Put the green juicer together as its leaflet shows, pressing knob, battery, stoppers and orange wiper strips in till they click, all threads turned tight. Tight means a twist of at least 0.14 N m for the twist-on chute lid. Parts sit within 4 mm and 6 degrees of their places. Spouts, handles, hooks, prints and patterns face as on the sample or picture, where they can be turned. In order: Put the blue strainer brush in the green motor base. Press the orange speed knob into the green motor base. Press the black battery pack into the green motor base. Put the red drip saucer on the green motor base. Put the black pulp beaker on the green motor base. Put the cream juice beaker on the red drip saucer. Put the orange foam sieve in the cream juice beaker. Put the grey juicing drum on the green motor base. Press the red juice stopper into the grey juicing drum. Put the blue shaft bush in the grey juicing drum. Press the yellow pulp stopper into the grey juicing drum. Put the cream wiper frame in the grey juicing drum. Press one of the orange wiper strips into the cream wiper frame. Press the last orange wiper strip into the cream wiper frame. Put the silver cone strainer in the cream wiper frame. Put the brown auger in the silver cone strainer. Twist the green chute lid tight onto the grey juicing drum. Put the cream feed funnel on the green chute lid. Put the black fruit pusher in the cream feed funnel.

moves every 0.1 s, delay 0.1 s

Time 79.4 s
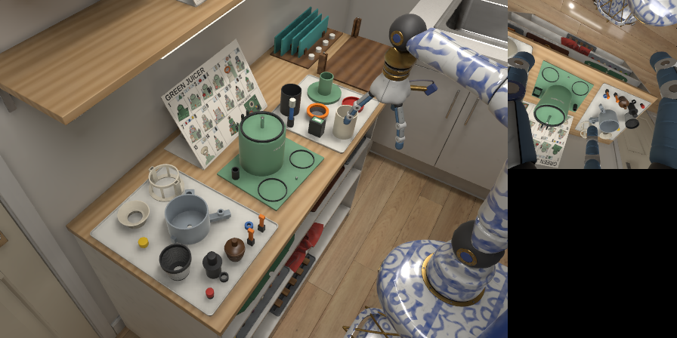C548 R578679448501600500438501421142t500418647i571541647m429541647e627629385

hold
B502499500
B507495501
B514490502
B521485503
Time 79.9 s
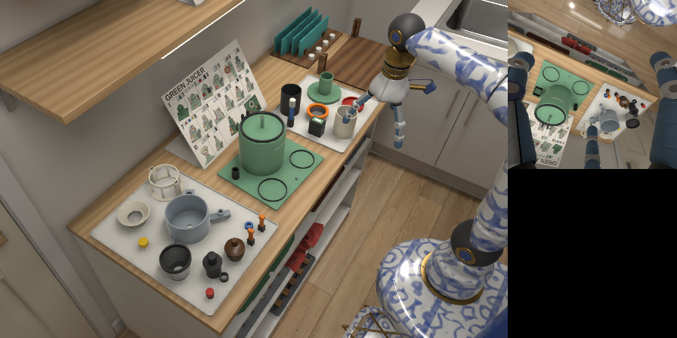C548 R577679449501600500438501421142t500418647i571541647m429541647e627629386

B527481504
B533477505
B538474506
B542471507
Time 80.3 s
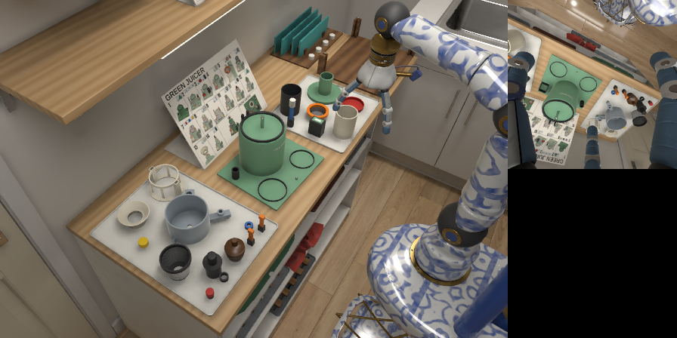C548 R572679463501600500439501420142t500418647i571541647m429541647e623629399

B545469507
B547468507
B548467507
B547468507
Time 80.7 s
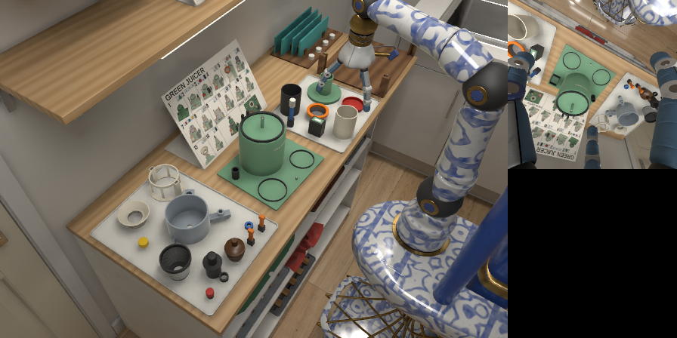C548 R563679485501600500441501419142t500418647i571541647m429541647e615629420

B545469507
B542470507
B540472506
B536475505
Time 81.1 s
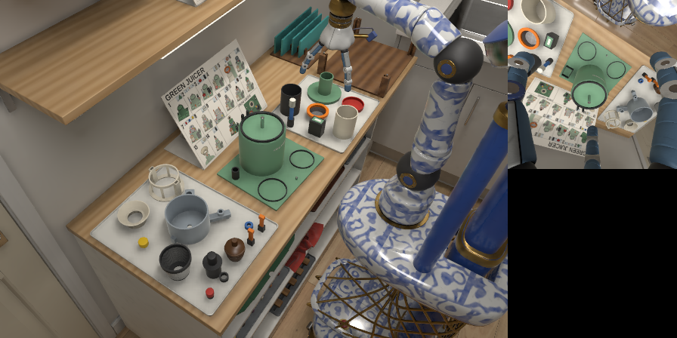C548 R553679505501600500443501418142t500418647i571541647m429541647e607629442

B530479504
B523484504
B517488503
B510493502
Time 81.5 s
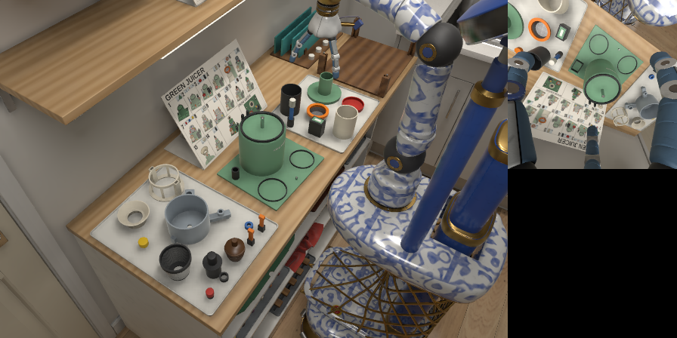C548 R547679518501600500444500417142t500418647i571541647m429541647e601629457

hold
hold
hold
hold
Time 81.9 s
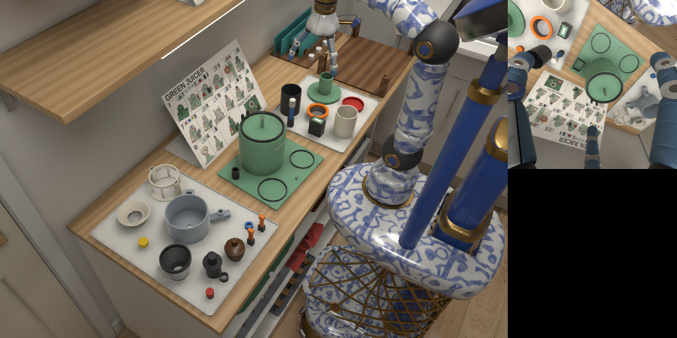C548 R547679519501600500444501417142t500418647i571541647m429541647e600629460

R499502504t500501500i499500500m501500500
R498506507t500507500i494497500m506497500
R495517514t500512500i490494500m510494500
R493528521500499500500t500511500i491494500m509494500
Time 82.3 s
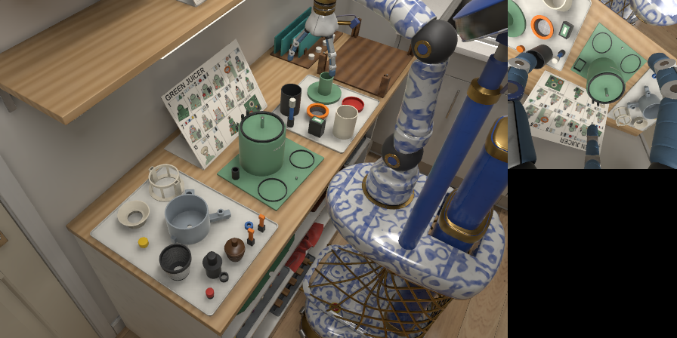C548 R546681522501600500444501417139t500423647i567539647m433539647e599629461

R491539527t500509499i491495499m509495499
R490547531t500506500i491495500m509495500
R490551532t500505500i490495500m510495500
R490552532501499501500t500505500i490494500m510494500
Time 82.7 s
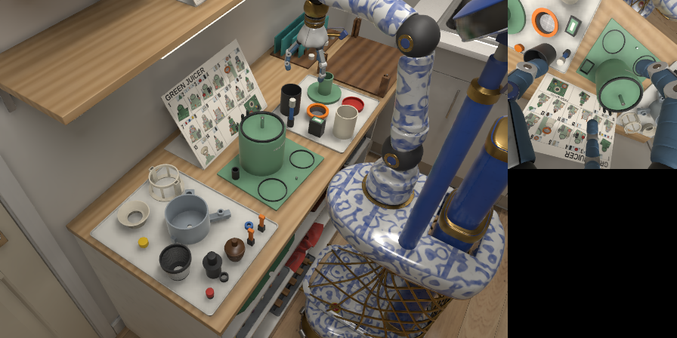C548 R542698534501600499445500417113t500434647i555532647m445532647e593631469

R490553532t500507500i490494500m510494500
R490553532501499500500t500508500i490494500m510494500
R490553531t500508500i490494500m510494500
R491552529t500508500i490494500m510494500
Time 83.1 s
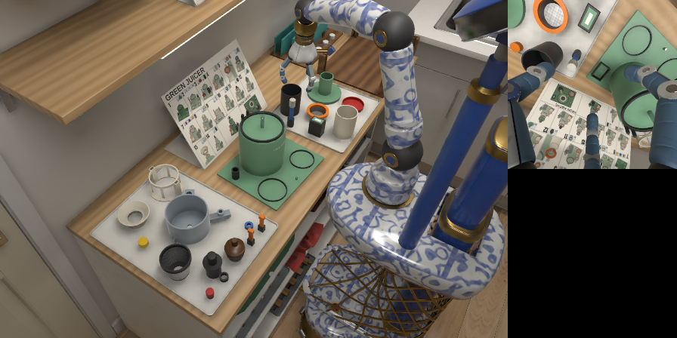C548 R538721547501600499446500416089t500443647i543525647m457525647e583635481

R492548525501499501500t500508500i490494500m510494500
R493541521t500508500i489494500m511494500
R495529513t500511500i489494500m511494500
R497518507t500512500i491495500m509495500
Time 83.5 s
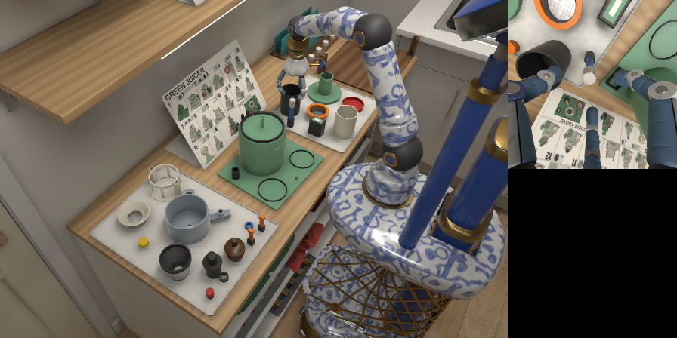C548 R535741557501600499447500415063t500453647i531518647m469518647e574643494

R499508502t500512500i495497500m505497500
Rt500512500i497498500m503498500
Rt500505499i493496498m507496498
Rt500519493i475485487m525485487
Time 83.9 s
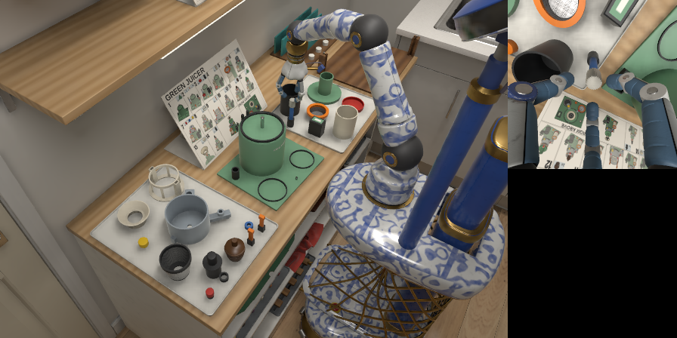C548 R535744558501600500447500415043t500468647i524514647m476514647e573645496

R501500500t500504500i498499500m502499500
R501503499t500502501i500500502m500500502
R501507499t500498504i505503506m495503506
R501512499t500502501
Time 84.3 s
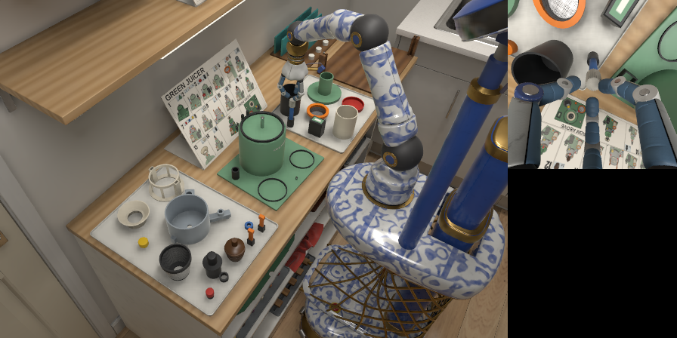C548 R535745558500600500447500415026t500474646i516509645m484509645e573645496

R501515499t500504501i497498501m503498501
R500514499t500506500i495497500m505497500
R500509500t500505500i495497500m505497500
R500505500t500503499i497498499m503498499
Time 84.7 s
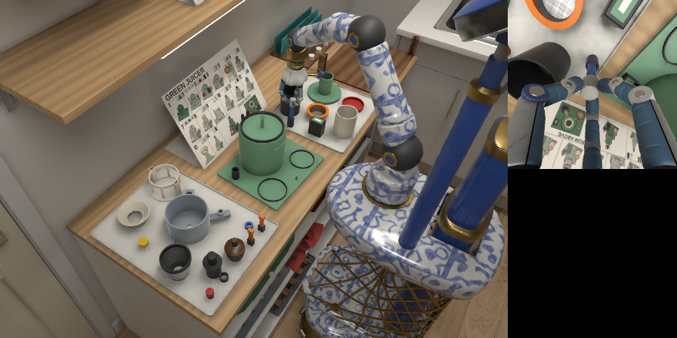C548 R535750558500600500447500415019t500479647i513508647m487508647e572647498

Rt500510496i488493493m512493493
Rt500516492i481489487m519489487
Rt500517491i480488486m520488486
hold
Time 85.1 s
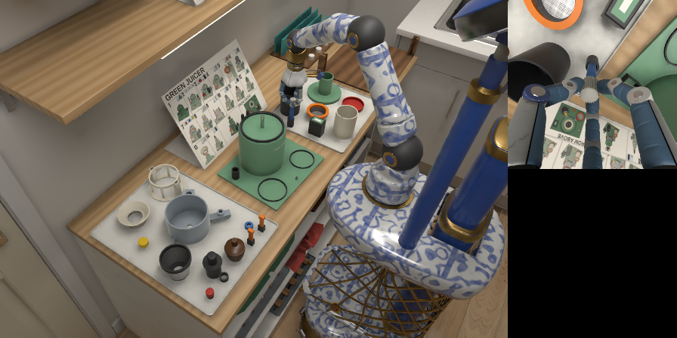C548 R535751558500600500447500415016t500480647i512507646m488507646e571647498

R500499500t500516492
R500493500
R500485500
R500477500
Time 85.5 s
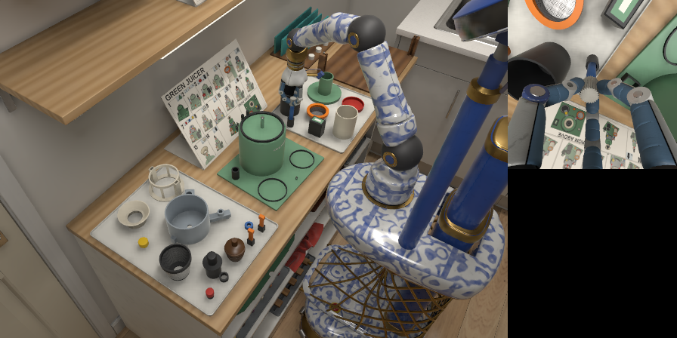C548 R535749558500600500447500415015t500480646i511507646m489507646e572647498

R500470500
R499462496500499500500
R497454490500497500500
R493448481500495500500i482487487
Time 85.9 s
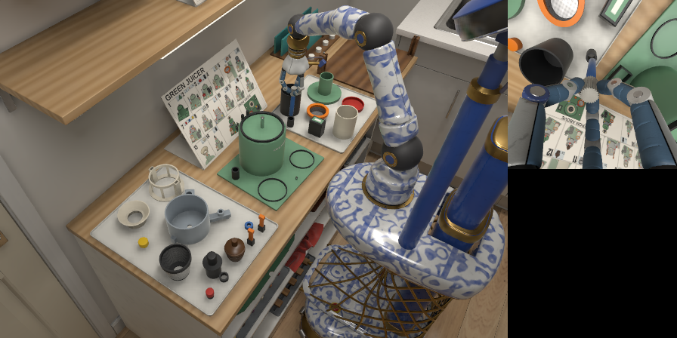C548 R535735557500600500448500415015t500480646i511507646m489507646e575643494

R490445472499493500500
R485447463499491500500
R482452458499490500500m518488488
R479457454499488499500
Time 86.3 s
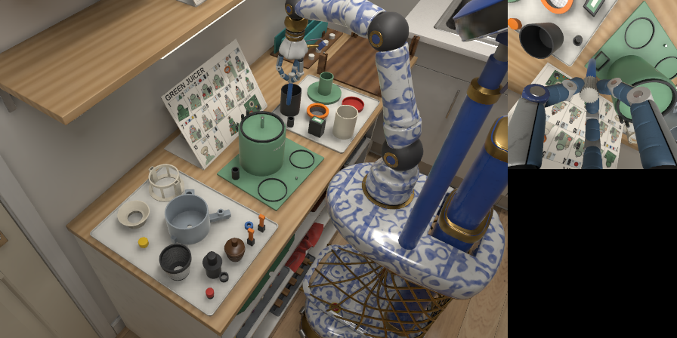C548 R529712544500600500458500409015t500480646i512507646m489507646e580637483

R475462451499487499500
R471468449499486500500
R468474448499486500500
R463482448499485500500
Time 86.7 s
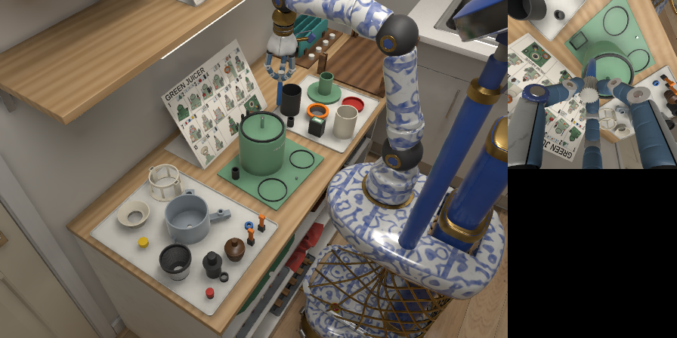C548 R518697523500600500476500403015t500480646i512507646m489507646e583634474

R459492449499485500500
R457505453500485500500
R456518456500486500500
R459533463499488501500
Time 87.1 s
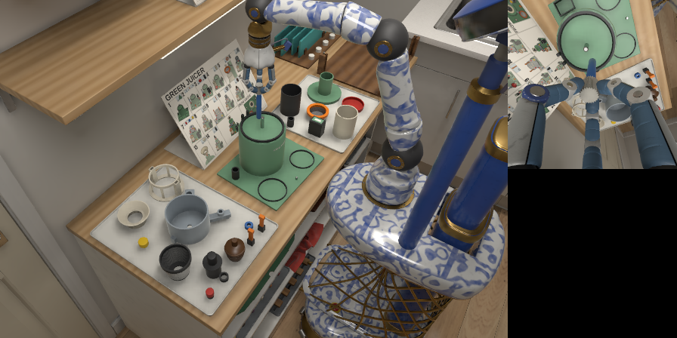C548 R500695502501600501498501400015t500480646i512507646m489507646e576635472

R463545471499490501500
R472554479499492501500
R480560486500494501500e478512500
R488558493500497501500i483486487e482510500
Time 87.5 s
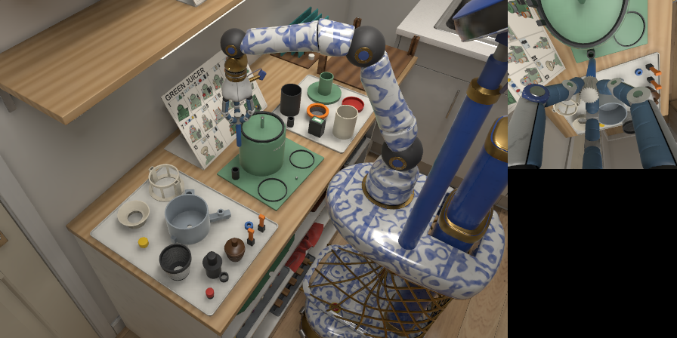C548 R486716491501600500512500401015t500480646i512507646m489507646e565640473

R494552497
R498538500500500501500
R500523501
R501510501
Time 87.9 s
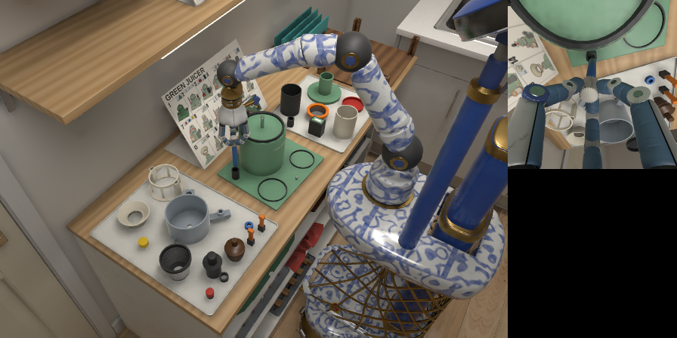C548 R483735489501600500514500401015t500480646i512507646m489507646e558644474

hold
hold
hold
R500503498502500500500
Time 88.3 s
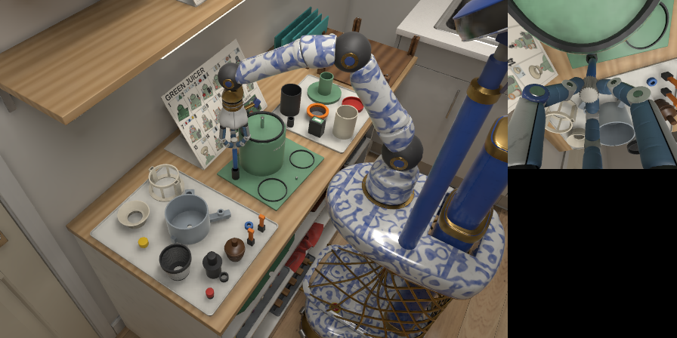C548 R483737489500600500514500401015t500480646i512507646m489507646e557645474

R500507497504500501500
R500510497504500501500
R500513499
R500518500
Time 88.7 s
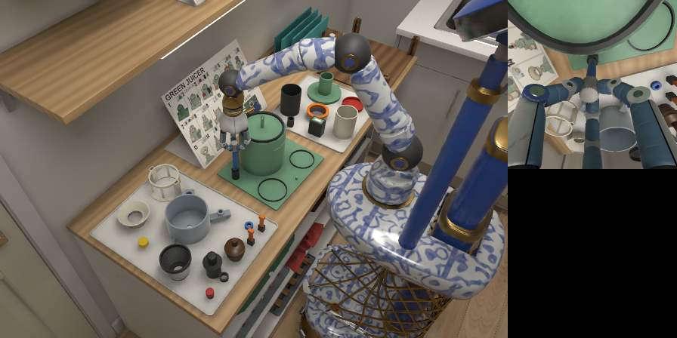C548 R483740488500600505514505401015t500480646i512507646m489507646e557644472

R500521500
R500519500
R500513500
R501506500
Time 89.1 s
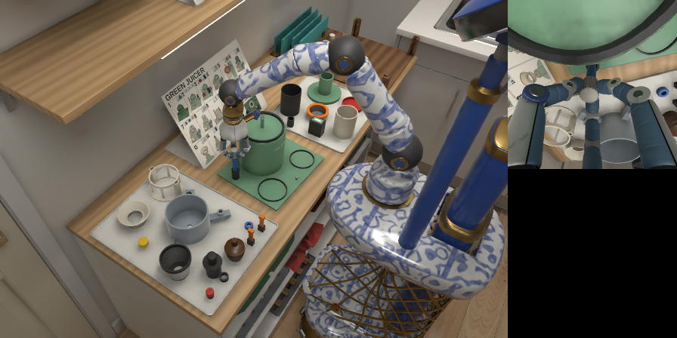C548 R483748488500600505514505401015t500480646i512507646m489507646e554647473

Rm517488488
R500500500
hold
Rt500513495i487489492m513491492
R500500500t500504499i495496498m505497498
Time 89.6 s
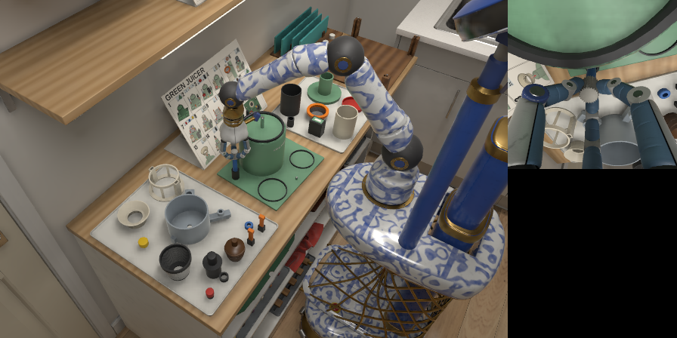C548 R483749488500600505514505401015t500480646i512507646m489506646e554647473

R500501500t500499500i501500500m499500500
R500500500i501501500m499501500
R501498500t500499499i501501499m498501499
R500492500t500498499i502501499
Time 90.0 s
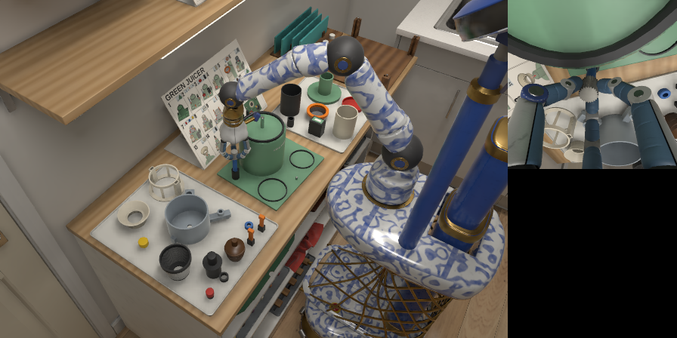C548 R483749488500600505514505401019t500477647i513507647m487507647e553647473

R500485500t500495500i506504500m494504500
R501473502t500489500i513507500m488507501
R503462505500501500500t500491500i512507501m488507501
R508454517500505500500t500496500
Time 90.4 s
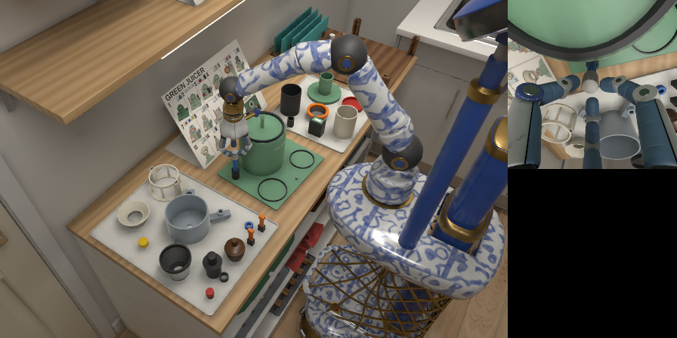C548 R483743489499600505514505401032t500472647i519511646m482511646e556645473

R514453530499508499500t500501500
R521460543499511499500m498501500
R525473551499514500500
R527484556500515500500
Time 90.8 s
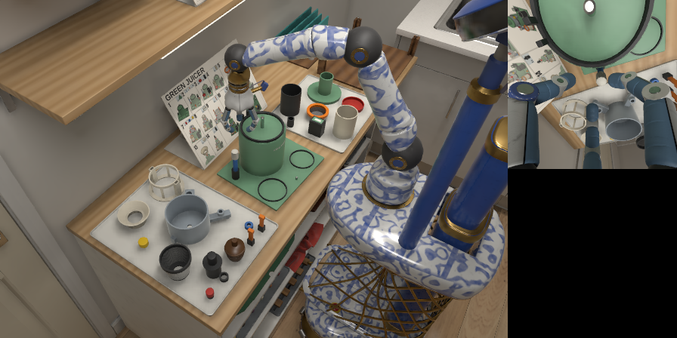C548 R489724500500600504503504400046t500468647i527515647m474515647e564641474

R528491558500516499500
R529498560500516499500
R528503559500516500500
R529507558500516500500
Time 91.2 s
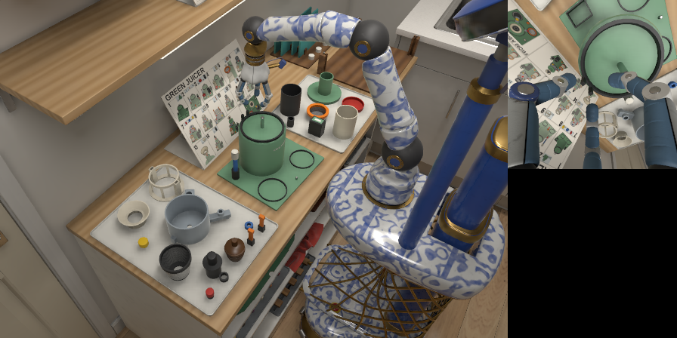C548 R501719525501600503480503402047t500469647i527515647m473515647e569640481

R529510559500516500500
R528513558500516500500
R528515557500515500500
R528517556500515500500e495518528
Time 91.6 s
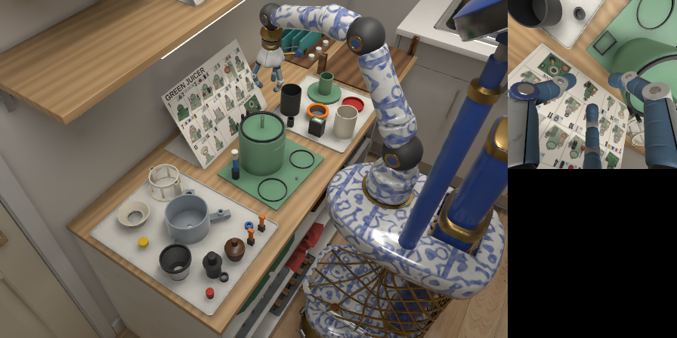C548 R514723550501600502457502410047t500469647i527515647m473515647e569644491

R527520556500515501500
R526523555500515501500
R527525555501515500500
R526527553501514500500
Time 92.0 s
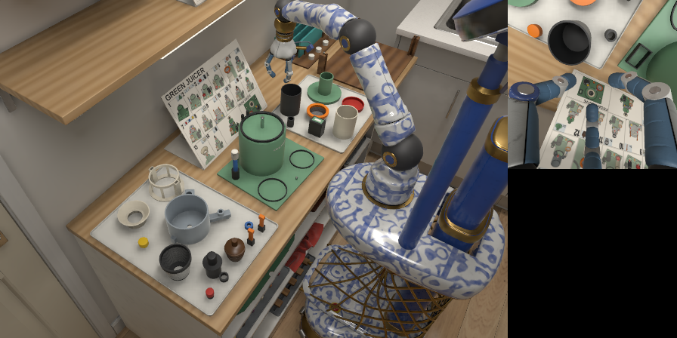C548 R527732573501600500438501421047t500469647i527515647m473515647e568654505

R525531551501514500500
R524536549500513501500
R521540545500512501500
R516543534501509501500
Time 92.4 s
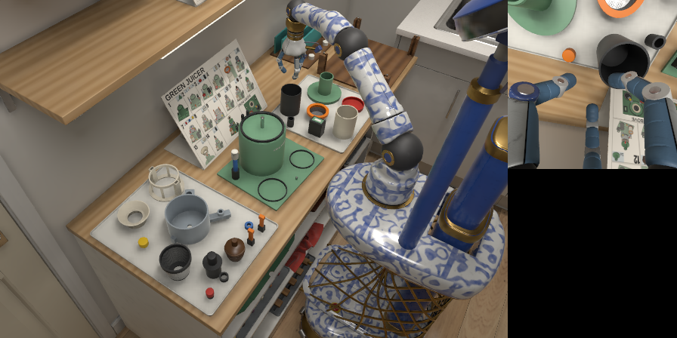C548 R538745595501600499423500436047t500469647i527515647m473515647e569671521

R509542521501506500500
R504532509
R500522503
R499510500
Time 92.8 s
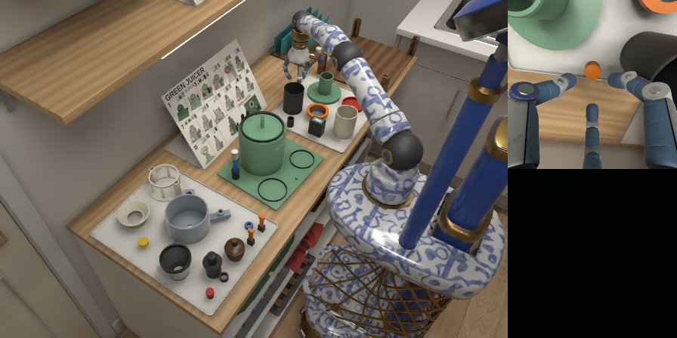C548 R543762606501600499417500444046t500469647i527515647m473515647e570687530

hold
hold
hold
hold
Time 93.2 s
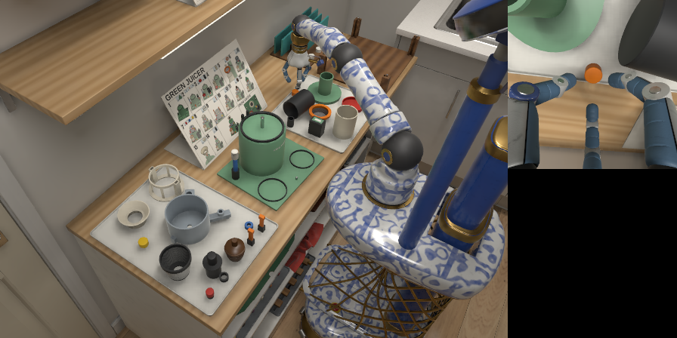C548 R543765606501600500417500444047t500469647i527515647m473515647e570688531

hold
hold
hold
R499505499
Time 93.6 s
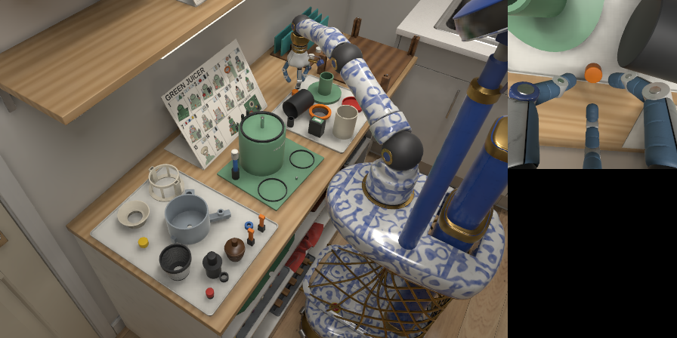C548 R543765606501600500417501444047t500469647i527515647m473515647e570688530

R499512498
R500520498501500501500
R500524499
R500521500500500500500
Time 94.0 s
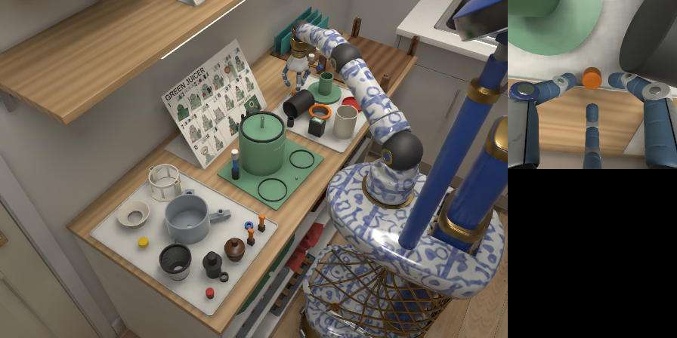C548 R543771605500600500417500444047t500469647i527516647m473515647e570688531

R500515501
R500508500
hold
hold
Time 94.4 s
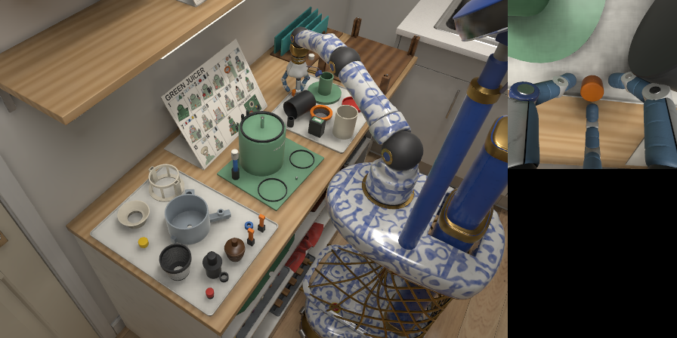C548 R543777605500600500417500444047t500469647i527516647m473515647e570692532

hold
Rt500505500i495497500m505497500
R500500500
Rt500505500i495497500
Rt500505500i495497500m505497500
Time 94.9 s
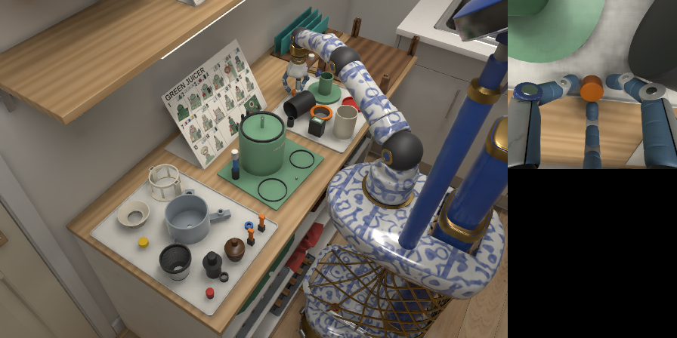C548 R543777605500600500417500444038t500473647i523513647m477513647e570691531

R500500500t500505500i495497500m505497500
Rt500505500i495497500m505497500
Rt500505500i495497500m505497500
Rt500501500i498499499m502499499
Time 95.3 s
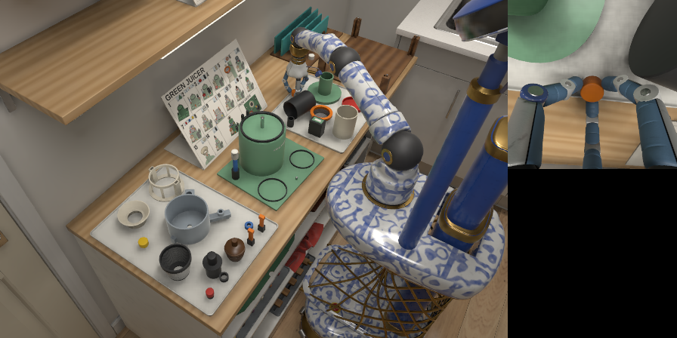C548 R543777605500600500417500444028t500478647i519511647m481511647e570691531

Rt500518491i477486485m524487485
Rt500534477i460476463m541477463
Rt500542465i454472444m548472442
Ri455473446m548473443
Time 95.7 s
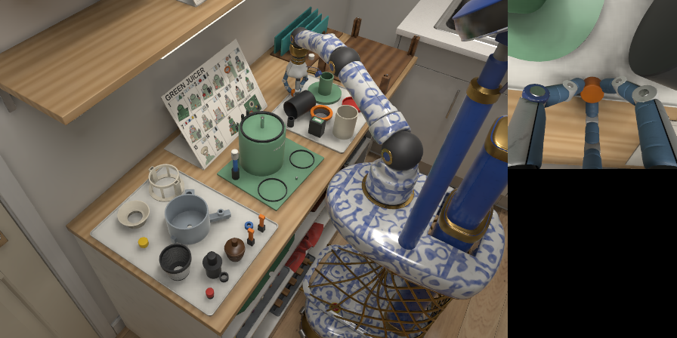C548 R542777605500600500417500444023t500482645i515510645m482510647e569692531

Rt500539469i456471448
R501498500m549473442
R501493500t500537471
R501484500
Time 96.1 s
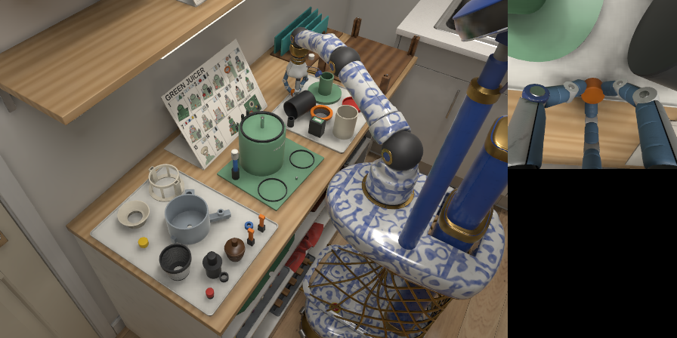C548 R543776605500600500417500444022t500483644i513513645m480509646e569691531

R500470500i458469449m550475443
R499459500
R500454498
R500456492
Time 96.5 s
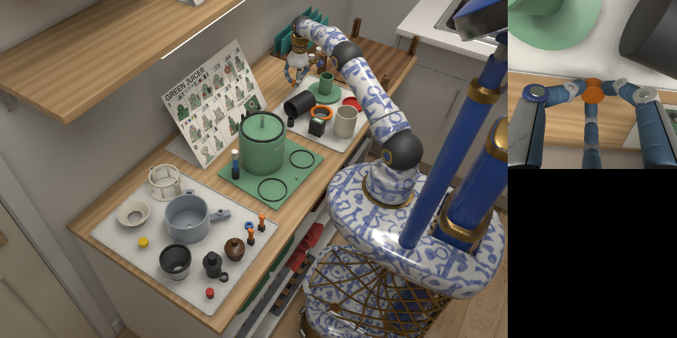C548 R543762605500600500417500444022t500483644i514512645m481509646e570686530

R499460477500499500500i458469449m550475442
R498462461500498500500e499444466
R498466448499497500500
R497471442499497500500
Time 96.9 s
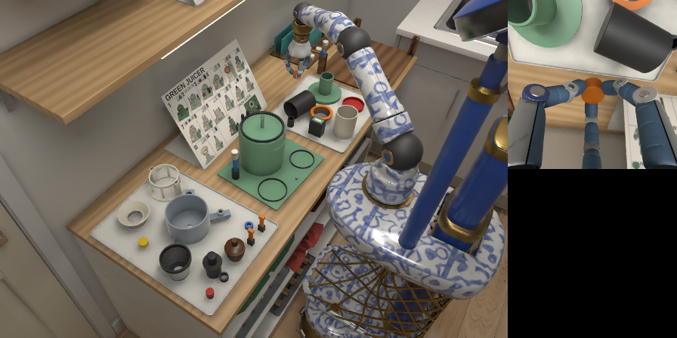C548 R542745593500600501419500442022t500483644i514512645m481509646e571669521

R497476440499497499500
R497479438499497499500
R497482436499497499500i458468449m550476442
R497485435499497500500
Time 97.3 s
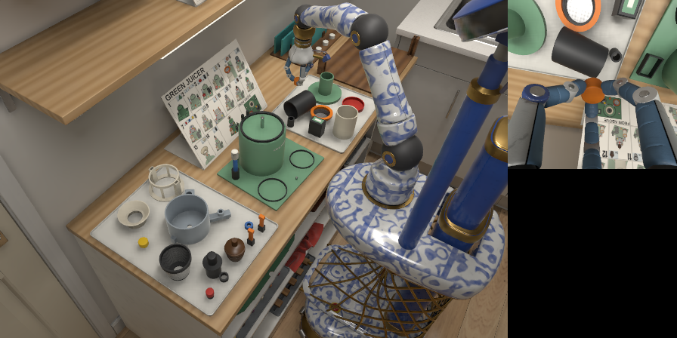C548 R540736568500600501421501438022t500483644i514512645m481509646e574647501

R497488435499496500500
R497490435498496499500t499537471i454471446m546473445
R497492435498497499500t499529477i458497464m532460451
R497495435499497499500t500511495i471502479m506479494
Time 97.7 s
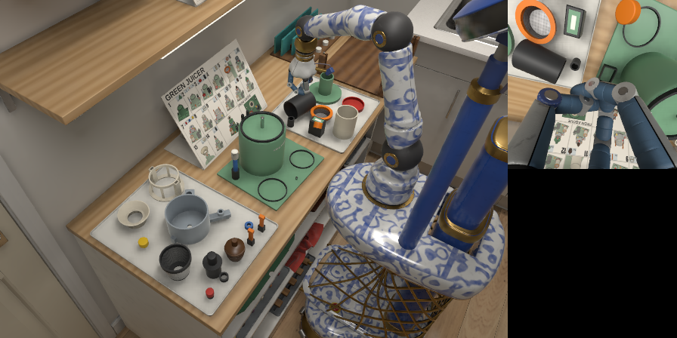C548 R539731540500600501424501434016t500508628i500481628m520507621e582636481

R497499437499497500500t500475518i510525518m468500525
R498501461t500480517i505522516m472497524
R499501487t500485514i499520509m475494518
Rt500498506m487496509
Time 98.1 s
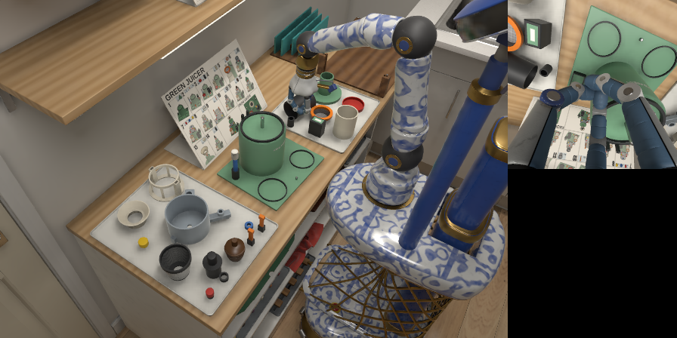C548 R538730519500600501427501432001t500494643i512495646m504506641e590631468

R499500500t500505501i493504498m494498502
Rt500504499i495501498
Rt500505498i493498496m501496498
Rt500505498i492496496m503495498
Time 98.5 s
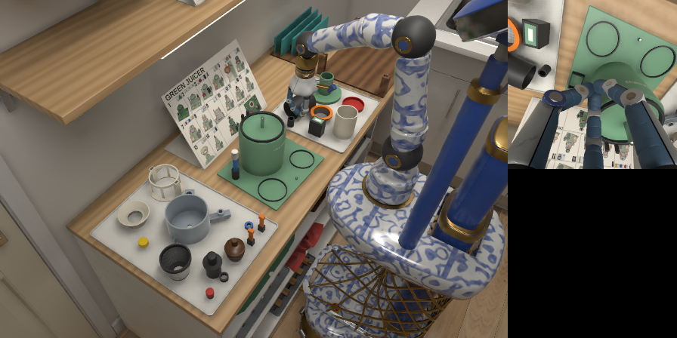C548 R537730519500600500427500432000t500495647i509504648m494507647e590631468

hold
Rm503495498
hold
hold
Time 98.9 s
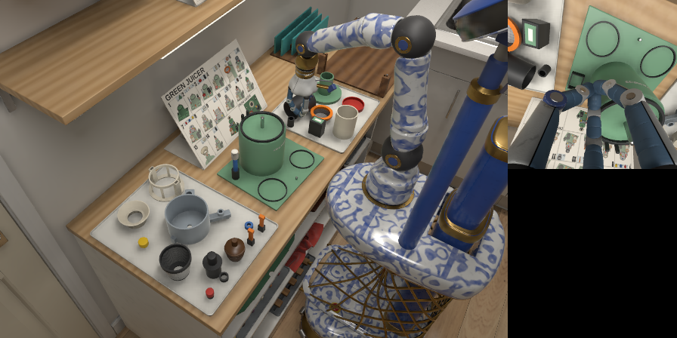C548 R537730519500600500427500432000t500495647i508504648m494506647e590631468

hold
Rt500504498i493497496
hold
hold
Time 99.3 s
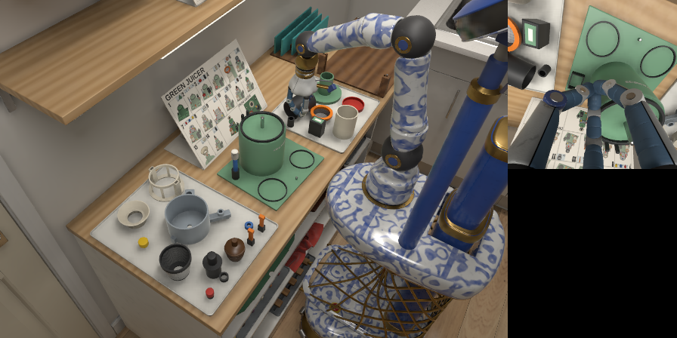C548 R537730519500600500427500432000t500495647i508504648m494506647e590631468

Rt500503497
Rm503496497
Rt500503498
Rm502496498
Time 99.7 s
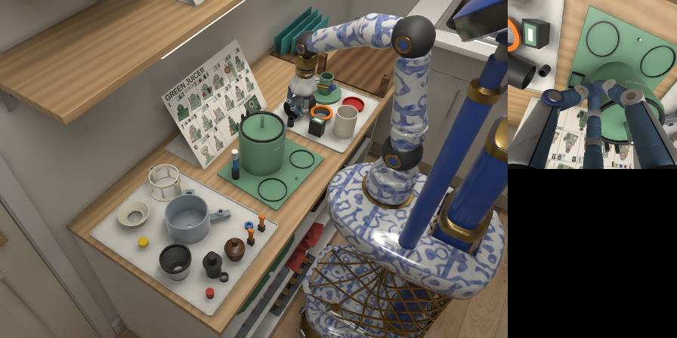C548 R537730519500600500427500432000t500495646i508504648m495506646e590631468

hold
hold
Ri494498496
hold
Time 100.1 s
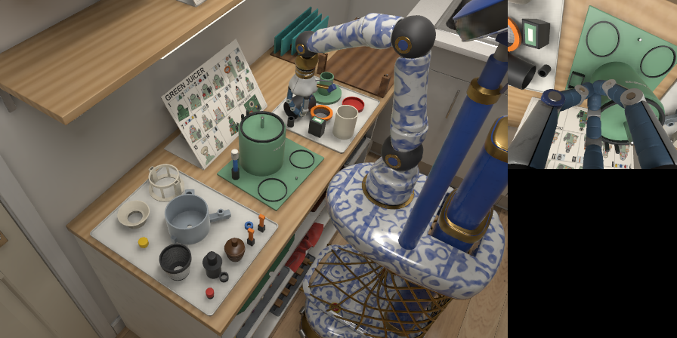C548 R537730519500600500427500432000t500495647i508504648m494506646e590631468

Rt500503498i494498497
hold
hold
Rm502497498
R500498501500502500500t500501499i495499498m501498499
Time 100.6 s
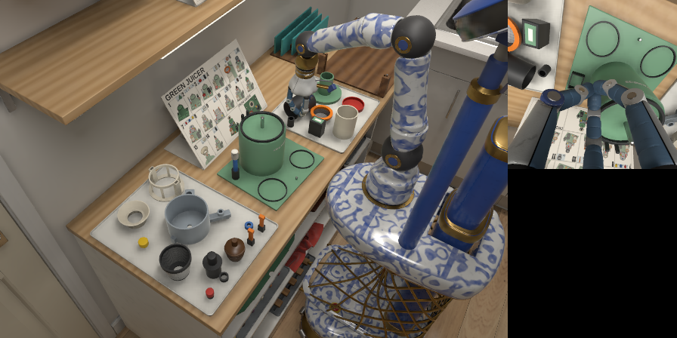C548 R537730519500600500427500432000t500495646i508504647m494506646e590631468

R497495504500506500500t500489501i506505500m491503501
R492493509500513500500t500473501i519513500m478510501
R486493516500523500500t500468500i525516499m473513500
R481495521500531500500
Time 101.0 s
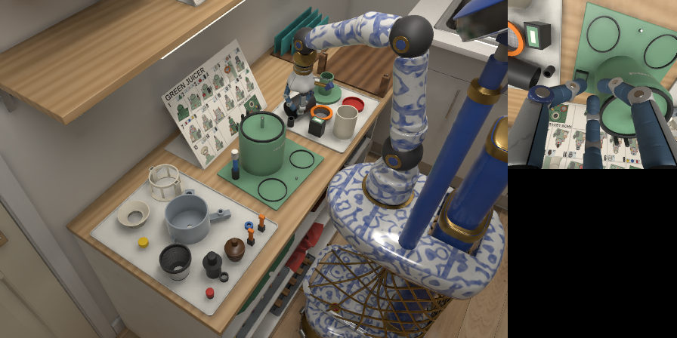C548 R535728522500600500418500443027t500477647i518511647m482511647e589631469

R480497523500534500500t500490499i511506499m489506500
R480500523500534500500
R479503523500534500500
R479507523500534500500t500501500i500499500
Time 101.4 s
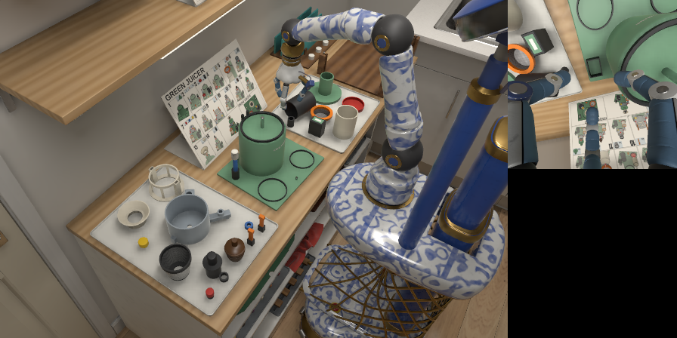C548 R527727532501600500401501490061t500461646i533520646m467519647e581635476

R480510523501534501500
R480514524501534501500
R480520523500534501500
R481528522500532500500
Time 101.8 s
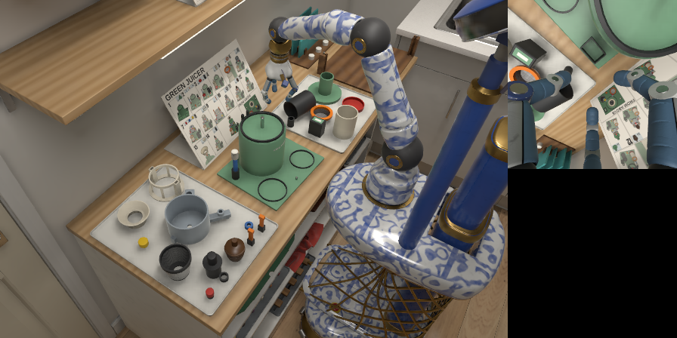C548 R518732542501600500408500540060t500462646i533519646m467519647e570641484

R485536517500526500500
R490537511501518501500
R495529506501509501500
R498517502
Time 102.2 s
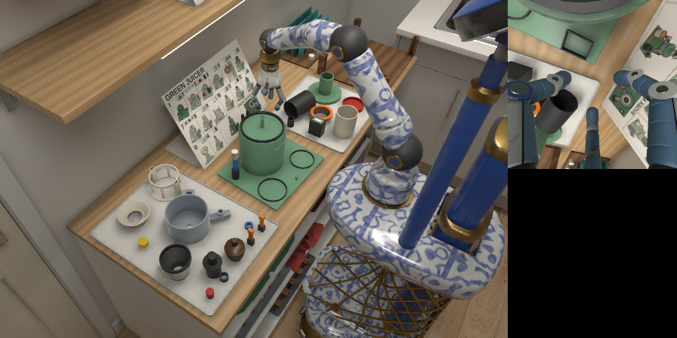C548 R512747549501600500427501568060t500462646i533519646m467519647e559650491

R500507500
hold
R501500499500500500500
hold
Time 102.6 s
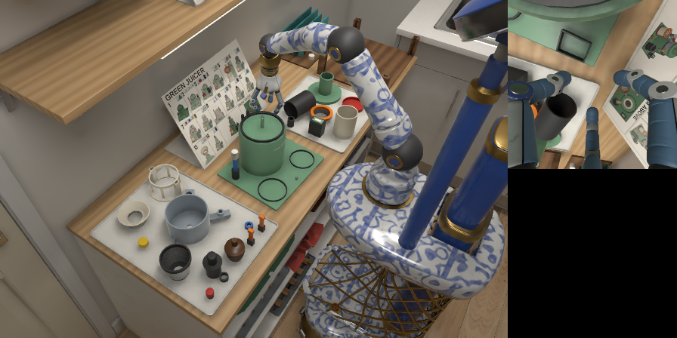C548 R512750549500600500427500569060t500462646i533519646m467519647e558651492

R500500501501502500500
R499502503502506500500
R499504504503511499500
R499505505504514498500
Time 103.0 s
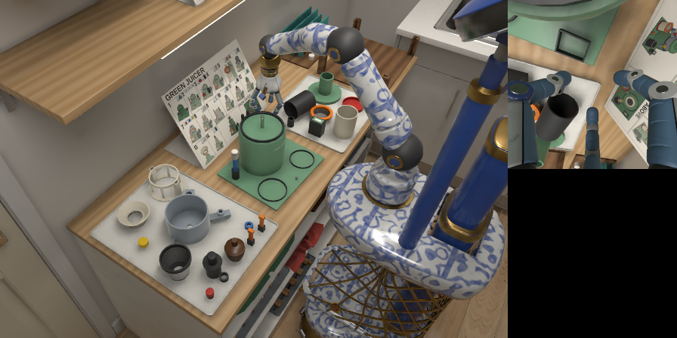C548 R512751549501600502432499573060t500462646i533519646m467519647e558651492

R499506506505515498500
R499507506506516499500
R498507506506516499500
R499506507505516498500
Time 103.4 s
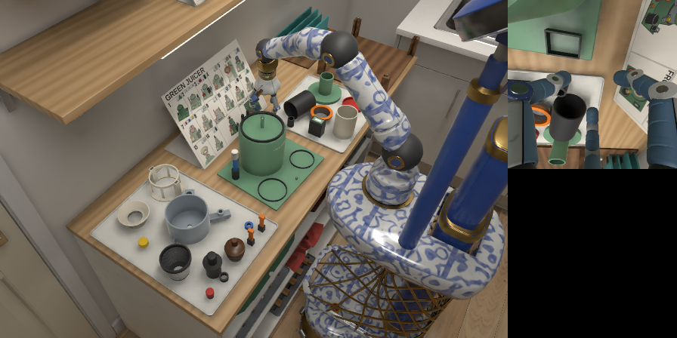C548 R512753552504600509450494587060t500462646i533519646m467519647e554653490

R499506506505515498500
R499506505505513498500
R499504504504510499500
hold
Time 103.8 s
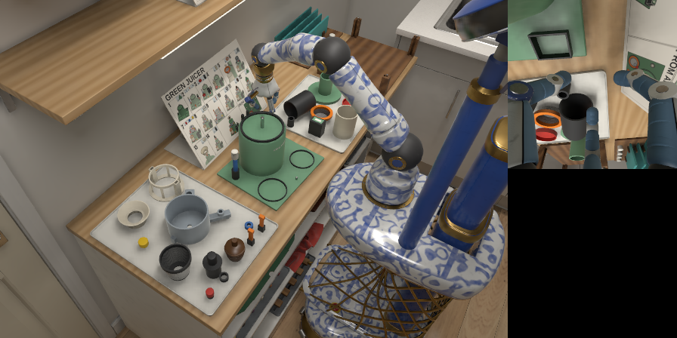C548 R511756555510598514469489595060t500462646i533519646m467519647e549656488

hold
R500500500500500500500
R500500500
R501498500500501500500
R502492502499503499500
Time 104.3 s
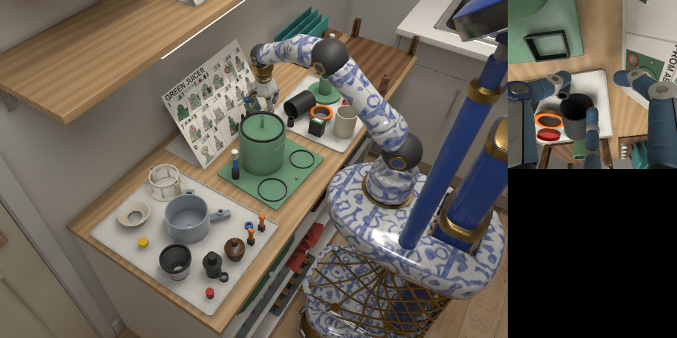C548 R511756555510598515472488595060t500462646i533519646m467519647e548657488

R504487505497509499500
R509485511495519498500
R513485516492527497500
R514488518491531498500
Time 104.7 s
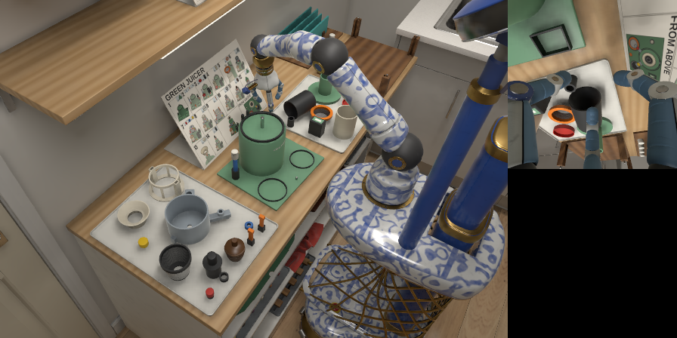C548 R514751558514599507492494599060t500462646i533519646m467519647e548658490

R514492519491532499500
R514494519491532500500
R513496520490532501500
R512497521490532502500
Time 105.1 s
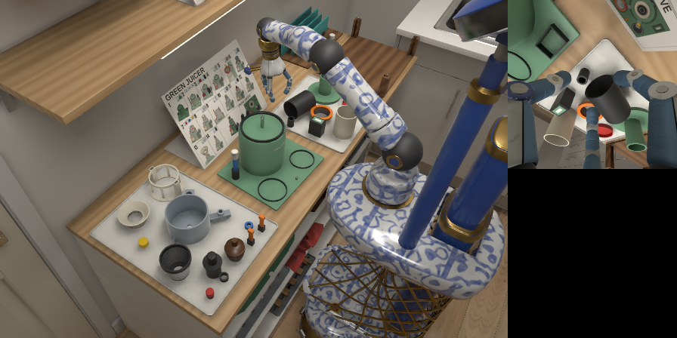C548 R520747566514598487539507592060t500462646i533519646m467519647e549667502

R511499522491531503500
R510500522492531504500
R509501523492532505500
R507502524492532506500
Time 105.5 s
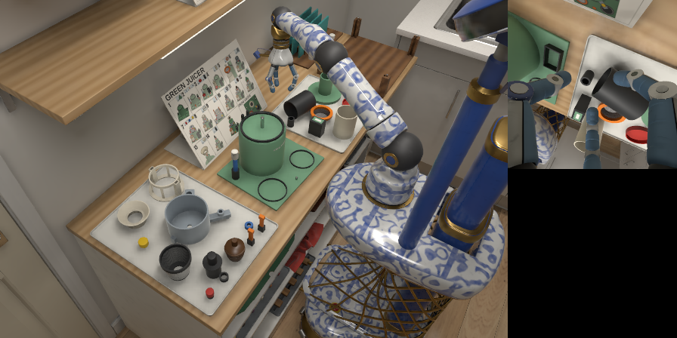C548 R524747574499596471576520562060t500462646i533519646m467519647e555677516

R505503524493532506500
R504504525494532507500
R502505526496532508500
R499507528497532509500
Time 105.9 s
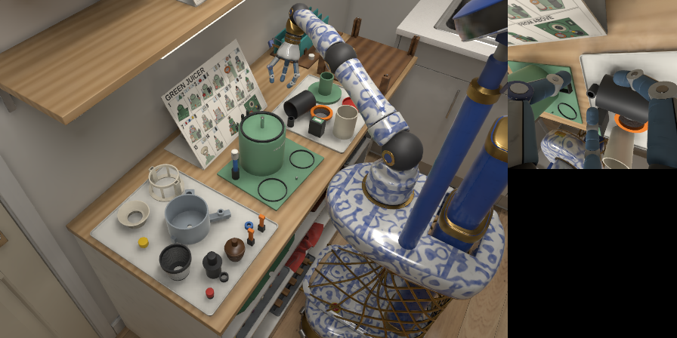C548 R526748585475591468593532519060t500462646i533519646m467519647e565685527

R497508529497532509500
R494510530498531510500
R492513532500532510500
R489516533501532509500e499497498
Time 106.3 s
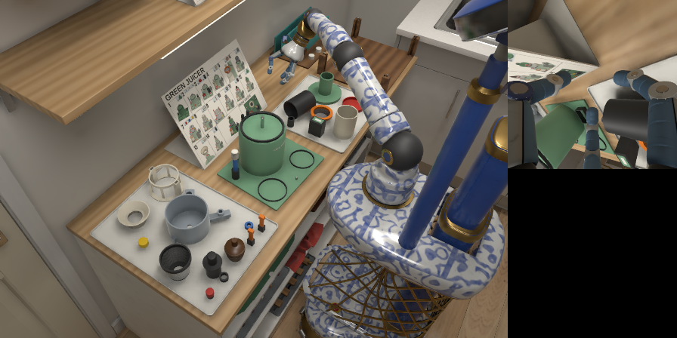C548 R523752598450585482586545474060t500462646i533519646m467519647e571686530

R487521532501531509500e495501498
R486528530502527508500
R489529523503520505500
R494524513502511502500
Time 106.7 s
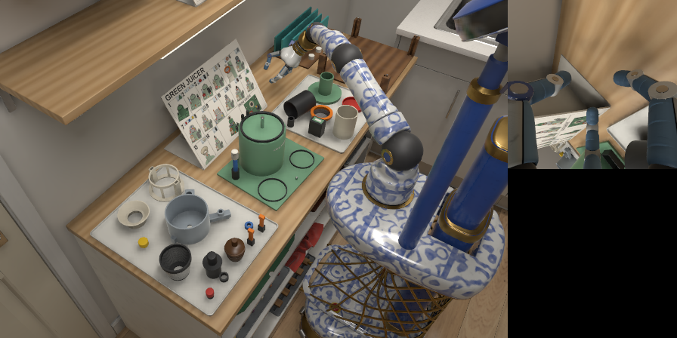C548 R518762612438578506562554443060t500462646i533519646m467519647e570688531

R497516504502505501500
R499507501
R499502500501500500500
hold
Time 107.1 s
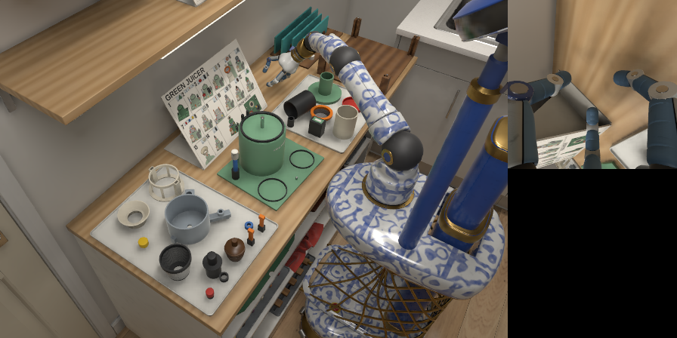C548 R517767614437577512557556440060t500462646i533519646m467519647e569691531

hold
R500492499
R501485498
R508477492500500498500
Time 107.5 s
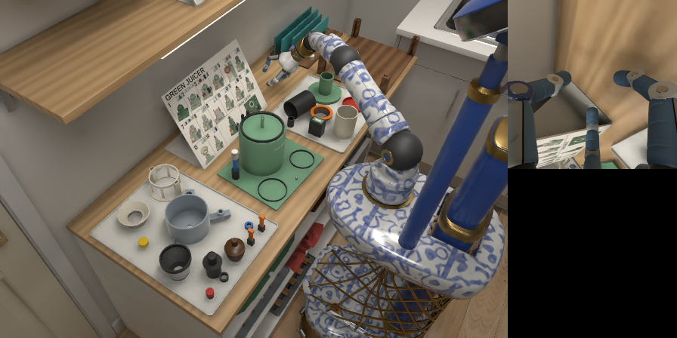C548 R517765614437577512557556440060t500462646i533519646m467519647e569690531

R516473484500500496500
R527471472501500493500
R538471464501501490500
R543473459501501489500
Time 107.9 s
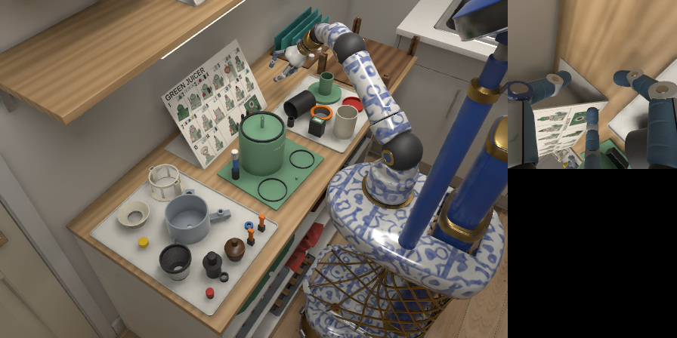C548 R526754605443581514560553440060t500462646i533519646m467519647e569675524

R545475456500500488500
R545478455500500488500
R546479455500500487500e507463457
R546481455500501487500
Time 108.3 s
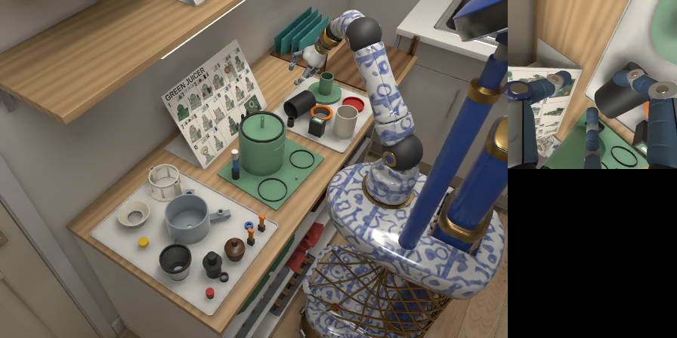C548 R545744587457589516567544440060t500462646i533519646m467519647e572653507

R546482455499501487500
R547483455499501487500
R547484455499500487500
R547485455499500488500
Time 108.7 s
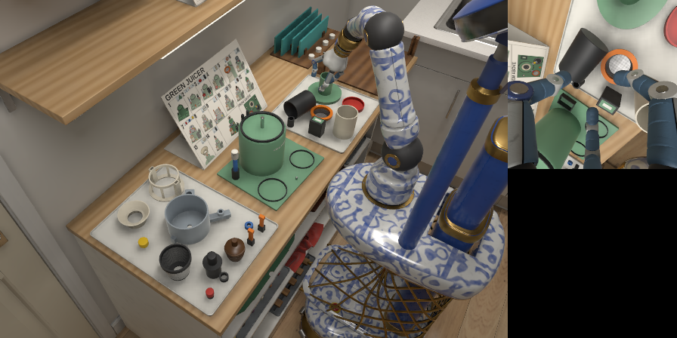C548 R565737567473595517572532439060t500462646i533519646m467519647e579639488

R548486455499501487500
R548487454499501487500
R547489455499501487500
R543493460499501488500
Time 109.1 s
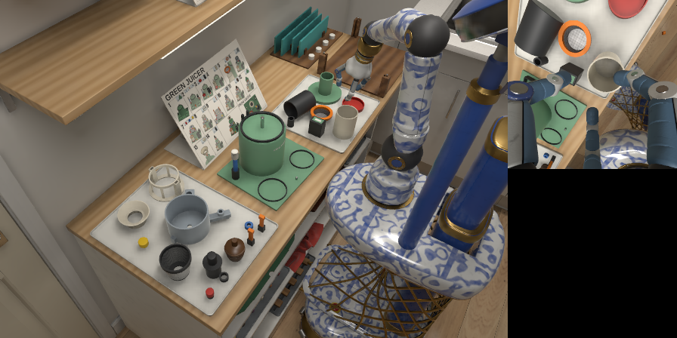C548 R585731547489598517576519438060t500462646i533519646m467519647e598630468

R537497466500501489500
R526501476500501492500
R515504486499500495500
R507503495499500497500
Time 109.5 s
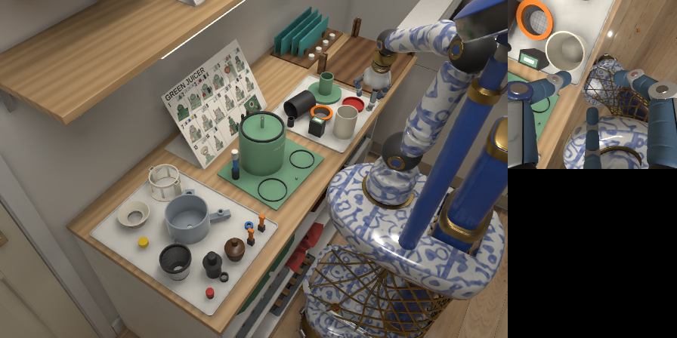C548 R598730534501598518577510437060t500462646i533519646m467519647e620631455

R503501499
hold
hold
hold
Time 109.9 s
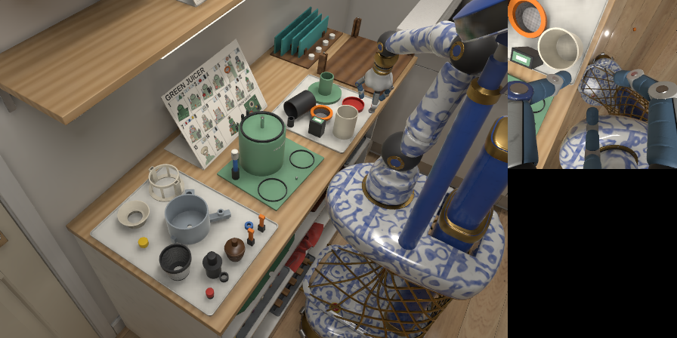C548 R600731533503598517577509437060t500462646i533519646m467519647e620631454

R500500502
R503499505500500499500
R507498511501501497500e486497505
R512497517502501496500e477496508
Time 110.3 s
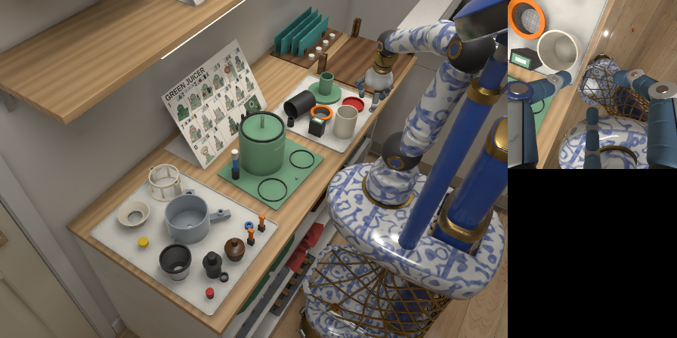C548 R601731535504598517577508437060t500462646i533519646m467519647e619631455

R516498523502501494500e472496513
R521500527501501493500e470498520
R526503531501501492500e468500528
R531508535500501492500e469503537
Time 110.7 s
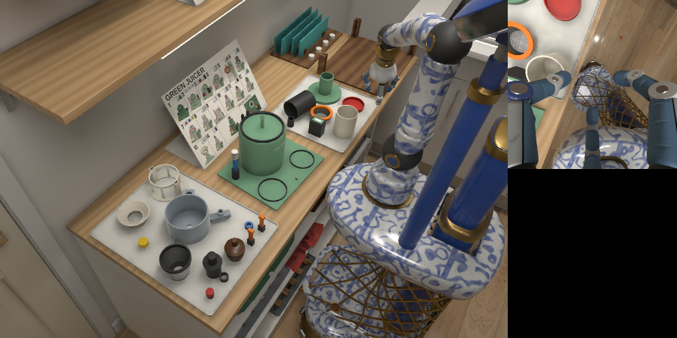C548 R609730545513597518577502436060t500462646i533519646m467519647e608630461

R537514536499500492500e473508546
R544522536497500492500e480513553
R550531534496500493500e490519560
R556541531494499495500e502526564
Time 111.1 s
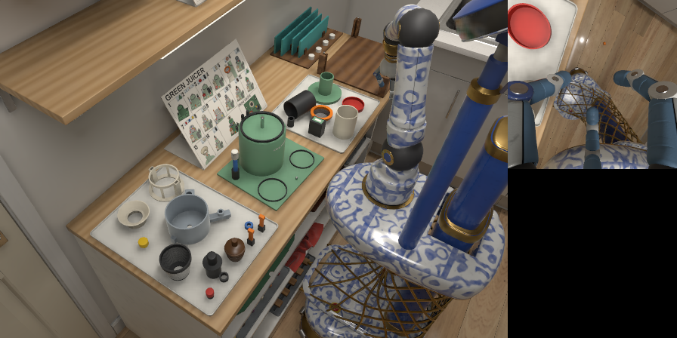C548 R626738560524596514576491436060t500462646i533519646m467519647e596633480

R562551525493499497500e515532565
R565559516494499500500e529538561
R567567507494500502500e541542554
R566572497495501504500e552547546
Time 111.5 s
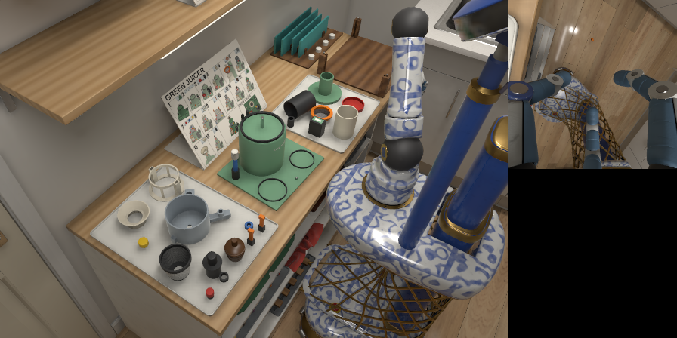C548 R653761568525597503576482438060t500462646i533519646m467519647e602647508

R562574488496501506500e558548534
R557574480498502508500e561549523
R550571475500503508500
R542566472501503508500
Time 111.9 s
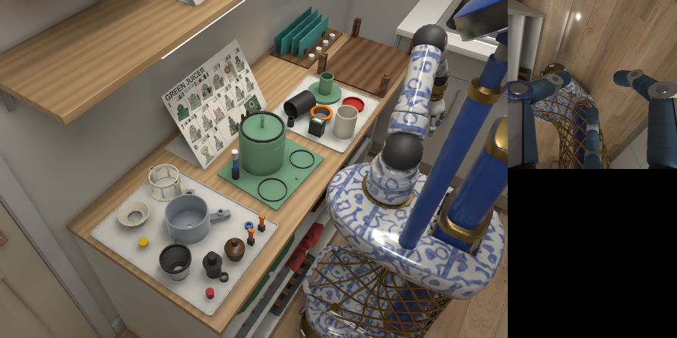C548 R678793562515599496576486437060t500462646i533519646m467519647e626668524

R534558472502503507500
R527550473502504506500
R520542476502504505500
R513532480502503504500
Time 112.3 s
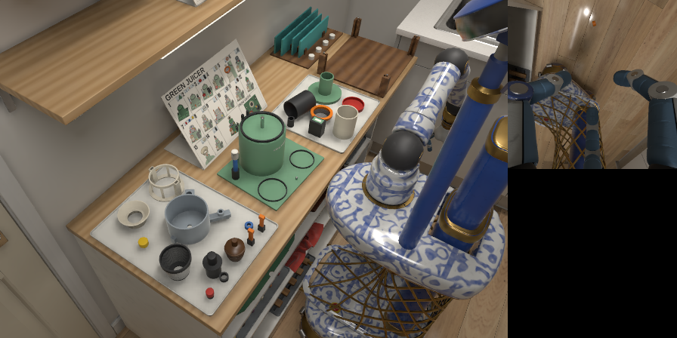C548 R691817550505600497574494433060t500462646i533519646m467519647e648686523

R508521486502502503500
R504510493
R502503498
hold
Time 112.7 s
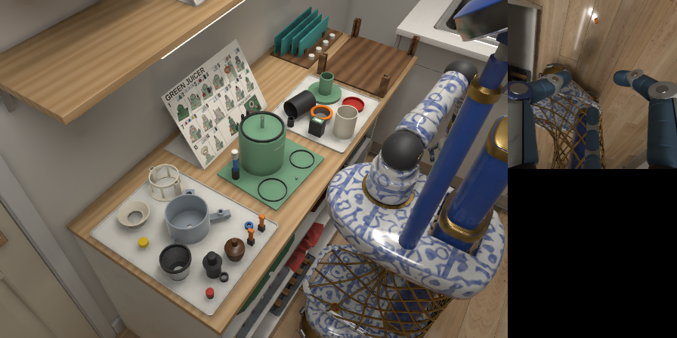C548 R694825545501600499572499431060t500462646i533519646m467519647e657694519

R500500500
hold
B500499500
B500492500
B500481500
B500471500
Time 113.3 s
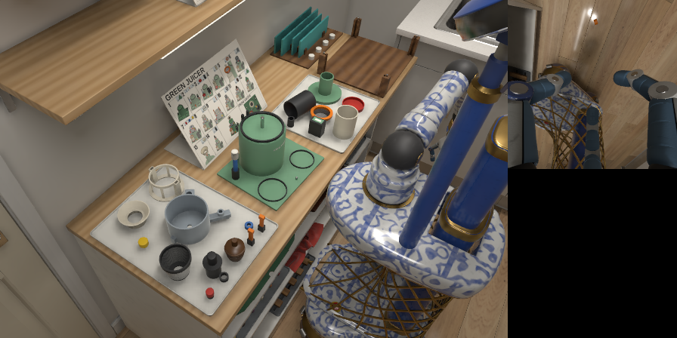C548 R695825546501600499572499431060t500462646i533519646m467519647e658694520

B500466500
B500465500
B500469500
B500478500
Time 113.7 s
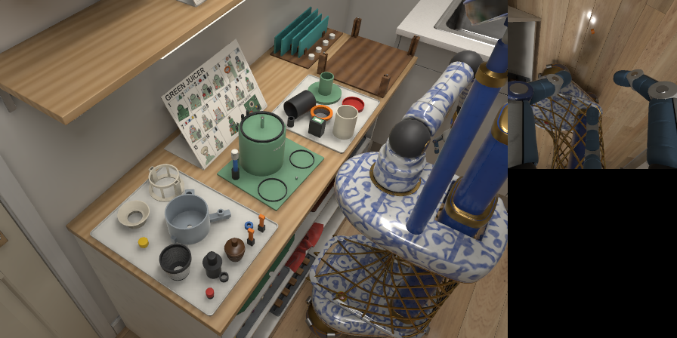C548 R703825559501600499572498431060t500462646i533519646m467519647e665694531

B500490500
hold
hold
hold
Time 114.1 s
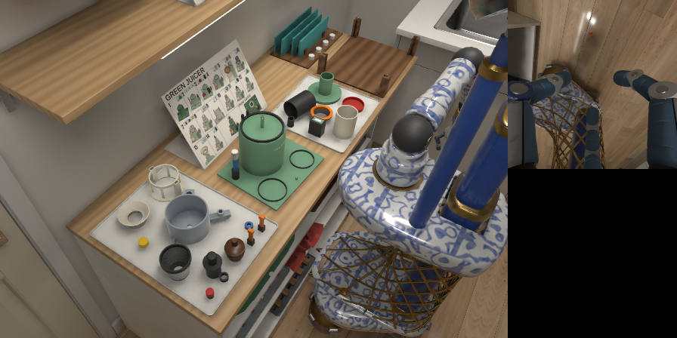C548 R705825562501600499572498431060t500462646i533519646m467519647e669694536

hold
R500500500
R500502500
R500506500e500506500
R500509500e500509500
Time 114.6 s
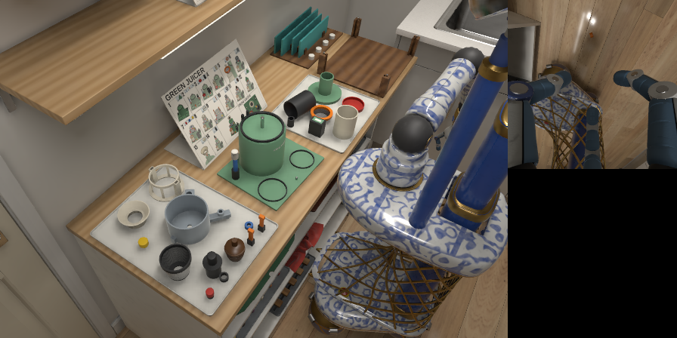C548 R705825562501600499572498431060t500462646i533519646m467519647e669694536

R500512500e500512500
R500514500e500515500
R499518500e500518500
R500521500e500521500
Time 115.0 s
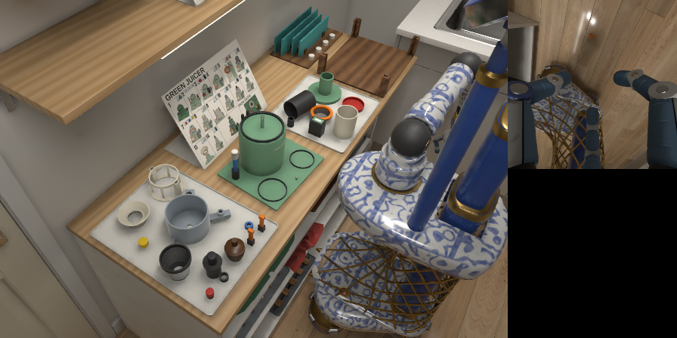C548 R705831562501600499572498431060t500462646i533519646m467519647e669700536

R500524500e500524500
R500525499e500525500
R500523500e500523500
R500522500e500522500
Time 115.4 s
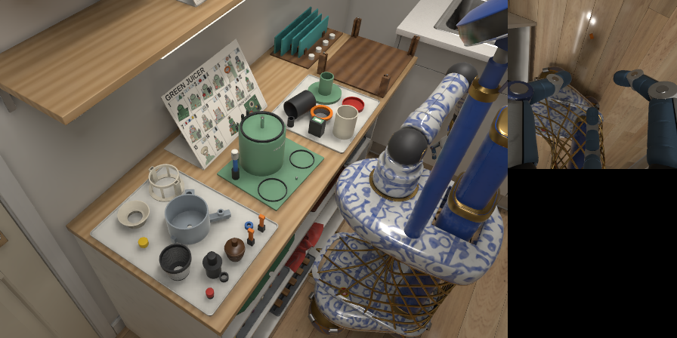C548 R705841562501600499572498431060t500462646i533519646m467519647e669710536

R500522500e500522500
R500521500e500521500
R500521500e500521500
R500519500e500520500
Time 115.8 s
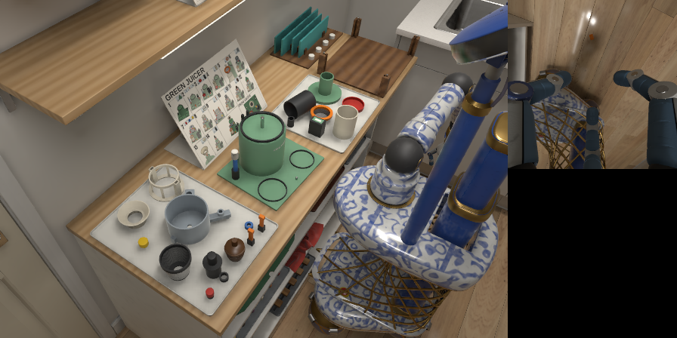C548 R705850562501600499572498431060t500462646i533519646m467519647e669719536

R500520500e500521500
R500521500e500522500
R500523500e500523500
R500523500e500523500
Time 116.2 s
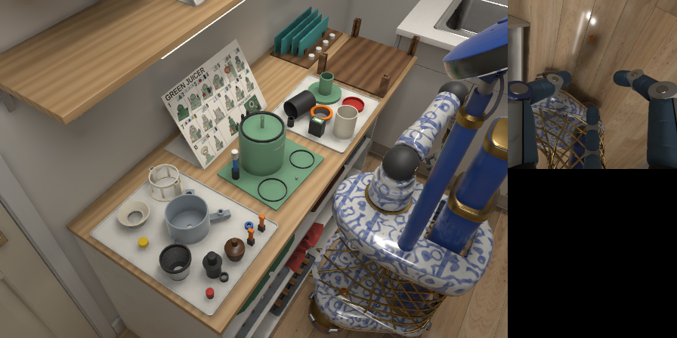C548 R705859562501600499572498431060t500462646i533519646m467519647e669728536

R500521500e500522500
R500521500e500521500
R500521500e500521500
R500521500e500521500
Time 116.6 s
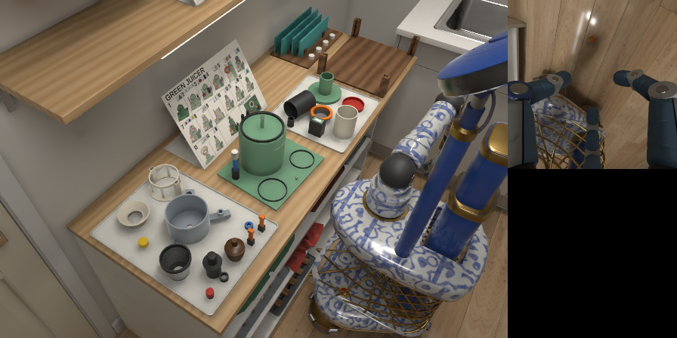C548 R705869562501600499572498431060t500462646i533519646m467519647e669738536

R500520500e500520500
R500519500e500519500
R500519500e500519500
R500519500e500520500
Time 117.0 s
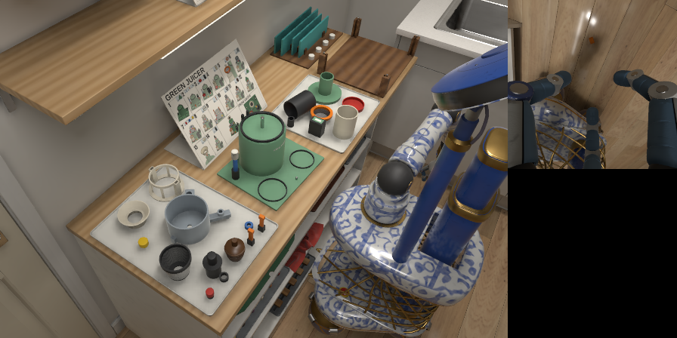C548 R705878562501600499572498431060t500462646i533519646m467519647e669747536

R500520500e500520500
R500520500e500520500
R500519500e500519500
R500519500e500519500
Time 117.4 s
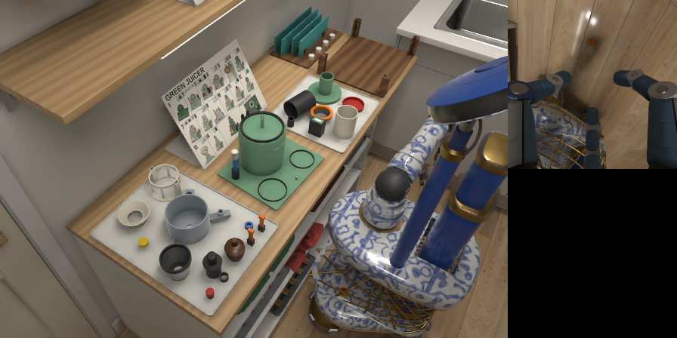C548 R705887562501600499572498431060t500462646i533519646m467519647e669755536

R500518500e500518500
R500517500e500517500
R500517500e500517500
R500516500e500516499
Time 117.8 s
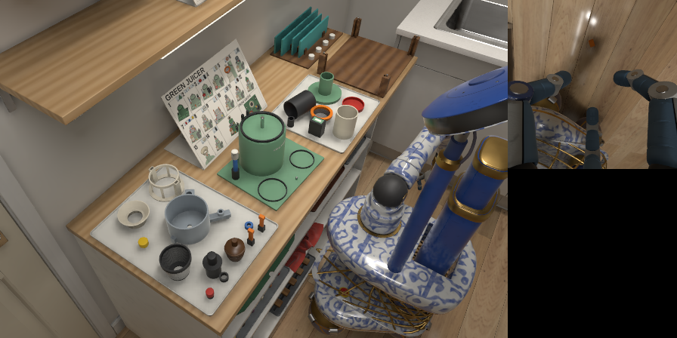C548 R705894562501600499572498431060t500462646i533519646m467519647e669763536

R500519500e500519500
R500517500e500518500
R500518500e500518500
R500518500e500518500
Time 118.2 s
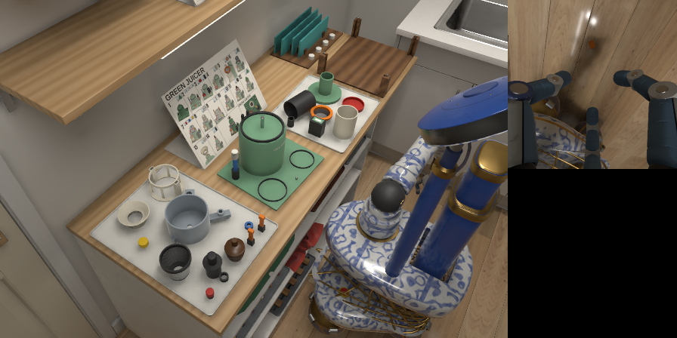C548 R705902562501600499572498431060t500462646i533519646m467519647e669771536

R500517500e500518500
R500519500e500519500
R499519500e500519500
R500519500e500519500
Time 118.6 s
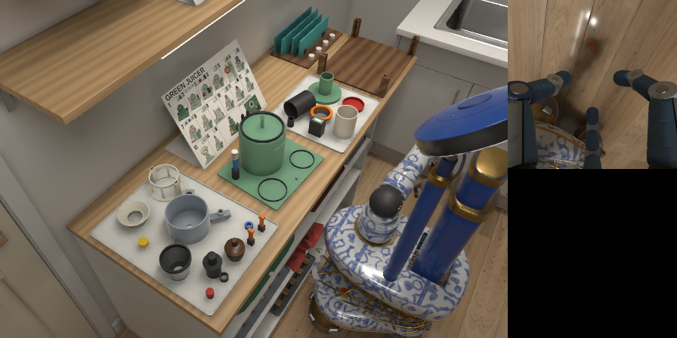C548 R705910562501600499572498431060t500462646i533519646m467519647e669779536

R500518500e500519500
R500518500e500519500
R500518500e500518500
R500516500e500517500
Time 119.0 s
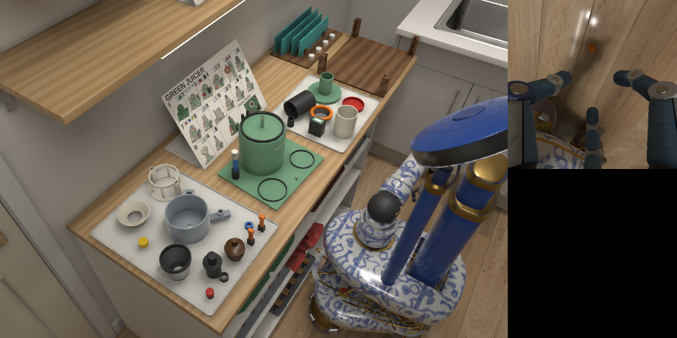C548 R705918562501600499572498431060t500462646i533519646m467519647e669787536

R500514500e499514499
R500510500e499511499
R500507499
hold
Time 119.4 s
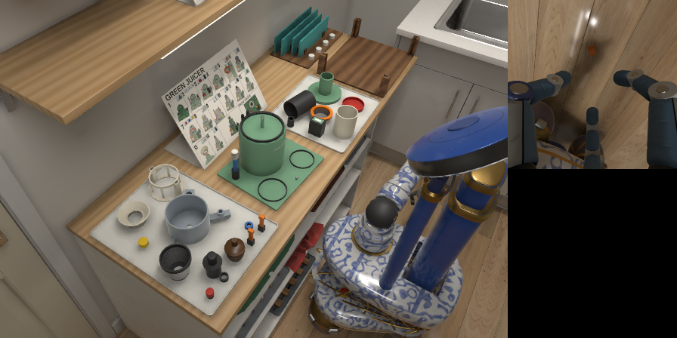C548 R705924562501600499572498431060t500462646i533519646m467519647e669793536

R500501500
hold
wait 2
R500503500e500504500
R500509500e500510500
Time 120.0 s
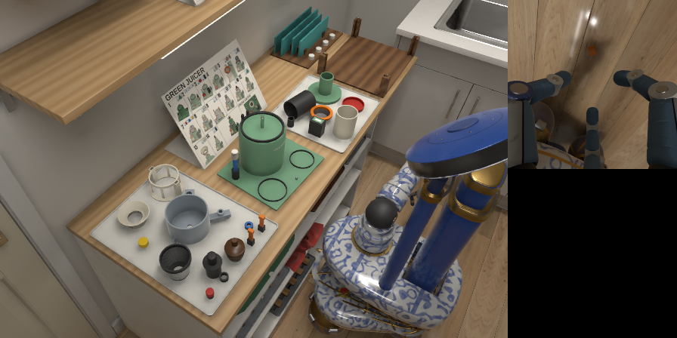C548 R705925562501600499572498431060t500462646i533519646m467519647e669794536

R500516500e500516500
R500522500e500522501
R500526500e501525501
R499521500e500521500
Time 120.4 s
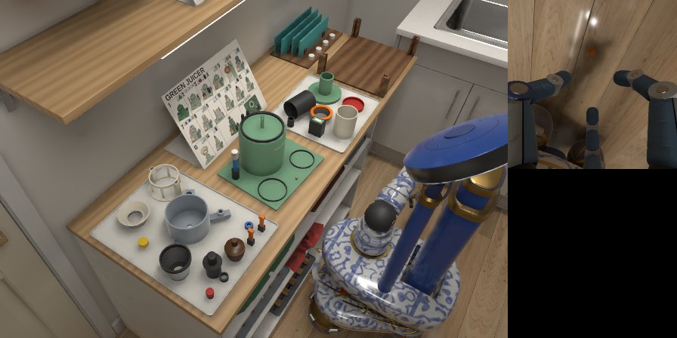C548 R705931562501600499572498431060t500462646i533519646m467519647e669800536

R500518500e500519500
R500519500e500520500
R500521500e500521500
R500521500e500521500
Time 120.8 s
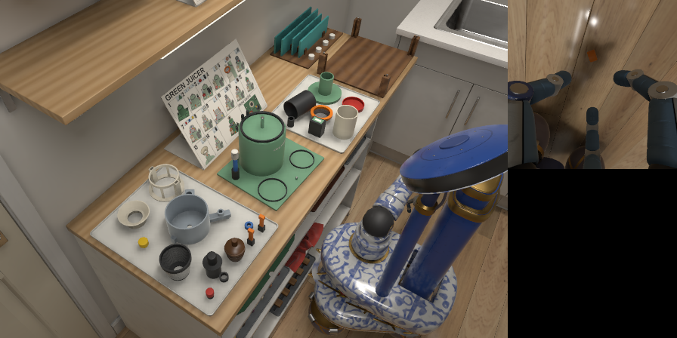C548 R705941562501600499572498431060t500462646i533519646m467519647e669810536

R500520500e500520500
R500519500e500520500
R500518500e500519499
R500513500e499514499
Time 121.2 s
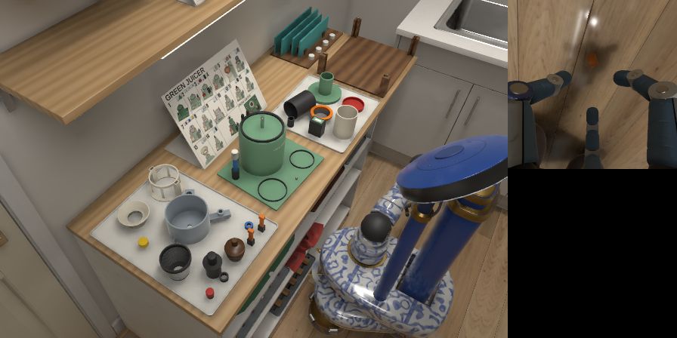C548 R705950562501600499572498431060t500462646i533519646m467519647e669819536

hold
R500501500
hold
hold
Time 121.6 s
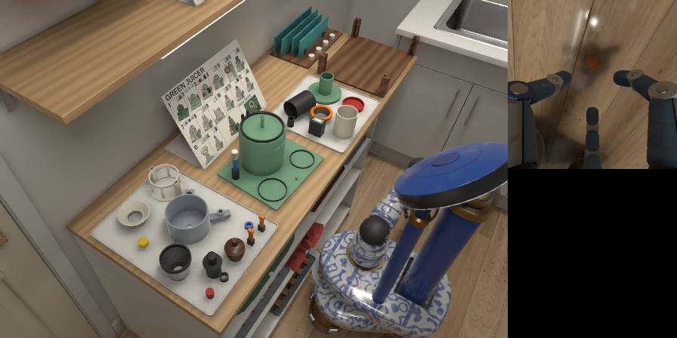C548 R705953562501600499572498431060t500462646i533519646m467519647e668822536

hold
R500506499500501500500t500504500i496498500m505497500
R499513499500503500500
R498523498500506500500t500504500i496498500
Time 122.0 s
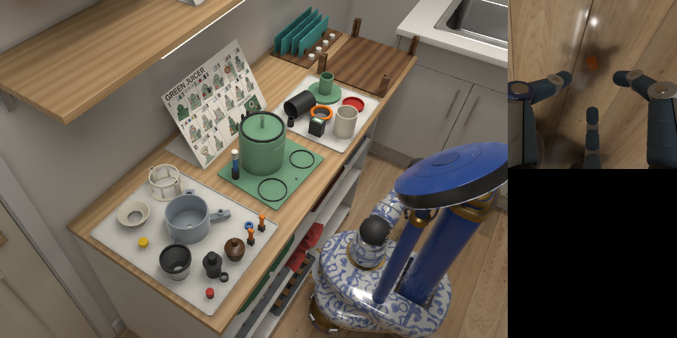C548 R705955562501600499571498430056t500464646i531518646m469518647e669823536

R498530498500508500500t500504499i494497498m506496498
R498534497500508500500t500518494i478487491m522487490
R498533497501508499500t500503499i496497499m505497498
R498526498501506499500t500513496i485491494m515491494
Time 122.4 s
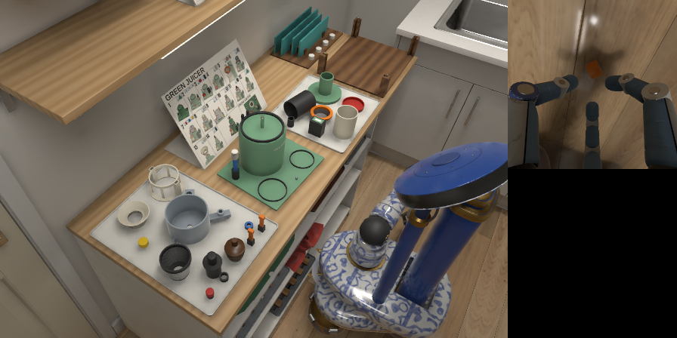C548 R704967561501600499563498423027t500476643i518511642m483510642e669833538

R498517499500504500500t500491504i511506505m488507505
R499508500500502500500i510506504
hold
R500500500
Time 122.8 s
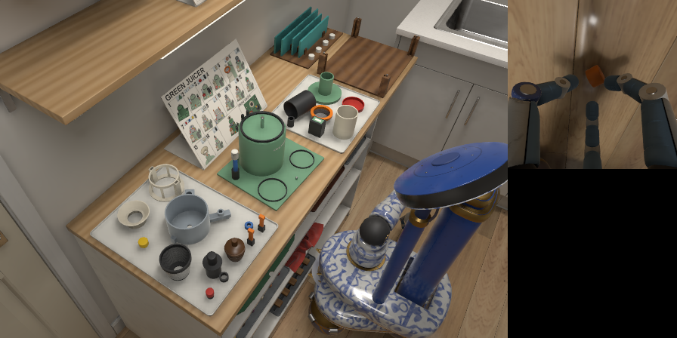C548 R704974560501600499559498419041t500470646i524514646m476514646e669840538

Rt500499500
R500501500
R500505500
R499510499
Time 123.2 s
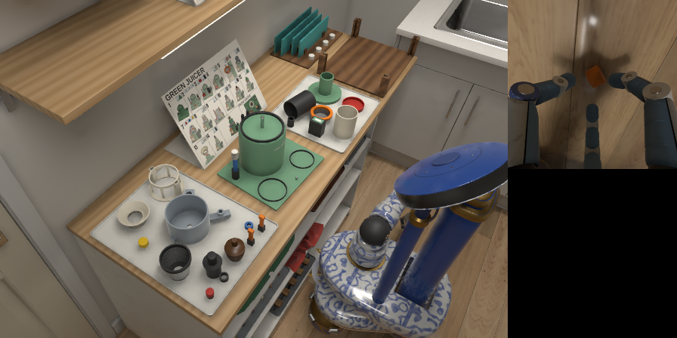C548 R704974560501600499559498419047t500468647i527516647m473516646e670841538

R499514499
R499515499
R497510498
R495503499
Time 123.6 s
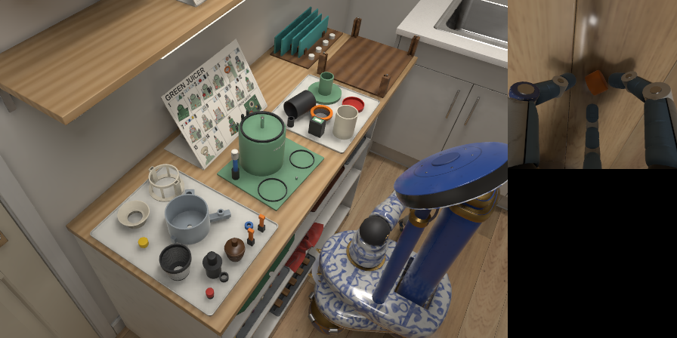C548 R703980560501600499559498419047t500468647i527516647m473516646e670846538

R493497499
R493494500
R494493500
R493494499
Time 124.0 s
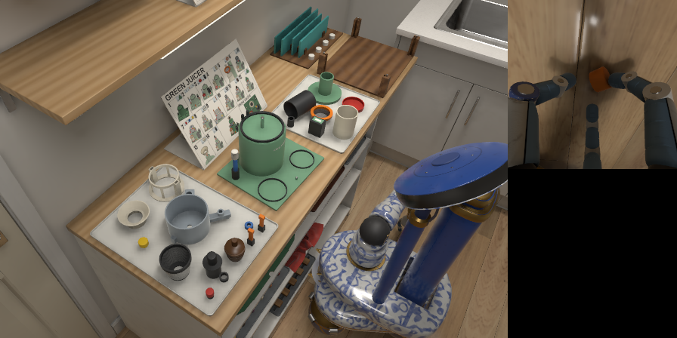C548 R701979560501600499559499419047t500468647i527516647m473516646e669844539

R493495499
R492496499
R492497499
R493497499
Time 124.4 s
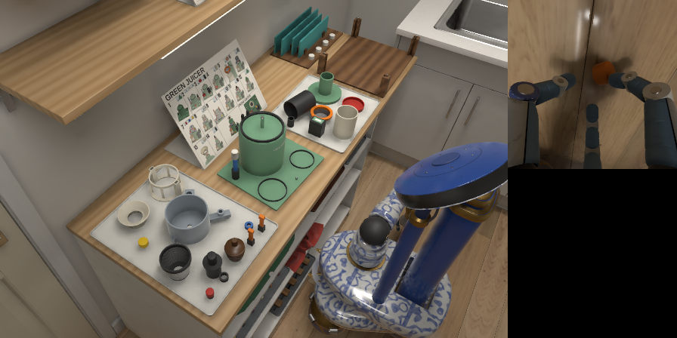C548 R697977559501600499559499419047t500468647i527516647m473516646e668841539

hold
hold
R500500500
hold
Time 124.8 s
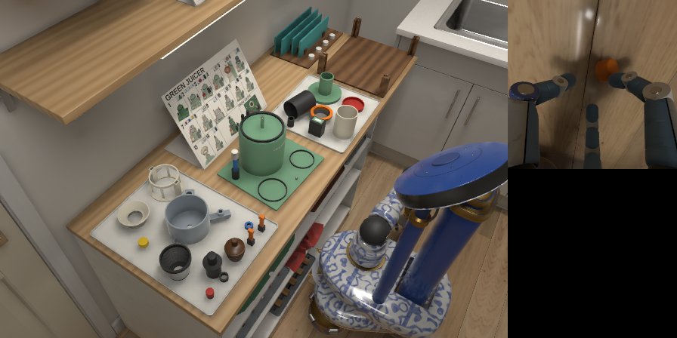C548 R696976559501600499559499419047t500468647i527516647m473516646e667839540

R499500500
R497501499
R494501499
R492501499
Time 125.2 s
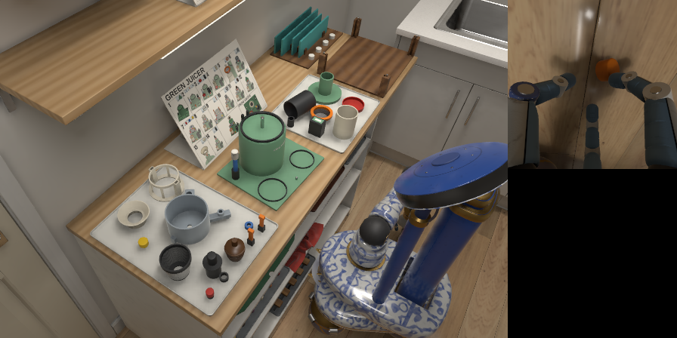C548 R695976559501600499559498419047t500468647i527516647m473516646e667839540

R492501499
R495501499
hold
hold
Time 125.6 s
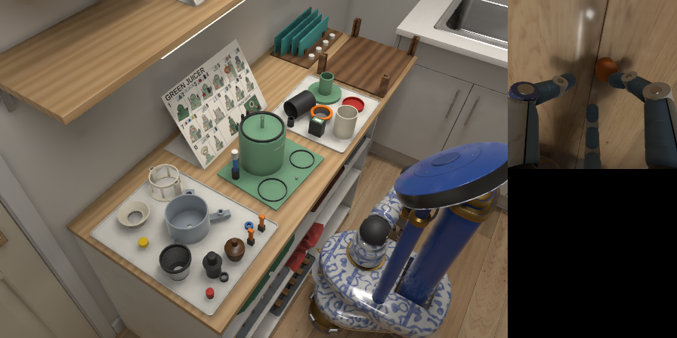C548 R692977558501600499559498419047t500468647i527516647m473516646e666839541

R506502502
R512504504
R515506505
R514508504
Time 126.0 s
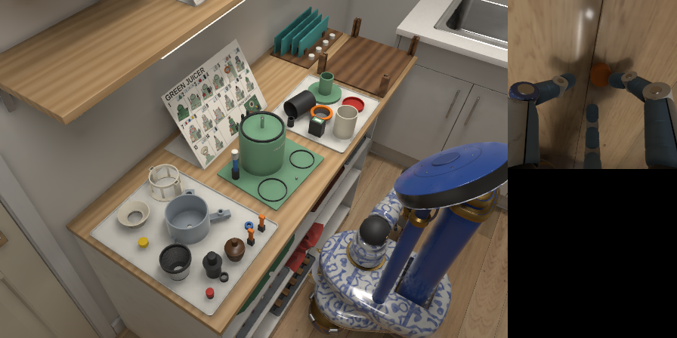C548 R696978560501600499559499419047t500468647i527516647m473516646e667841540

R509511502
R503512501
R500508500
hold
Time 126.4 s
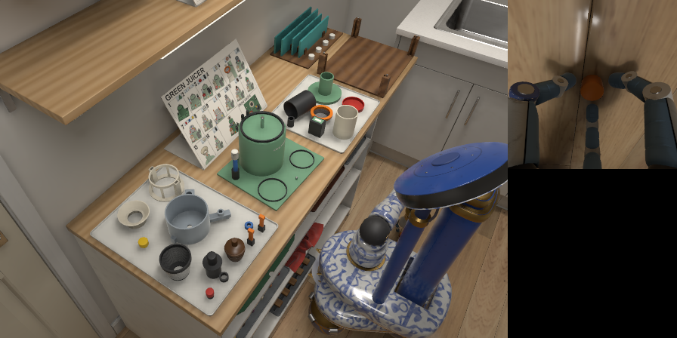C548 R699983560501600499559498419047t500468647i527516647m473516646e668847539

hold
Rt500503500i497499500m502499500
Rt500505500i496497500m504498500
Rt500505500i496497500
Rt500505500i496497500m504498500
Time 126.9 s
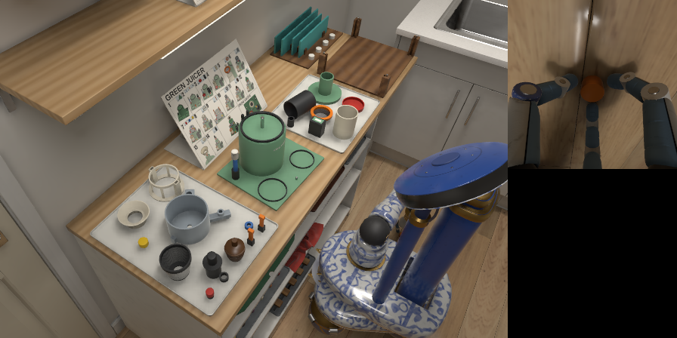C548 R699983560501600499559498419041t500472647i525514647m475514646e668848539

Rt500505500i495498500m504498500
Rt500505500i495498500m504498500
Rt500505500i495498500m504498500
Rt500505500i496497500m504497500
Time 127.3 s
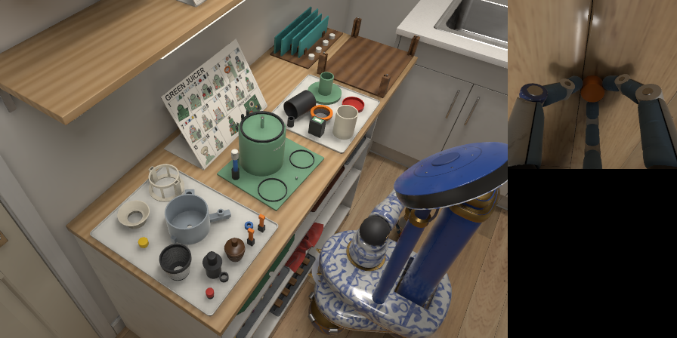C548 R699983560501600499559498419030t500478647i520512647m479512646e668848539

Rt500501500i500499500m504497500
Rt500501499i499499499m500499500
Rt500515493i482489490m516491491
Rt500526486i469482479m528484480
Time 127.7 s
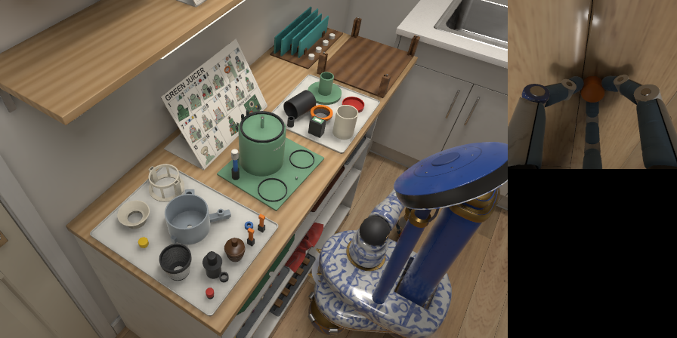C548 R699983560501600499559498419027t500479647i519511647m481511647e668848539

Rt500527485i468481477m530483478
hold
Rt500525486i470482478
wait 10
R500495500
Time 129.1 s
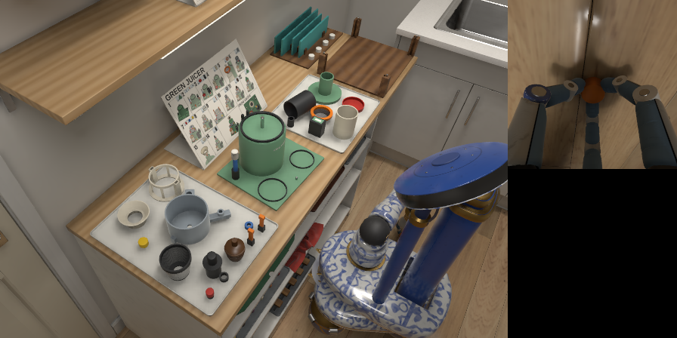C548 R699983560501600499559498419023t500482646i517510646m483510646e668848539

R500490500
R500481501
R500474501
R500470500
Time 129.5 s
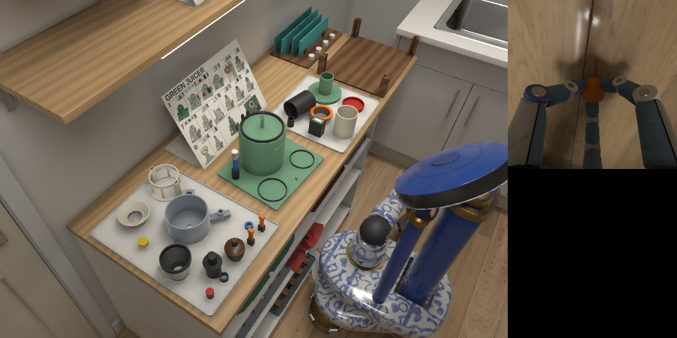C548 R699977561501600499559499419023t500482646i517510646m483510646e668843540

R500472500t500526484i468481476m531483477
R500478500
R500486500t500526485i469481477m531483478
R500493500t500524486i470482478m529483479
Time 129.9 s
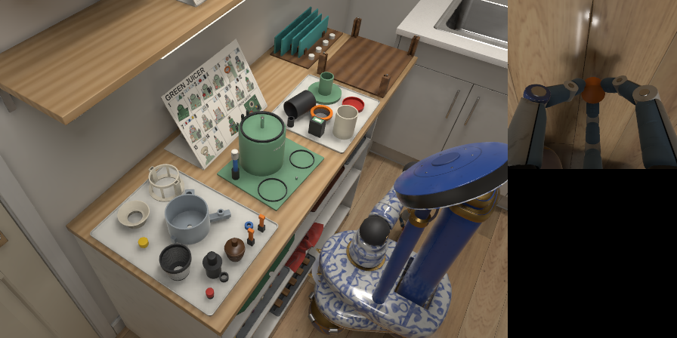C548 R699966560501600499559499419023t500482646i517510646m483511646e667832540

hold
hold
hold
R500499500e504499497
R500497500e504497497
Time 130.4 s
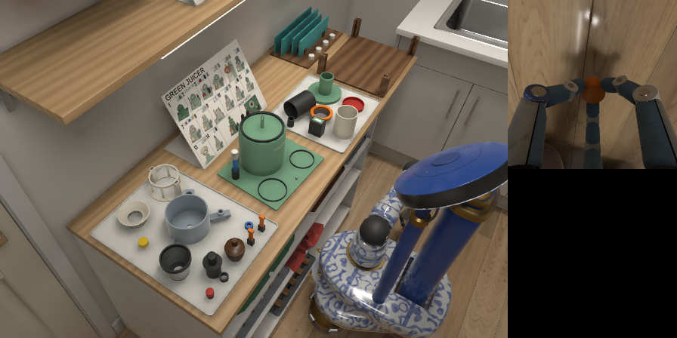C548 R699965560501600499559498419023t500482646i517510646m483511646e666831540

R500494500e501494499
R500490500e499490500
R500487500e500487500
R500483500e501484500
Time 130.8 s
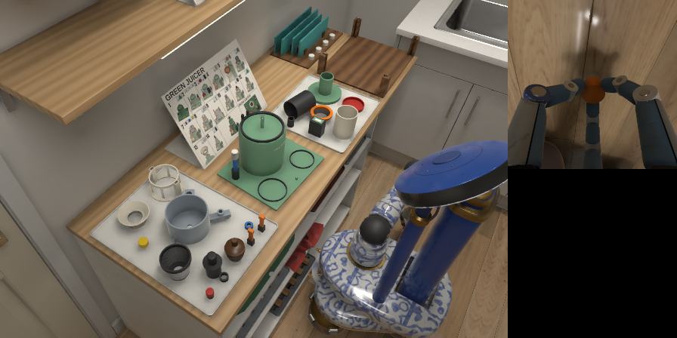C548 R699963560501600499559498419023t500482646i517510646m483511646e667828539

R500481500e500481500
R500479500e499479500
R500475500e499476500
R500476500e499477500
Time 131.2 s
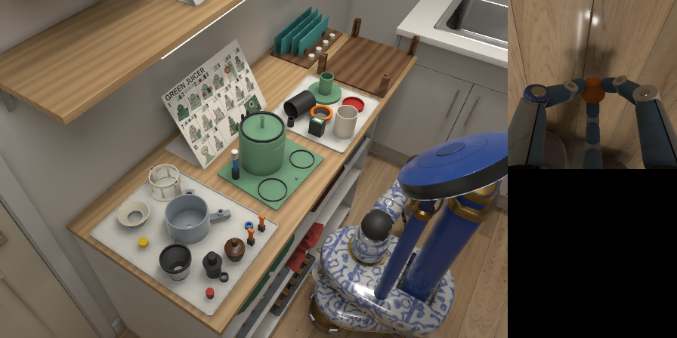C548 R699955560501600499559498419023t500482646i517510646m483511646e667820539

R500481500e500482500
R500483500e500483500
R500481500e500482500
R500483500e500483500
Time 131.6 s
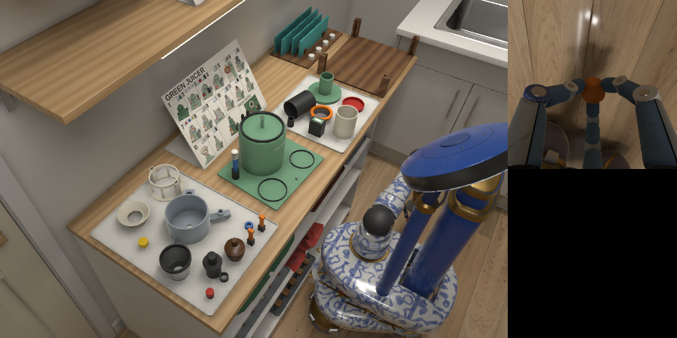C548 R699946560501600499559499419023t500482646i517510646m483511646e667811539

R500485500e500484500
R500482500e500482500
R500480500t500524487i469483478m529482479e500481500
R500482500e500482500
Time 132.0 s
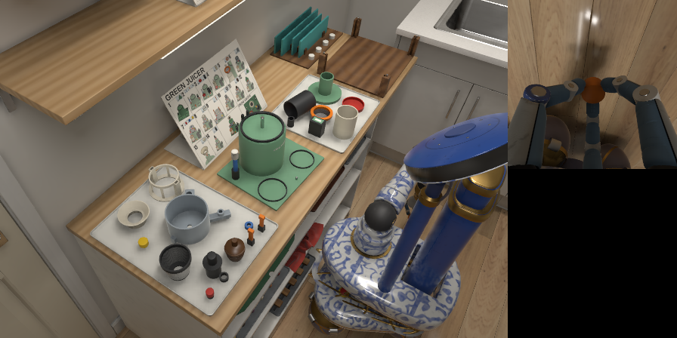C548 R699938560501600499559498419023t500482646i517510646m483511646e667803539

R500482500e500482500
R500482500e500482500
R500481500e500482500
R500483500e500483500
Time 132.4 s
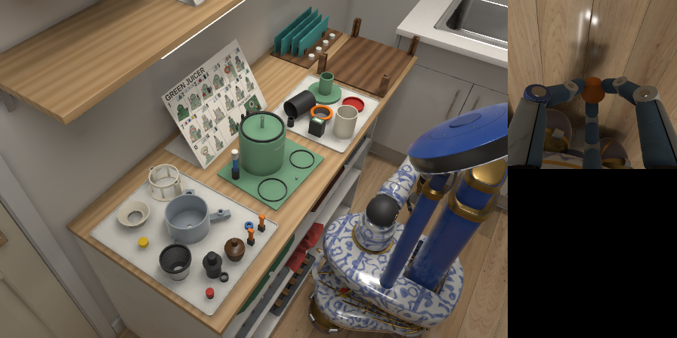C548 R699930560501600499559498419023t500482646i516512646m482509646e667795539

R500482500i470480478m531485479e500482500
R500481500e500481500
R500480500e500480500
R500480500e500480500
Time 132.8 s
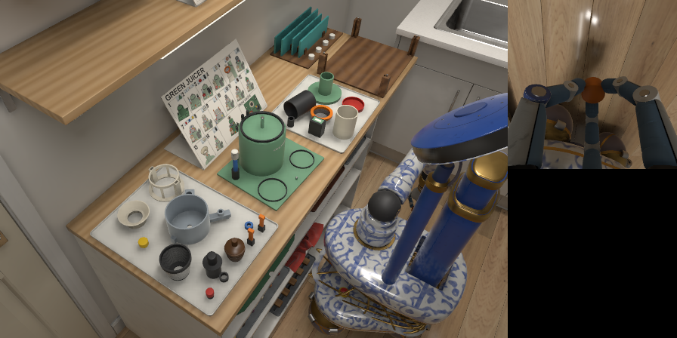C548 R699922561501600499559498419023t500482646i516511646m482510646e667788539

R500480500e500480500
R500480500e500480500
R500480500e500480500
R500480500e500480500
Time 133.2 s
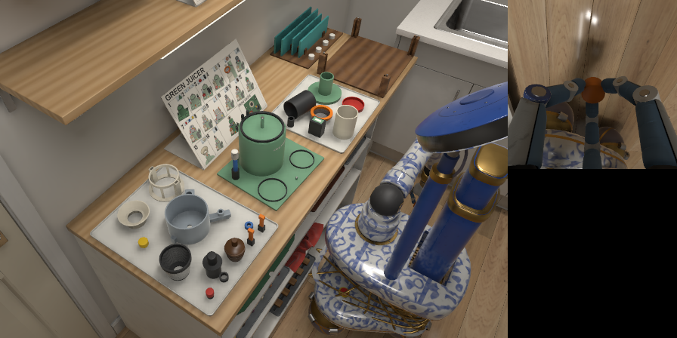C548 R699914560501600499559498419023t500482646i516511646m482510646e667779539

R500478500e500478500
R500476500e500477500
R500478500e500479500
R500480500e500481500
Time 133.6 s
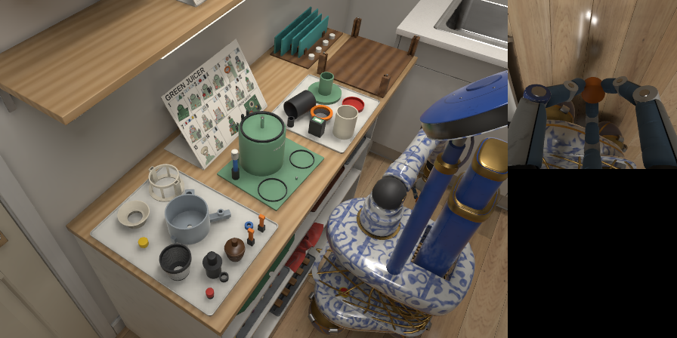C548 R699904560501600499559499419023t500482646i516511646m482510646e667770539

R500483500i471480478m531486479e500483500
R500483500e500483500
R500482500e500482500
R500481500e500482500
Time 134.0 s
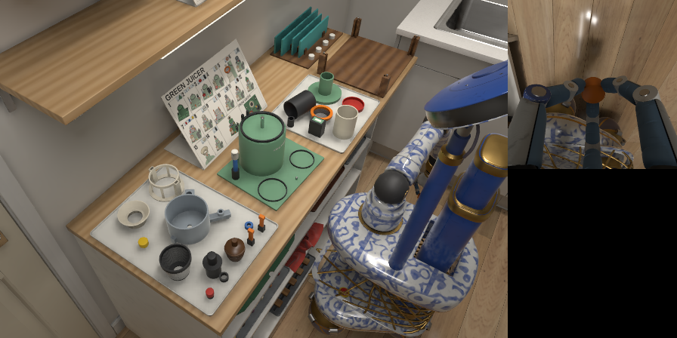C548 R699897561501600499559498419023t500482646i517510646m483511646e667762539

R500484500e500484500
R500484499i468482477m529483479e500484501
R500480499e500480500
R500479500e500479500
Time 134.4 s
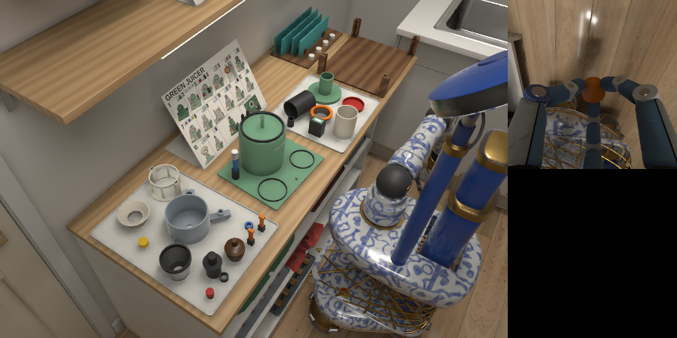C548 R699889560501600499559498419023t500482646i518509646m484511645e667754539

R500478500e500479500
R500480500e500480500
R500480500e500480500
R500480500i468483477m529483479e500480500
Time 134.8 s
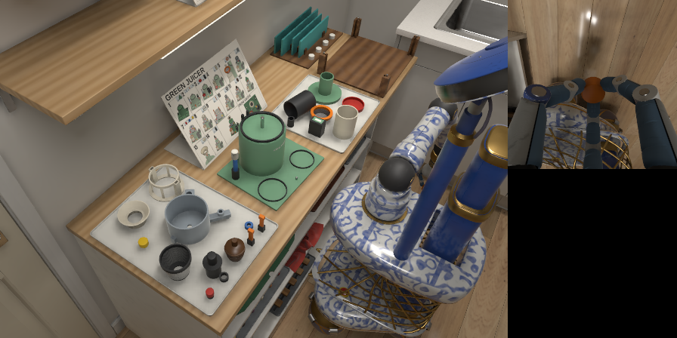C548 R699880560501600499559498419023t500482646i517510646m484511645e667745539

R500479500e500480500
R500480500e500481500
R500482500e500482500
R500484500e500484501
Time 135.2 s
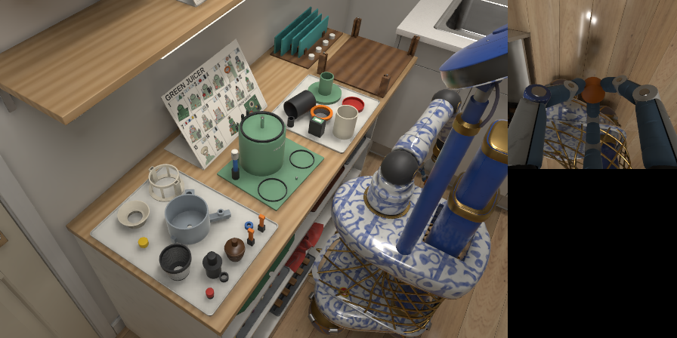C548 R699872560501600499559499419023t500482646i517510646m483511645e667737539

R500488500e501487500
R500491500e501491500
R500494500
hold
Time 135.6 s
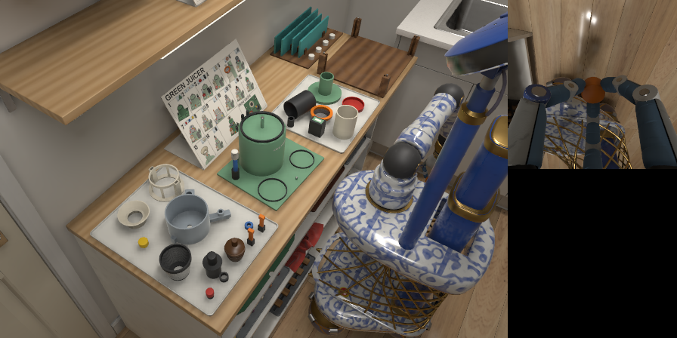C548 R699866560501600499559498419023t500482646i517510646m483511645e667731539

hold
hold
hold
R500496500i468484477m529482479e500496500
R500490500e500490500
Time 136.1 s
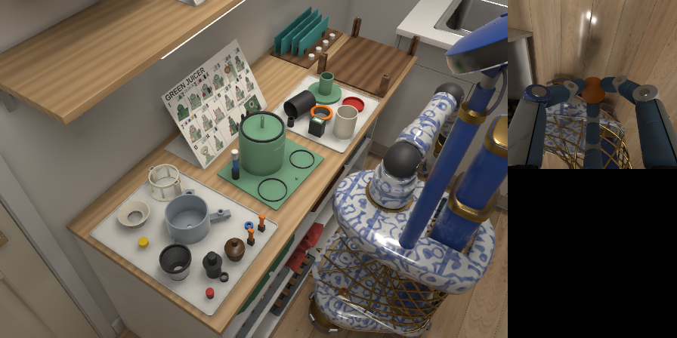C548 R699866560501600499559498419023t500482646i517510646m483511645e667731539

R500484500e500484500
R500478500e500479500
R500474500e499474500
R500473500e499473500
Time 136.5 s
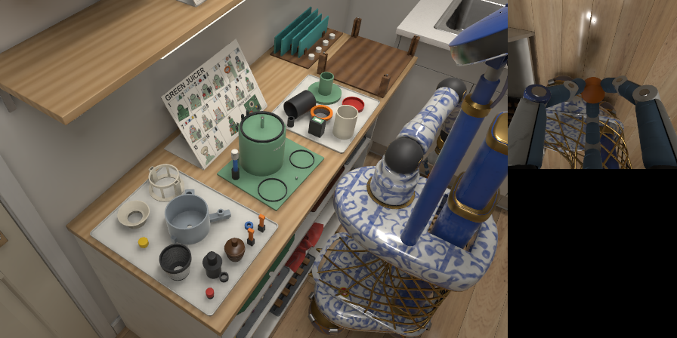C548 R699859560501600499559498419023t500482646i517510646m483511645e667724539

R500476500e500476500
R500477500e500477500
R500476500e500477500
R500478500e500479500
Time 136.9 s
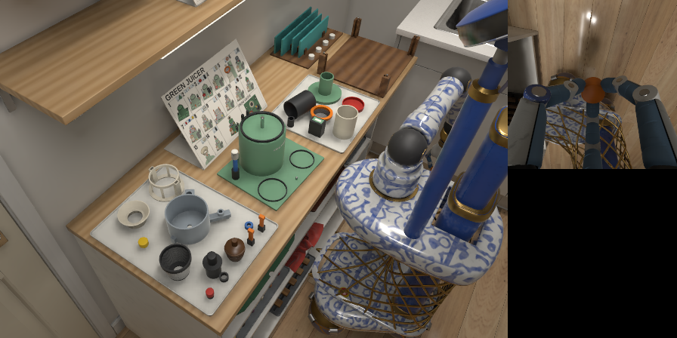C548 R699848560501600499559499419023t500482646i517510646m483511645e667713539

R500480500e500480500
R499479500e500479500
R500479500e500479500
R500479500e500479500
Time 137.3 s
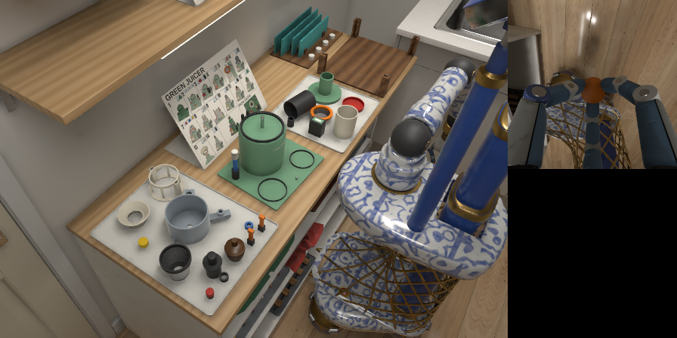C548 R699839560501600499559498419023t500482646i517510646m483511645e667704539

R500479500e500479500
R500479500e500479500
R500482500e500482500
R500488500e501487500
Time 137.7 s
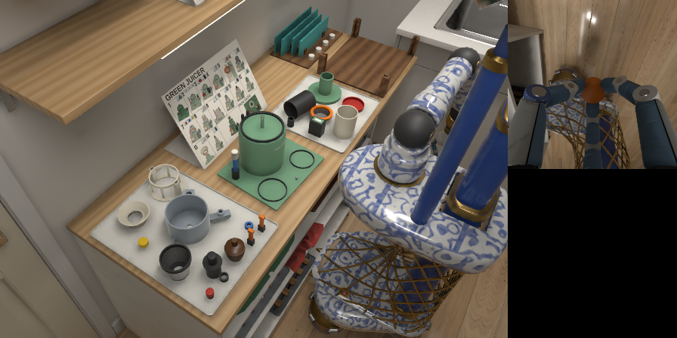C548 R699830560501600499559498419023t500482646i517510646m483511645e667695539

R500494500
hold
hold
hold
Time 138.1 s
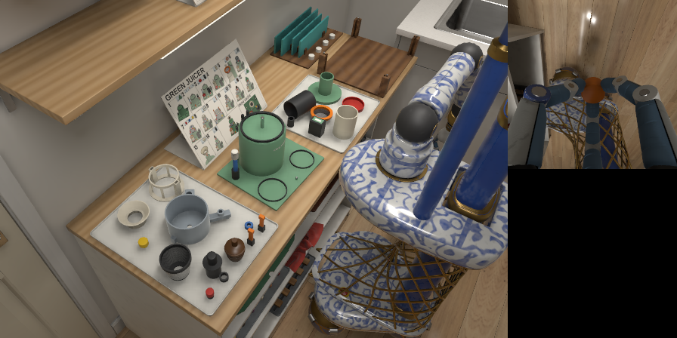C548 R699827560501600499559498419023t500482646i517510646m483511645e667692539

hold
R498493500500498500500
R496484501500497500500
R493470502500495500500
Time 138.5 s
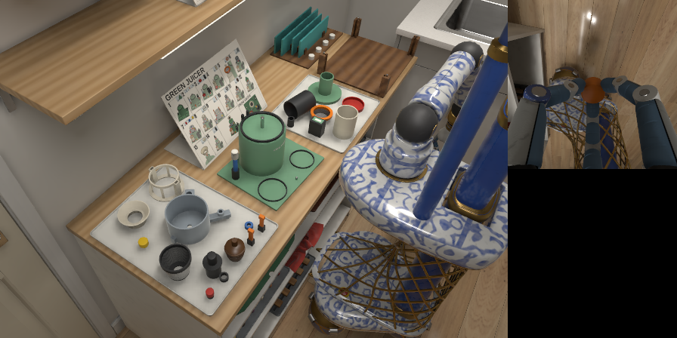C548 R698825560501600499560499420023t500482646i517510646m483511645e667691539

R490458503500492500500
R488447503500490500500t501525486i466483475m531481477
R486441503499489501500t501528483i463481470m534479472
R486438504499488501500t501531480i460479466m537478468
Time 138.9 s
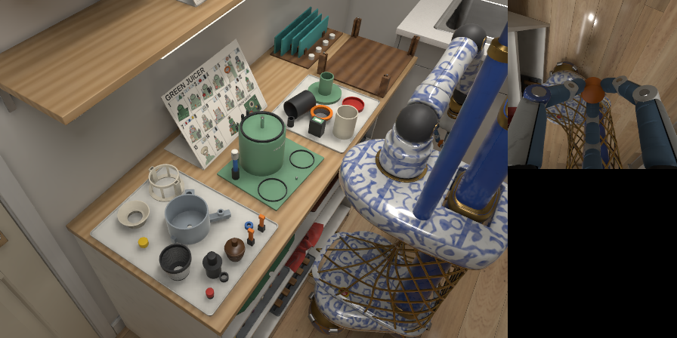C548 R694806562502600500570499428023t500482646i516511646m483510645e663675538

R486437504499488500500t501532478i460478463m539477465
R486438503499488500500i460478464
R485438504499488501500t500532479e478458478
R485439504499488501500e479462475
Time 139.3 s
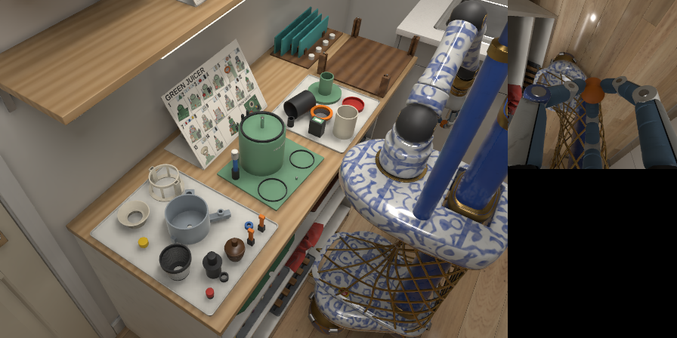C548 R688779563502600500581498442022t500483645i516511646m483510645e652654531

R484439503499488501500
R478440504499487501500
R473444504499486501500
R467451504499485501500
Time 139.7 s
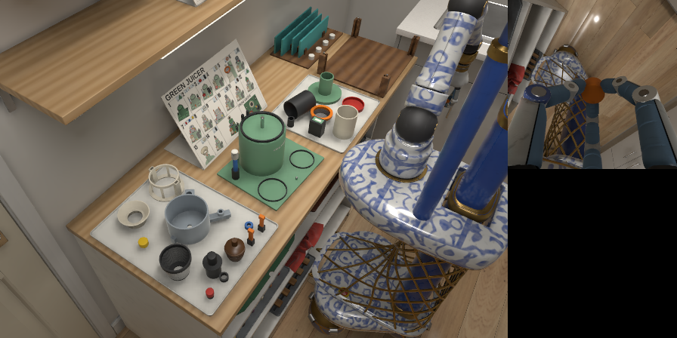C548 R680754565502600500591498458022t500483645i516511646m483510645e642638520

R461458504499483500500
R452465503499478500500
R445472503499474501500
R441481503499473501500
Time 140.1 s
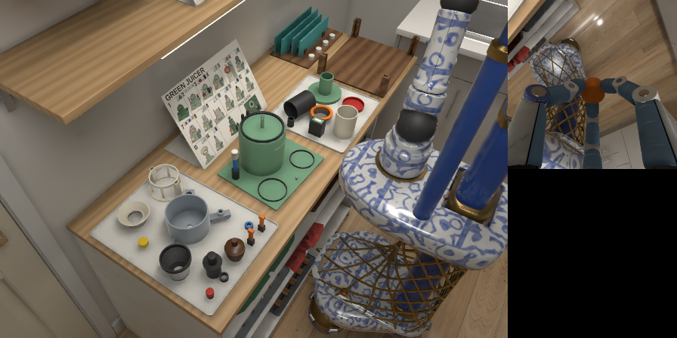C548 R662737566502600500599498485022t500483645i516511646m483510645e630628510

R438488503499474501500
R437493502499475501500
R436495502499475501500
R437496501499475501500
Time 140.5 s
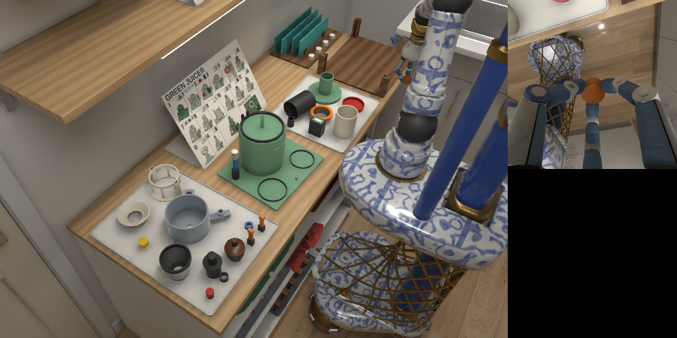C548 R635732568502600499597498524022t500483645i516511646m483510645e621624503

R437496499500475501500
R437497495500474501500e491498495
R439497490499473501500
R441499483499473501500
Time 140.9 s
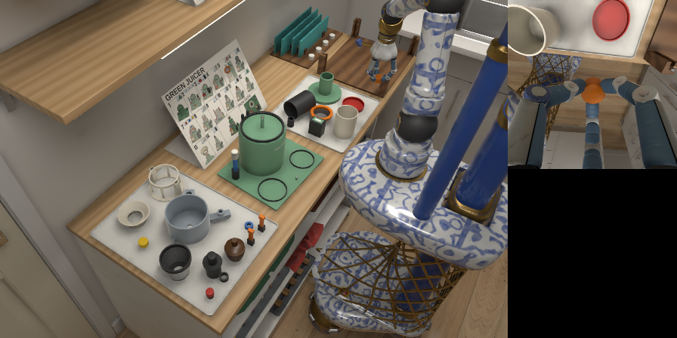C548 R608731567502600499581499559022t500483645i516511646m483510645e615623500

R442500477499471501500
R445502470499469502500
R449503464499468502500
R454504458500468501500
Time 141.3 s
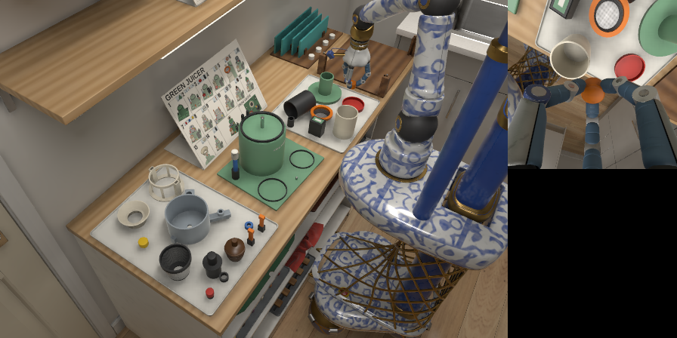C548 R584731557502600499548500588022t500483645i516511646m483510645e611622497

R458505454500469501500m540478465
R463506450499470501500
R466507449499470501500
R467507447498470501500
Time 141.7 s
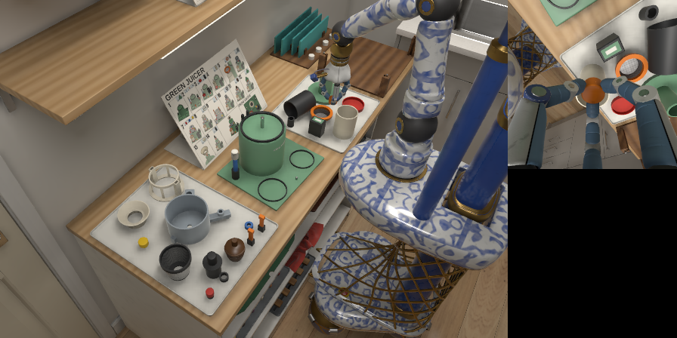C548 R566734537502600500503500600022t500483645i516511646m483511645e607620490

R467507447498471501500
R468507447499471501500
R469508448499470501500
R474509455498471501500
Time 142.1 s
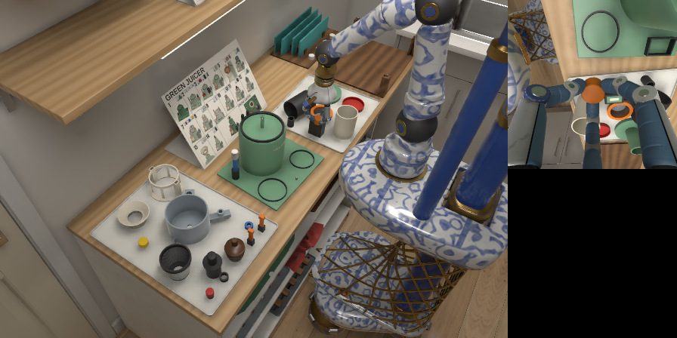C548 R552737514502600500460500592022t500483645i516511646m483511645e604620485

R478511464498473501500e488504513
R480516468499479501500e484506519
R482523468499485501500
R483530469498486501500
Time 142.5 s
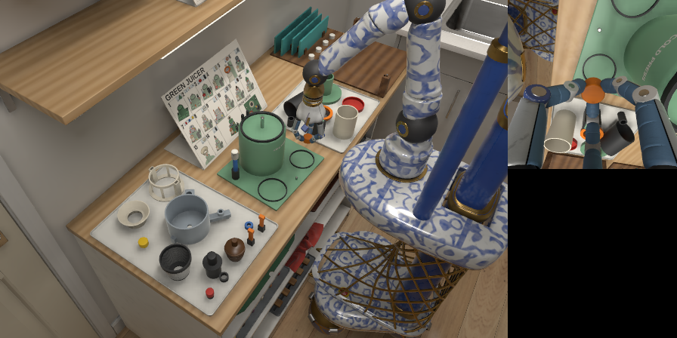C548 R542743498501600500430501572022t500483645i516511646m483511645e599621489

R486535472498485501500
R489534479499486502500
R493531485499489502500
R497529491499494501500
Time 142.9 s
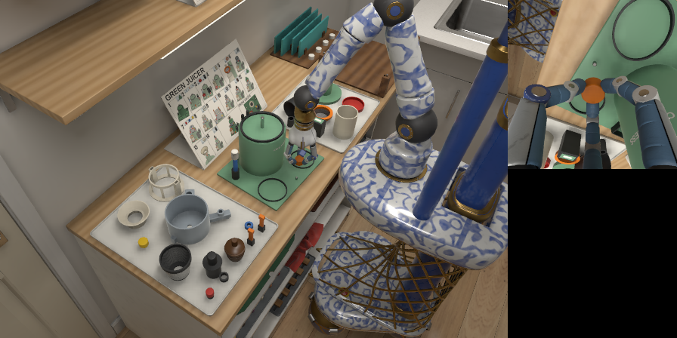C548 R536757488500600498417501555022t500483645i516511646m483511645e584628498

R499528496
R499523499t500531480i460478463
R500517500
R500508501
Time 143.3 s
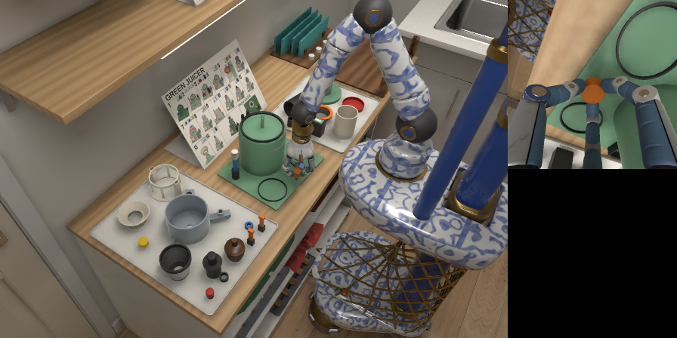C548 R535768486500600497415502553022t500483645i516511646m483511645e573634500

R501502500t500526485i464480471m535480472
Rt500522488i469483477m531483478
hold
R500500501
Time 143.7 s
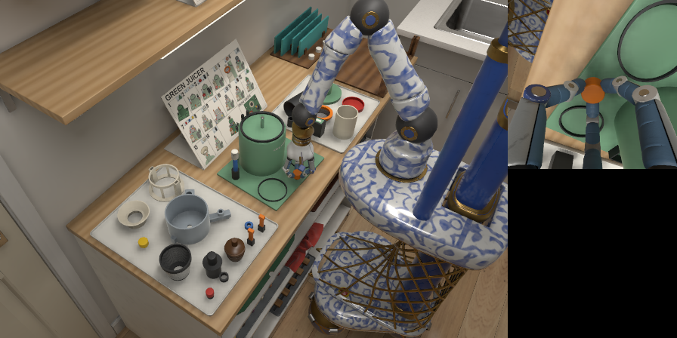C548 R536770486500600497415501553023t500482646i516510646m483511645e571635500

R500504501501500501500
R500508501502500502500
R501510501
R501511501
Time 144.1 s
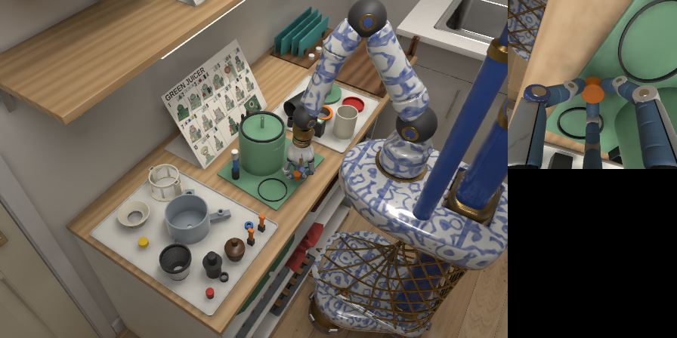C548 R536772486498600499415499553023t500482646i516510646m483511646e570635498

R500512500
R500512500
R500513500t500526485i468481476m531481477
R500516500t500528482i465479471m534479473
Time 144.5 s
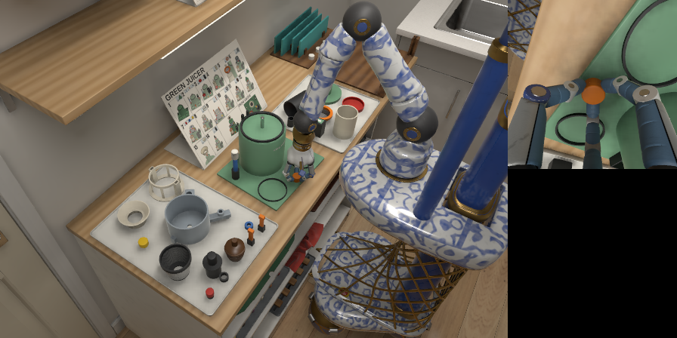C548 R536775486498600499415499553023t500483645i516511646m483511645e566637497

Rt500531480i462477467m537477469
R499512500t500531479i461476465m538477467
R499501500m538478468
hold
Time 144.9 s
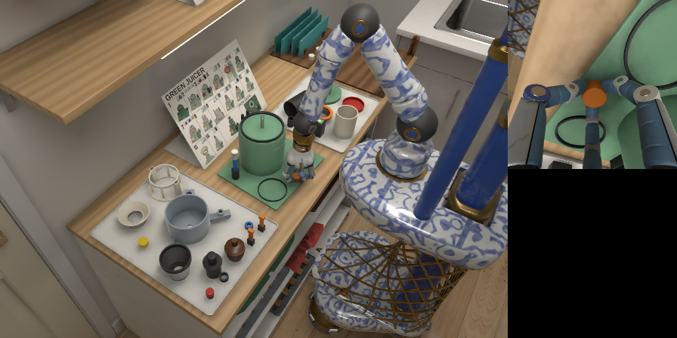C548 R536777486498600499415499553021t500484644i516511645m483510644e565638497

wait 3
R500500500
R500499500
Rt500530481i462477468m537479470
R500497501t500525486i468480476m531482478
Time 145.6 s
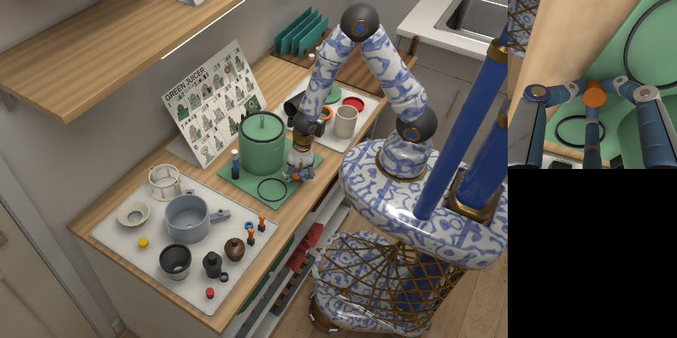C548 R536776486498600499415499553021t500484644i516511645m483510644e565638497

Rt500522488i470482479m529484481
Rt500526484i466480474m532482476
Rt500530481i463478469m535480472
Rt500532478i460477464m538478467
hold
Rt500519490i475485484m524486485
R501498500t500502499i497498499m503499499
Rt500499500i501500500m499500500
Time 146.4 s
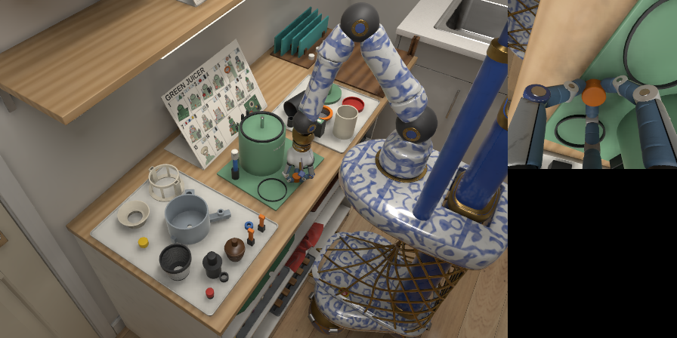C548 R536776486498600499415499553022t500483645i517510646m483510645e565638497

Rt500499500i501501500m499501500
R500498500t500499499i501500499m499500499
R500498500t500498499i501500499m499500499
R500495500t500491500i507504499m493504500
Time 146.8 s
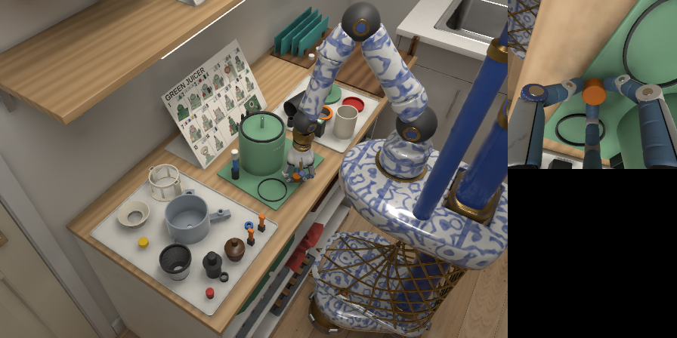C548 R536776486498600499415499553028t500480645i520512646m480511645e566638497

R501490500t500483501i513508500m486508501
R502485504500497500500t500480501i516509500m483510501
R504481511500492500500t500482501i516509501m484510501
R508480522500485500500m490506501
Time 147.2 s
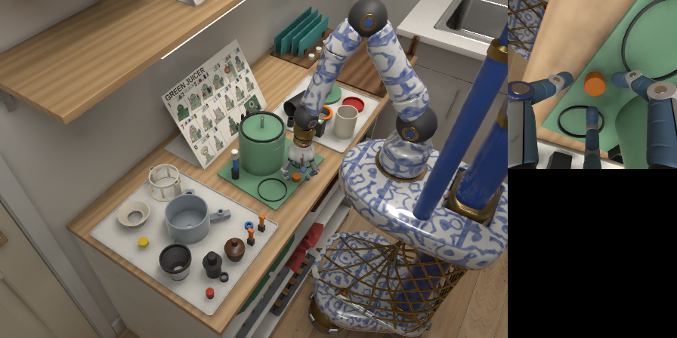C548 R536771487498600499413499550061t500461646i533519646m467519646e570635498

R513481534501476500500i505503500m495503500
R516482543501470499500t500498500i502501500
R517484546501468499500
R517486546501467499500
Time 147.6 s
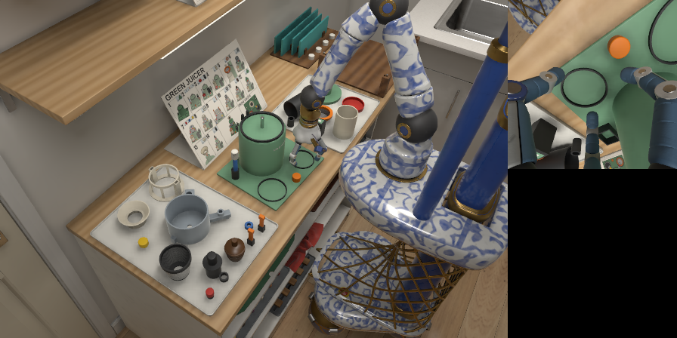C548 R542762502499600500401499516077t500454646i540523647m460523646e584631507

R518488546501467499500
R517489546501467500500e535503523
R517491546501467500500
R518492547501467500500
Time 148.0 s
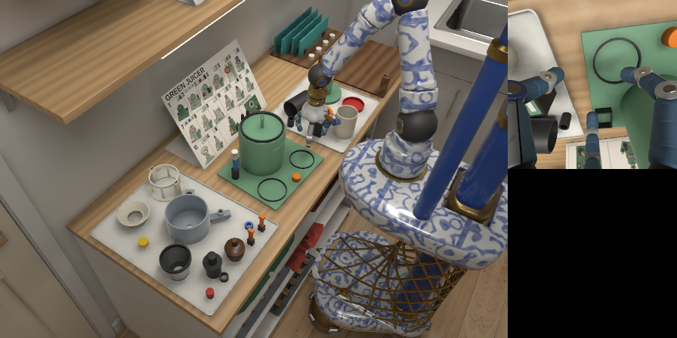C548 R550757522499600500406499467078t500453646i541524647m459524646e600631516

R517494547501467500500
R516497544501469500500
R515501539501472499500
R512505531502477499500
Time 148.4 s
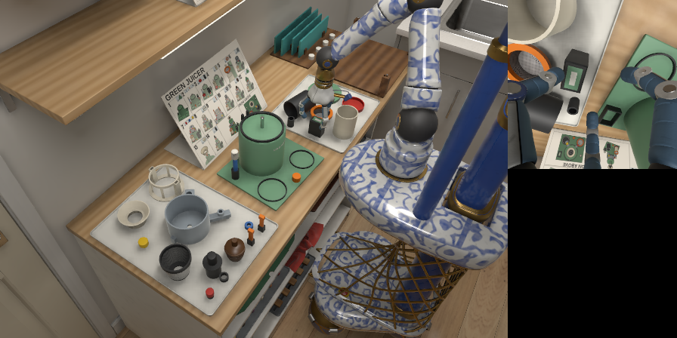C548 R557755541499600500431499428078t500453646i541524647m459524646e613635525

R507508518501486500500
R503508508501494500500
hold
R500501500
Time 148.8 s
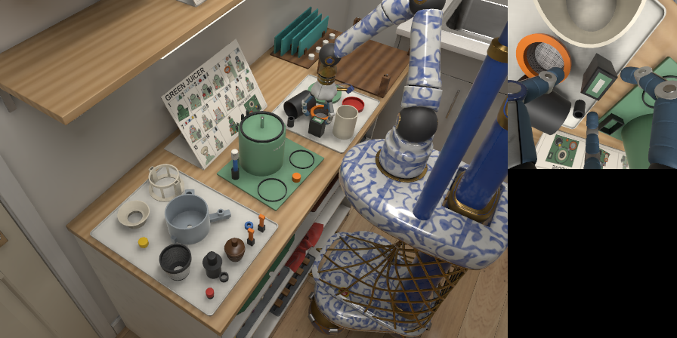C548 R560758549499600501445500416078t500453646i541524647m459524646e618640530

hold
hold
R499503499499500500500t500505500i496497500m504497500
R498507499
R499512499499500499500t500505500i496497500m504497500
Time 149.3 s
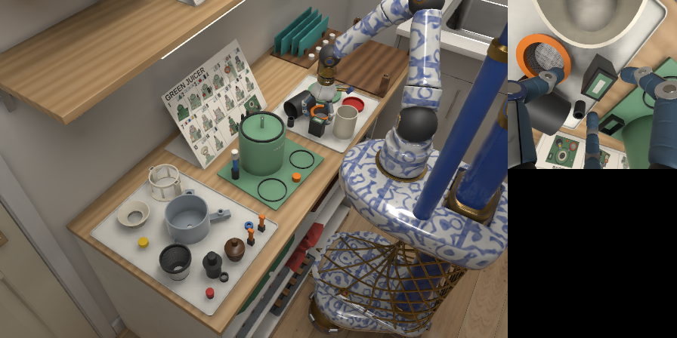C548 R560759548499600501445500416077t500454646i540523647m460523646e617640531

R499515499t500505500i495498500m504498500
R499514500t500505500i495498500m504498500
R500510500t500505500i495498500m504498500e499507507
R501505500t500505500i495497500m504498500e501504504
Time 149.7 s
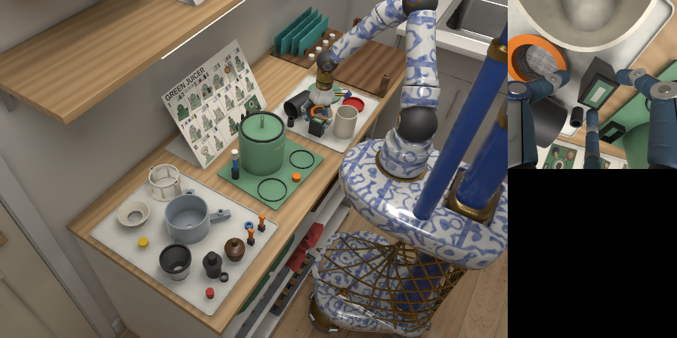C548 R560765548500600500445500416064t500461647i535520647m465520646e615644534

Rt500505500i500499500m504498500
Rt500505500i501500500m500501500
Rt500505500m500501500
R500500500t500505500
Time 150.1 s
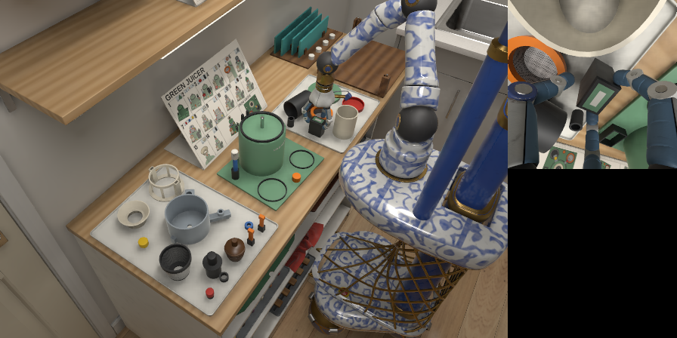C548 R560766548500600500445500416057t500467647i533518647m467519647e615645535

Rt500505500
Rt500505500
Rt500505500
Rt500505500
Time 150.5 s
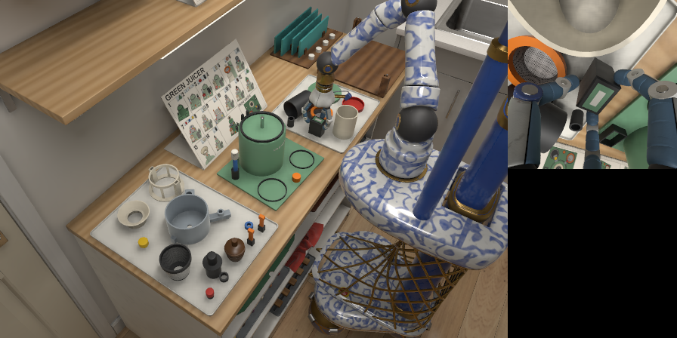C548 R560766548500600500445500416054t500473646i534519647m467520647e615645535

Rt500505500
Rt500505500
Rt500505500
Rt500505500
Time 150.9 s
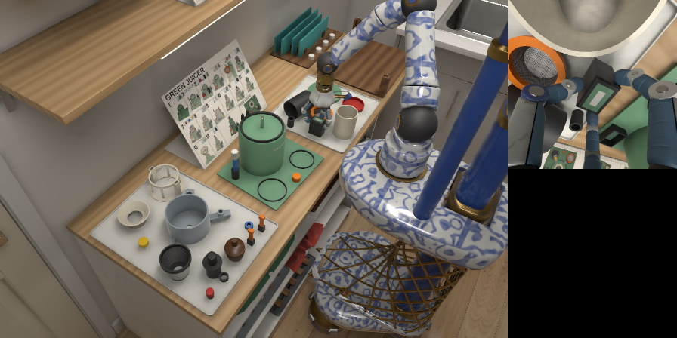C548 R560766548500600500445500416049t500480646i534519647m467520647e615645535

Rt500505500
Rt500501500i498500500m501499500
Rt500509495i485492496m514492496
Rt500518489i473485489m526484489
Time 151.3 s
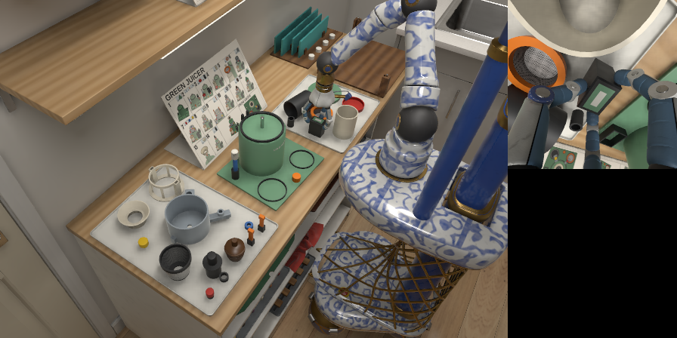C548 R560766548500600500445500416047t500484647i534519647m467520647e615645535

Rt500524485i466481482m534481483
hold
Rt500521487i468482483
hold
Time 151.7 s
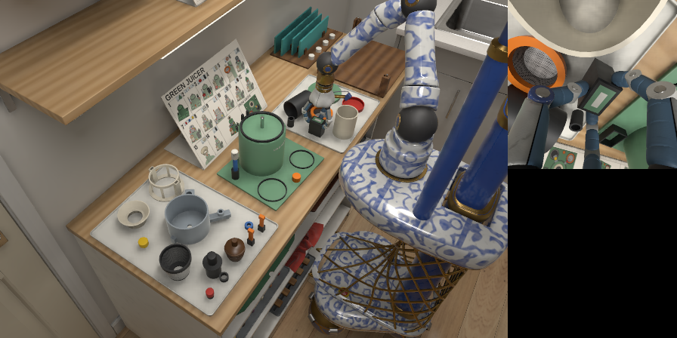C548 R560766548500600500445500416040t500487645i531517646m469517646e615645535

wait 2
R500498500
R499493500
R497488499
R487482497499501501500
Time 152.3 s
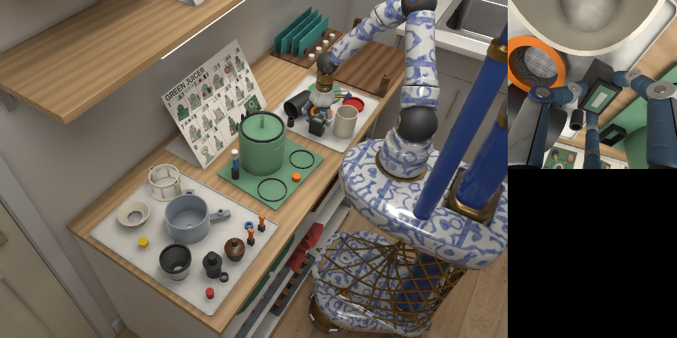C548 R560765548500600500445500416040t500487645i531517646m469517646e615644535

R474478495498502501500
R458479492498502501500
R448483489498503502500
R444489488497503502500
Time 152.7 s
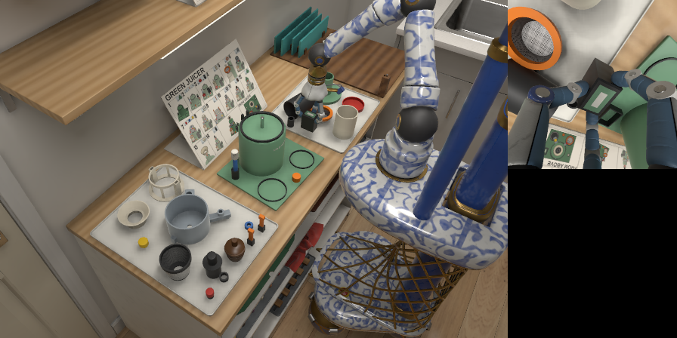C548 R549757546499600498443498418040t500487645i531517646m469517646e611643534

R444493488497503502500t500520488i467483483
R451498490498503502500
R463503492498502502500e476516507
R479506495499501502500e486513506
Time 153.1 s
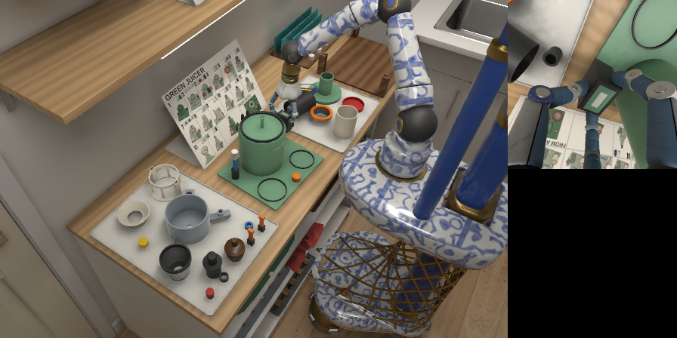C548 R526754542497600495439494421040t500487645i531517646m469517646e596648536

R490507498
R497505499
hold
hold
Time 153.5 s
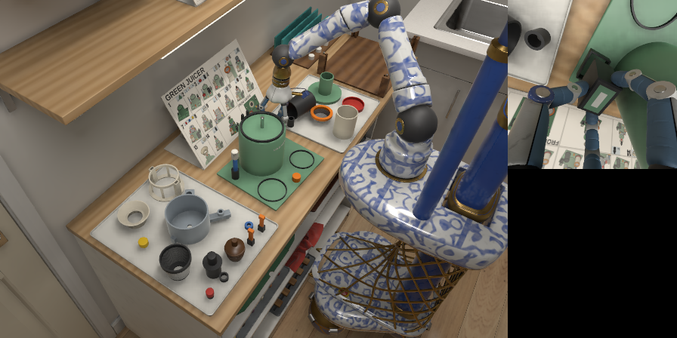C548 R520757540496600494439492421040t500487645i531517646m469517646e592652538

hold
hold
R501502500502500498500
R501506500503500497500
R500508500503500498500
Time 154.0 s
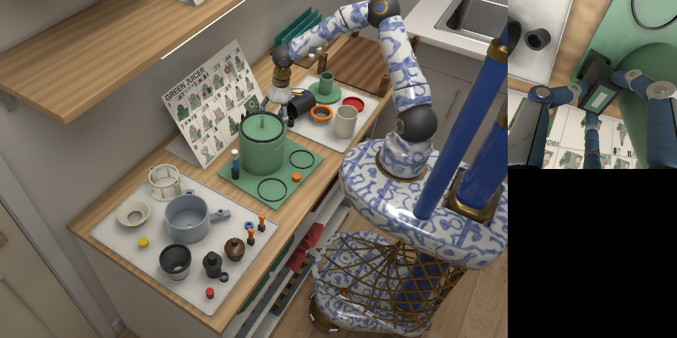C548 R520758540496600495439494421040t500487645i531517646m469517646e591652538

R501509500
R501510501
R500509500t500519489m533483483
R501506500
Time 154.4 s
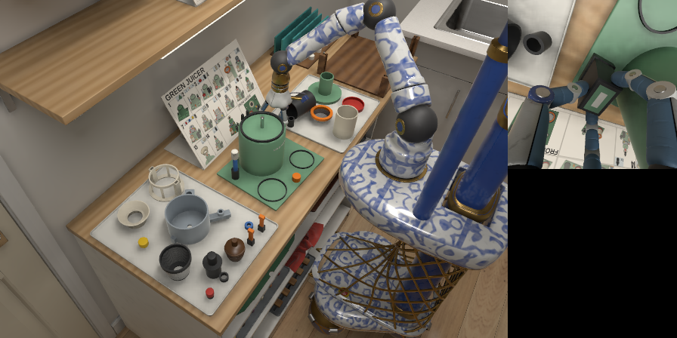C548 R520762541498600497439497421040t500487644i531517646m469517646e589654538

R501504500
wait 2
R500502500t500510495i482490494m518491494
Rt500500501i499500500m501500500
Rt500499500i501500500m499500500
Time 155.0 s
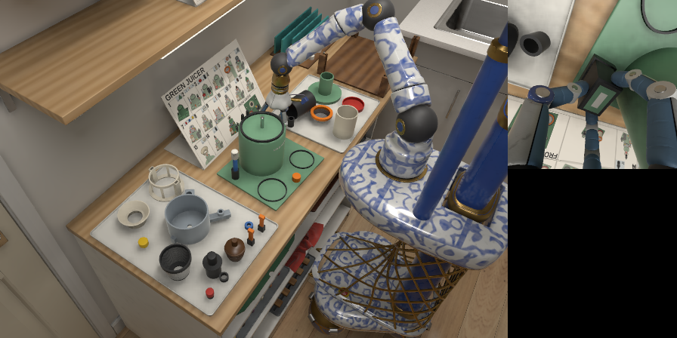C548 R520763541498600497439497421040t500487645i531517646m469517646e588654538

Rt500498500i501501500m499501500
R500500499t500498499i501501500m499501500
R500497499t500497500i501501500m499501500
R500493500t500486501i507505500m493505500
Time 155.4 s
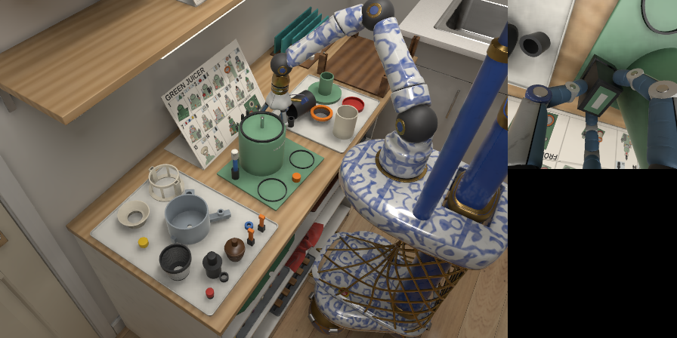C548 R520763540498600497439497421045t500484645i533518646m466518646e588654538

R500488500t500475501i511507500m487509500
R500485499500499499500t500478501i509506500m489507500
R499484498501496499500i504503500m496503500
R497489497501491500500t500495500i499500500m501500500
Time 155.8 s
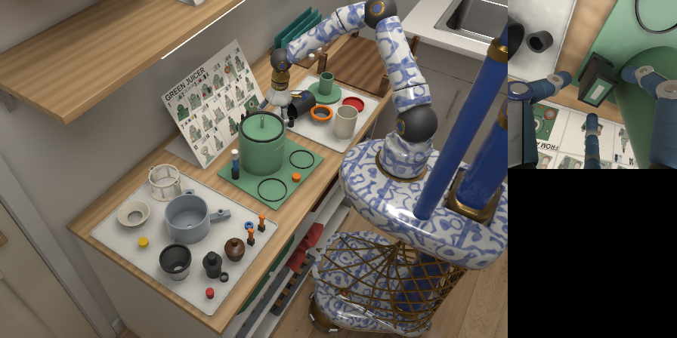C548 R520758540499600498440497420077t500461646i543524646m456525646e589652537

R497494496501486500500i497499500m504498500
R497497496501486499500i496498500m504498500
R497498496501488499500i496498500m505497500
R498499498501493500500i496498500m504498500
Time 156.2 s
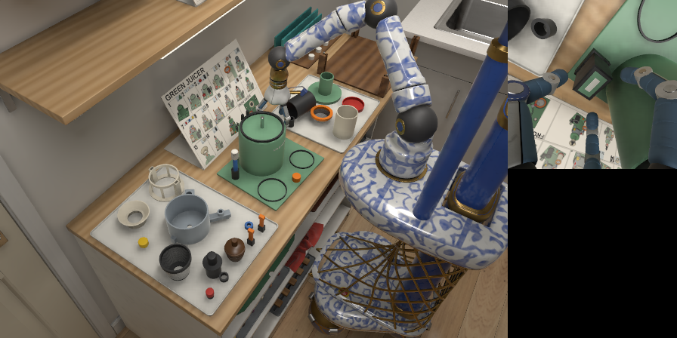C548 R519756539500600499455499411074t500458646i540523646m459524646e589651536

Rm504498500
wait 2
Rt500502500i498499500m502499500
R500501500t500508500i493496500m506496500
Rt500511500i490494500m510494500
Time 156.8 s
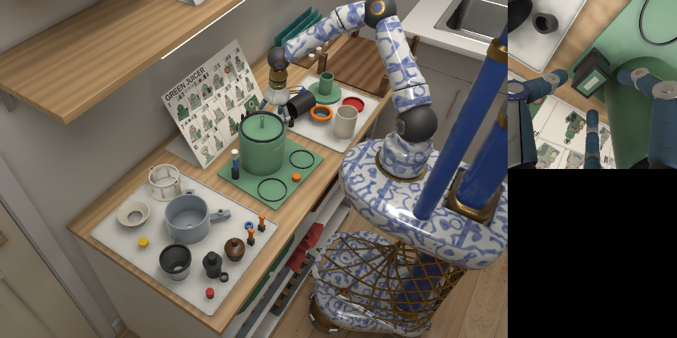C548 R518755538500600500459500409069t500458646i537521646m463521646e589651536

Rt500511500i490494500m510494500
Rt500511500i490494500m510494500
R500500500t500511500i490494500m510494500
R500501500t500511500i490494500m510494500
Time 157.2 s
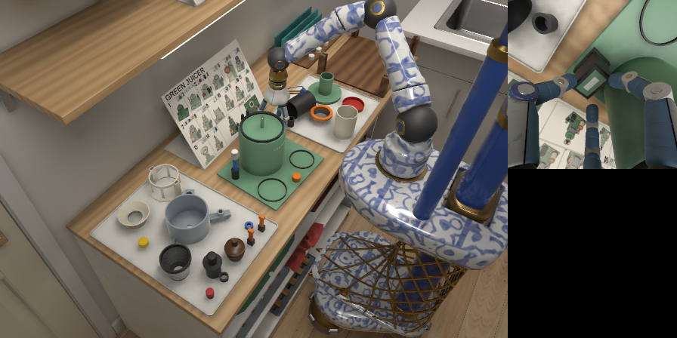C548 R518756538500600500459500409043t500471646i526515646m474515646e588651536

Rt500510500i490494500m510494500
Rt500510495i486492493m514492493
R500501500t500500501i499499500m501500500
R500505500t500501500i497498499m502499499
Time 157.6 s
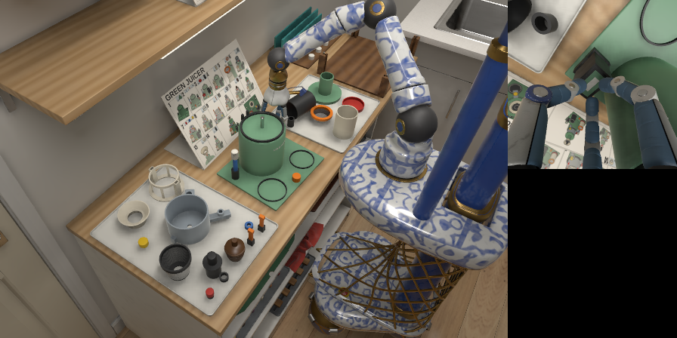C548 R518756538500600500459500409015t500485645i513508645m486508645e588652536

R500509500t500516492i480489487m520489487
R500512500t500500501i501501502m498501502
R500513500t500505498i494497497m506497497e497508505
R501514499t500505498i492495495m508496495e497509506
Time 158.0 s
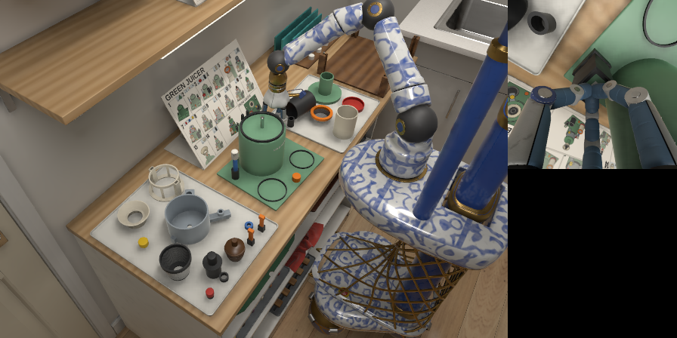C548 R518759538500600500459500409000t500492642i506503642m494503642e587653537

R500517500t500506498i490494494m510494494
R500513499
R500513499t500508497i487492492m513492492
Rt500509496i486491491m514492491
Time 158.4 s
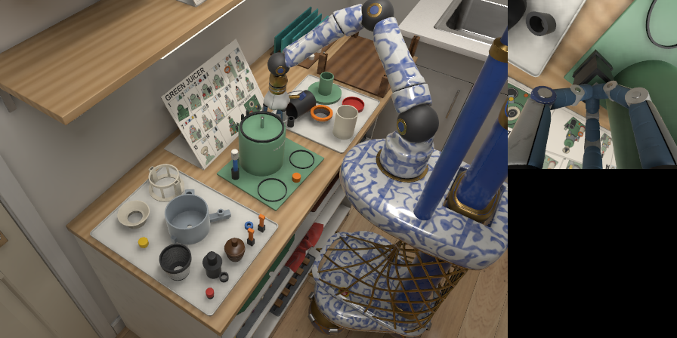C548 R518761539499600501459500409000t500493641i505504641m494504641e587654538

hold
R500512499t500508497
R500506499t500494503i500499500m500500499
R500498499t500466508i527515507m473515507
R501488500t500451507i547527506m455526506
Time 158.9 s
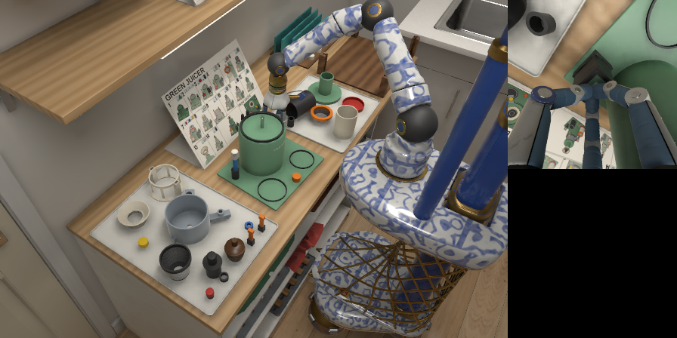C548 R518760538500600500459500409000t500492641i506504642m493504642e587654537

R505479503t500446503i549528503m456525504
R517476510t500468498i531518498
R530478517t500488498i512507498m488507498
R542482525500501500500t500499500
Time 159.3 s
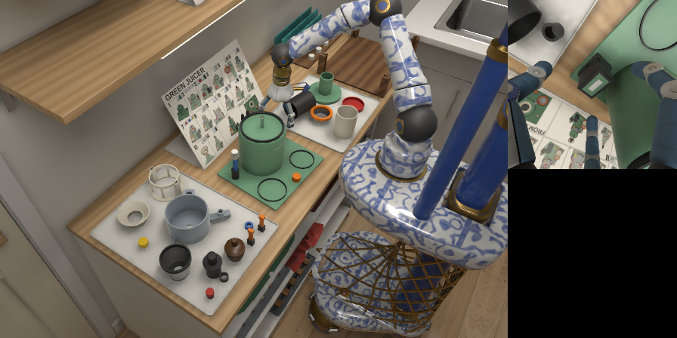C548 R523752541500600500459500409107t500437646i554531647m448529647e592650536

R550485531e546486498
R556487534500501500500e548490497
R557490535500502499500i499500500
R557494534
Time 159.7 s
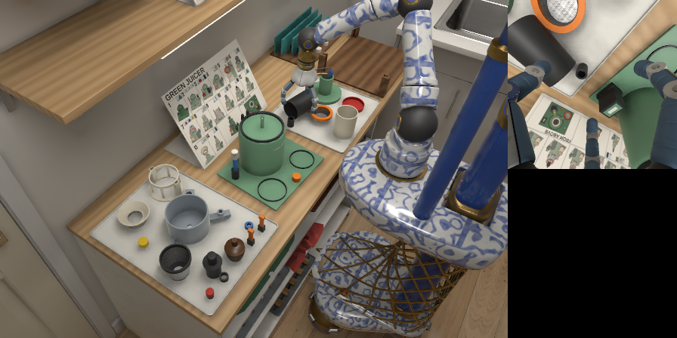C548 R545746554499600500458500409110t500437647i555532647m446531647e611643534

R556497534499501499500
R557501535500501500500
R557505535500502500500e536506498
R556511534e533511501
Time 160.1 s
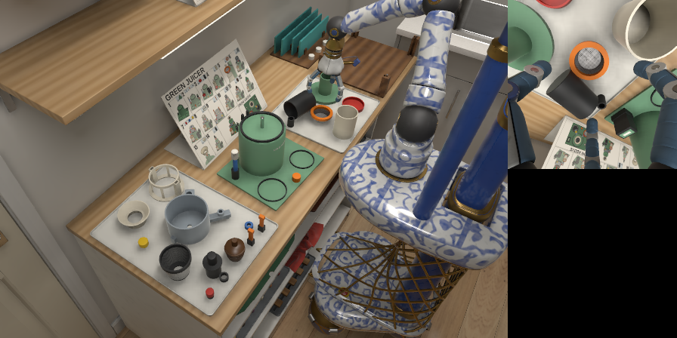C548 R570745569499600500456499410109t500438647i554532647m446531647e628642531

R554517533500501499500e529514504
R550527530501501499500e525518508
R545535527501502499500
R533542520
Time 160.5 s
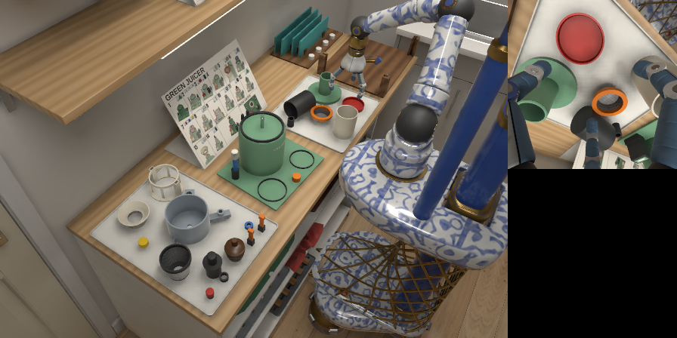C548 R593754581499600499454499411109t500437647i554532647m446531647e641648532

R520544513
R509535506
R502522502
R500510500
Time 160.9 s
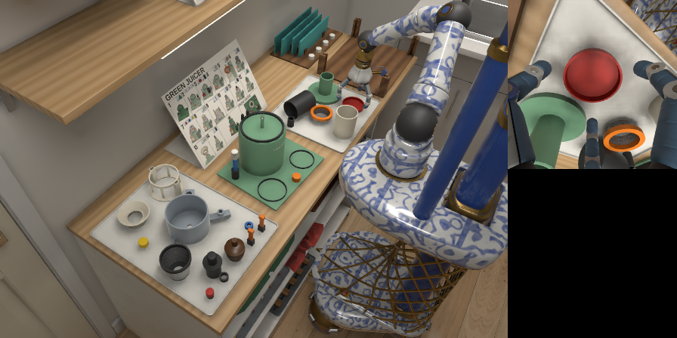C548 R601770586500600499453499411109t500437647i554532647m446531647e645658538

hold
hold
hold
R499505499t500505500i496497500m504498500
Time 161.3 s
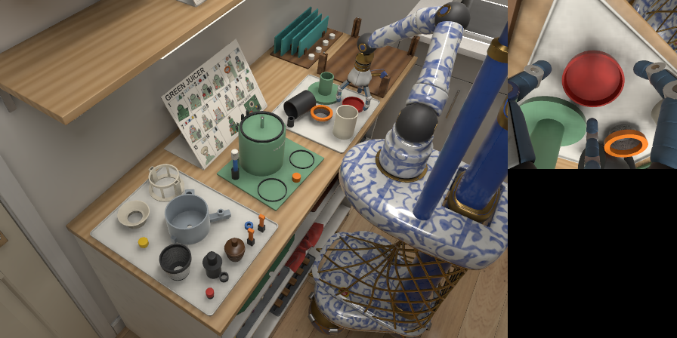C548 R601772586500600500453500412109t500437647i554532647m446531647e645659539

R498510498
R498512499i496497500m504498500
R499511500t500502500i496497500m504498500
R500506500i496498500m504498500
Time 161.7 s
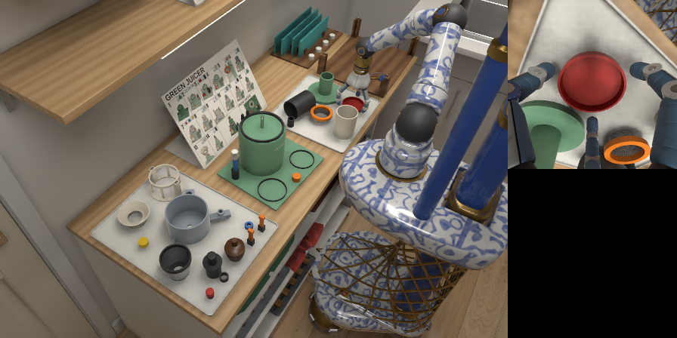C548 R600776586500600500453500412100t500442647i550529647m450529647e644661541

Rt500502500i496498500m504498500
Rt500503500i496498500m504498500
R500500500t500503500i496498500m504498500
Rt500503500i496498500m504497500
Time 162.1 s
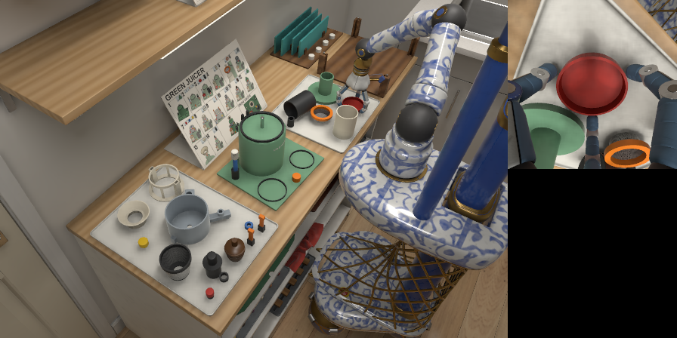C548 R600777586500600500453500412090t500445647i545526647m455526647e644661542

Rt500503500i496498500m504497500
Rt500504500i499500500m501500500
Rt500502500i496498500m504498500
Rt500509499i487492498m513493498
R500499500t500515498i479487496m522487496
R500493500t500517498i477487495m523487495e504499498
R500485500
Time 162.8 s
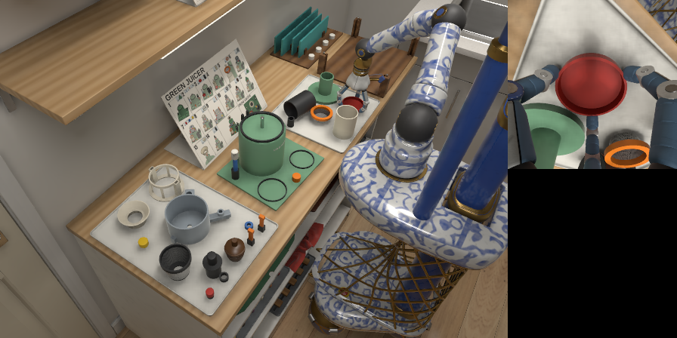C548 R600777586500600500453500412085t500448647i543524646m457524646e644661542

R500471499
R498459497
R491451488
R483450478
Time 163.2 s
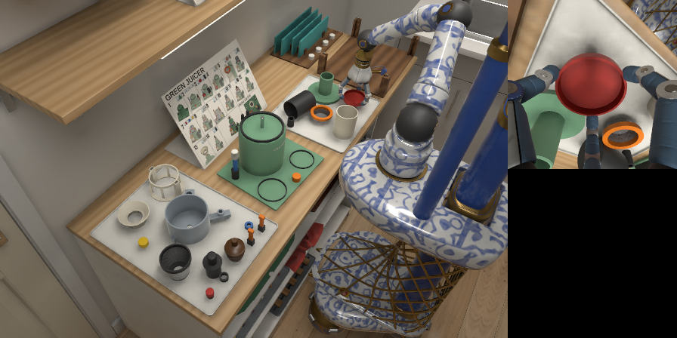C548 R600765585500600500453500412084t500448647i542524646m458524646e645655537

R475456467e492469474
R470463460
R467470455
R465475453
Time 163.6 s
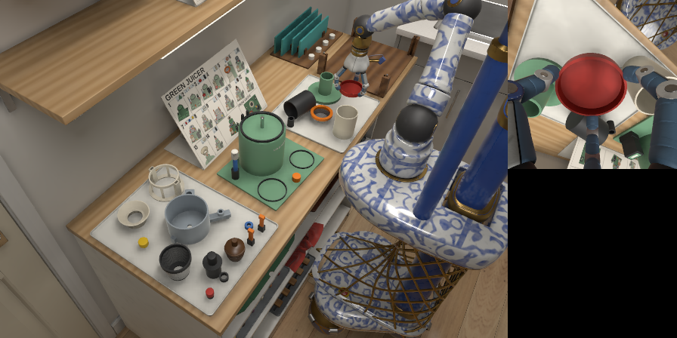C548 R590746573500600501453501412084t500448647i542524646m458524646e641641525

R463478451
R462481451
R462484450e481486481
R462486449
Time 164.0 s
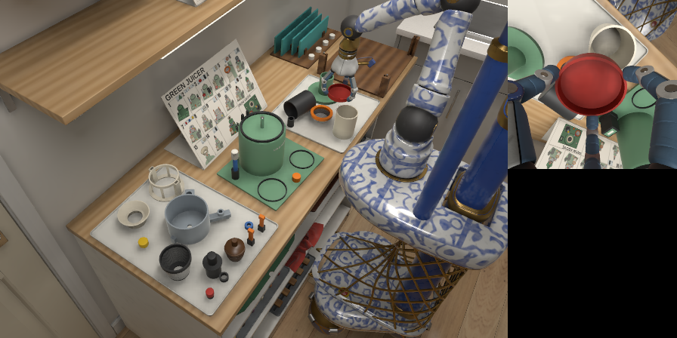C548 R574736553501600501453501412084t500448647i542524646m458524646e631630514

R462488449
R461489449
R461490449
R461492449
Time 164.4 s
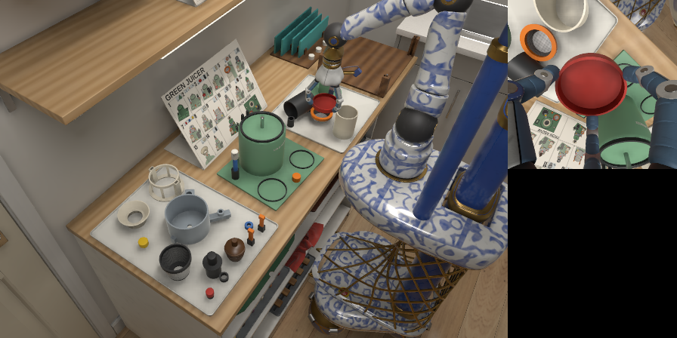C548 R558731531501600501453501412084t500448647i542524646m458524646e622625505

R461493448
R461494448
R461496448
R460498448
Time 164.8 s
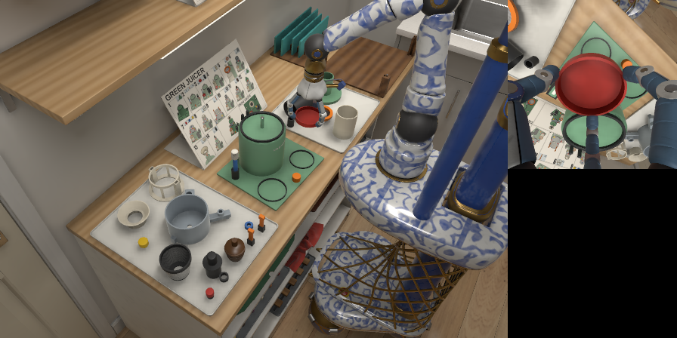C548 R541728510501600501453501412084t500448647i542524646m458524646e610623500

R460500448
R461502449i477489495m521487495
R464505451
R468509457499500500500
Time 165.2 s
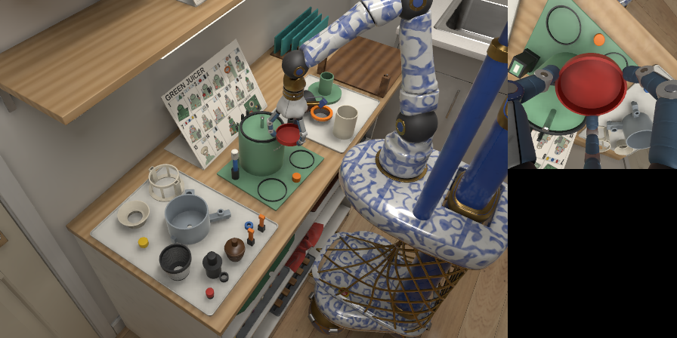C548 R524728488501600501453501412084t500448647i542524646m458524646e594626502

R477514471
R487519484e476513505
R495530493e480513507
R499542498e478515507
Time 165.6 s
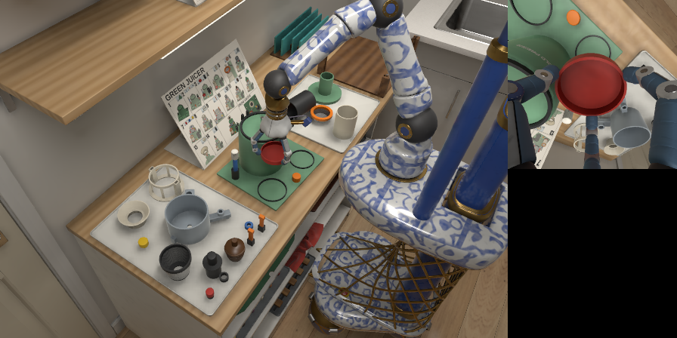C548 R514733475501600500453501412084t500448647i542525646m457524646e579632504

R500552500e474519507
R500557500e470523505
R500554500i478488495m523488495e471523502
R500546500e475521500
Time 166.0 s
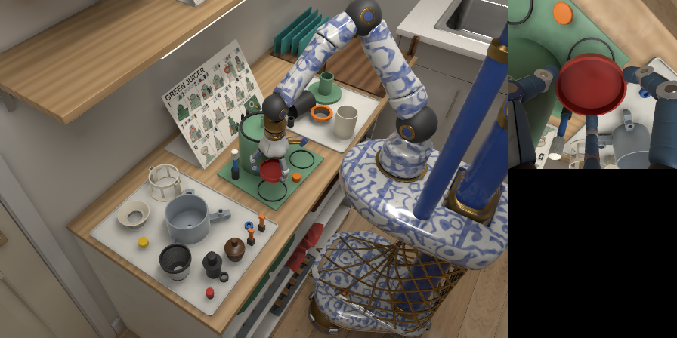C548 R514755474501600500453500412084t500448647i542525646m457524646e567641507

R500532501
R500520501
R501509500
R501502500
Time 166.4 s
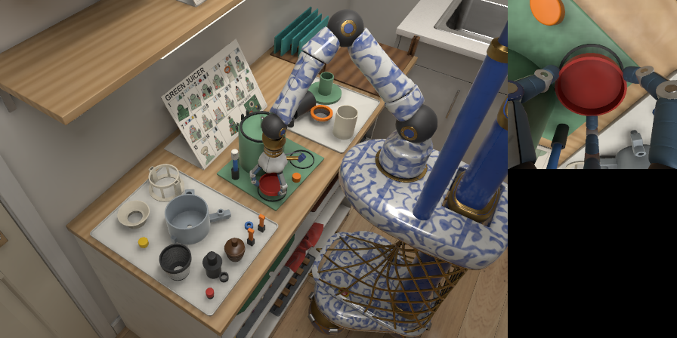C548 R514770474501600500454500411084t500448647i542524646m457524646e559648507

hold
hold
hold
hold
R500503500501500501500
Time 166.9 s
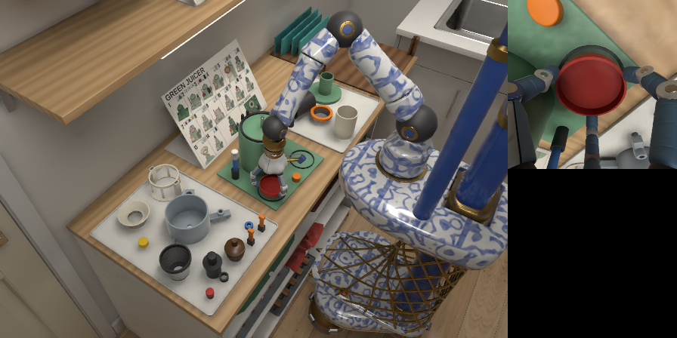C548 R514771474500600500453500412084t500448647i542524646m457524646e559648507

R500508499
R500509499
R500508500
R500505500
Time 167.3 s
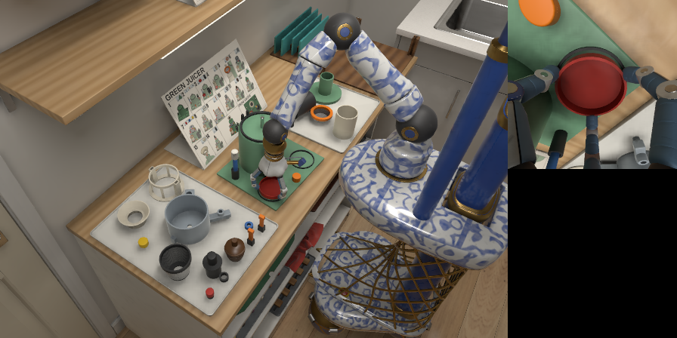C548 R514774474500600501453500412084t500448647i542524646m457524646e557649505

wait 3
Rt500508500i489494499m512494499
R500500500t500501500i500500501m500500501
Rt500499500i501500500m499500500
R500498500t500498500i501501500m499501500
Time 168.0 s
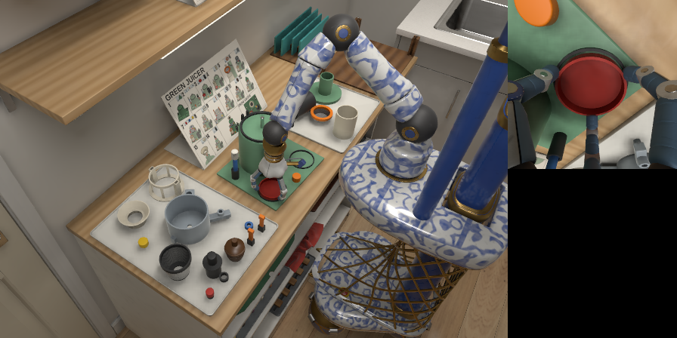C548 R514775474500600501453500412086t500447647i543525647m456525647e556650505

R500492501t500498500i501501500m499501500
R500484500t500498500i502501500m498501500
R501471500t500493500i508505500m492505500
R501457501t500490500i511506500m489506500
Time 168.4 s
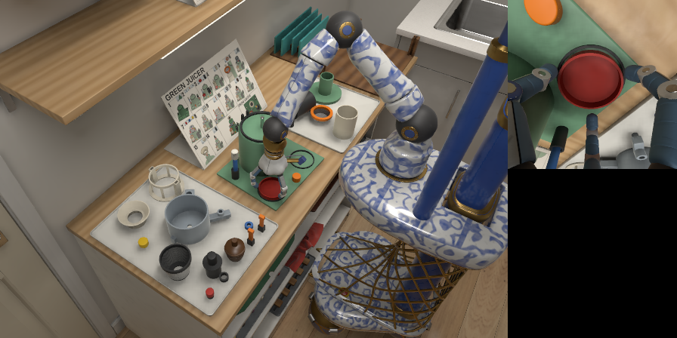C548 R514770474500600501453500412091t500444647i545526647m454526647e558648505

R501445502500502500500t500493500
R501438505500506500500e537473500
R502437511499512499500
R503439518499519499500
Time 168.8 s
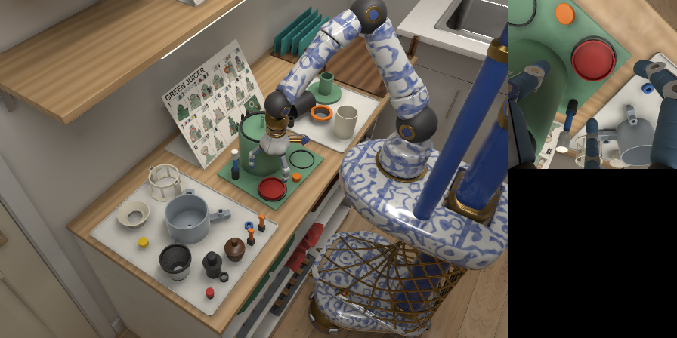C548 R514746476499600501448500415111t500436647i555532647m445531647e572637505

R505444525500528499500
R507449532500535499500
R507460537499540500500m500501500
R507471540499542500500
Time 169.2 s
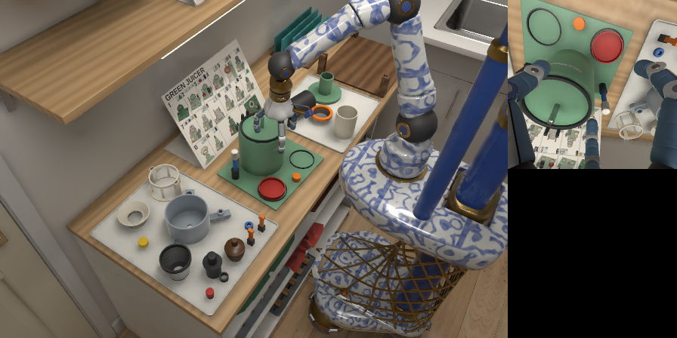C548 R517723487499600501417500445112t500436647i555532647m444531647e588626499

R507481540500543499500
R507488540500543499500
R507494540500543499500
R507498540500543500500
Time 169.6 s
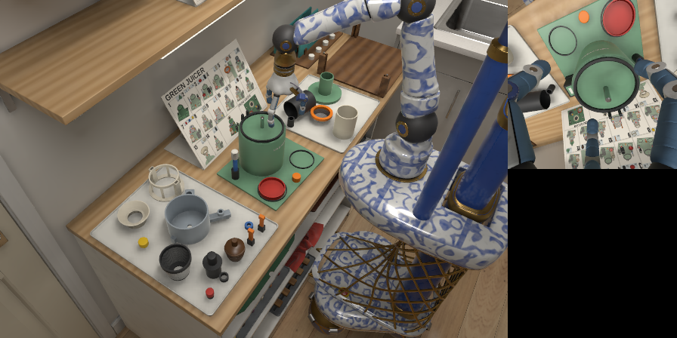C548 R520715504500600500400500506112t500436647i555532647m445532647e595623495

R507502540500543500500
R507505540500542500500e500503511
R507509539500542500500e498504514
R508512539501542500500e497505514
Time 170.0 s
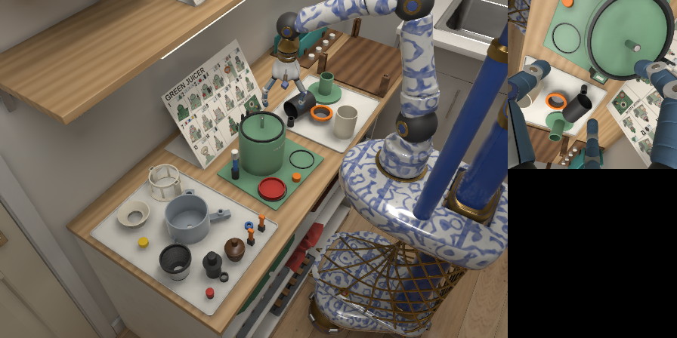C548 R523717521500600499423500564112t500436647i555532647m445532647e596624498

R508514539501543500500
R507516539500543500500
R507520539500543500500
R507523540501543500500
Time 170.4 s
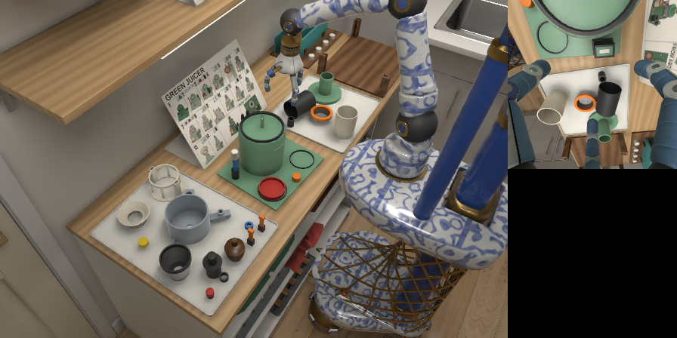C548 R527723538500600499478501598112t500436647i555532647m445532647e594627504

R507526539501542500500
R507530539500542500500
R507537538500541500500
R507542536501539500500
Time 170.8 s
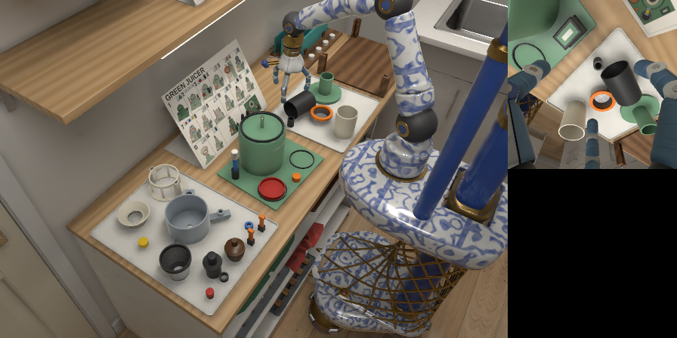C548 R530736555500600499540501592112t500436647i555532647m445532647e589632513

R505544529501531500500
R504542519501521500500e488521520
R502532509501511500500
R501520502
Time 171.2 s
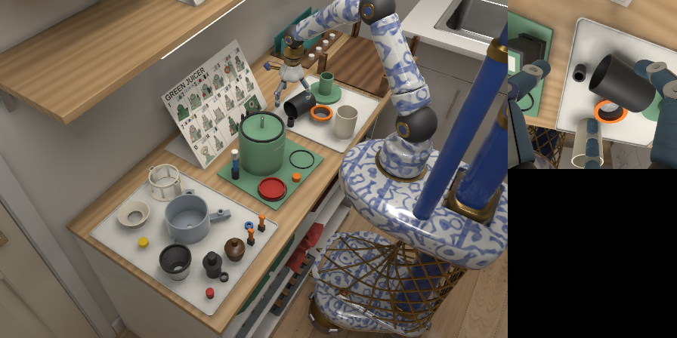C548 R533754566500600499573500568112t500436647i555532647m445532647e582642523

R499510499
R500503500
hold
R500499500
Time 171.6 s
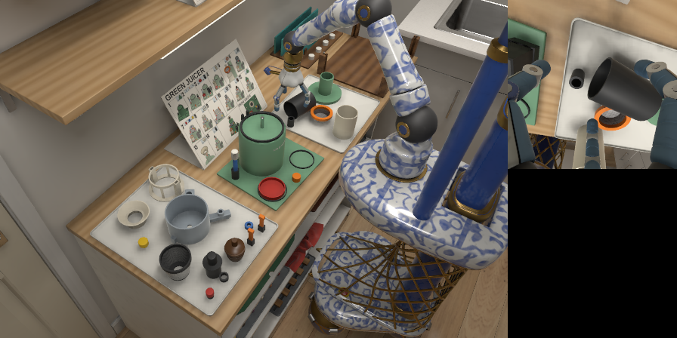C548 R533758566500600500574500567112t500436647i555532647m445532647e581644525

hold
hold
R500506500
R501513500500500499500
R501520499
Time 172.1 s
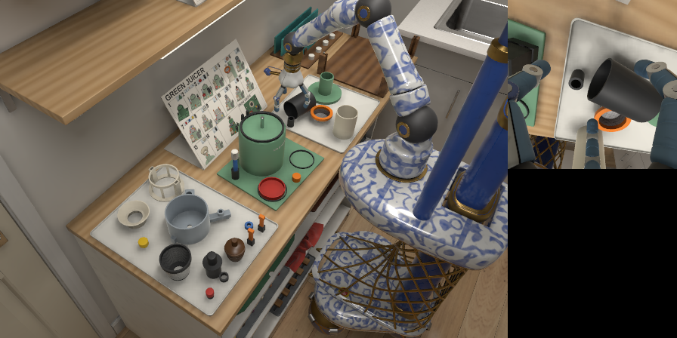C548 R533759566500600500574500567112t500436647i555532647m445532647e580645525

R500524499
R500521500
R500516501
R500509500
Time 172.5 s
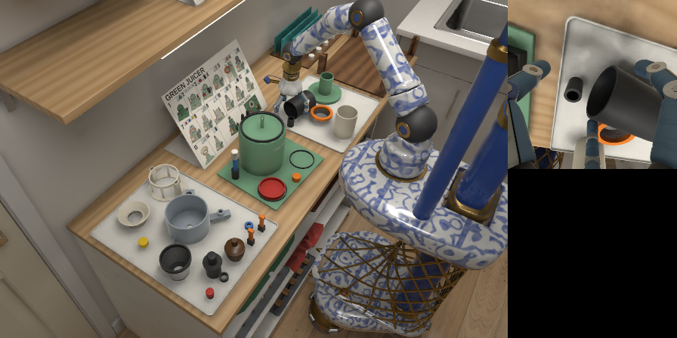C548 R533768566501600500574499567112t500436647i555532647m445532647e577649528

hold
hold
hold
Ri491495501m509495501
hold
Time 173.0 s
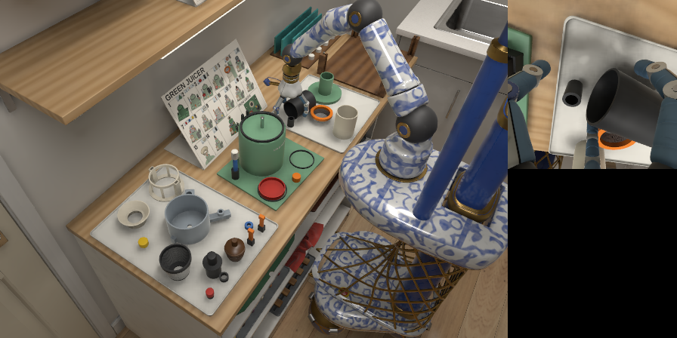C548 R533770566501600500574499567112t500436647i555532647m445532647e576650528

Ri494497501m507496501
Ri495497502m505497502
Ri496498502m505497502
Ri495497501m505497501
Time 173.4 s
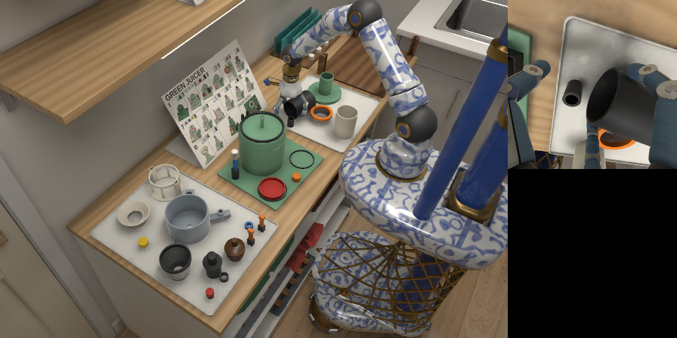C548 R533770566501600500574499567099t500436647i547527649m453527649e577650528

Ri493496501m507496501
Rm507496500
Ri493498500m507497500
Rm507499500
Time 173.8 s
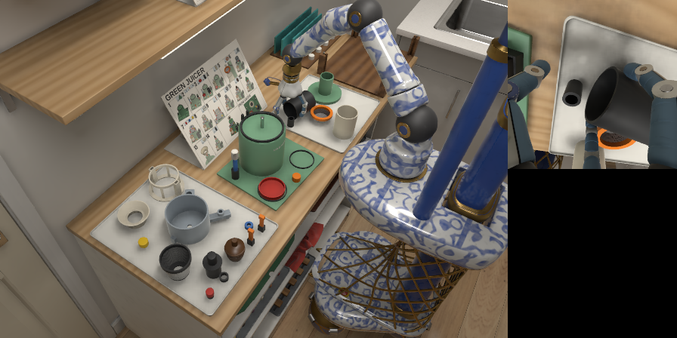C548 R533770566501600500574499567096t500436647i546525650m454524650e577650528

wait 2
R502495503
R504488506
R506483509
R506482510
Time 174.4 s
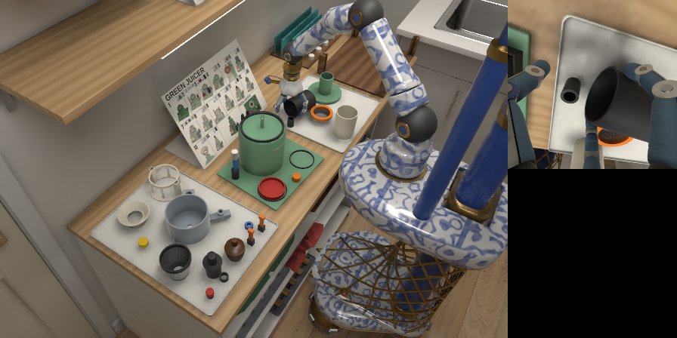C548 R534768568501600500574499567096t500436647i546525650m454525650e578649528

R506484513
R506485514
R505487513
R504489510
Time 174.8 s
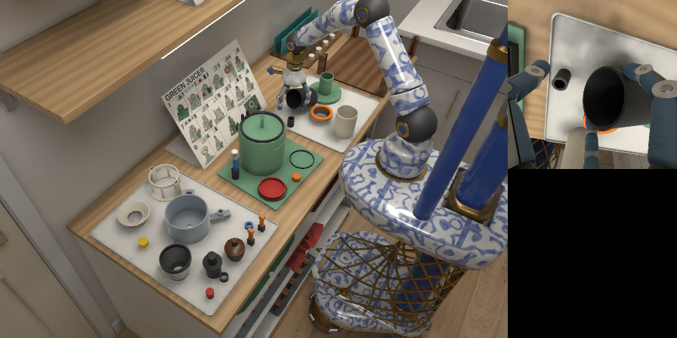C548 R536760573501600500574499567096t500436647i546525650m454525650e581647528

R502490507
R500490505
R500491504
R500492503
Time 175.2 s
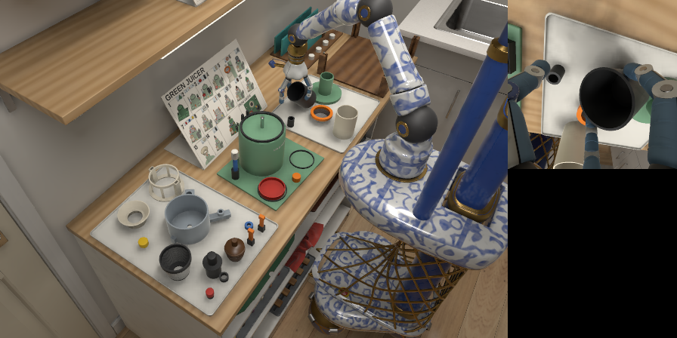C548 R537756576501600500574499567096t500436647i546525650m454525650e583646528

R500495502
hold
hold
R500501500
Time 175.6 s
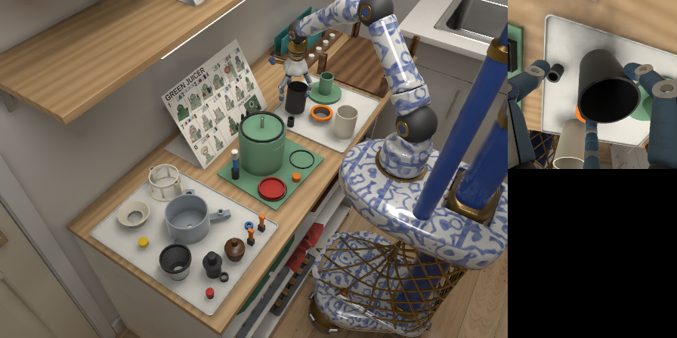C548 R537754577501600500574499567096t500436647i546525650m454525650e583646528

R500503500
R500504500
R500504500
R500504499
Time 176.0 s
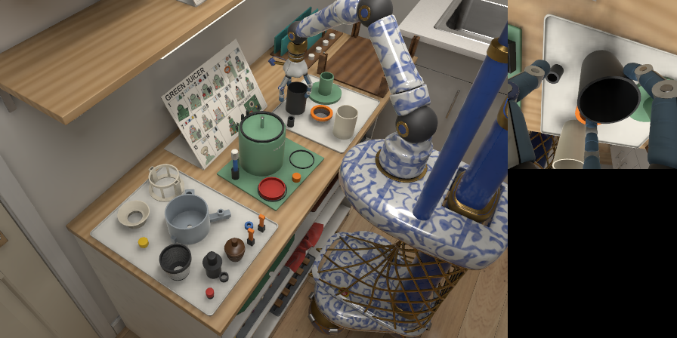C548 R537755577501600500574499567096t500436647i546525650m454525650e583646528

R500504499
hold
hold
hold
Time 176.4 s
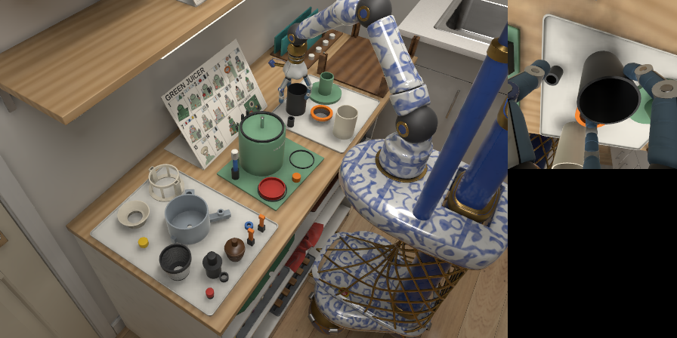C548 R537757577501600500574499567096t500436647i545524650m454525650e582647529

R500501500t500510500i503503497m496504497
Rt500515500i496499498m503500498
Rt500503500i506505497m495505497
R501499501i506505498m495504498
R505499504i507506498m494505498e505501504
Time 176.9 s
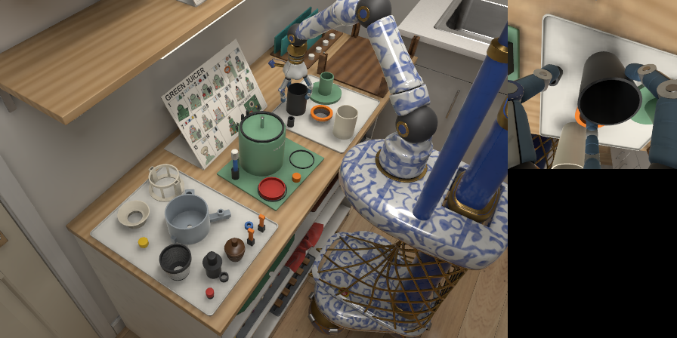C548 R537757577501600500574499567094t500445647i548527647m452528647e582647529

R508499507i502502500m498502500e507501505
R510499509m500499500
R509499508m501499501
R506500505i499499500m501499500
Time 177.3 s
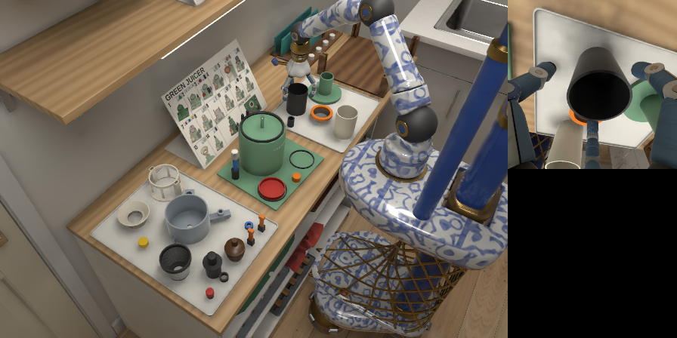C548 R541757580501600500574499567103t500441647i552530646m448530647e584647530

hold
R500500500
hold
Rt500502500i497498500m502499500
R501499501t500504500i495497500m504497500
R501499501501499500500t500504500m504497500
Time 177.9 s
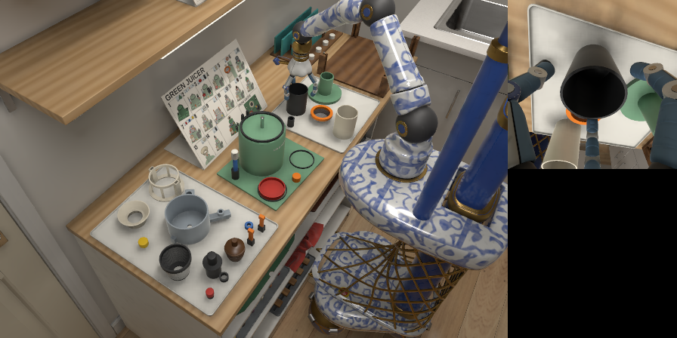C548 R542757581501600500574499567101t500442647i550529646m449529647e585647531

Rt500503500i495497500m504497500
R500500500500500500500t500502500i495497500m505498500
Rt500502500i495497500m505498500
Rt500502500i495497500m505498500
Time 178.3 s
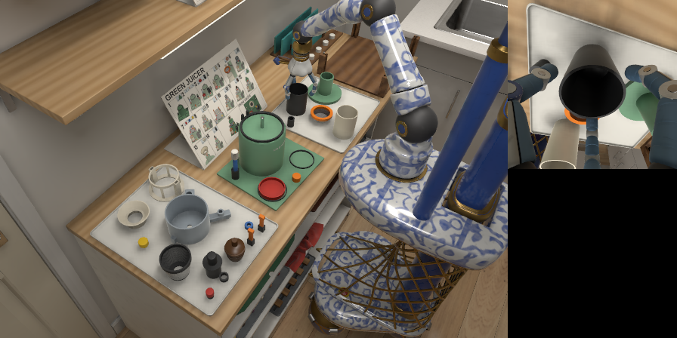C548 R542757581501600501573499568090t500446647i545526646m454526647e585647530

Rt500503500i496497500m504497500
Rt500504500i496497500m504497500
Rt500505500i496498500m504497500
Rt500505500i499500500m501500500
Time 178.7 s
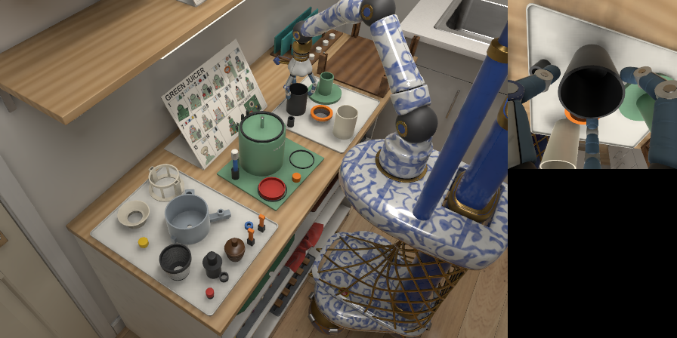C548 R542757581501600501574499568080t500449647i540523646m459523647e585647531

Rt500505500i500501500m500501500
Rt500503500i495498500m505498500
Rt500509498i486492497m514492497
R500498500t500515497i478487494m522487494
R500494500t500517496i477487493m523486493
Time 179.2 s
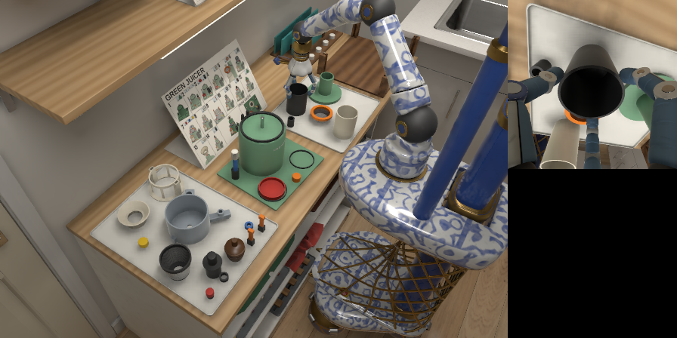C548 R542757581501600501574499568075t500453647i538522647m461523647e585647531

R500487498m522487494
R501477491t500516497
R501469481
R501468466
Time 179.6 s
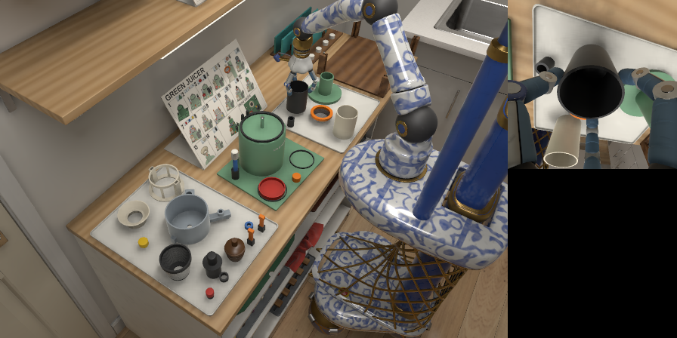C548 R542751580501600501574499568074t500454646i537522646m461522646e587644528

R501470453
R501476446
R501482443
R501488441
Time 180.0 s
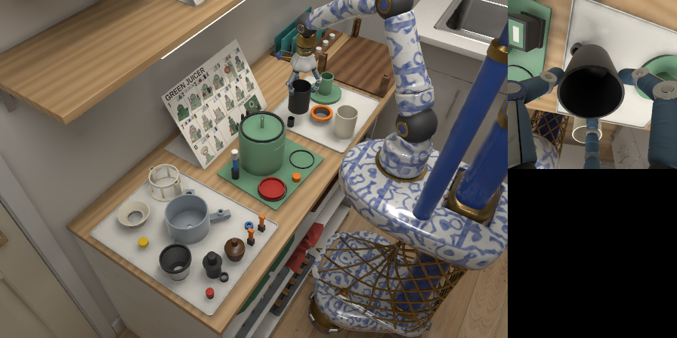C548 R542739561501600502574499568074t500454646i537522646m461522646e591632513

R501493440
R502498440
R501502440
R501510441
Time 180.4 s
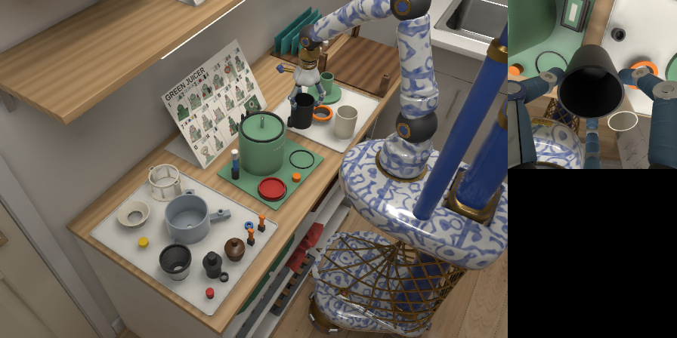C548 R542736536501600502574498568074t500454646i537522646m461522646e595624497

R501517445
R501525457e493501499
R501529472
R501525486
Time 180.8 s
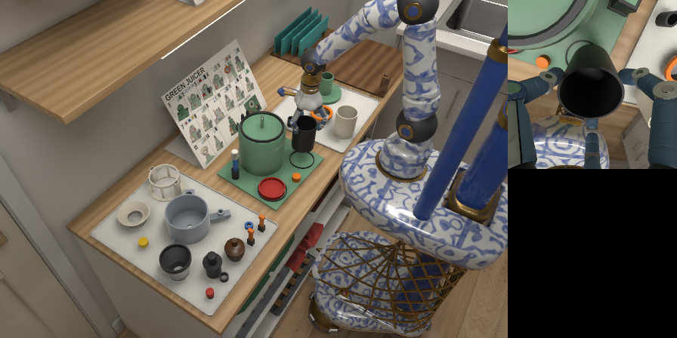C548 R542743513501600502574498568074t500454646i537522646m461522646e595622491

R500516494
R500507498
R500502500
hold
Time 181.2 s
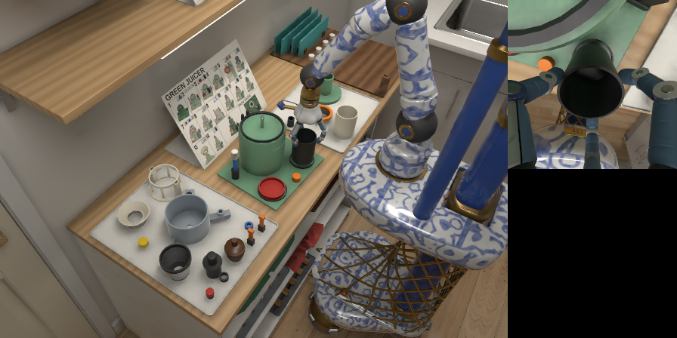C548 R542751509501600501574499568074t500454646i537522646m461522646e590624494

hold
R500503502
R500507503
R500509503i479487494m523488494
R500508501
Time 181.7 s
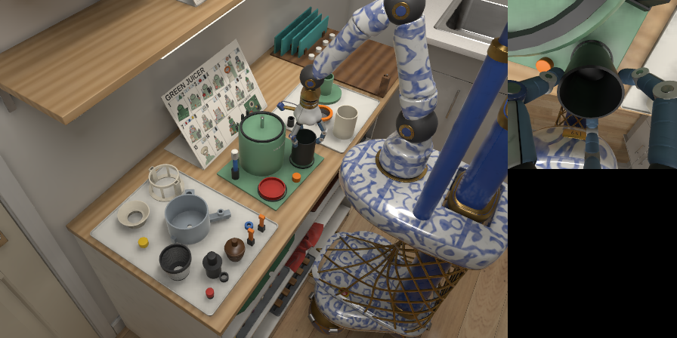C548 R542752510501600501573499568074t500454646i537522646m461522646e589625495

R500505500
hold
hold
hold
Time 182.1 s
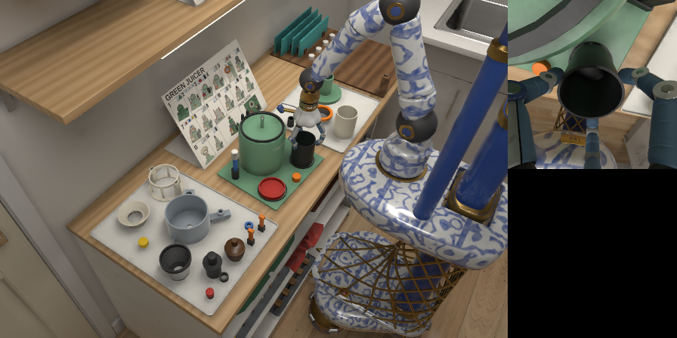C548 R542755510501600501574499568073t500454646i538521646m462522646e587626496

R500500500t500508499i489494498m511494498
Rt500501500i500500501m500500501
Rt500499500i501500500m499500500
R500498500t500499500i501501500m499501500
R500493500t500498500i501501500m499501500
R500487500t500498500i502501500m498501500
R501479500t500492500i508505500m492504500
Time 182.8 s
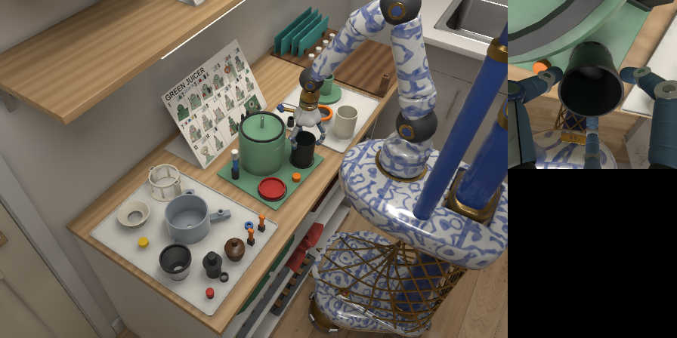C548 R542754510501600501573499568079t500451646i540523647m460524647e588625496

R502475502i508505500m492504500
R509477508t500495500
R519483517
R531490528
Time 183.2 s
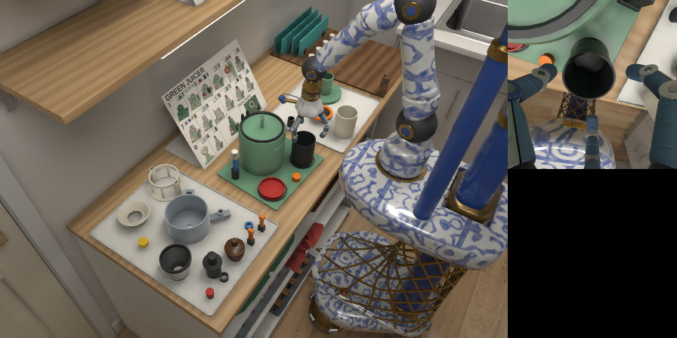C548 R544744512501600501574499568094t500444646i547527647m453527647e595622490

R540495536
R545499541
R546502542
R547506542
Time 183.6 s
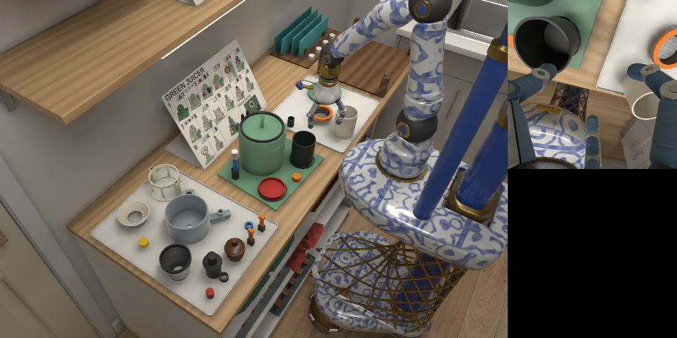C548 R560741526500600500574500568096t500444646i548528647m452528647e603620488

R546509541501501499500
R540511537
R533513530
R521513519
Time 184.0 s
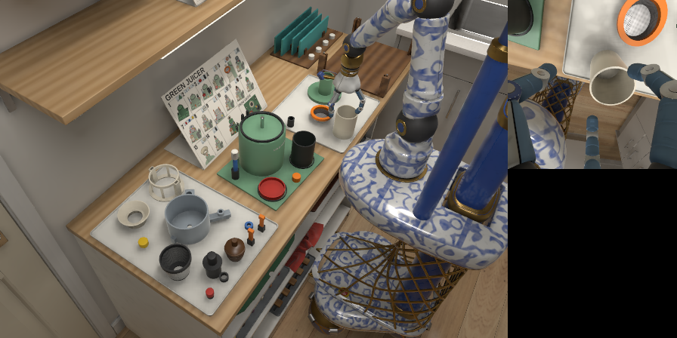C548 R579745542500600500574500567096t500444646i548528647m452528647e606621495

R510511510
R504507503
hold
R500500500
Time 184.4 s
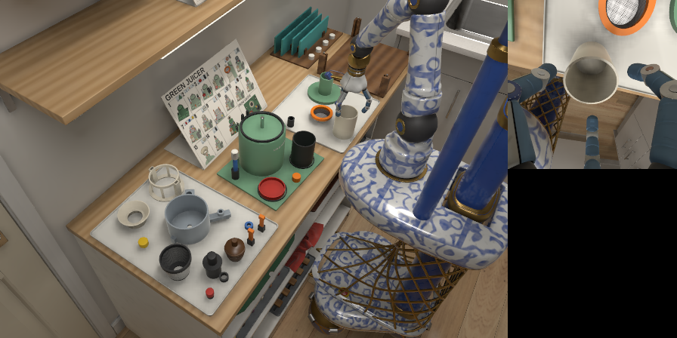C548 R585749548501600501574499567096t500444646i548528647m452528647e606623501

hold
hold
hold
R499503499t500506500i496498500m504498500
R499507499
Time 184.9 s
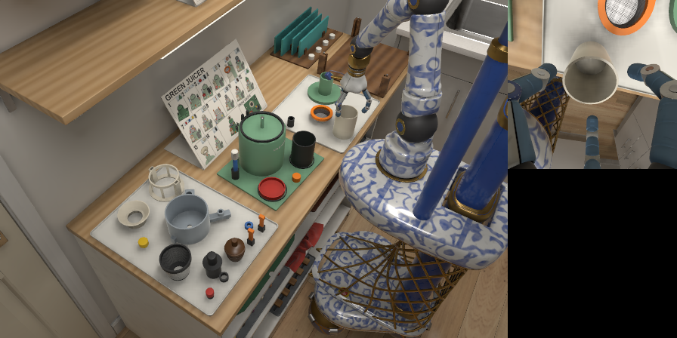C548 R585749548501600501574499567096t500444646i548528647m452528647e605623501

R499512499499500500500i496498500m504498500e500504512
R500515499t500505500i496497500m504497500
R500513500t500504500i496497500m504497500
R500509500t500505500i496497500m504497500
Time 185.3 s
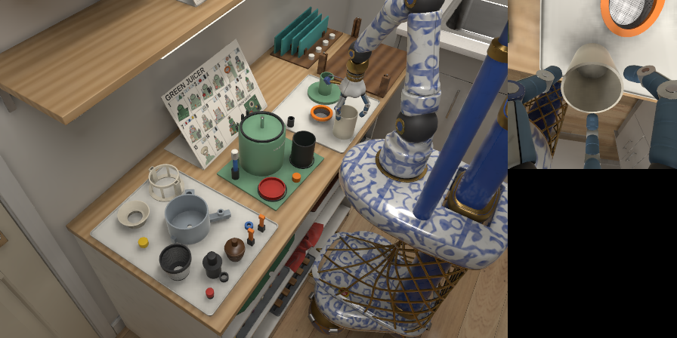C548 R585755547501600500574499567083t500451647i543525647m457525647e605625505

R500505499t500505500i496498500m504498500
Rt500505500i495498500m505498500
Rt500501500i498499500m502499500
Rt500506499i490494498m510494498
Rt500513497i482489496m518489496
R500499500t500518496i477487494m523487494
R500493500
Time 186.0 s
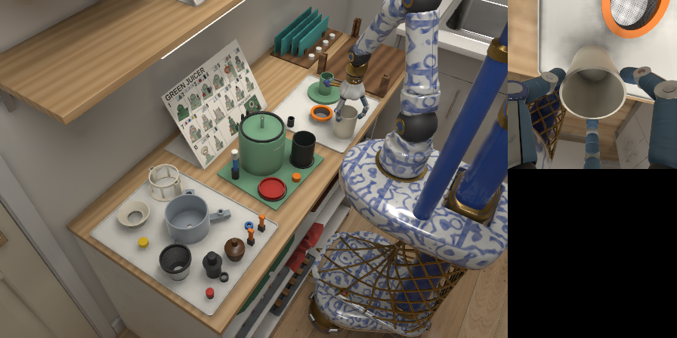C548 R585757547501600500574499567075t500456646i539522646m460523646e604626507

R499485499500499500500
R493473492500497500500
R485462484500495500500
R476457475500493500500
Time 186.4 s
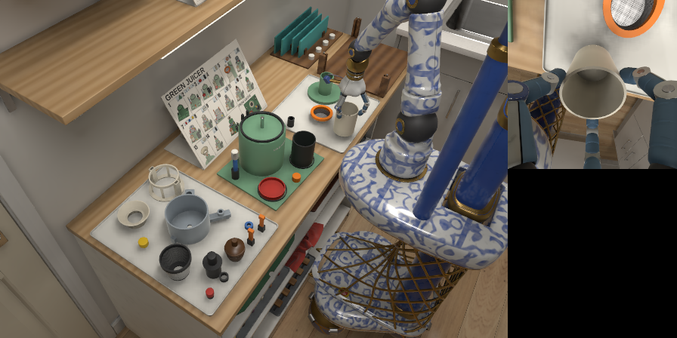C548 R584750546501600500573499569074t500456646i539522646m461523646e606623501

R470456469500491500500
R466458464499489500500
R464461461499488500500
R463464461499488500500
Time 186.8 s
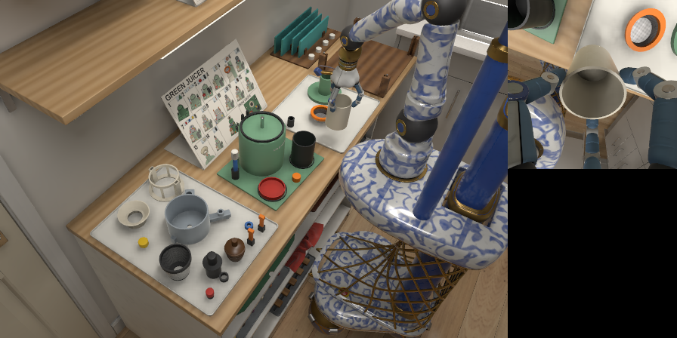C548 R572732533501600501563499577074t500456646i539522646m461523646e609619481

R461466459499488500500
R460469458499488500500
R459471457498487501500
R458474456498487501500
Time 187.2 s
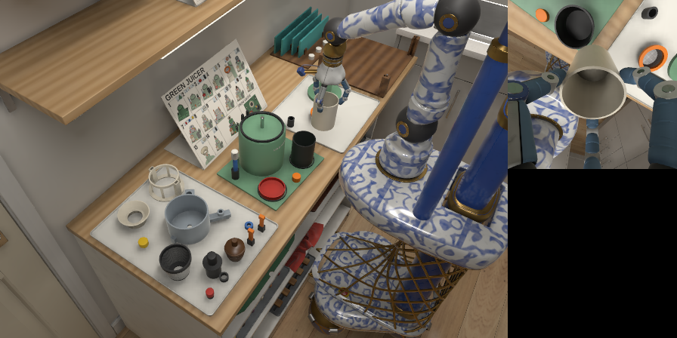C548 R555717517502600502549498587074t500456646i539522646m461523646e612618471

R457478455499487500500
R456484454499486500500
R456489454499486501500
R456499454499486501500
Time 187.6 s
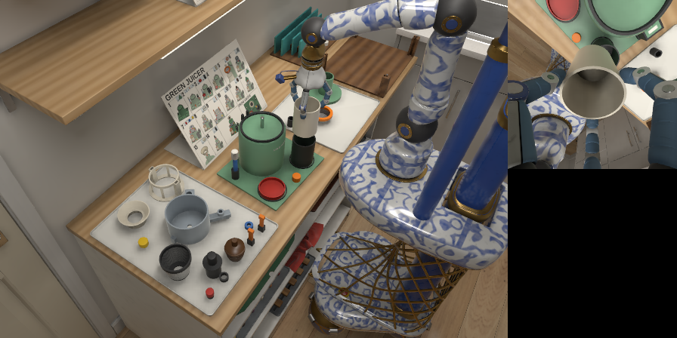C548 R537708498502600501531498595074t500456646i539522646m461523646e609619473

R457510455499486500500
R462528461498488500500
R470543469498491501500e456514527
R482555481499495501500
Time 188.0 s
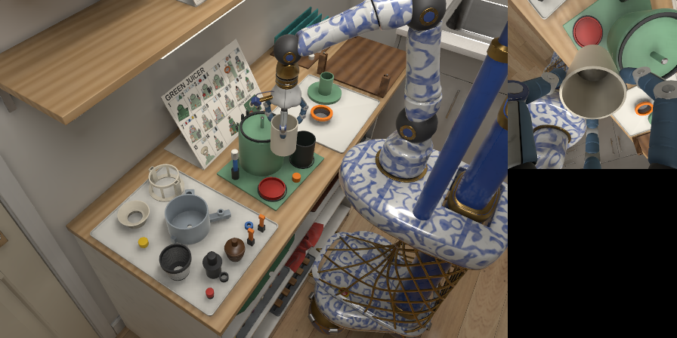C548 R519713480502600501511499599074t500456646i539522646m461523646e594621483

R491561491i478489494m521486494
R497559496
R499550498
R500536500
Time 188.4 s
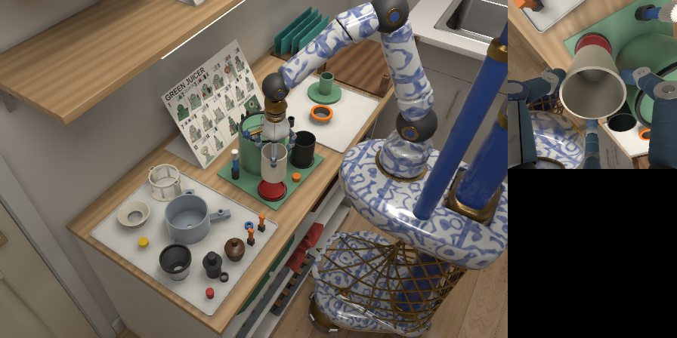C548 R514737475502600500507499600074t500456646i539523646m460522646e578628491

R500522500500499501500
R501510500
Rm522488494
hold
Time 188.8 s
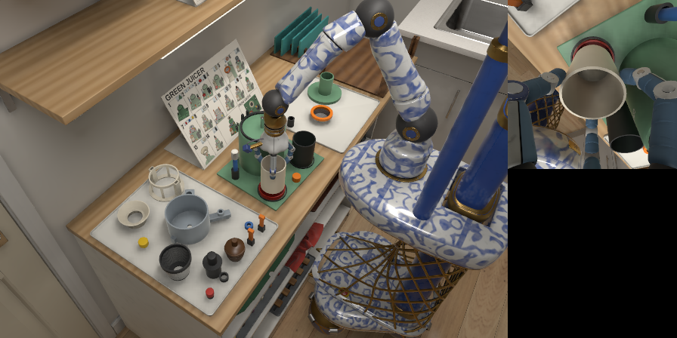C548 R514748474501600500506500600074t500456646i538523646m460522646e572632492

Ri479488494
R500500500
R500503500
R499506501
R499509501
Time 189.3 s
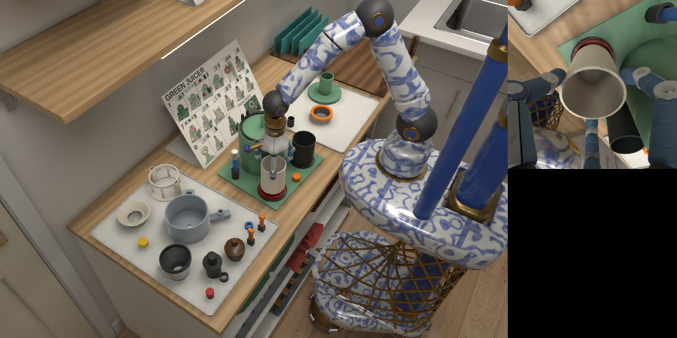C548 R514748474501600500506500600074t500456646i539522646m460522646e572632492

R500509501
R500509500
R500507500500500501500
R500504500e498503504
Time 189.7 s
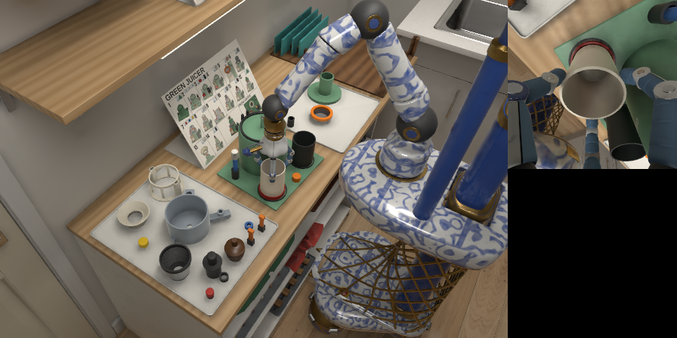C548 R514752475501600500506500600074t500456646i539522646m460522646e569634493

R501501500e500502504
Re500501501
hold
Rt500512498i484490497m517491497
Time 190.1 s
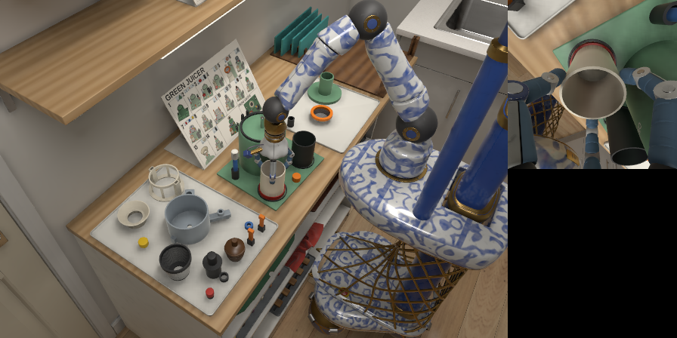C548 R514754475500600500506500600074t500456646i539522646m460522646e569634494

R500500500t500504499i495497499m506497499
Rt500499500i500501500m499500500
Rt500499500i501501500m499500500
R500498500t500498500i501501500m498501500
R500493500t500498500i502501500m498501500
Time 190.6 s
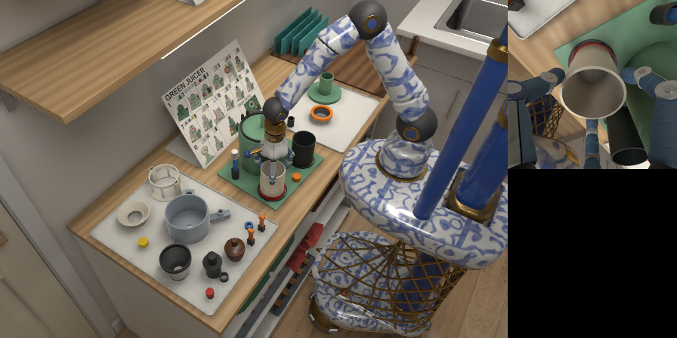C548 R514754474500600500506500600077t500454646i540523646m459523646e569634494

R500486500t500494500i504503500m495503500
R501477500t500489500i509505500m491505500
R501470501t500488500i510506500m491506500
R503461506m494504500
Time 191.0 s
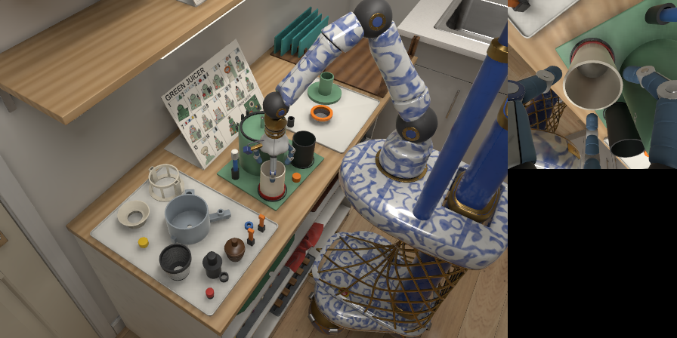C548 R514748474500600500506500600088t500448646i544526647m454526647e572632493

R506454513i504502500
R514458526
R521467538
R526480548
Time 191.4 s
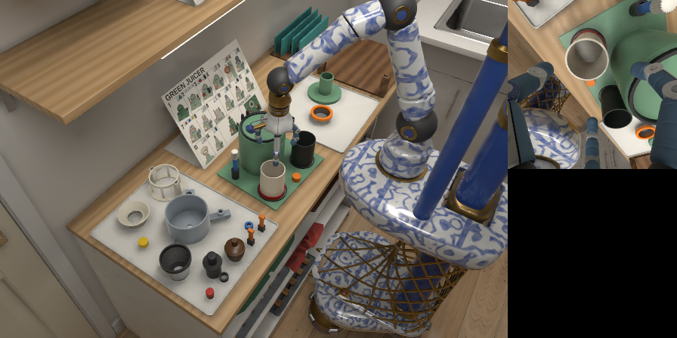C548 R517730480500600500506500600104t500440646i552530647m448530647e586625490

R528493553
R529503555
R528510555
R528515555
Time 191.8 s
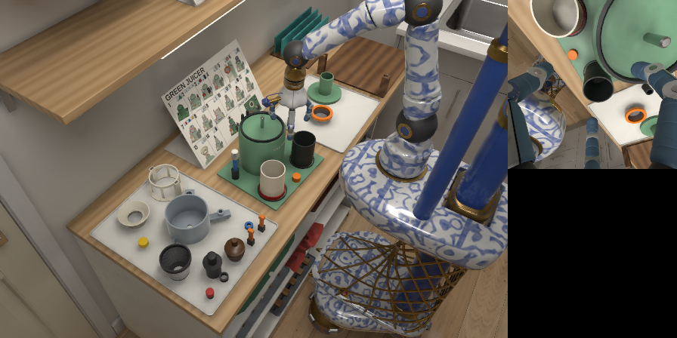C548 R529726502500600500506500600104t500440646i552530647m448530647e597621488

R529518554e505503518
R528521552501501500500e504504523
R527523551
R527526550
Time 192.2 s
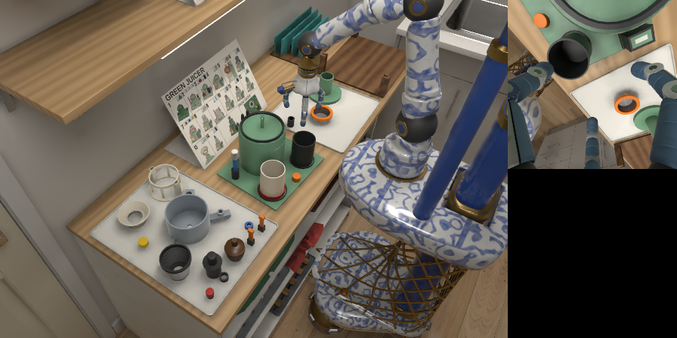C548 R541733525500600500506500600104t500440646i552530647m448530647e600622495

R526528550
R526530549
R525531548
R524533546
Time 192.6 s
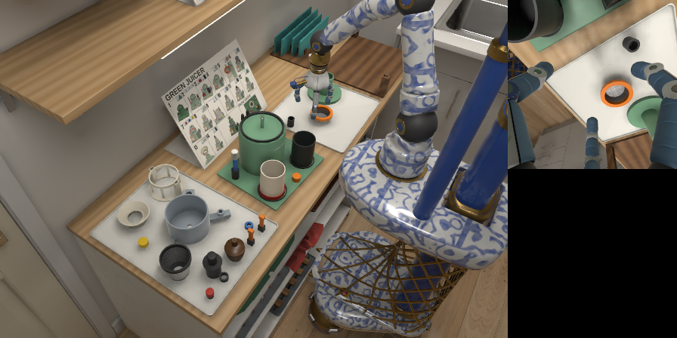C548 R553745546500600499507501600104t500440646i552530647m448530647e600627509

R523535544e503523538
R520535538e503524535
R515532529e501522528
R508525517e498516519
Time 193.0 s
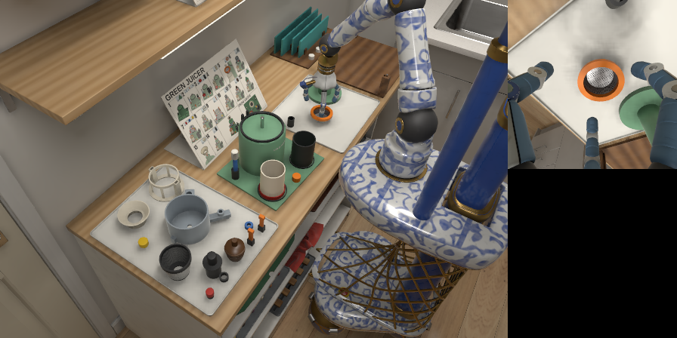C548 R563760564500600499507501600104t500440646i552530647m448530647e601637525

R503517508
R500509502
R500503500501500500500
hold
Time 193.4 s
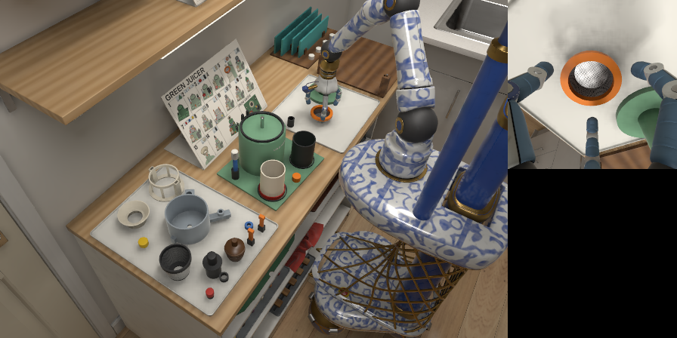C548 R566768569500600500507500600104t500440646i552530647m448530647e601642531

hold
R499505499t500506500i498499500m502499500
R500510498501500500500t500508500i493496500m507496500
R500512498t500506500i490494500m510494500
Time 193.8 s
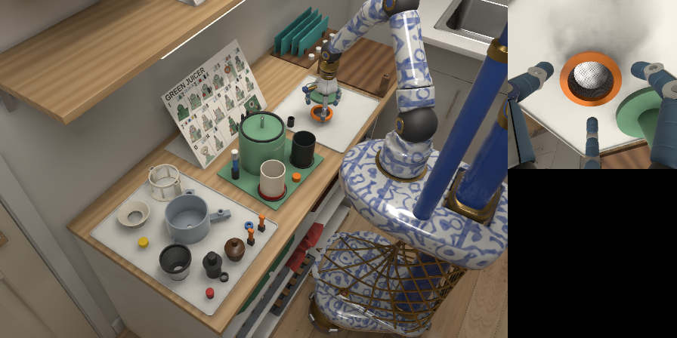C548 R566769568500600500507500600103t500441646i552530647m448530647e600642531

R500511499t500506500i496497500m504498500
R500507500t500505500i496497500m504498500
R500502500t500498500i497498500m503498500
Rt500503500i489494499m511494499
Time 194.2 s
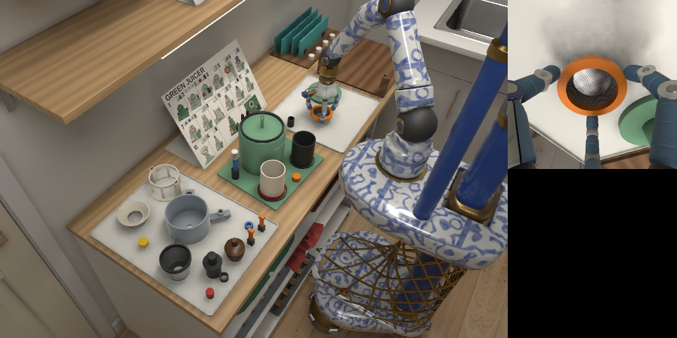C548 R566773568500600501507499600086t500450646i544525647m456526647e598644533

Rm510494499
Rt500505500m509495499
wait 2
R500499500
R500493500
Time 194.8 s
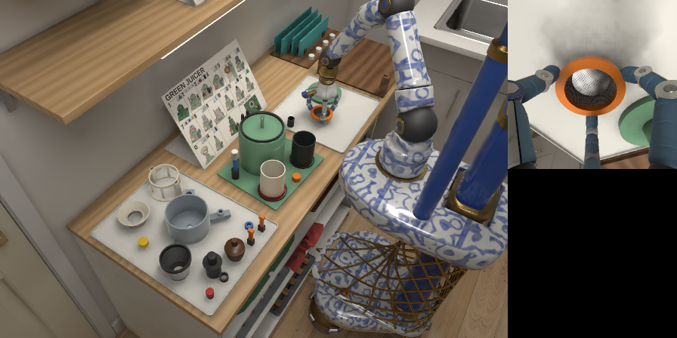C548 R566773568500600501507499600081t500449647i541523647m459523647e598644533

R499484499
R497471494500499500500
R494460488
R489453478500498500500
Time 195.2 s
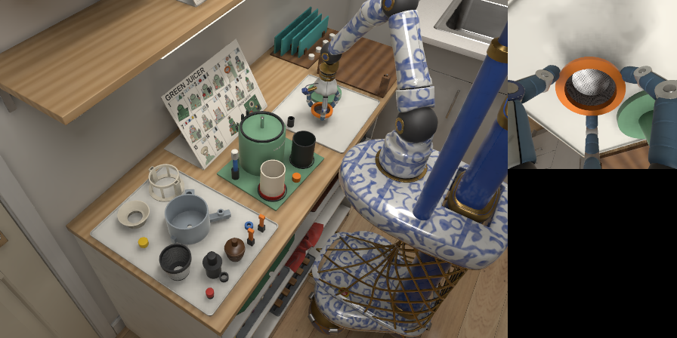C548 R565766567500600501506499600081t500449647i541523646m459523647e600640529

R483450467499497500500
R479454460499496500500e505476460
R476459456499496500500e503480461
R475464452499496500500e501483462
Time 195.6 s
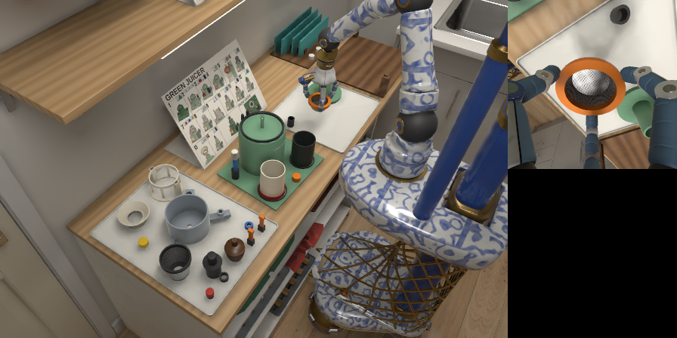C548 R558746555500600502502498600080t500449647i540523646m459523646e602629512

R473468449499496500500
R472472447499496500500
R471475447499495500500i494496499
R470478445499495500500
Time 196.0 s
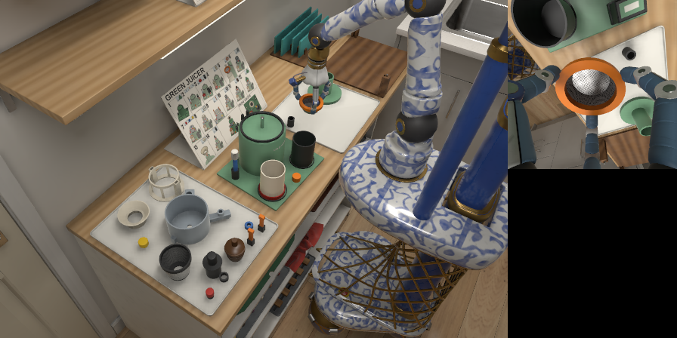C548 R547732534500600502496498600080t500449647i540523646m459523646e602622496

R470481444499495500500
R470485443499495500500
R469490443499495500500
R469495443499495500500
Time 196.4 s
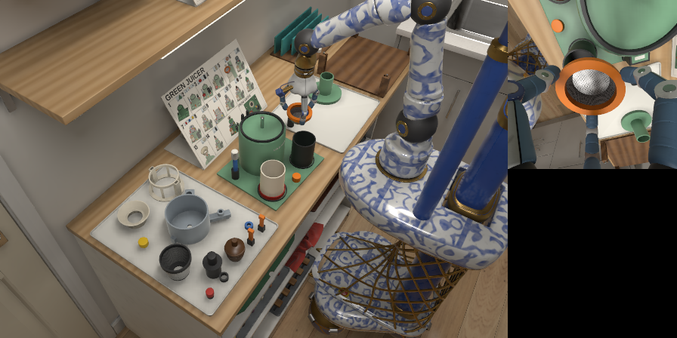C548 R534724510500600502489498599080t500449647i540522646m460523646e601620486

R469501442499495500500
R471512444499496500500e470510514
R473522449499496500500
R479532462
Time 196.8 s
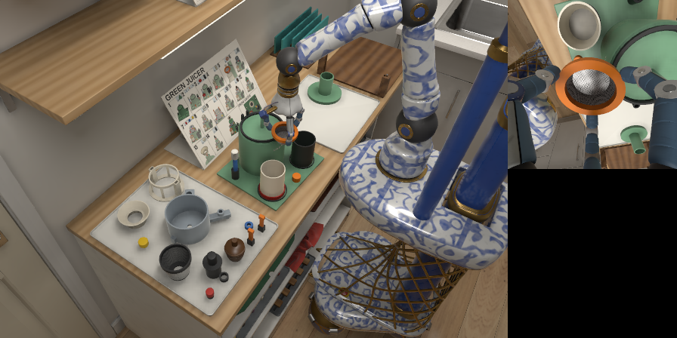C548 R521725486501600502482498598080t500449647i540522646m460523646e592623489

R486537475499498501500t500505499i495496499m505496499
R493531487
R498521496
R500510500
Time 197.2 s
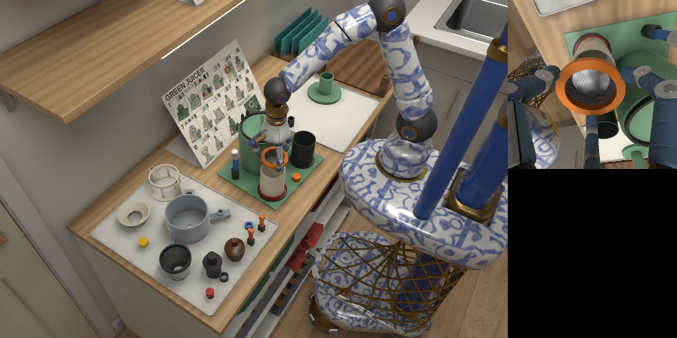C548 R514738474500600502479499598080t500449646i540522646m460522646e578629493

Rt500503500i495497500m505497500
Ri496497500m504498500
hold
R500501501t500505500i494496499m506497499
R500504502
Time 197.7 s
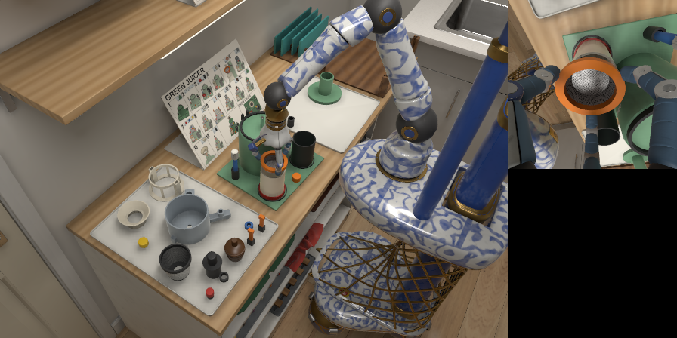C548 R514741474500600501479499598080t500449646i541522647m459522647e576630493

R501508504m506496499
R501512504
R500514502
R499515500
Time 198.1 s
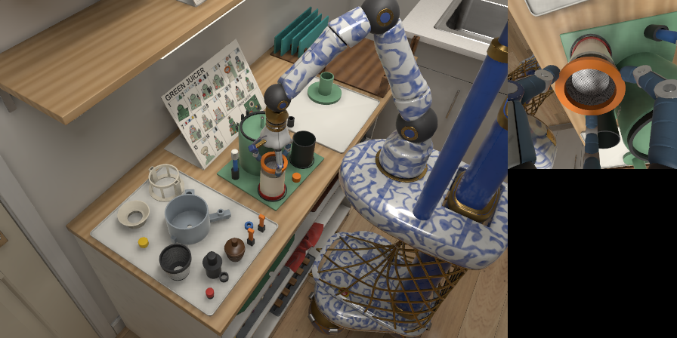C548 R514744476500600501479499598080t500449646i541521646m459522647e575631494

R500513500
R501507500
hold
hold
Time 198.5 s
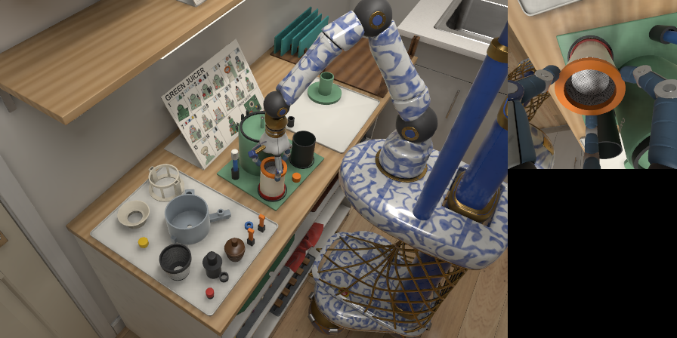C548 R514749476500600501479499598080t500449646i541521646m459522646e572633495

R500500500
Rt500504500i495497500m505498500
R500501500t500501500i498499500m502499500
Rt500499500i501500500m499500500
Rt500499500i501501500m499500500
R500499500t500498500i502501500m498501500
R500495500t500497500i502501500m498501500
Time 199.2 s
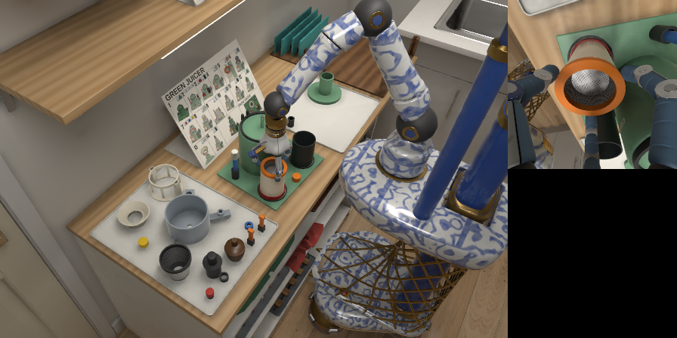C548 R514750476500600501479499598083t500447646i542522646m458522647e572633495

R500490500t500494500i506504500m494504500
R500483500t500494500i508506500m492506500
R500479500t500497500i506505500e512494501
R500481500m497503500
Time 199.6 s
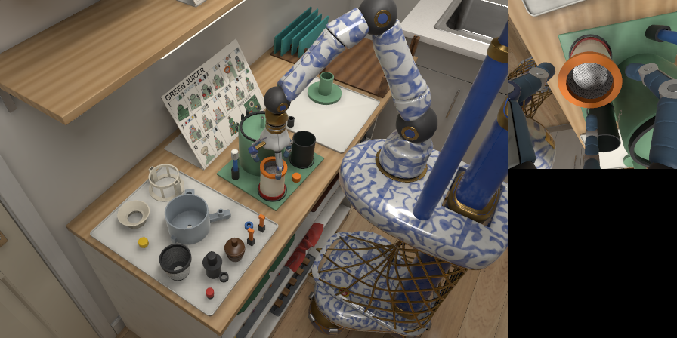C548 R514744476500600501479499598097t500441647i548526647m452527647e574631494

R500487500t500501500i501502500
R500494500
R500498500
hold
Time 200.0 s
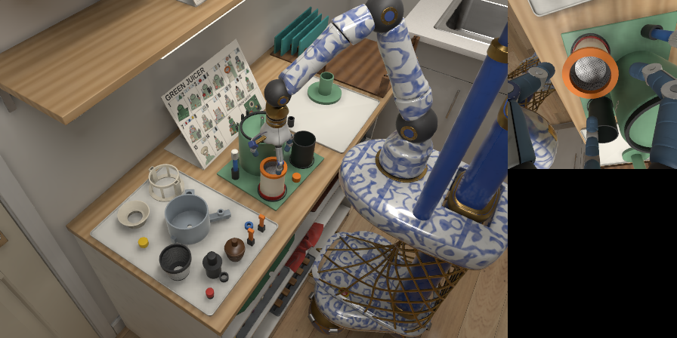C548 R514740476500600501479499598100t500442646i550529647m450528647e578629494

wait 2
B500503500
B500509500
B500516500
B500522500
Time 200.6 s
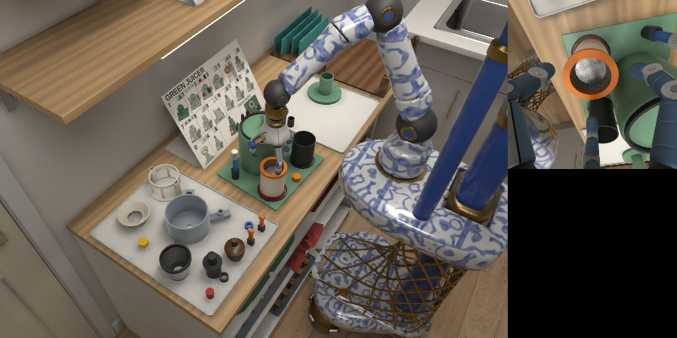C548 R513740475500600501479499598100t500442646i550529647m450528647e577629493

B500528500
B500534500
B500539500
B500542500
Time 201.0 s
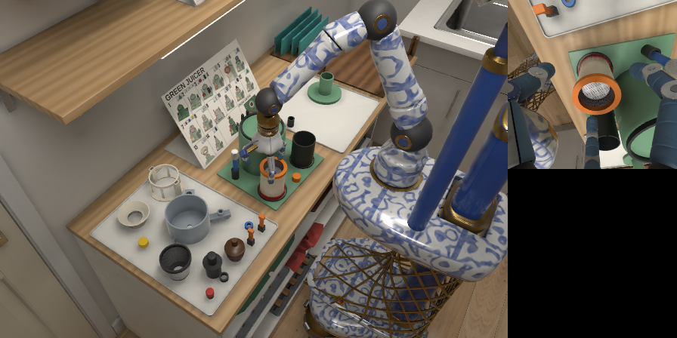C548 R507740465500600501479499598100t500442646i550529647m450528647e570629483

B500546500
B500548499
B500550499
B500551500
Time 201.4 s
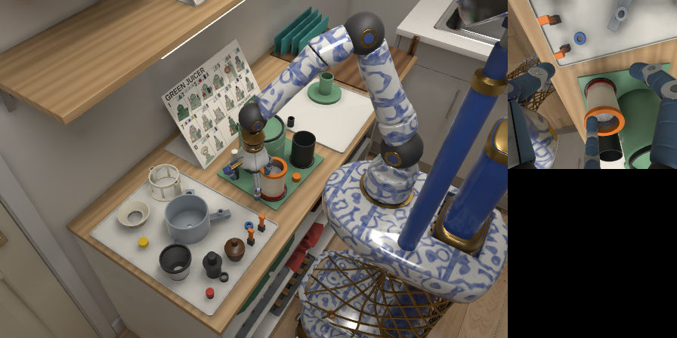C548 R496740449500600501479499598100t500442646i550529647m450528647e559629467

B500552500
B500550500
B500548500
B500546500
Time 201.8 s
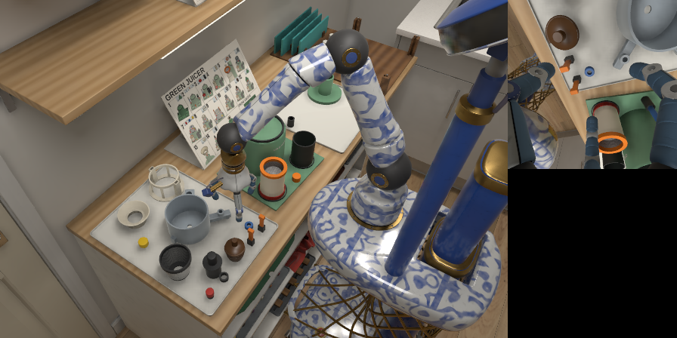C548 R483740431500600501479499598100t500442646i550529647m450528647e547629449

B500543500
B500539500
B500534500
B500528500
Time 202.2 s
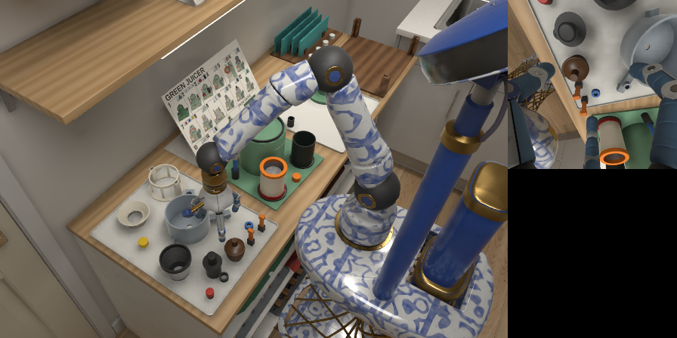C548 R473740415500600501479499598100t500442646i550529647m450528647e537629433

B500523500
B500517500
B499510500
hold
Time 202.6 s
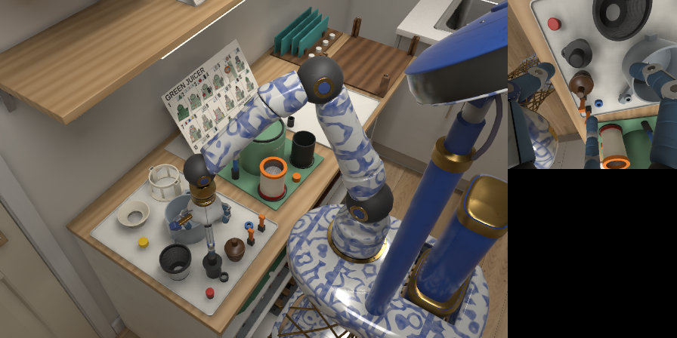C548 R467740407500600501479499598100t500442646i550529647m450528647e531629425

hold
hold
hold
hold
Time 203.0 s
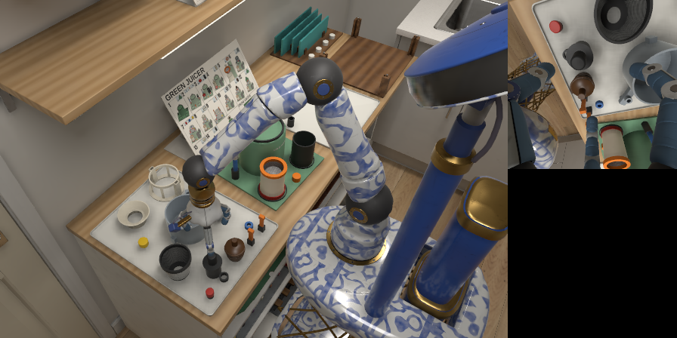C548 R467740406500600501479499598100t500442646i550529647m450528647e531629424

hold
R497498505t500497500i503502500m497502500
R492497512t500492500i508504500m492505500
R485501525t500486500i512507500m488507500
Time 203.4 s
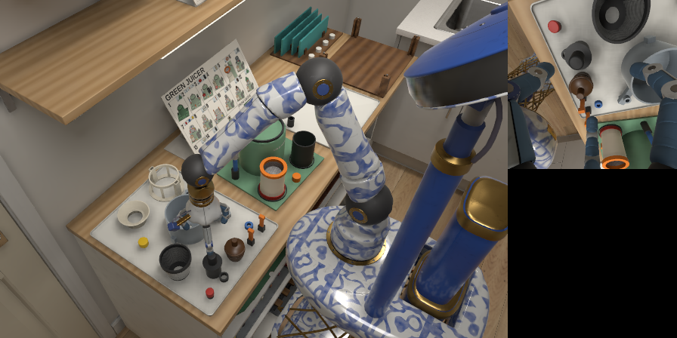C548 R466739407500600501479499598103t500440647i551530647m449529647e531630424

R477507537t500483500i515508500m485509500
R471515547t500486501i514508500m486508500
R469520550t500490500
R472522546e478528527
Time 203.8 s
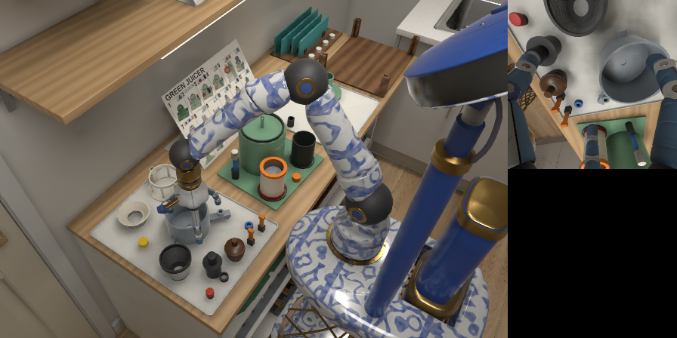C548 R456743424500600501479499598142t500421647i569540647m431540647e525635432

R476522539
R484519525500500501500
R492515512
R498508504
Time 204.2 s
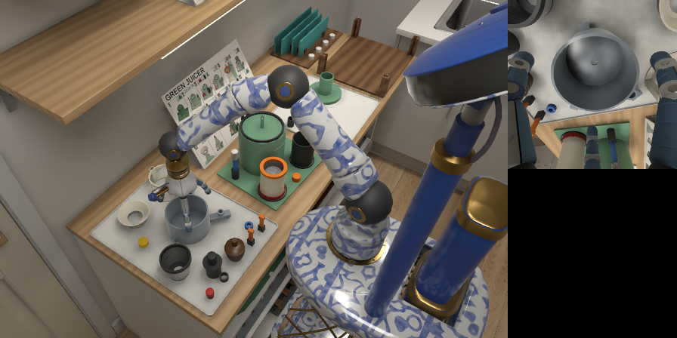C548 R448752438501600500479500598142t500418647i571541647m429541647e517646441

hold
hold
hold
R500503499t500505500i496498500m504498500
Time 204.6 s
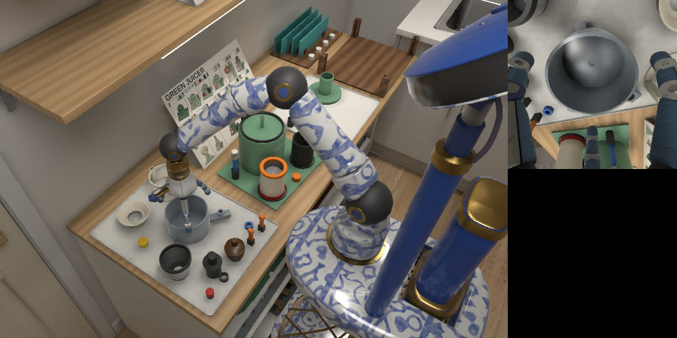C548 R448753439500600501479499598142t500418647i571541647m429541647e516647442

R500508499
R500513500t500505500
R500516500t500504499i497498499m503498499
R500514500t500503500i497498500m503498500
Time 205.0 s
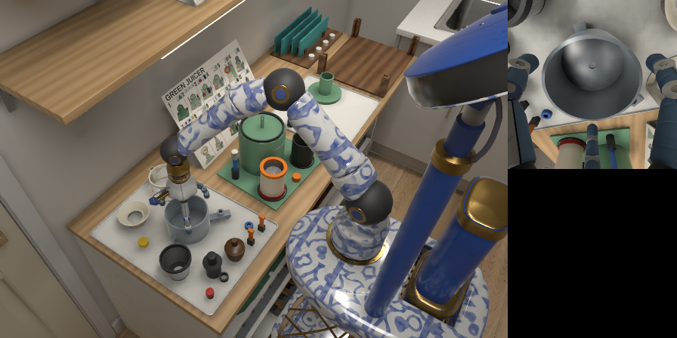C548 R447758439500600501479499598138t500423647i567539647m433538647e515649442

R500510500t500503500i496498500m503498500
R500505500t500503500i496498500m504498500
Rt500503500
Rt500499500i501500500m500501500
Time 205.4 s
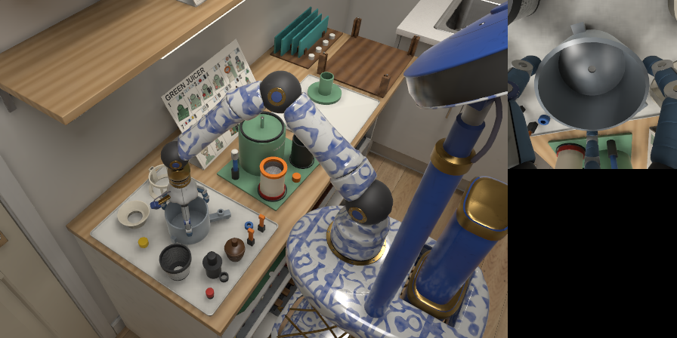C548 R447761439500600501479499598130t500427646i563536647m437536646e513651443

Rt500510503i486492503m514492503
Rt500523503i470483502m530483502
Rt500532502i459476498m542476499
Rt500531501
R500499500501500500500i460477498
R500493500
R501485500
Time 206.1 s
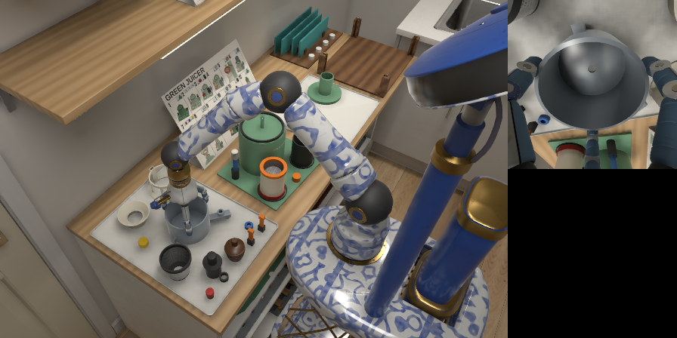C548 R447761439500600501479499598125t500429647i561535647m439536647e513651442

R503470502500501500500
R506456505500504500500
R512446513500509500500e528475496
R519444519500514500500e533473496
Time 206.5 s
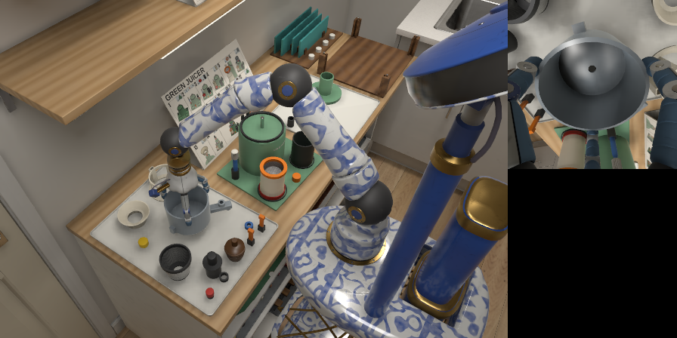C548 R449747440500600501483499599125t500429647i561535647m439536647e518644441

R526447526500518500500
R530452531500522500500
R532457537500525499500
R534461541500527499500
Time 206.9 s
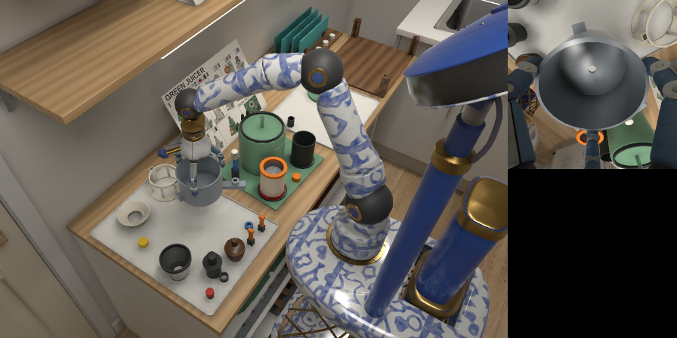C548 R461725452499600501512499599125t500429647i561535647m439536647e534633437

R536466543500528500500
R537470545500530500500
R537474547500531499500
R537477549500531499500
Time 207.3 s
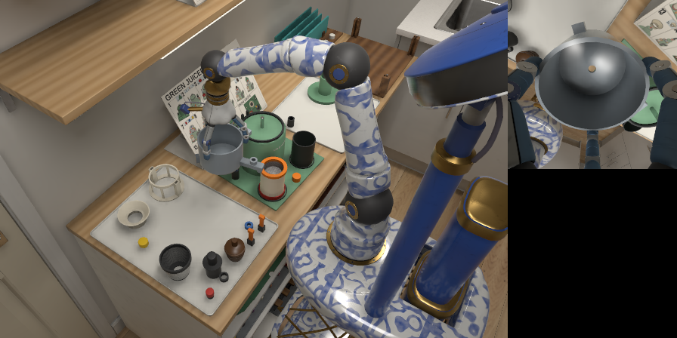C548 R476711470499600500552500585125t500429647i561535647m439536647e545627433

R537481550501531499500e513500506
R537484551501532499500
R537488552500532500500
R535491550500531500500
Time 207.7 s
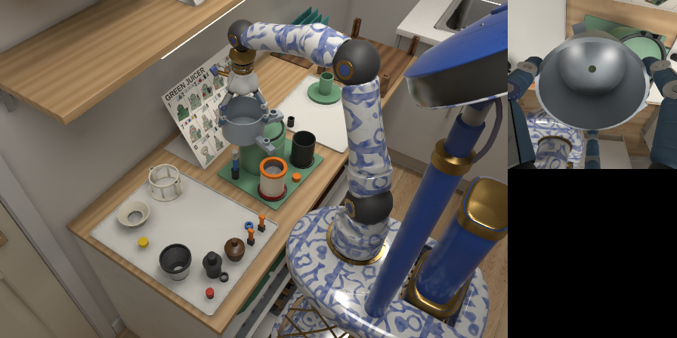C548 R493704492499600501586500552125t500429647i561535647m439536647e551626435

R530497544501527499500
R523502535501522499500
R514507521500514499500m540475498
R507509510500506500500
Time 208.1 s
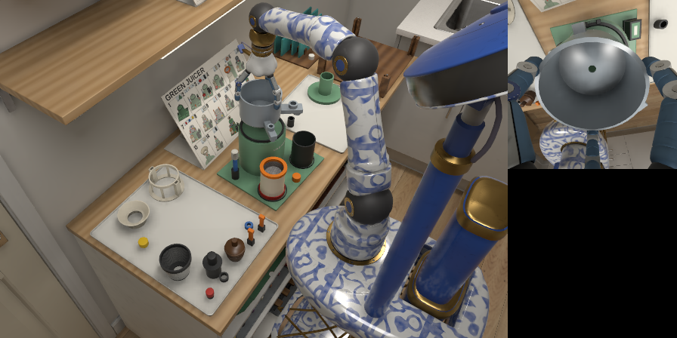C548 R505703509500600501599500517125t500429647i561535647m439536647e552629442

R502506503
hold
hold
R500498499500500499500
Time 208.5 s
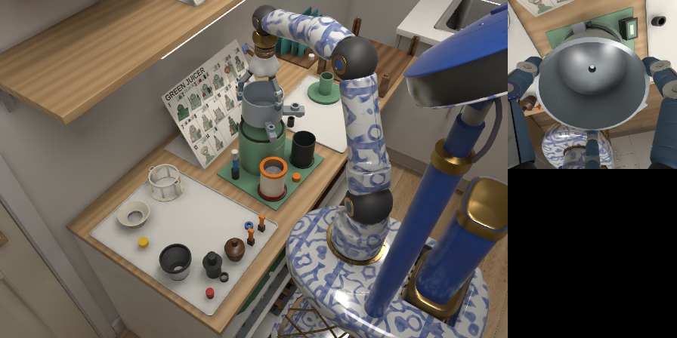C548 R506706510499600501599500514125t500429647i561535647m439535647e552630444

hold
hold
R499503500500500499500
R499508500499500499500
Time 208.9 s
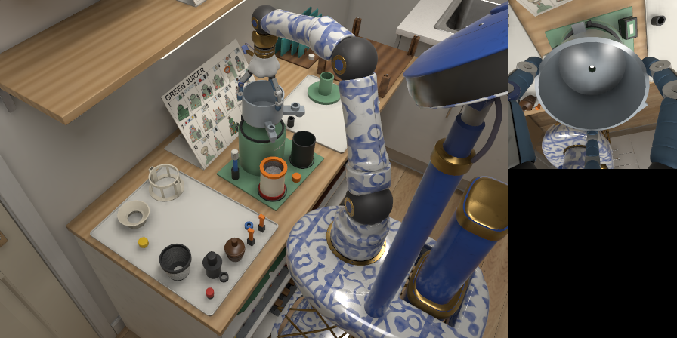C548 R506706510500600501599500514125t500429647i561535647m439535647e552630443

R500512500499500499500
R500514500
R500518500
R500522500e501503506
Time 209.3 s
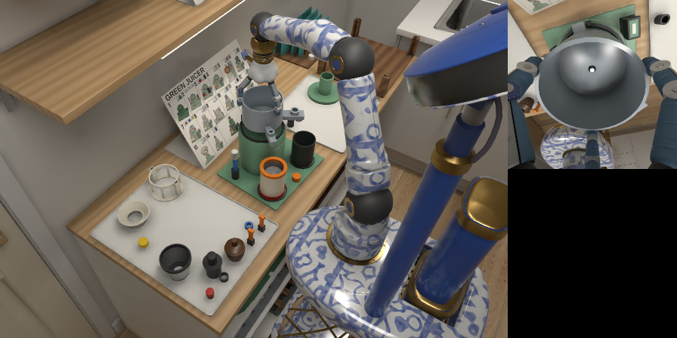C548 R506712510501600500599499514125t500429647i561535647m439535647e551631445

R500519500e502503506
R500513500
R500505499
hold
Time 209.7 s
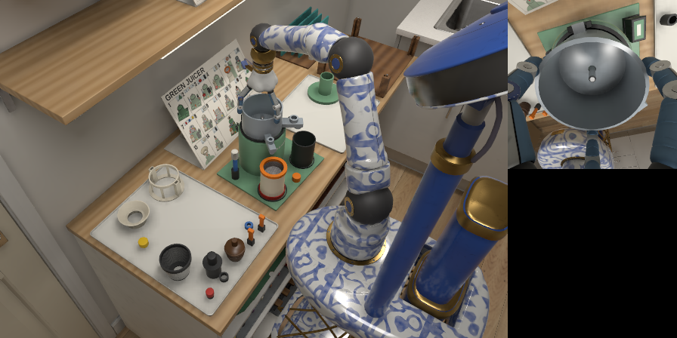C548 R506720510501600500599499514125t500429647i561535647m439535647e551632447

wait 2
R500500500t500515502i479488502m521488502
R500501500t500499500i500500501m500500501
Ri501500500m499500500
R500499500t500499500i501501500m499500500
Rt500499500i501501500m499500500
R500497500t500498500i502501500m498501500
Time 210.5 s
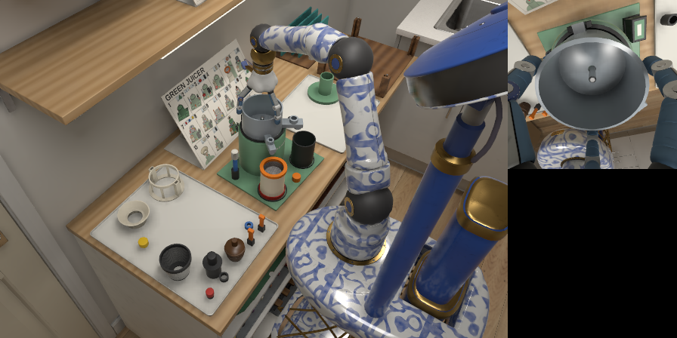C548 R506720510501600500599499514131t500426647i563537647m437537647e551632448

R500495500t500493500i506503500m494504500
R500492500t500494500m495503500
R500486500
R500482499
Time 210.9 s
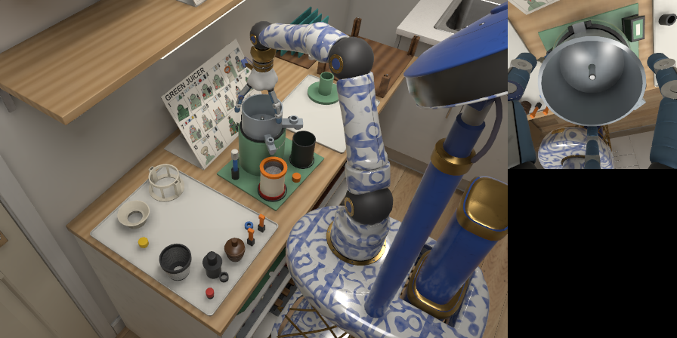C548 R506717510501600500599499514142t500420647i569540647m431540647e551632447

R501485499
R500490500
R500495501
R500498500
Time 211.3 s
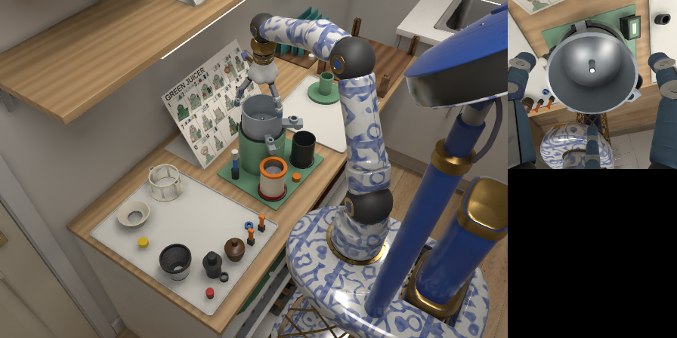C548 R506711510501600500599499514142t500420647i569540647m431540647e551631445

hold
hold
R499494497t500505500i496498500m504498500
R498488491500498500500t500511500i491495500m509495500
R493487475500493500500t500511499i491495499m509495499
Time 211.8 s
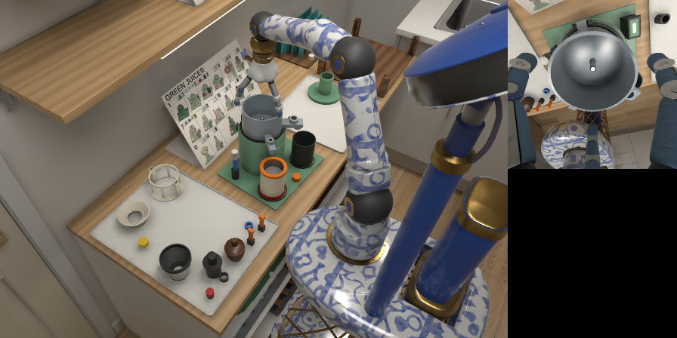C548 R505710509501600500599499514139t500423647i567539647m433539647e551631445

R489490459500489500500t500509499i492495499m508495499
R485496447500486500500t500506499i491495499m509495499
R484503439500484500500t500505500i490494500m510494500
R482509436499483500500t500505500i490494500m511494500
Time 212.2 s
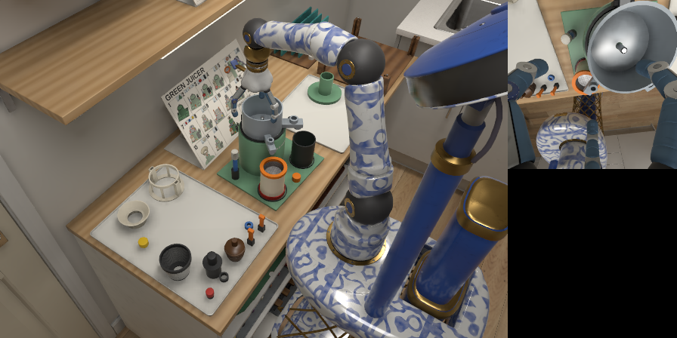C548 R500707491501600501595499531113t500435646i555532646m445532646e553625434

R483512436499482500500t500507500i489494500m511493500
R483515438499483500500t500508500i490494500m510494500
R483517438499483500500t500508500i490494500m510494500
R483518438499483500500t500508500i490494500m511494500
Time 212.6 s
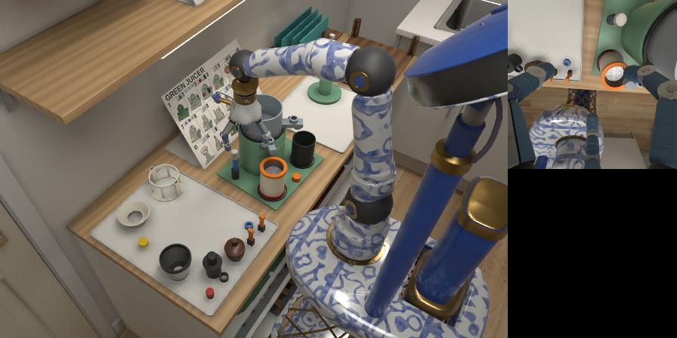C548 R492712463501600501584498555088t500443646i543525647m457525646e554621421

R483520439499484500500t500508500i490494500m510494500
R484522440499484500500t500509500i490494500m510494500
R484524440499484500500t500511500i489494500m510494500
R484526440499484500500t500512500i494497500m505497500e485504506
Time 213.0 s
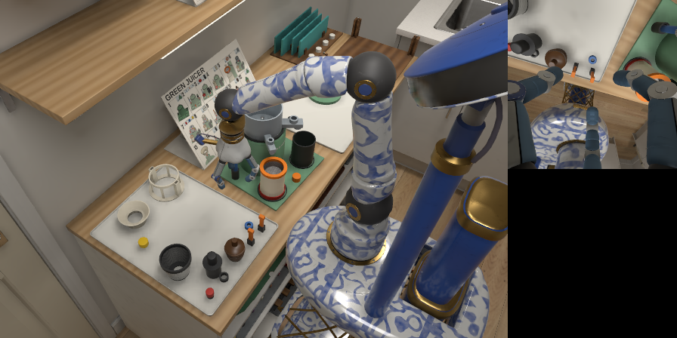C548 R484722437501600501568498574063t500453646i531518647m469518647e553620415

R484527442499484500500t500512500i495498500m504498500
R484529443499485500500t500512500i497498500m503498500
R484531443499485500500t500502500i496497499m504498499
R484534445499485500500t500509497i485491494m516491494
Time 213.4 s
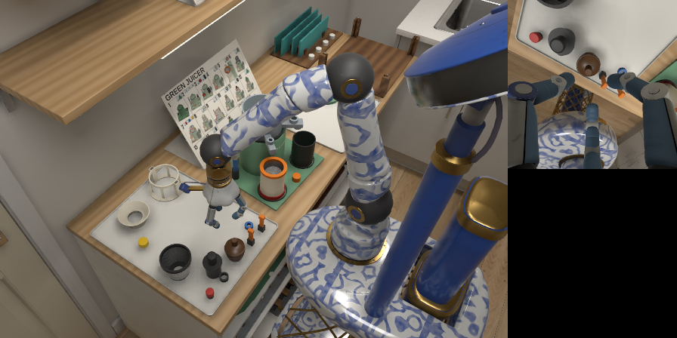C548 R477734412502600502549498587044t500468646i525514647m475515647e544623418

R485537447499486501500t500504500i499500500m501500500
R485541450499486501500t500508499i493496498m506496498
R486545454499487501500t500515495i486492493m514492493
R489546465499491501500t500499501i505503502m495503502e457529490
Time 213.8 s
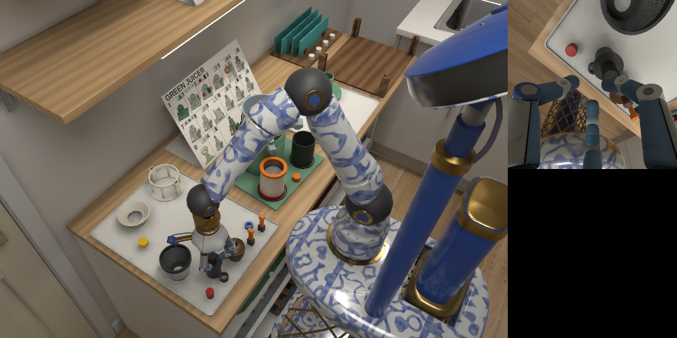C548 R470750390502600501529498596028t500475645i517510644m482510644e525631418

R492544476499494501500
R496534488
R498522496500499501500
R500510500
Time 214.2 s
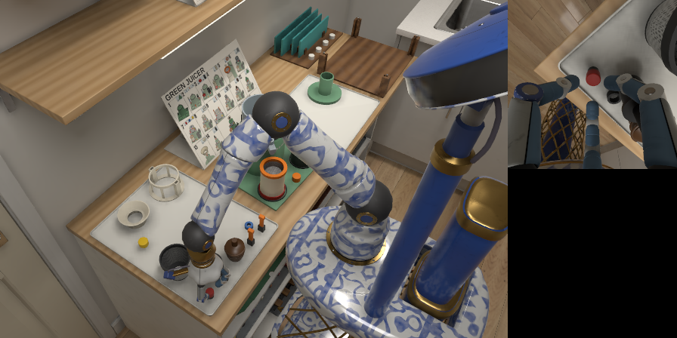C548 R468767380502600501521499598037t500473646i522513647m477513646e509642414

hold
R500500501
hold
R500501501t500503500i497498500m502498500
R500505502t500505500i495497500m504497500
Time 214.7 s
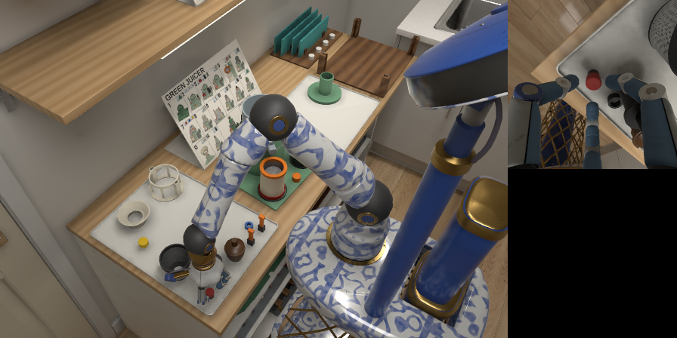C548 R468769380501600501521499598039t500472647i523514647m476514647e508644413

R499510502499499500500t500505500m504497500
R499512502t500505500i495497500m505498500
R500511501t500505500i495497500m505498500
R501507500t500505500i495497500m505498500
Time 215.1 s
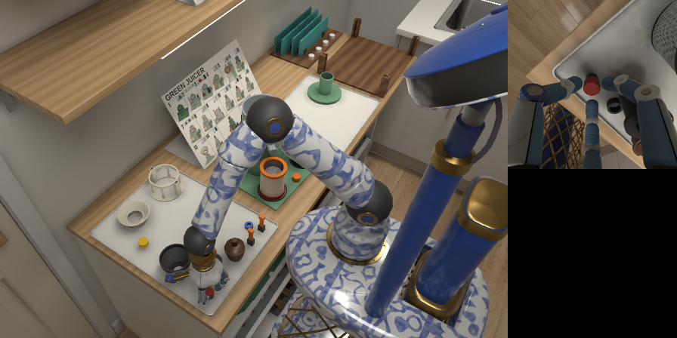C548 R467772381501600500520500598028t500478647i519511647m480511647e506646413

Rt500505500i495497500m505497500
Rt500505500i495497500m505497500
Rt500507497i491495495m509495495
Rt500520488i475485481m525485482
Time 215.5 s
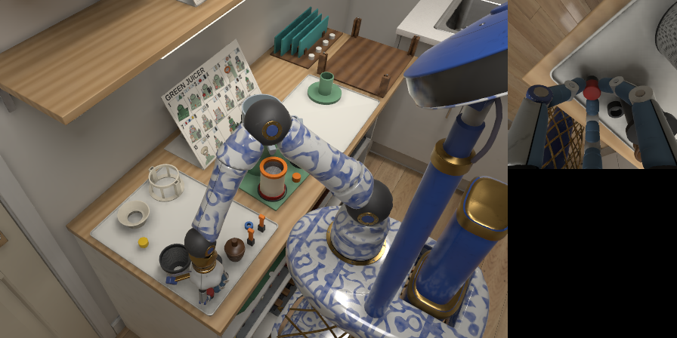C548 R468774381501600500520500598020t500482647i515508648m484509648e505647413

Rt500531478i463479465m537479466
Rt500534475i461477461m539478462
Rt500533477i462478463m538478464
hold
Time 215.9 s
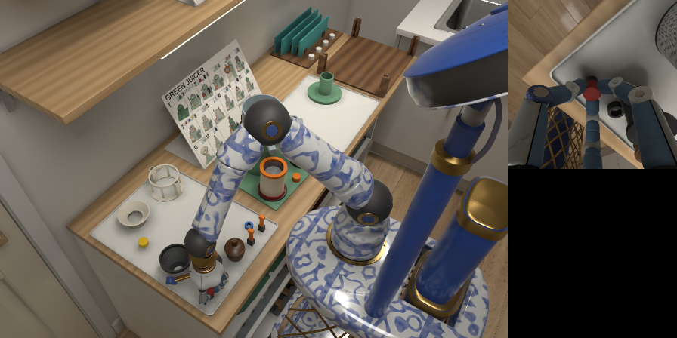C548 R468774381501600500520500598016t500484646i513508646m486509646e505647413

R500498501i462477463
R500492500
R500484501
R502470504e517484508
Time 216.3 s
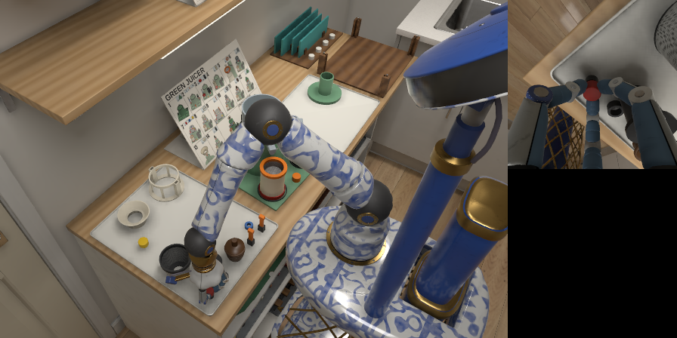C548 R467773381501600500520500598015t500484646i513508646m486509646e506646413

R504457508e527476512
R507448517e538471515
R512446528500500500500e546470516
R516450538
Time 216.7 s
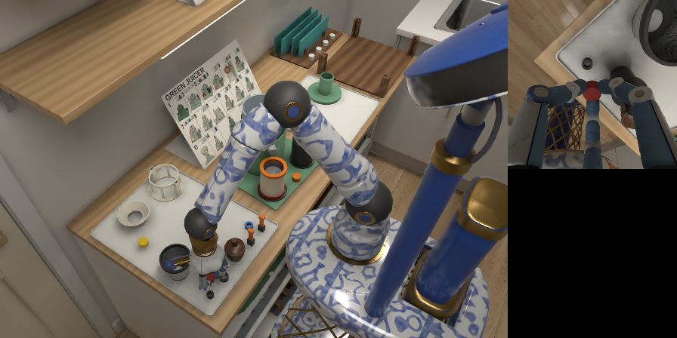C548 R469756385500600500520500598015t500484646i513508646m486509646e517636417

R518455545
R520462550500499499500
R522467554
R523471556
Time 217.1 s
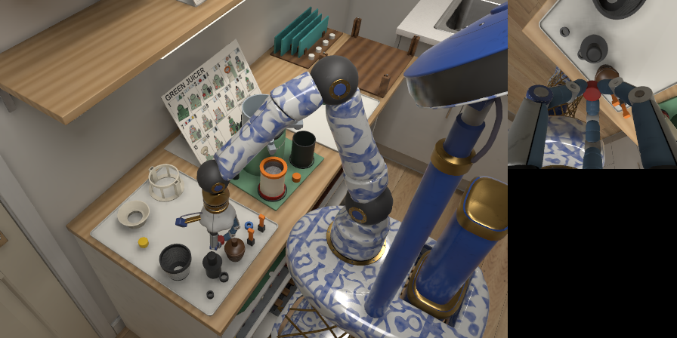C548 R477737403500600500520500598015t500484646i513508646m486509646e540625420

R522474557
R523478559
R524481560
R525484561501499500500
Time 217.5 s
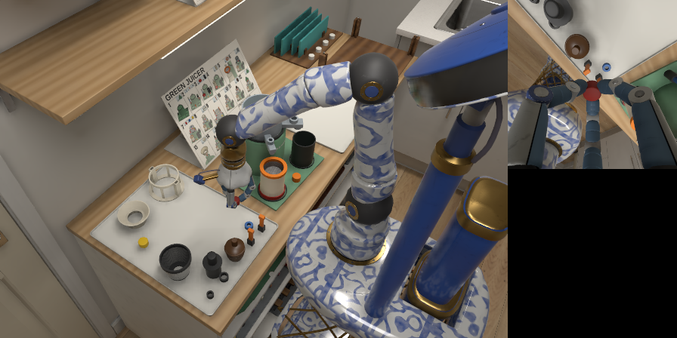C548 R487726427500600500519500598015t500484646i513508646m486509646e555620413

R524486562
R524488562
R525490563
R525493563501499499500
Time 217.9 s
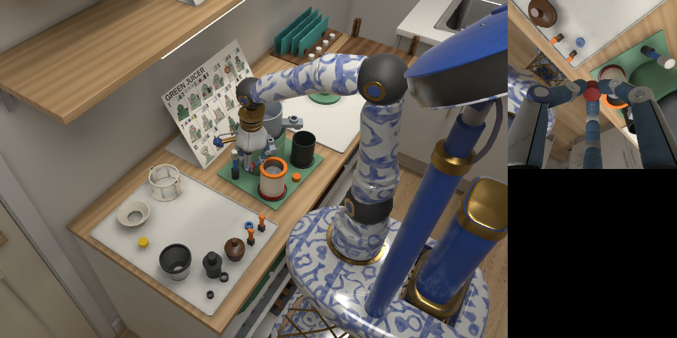C548 R498719453500600500518500598015t500484646i513508646m486509646e558619413

R524496561
R522501554e503506530
R518504544
R511507528
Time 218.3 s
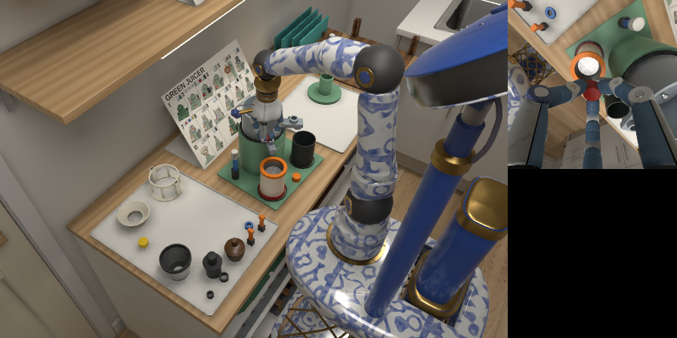C548 R508718478501600499518500598015t500485646i513508646m486509646e559621424

R505508513
R501505504
hold
hold
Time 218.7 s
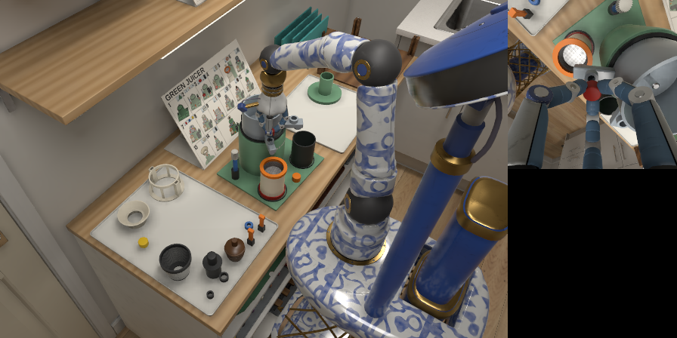C548 R511720485501600500518500598015t500484645i513508646m486509646e560623430

R500505499
R500510499
R500513499i463476463m537477464
R500513500
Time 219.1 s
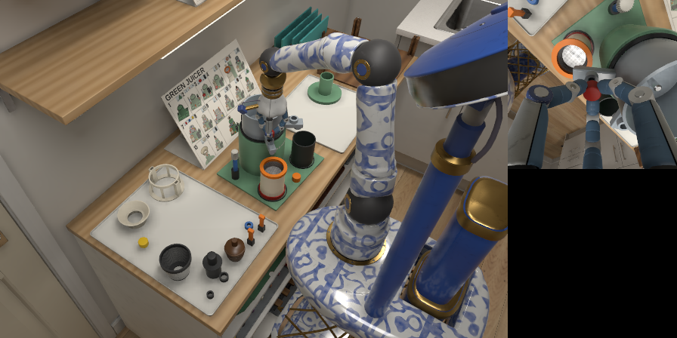C548 R511722485501600500517499598015t500485645i513508646m486509646e559623431

R500513501
R500512503
R499514505
R499517506i462478463m537478465
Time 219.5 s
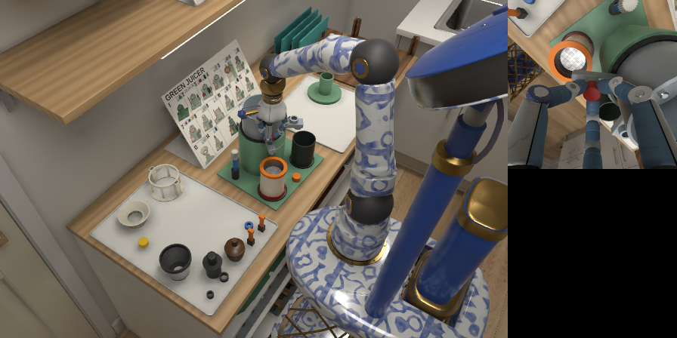C548 R511726485500600501517499599015t500484646i513507646m487508645e559624432

hold
R499516505
hold
hold
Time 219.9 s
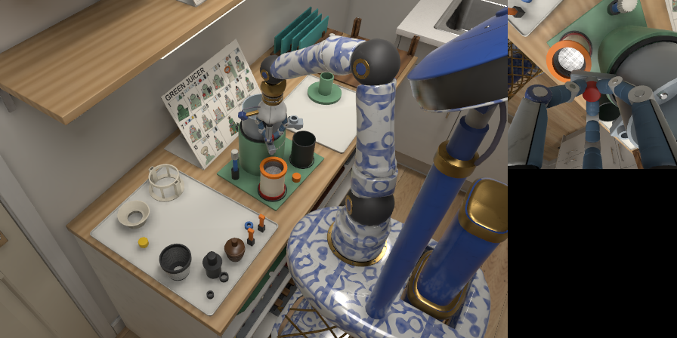C548 R511727485500600503516497599015t500484645i513507645m487508645e559624432

R499512504497497499500
R500507503497492498500
R500503502498489498500
R501499501498490499500
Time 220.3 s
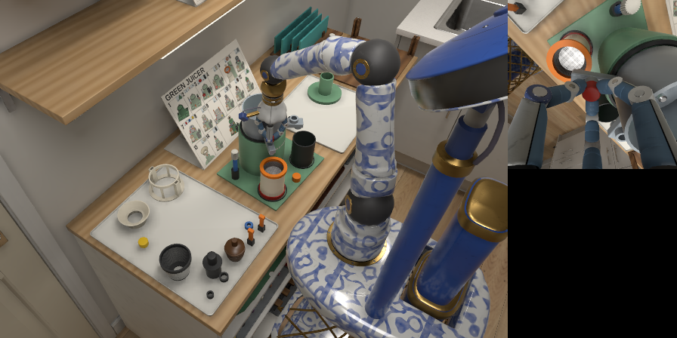C548 R511727485500600502510498599015t500483645i512507645m486507645e559624432

R501498500499494500500
hold
R500500499500499500500
R500500500
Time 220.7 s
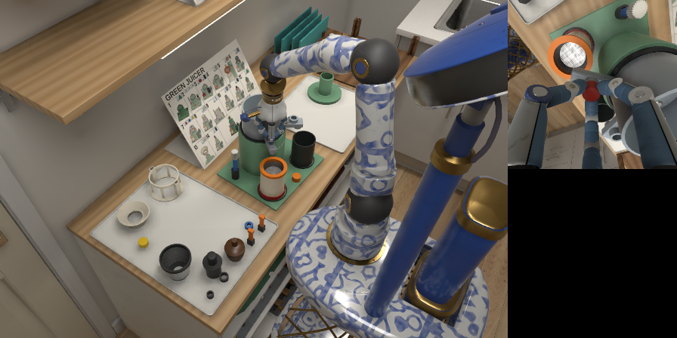C548 R512726485501600501501499600015t500484645i512508645m485507645e559624432

hold
Rt500526485i470481475m531483476
Rt500509496i488493494m512493494
R500501500t500499500i500500501m500500501
Rt500499500i501500500m499500500
R500501500t500499499i501501499m499501499
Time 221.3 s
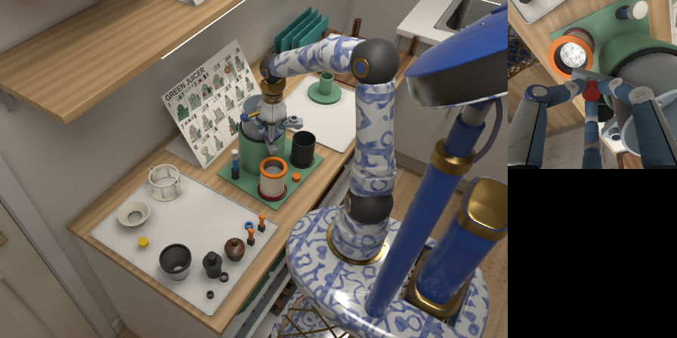C548 R512726485501600501500499600018t500482646i512509646m484508646e559624432

R500499500t500498499i501501499m499501499
R500497499t500494500i506503500m496503500
R500493499t500491501i511505500m493505500
R500487499t500494501i510504501m494504501
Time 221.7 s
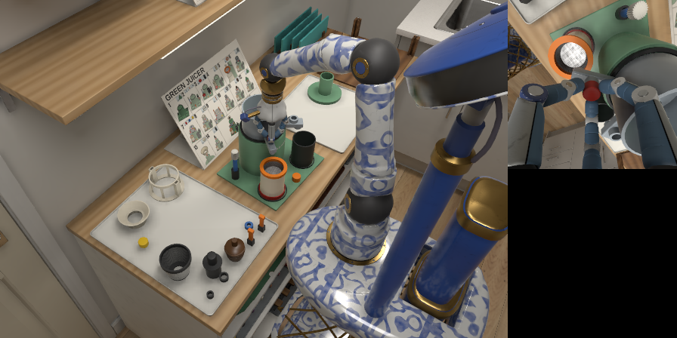C548 R512726485501600501500499600024t500479645i515510646m482509646e559624432

R498480496500498500500t500497501i506502501
R496477489500496500500
R492486475500492500500t500499500
R488499463499487500500m500501500
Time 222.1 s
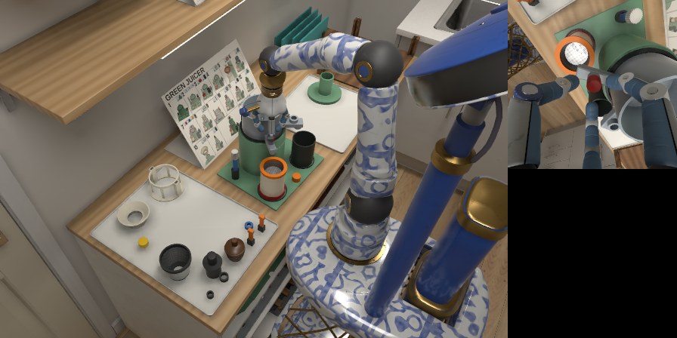C548 R511718483500600501497499600039t500473647i524514647m476513646e560622427

R484513455499484499500
R483524452500483500500
R483531452500483500500
R484535454499484500500
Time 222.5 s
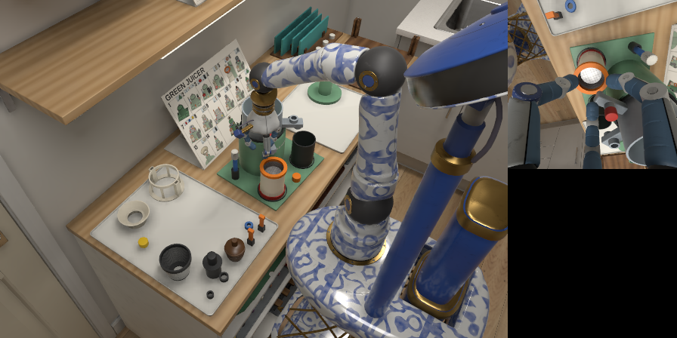C548 R504723465501600501475499597040t500472646i524514647m476514647e559620419

R485540458499485500500e489505517
R487543462499487501500e484508524
R489547467499489501500e477512529
R491549474500491500500e469516530
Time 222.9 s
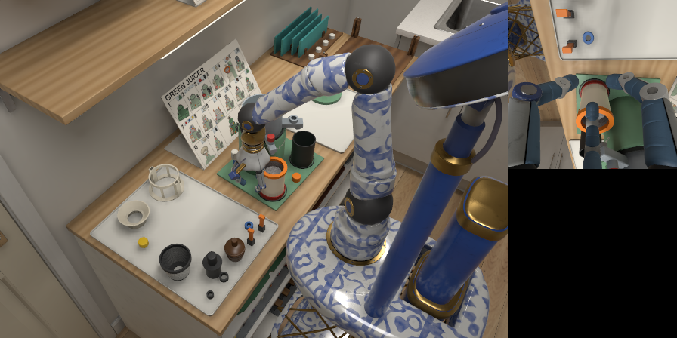C548 R497739446501600501454500589040t500472646i524514647m476514647e554622425

R494546485500494500500
R498543494
R500541499
R500537500
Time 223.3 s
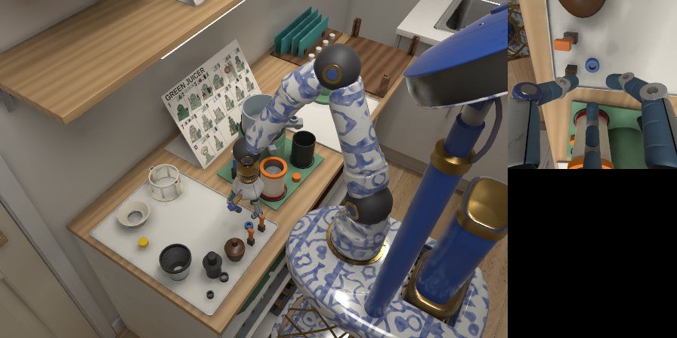C548 R495760439501600501446500584040t500472646i524514647m476514647e540630437

R500527500
R501517501
R501508501
hold
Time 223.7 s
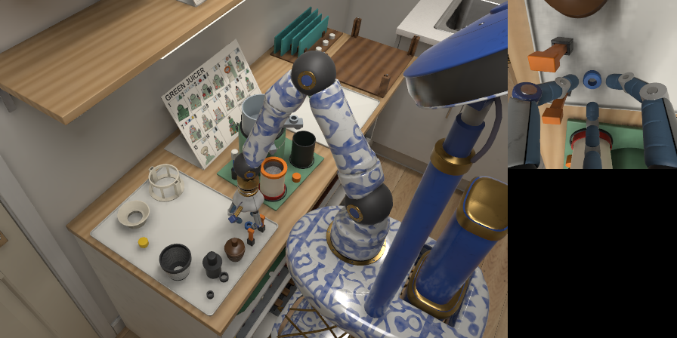C548 R495772439501600500446500584040t500472646i524514647m476514647e530636440

hold
hold
hold
R500505500500500501500
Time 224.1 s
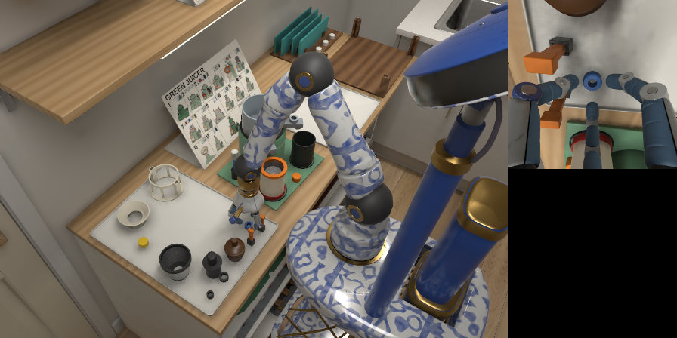C548 R495773439501600501446500584040t500472646i524514647m476514647e529637440

R500509500
R499511499
R499511500
R500507500
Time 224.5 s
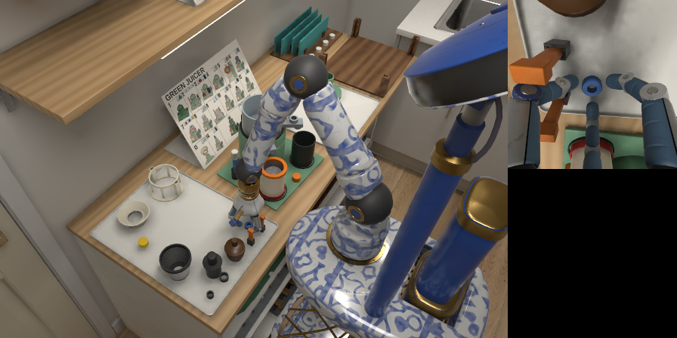C548 R494777439500600500446500584040t500472646i524514647m476514647e526638440

hold
hold
hold
Rt500502500i497499500m502498500
R500501500t500508500i495498500m504497500
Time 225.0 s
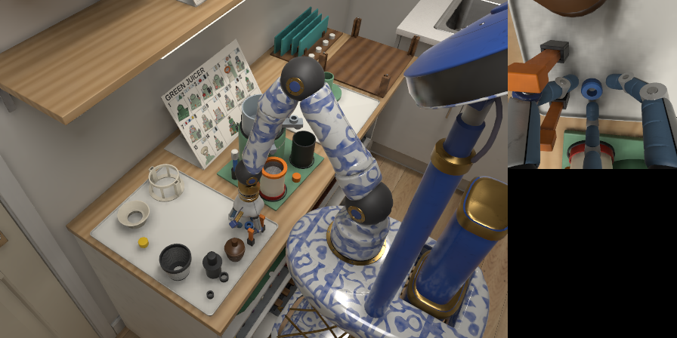C548 R495778439500600501446499584040t500472646i524514647m476514647e525639440

Rt500509500i495498500
Rt500504500i496497500m504498500
Rt500503500i496497500m504498500
Rt500501500i499499500m501500500
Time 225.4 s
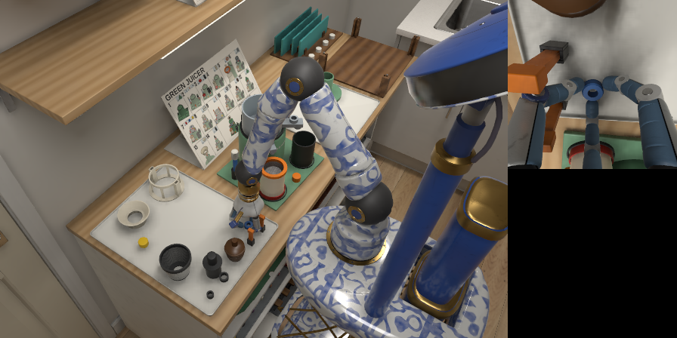C548 R494778439500600501446499584028t500480646i519511647m480511647e524639440

Rt500504499i495497498m505497498
Rt500507497i492496496m508496496
hold
R500499500i493496497m507496497
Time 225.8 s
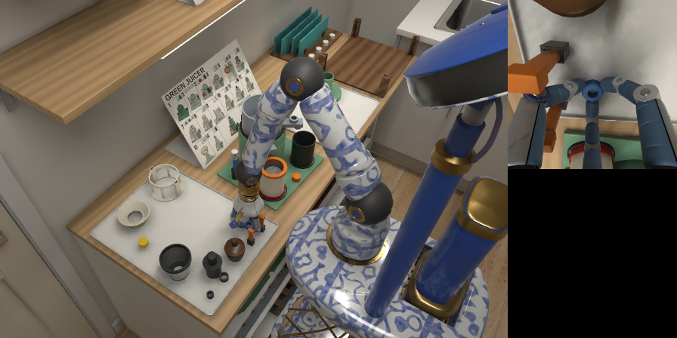C548 R495778439500600501446499584023t500482646i517510646m483510646e524640440

R500493500
R500486500
R500476500
R500466502e533482499
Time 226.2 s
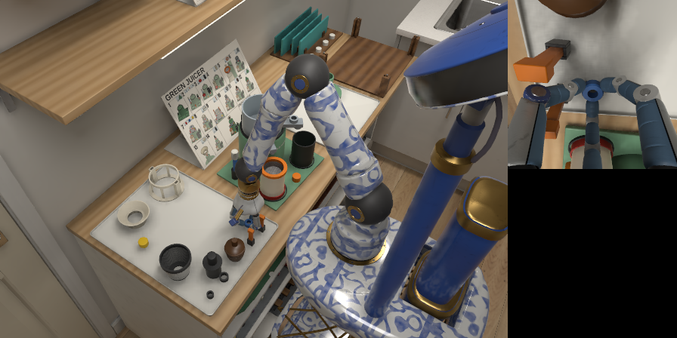C548 R495774439500600501446499584023t500482646i517510646m483510646e527638440

R501454505e543478495
R502445508e546475486
R502440514
R502441520499500500500
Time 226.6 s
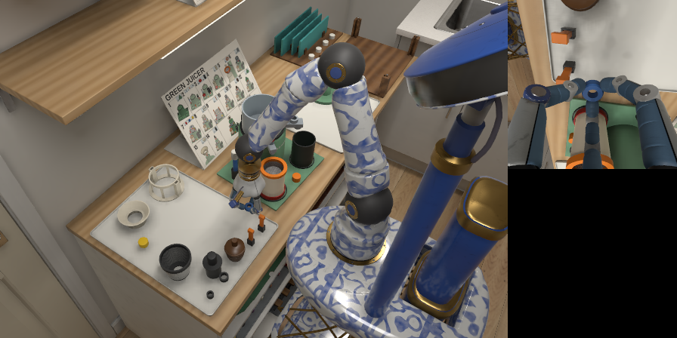C548 R495753442499600501446499584023t500482646i517510646m483510646e544628436

R504443527
R505446532
R505451538
R505455544
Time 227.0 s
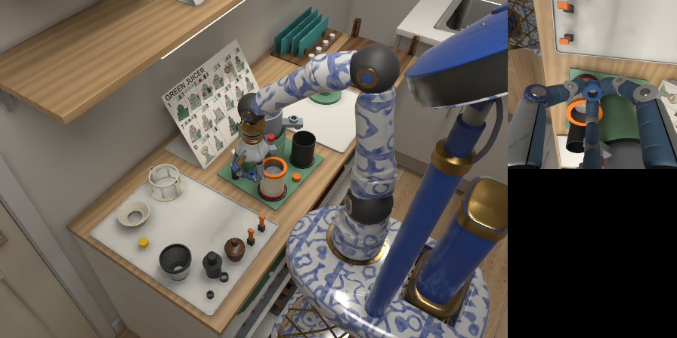C548 R497729453499600501447499584023t500482646i517510646m483510646e557621423

R506461550
R507465554
R508471557
R509477559
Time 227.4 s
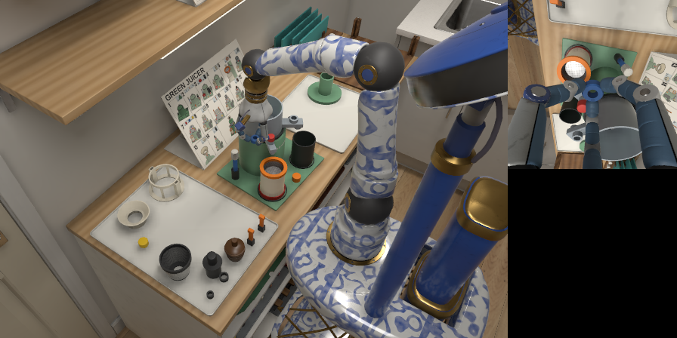C548 R500713475499600500447500585023t500482646i517510646m483510646e559621425

R509483562e503514540
R509490562
R508499556
R506506545
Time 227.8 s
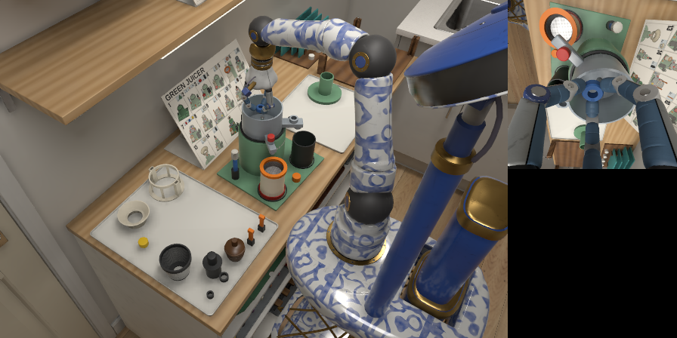C548 R504707500500600499447500585023t500482646i517510646m483510646e560627441

R503511528
R502513513
R500508504
R500503501
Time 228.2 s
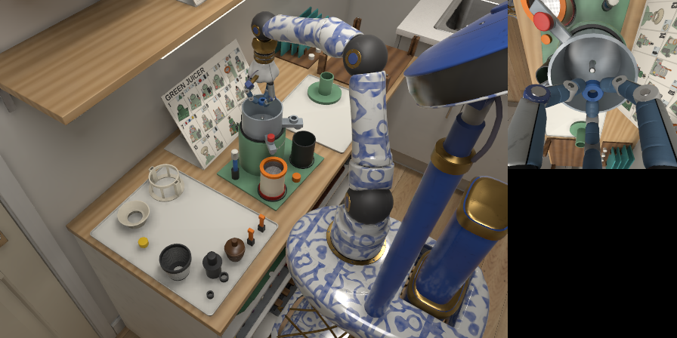C548 R506711510500600500447500585023t500482646i517510646m483510646e559633451

hold
hold
R501504499
R501509499501500500500
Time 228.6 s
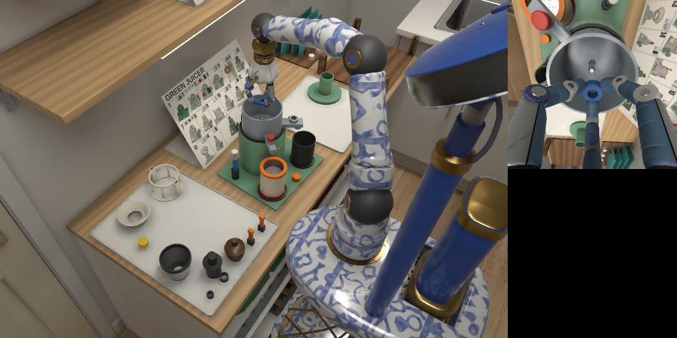C548 R506712510500600500447500585023t500482646i517510646m483510646e559633451

R500516500
R500522500
R500524500
R500523499
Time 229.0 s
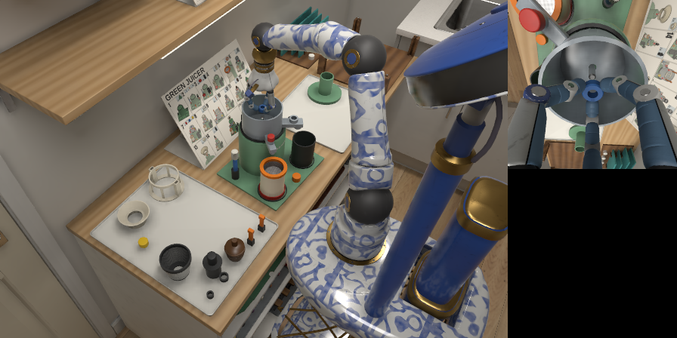C548 R506720510500600501447499585023t500482646i517510646m483510646e559633452

R500518500
R500515500
R500518500e501506508
R500521500
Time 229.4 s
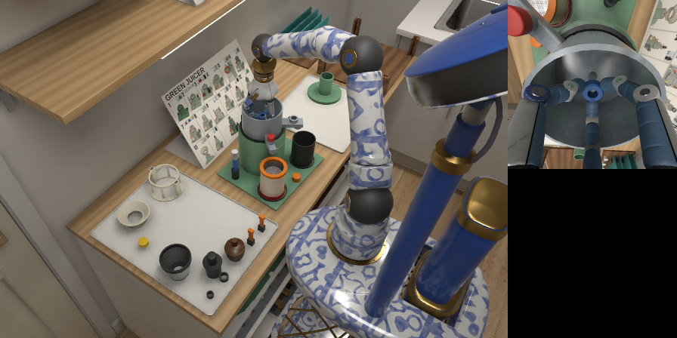C548 R506727510500600501447499585023t500482646i517510646m483510646e559635454

R500519500
R500515500
R500508500
hold
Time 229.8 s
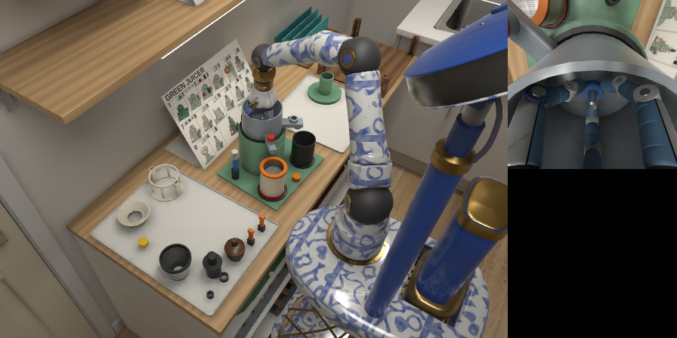C548 R506735510500600501447499585023t500482646i517510646m483510646e558638457

hold
R500500500t500504499i495498498m505497498
R500501500t500501499i498499499m502499499
R500500501t500499500i501500500m499500500
Rt500499500i501501500m499501500
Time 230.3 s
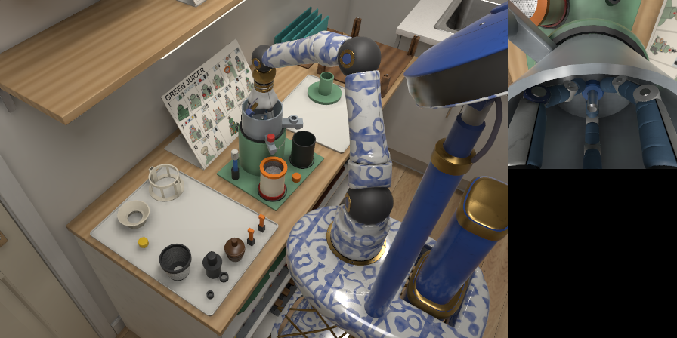C548 R506735510500600501447499585023t500482646i517510646m482510646e558638457

R500499501t500499500i501501500m499501500
R500498501t500499500m499501500
R500495500
R500492500
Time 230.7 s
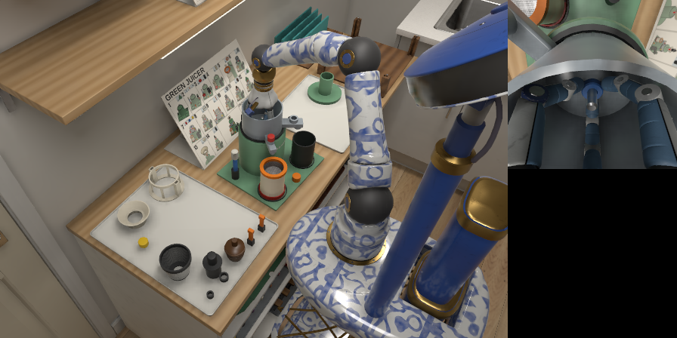C548 R506735510500600501447499585027t500479646i519511646m481511646e558638458

R500487500
R501482500t500500499m501500500
R501484500
R500490500
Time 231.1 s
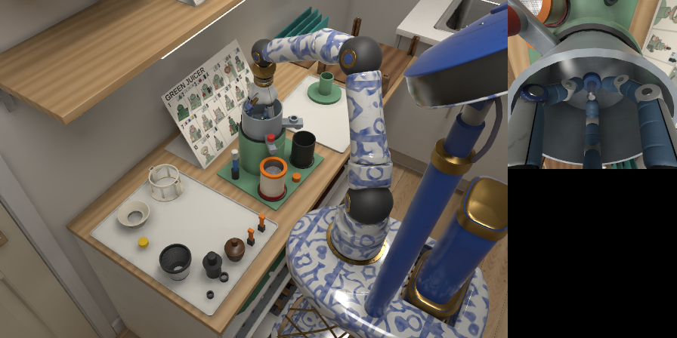C548 R506730510500600501447499585027t500479646i519511646m481511646e559636456

R500495500
Rt500499501i501500500m499500500
Rt500498501
Ri501501500
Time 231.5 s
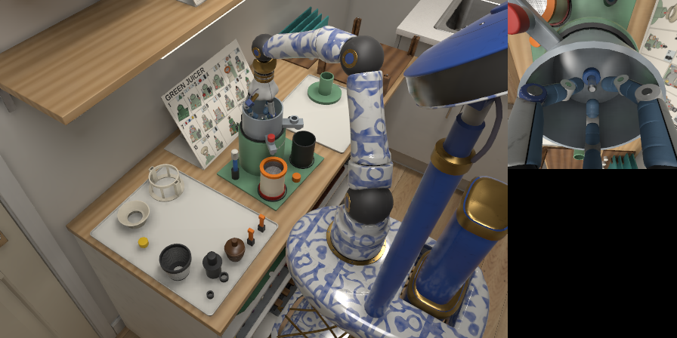C548 R506727510500600501447499585028t500479646i519511646m481511646e559636455

R499499500t500496501i503502501m496502501
R500493500t500491501i507504501m492504501
R500486500
R500477500t500495500i505503500m495503500
R500470499
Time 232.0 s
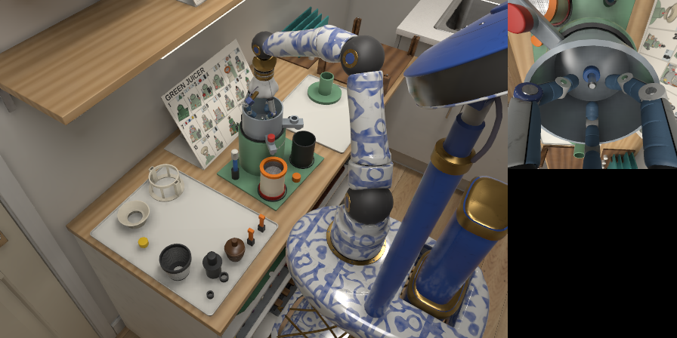C548 R506724510500600501447499585042t500471647i524514647m475514647e559635454

R499467497
R497468493
R490475481e500493488
R482484467
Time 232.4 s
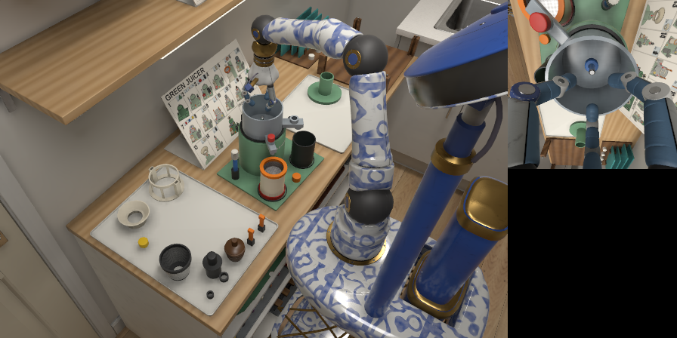C548 R505711509500600501447499585046t500469647i527515647m473515647e559632449

R475496455
R470506448
R468513447
R467517448499500500500
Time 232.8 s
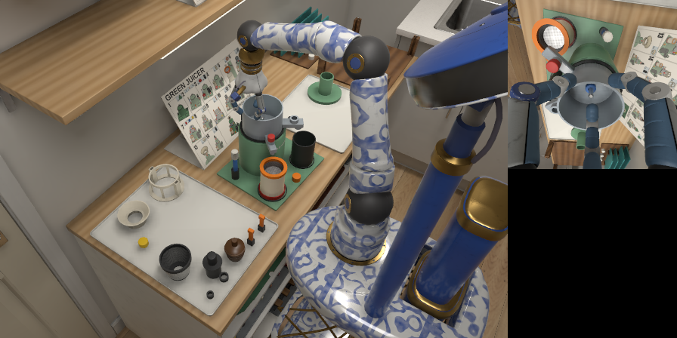C548 R495708491500600502447499585046t500469647i527515647m473516647e557627440

R466520450
R465523451
R464524454e479507505
R463525455e475510508
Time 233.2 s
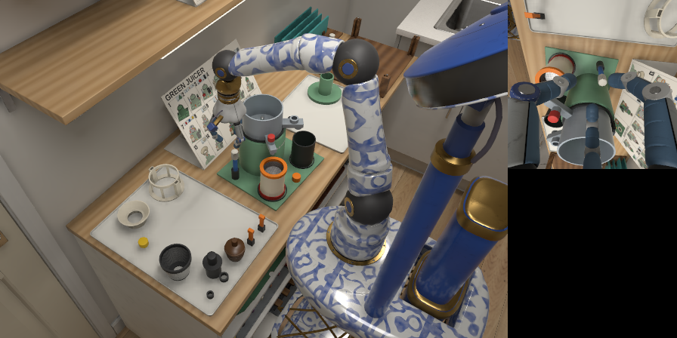C548 R480717470500600501447499585046t500469647i527515647m473516647e550627437

R462527457
R460528458
R459528461
R457529463
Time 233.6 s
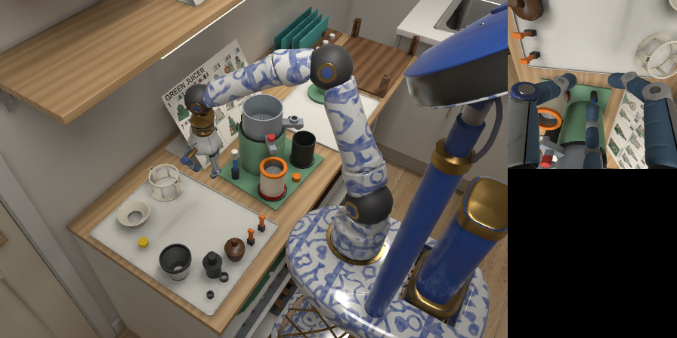C548 R463728451501600501447499585046t500469647i527515647m473516647e536633440

R456530465
R455530468e456532498
R454532470499500501500
R454533473
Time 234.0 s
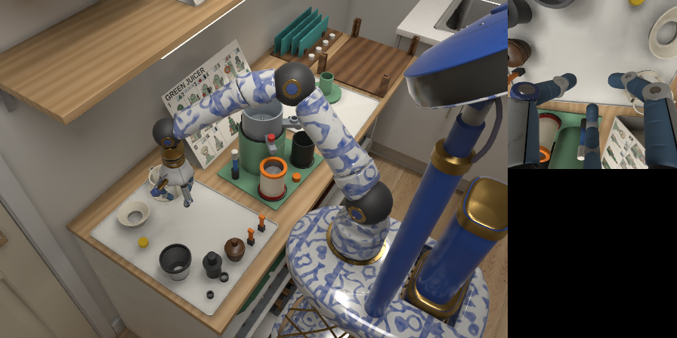C548 R444741436501600501447499585046t500469647i527515647m473516647e517645439

R453535475
R453536478
R459536483
R468534488
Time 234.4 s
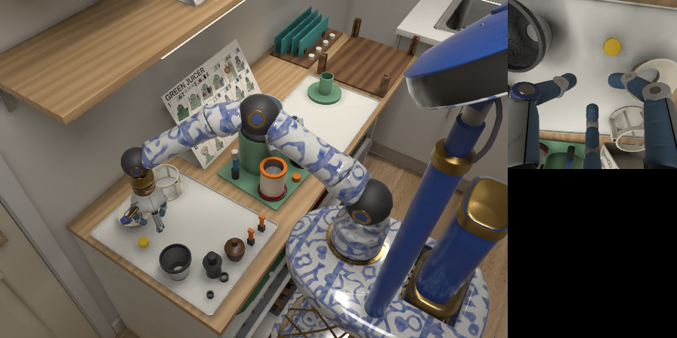C548 R424756425501600500447501585046t500469647i527515647m473516647e498664433

R481526494
R492517499
R498508501
hold
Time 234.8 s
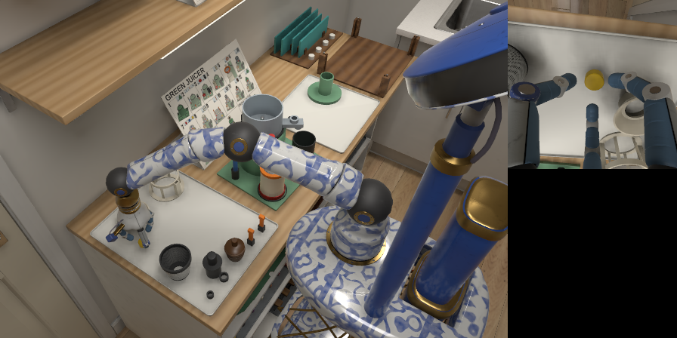C548 R415768421501600500447500585046t500469647i527515647m473516647e491677428

hold
hold
hold
hold
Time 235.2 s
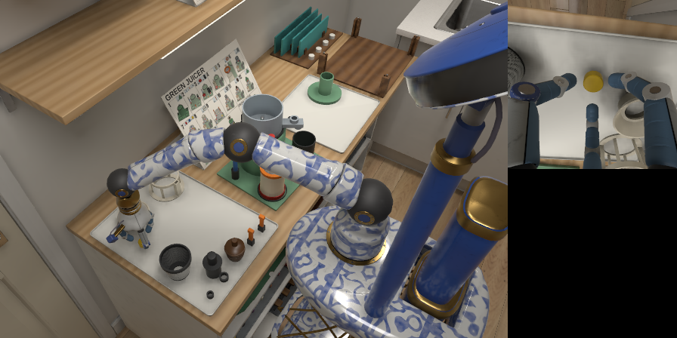C548 R415769421500600500447500585046t500469647i527515647m473516647e491677429

R500499501
hold
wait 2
R500506500501500499500t500505500i496497500m505497500
R499512501
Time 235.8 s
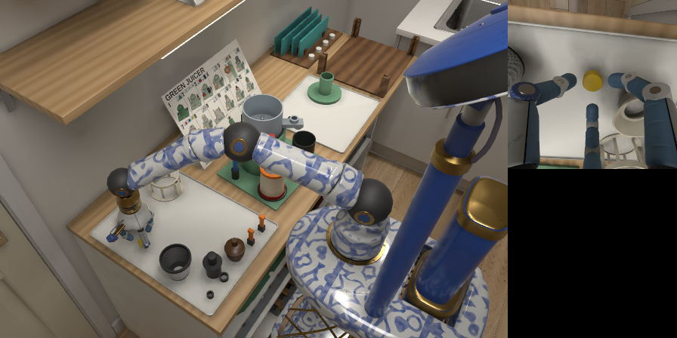C548 R415768421500600500447500585046t500469647i527515647m473516647e491677429

R499515501t500505500i496497500
R500513501t500505500i495498500m505497500
R501508500t500505500i495498500m505497500
Rt500505500i495498500
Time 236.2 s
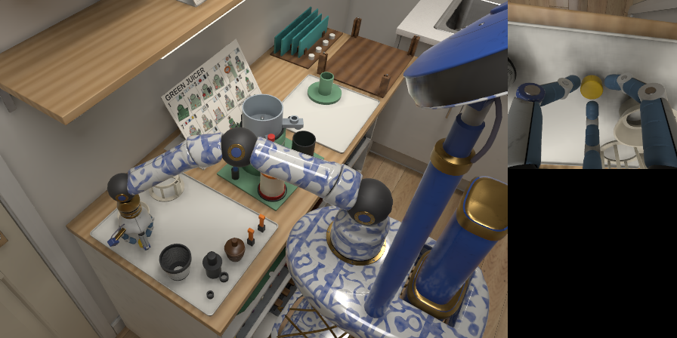C548 R414774422501600501447500585035t500475647i522512647m478513647e489681428

Rt500505500i495497500m505497500
Rt500501500i495497500m501500500
Rt500513494i484490491m517490491
Rt500526485i469482477m532482477
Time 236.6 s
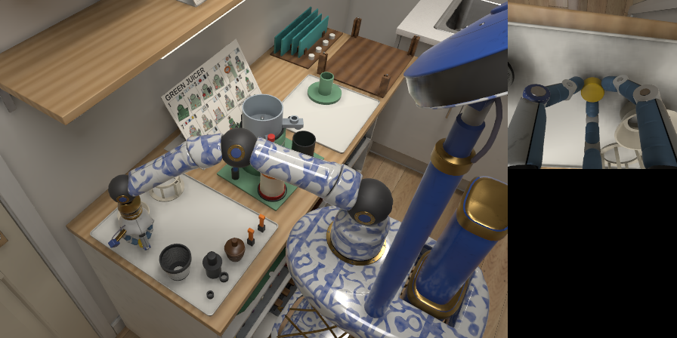C548 R414775422501600501447499585027t500479647i518511648m481511648e489681428

Rt500531481i465479470m537479470
hold
Ri466480472m536479470
R500498500t500530481i465480471m537479469
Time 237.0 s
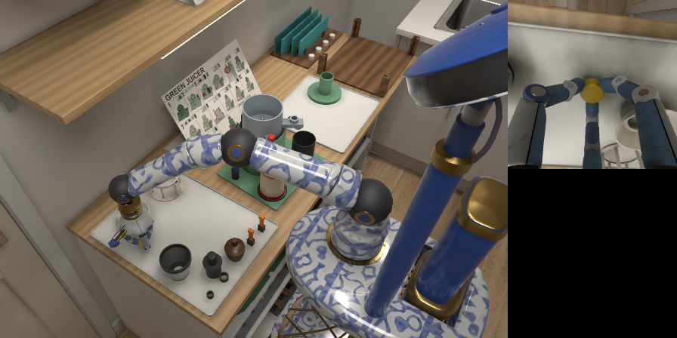C548 R415775422501600501447499585023t500481646i516509646m483510646e489681428

R500493500i465480470
R501486501t500531480i464479469m538478467
R508477506500499500500e509482510
R516469513500498500500t500531479i463479467m539477465
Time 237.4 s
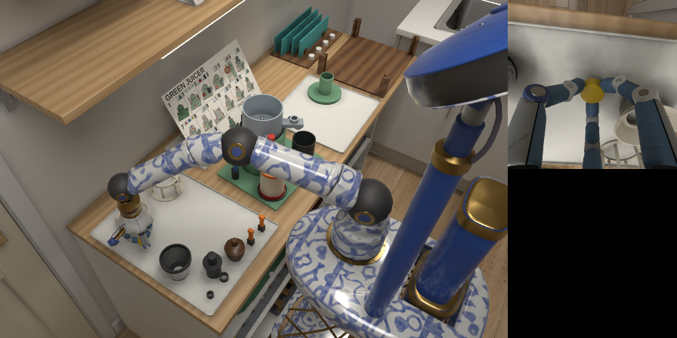C548 R415772422501600501447499585023t500481646i516510646m483510646e490679428

R526463521500496500500t500532478i462478465m540477463
R535460527500495500500
R541460531500494499500
R542462533500494499500
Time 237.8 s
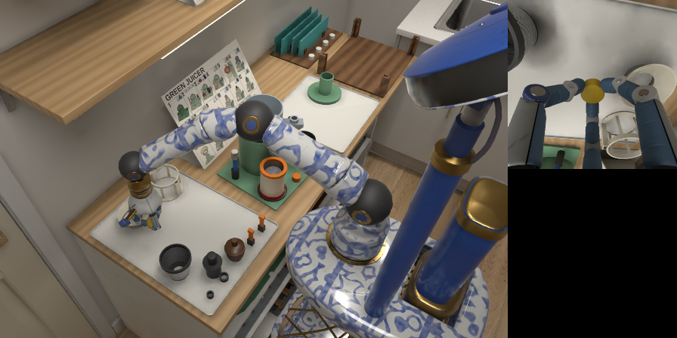C548 R425757430500600502442499582022t500482645i516510646m483510646e500663436

R543463534499493499500
R544463534499493499500e544467517
R545465535500493499500e545471513
R545467535500493499500e544473508
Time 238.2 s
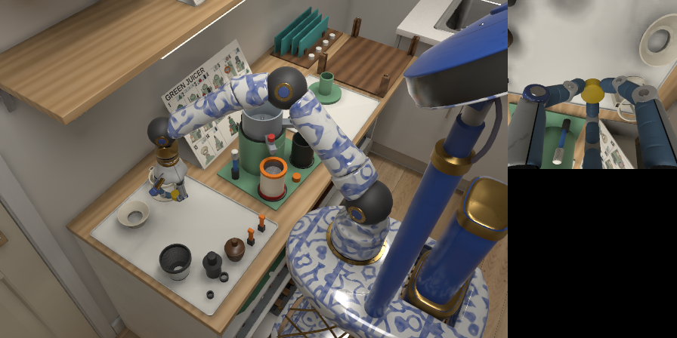C548 R444741444499600501435499576022t500482645i516510646m483510646e519646443

R545467536500493499500e544475503
R545468536500494499500e542478499
R546469536500493499500e541480496
R547470537500493499500
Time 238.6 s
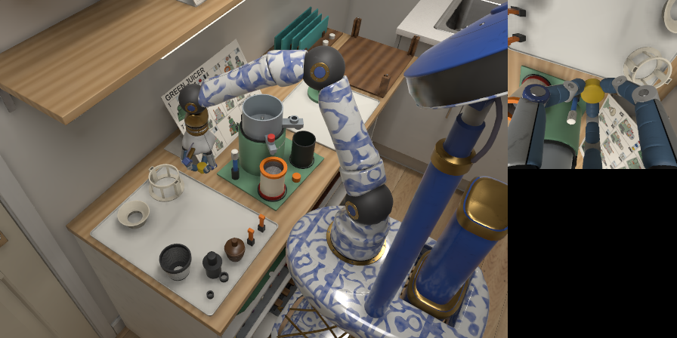C548 R463727458499600502428498569022t500482645i516510646m483510646e538635444

R547471537499493499500
R547473537499493499500
R548475538500493499500
R548477539500493499500
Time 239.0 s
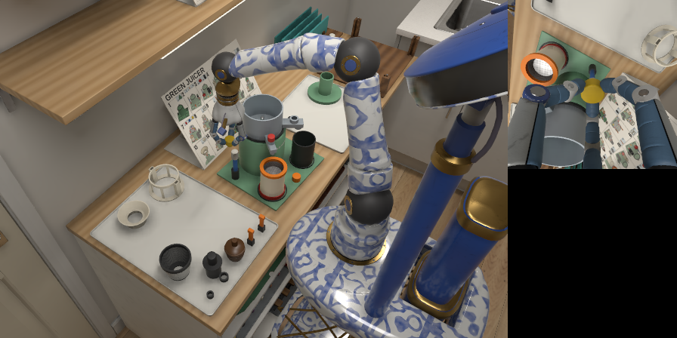C548 R484715474500600501421499561022t500482645i516510646m483510646e554627440

R549479539500492499500e523495495
R549482540500492499500e521498498
R550487540500493499500e519500501
R551492540501493499500e518502504
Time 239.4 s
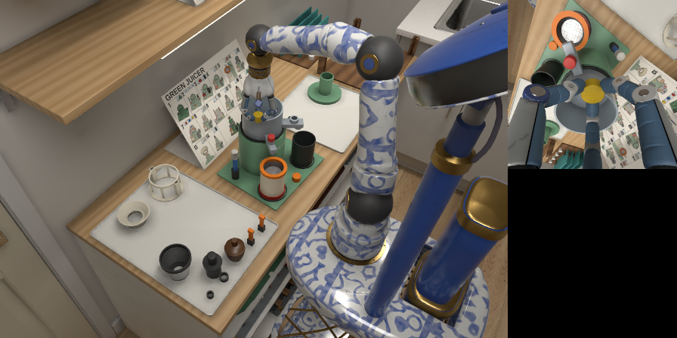C548 R505706490500600501414499551022t500482645i516510646m483510646e564625437

R549503539501492499500t500531480m540476463
R545516535500493499500
R533529526500495500500
R520536516
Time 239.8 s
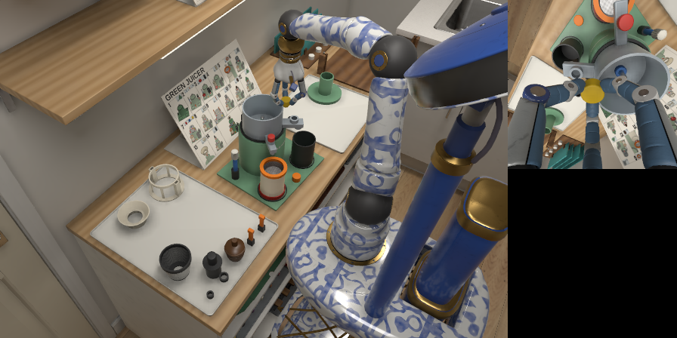C548 R526707506500600501409500542022t500482645i516510646m483510646e572627441

R509530507501499499500
R503520503
R500510500
hold
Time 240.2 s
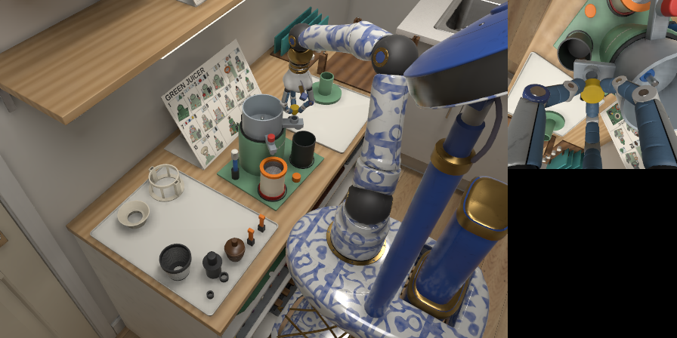C548 R532720510501600501408500539022t500482645i516510646m483510646e574630446

hold
hold
R500504499500500501500
R500508498
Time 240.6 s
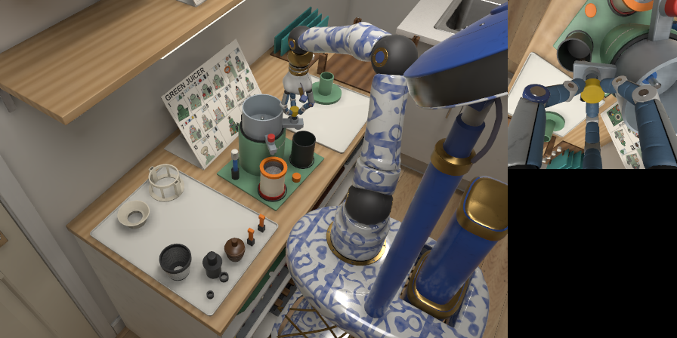C548 R532721510501600501408500539022t500482645i516510646m483510646e574630446

R501511499
R500513500
R498513500
R496512500
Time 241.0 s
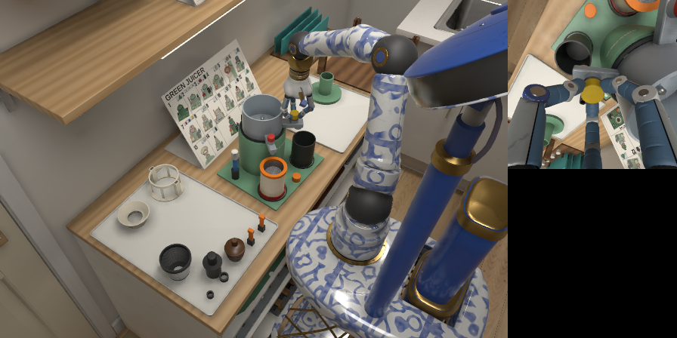C548 R532725510500600501408499539022t500482645i516510646m483510646e574631447

R495513500
R494516500t500533478m539477465
R495516500
hold
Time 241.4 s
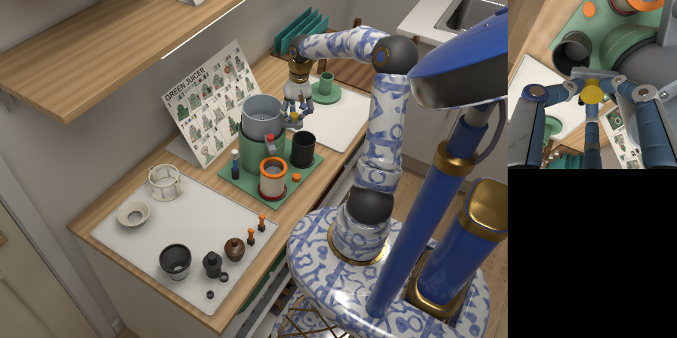C548 R531727510499600502408498539022t500481645i516508645m483509645e574631448

hold
R496510500499496499500e503505507
R498506500499491498500
R499502500500489498500
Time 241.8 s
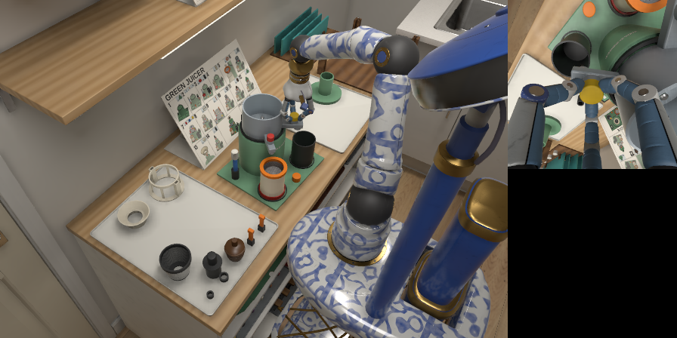C548 R532727510498600502407498536022t500481645i515509645m482509645e575631448

R500498500500490499500
R500498500500493500500i464478467m541480465
hold
hold
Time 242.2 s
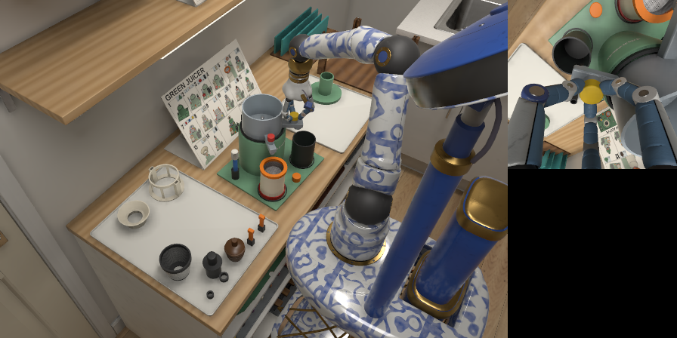C548 R531727510499600502403499523022t500481645i514511645m481508646e576632448

hold
R500500500499500500500
Rt500526485i472480477m534483476
Rt500509496i489492494m513493494
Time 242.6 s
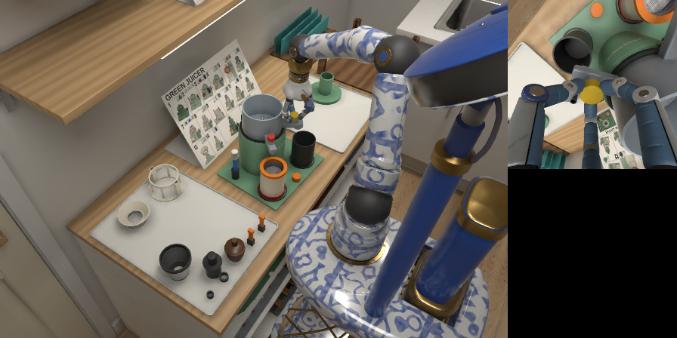C548 R532727510499600502403499523022t500481645i514511645m481508646e576632448

R500501500t500499500i500501500m500500501
Rt500499500i501501500m499500500
R500500500t500499500m499500500
R500499500t500498499i501501499m499501499
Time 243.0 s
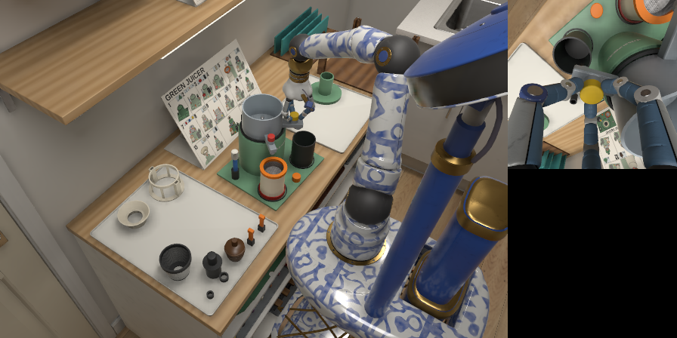C548 R532727510499600501403499523027t500479645i516512645m479509647e576632449

R501497500t500494500i506502500m496503500
R501491500t500493501i508503501m496504500
R499484499m497504500
R496471495i504501501
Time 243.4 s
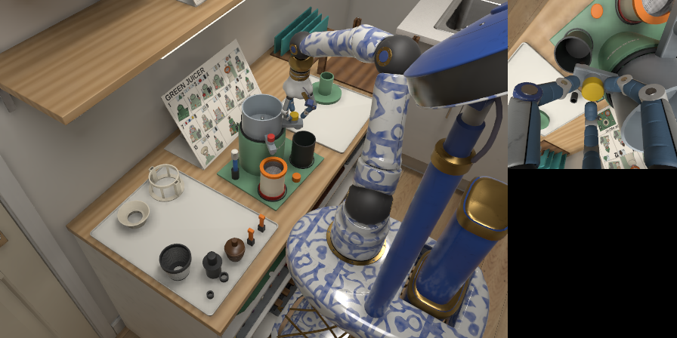C548 R532724510499600501403499522038t500473646i522514646m475512646e576631448

R490460490500499500500
R479461477m500501500
R466470465500498500500i501500500
R456484459499497499500
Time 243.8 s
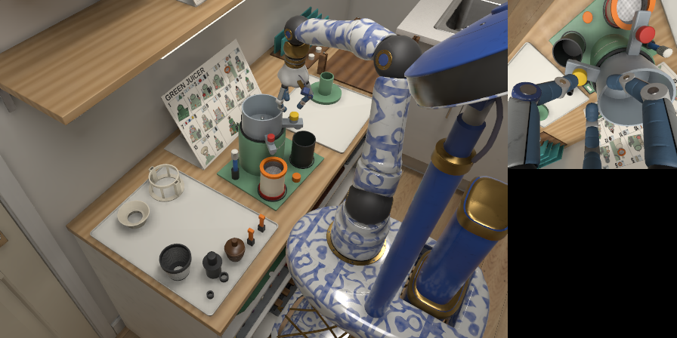C548 R525709503499600502402499522042t500471646i524515646m475514646e573627440

R451497459499497499500e486497494
R447508463499497500500
R445515467
R442519473499498501500
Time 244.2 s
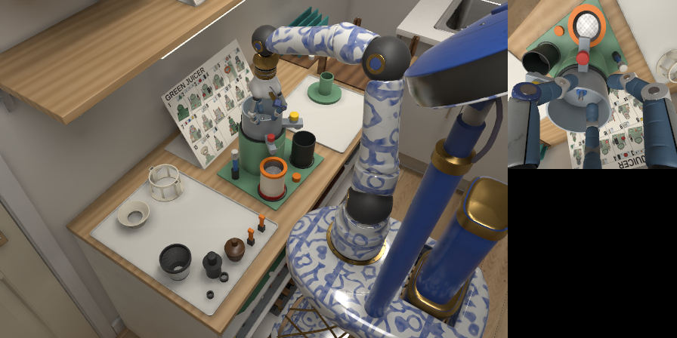C548 R503708486500600501401500517042t500471646i525515646m475515646e566625436

R441522478499497501500
R440524484
R439526488500498500500
R439528492
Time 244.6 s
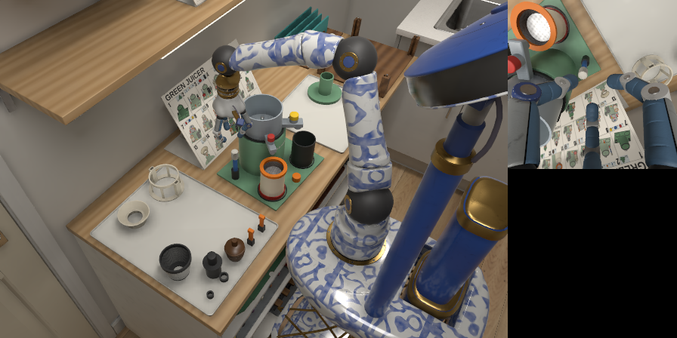C548 R478718478500600500401500514042t500471646i525515646m475515646e553632447

R440530495500498501500e452537522
R441532498
R442535502
R444538504501499501500
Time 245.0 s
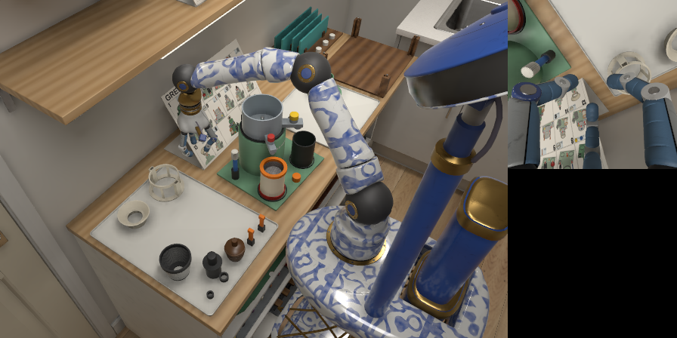C548 R452731476501600499401501512042t500471646i525515646m475515646e531647457

R448541504
R459544505501499502500
R471543505
R484533504501499501500
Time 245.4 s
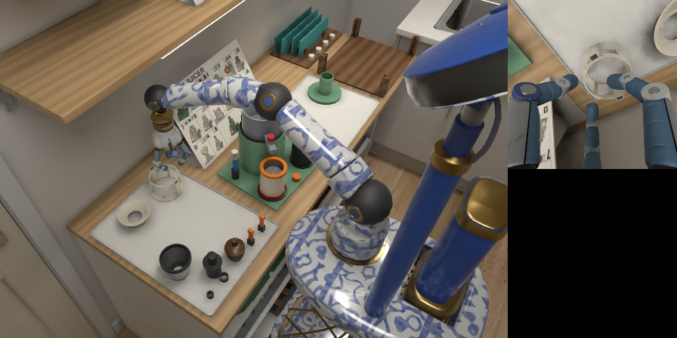C548 R432748478501600500401501511042t500471646i525515646m475515646e510669456

R493522503
R499511503
hold
hold
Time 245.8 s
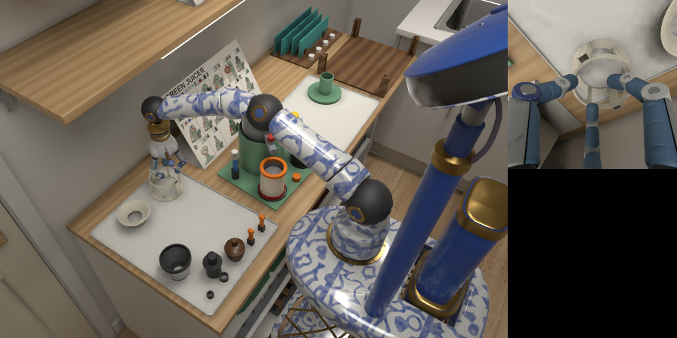C548 R429757478500600500400500510042t500471646i525515646m475515646e505677455

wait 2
Rt500509502i497499502m503498502
Rt500526501i494499506m504497506
Rt500546493i495501509m508495508
Rt500550484i494500507m505497507
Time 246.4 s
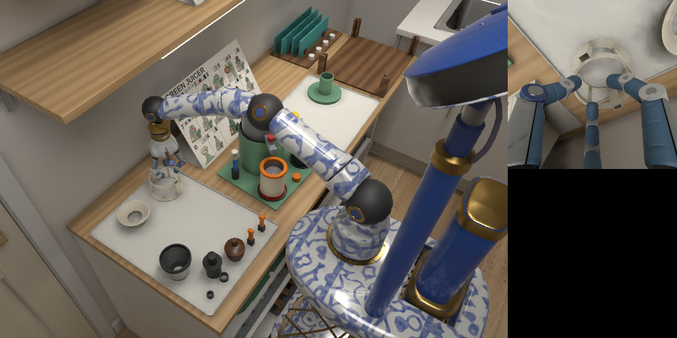C548 R429756479500600500400500510034t500481648i524515649m476514649e506677456

Rt500534485i491498502m507496503
Ri493498500
Rt500506496i495498500m504497500
Rt500505496i497498500m503498500
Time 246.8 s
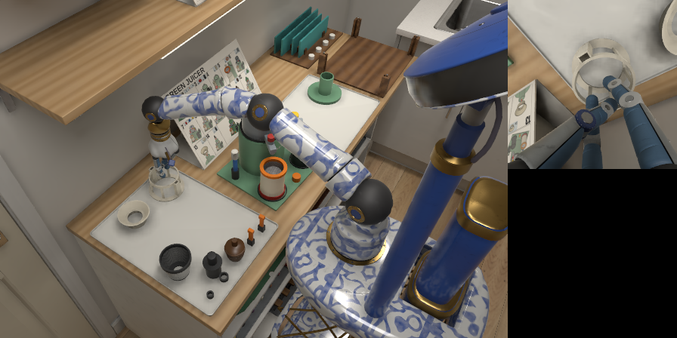C548 R429756479500600500400500510032t500529634i516514655m482510656e506677456

hold
R501503500
R501507500
R501512501
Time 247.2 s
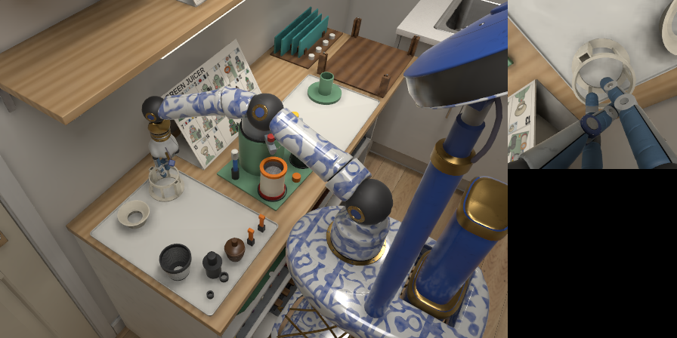C548 R429757479500600500400500510031t500533630i513513655m485508656e506677456

R500514501
R500512500
R500509500
hold
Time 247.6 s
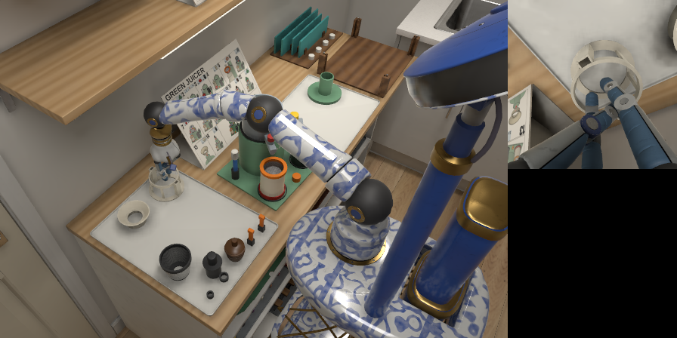C548 R429762479500600500400500510030t500534630i513513655m485508656e505679456

hold
hold
Ri507499501m495503501
R500500500
Ri507500500m495503501
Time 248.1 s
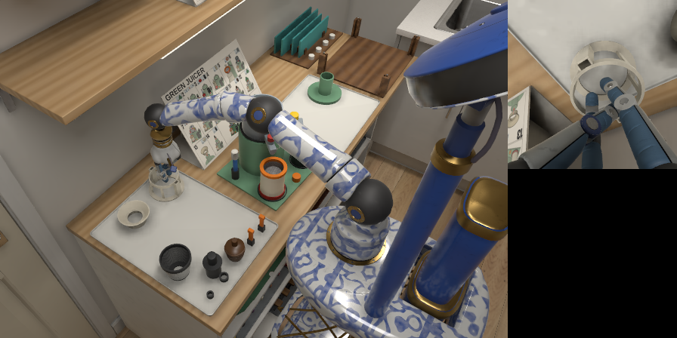C548 R430763479500600500400500510031t500534630i514512656m484508656e505680456

Ri506502500m495503500
Ri505503500m495503500
Ri505503500m495503500
Ri505503500m495503500
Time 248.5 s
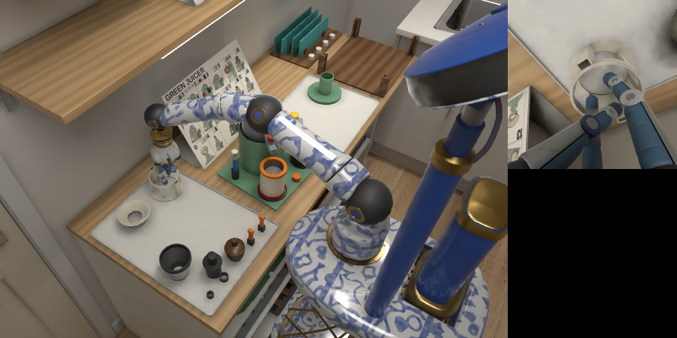C548 R429764479500600500400500510040t500534630i522513656m478512656e505680456

Ri505503500m495503500
Ri505503499m495503500
Ri505503499m495503500
Ri505503499m495503499
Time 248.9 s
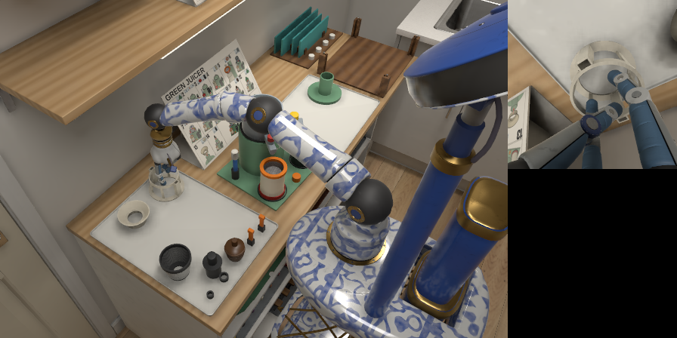C548 R429764479500600500400500510049t500534630i528516656m473515656e505680456

Ri505503499m495503499
Ri505503499m495503499
Ri505503499m495503499
Ri513507500m488508500
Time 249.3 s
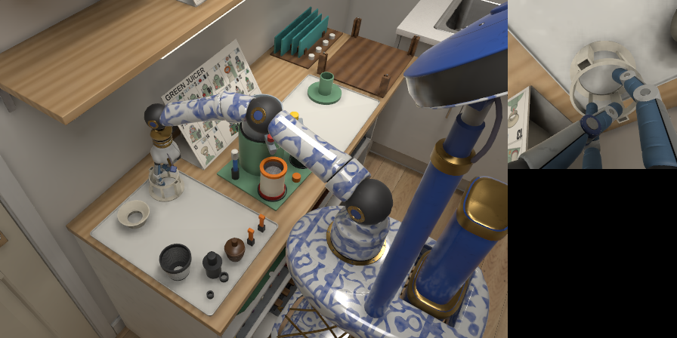C548 R429764479500600500400500510057t500534630i533519654m467518655e505680456

Ri512507500m488508500
Ri513507500m487507499
Ri514504499m486504499
Ri516501499m484501499
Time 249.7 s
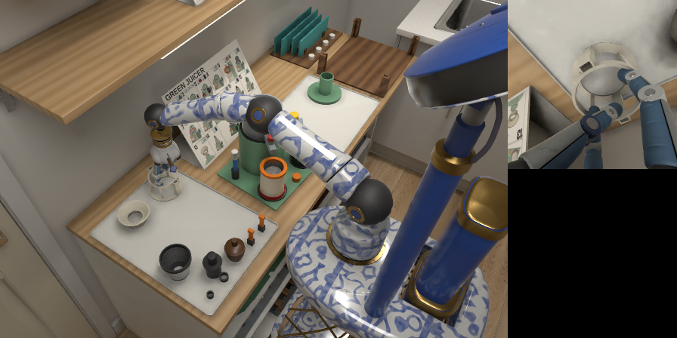C548 R430764479500600500400500510065t500534630i537525655m464525655e505680456

Ri517499499m482499499
Ri517499499
Ri517499499m482499499
Ri517499499m482499499
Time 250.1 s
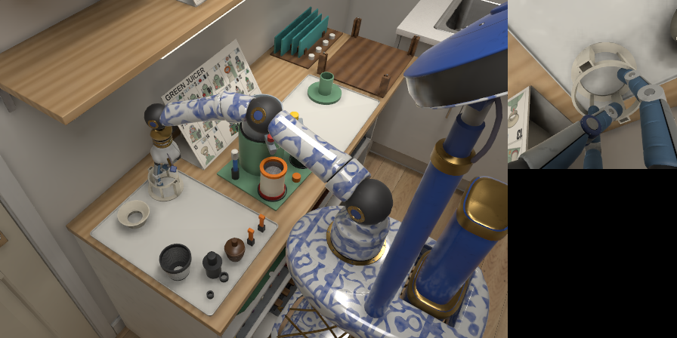C548 R429764479500600500400500510064t500534630i537524655m464523655e505680456

hold
hold
R500493500500501500500
R501484499
R503470499e508485501
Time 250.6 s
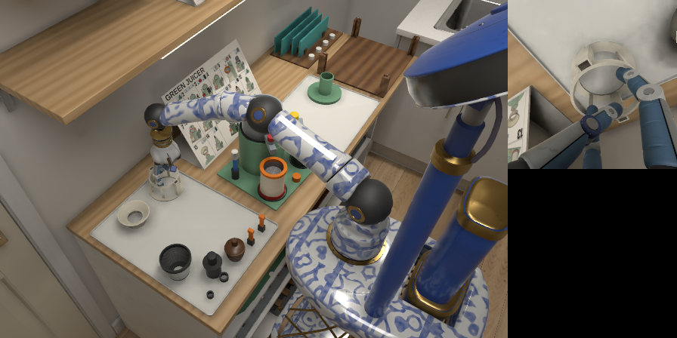C548 R429763479500600500401500510063t500534630i537521655m463521656e505679456

R507457498500501500500
R516448495500503500500
R524444493500505500500
R532445491500507500500
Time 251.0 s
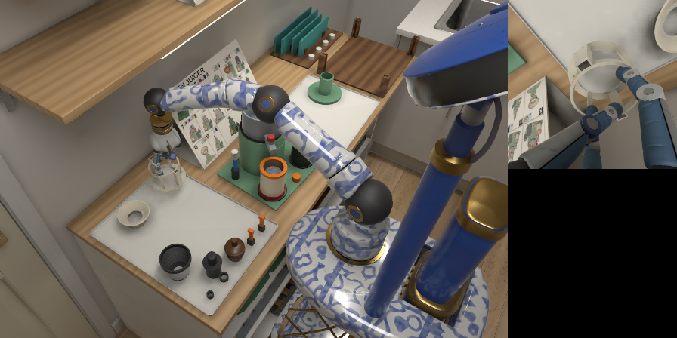C548 R433746478500600501401500513063t500534630i537521655m463521656e511668456

R538448489499509499500
R544453488499511499500e543455492
R548456489499512499500e546456488
R551460490499514499500e546459481
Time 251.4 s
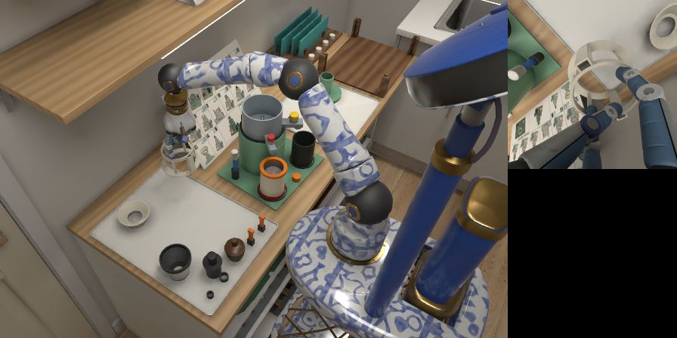C548 R448724473499600501403499525063t500534630i537521655m463521656e527647453

R553462491499516499500e547461474
R555465493499518499500e545465468
R556467496499521499500
R557469501499524499500
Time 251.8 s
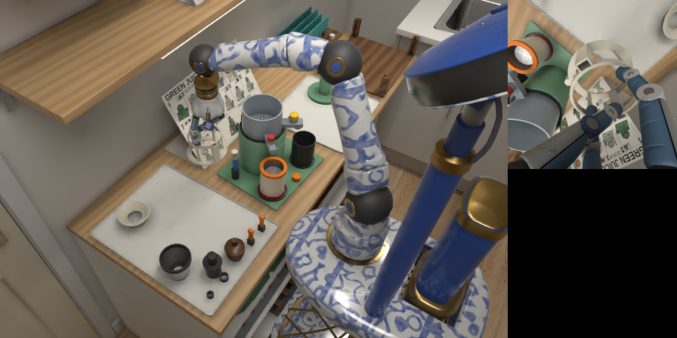C548 R471708469499600501412499547063t500534630i537521655m463521656e547630442

R556471508499527499500
R550475517499531499500
R542479525499533499500
R532485534500534500500
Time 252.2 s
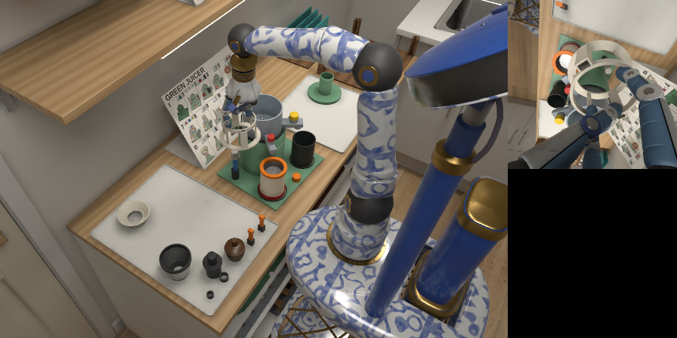C548 R494695472499600501436499577063t500534630i537521655m463520656e559621423

R523490541500534500500
R513496546500533499500
R506502549500533499500
R501507546500529500500
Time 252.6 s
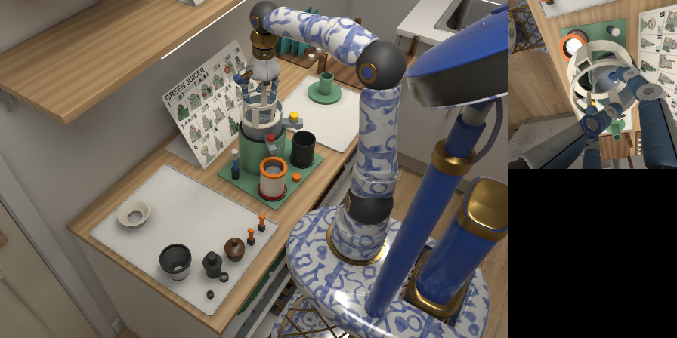C548 R505691488500600500482499598063t500534630i537521655m463520656e560622428

R498510539500523500500e495515534
R498511525501515500500e497511523
R498510512501507500500
R499505503
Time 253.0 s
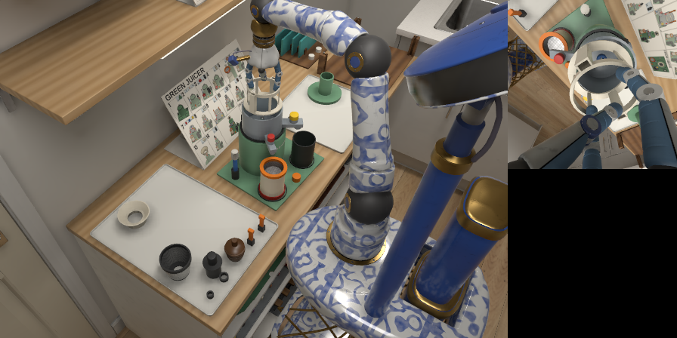C548 R505695504500600500517500599063t500534630i537521655m463520656e558628443

hold
R500500500
hold
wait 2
R500503501
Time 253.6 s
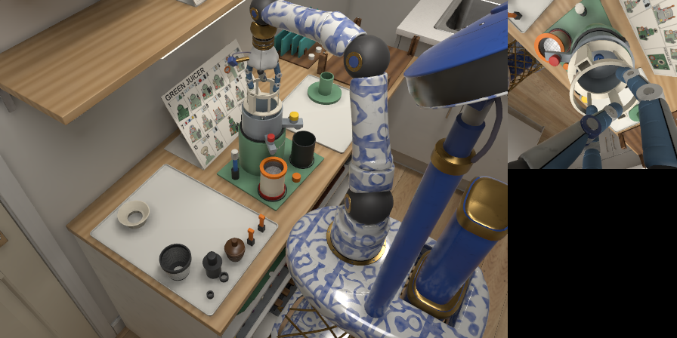C548 R505696505500600500518500598063t500534630i537521655m463520656e558629443

R500507502
R500508502
R500508501
R500507500
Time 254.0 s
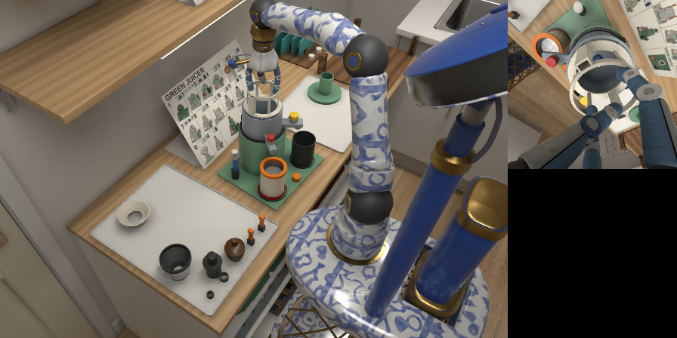C548 R505699506500600500518500598063t500534630i537521655m463520656e558629444

R500505500
R500503500
R500501500500500501500
hold
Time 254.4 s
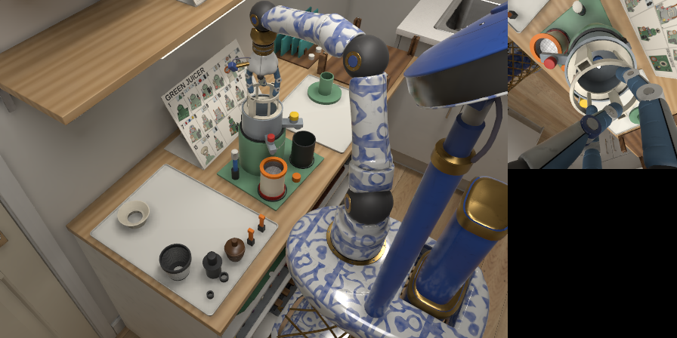C548 R505701506500600500518500598063t500534630i537521655m463520656e558629445

hold
R500506499
R500513499
R499521499
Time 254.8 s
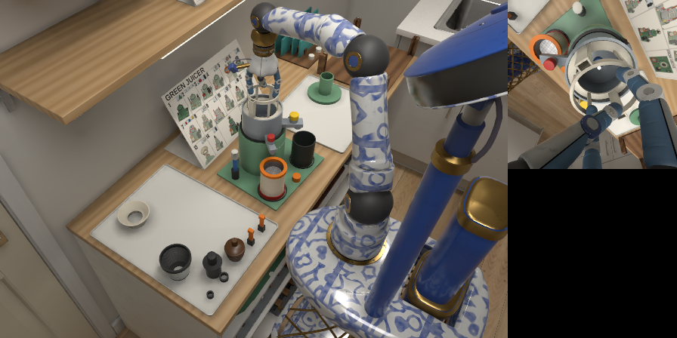C548 R505703506499600500518500598063t500534630i537521655m463520656e558629444

R499526498
R500528498
R500527499
R500522499
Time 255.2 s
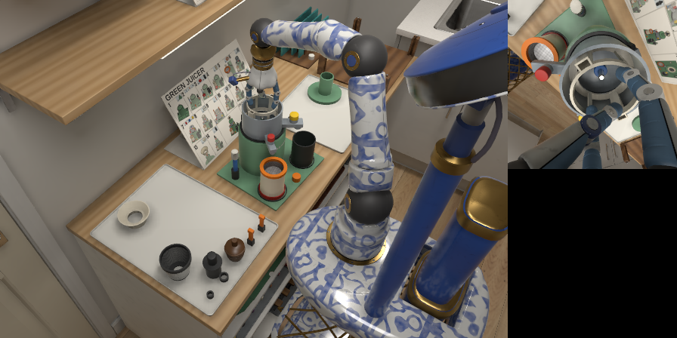C548 R505714505499600500518500598063t500534630i537521655m463520656e558630446

R500515499
R501507499
hold
hold
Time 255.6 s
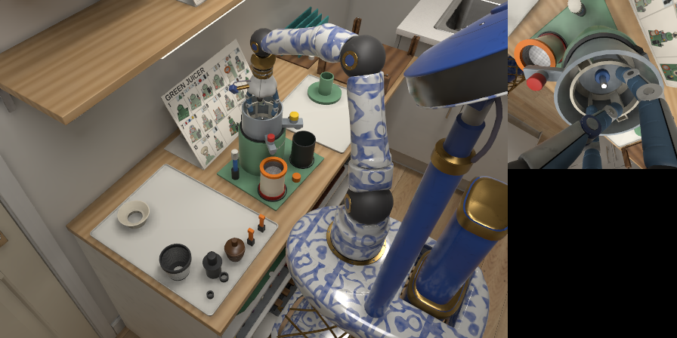C548 R505720505499600500518500598063t500534630i537521655m463520656e557631448

hold
R500500500i495500502m506497502
R500501501i473490500m527485499
Ri471490500m531482496
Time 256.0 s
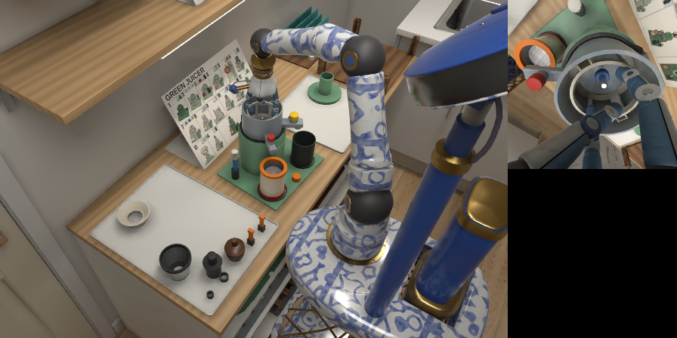C548 R505720505499600500518500598062t500534630i536521656m464520657e557631448

R500499500i481493499m518490498
R500498499i492496499
R500497500i499499499m497502501
R500494500i500499500
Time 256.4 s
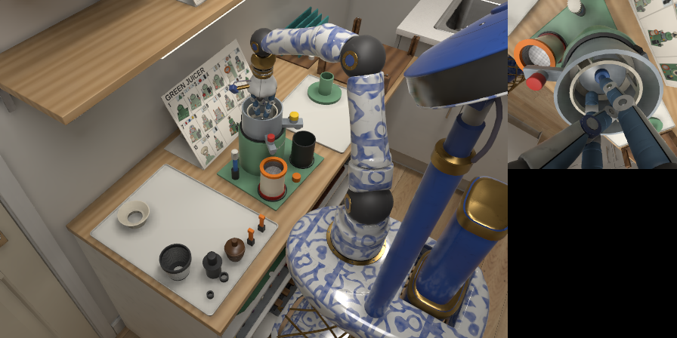C548 R505720505499600500518500598029t500534630i512513656m486507655e557631448

R500489500
R500482500i501500500
R500477500
R500480500
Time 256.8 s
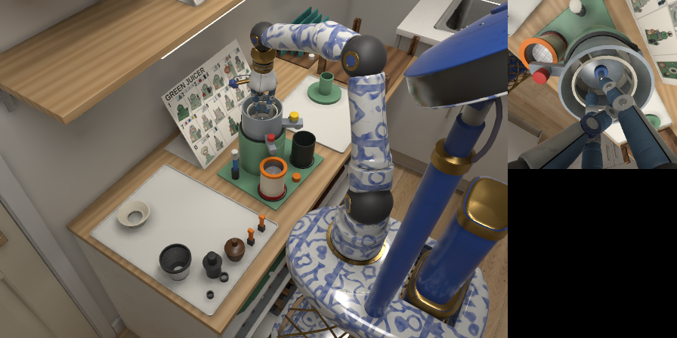C548 R505714505499600501518500598029t500534630i512512655m485508656e557630446

R500487499
R500494500
hold
R500500500
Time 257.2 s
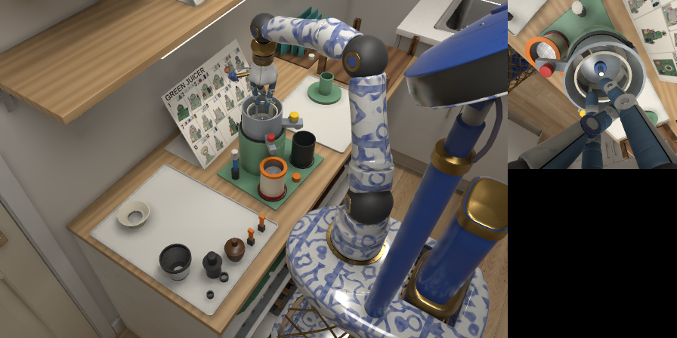C548 R505709505499600500518500598030t500534630i513512655m485508656e558629444

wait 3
Rt500495505i503502501m496502501
Rt500470519i518509502m482510502
Rt500439526i539519499m463522499
Rt500412518i550524493m452528492
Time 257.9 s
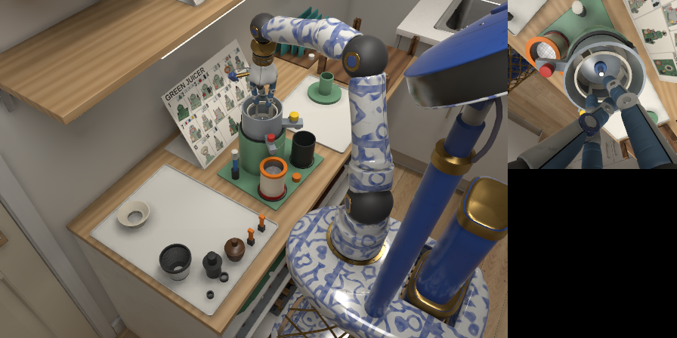C548 R505709505499600500518500598033t500518642i522517657m476513657e558629445

Rt500412500i543521490m459525489
hold
Rt500468489
hold
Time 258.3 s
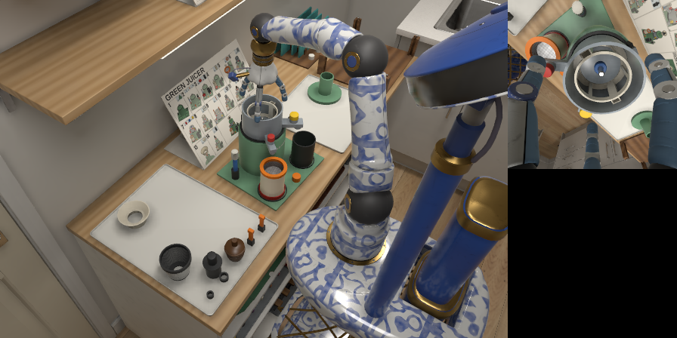C548 R505709505499600500518500598140t500425650i569540648m432540648e558629445

Rt500496498
hold
Ri500500499
R500498498t500510500i495497499m505497500
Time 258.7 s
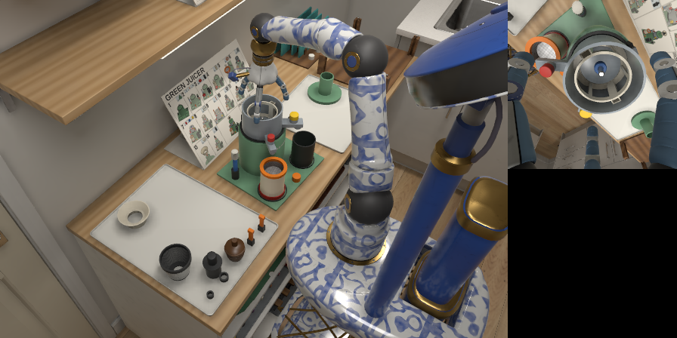C548 R505709505499600500518500598142t500418647i571541647m429541647e558629445

R500494493500501500500t500513500i491495499m510494500
R500493481500503499500t500511500i490495500m510494500e504492486
R500496466500506499500t500508500i490494500m509494500e506487474
R501502452500508500500t500506500i490494500m509494500e505484463
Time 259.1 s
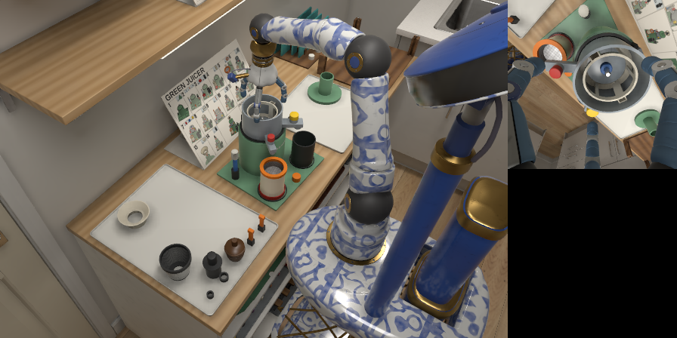C548 R505707499500600501521499598124t500431647i561535647m439535647e558628442

R500509443500509500500t500505500i490494500m509494500
R500515439500510500500t500505500i490494500m509495500
R500521439499510500500t500506500i490494500m510495500
R500525441499510500500t500507500i490494500m510495500
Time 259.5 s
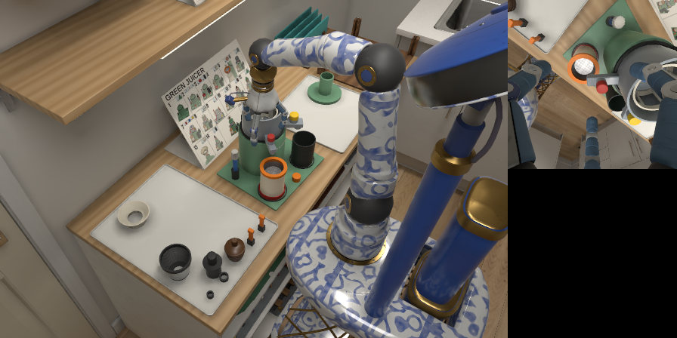C548 R504712475500600502535498594102t500438647i549528647m450529647e560621424

R500529444499510499500t500508500i490494500m510495500
R501534446499509499500t500508500i490494500m510494500
R501539450499508500500t500508500i490494500m510494500
R500545456499507500500t500508500i489494500m511494500
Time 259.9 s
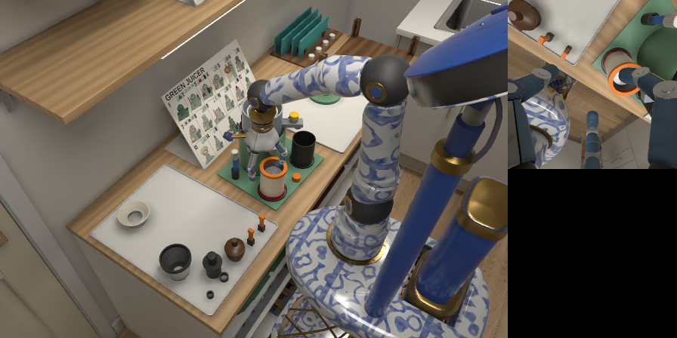C548 R504726451501600502547498588077t500448647i537521647m462522647e560619411

R500550463499506500500t500510500i489494500m511494500
R500551473500505500500t500512500i489494500m511493500
R500548482500503501500t500512500i494496500m510494500
R500539489499502501500t500513500i495497500m505497500e476513534
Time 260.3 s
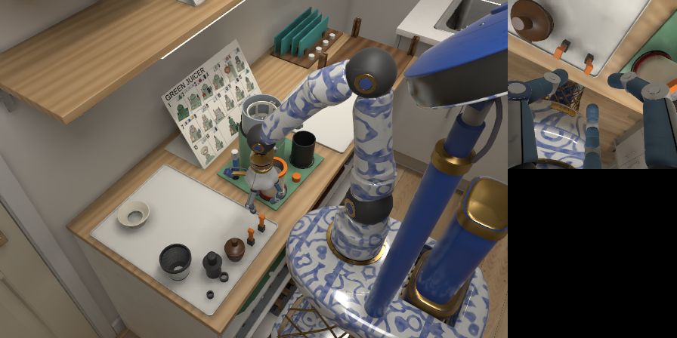C548 R504747436502600502554498584050t500460647i525514647m474515647e554621419

R500527495t500513500i496498500m504498500e482511523
R500514499t500503499i496498499m504498499e489506511
R500505500t500507497i488493495m512493495e496502503
Rt500504500i499500500m501500500
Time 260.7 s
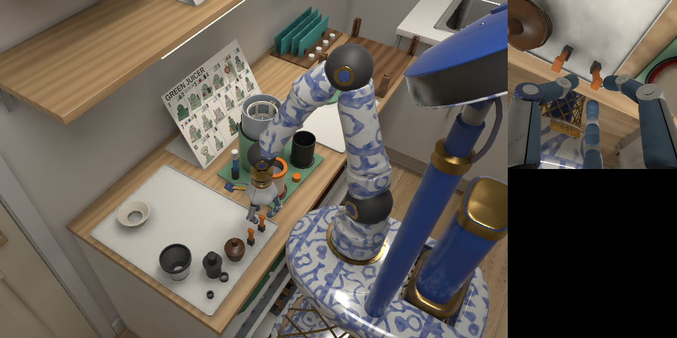C548 R504757434501600500556499583034t500472647i520512646m480512647e546625430

Rt500508498i494496497m506496497
Rt500498501i505503502m495503502
R500503501t500500501i501501500m498501500
R500507501i505503502m495503502
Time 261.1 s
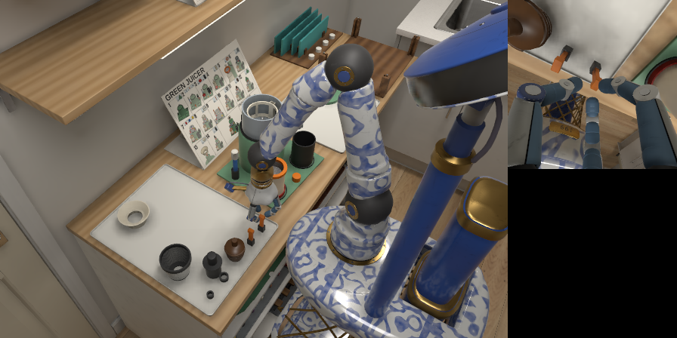C548 R504757434501600501555499583025t500476646i517510645m484510645e546625430

R500510501
R500512500
R500509500
R500504500
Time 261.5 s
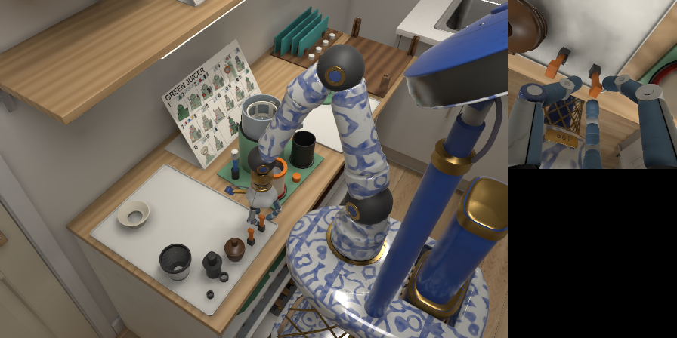C548 R504762435501600500555499583030t500477647i520512646m480512647e543627432

hold
hold
hold
Ri496497501m504498501
hold
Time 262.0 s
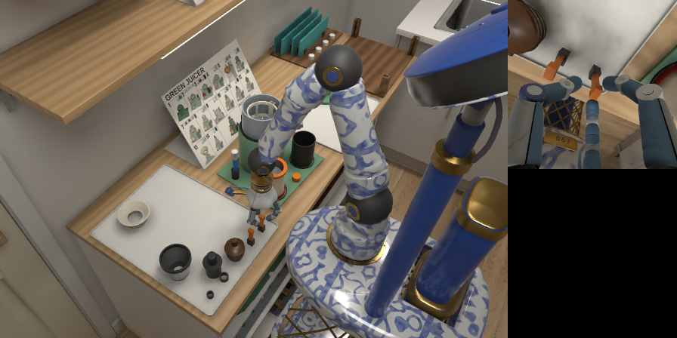C548 R504762435501600500555499583031t500477647i520512646m480512647e542628433

Rm504498501
R500500500500499500500i495498500m505497500
Ri495497500m506497499
Ri495497500m506496499
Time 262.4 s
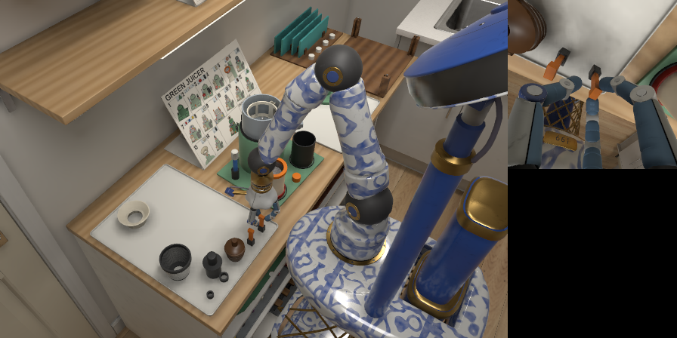C548 R504762435501600501555499584024t500477647i516509648m484509648e542628433

Ri494498499m507496498
Ri492498498
Ri492499498m507498498
Rm507499498
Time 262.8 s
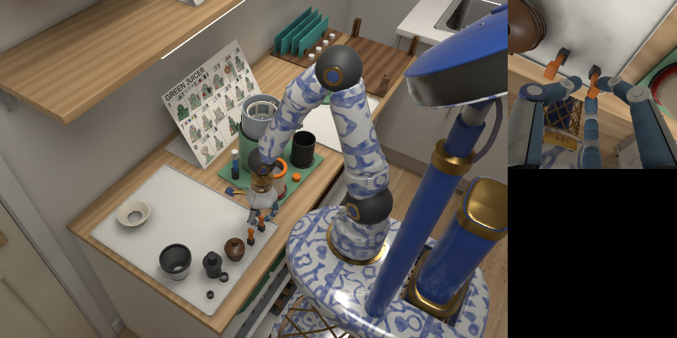C548 R504762435501600501555499584022t500477647i515507648m485506648e542628433

Ri493500498
hold
R500499500
R500493500
R500486500
R500479501
R499472505
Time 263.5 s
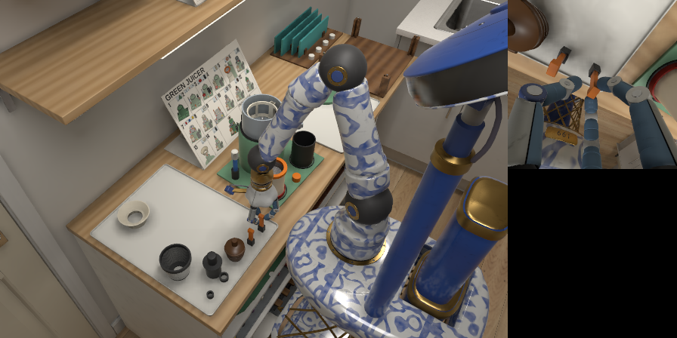C548 R504759435501600501555499584022t500477647i515507649m485507649e544626431

R498464515500501500500
R497458525
R496453535500502500500
R495450541
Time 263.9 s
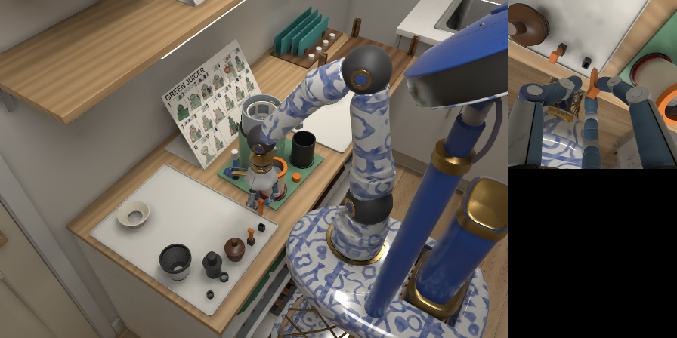C548 R503744441500600501556499583022t500477647i515507649m485507649e554621422

R494450544500501500500
R494451545500502500500
R494452546
R495453548500502500500e502503519
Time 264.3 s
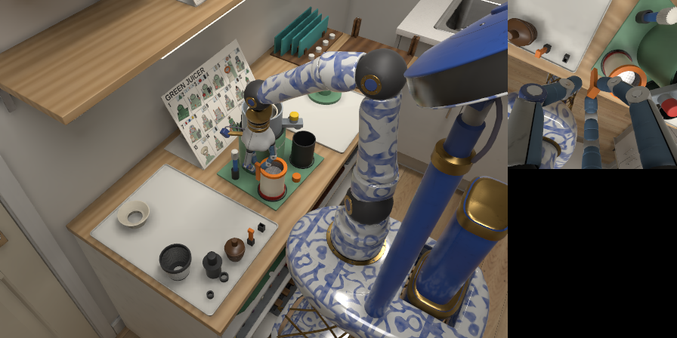C548 R501723459500600501558499582022t500477647i515507649m485507649e559620417

R495454550e501506527
R494456551500502500500
R494460551501502499500
R494466550501502499500
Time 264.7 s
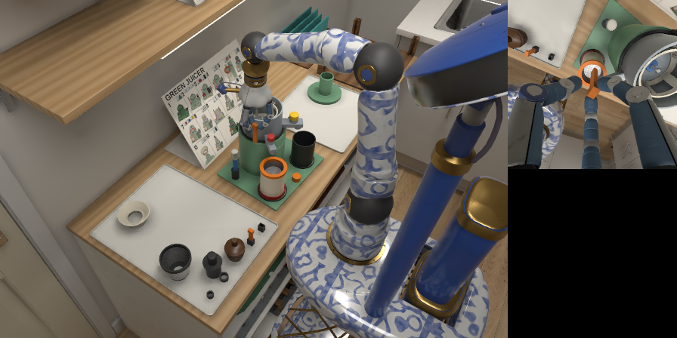C548 R499703479500600500560500580022t500477647i515507649m485507649e559622427

R495480544501502500500
R496495535501502500500
R498507520
R499512509
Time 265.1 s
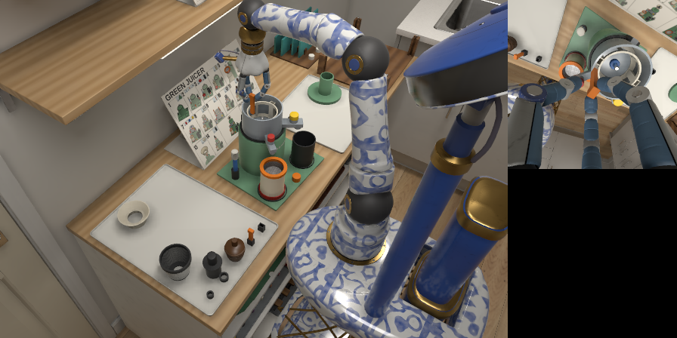C548 R497694497500600501562500579022t500477647i515507649m485507649e556628441

R500509502
hold
hold
hold
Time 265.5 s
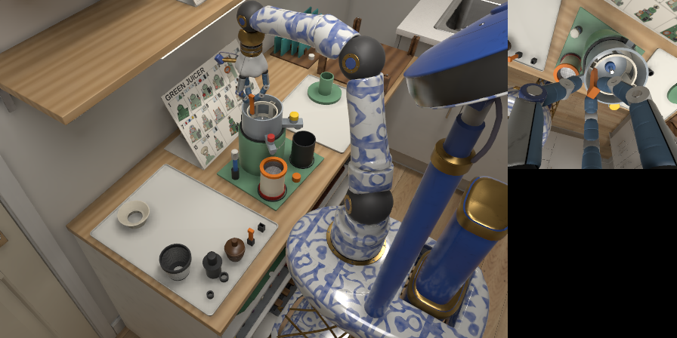C548 R497697499500600501562499578022t500477647i515507649m485507649e555629442

R500503501498499501500
R500507501497498501500
R500510501498499501500
R500511500
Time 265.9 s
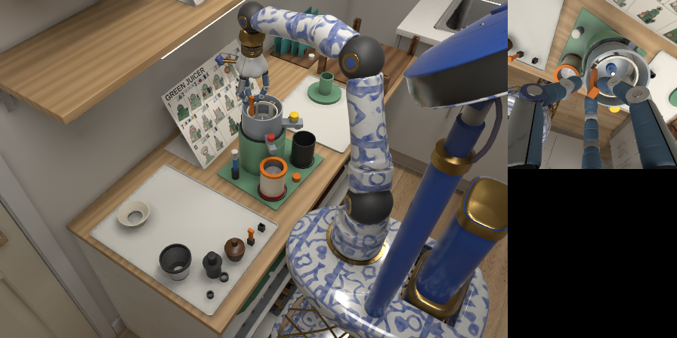C548 R497699499499600499561502580022t500477647i515507649m485507649e556629444

R501510500
R501509501
R500507500
R500504500
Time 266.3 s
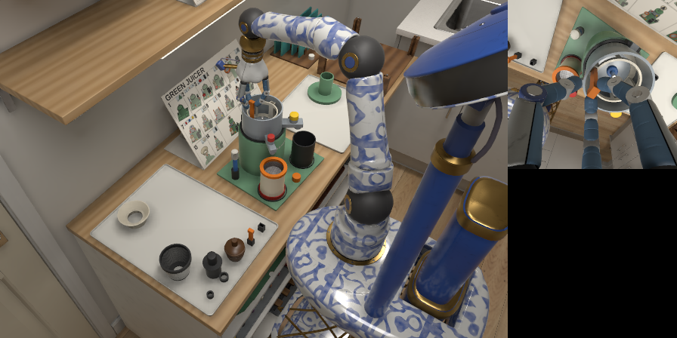C548 R497704500499600498561502579022t500477647i515507649m485507649e556630444

R500502500
hold
hold
hold
R500507499
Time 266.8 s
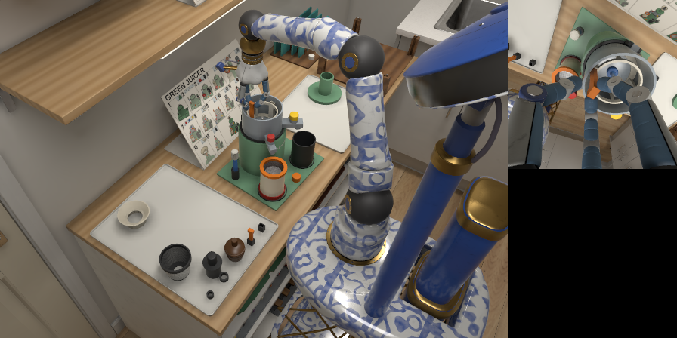C548 R497705500499600498561502579022t500477647i515507649m485507649e556630445

R500514499
R500522500501499500500e502503507
R500526500
R500523500
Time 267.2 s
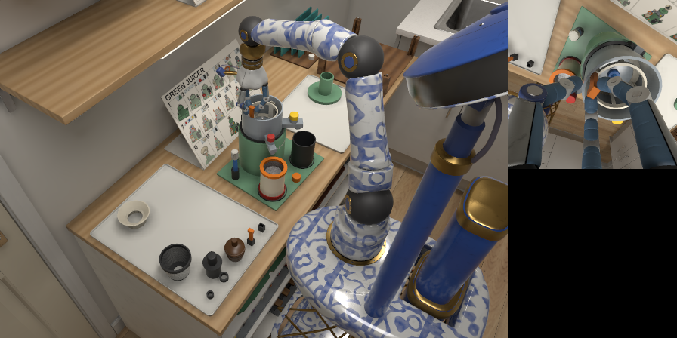C548 R497710499499600499560502580022t500477647i515507649m485507649e556630446

R499517499
R500509499
R501503500
R501500500500500499500
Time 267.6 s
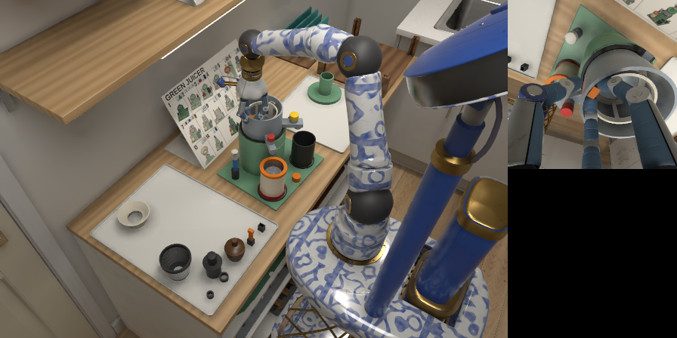C548 R497718499499600499560501580022t500477647i515507649m485507649e556632448

hold
hold
R500500500i495500498m506499498
R500501500i498500499m502500499
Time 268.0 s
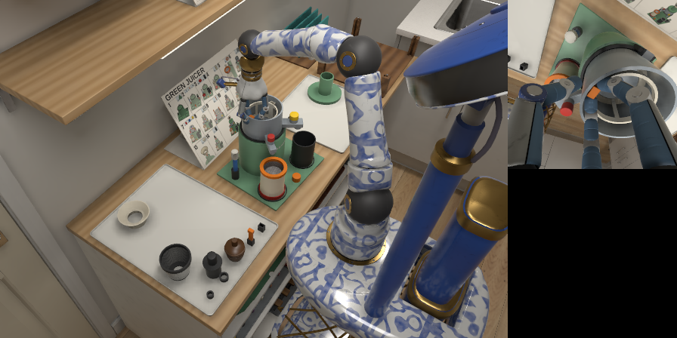C548 R497718499500600499560501580022t500477647i515507649m485507649e555632448

Rt500499500i501500500m499500500
R500498500t500498500i501501500m499501500
R500494500t500497500i502501500m498501500
R500490501t500497500i502502500m498502500
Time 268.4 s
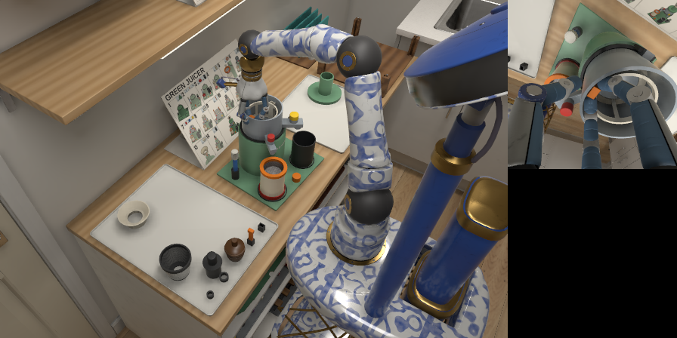C548 R497718499500600499560501580024t500476647i516507649m483507649e555632448

R503488504t500495500i505503499m495504499
R506490507501500500500t500498500i506505499m494505499
R509495511t500501500i504504499m496504499
R510499513501500499500t500503500i502502499m499502499
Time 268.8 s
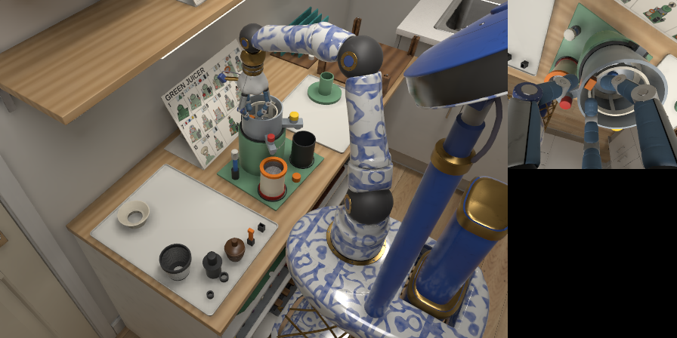C548 R498714501500600500560500580034t500471647i520510648m480510648e556631447

R507505509t500504500i500500499
R502510504m501500499
R500512501
R500512500
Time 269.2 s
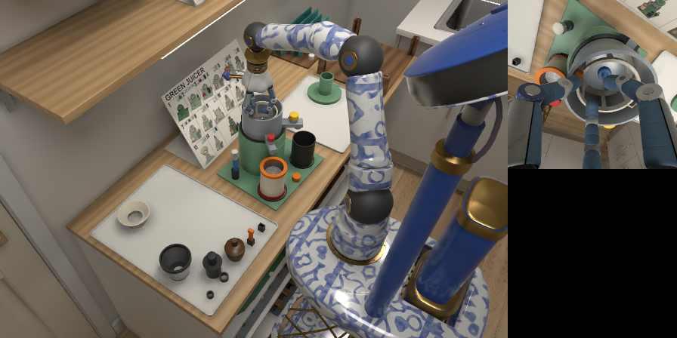C548 R501715504501600500560499580033t500475647i521512647m479512647e556632449

R501515501
R501518502
hold
Rt500495504
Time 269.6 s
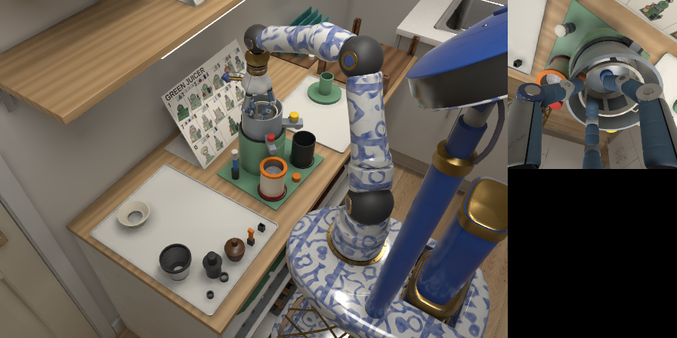C548 R500717503499600500560501580030t500480643i521512647m479512647e556632449

Rt500494505
R503515504t500493506
R503514504t500491506i500501500m499501500
R503509504t500490506
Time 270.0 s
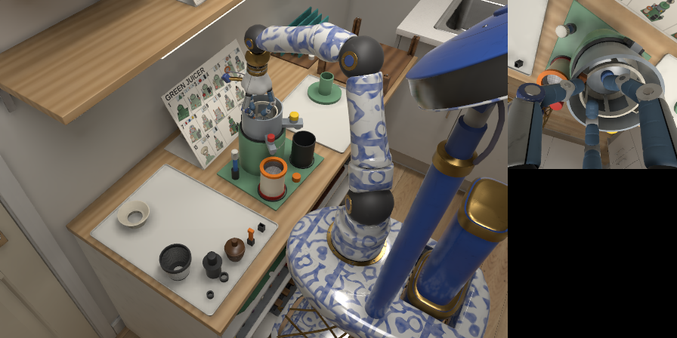C548 R500717503498600499560502580030t500480643i521512647m479512647e557632449

R502502504t500490506
R501490501502499498500t500490505
R500479496502495498500
R500477486501485499500t500500499e506492488
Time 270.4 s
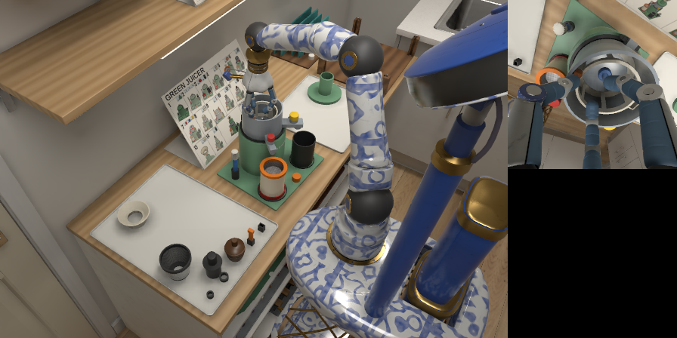C548 R501715505500600499560501580037t500471649i521513647m478513647e557632448

R499483478501475500500t500505497e509490486
R499493474500470500500t500506497
R499500471500468499500
R499505471500467499500
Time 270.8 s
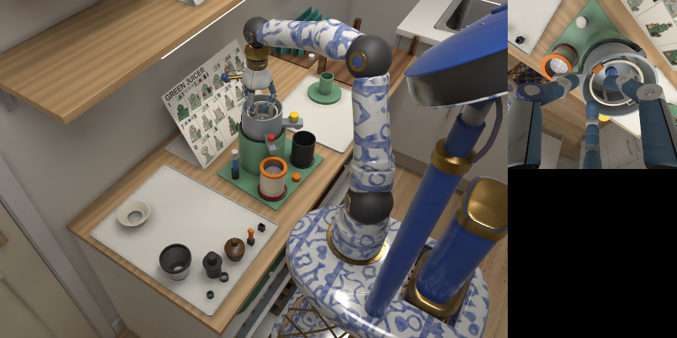C548 R501708496500600501531499595035t500473647i521513647m478513647e559628442

R499507471499466500500
R500509471499466500500
R499510471499467500500
R499511471500467500500e505496489
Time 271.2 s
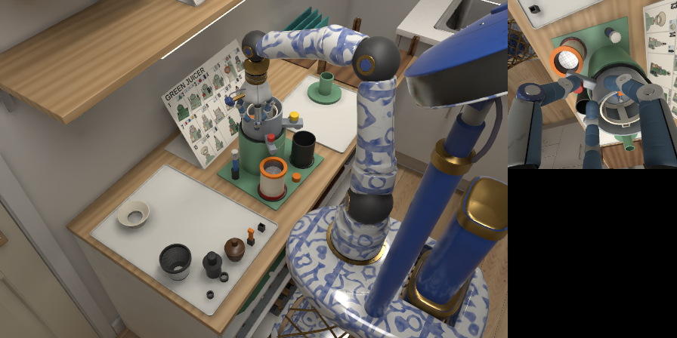C548 R500710484500600501481499598034t500475647i521513647m478513647e561624435

R499512471500467500500
R500513471499467500500
R499514471499467500500
R499514471500467500500
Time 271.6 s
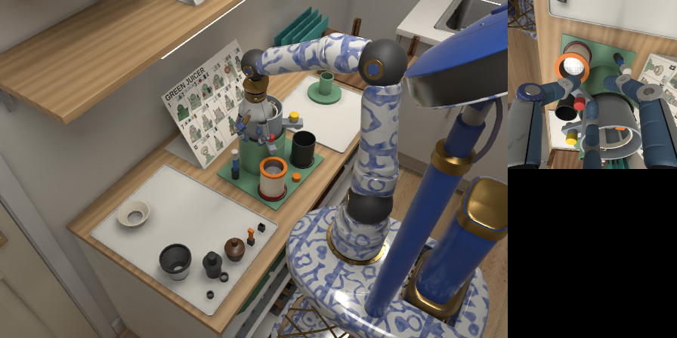C548 R500716471500600501437500577034t500475647i521513647m478513647e563623429

R499515471500466499500
R499516471499467499500e502499499
R499517472499467500500e503500502
R500518472499467500500
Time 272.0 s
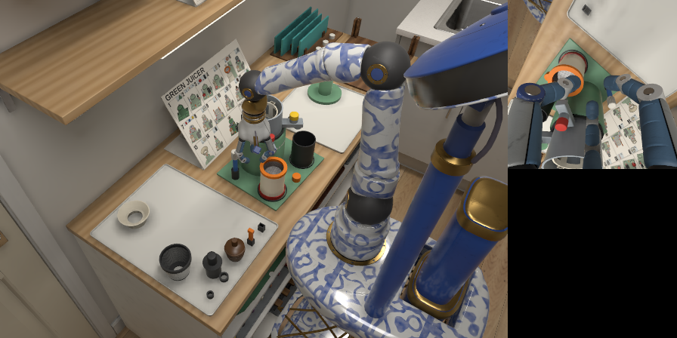C548 R499722458501600501407501537034t500475647i521513647m478513647e563621426

R499519471499467500500
R499520471499467500500
R499521471500467500500
R499522471500467500500
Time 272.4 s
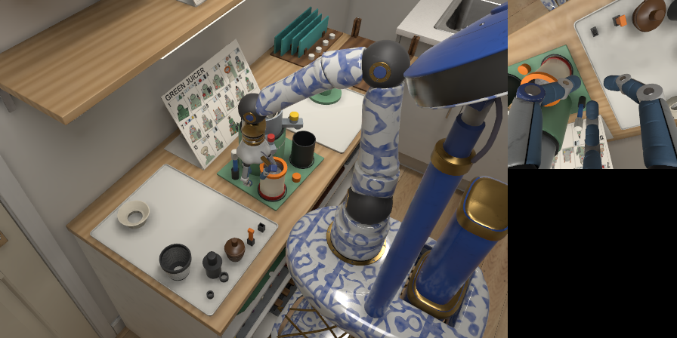C548 R498731446501600501401501488034t500475647i521513647m478513647e563622428

R499524471499467500500
R500527472499467500500e487511525
R500530473500468500500e481513525
R499533475500471500500
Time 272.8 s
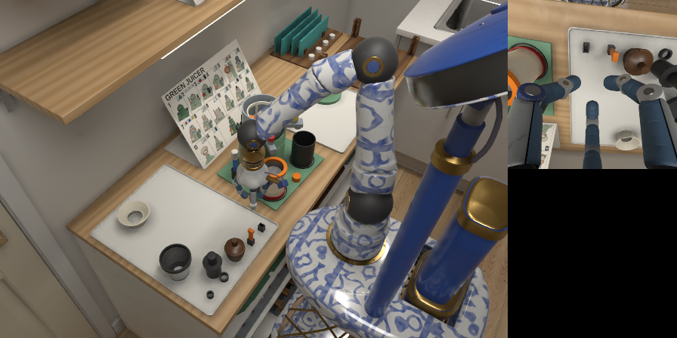C548 R498741434501600501418501442034t500475647i521513647m478513647e559625436

R499534479499477500500
R500527487499486500500
R500518495500494500500
R500508499
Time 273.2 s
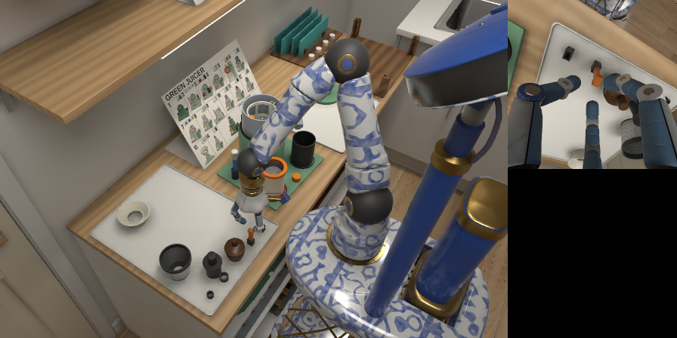C548 R497755425501600500443501418034t500475647i521513647m478513647e547631444

R500503500
hold
hold
R499504501500499501500
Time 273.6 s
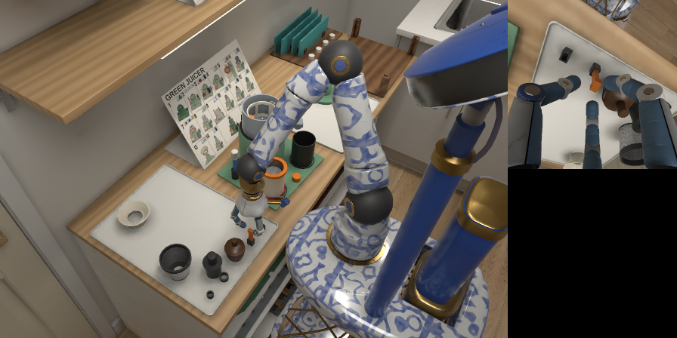C548 R497757425501600500444501417034t500475647i521513647m478513647e545632445

R499509501
R499511500
R500511500
R501507500
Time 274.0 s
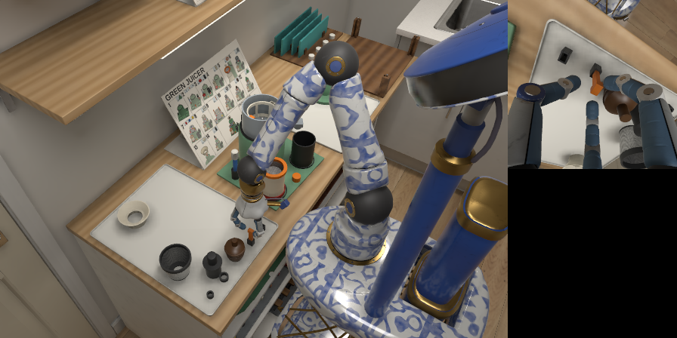C548 R497760425500600500445500417034t500475647i521513647m478513647e542634446

hold
hold
hold
Ri496497501m504498501
hold
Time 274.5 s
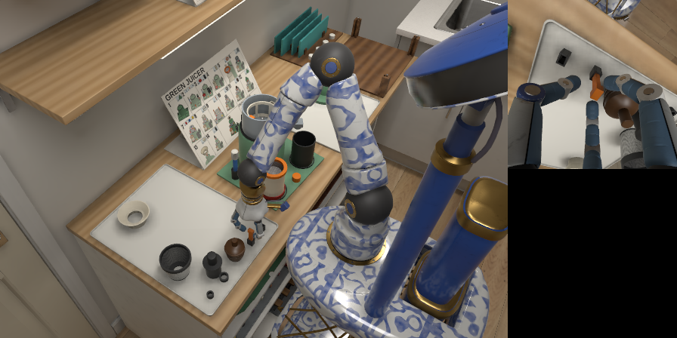C548 R497762425500600500445500417034t500475647i521513647m478513647e541634446

Rm504498501
Ri495497500m504497501
Ri494497499m505497500
Ri494497499m506497499
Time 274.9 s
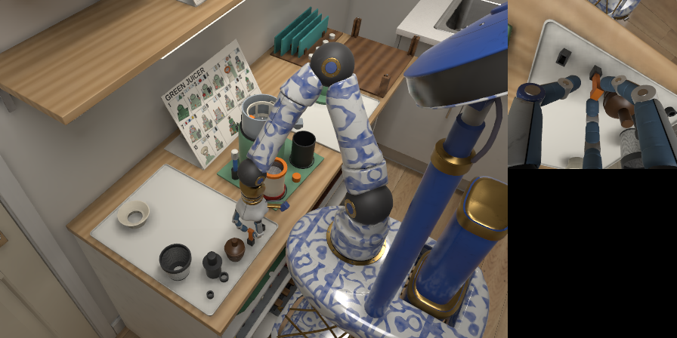C548 R497762425500600500445500417028t500475647i517510648m482510648e541634446

Ri493496498m507496498
Ri493497498m508496497
Rm507497498
Ri493499498m507499498
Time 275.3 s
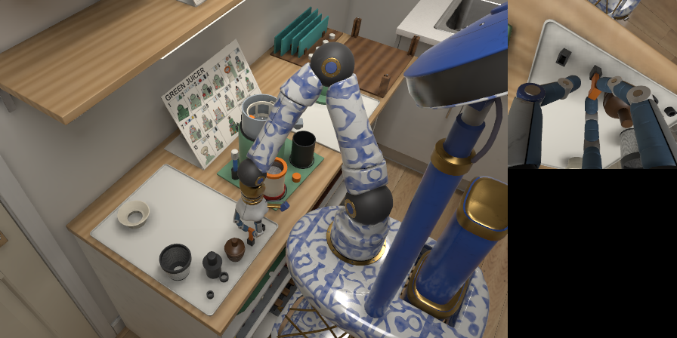C548 R497762425500600500445500417023t500475647i514506648m484507648e541634446

hold
hold
R499494500
R499486500
R500478500
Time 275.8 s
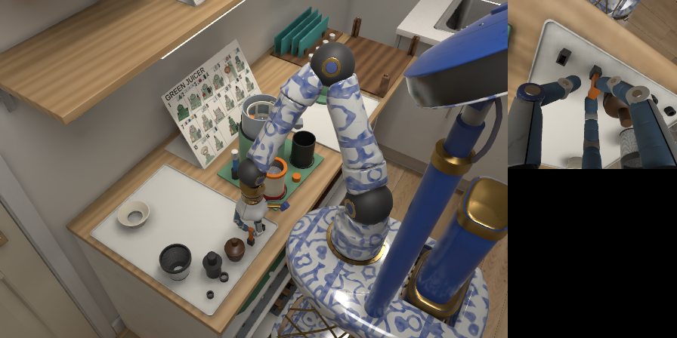C548 R497761425500600500445500417023t500475647i514506648m484507649e542634446

R501472501
R501462503499500500500e534487491
R501452507e542486489
R503445513e545489489
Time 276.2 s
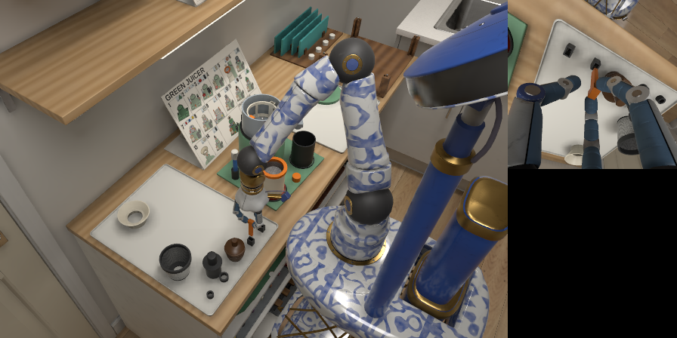C548 R497749425500600500445500417023t500475647i514506648m484507649e552629442

R503444519e544495495
R504446528e541502504
R506449535500501500500e536506511
R507453541e529508512
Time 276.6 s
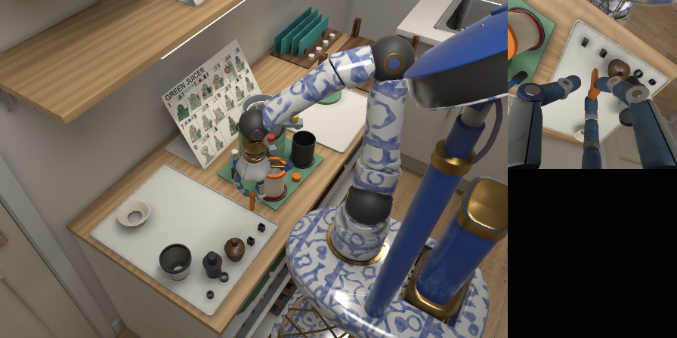C548 R498725433499600500445500417023t500475647i514506648m484507649e571626439

R507457545500501500500e522508511
R508463550500502499500e515508510
R509468553500502499500e510507510
R509472556
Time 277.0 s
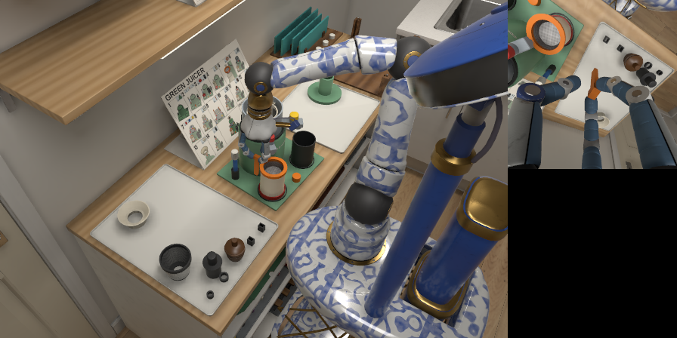C548 R502707452499600500443499418023t500475647i514506648m484507649e582630444

R509476558501501500500
R510480561501502500500
R510484561
R510488561501502499500
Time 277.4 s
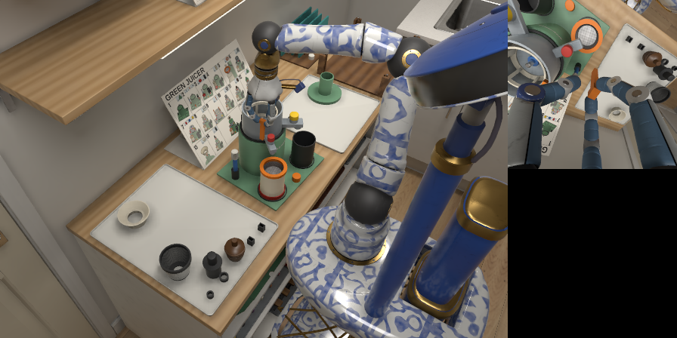C548 R506696476499600499441499419023t500475647i514506648m484507649e584634450

R510491563501502499500
R510496563501502500500
R510500562501502500500e486522527
R509506554e486522525
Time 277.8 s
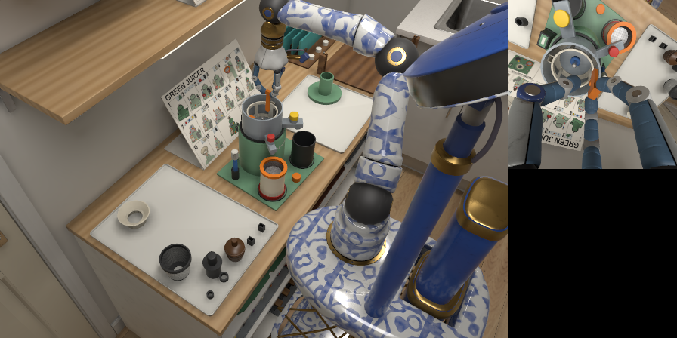C548 R511692502499600499439498420023t500475647i514506648m484507649e579640459

R507511544502502499500e487519520
R504513528
R502512513
R501508504501500500500
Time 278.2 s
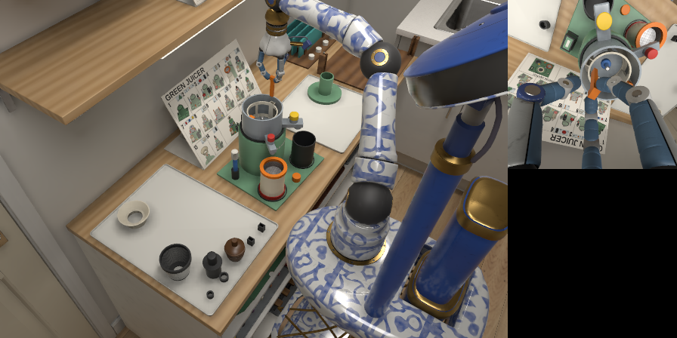C548 R514695520499600499438499422023t500475647i514506648m484507649e575648468

R500503501
hold
hold
R500503500502501499500
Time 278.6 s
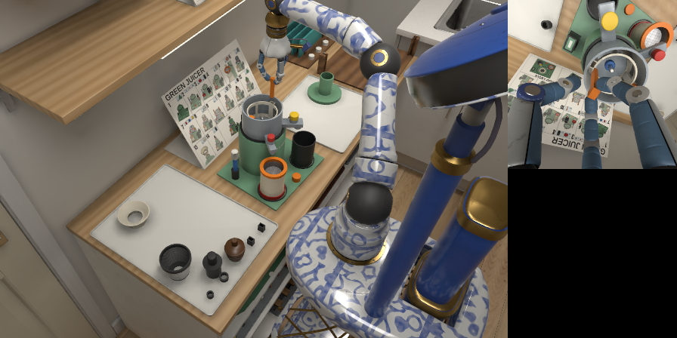C548 R514697521499600500438500422023t500475647i514506648m484507649e575649468

R501507499503502498500
R501510499502502498500
R500511500
R500511500500501500500
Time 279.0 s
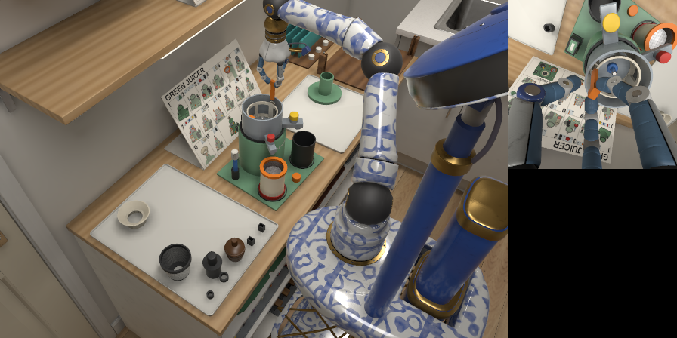C548 R514701521502600503436503423023t500475647i514506648m484507649e576648468

R500509500
R500506500
R500505500
hold
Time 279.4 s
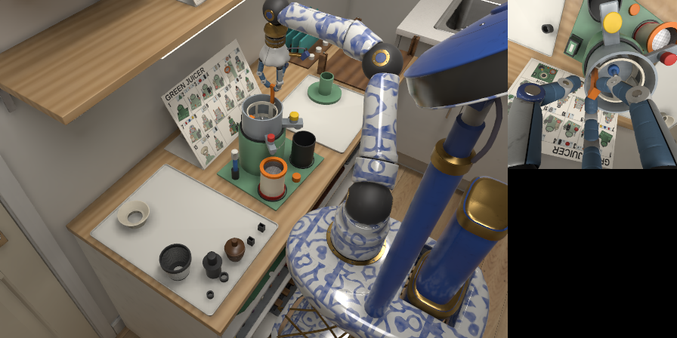C548 R514704521502600503436503424023t500475647i514506648m484507649e576649468

hold
hold
R500507500
R500514500
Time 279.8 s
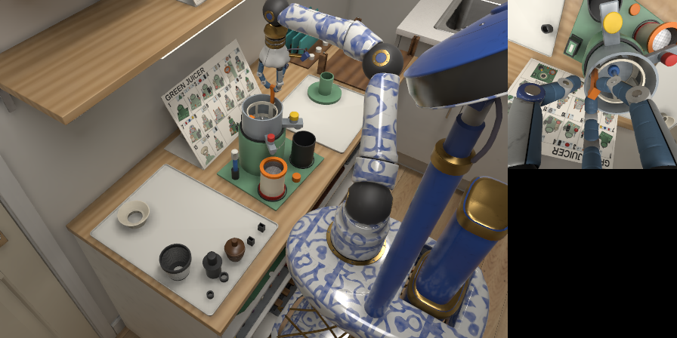C548 R514705521502600503436503424023t500475647i514506648m484507649e577649468

R500521500
R500526499
R500524499e506508506
R501517500
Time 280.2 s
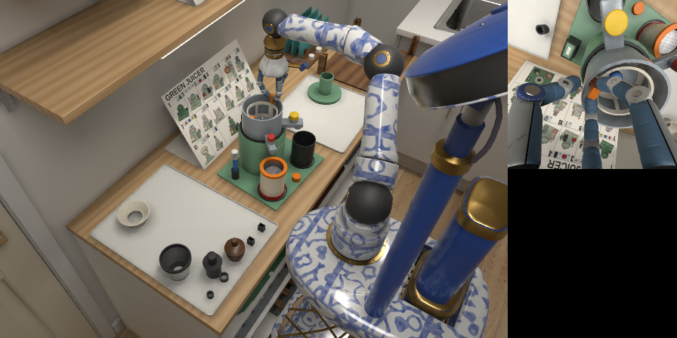C548 R514715521502600503436503423023t500475647i514506648m484507649e578651470

R500509500
R500503500
hold
hold
R500500500i497500499m504500499
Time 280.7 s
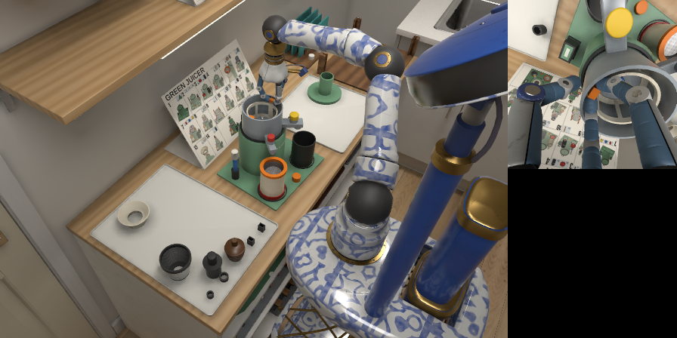C548 R514718521502600503436503423023t500475647i514506648m484507649e579653471

R500501500i499500500m501500500
Rt500499500i501501500m499500500
R500499500t500498500i501501500m498501500
R500494500t500497500i502502500m498502500
R500490499t500496500i502502500m497502500
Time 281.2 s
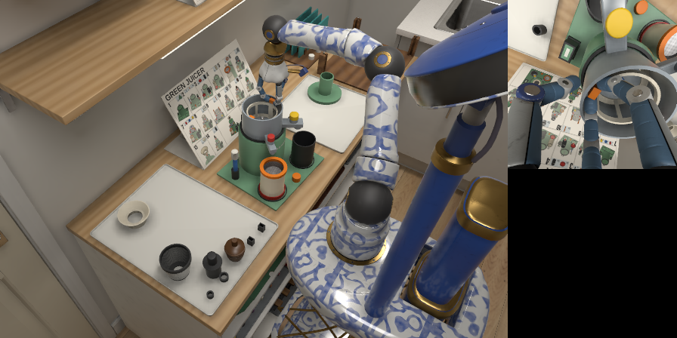C548 R514718521502600503436503423025t500474647i516507648m483507649e579653471

R498489496i503502500m497502500
R495490494499500500500t500501500i505504499m495504499
R490494490498500501500t500503500m497503499
R488499487498500501500t500504500i503503499m499502499
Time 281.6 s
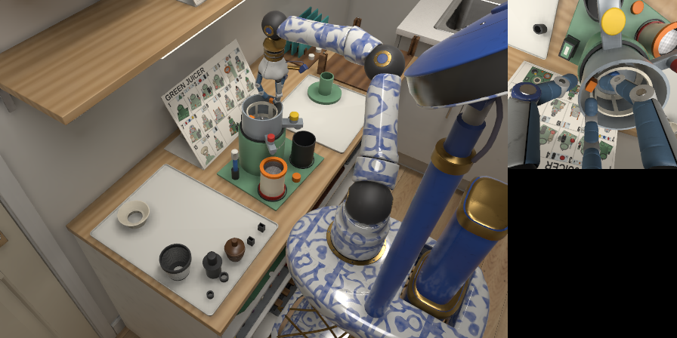C548 R513714519502600502436503423032t500471647i519509648m480510649e578651470

R491504490t500504500i501502499m500501499
R496509496
R499511499m501500499
R500511500
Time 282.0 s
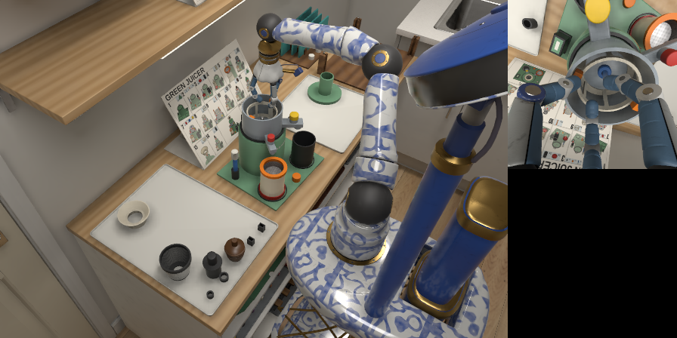C548 R510715516501600501436501423033t500476647i521512647m479512647e577651470

R500514500t500498501
R500516501e504509506
R499516500t500495503
R498515499497500501500t500493505
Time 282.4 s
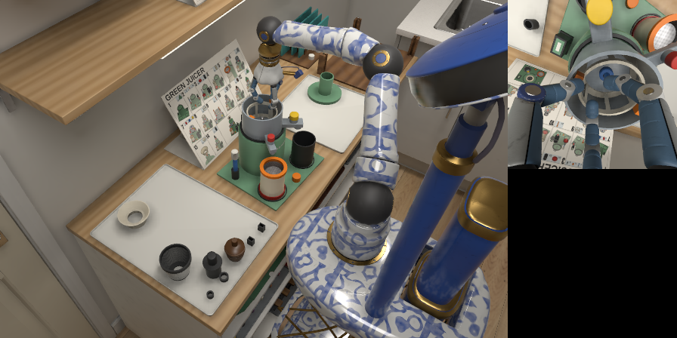C548 R510717516501600503436503423029t500480643i521512647m479512647e577651470

Rt500492506
Rt500491506
R499514499t500491507
R499508499t500490507
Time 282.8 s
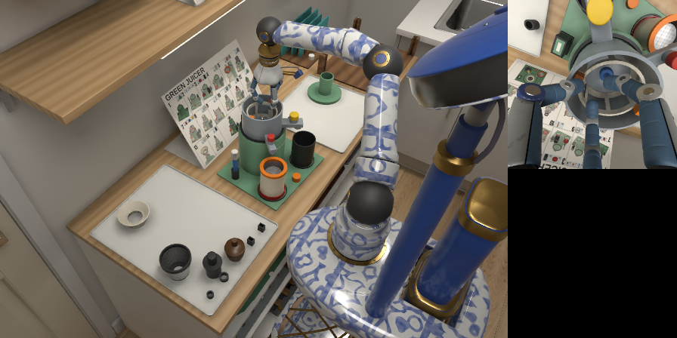C548 R510717516502600503436503424030t500480643i521512647m479512647e577651470

R499501500t500489507
R499491499
R498480497498501501500t500490504
R492477484499506501500t500500499
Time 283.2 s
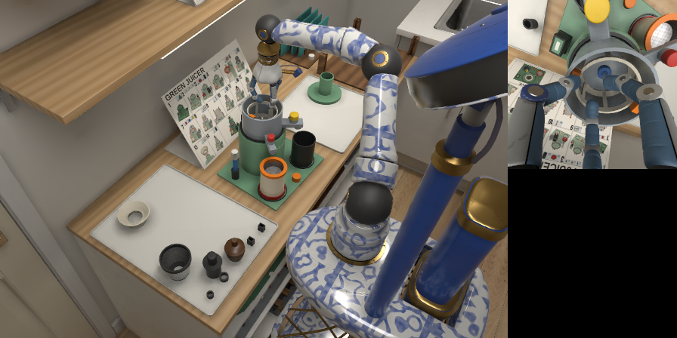C548 R510715515501600501436502423035t500472650i521512647m479512647e577651470

R485483469499510501500t500506497
R478492457499514500500t500507496e494483485
R473499448500518500500e491483484
R471505444500519500500
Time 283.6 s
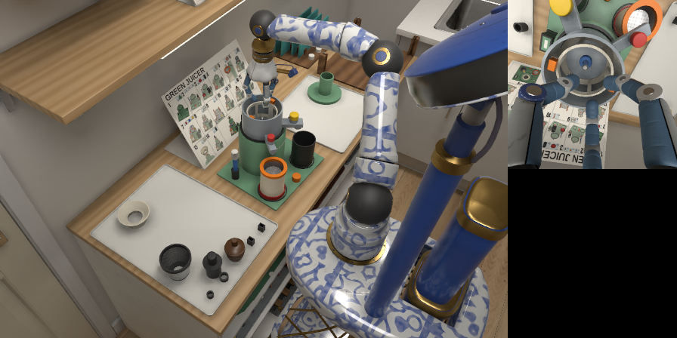C548 R504707504501600500426501433033t500474648i521512647m479512647e574644464

R471509444499519500500
R471512445499519501500
R471514444499519501500e479488484
R472515444499519500500e477491486
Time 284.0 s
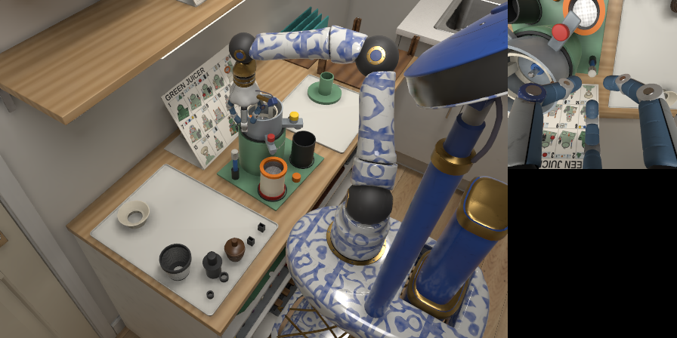C548 R491711480501600501410501456032t500476647i521512647m479512647e567636456

R472517445499518500500e473493486
R472518445500518500500e471495486
R472518446500518501500e470497488
R472519446499518501500e468500488
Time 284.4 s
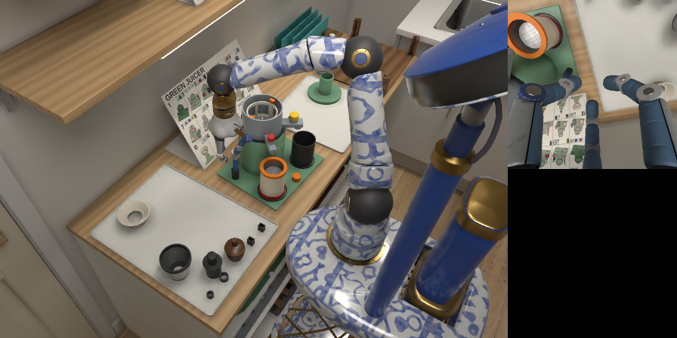C548 R478718457501600501402501483032t500476647i521512647m479512647e556633450

R473521447499518501500e465503488
R473522448500518500500e463506488
R473523447500518500500e461508487
R473525448500518501500e460511486
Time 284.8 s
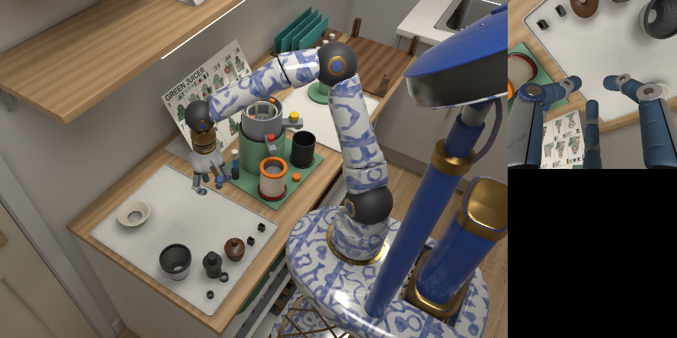C548 R466727434501600501400501510032t500476647i521512647m479512647e540634445

R474527449499517501500
R474528450499517501500
R475530453500516501500
R479532460500513501500
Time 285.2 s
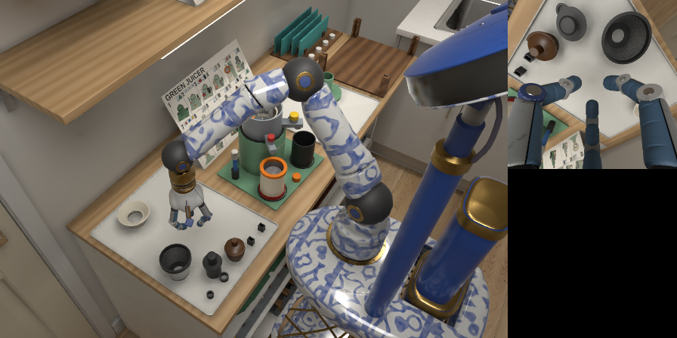C548 R454739412501600500406501535032t500476647i521512647m479512647e522640438

R484531470500510501500
R490525482500507501500
R496517492e490510499
R499509499
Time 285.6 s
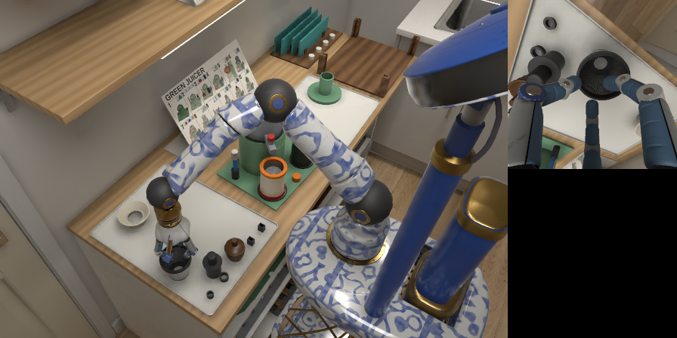C548 R447751398501600501413501549032t500476647i521512647m479512647e509648431

R500503501
hold
hold
hold
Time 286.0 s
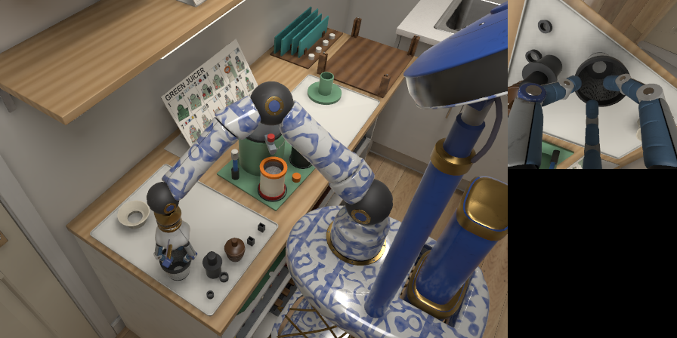C548 R447754398501600501413500550032t500476647i521512647m479512647e508649431

Rt500505501i498500502m501500502
Rt500527499i499501506m501500506
Rt500546491i493500508m505497508
Rt500549483i494500506m501498507
Ri493499502m505496502
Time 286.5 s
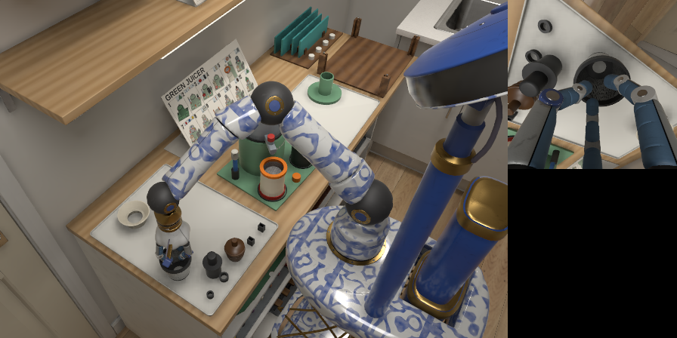C548 R447754398500600501413500550017t500500647i521514653m479512653e508649431

Rm504497500
Rt500506495i496499500m504498500
Ri498499500
R500501500m502499500
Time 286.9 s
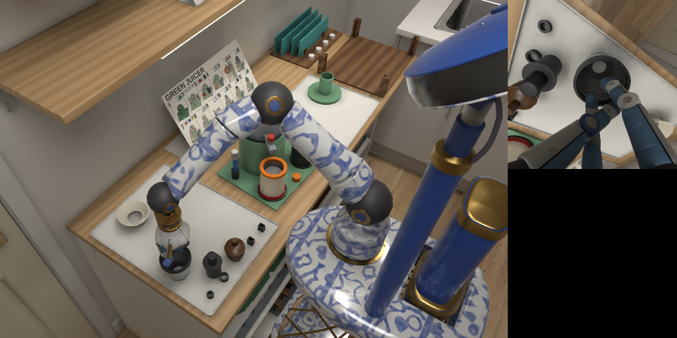C548 R447754398500600501413500550032t500533631i514513655m483509655e508649431

R501506501
R501511501499500501500
R501514501
R501513501
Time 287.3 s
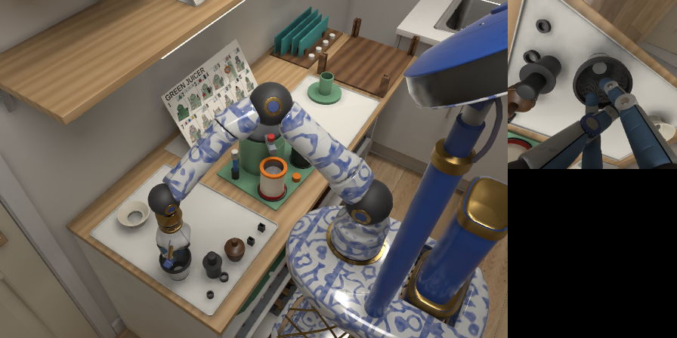C548 R447756398500600500413500550030t500534630i513512655m485508656e507650432

R500508500
hold
hold
hold
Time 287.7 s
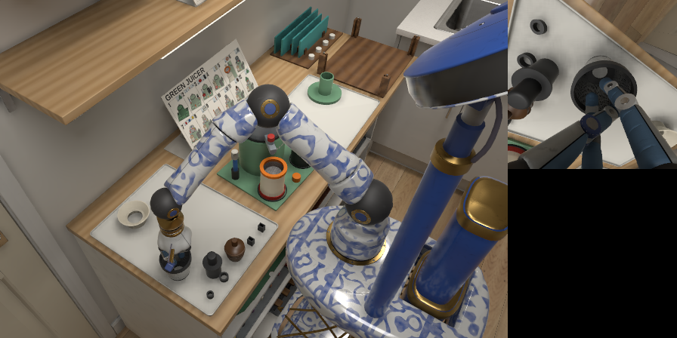C548 R447760398500600500413500550030t500534630i513512655m485508656e506652432

Ri507499500m496503500
hold
hold
Ri505502500m496503500
Ri505502500m496503500
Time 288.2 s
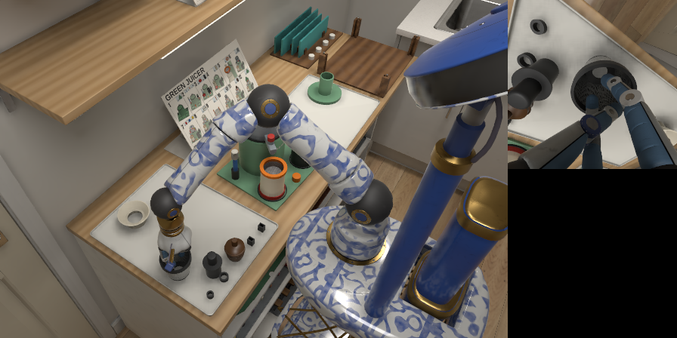C548 R447760398500600500413500550036t500534630i519511655m481511655e506652432

Ri505502500m496503500
Ri505502500m495503500
Ri504503500m495502500
Ri504503499m495502500
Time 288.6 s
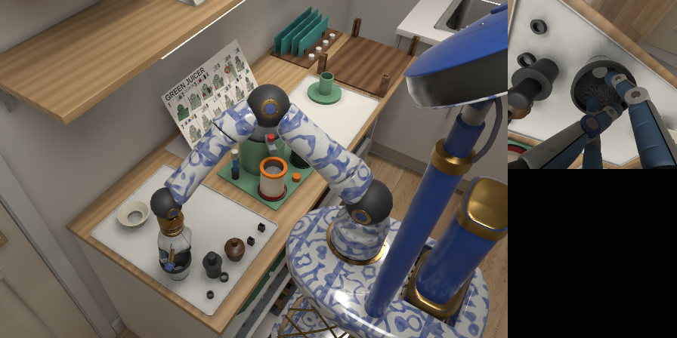C548 R447760398500600500413500550043t500534630i524514655m477514655e506652432

Ri504503499m495502499
Ri504503499m496503499
Ri504502499m496503499
Ri504502499m496503499
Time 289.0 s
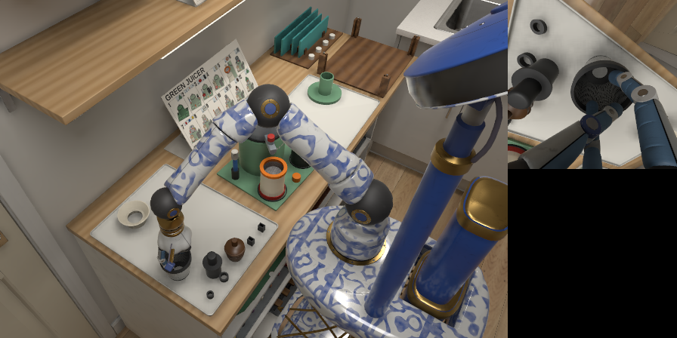C548 R447760398500600500413500550051t500534630i529517654m472516655e506652432

Ri504502499m496503499
Ri511506501m489506501
Ri511506501m489506501
Rm488505500
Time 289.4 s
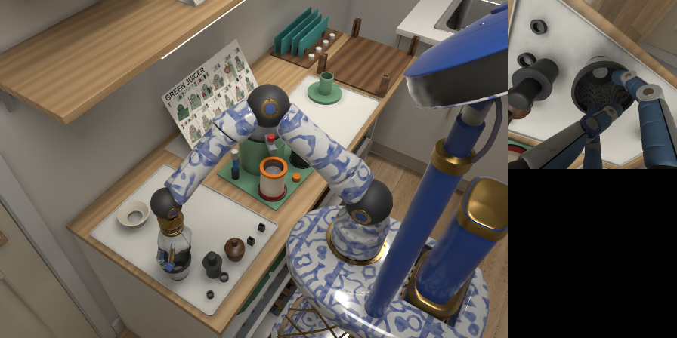C548 R447760398500600500413500550056t500534630i531520653m469520654e506652432

Ri513503500m487503500
Ri515500500m485500500
Ri515499500m484499500
hold
Ri515499500m484499500
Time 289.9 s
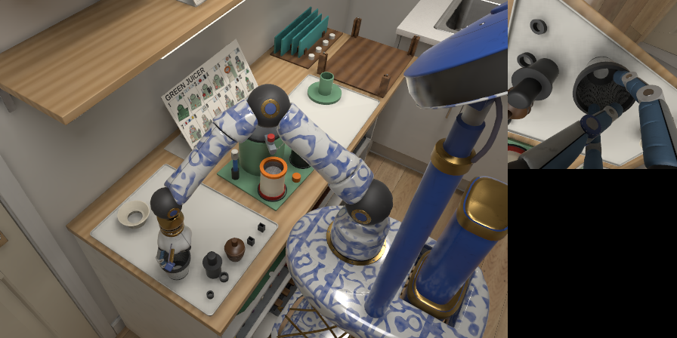C548 R447760398500600500413500550057t500534630i531521653m468521654e506652432

Ri515499500m484499500
hold
hold
hold
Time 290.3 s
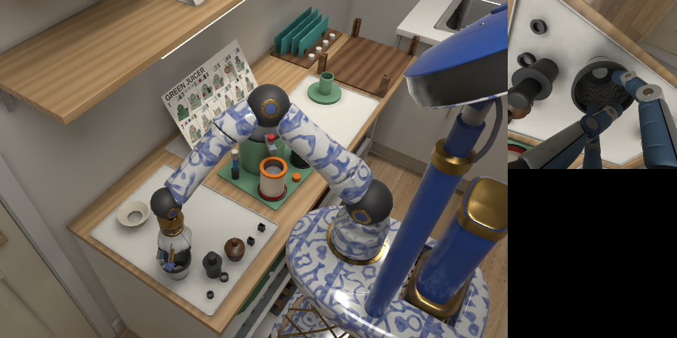C548 R447760398500600500413500550056t500534630i531519653m468518654e506652432

R501494501
R502485503
R506472511
R511462521
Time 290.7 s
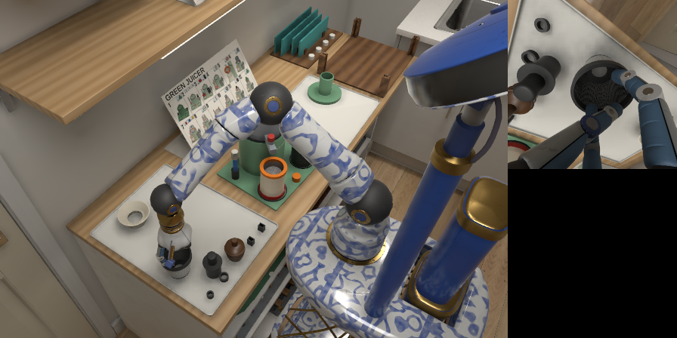C548 R448756399500600500413500550056t500534630i532518653m468518654e508650432

R517457532
R522456540e542474515
R524457544e544476513
R525459547e545478509
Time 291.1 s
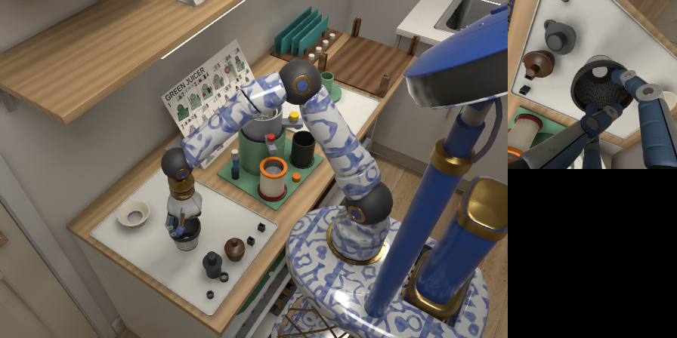C548 R455737414499600500413499550056t500534630i532518653m468518654e522639436

R526461548e543480504
R527462549e541482500
R527463549e538485497
R527465550e535488495
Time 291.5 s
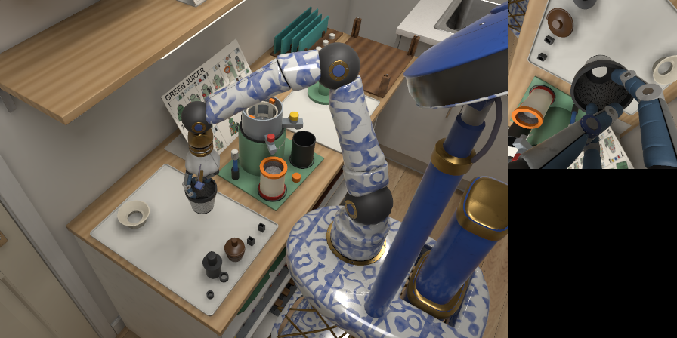C548 R467721434499600500413499550056t500534630i532518653m468518654e542630438

R527466551e530491495
R527467551e526493495
R528468552e522495497
R528469553501500500500e519497500
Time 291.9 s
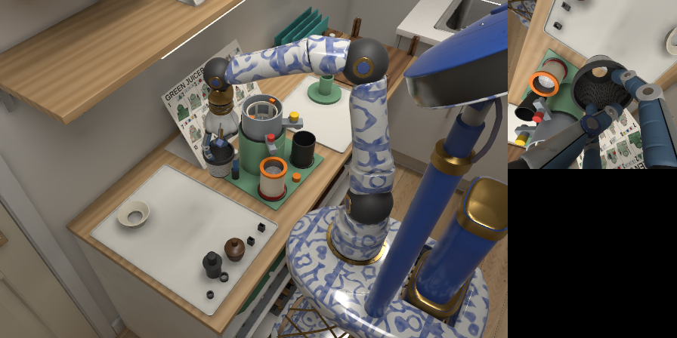C548 R479706455499600499413500550056t500534630i532518653m468518654e555625435

R528470554
R529471554
R530474554
R530477555
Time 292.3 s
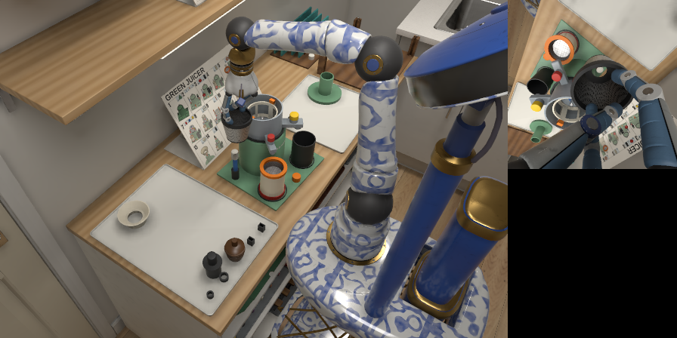C548 R492694477499600500413499550056t500534630i532518653m468518654e562625436

R530481556e509512525
R529487555
R526499548
R519510536
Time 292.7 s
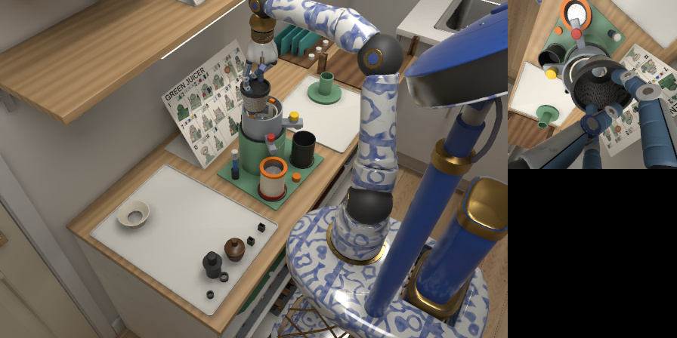C548 R505687501499600500413499550056t500534630i531518653m468518654e566630446

R511516520
R504515508
R501509501
R500503500
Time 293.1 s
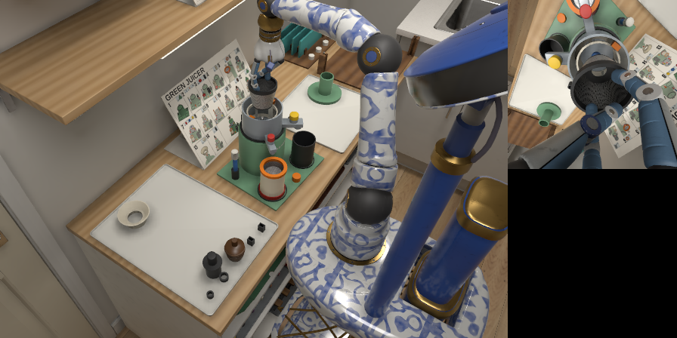C548 R509693508499600500413500550056t500534630i532518653m468518654e568633451

hold
hold
R500503499501500500500
R500509498502500499500
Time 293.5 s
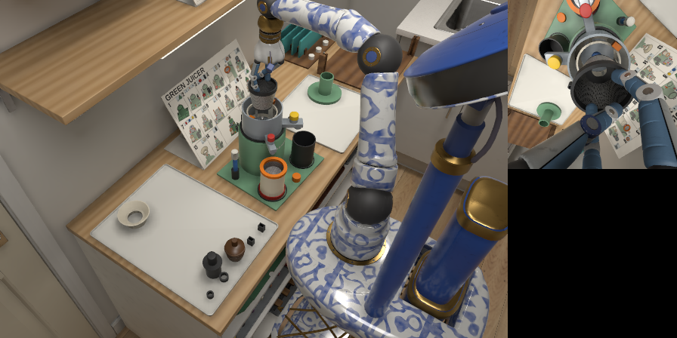C548 R509693508500600500413499550056t500534630i532518653m468518654e568633451

R500516498
R499521499e504503505
R500526500
R500527500
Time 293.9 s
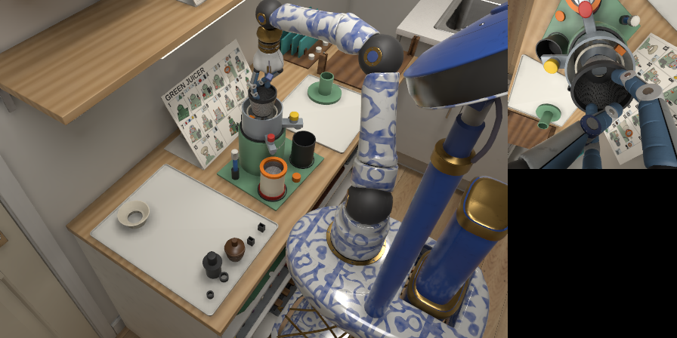C548 R509701508501600502413500550056t500534630i532518653m468518654e568633451

R500525500
R500521500
R500516500
R500513500
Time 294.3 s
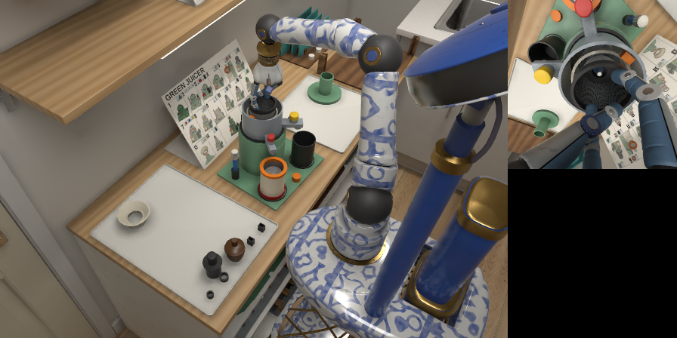C548 R509712508501600502413500550056t500534630i532518653m468518654e569635454

R500511500
R501509500
R501505500
R500501499
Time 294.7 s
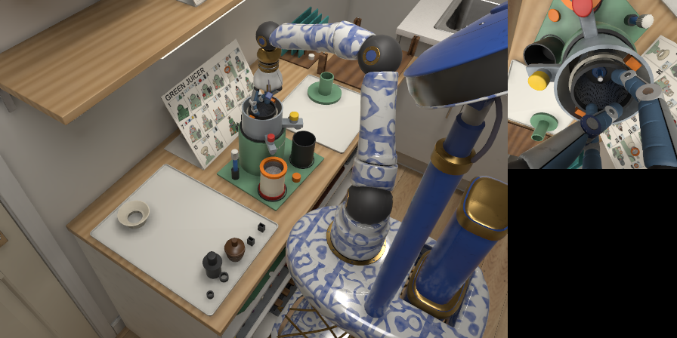C548 R509716508501600502413500550056t500534630i532518653m468518654e569635455

hold
hold
R500500500i496501503m504499503
Ri477492502m521489501
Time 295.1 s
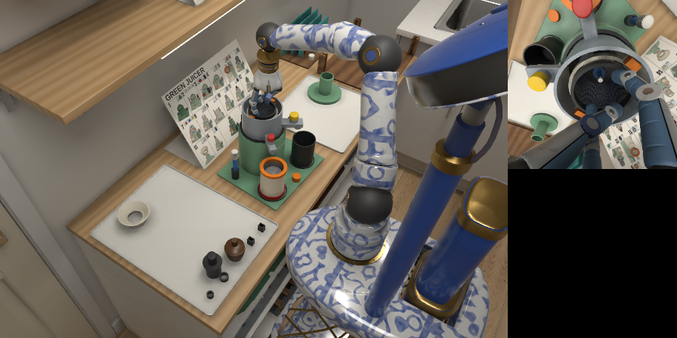C548 R509716508500600502413500550056t500534630i531518653m468518654e569635455

Ri475492501m522488500
R500499500i482494499m516491499
R500495500i494497499m506496499
R500489500m497501500
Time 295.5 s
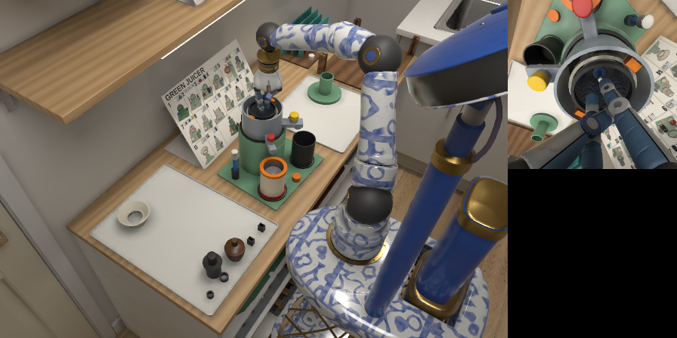C548 R509716508500600502413499550028t500534630i510512655m486508656e569635455

R500481500i500499499m497502501
R500476500i500500499m497502500
R500479500m498501500
R500486500i504502501
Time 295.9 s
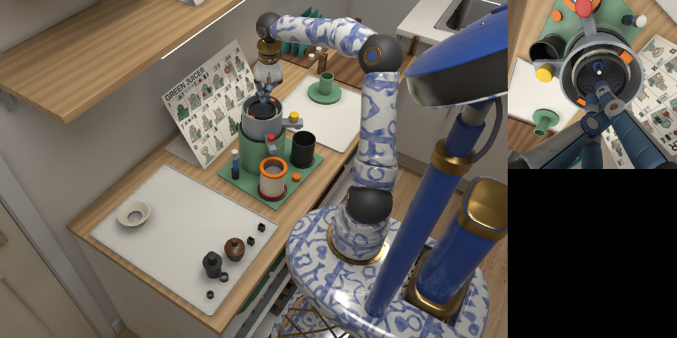C548 R509708508500600502413499550026t500534630i507509654m485508656e569634453

R500493500i506503501m500499500
Rm501500500
Ri505503501
hold
hold
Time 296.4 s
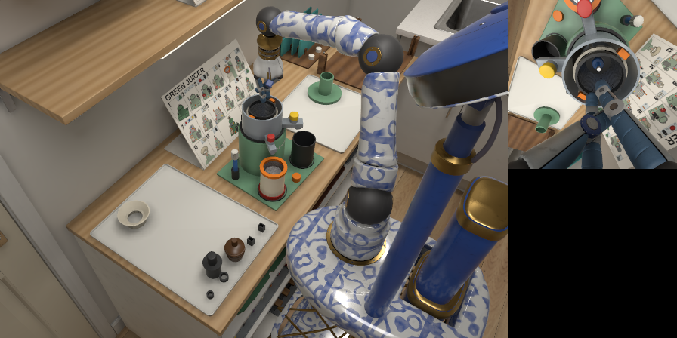C548 R509705508500600502413499550026t500534630i508509654m485508656e568633452

hold
Rt500495505i508505502m497501501
Rt500470519i523512503m483510502
Rt500438526i543522500m463521498
Rt500412518i554527493m453528492
Rt500413499i546523489m458525489
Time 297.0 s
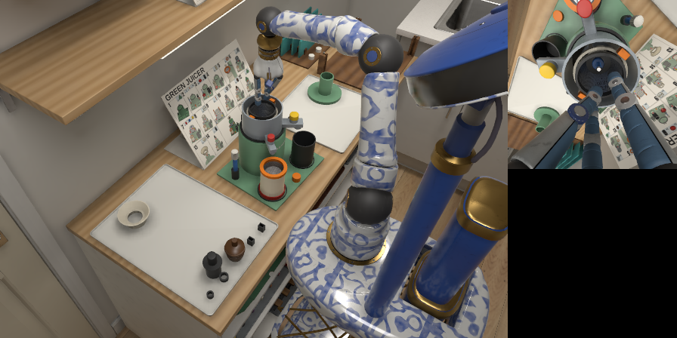C548 R509705508500600502413499550044t500492653i533522658m464520658e568633452

hold
Rt500471491m488507494
hold
hold
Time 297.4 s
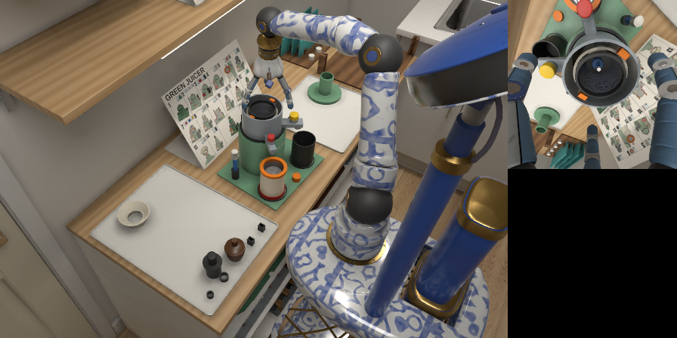C548 R509705508500600502413499550142t500419647i570540647m430540647e568633452

R499497496t500506499i496498499m504498499e503500500
R498494489t500513500i491495500m509495500e503497495
R495496476t500512500i490494500m510494500
R490499463t500509500i490494500m510494500
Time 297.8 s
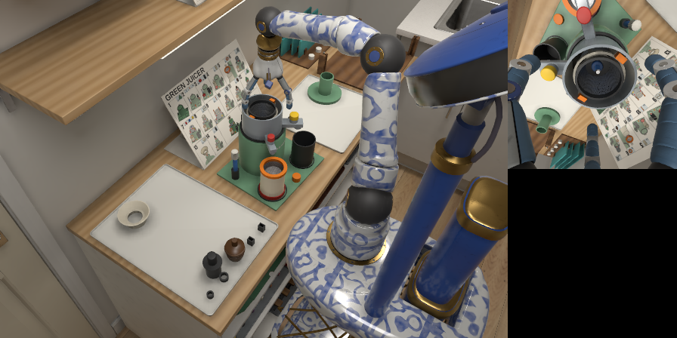C548 R508704504500600502413499550131t500427647i564537647m436537647e569633451

R487504451499500500500t500506500i491494500m509494500
R487509444t500505500i491495500m509495500
R487512442t500505500i490495500m510495500
R486514442t500506500i490495500m510495500e494488469
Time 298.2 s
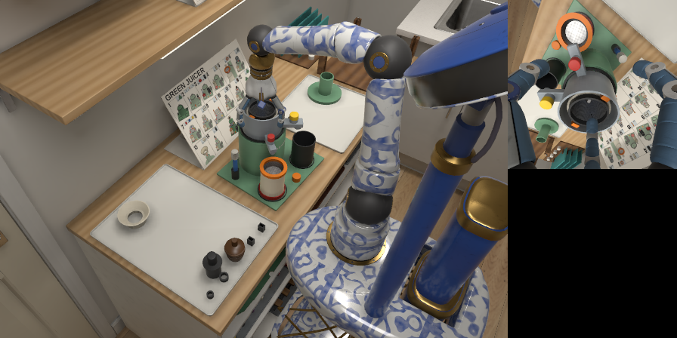C548 R503707483501600502413500550108t500436647i553530647m447530647e568626438

R485517442t500507500i490494500m510494500
R486519444t500508500i490494500m510494500
R486521443t500508500i490494500m510494500
R487523444t500508500i490494500m510494500
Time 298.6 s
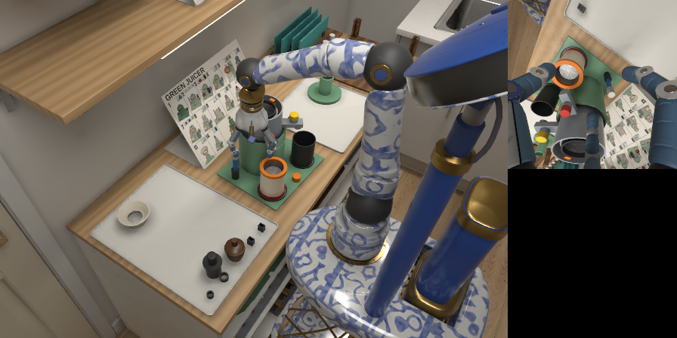C548 R496714459501600502413500550084t500445647i541524647m459524647e564621425

R487525446t500508500i489494500m511494500
R486527447t500509500i489494500m511494500
R487530449t500512500i489493500m511493500
R488534451t500512500i495497500m505497500
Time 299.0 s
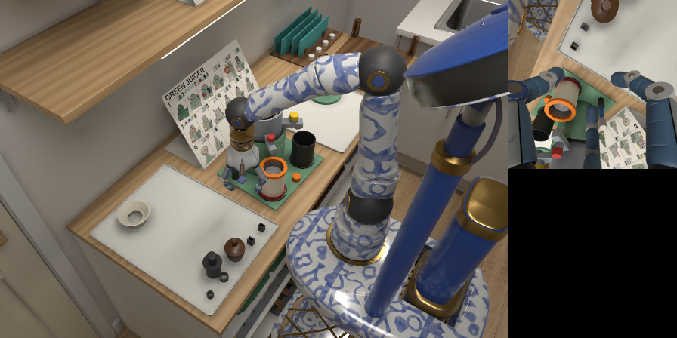C548 R490726435501600502413499550058t500455647i528517647m472517647e559620421

R488539455t500513499i495497499m505497499
R489542460t500513499
R492542470t500503499i494497498m506497498
R495540480t500506498i489493496m512493496e464518516
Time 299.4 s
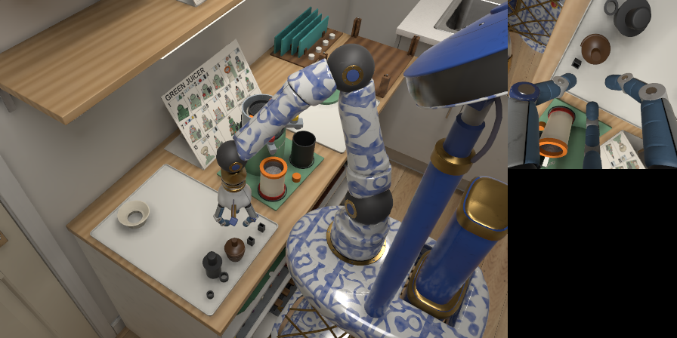C548 R485743417501600502413500550038t500471646i523513646m477513646e546625429

R498530491499500501500t500503500i500500501m500500501e475514512
R499518497t500505499i497498499m503498499e486508506
R500508499t500499501i505503502m494503502e494503501
Rt500501501e498501500
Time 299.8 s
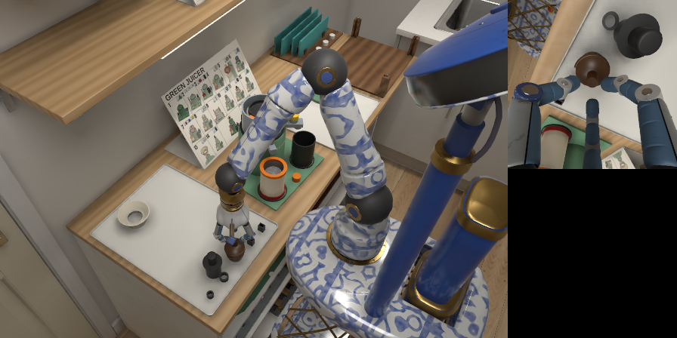C548 R484754413500600501413500550028t500475645i518510645m482510645e535631434

hold
hold
R500506501t500502500i498499500m502499500
R500513501t500505500i496498500m504498500
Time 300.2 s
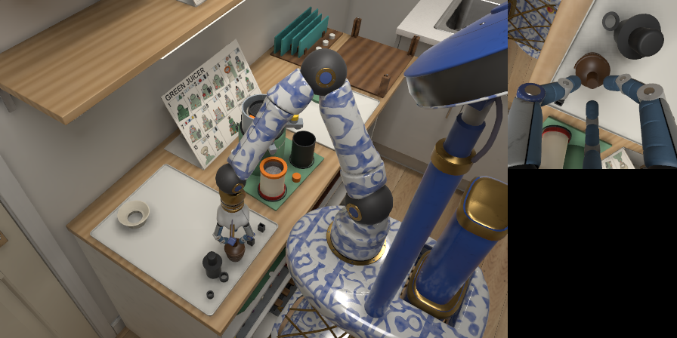C548 R484755413500600501413499550033t500475647i521512646m478512646e534631434

R500515501t500505500
R500514500t500505500i496498500m504498500
R500509500t500505500i496498500m504498500
Rt500505500i496498500m504498500
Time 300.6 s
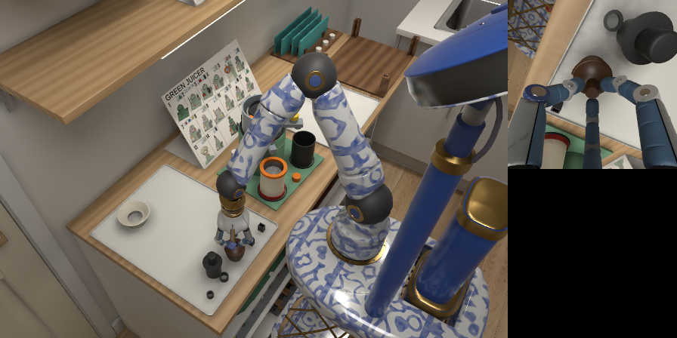C548 R484761413500600501413500550023t500481647i517510646m483510646e530634435

Rt500505500i496498500m504498500
Rt500500499i496498500m504498500
Rt500499500i500499500m504497500
Ri501500500m504497500
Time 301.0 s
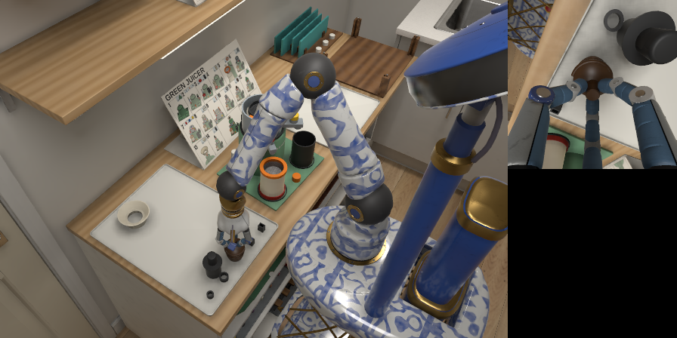C548 R484761413500600501413499550016t500484647i514509647m487508647e529634435

Rt500507498i492495496m507496496
R501499500t500512495i486492492m512493492
R500493500t500513494i484491491m513493491
R500484501500499500500
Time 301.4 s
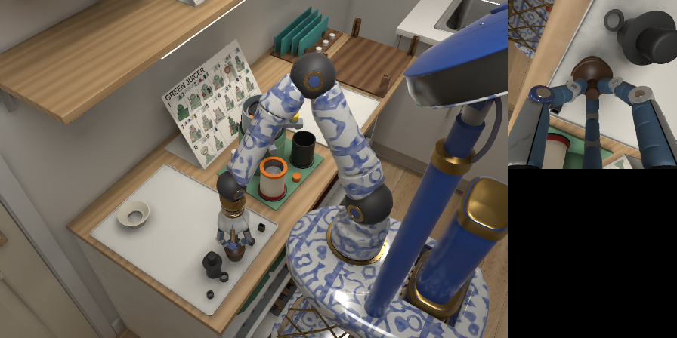C548 R485761413500600501413500550013t500485647i513508646m489506646e529634435

R501471505500497500500m512493493
R503459510499495500500t500512494i485491491m513492492
R505451520499490500500t500514493i483490490m514491491
R506448530500484500500t500515492i481489488m516490489e546485494
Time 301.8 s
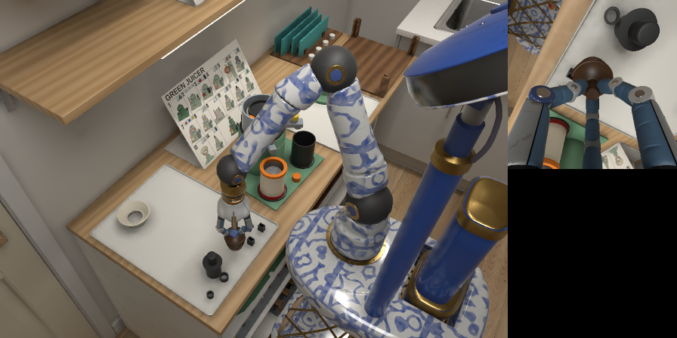C548 R485747417499600500410499544013t500485646i513508646m489506646e539629434

R507449537500481499500t500516491i480488487m517490488e543489495
R508452542500479499500t500516492e538492496
R509456545500477499500m517490489e532497502
R510458548500475499500e529502513
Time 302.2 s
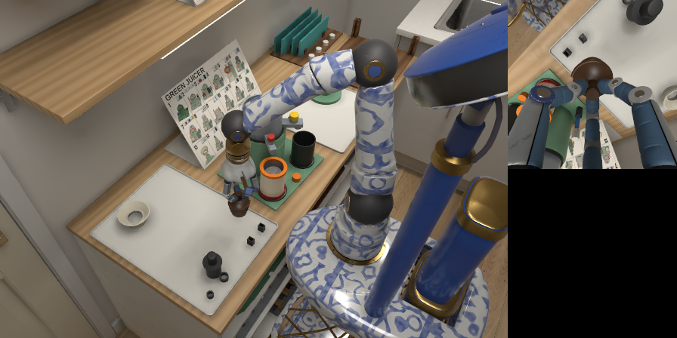C548 R488726433499600500402499517012t500486646i513508646m489506645e558623430

R511460551500474500500e527507523
R511462553501473500500e525511528
R511464553501472500500
R510466554501472499500
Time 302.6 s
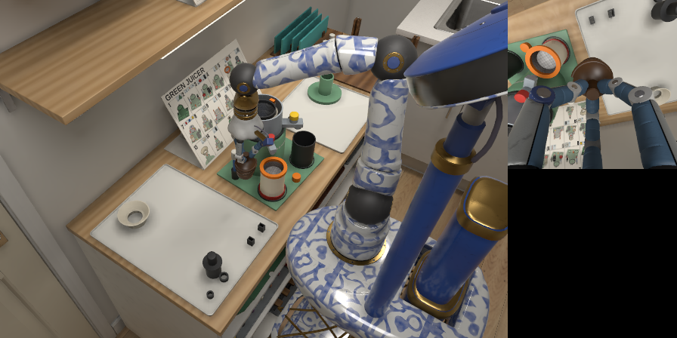C548 R493709454499600500402499479012t500486646i513508646m489506645e570626438

R511468557501471499500
R511471558501471500500
R512474559501471500500
R512477559501470499500
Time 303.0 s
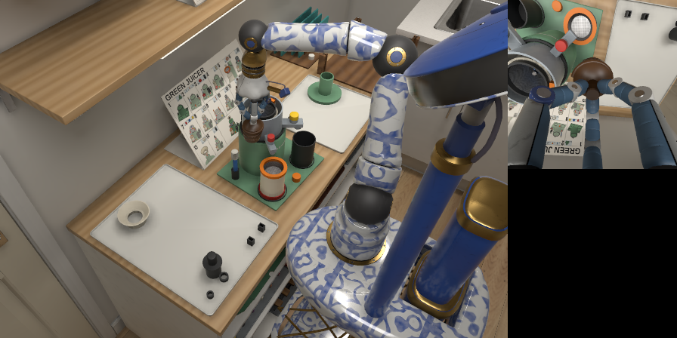C548 R498696478499600500420499440012t500486646i513508646m489506645e576633451

R511482560501469499500
R511488560501470500500
R510500551501474500500e492525525
R508510539501480500500
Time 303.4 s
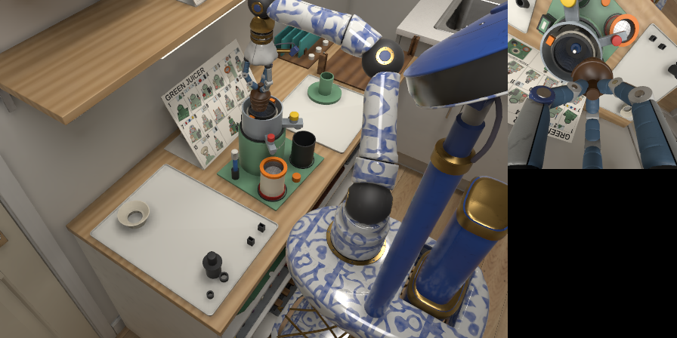C548 R504689502499600499453499412012t500486646i513508646m489506645e574643463

R504515523501489499500
R501515509501496499500
R500510502m516490490
hold
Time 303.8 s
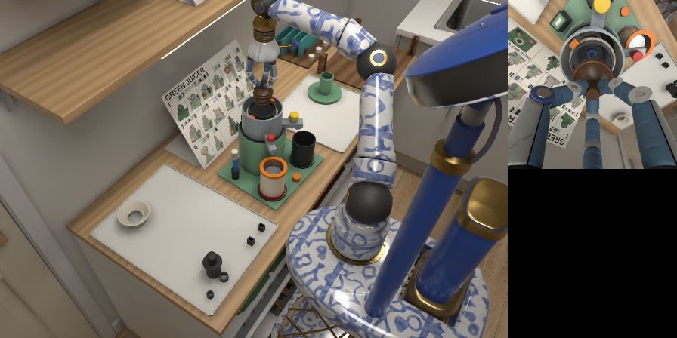C548 R505695510500600499466499406012t500486646i513508646m489506645e573650469

R500500500501500500500
hold
hold
R499504499501500498500
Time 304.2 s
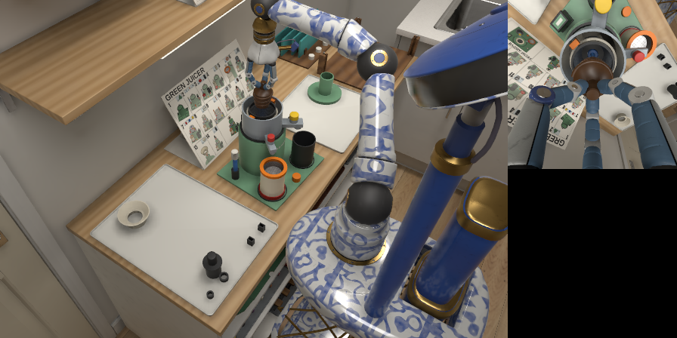C548 R505695511500600500466500406012t500486646i513508646m489507646e573650469

R499510499501500497500
R499519499501500497500
R499525500
R500524500
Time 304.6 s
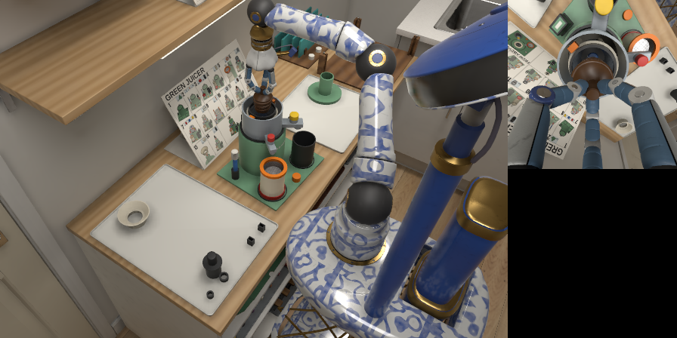C548 R505701510504600502466503406012t500486646i513508646m489507646e573650470

R500521499e506508506
R500519499
R500518500
R500516500
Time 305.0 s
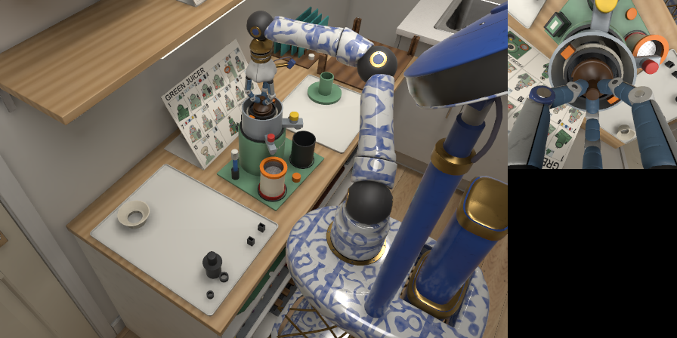C548 R505711510504600502467503406012t500486646i513508646m489507646e575653472

R501512500
R501507500
R500502500
hold
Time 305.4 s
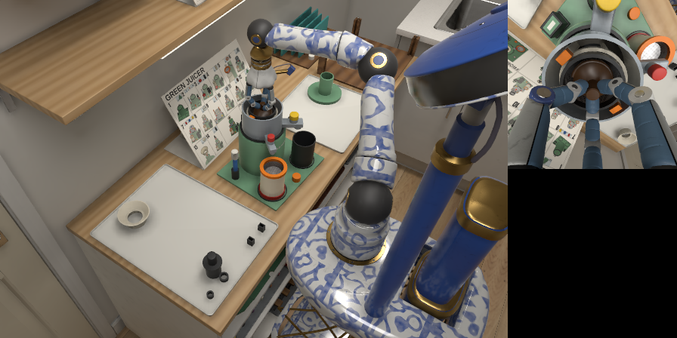C548 R505716510504600502467503406012t500486646i513508646m489507646e576655473

hold
R500500500t500512493i484491490m512493493
Rt500504498i494497497m504497498
Rt500499500i501500500m499500500
R500499500t500499500i501501500m499501500
R500495500t500498500i502501500m499501500
R501490499t500498500m498501500
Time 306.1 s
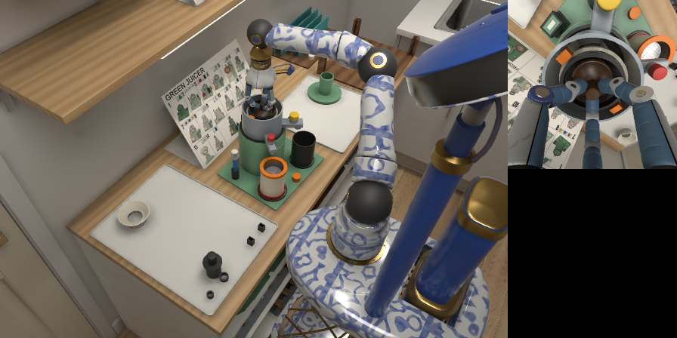C548 R505716510504600502467503406016t500484647i514509647m488507646e576655473

R502485498t500495500i505502500m495503500
R505483497t500495500m494503500
R510483493t500496500e509493494
R515483490e514493492
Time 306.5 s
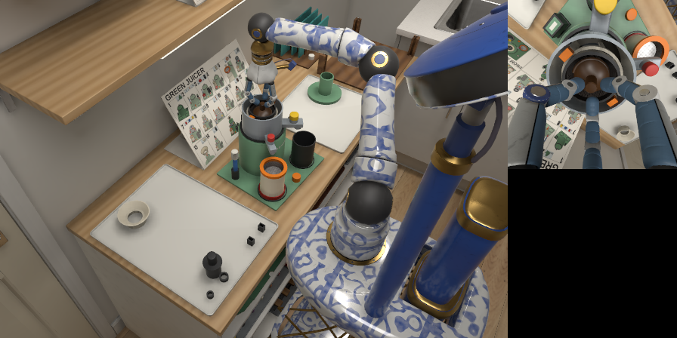C548 R506710510504600502467503406025t500479647i518511647m484510646e576652471

R513487492t500499500m498501501
R509492495
R504497497
hold
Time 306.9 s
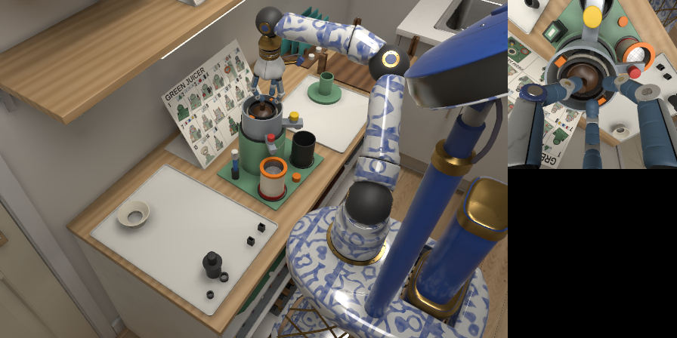C548 R511705506503600502467503406029t500477647i519511647m481511647e581650468

R500499500
hold
hold
B500496500
B499488500
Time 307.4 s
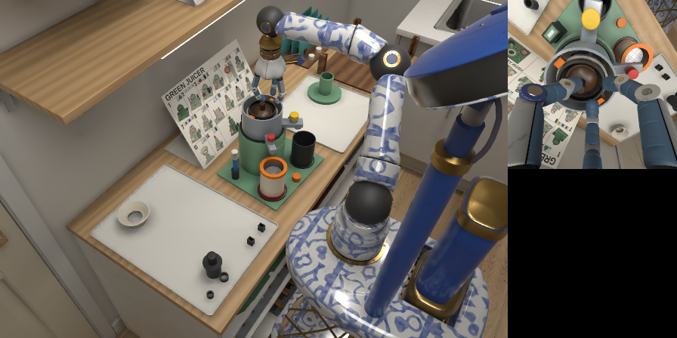C548 R511704506504600502466503406030t500477647i519511647m480511647e581650468

B498479500
B498471500
B498464500
B497459500
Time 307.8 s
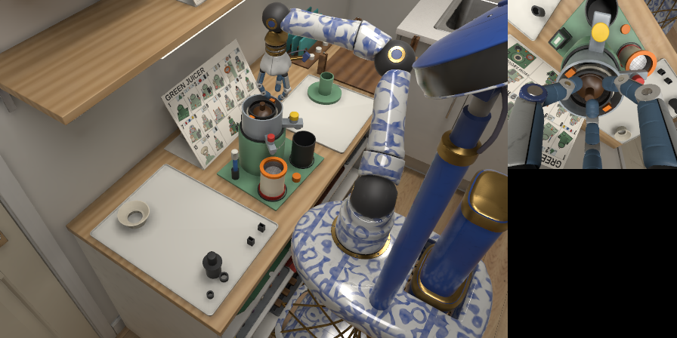C548 R516704512504600502466503406030t500477647i519511647m480511647e586650474

B497455501
B497453501
B497451500
B496451500
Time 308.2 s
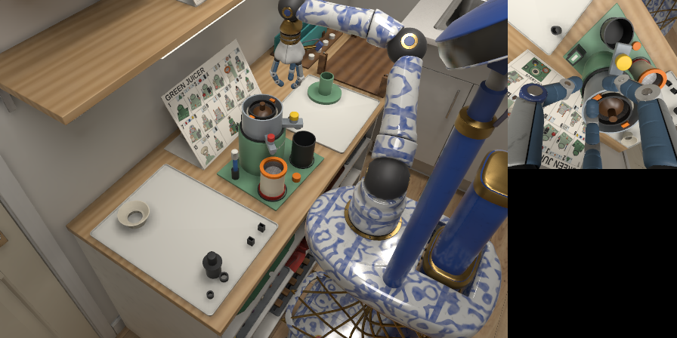C548 R528704527504600502467503406030t500477647i519511647m480511647e598650489

B496453500
B497457500
B498462500
B498467501
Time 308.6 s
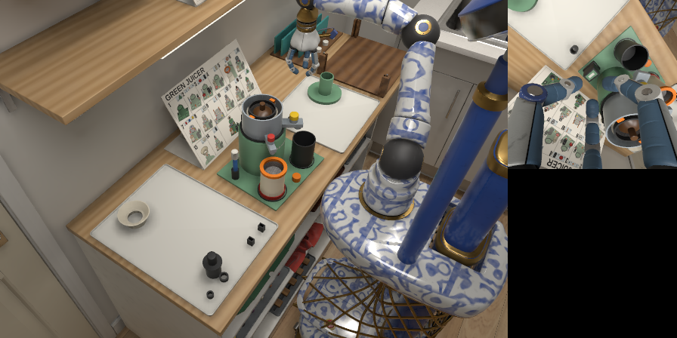C548 R541704543504600502467503406030t500477647i519511647m480511647e610650505

B498475500
B498483500
B499492500
hold
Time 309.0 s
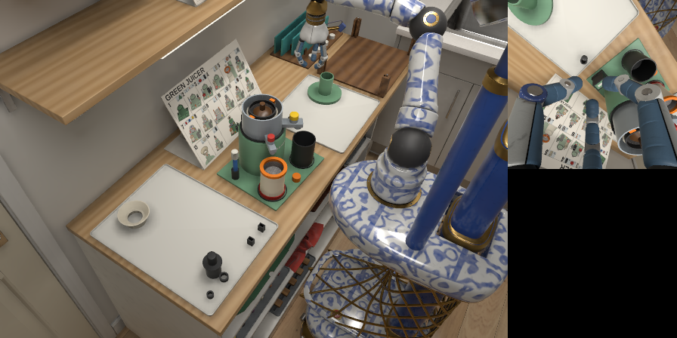C548 R548704552504600501467503406030t500477647i519511647m480511647e617650514

hold
R502498504t500496500i503502500m497502500
R505498510t500491500i508505500m492505500
R509506520t500486500i513507500m488507500
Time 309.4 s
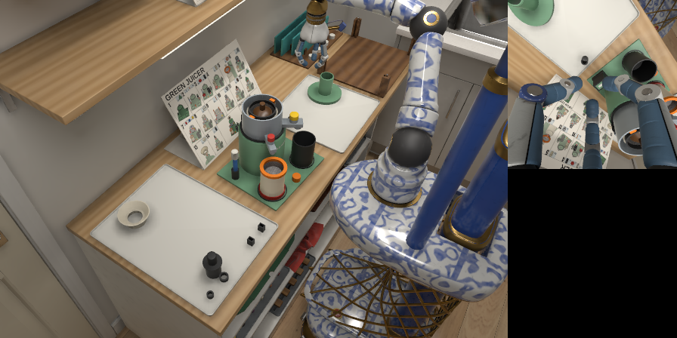C548 R548704553504600502467503406031t500476647i520512647m480512647e617650515

R513516530500500501500t500483500i515509500m485509500
R518527539i512507500m488507500
R521533544500500501500e505526517
R520537545e503529518
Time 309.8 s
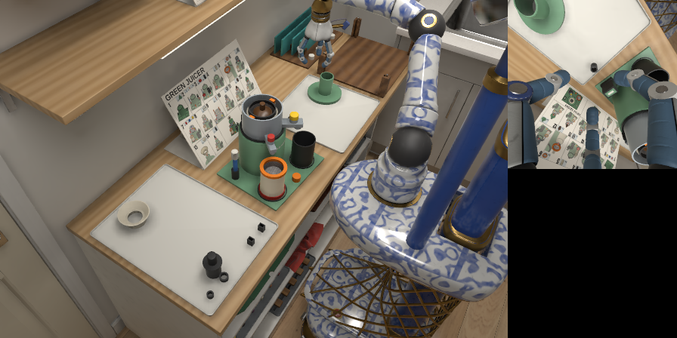C548 R554710565503600501467502406065t500459647i535520647m465520647e619655518

R520539546500501501500t500499500e500530517
R520540545e497530516
R521541544e495531515
R520542544501500501500
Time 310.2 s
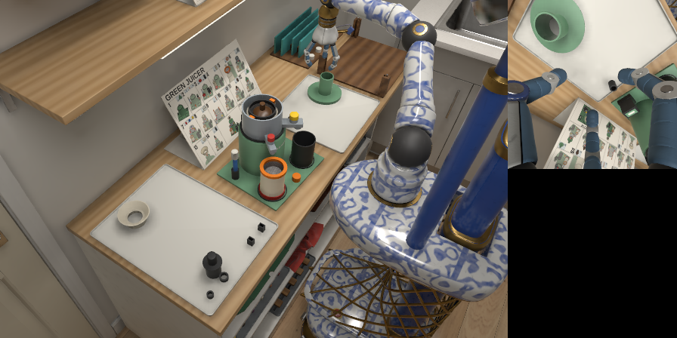C548 R563726584501600499466500406072t500456647i538522647m462522647e618668526

R519542542
R517540537
R513535530
R508526519
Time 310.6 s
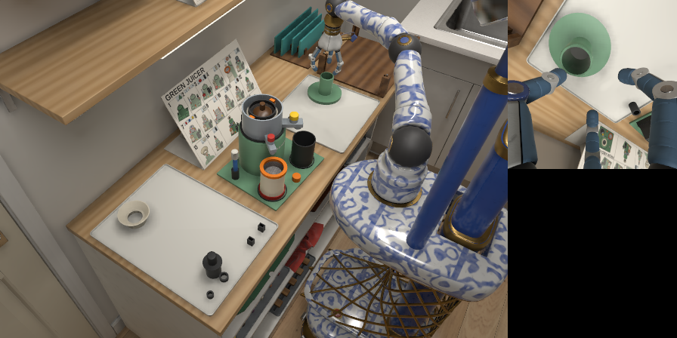C548 R571744601500600499466499406072t500456647i538522647m462522647e613682532

R504517510
R501508504
hold
hold
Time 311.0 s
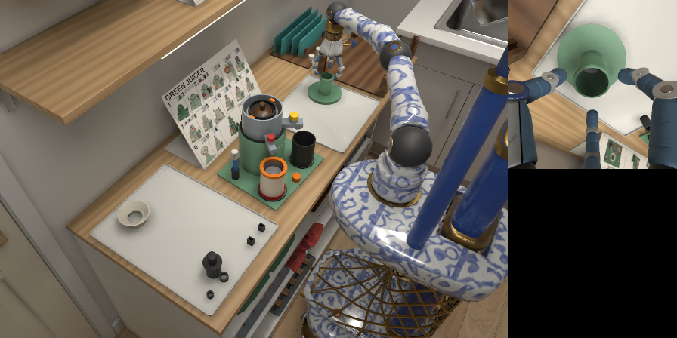C548 R574753606501600500466500406072t500456647i538522647m462522647e609688534

hold
R501503500500500501500t500503500i498498500m503498500
R501508500t500505500i496497500m505497500
R501513499t500505500i496497500
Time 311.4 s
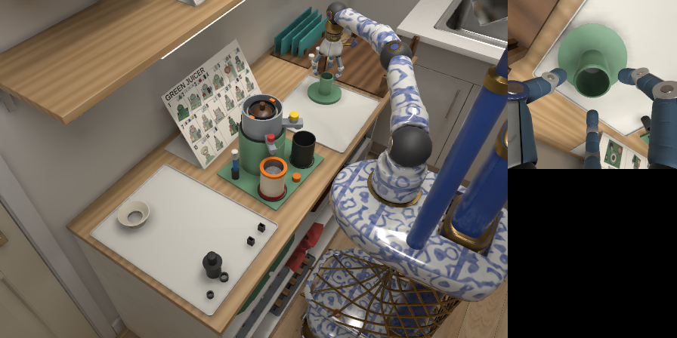C548 R574753607500600500466500406071t500457647i538522647m463522647e609688534

R500516499t500505500i495497500m505497500
R500514500t500505500i495498500m505497500
R500510500t500505500i495498500m505497500
R500505500t500505500i495497500m505497500
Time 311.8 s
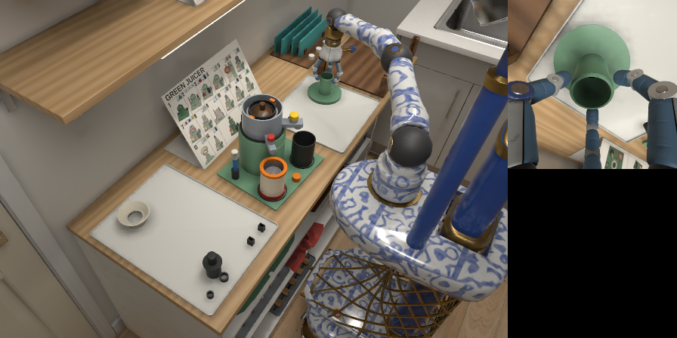C548 R574759606500600500466500406058t500463647i532519647m468518647e610690534

Rt500502500i495497500m505497500
Rt500503499i496498499m504497498
Rt500508498i490494497m511494496
Rt500513496i484491494m517490493
R500499500t500514495i483490493m518490493
R500493500e501500500
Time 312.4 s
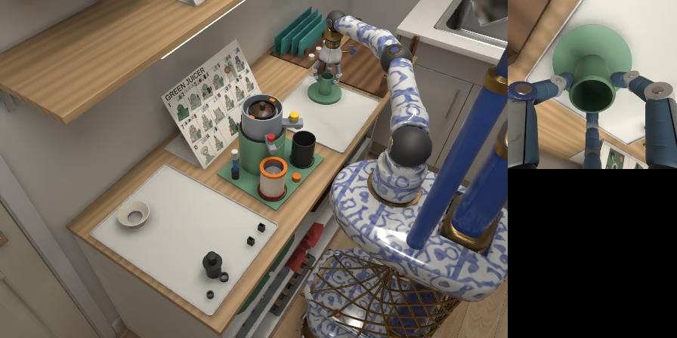C548 R574760606500600500466500406051t500467647i529517647m472516647e610691534

R499484499t500513496e501495499
R497469496e501485497
R494455491e502476495
R489447483e504470493
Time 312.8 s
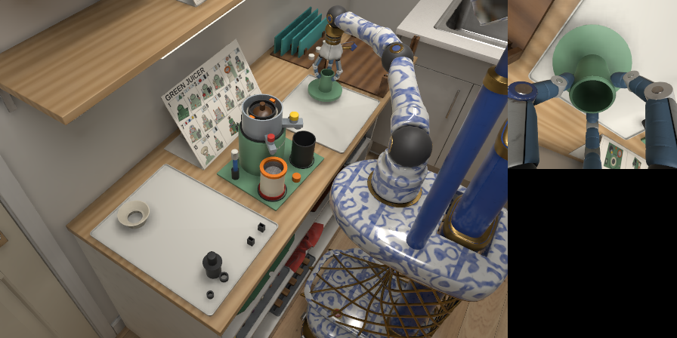C548 R573754606500600500466500406050t500467646i529517646m472516647e611688534

R484445475e506467490
R479447468
R475450463
R472455459
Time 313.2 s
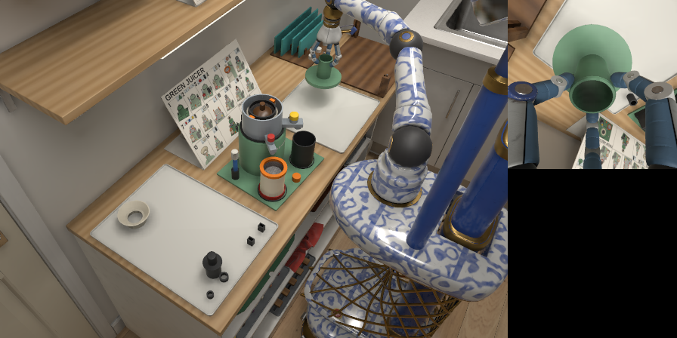C548 R566731596500600501466501406050t500467646i529517646m472516647e613674529

R470459457e499473487
R469462454e496476488
R468465453e494477487
R467467452e490477487
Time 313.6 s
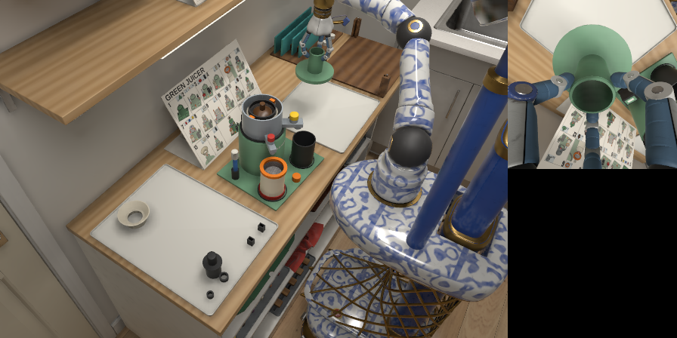C548 R554713578500600501466501406050t500467646i529517646m472516647e613661523

R466469450e488478487
R465472449e485480487
R465474449e482482487
R464475448499499500500e480484487
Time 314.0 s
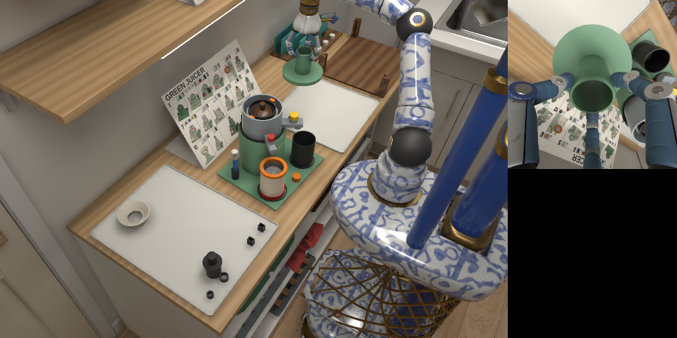C548 R539700558500600501466501406050t500467646i529517646m472516647e609652517

R464477448e477485487
R464479448e475487487
R464481447e473488486
R465484448e472490486
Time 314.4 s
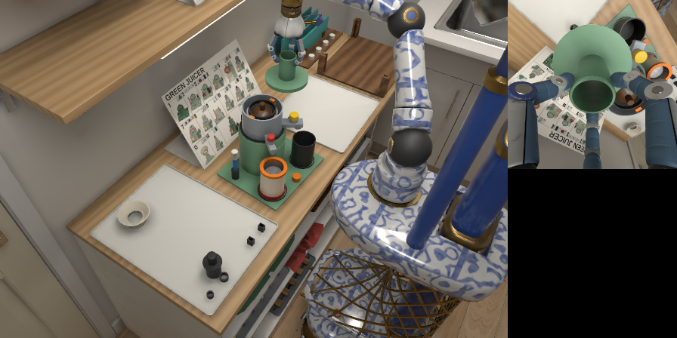C548 R523690536500600501466501406050t500467646i529517646m472516647e599645512

R465487449e471492486
R470494456e475496489
R478501467
R488511482
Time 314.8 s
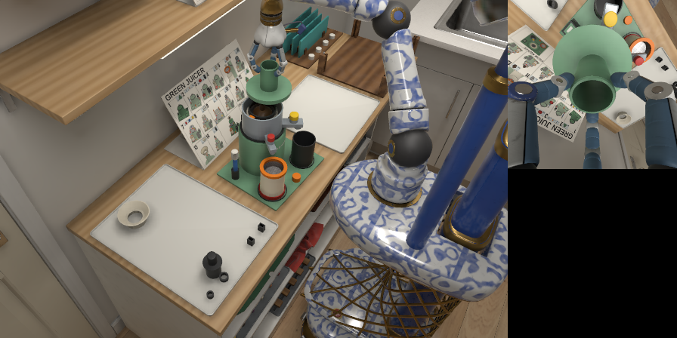C548 R509685515500600501466501406050t500467646i529517646m472516647e587641506

R495519493
R499520499i483491493
R501516500
R501509500
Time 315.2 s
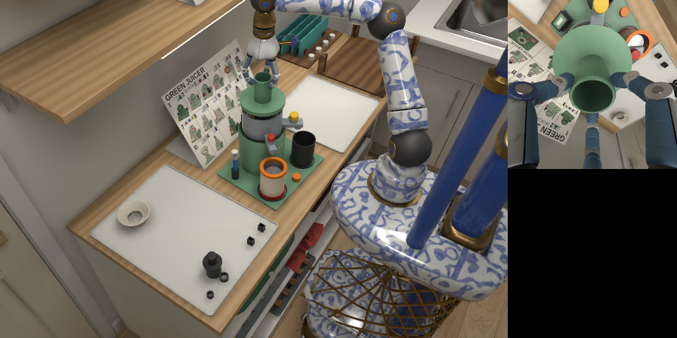C548 R505692510500600500466500406050t500467646i529517646m472516647e585642506

hold
hold
hold
R500504501
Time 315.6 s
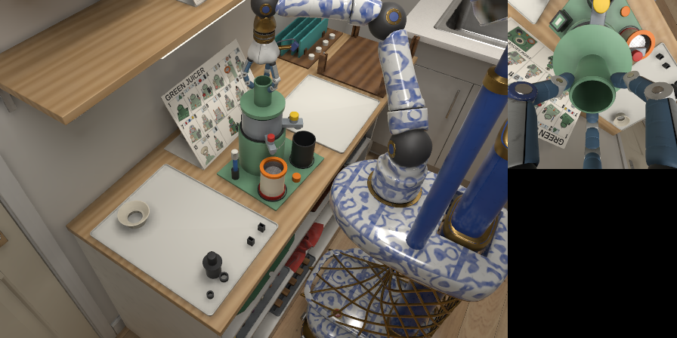C548 R505694510500600500466500406050t500467646i528517646m472516647e586643507

R500508502
R500509502
R500508501500502501500
R500505500500509501500
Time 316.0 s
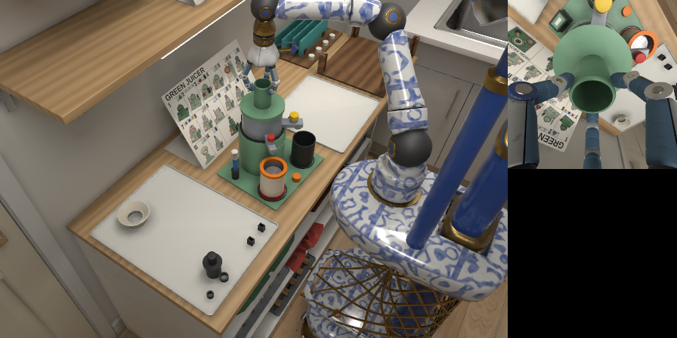C548 R505698510500600500466500406050t500467646i529517646m472516647e586643508

R500502500500517500500
R500502500500530499500e499494493
R500502500500541499500
R500502500500546500500
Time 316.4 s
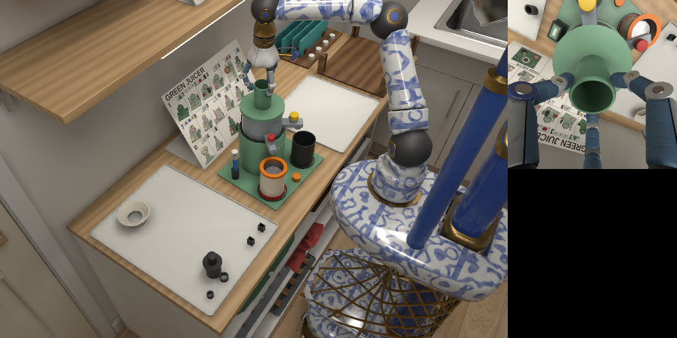C548 R505698510500600501437500422050t500467646i529517646m472516646e586641506

R500502500500548500500e499489486
R500502500500548500500
R500502500500548500500
R500502500500548500500
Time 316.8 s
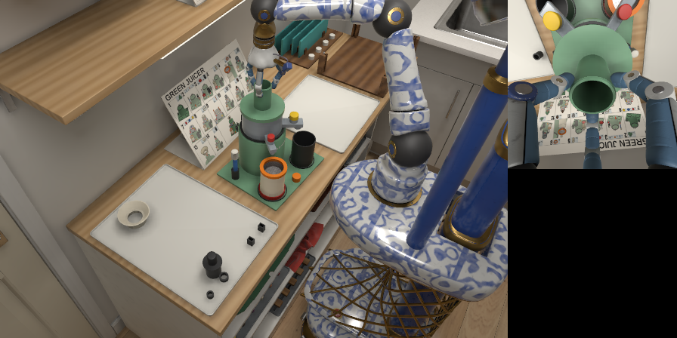C548 R505698510500600501402500481050t500467646i529517646m472516646e586637500

R500502500500548500500e497493488
R500502501500548500500
R500502501499548500500i482492494
R500502501500548500500
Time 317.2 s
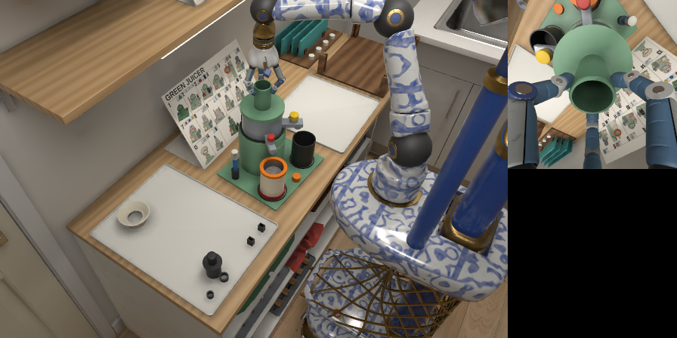C548 R505699511501600501413500549050t500467646i529516646m472516646e585633494

R500502501500548500500e497495490
R500502501500548500500
R501502501500548500500
R500502501500549499500
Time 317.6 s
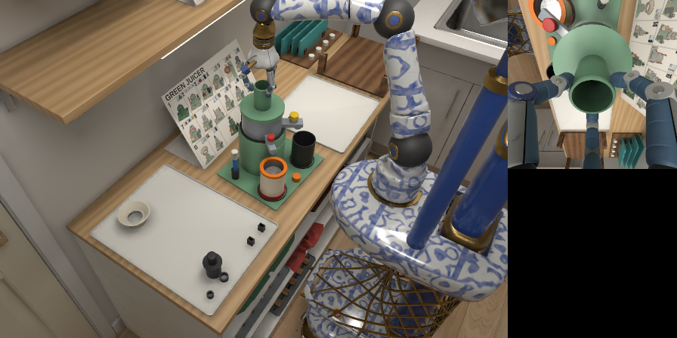C548 R505699511501600500465500594050t500467646i529516646m472516646e583631489

R500502501500548500500
R500502501500547500500e498498493
R500502501500546500500
R500502501500537500500i481494494m515489494
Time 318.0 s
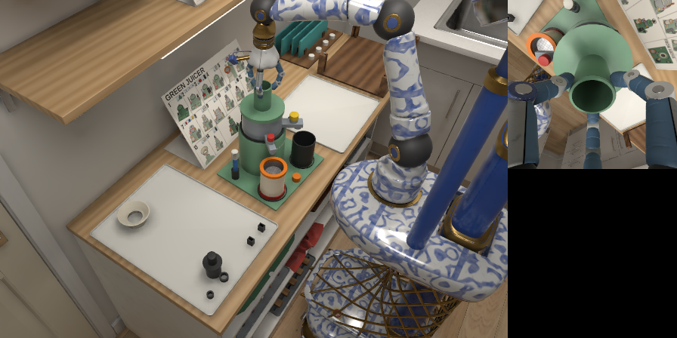C548 R506699510501600500533500594050t500467646i530515646m473517646e581629484

R500501501500526500500
R500501502500514500500i479498494m513486494
Ri478500494m511482494
Ri478502494m510481494
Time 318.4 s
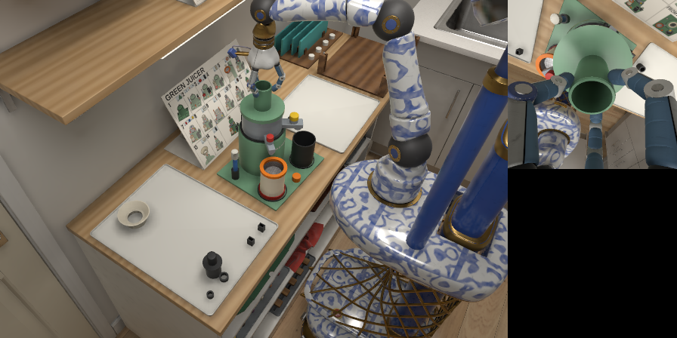C548 R505699511501600499560500580050t500466646i530513646m475521646e581628482

hold
Rt500511497i487496496m510489496
R500502500t500504499i496498499m503495499
Rt500499500i502499500m500501500
Rt500499500i502500500m499501500
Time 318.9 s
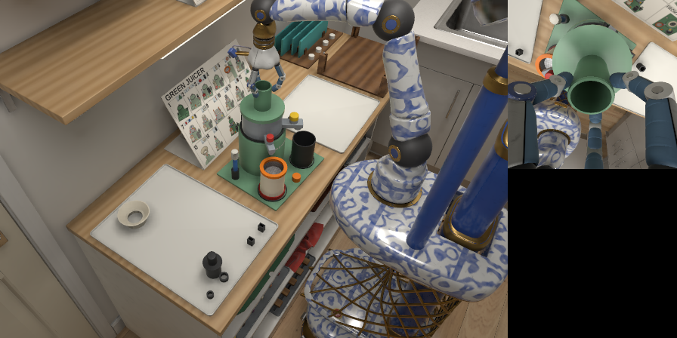C548 R506700511501600499560500580051t500465647i528516646m475520646e581628482

R500500500t500499500i502500500m498501500
R500495500t500498500i502501500m498501500
R501490500t500495500i505503500m494502500
R502484499t500494500i506504500m492501500
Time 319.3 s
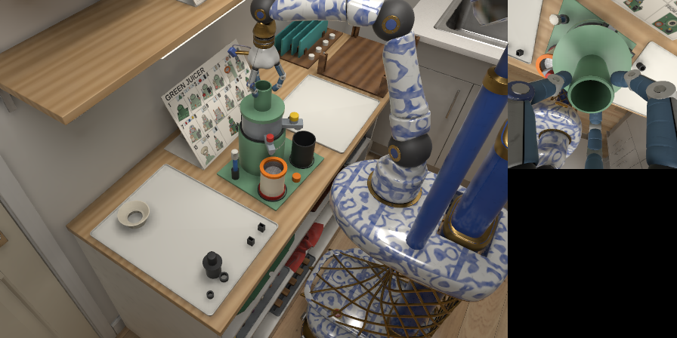C548 R506698511501600499561500579056t500462647i531516646m472522646e581628482

R503480498t500496500m493500501
R508479494
R514482491i501501501m498499500
R514487491
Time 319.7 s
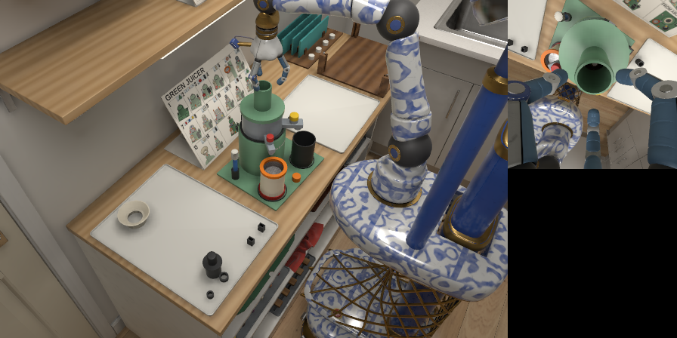C548 R508690509500600500561500579068t500458647i536520646m465522647e583627479

R509491494
R504496498i500501500
hold
hold
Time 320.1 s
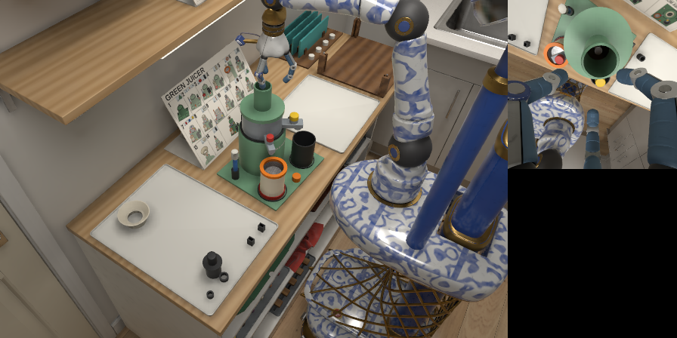C548 R512687507501600500561500579068t500458647i536521647m464522646e586624475

hold
B500501500
B500507500
B501515500
B502524500
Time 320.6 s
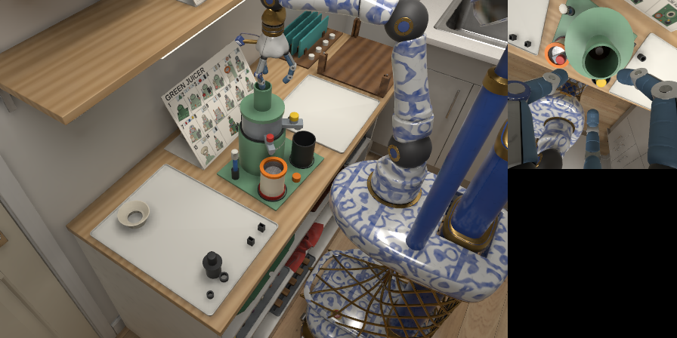C548 R511687506501600499561500579068t500458647i537521647m464522646e585624474

B502531500
B502537500
B502542500
B503548500
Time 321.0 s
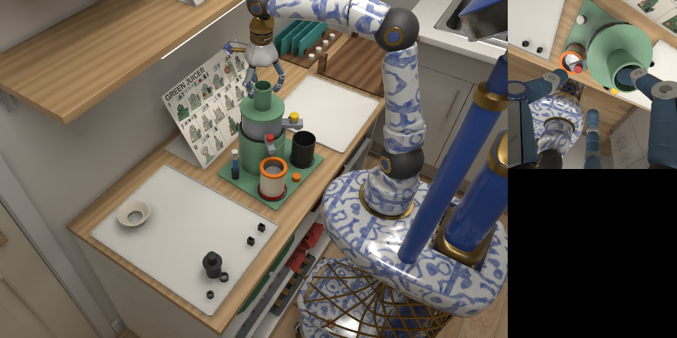C548 R502687494501600499561500579068t500458647i537521647m464522646e578624464

B503551500
B503553500
B503553500
B503553499
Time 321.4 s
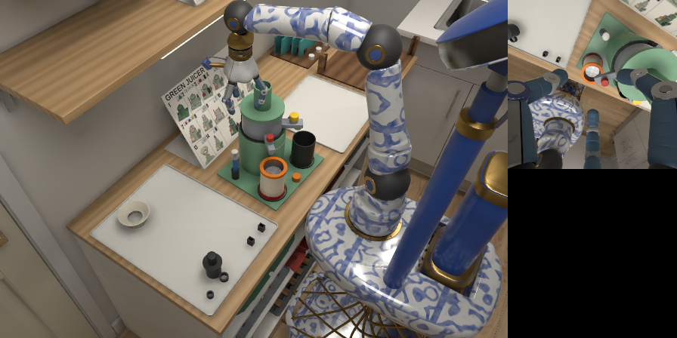C548 R489687477501600499561500579068t500458647i537521647m464522646e565624447

B503551500
B503549500
B503544500
B502539500
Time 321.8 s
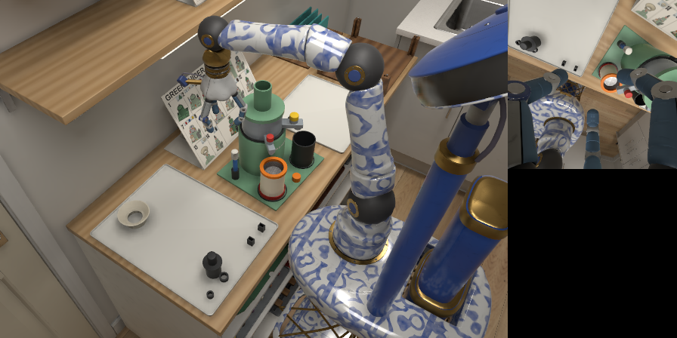C548 R475687459501600500561500579068t500458647i537521647m464522646e551624429

B502532500
B501525500
B501517500
B501510500
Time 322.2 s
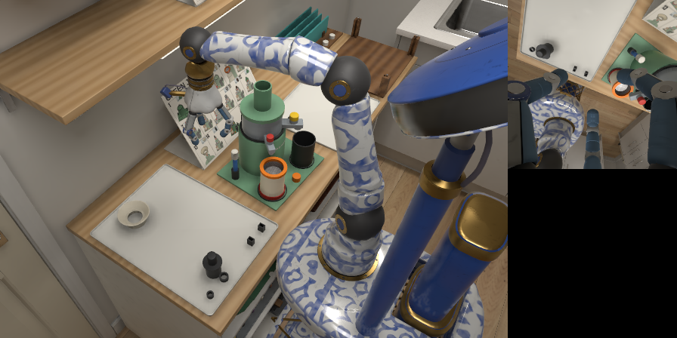C548 R467687449501600499561500579068t500458647i537521647m464522646e542624418

hold
hold
hold
hold
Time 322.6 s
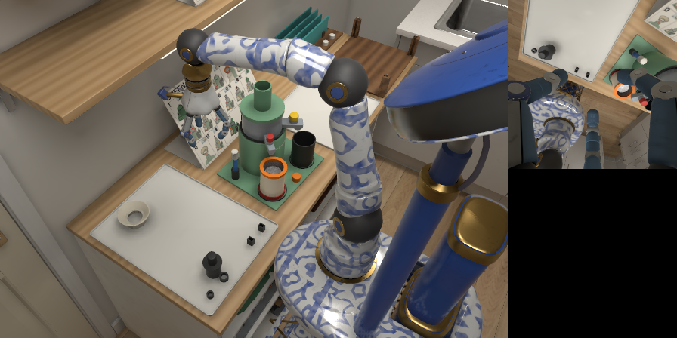C548 R467687448501600499561500579068t500458647i537521647m464522646e541624416

hold
R499500497t500495500i505503500m494502500
R498503494t500489500i510505500m490505500
R496515488t500484500i514508500m486508500
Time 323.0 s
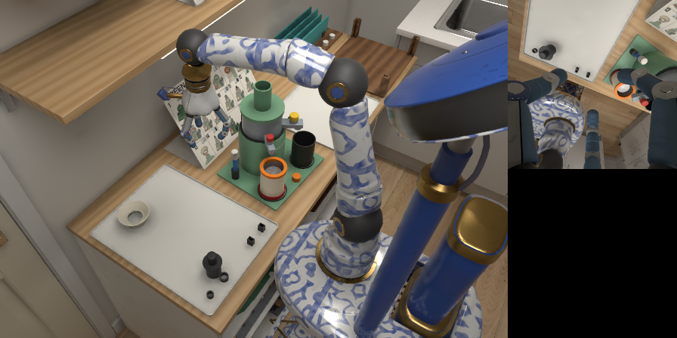C548 R466688447501600499561500579073t500455647i539522647m462522646e541624416

R493529483500501501500t500482500i515509500m484509500
R488543479t500486500i512507500m487507500
R483552479501501501500
R477556482501501501500
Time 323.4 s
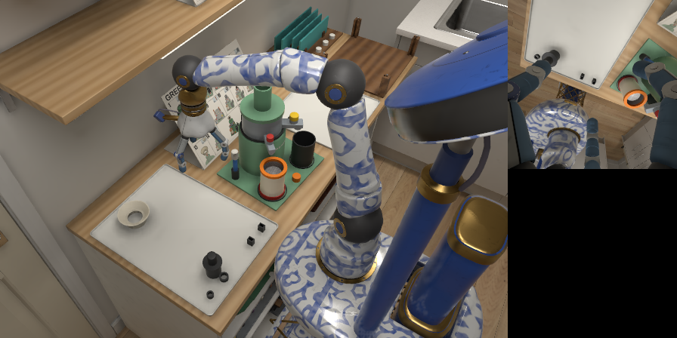C548 R462702440500600500562500579112t500435647i555532647m445532647e539625415

R472557486
R466555491500501502500e465523524
R461552496e460529524
R457549501e456534520
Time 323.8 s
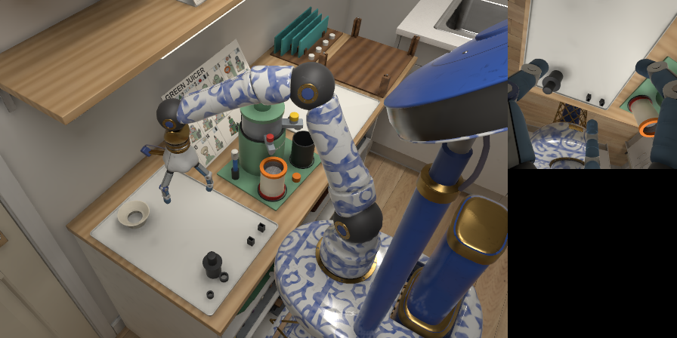C548 R449726435499600500563500578116t500434647i556533647m443533647e527632423

R453547505501501502500e454539515
R451544509e455544511
R450541512e456549507
R448539515e457555503
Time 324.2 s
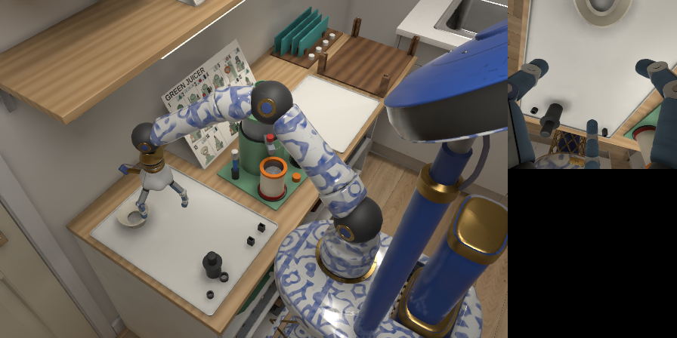C548 R429746437499600500564500577116t500434647i557533647m443533647e507649431

R448537517501501502500e458560498
R453533517e463561493
R461527514e470559488
R475520510
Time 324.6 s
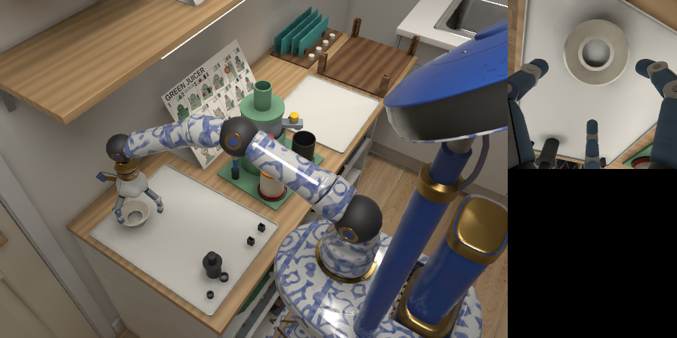C548 R409760444499600500564501577116t500434647i557533647m443533647e489674430

R487514506
R495506504
hold
R500500501
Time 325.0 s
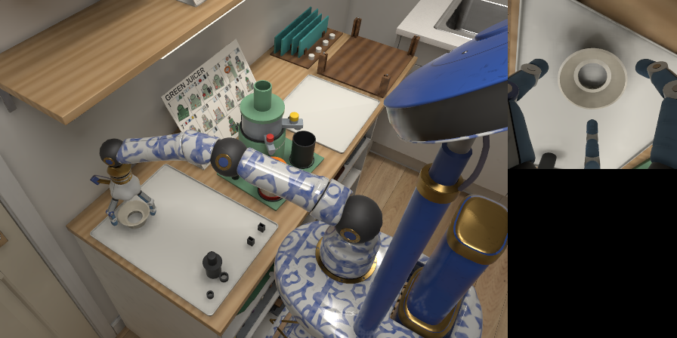C548 R404766446498600501564501577116t500434647i557533647m443533647e483688427

hold
R500500500t500504500i499499500m502499500
R500504500t500506500i497498500m504498500
R500508500501499500500m504498500
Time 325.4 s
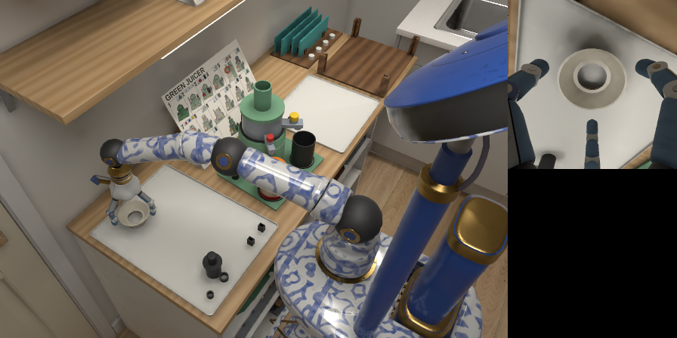C548 R404766446497600501564501577113t500436647i556532647m444532647e483688427

R500514500i497498500m504498500
R501517500i496498500m504498500
R501515501t500501500m504498500
R500511501t500502500i496498500m504498500
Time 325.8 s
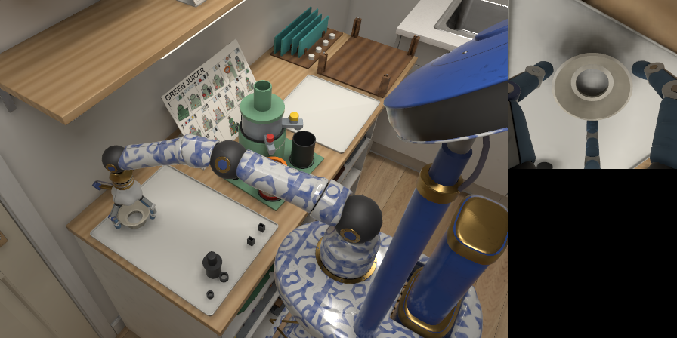C548 R404772446497600502564500577104t500440647i552530647m449530647e483690427

R500507500t500503500i496498500m504497500
R500505500t500503500i496498500m504497500
R500503500t500503500i496498500m504497500
R500503500t500503500i496498500m505498500
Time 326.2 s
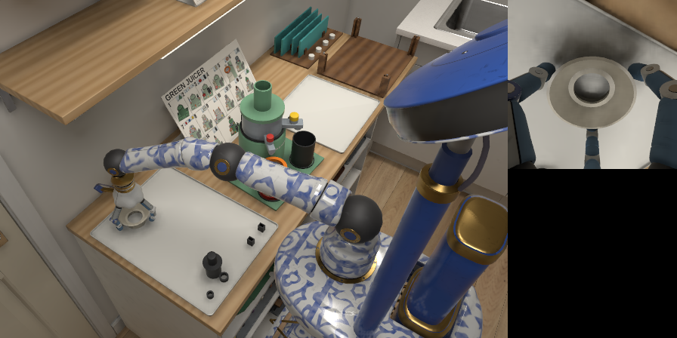C548 R404775446497600502564500577095t500443647i548528647m453527647e483692427

R500503500t500503500i496498500m505498500
R500503500t500503500i496498500m505498500
R500503500t500503500i496498500m504497500
Rt500504500i496497500m504497500
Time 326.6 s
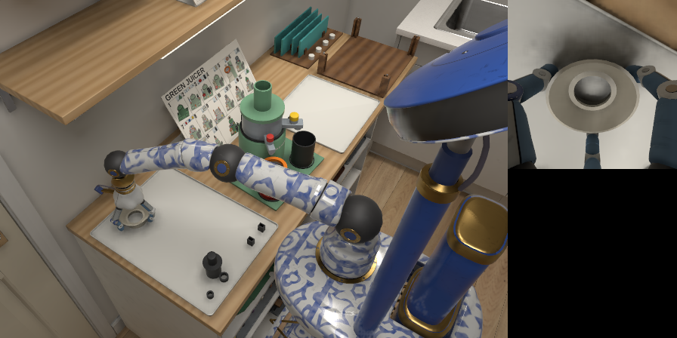C548 R404777446497600502564500577086t500446647i544525647m458524647e482693427

R500502500t500504500i496497500m504497500
R500502500t500505500i496497500m504498500
Rt500505500i496498500m504498500
Rt500505500i495498500m504498500
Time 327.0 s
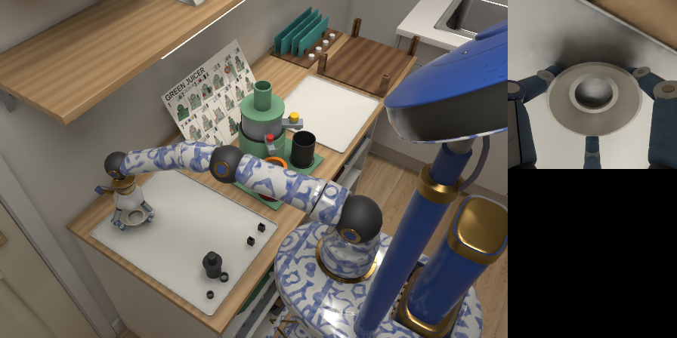C548 R404777446497600502564500577076t500451647i539522647m463521647e482694427

Rt500501500i498499500m501499500
Rt500505499i492495498m508496498
Rt500510498i486491496m514492496
Rt500514497i483490495m518490495
Rt500511498i485492497
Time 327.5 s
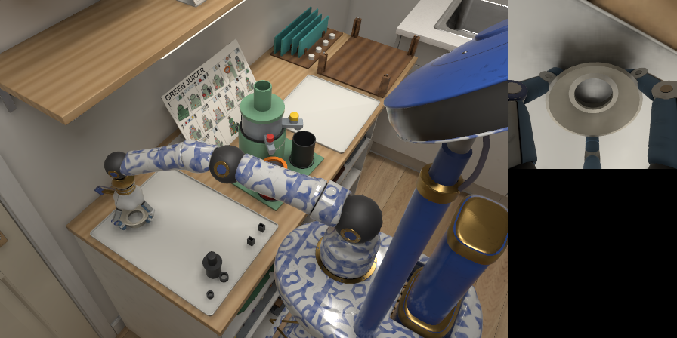C548 R404778446497600502564500577068t500455646i536520646m465519646e482694427

R501499500
R502493500i487494498m515494497
R504486501
R514476501
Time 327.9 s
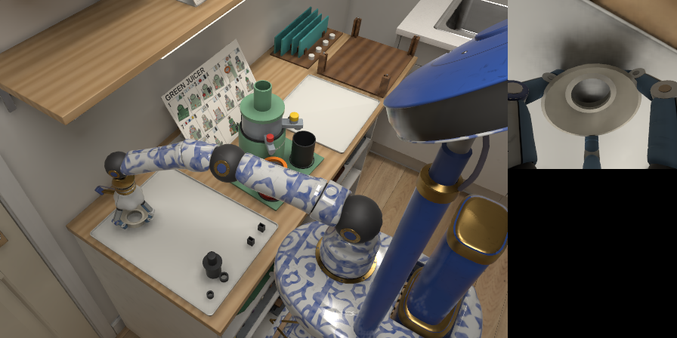C548 R404777446497600502564500577063t500458645i534518645m467518645e483693427

R527469502
R541462504e534438521
R549459505
R553458507i486495498
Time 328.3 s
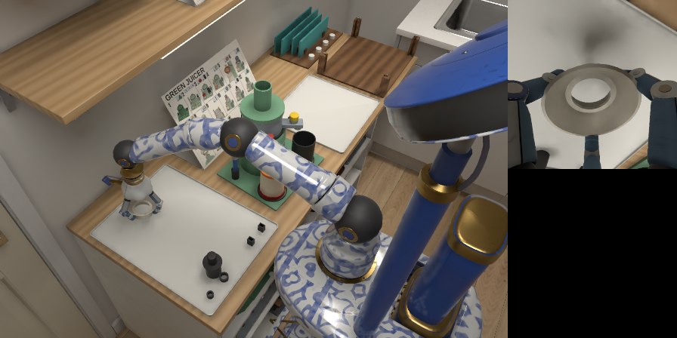C548 R415764447497600503564500577063t500458645i534518645m467518645e492673433

R553459509
R553459512
R551459514
R550458517e547464497
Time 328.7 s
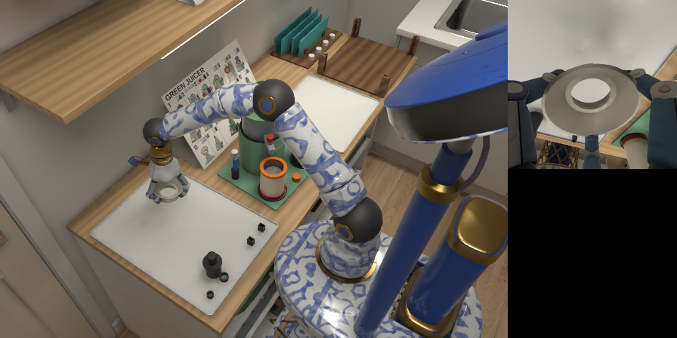C548 R437747450496600503563500577063t500458645i534519645m467518645e511649436

R549457519m516495496e546469494
R548457523e544473490
R546457525e540477487
R543457528e535481486
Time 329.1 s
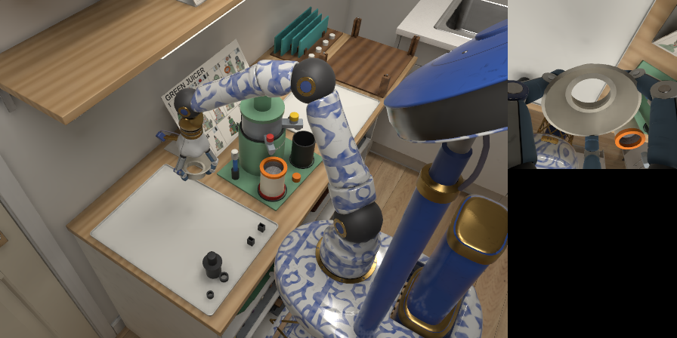C548 R458729458496600503564500577063t500458645i534519645m467518645e531634432

R541457530e530485486
R539458533e525489489
R538458536500500500500e520492493
R536458540e516496498
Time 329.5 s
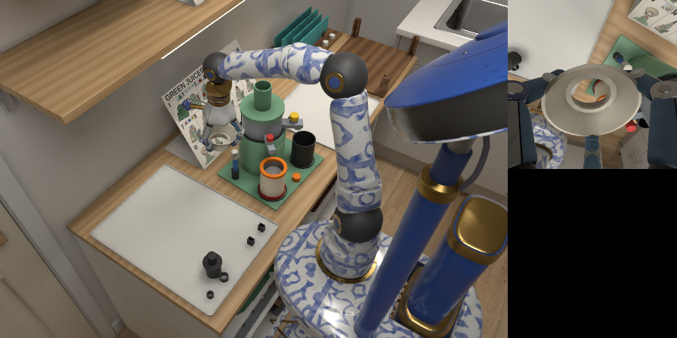C548 R476711470497600502564500577063t500458645i534519645m467518645e544627426

R535459542e511501505
R533461544i486496497m516495496e508505513
R531464546
R529470549
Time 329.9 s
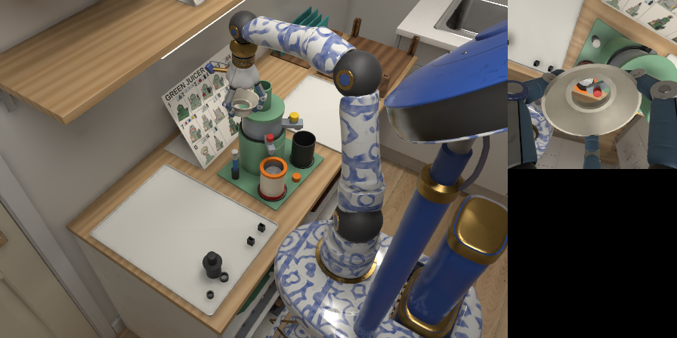C548 R492694487496600502564501577063t500458645i534519645m467518645e550627427

R528478549
R522494541
R515509530
R508516517
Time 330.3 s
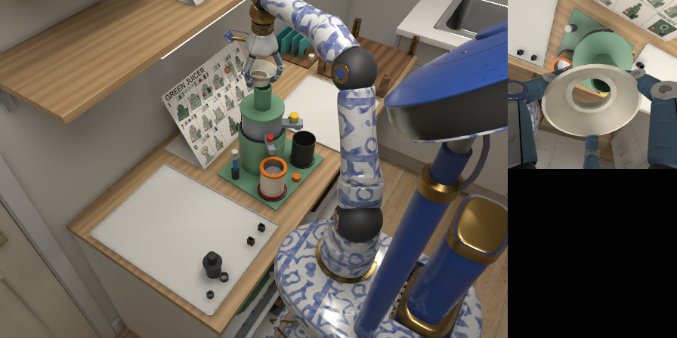C548 R504685506496600502564501577063t500458645i533519645m467518645e551633438

R503515506
R501509501
R500503500
hold
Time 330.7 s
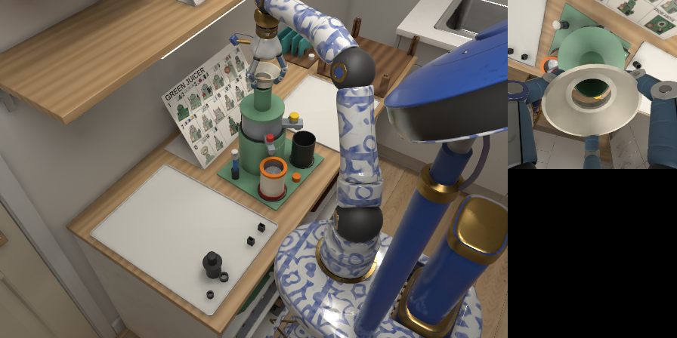C548 R506691510497600502564500577063t500458645i533519645m467518645e551635441

hold
R500503499503500496500i486496498m516496496
R500506499505500493500
R499508499505500493500
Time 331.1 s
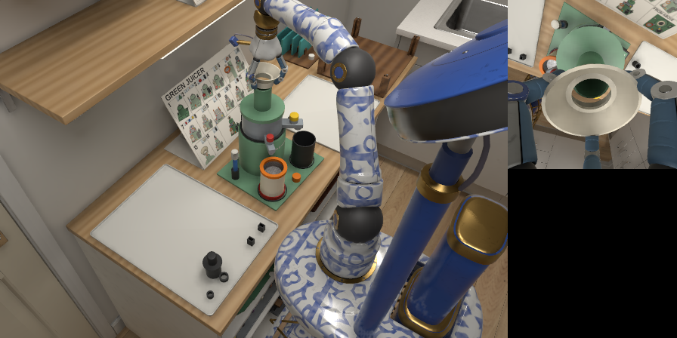C548 R506692510499600504564498577063t500458645i533519645m467518645e551634440

R499510500504500496500
R500511500502500498500
R500510500
Re503502503
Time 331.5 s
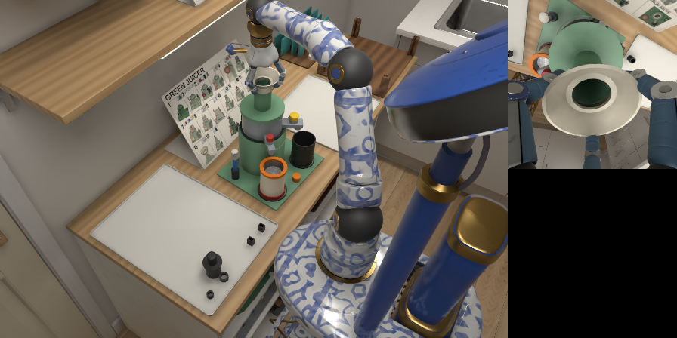C548 R506696510506599509563489577063t500459645i534520645m467519645e549633438

hold
R501500500
hold
Rt500505499i489496498m512497497
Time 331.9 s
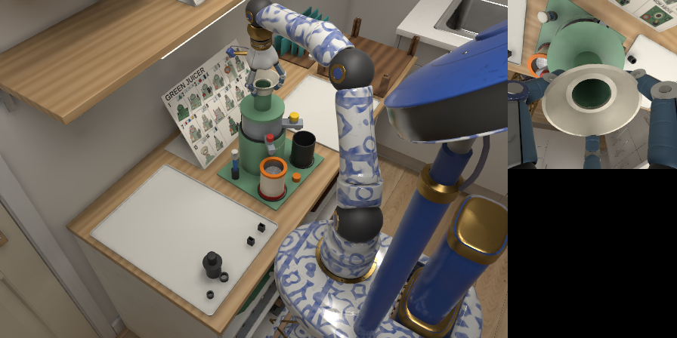C548 R506697510506599509563489577063t500459645i534520645m467519645e550634439

Rt500502500i496499500m504499500
R500501500t500499500i501500500m500500501
R500500500t500499500i501501500m499500500
Rt500498500i501501500m499501500
R500499500t500498500i501501500m499501500
R500498500t500494500i505503500m494504500
R500496500t500488501i512507501m487508500
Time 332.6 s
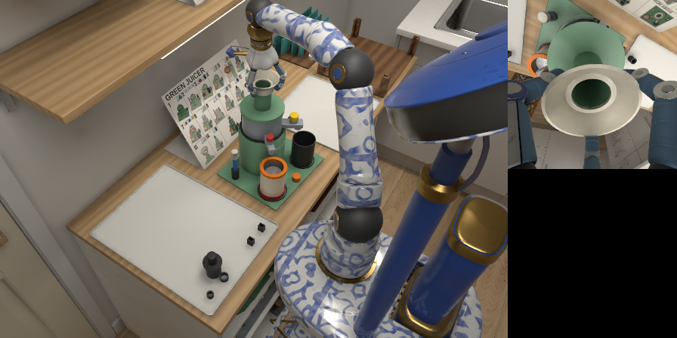C548 R506697510506599509563489577069t500456646i537521645m464520646e550634439

R500495500t500484501i515509501m483510500
R500492500t500482501i516509501m483510501
R500489500t500489500i511506500m489507500
R500488500
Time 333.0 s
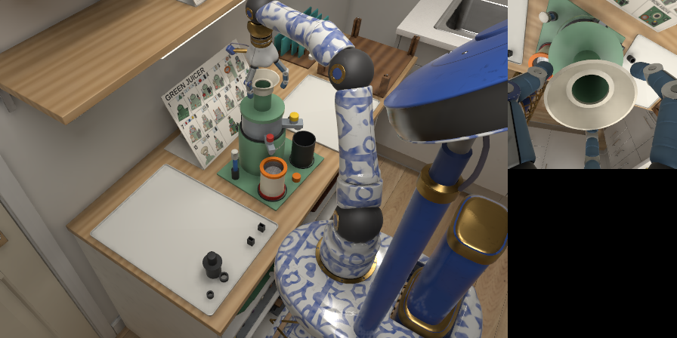C548 R506694511506599509563489577109t500437647i553531647m446531647e550634439

R501487500
R502484499
R504479497
R509478493
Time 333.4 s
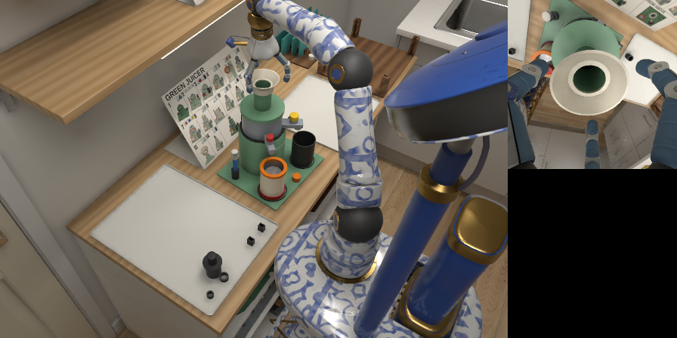C548 R506688510506599509563489577116t500434647i557533646m443533646e549634438

R514479491
R513484492
R509489494
R504495497
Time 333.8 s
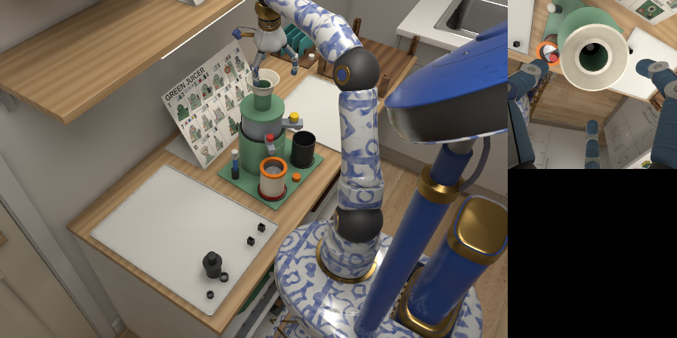C548 R511680507506599509563489577116t500434647i557533646m443533646e551631434

hold
hold
hold
hold
B500499500
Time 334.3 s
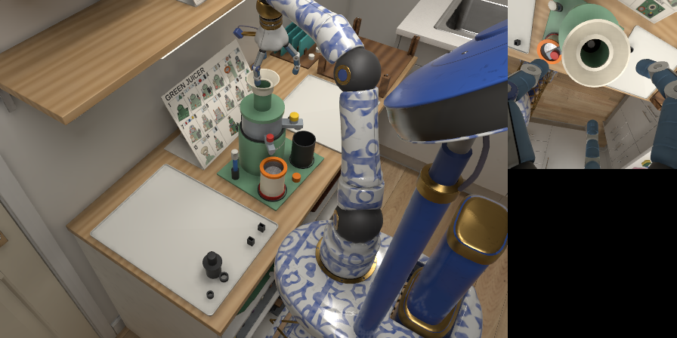C548 R512679506506599509563489577116t500434647i557533646m443533646e552630433

B500492500
B500481500
B500471500
B500468500
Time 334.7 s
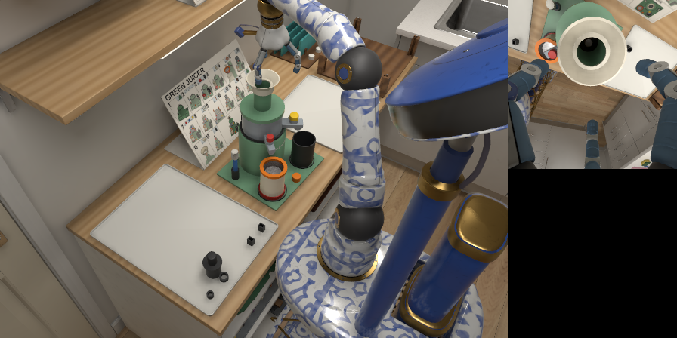C548 R513679509506599509563489577116t500434647i557533646m443533646e554630436

B500474500
B500486500
hold
hold
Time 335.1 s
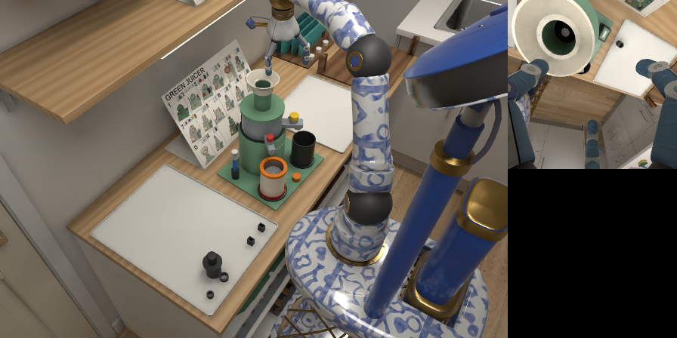C548 R520680519506599509563489577116t500434647i557533646m443533646e560630445

hold
hold
hold
hold
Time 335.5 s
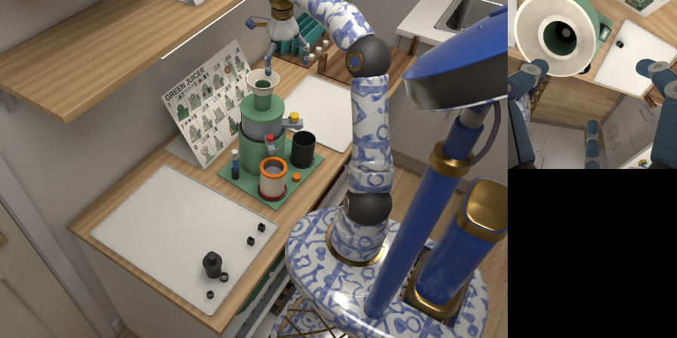C548 R520679518506599509563489577116t500434647i557533646m443533646e560630445

R499495496t500506500i496498500m504497500
R496492490t500512500i491495500m509494500
R491492477t500512500i489494500m511493500
R486496464499500500500i489494500m511494500
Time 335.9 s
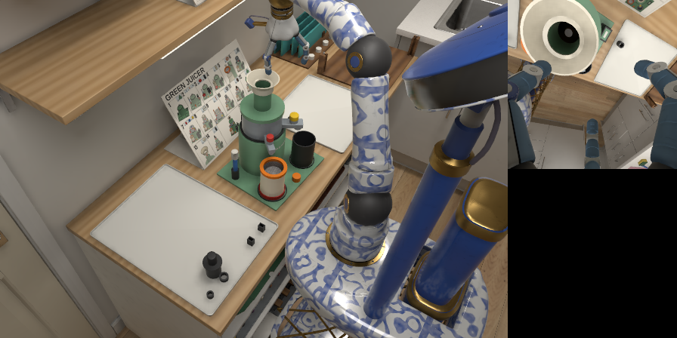C548 R519678516506599509563489577107t500440647i553531646m447531646e559629444

R481502452t500504500i489494500m511494500
R478507446498500501500t500503500i490494500m511494500
R476511442t500505500i490494500m511494500
R477514443498500501500t500507500i490494500m510494500
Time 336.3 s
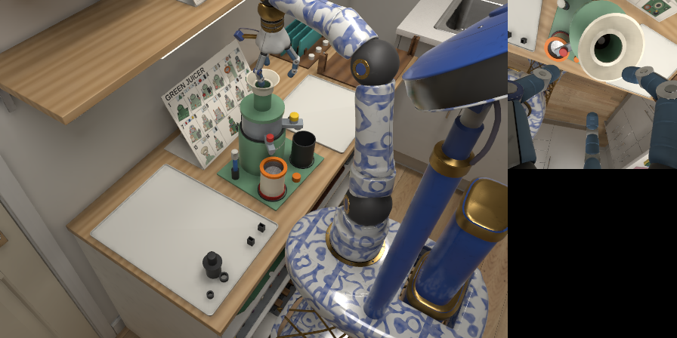C548 R511678497506600508563490577081t500448647i540524646m460523646e559623430

R478517444t500510500i490494500m510494500
R478518445498501501500t500512500i491495500m504498500
R478519445t500512500i496497500m504498500
R478521446498500501500i500499500m501500500
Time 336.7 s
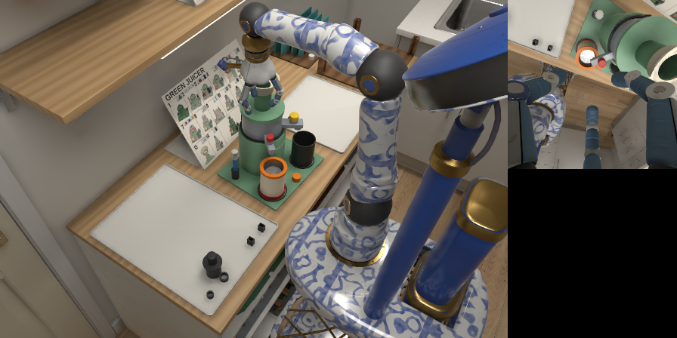C548 R501685473505600507564492577057t500459647i529517647m471517646e559620415

R478523446498500501500t500503499i494497498m507496498
R478524448498500501500t500502500i498499500m501499500
R479526448498500501500t500502500i498499500m501499500
R479528448498500501500t500507498i494496498m506496498
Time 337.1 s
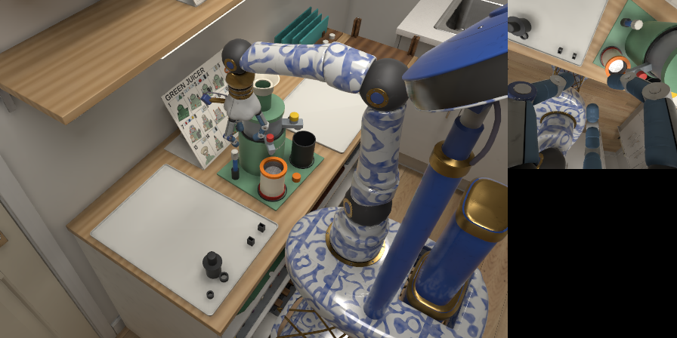C548 R491695450504600505564493576045t500466646i525514646m475515646e559619408

R480529450498500501500t500503500i501500500m500500501
R480531451498500501500t500504499i495497499m505497499
R480534453498500501500t500499501i504502501m497502501e484504522
R481537454t500499501i503502501e477507528
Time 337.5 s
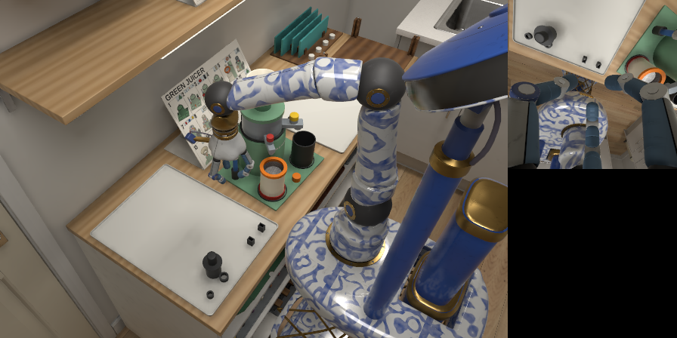C548 R482708428503600504564495577039t500471646i523513645m476514646e555620410

R482540457498500502500m497502501e471511527
R482544459
R484547464
R487550470499500501500
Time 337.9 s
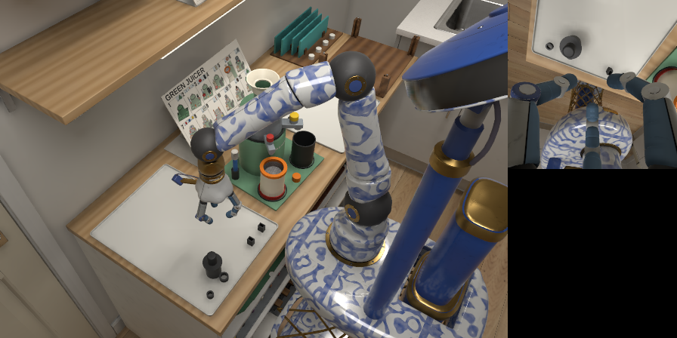C548 R474726409502600502564497577043t500470647i526515646m474515646e543624422

R491549479
R494544488499500501500
R497532495e479511498
R498520499e488506496
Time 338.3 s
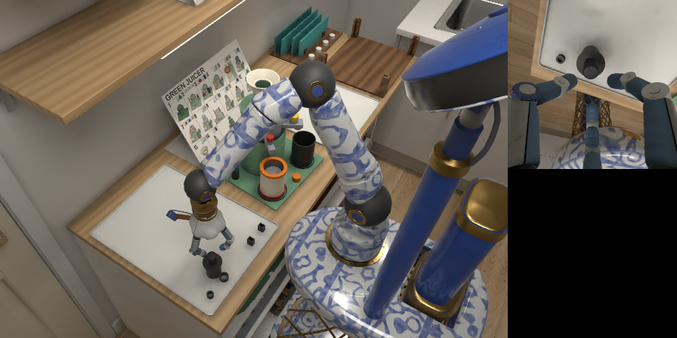C548 R469746399502600501564498577044t500470647i526515646m474515646e526633425

R499509501
R500502501
hold
hold
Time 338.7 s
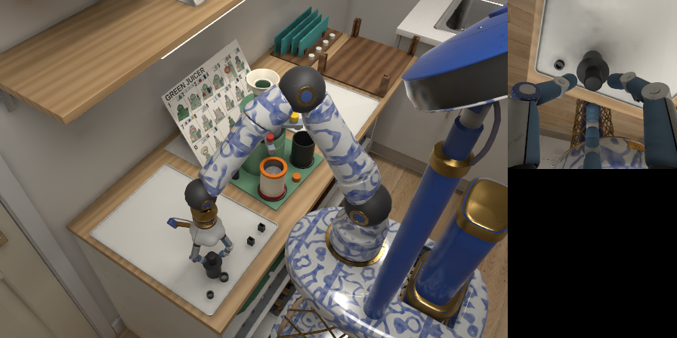C548 R469752399501600501564499577044t500470647i526515646m474515646e523634424

R500503501t500503500i498499500m502499500
R500508502500500501500t500505500i496498500m504498500e497501497
R500512501t500505500e494502493
R500514500t500505500i496498500m504498500e492503491
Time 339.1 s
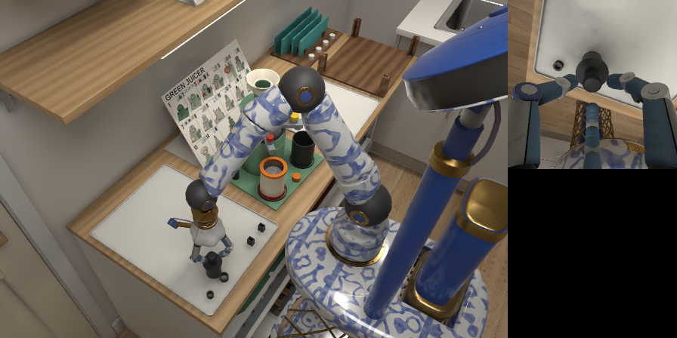C548 R469753399501600501564499577040t500473647i524514646m476514646e522634424

R500513500t500505500i496498500m504497500e492503492
R500509501t500505500i496498500m504497500e495502494
R500505501t500505500i496498500m504497500e497501497
Rt500505500i496498500m504498500
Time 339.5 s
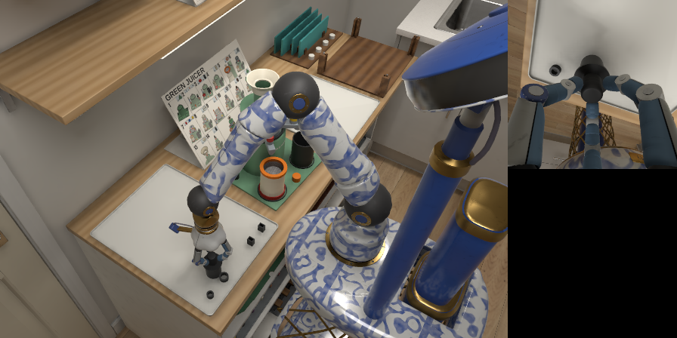C548 R469758399501600501564499577029t500479647i520512646m480511647e519636421

Rt500501500i496498500m501500500
Rt500504498i496497498m505497498
Rt500510495i489493494m513493493
R500499500t500512494i486492492m515491492
R500493500
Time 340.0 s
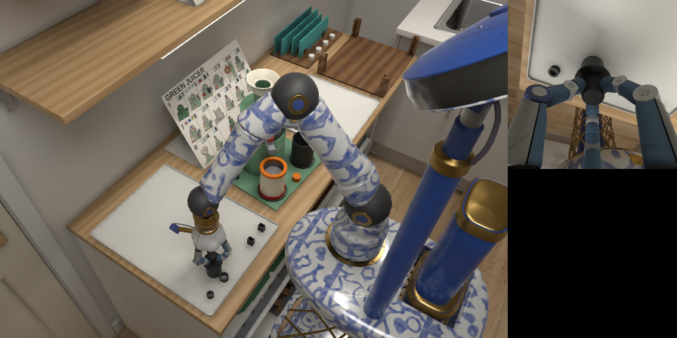C548 R469759400500600501564499577023t500482646i517510646m483510646e519636420

R502484502
R507473509
R512462518
R517454527t500511495m515491492
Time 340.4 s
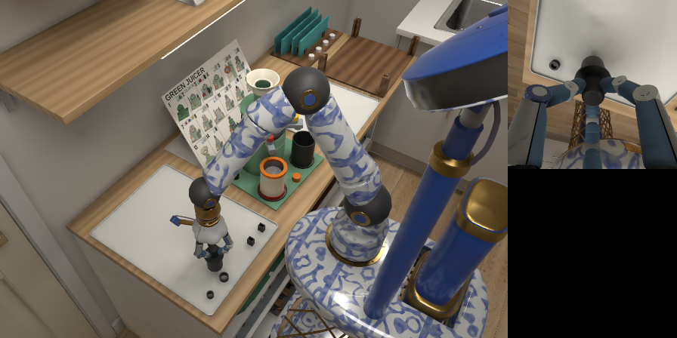C548 R471750402500600501564499577022t500482646i517510646m483510646e524632420

R520450533t500513494i484491491m517490491
R521450536t500514493i482490490m519489489
R522451538t500515492i482489489m520488488
R522452539t500515493
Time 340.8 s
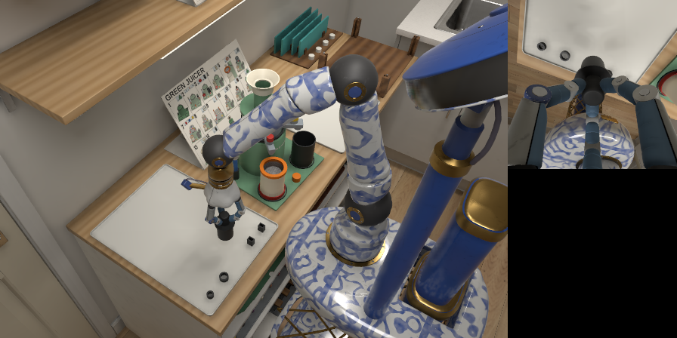C548 R479729416500600501564500577022t500482646i516510646m483510646e545623416

R521452540
R520453541
R520454543500499499500
R520455544
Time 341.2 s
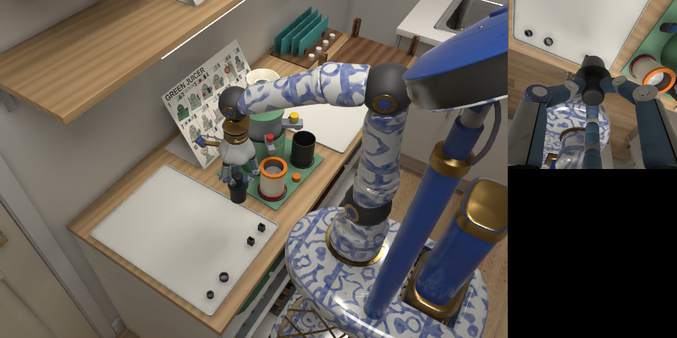C548 R489709433500600500564500577022t500482646i516510646m483510646e559619405

R519455545
R517455546
R517456548
R516458550
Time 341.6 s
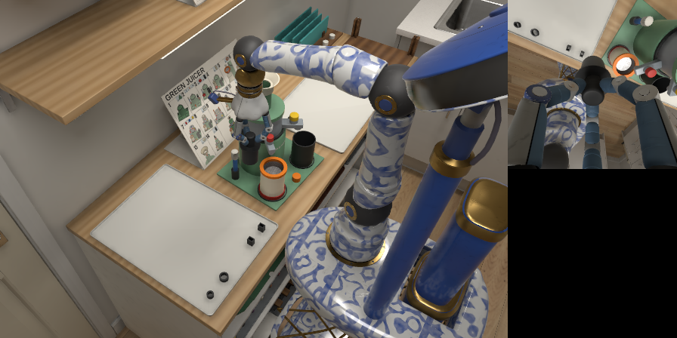C548 R497690452500600500564500577022t500482646i516509646m483510646e562619403

R514459551
R512461552
R511462554
R508465556
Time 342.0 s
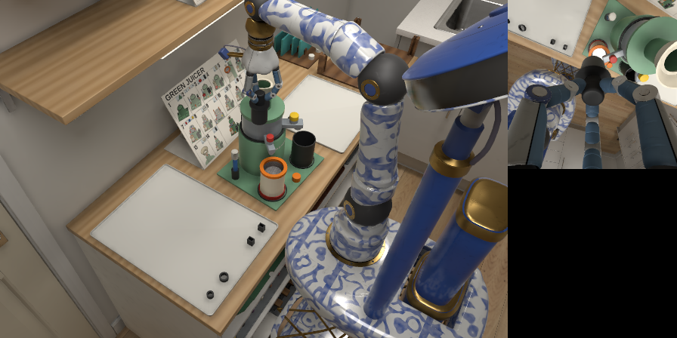C548 R503672473500600500564500577022t500482646i516509646m483510646e559620413

R507468558e484515552
R504474560e481522558
R503482559501500500500e476530560
R500498549i481491490m519488489e478530548
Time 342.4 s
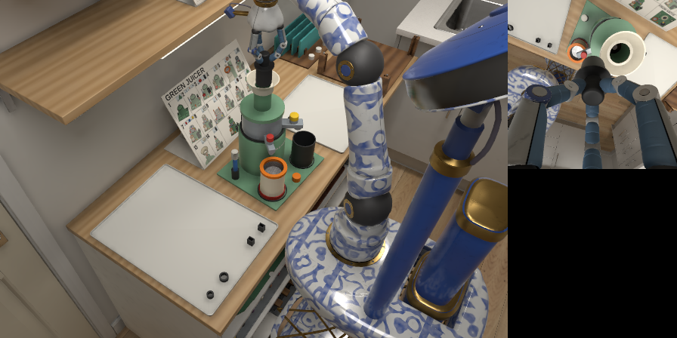C548 R506659497500600500564500577022t500482646i516509646m483510646e552626434

R499511536e485523532
R499516520
R500517510i482489490m520489489
R498516506
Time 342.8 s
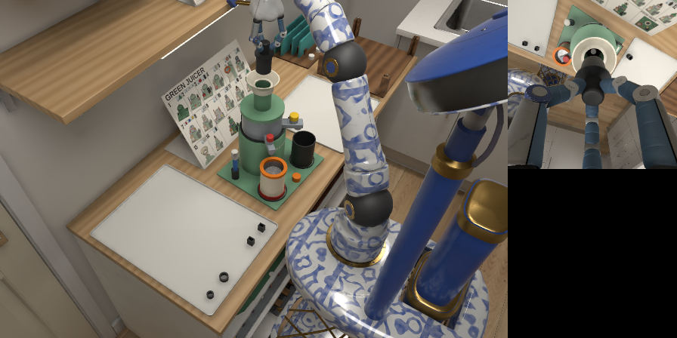C548 R506661509498600502563500578022t500482646i516510646m483510646e547634447

hold
hold
hold
R497511503495502493500
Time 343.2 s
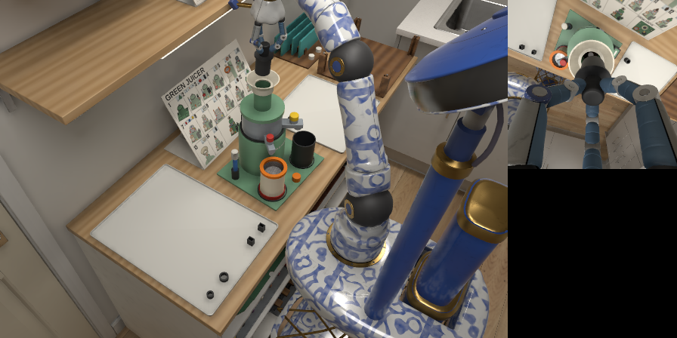C548 R506663510495600504562500578022t500482646i516510646m483510646e550632445

R497515503494502491500
R496520503493503489500
R493524504492503489500
R493528504492503488500
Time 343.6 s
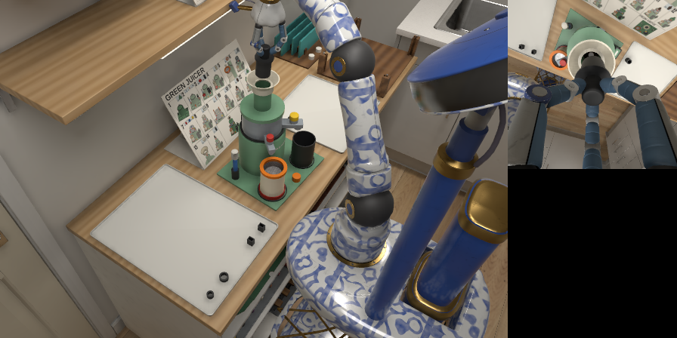C548 R506666510495600503562501578022t500482646i516510646m483510646e550632445

R494531504
R494529503
R494525502
R501521499
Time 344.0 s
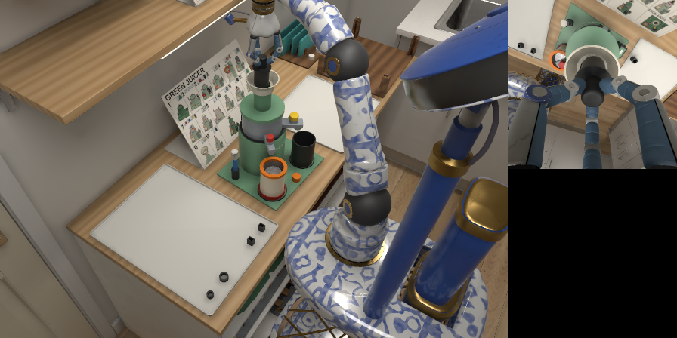C548 R504674511501600499563500577021t500483646i516509645m482510646e549633447

R500530501
R496533503
R496538504
R496535505
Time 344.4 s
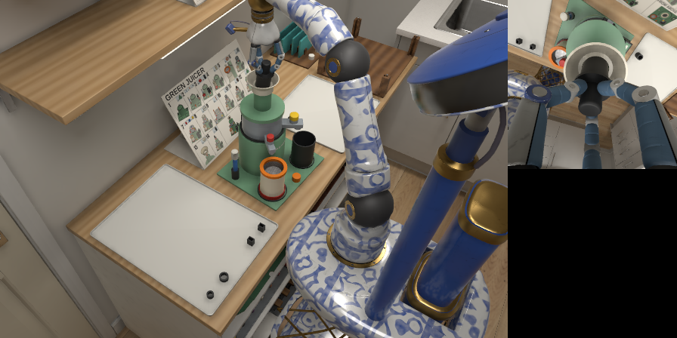C548 R505684510505600496564500577021t500483645i513508644m479512647e548633447

R501513499
Rt500515492i483493490m521486489
R499502501
hold
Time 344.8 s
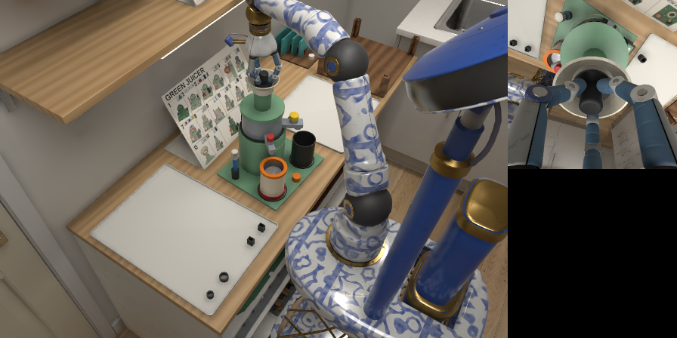C548 R505690511506600496564499577021t500483646i514507645m480512647e548634447

hold
R501499500502500502500t500512495i487495493m516489493
R502498500503500503500t500504498i495498498m506496498
R503497499503500504500t500499500i501500500m500501500
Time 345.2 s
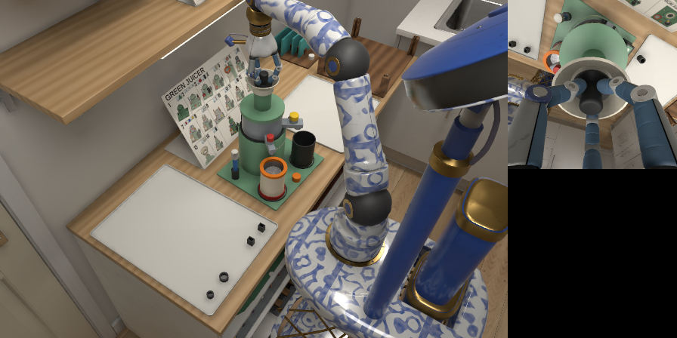C548 R505690511504600498564499577022t500483646i514507645m480512647e549633446

R502498499503500503500t500499500i501501500m499501500
R502497499502500502500t500499500i501501500m498501500
R501495499t500498499i501501499
R501491500t500494500i505503500m496502500
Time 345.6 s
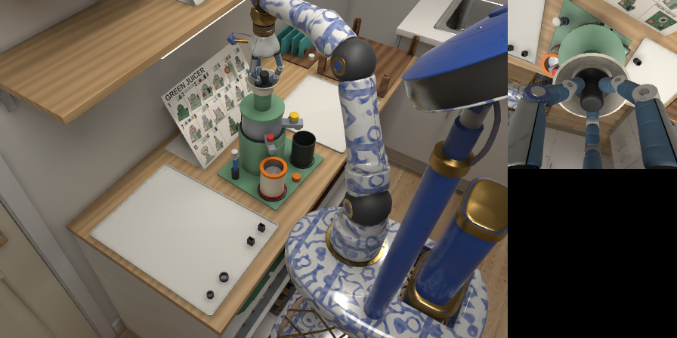C548 R506689510501600501564499577027t500480646i517508646m478513647e551630443

R501486500t500490500i509506500m495503499
R501478500i509507501m497502499
R502474498i505504501
R511479492
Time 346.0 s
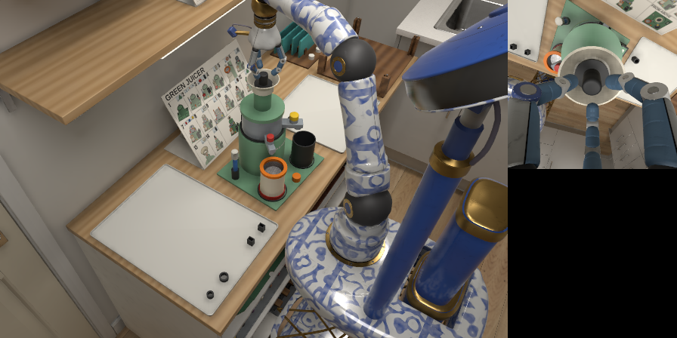C548 R506682510501600501564499577043t500471646i525514646m474515647e551630443

R522487486
R532492480
R534495478
R527497482
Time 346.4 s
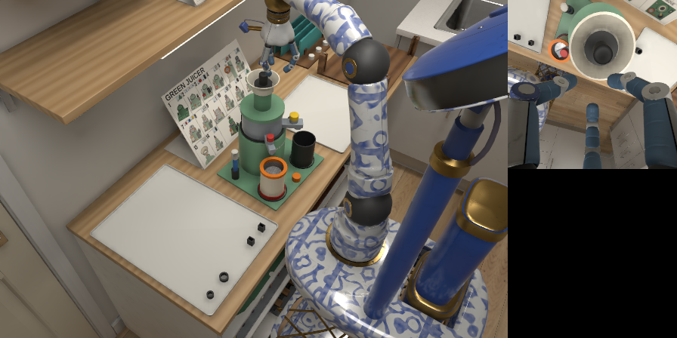C548 R516676503501600501564499577044t500470646i526515646m474515647e556626435

R516498489
R508500495
hold
hold
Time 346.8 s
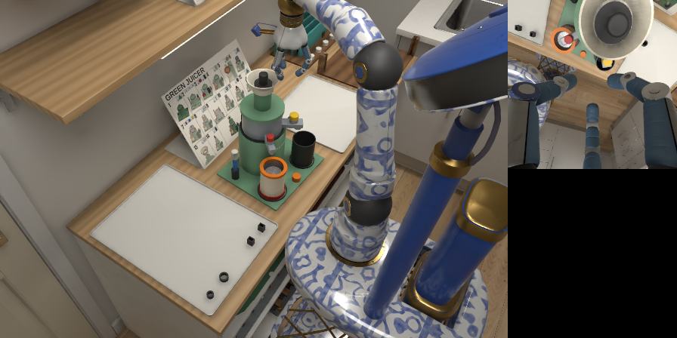C548 R523676499501600501564499577044t500470646i526515646m474515647e559623427

hold
hold
hold
hold
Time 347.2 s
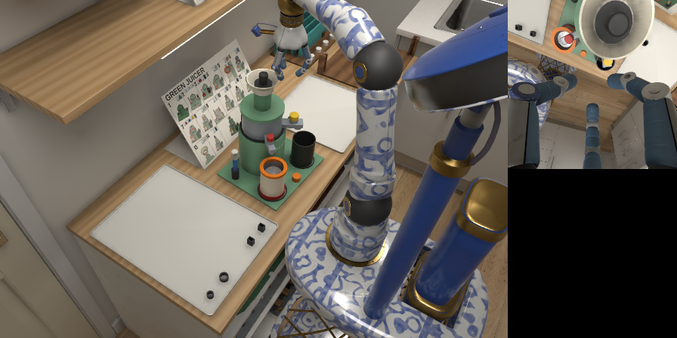C548 R522676499501600501564499577044t500470646i526515646m474515647e559623427

hold
hold
hold
hold
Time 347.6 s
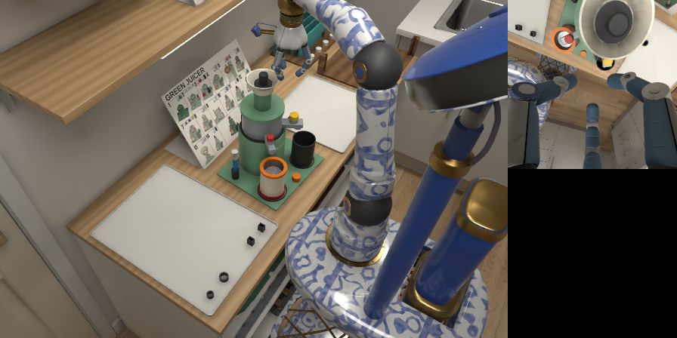C548 R522676499501600501564499577044t500470646i526515646m474515647e559623427

hold
hold
hold
hold
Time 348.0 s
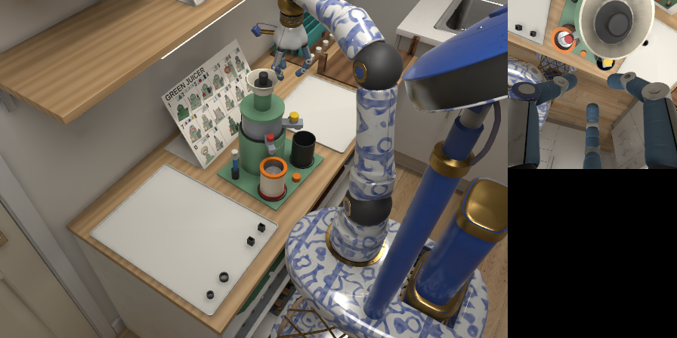C548 R522676499501600501564499577044t500470646i526515646m474515647e559623427

done
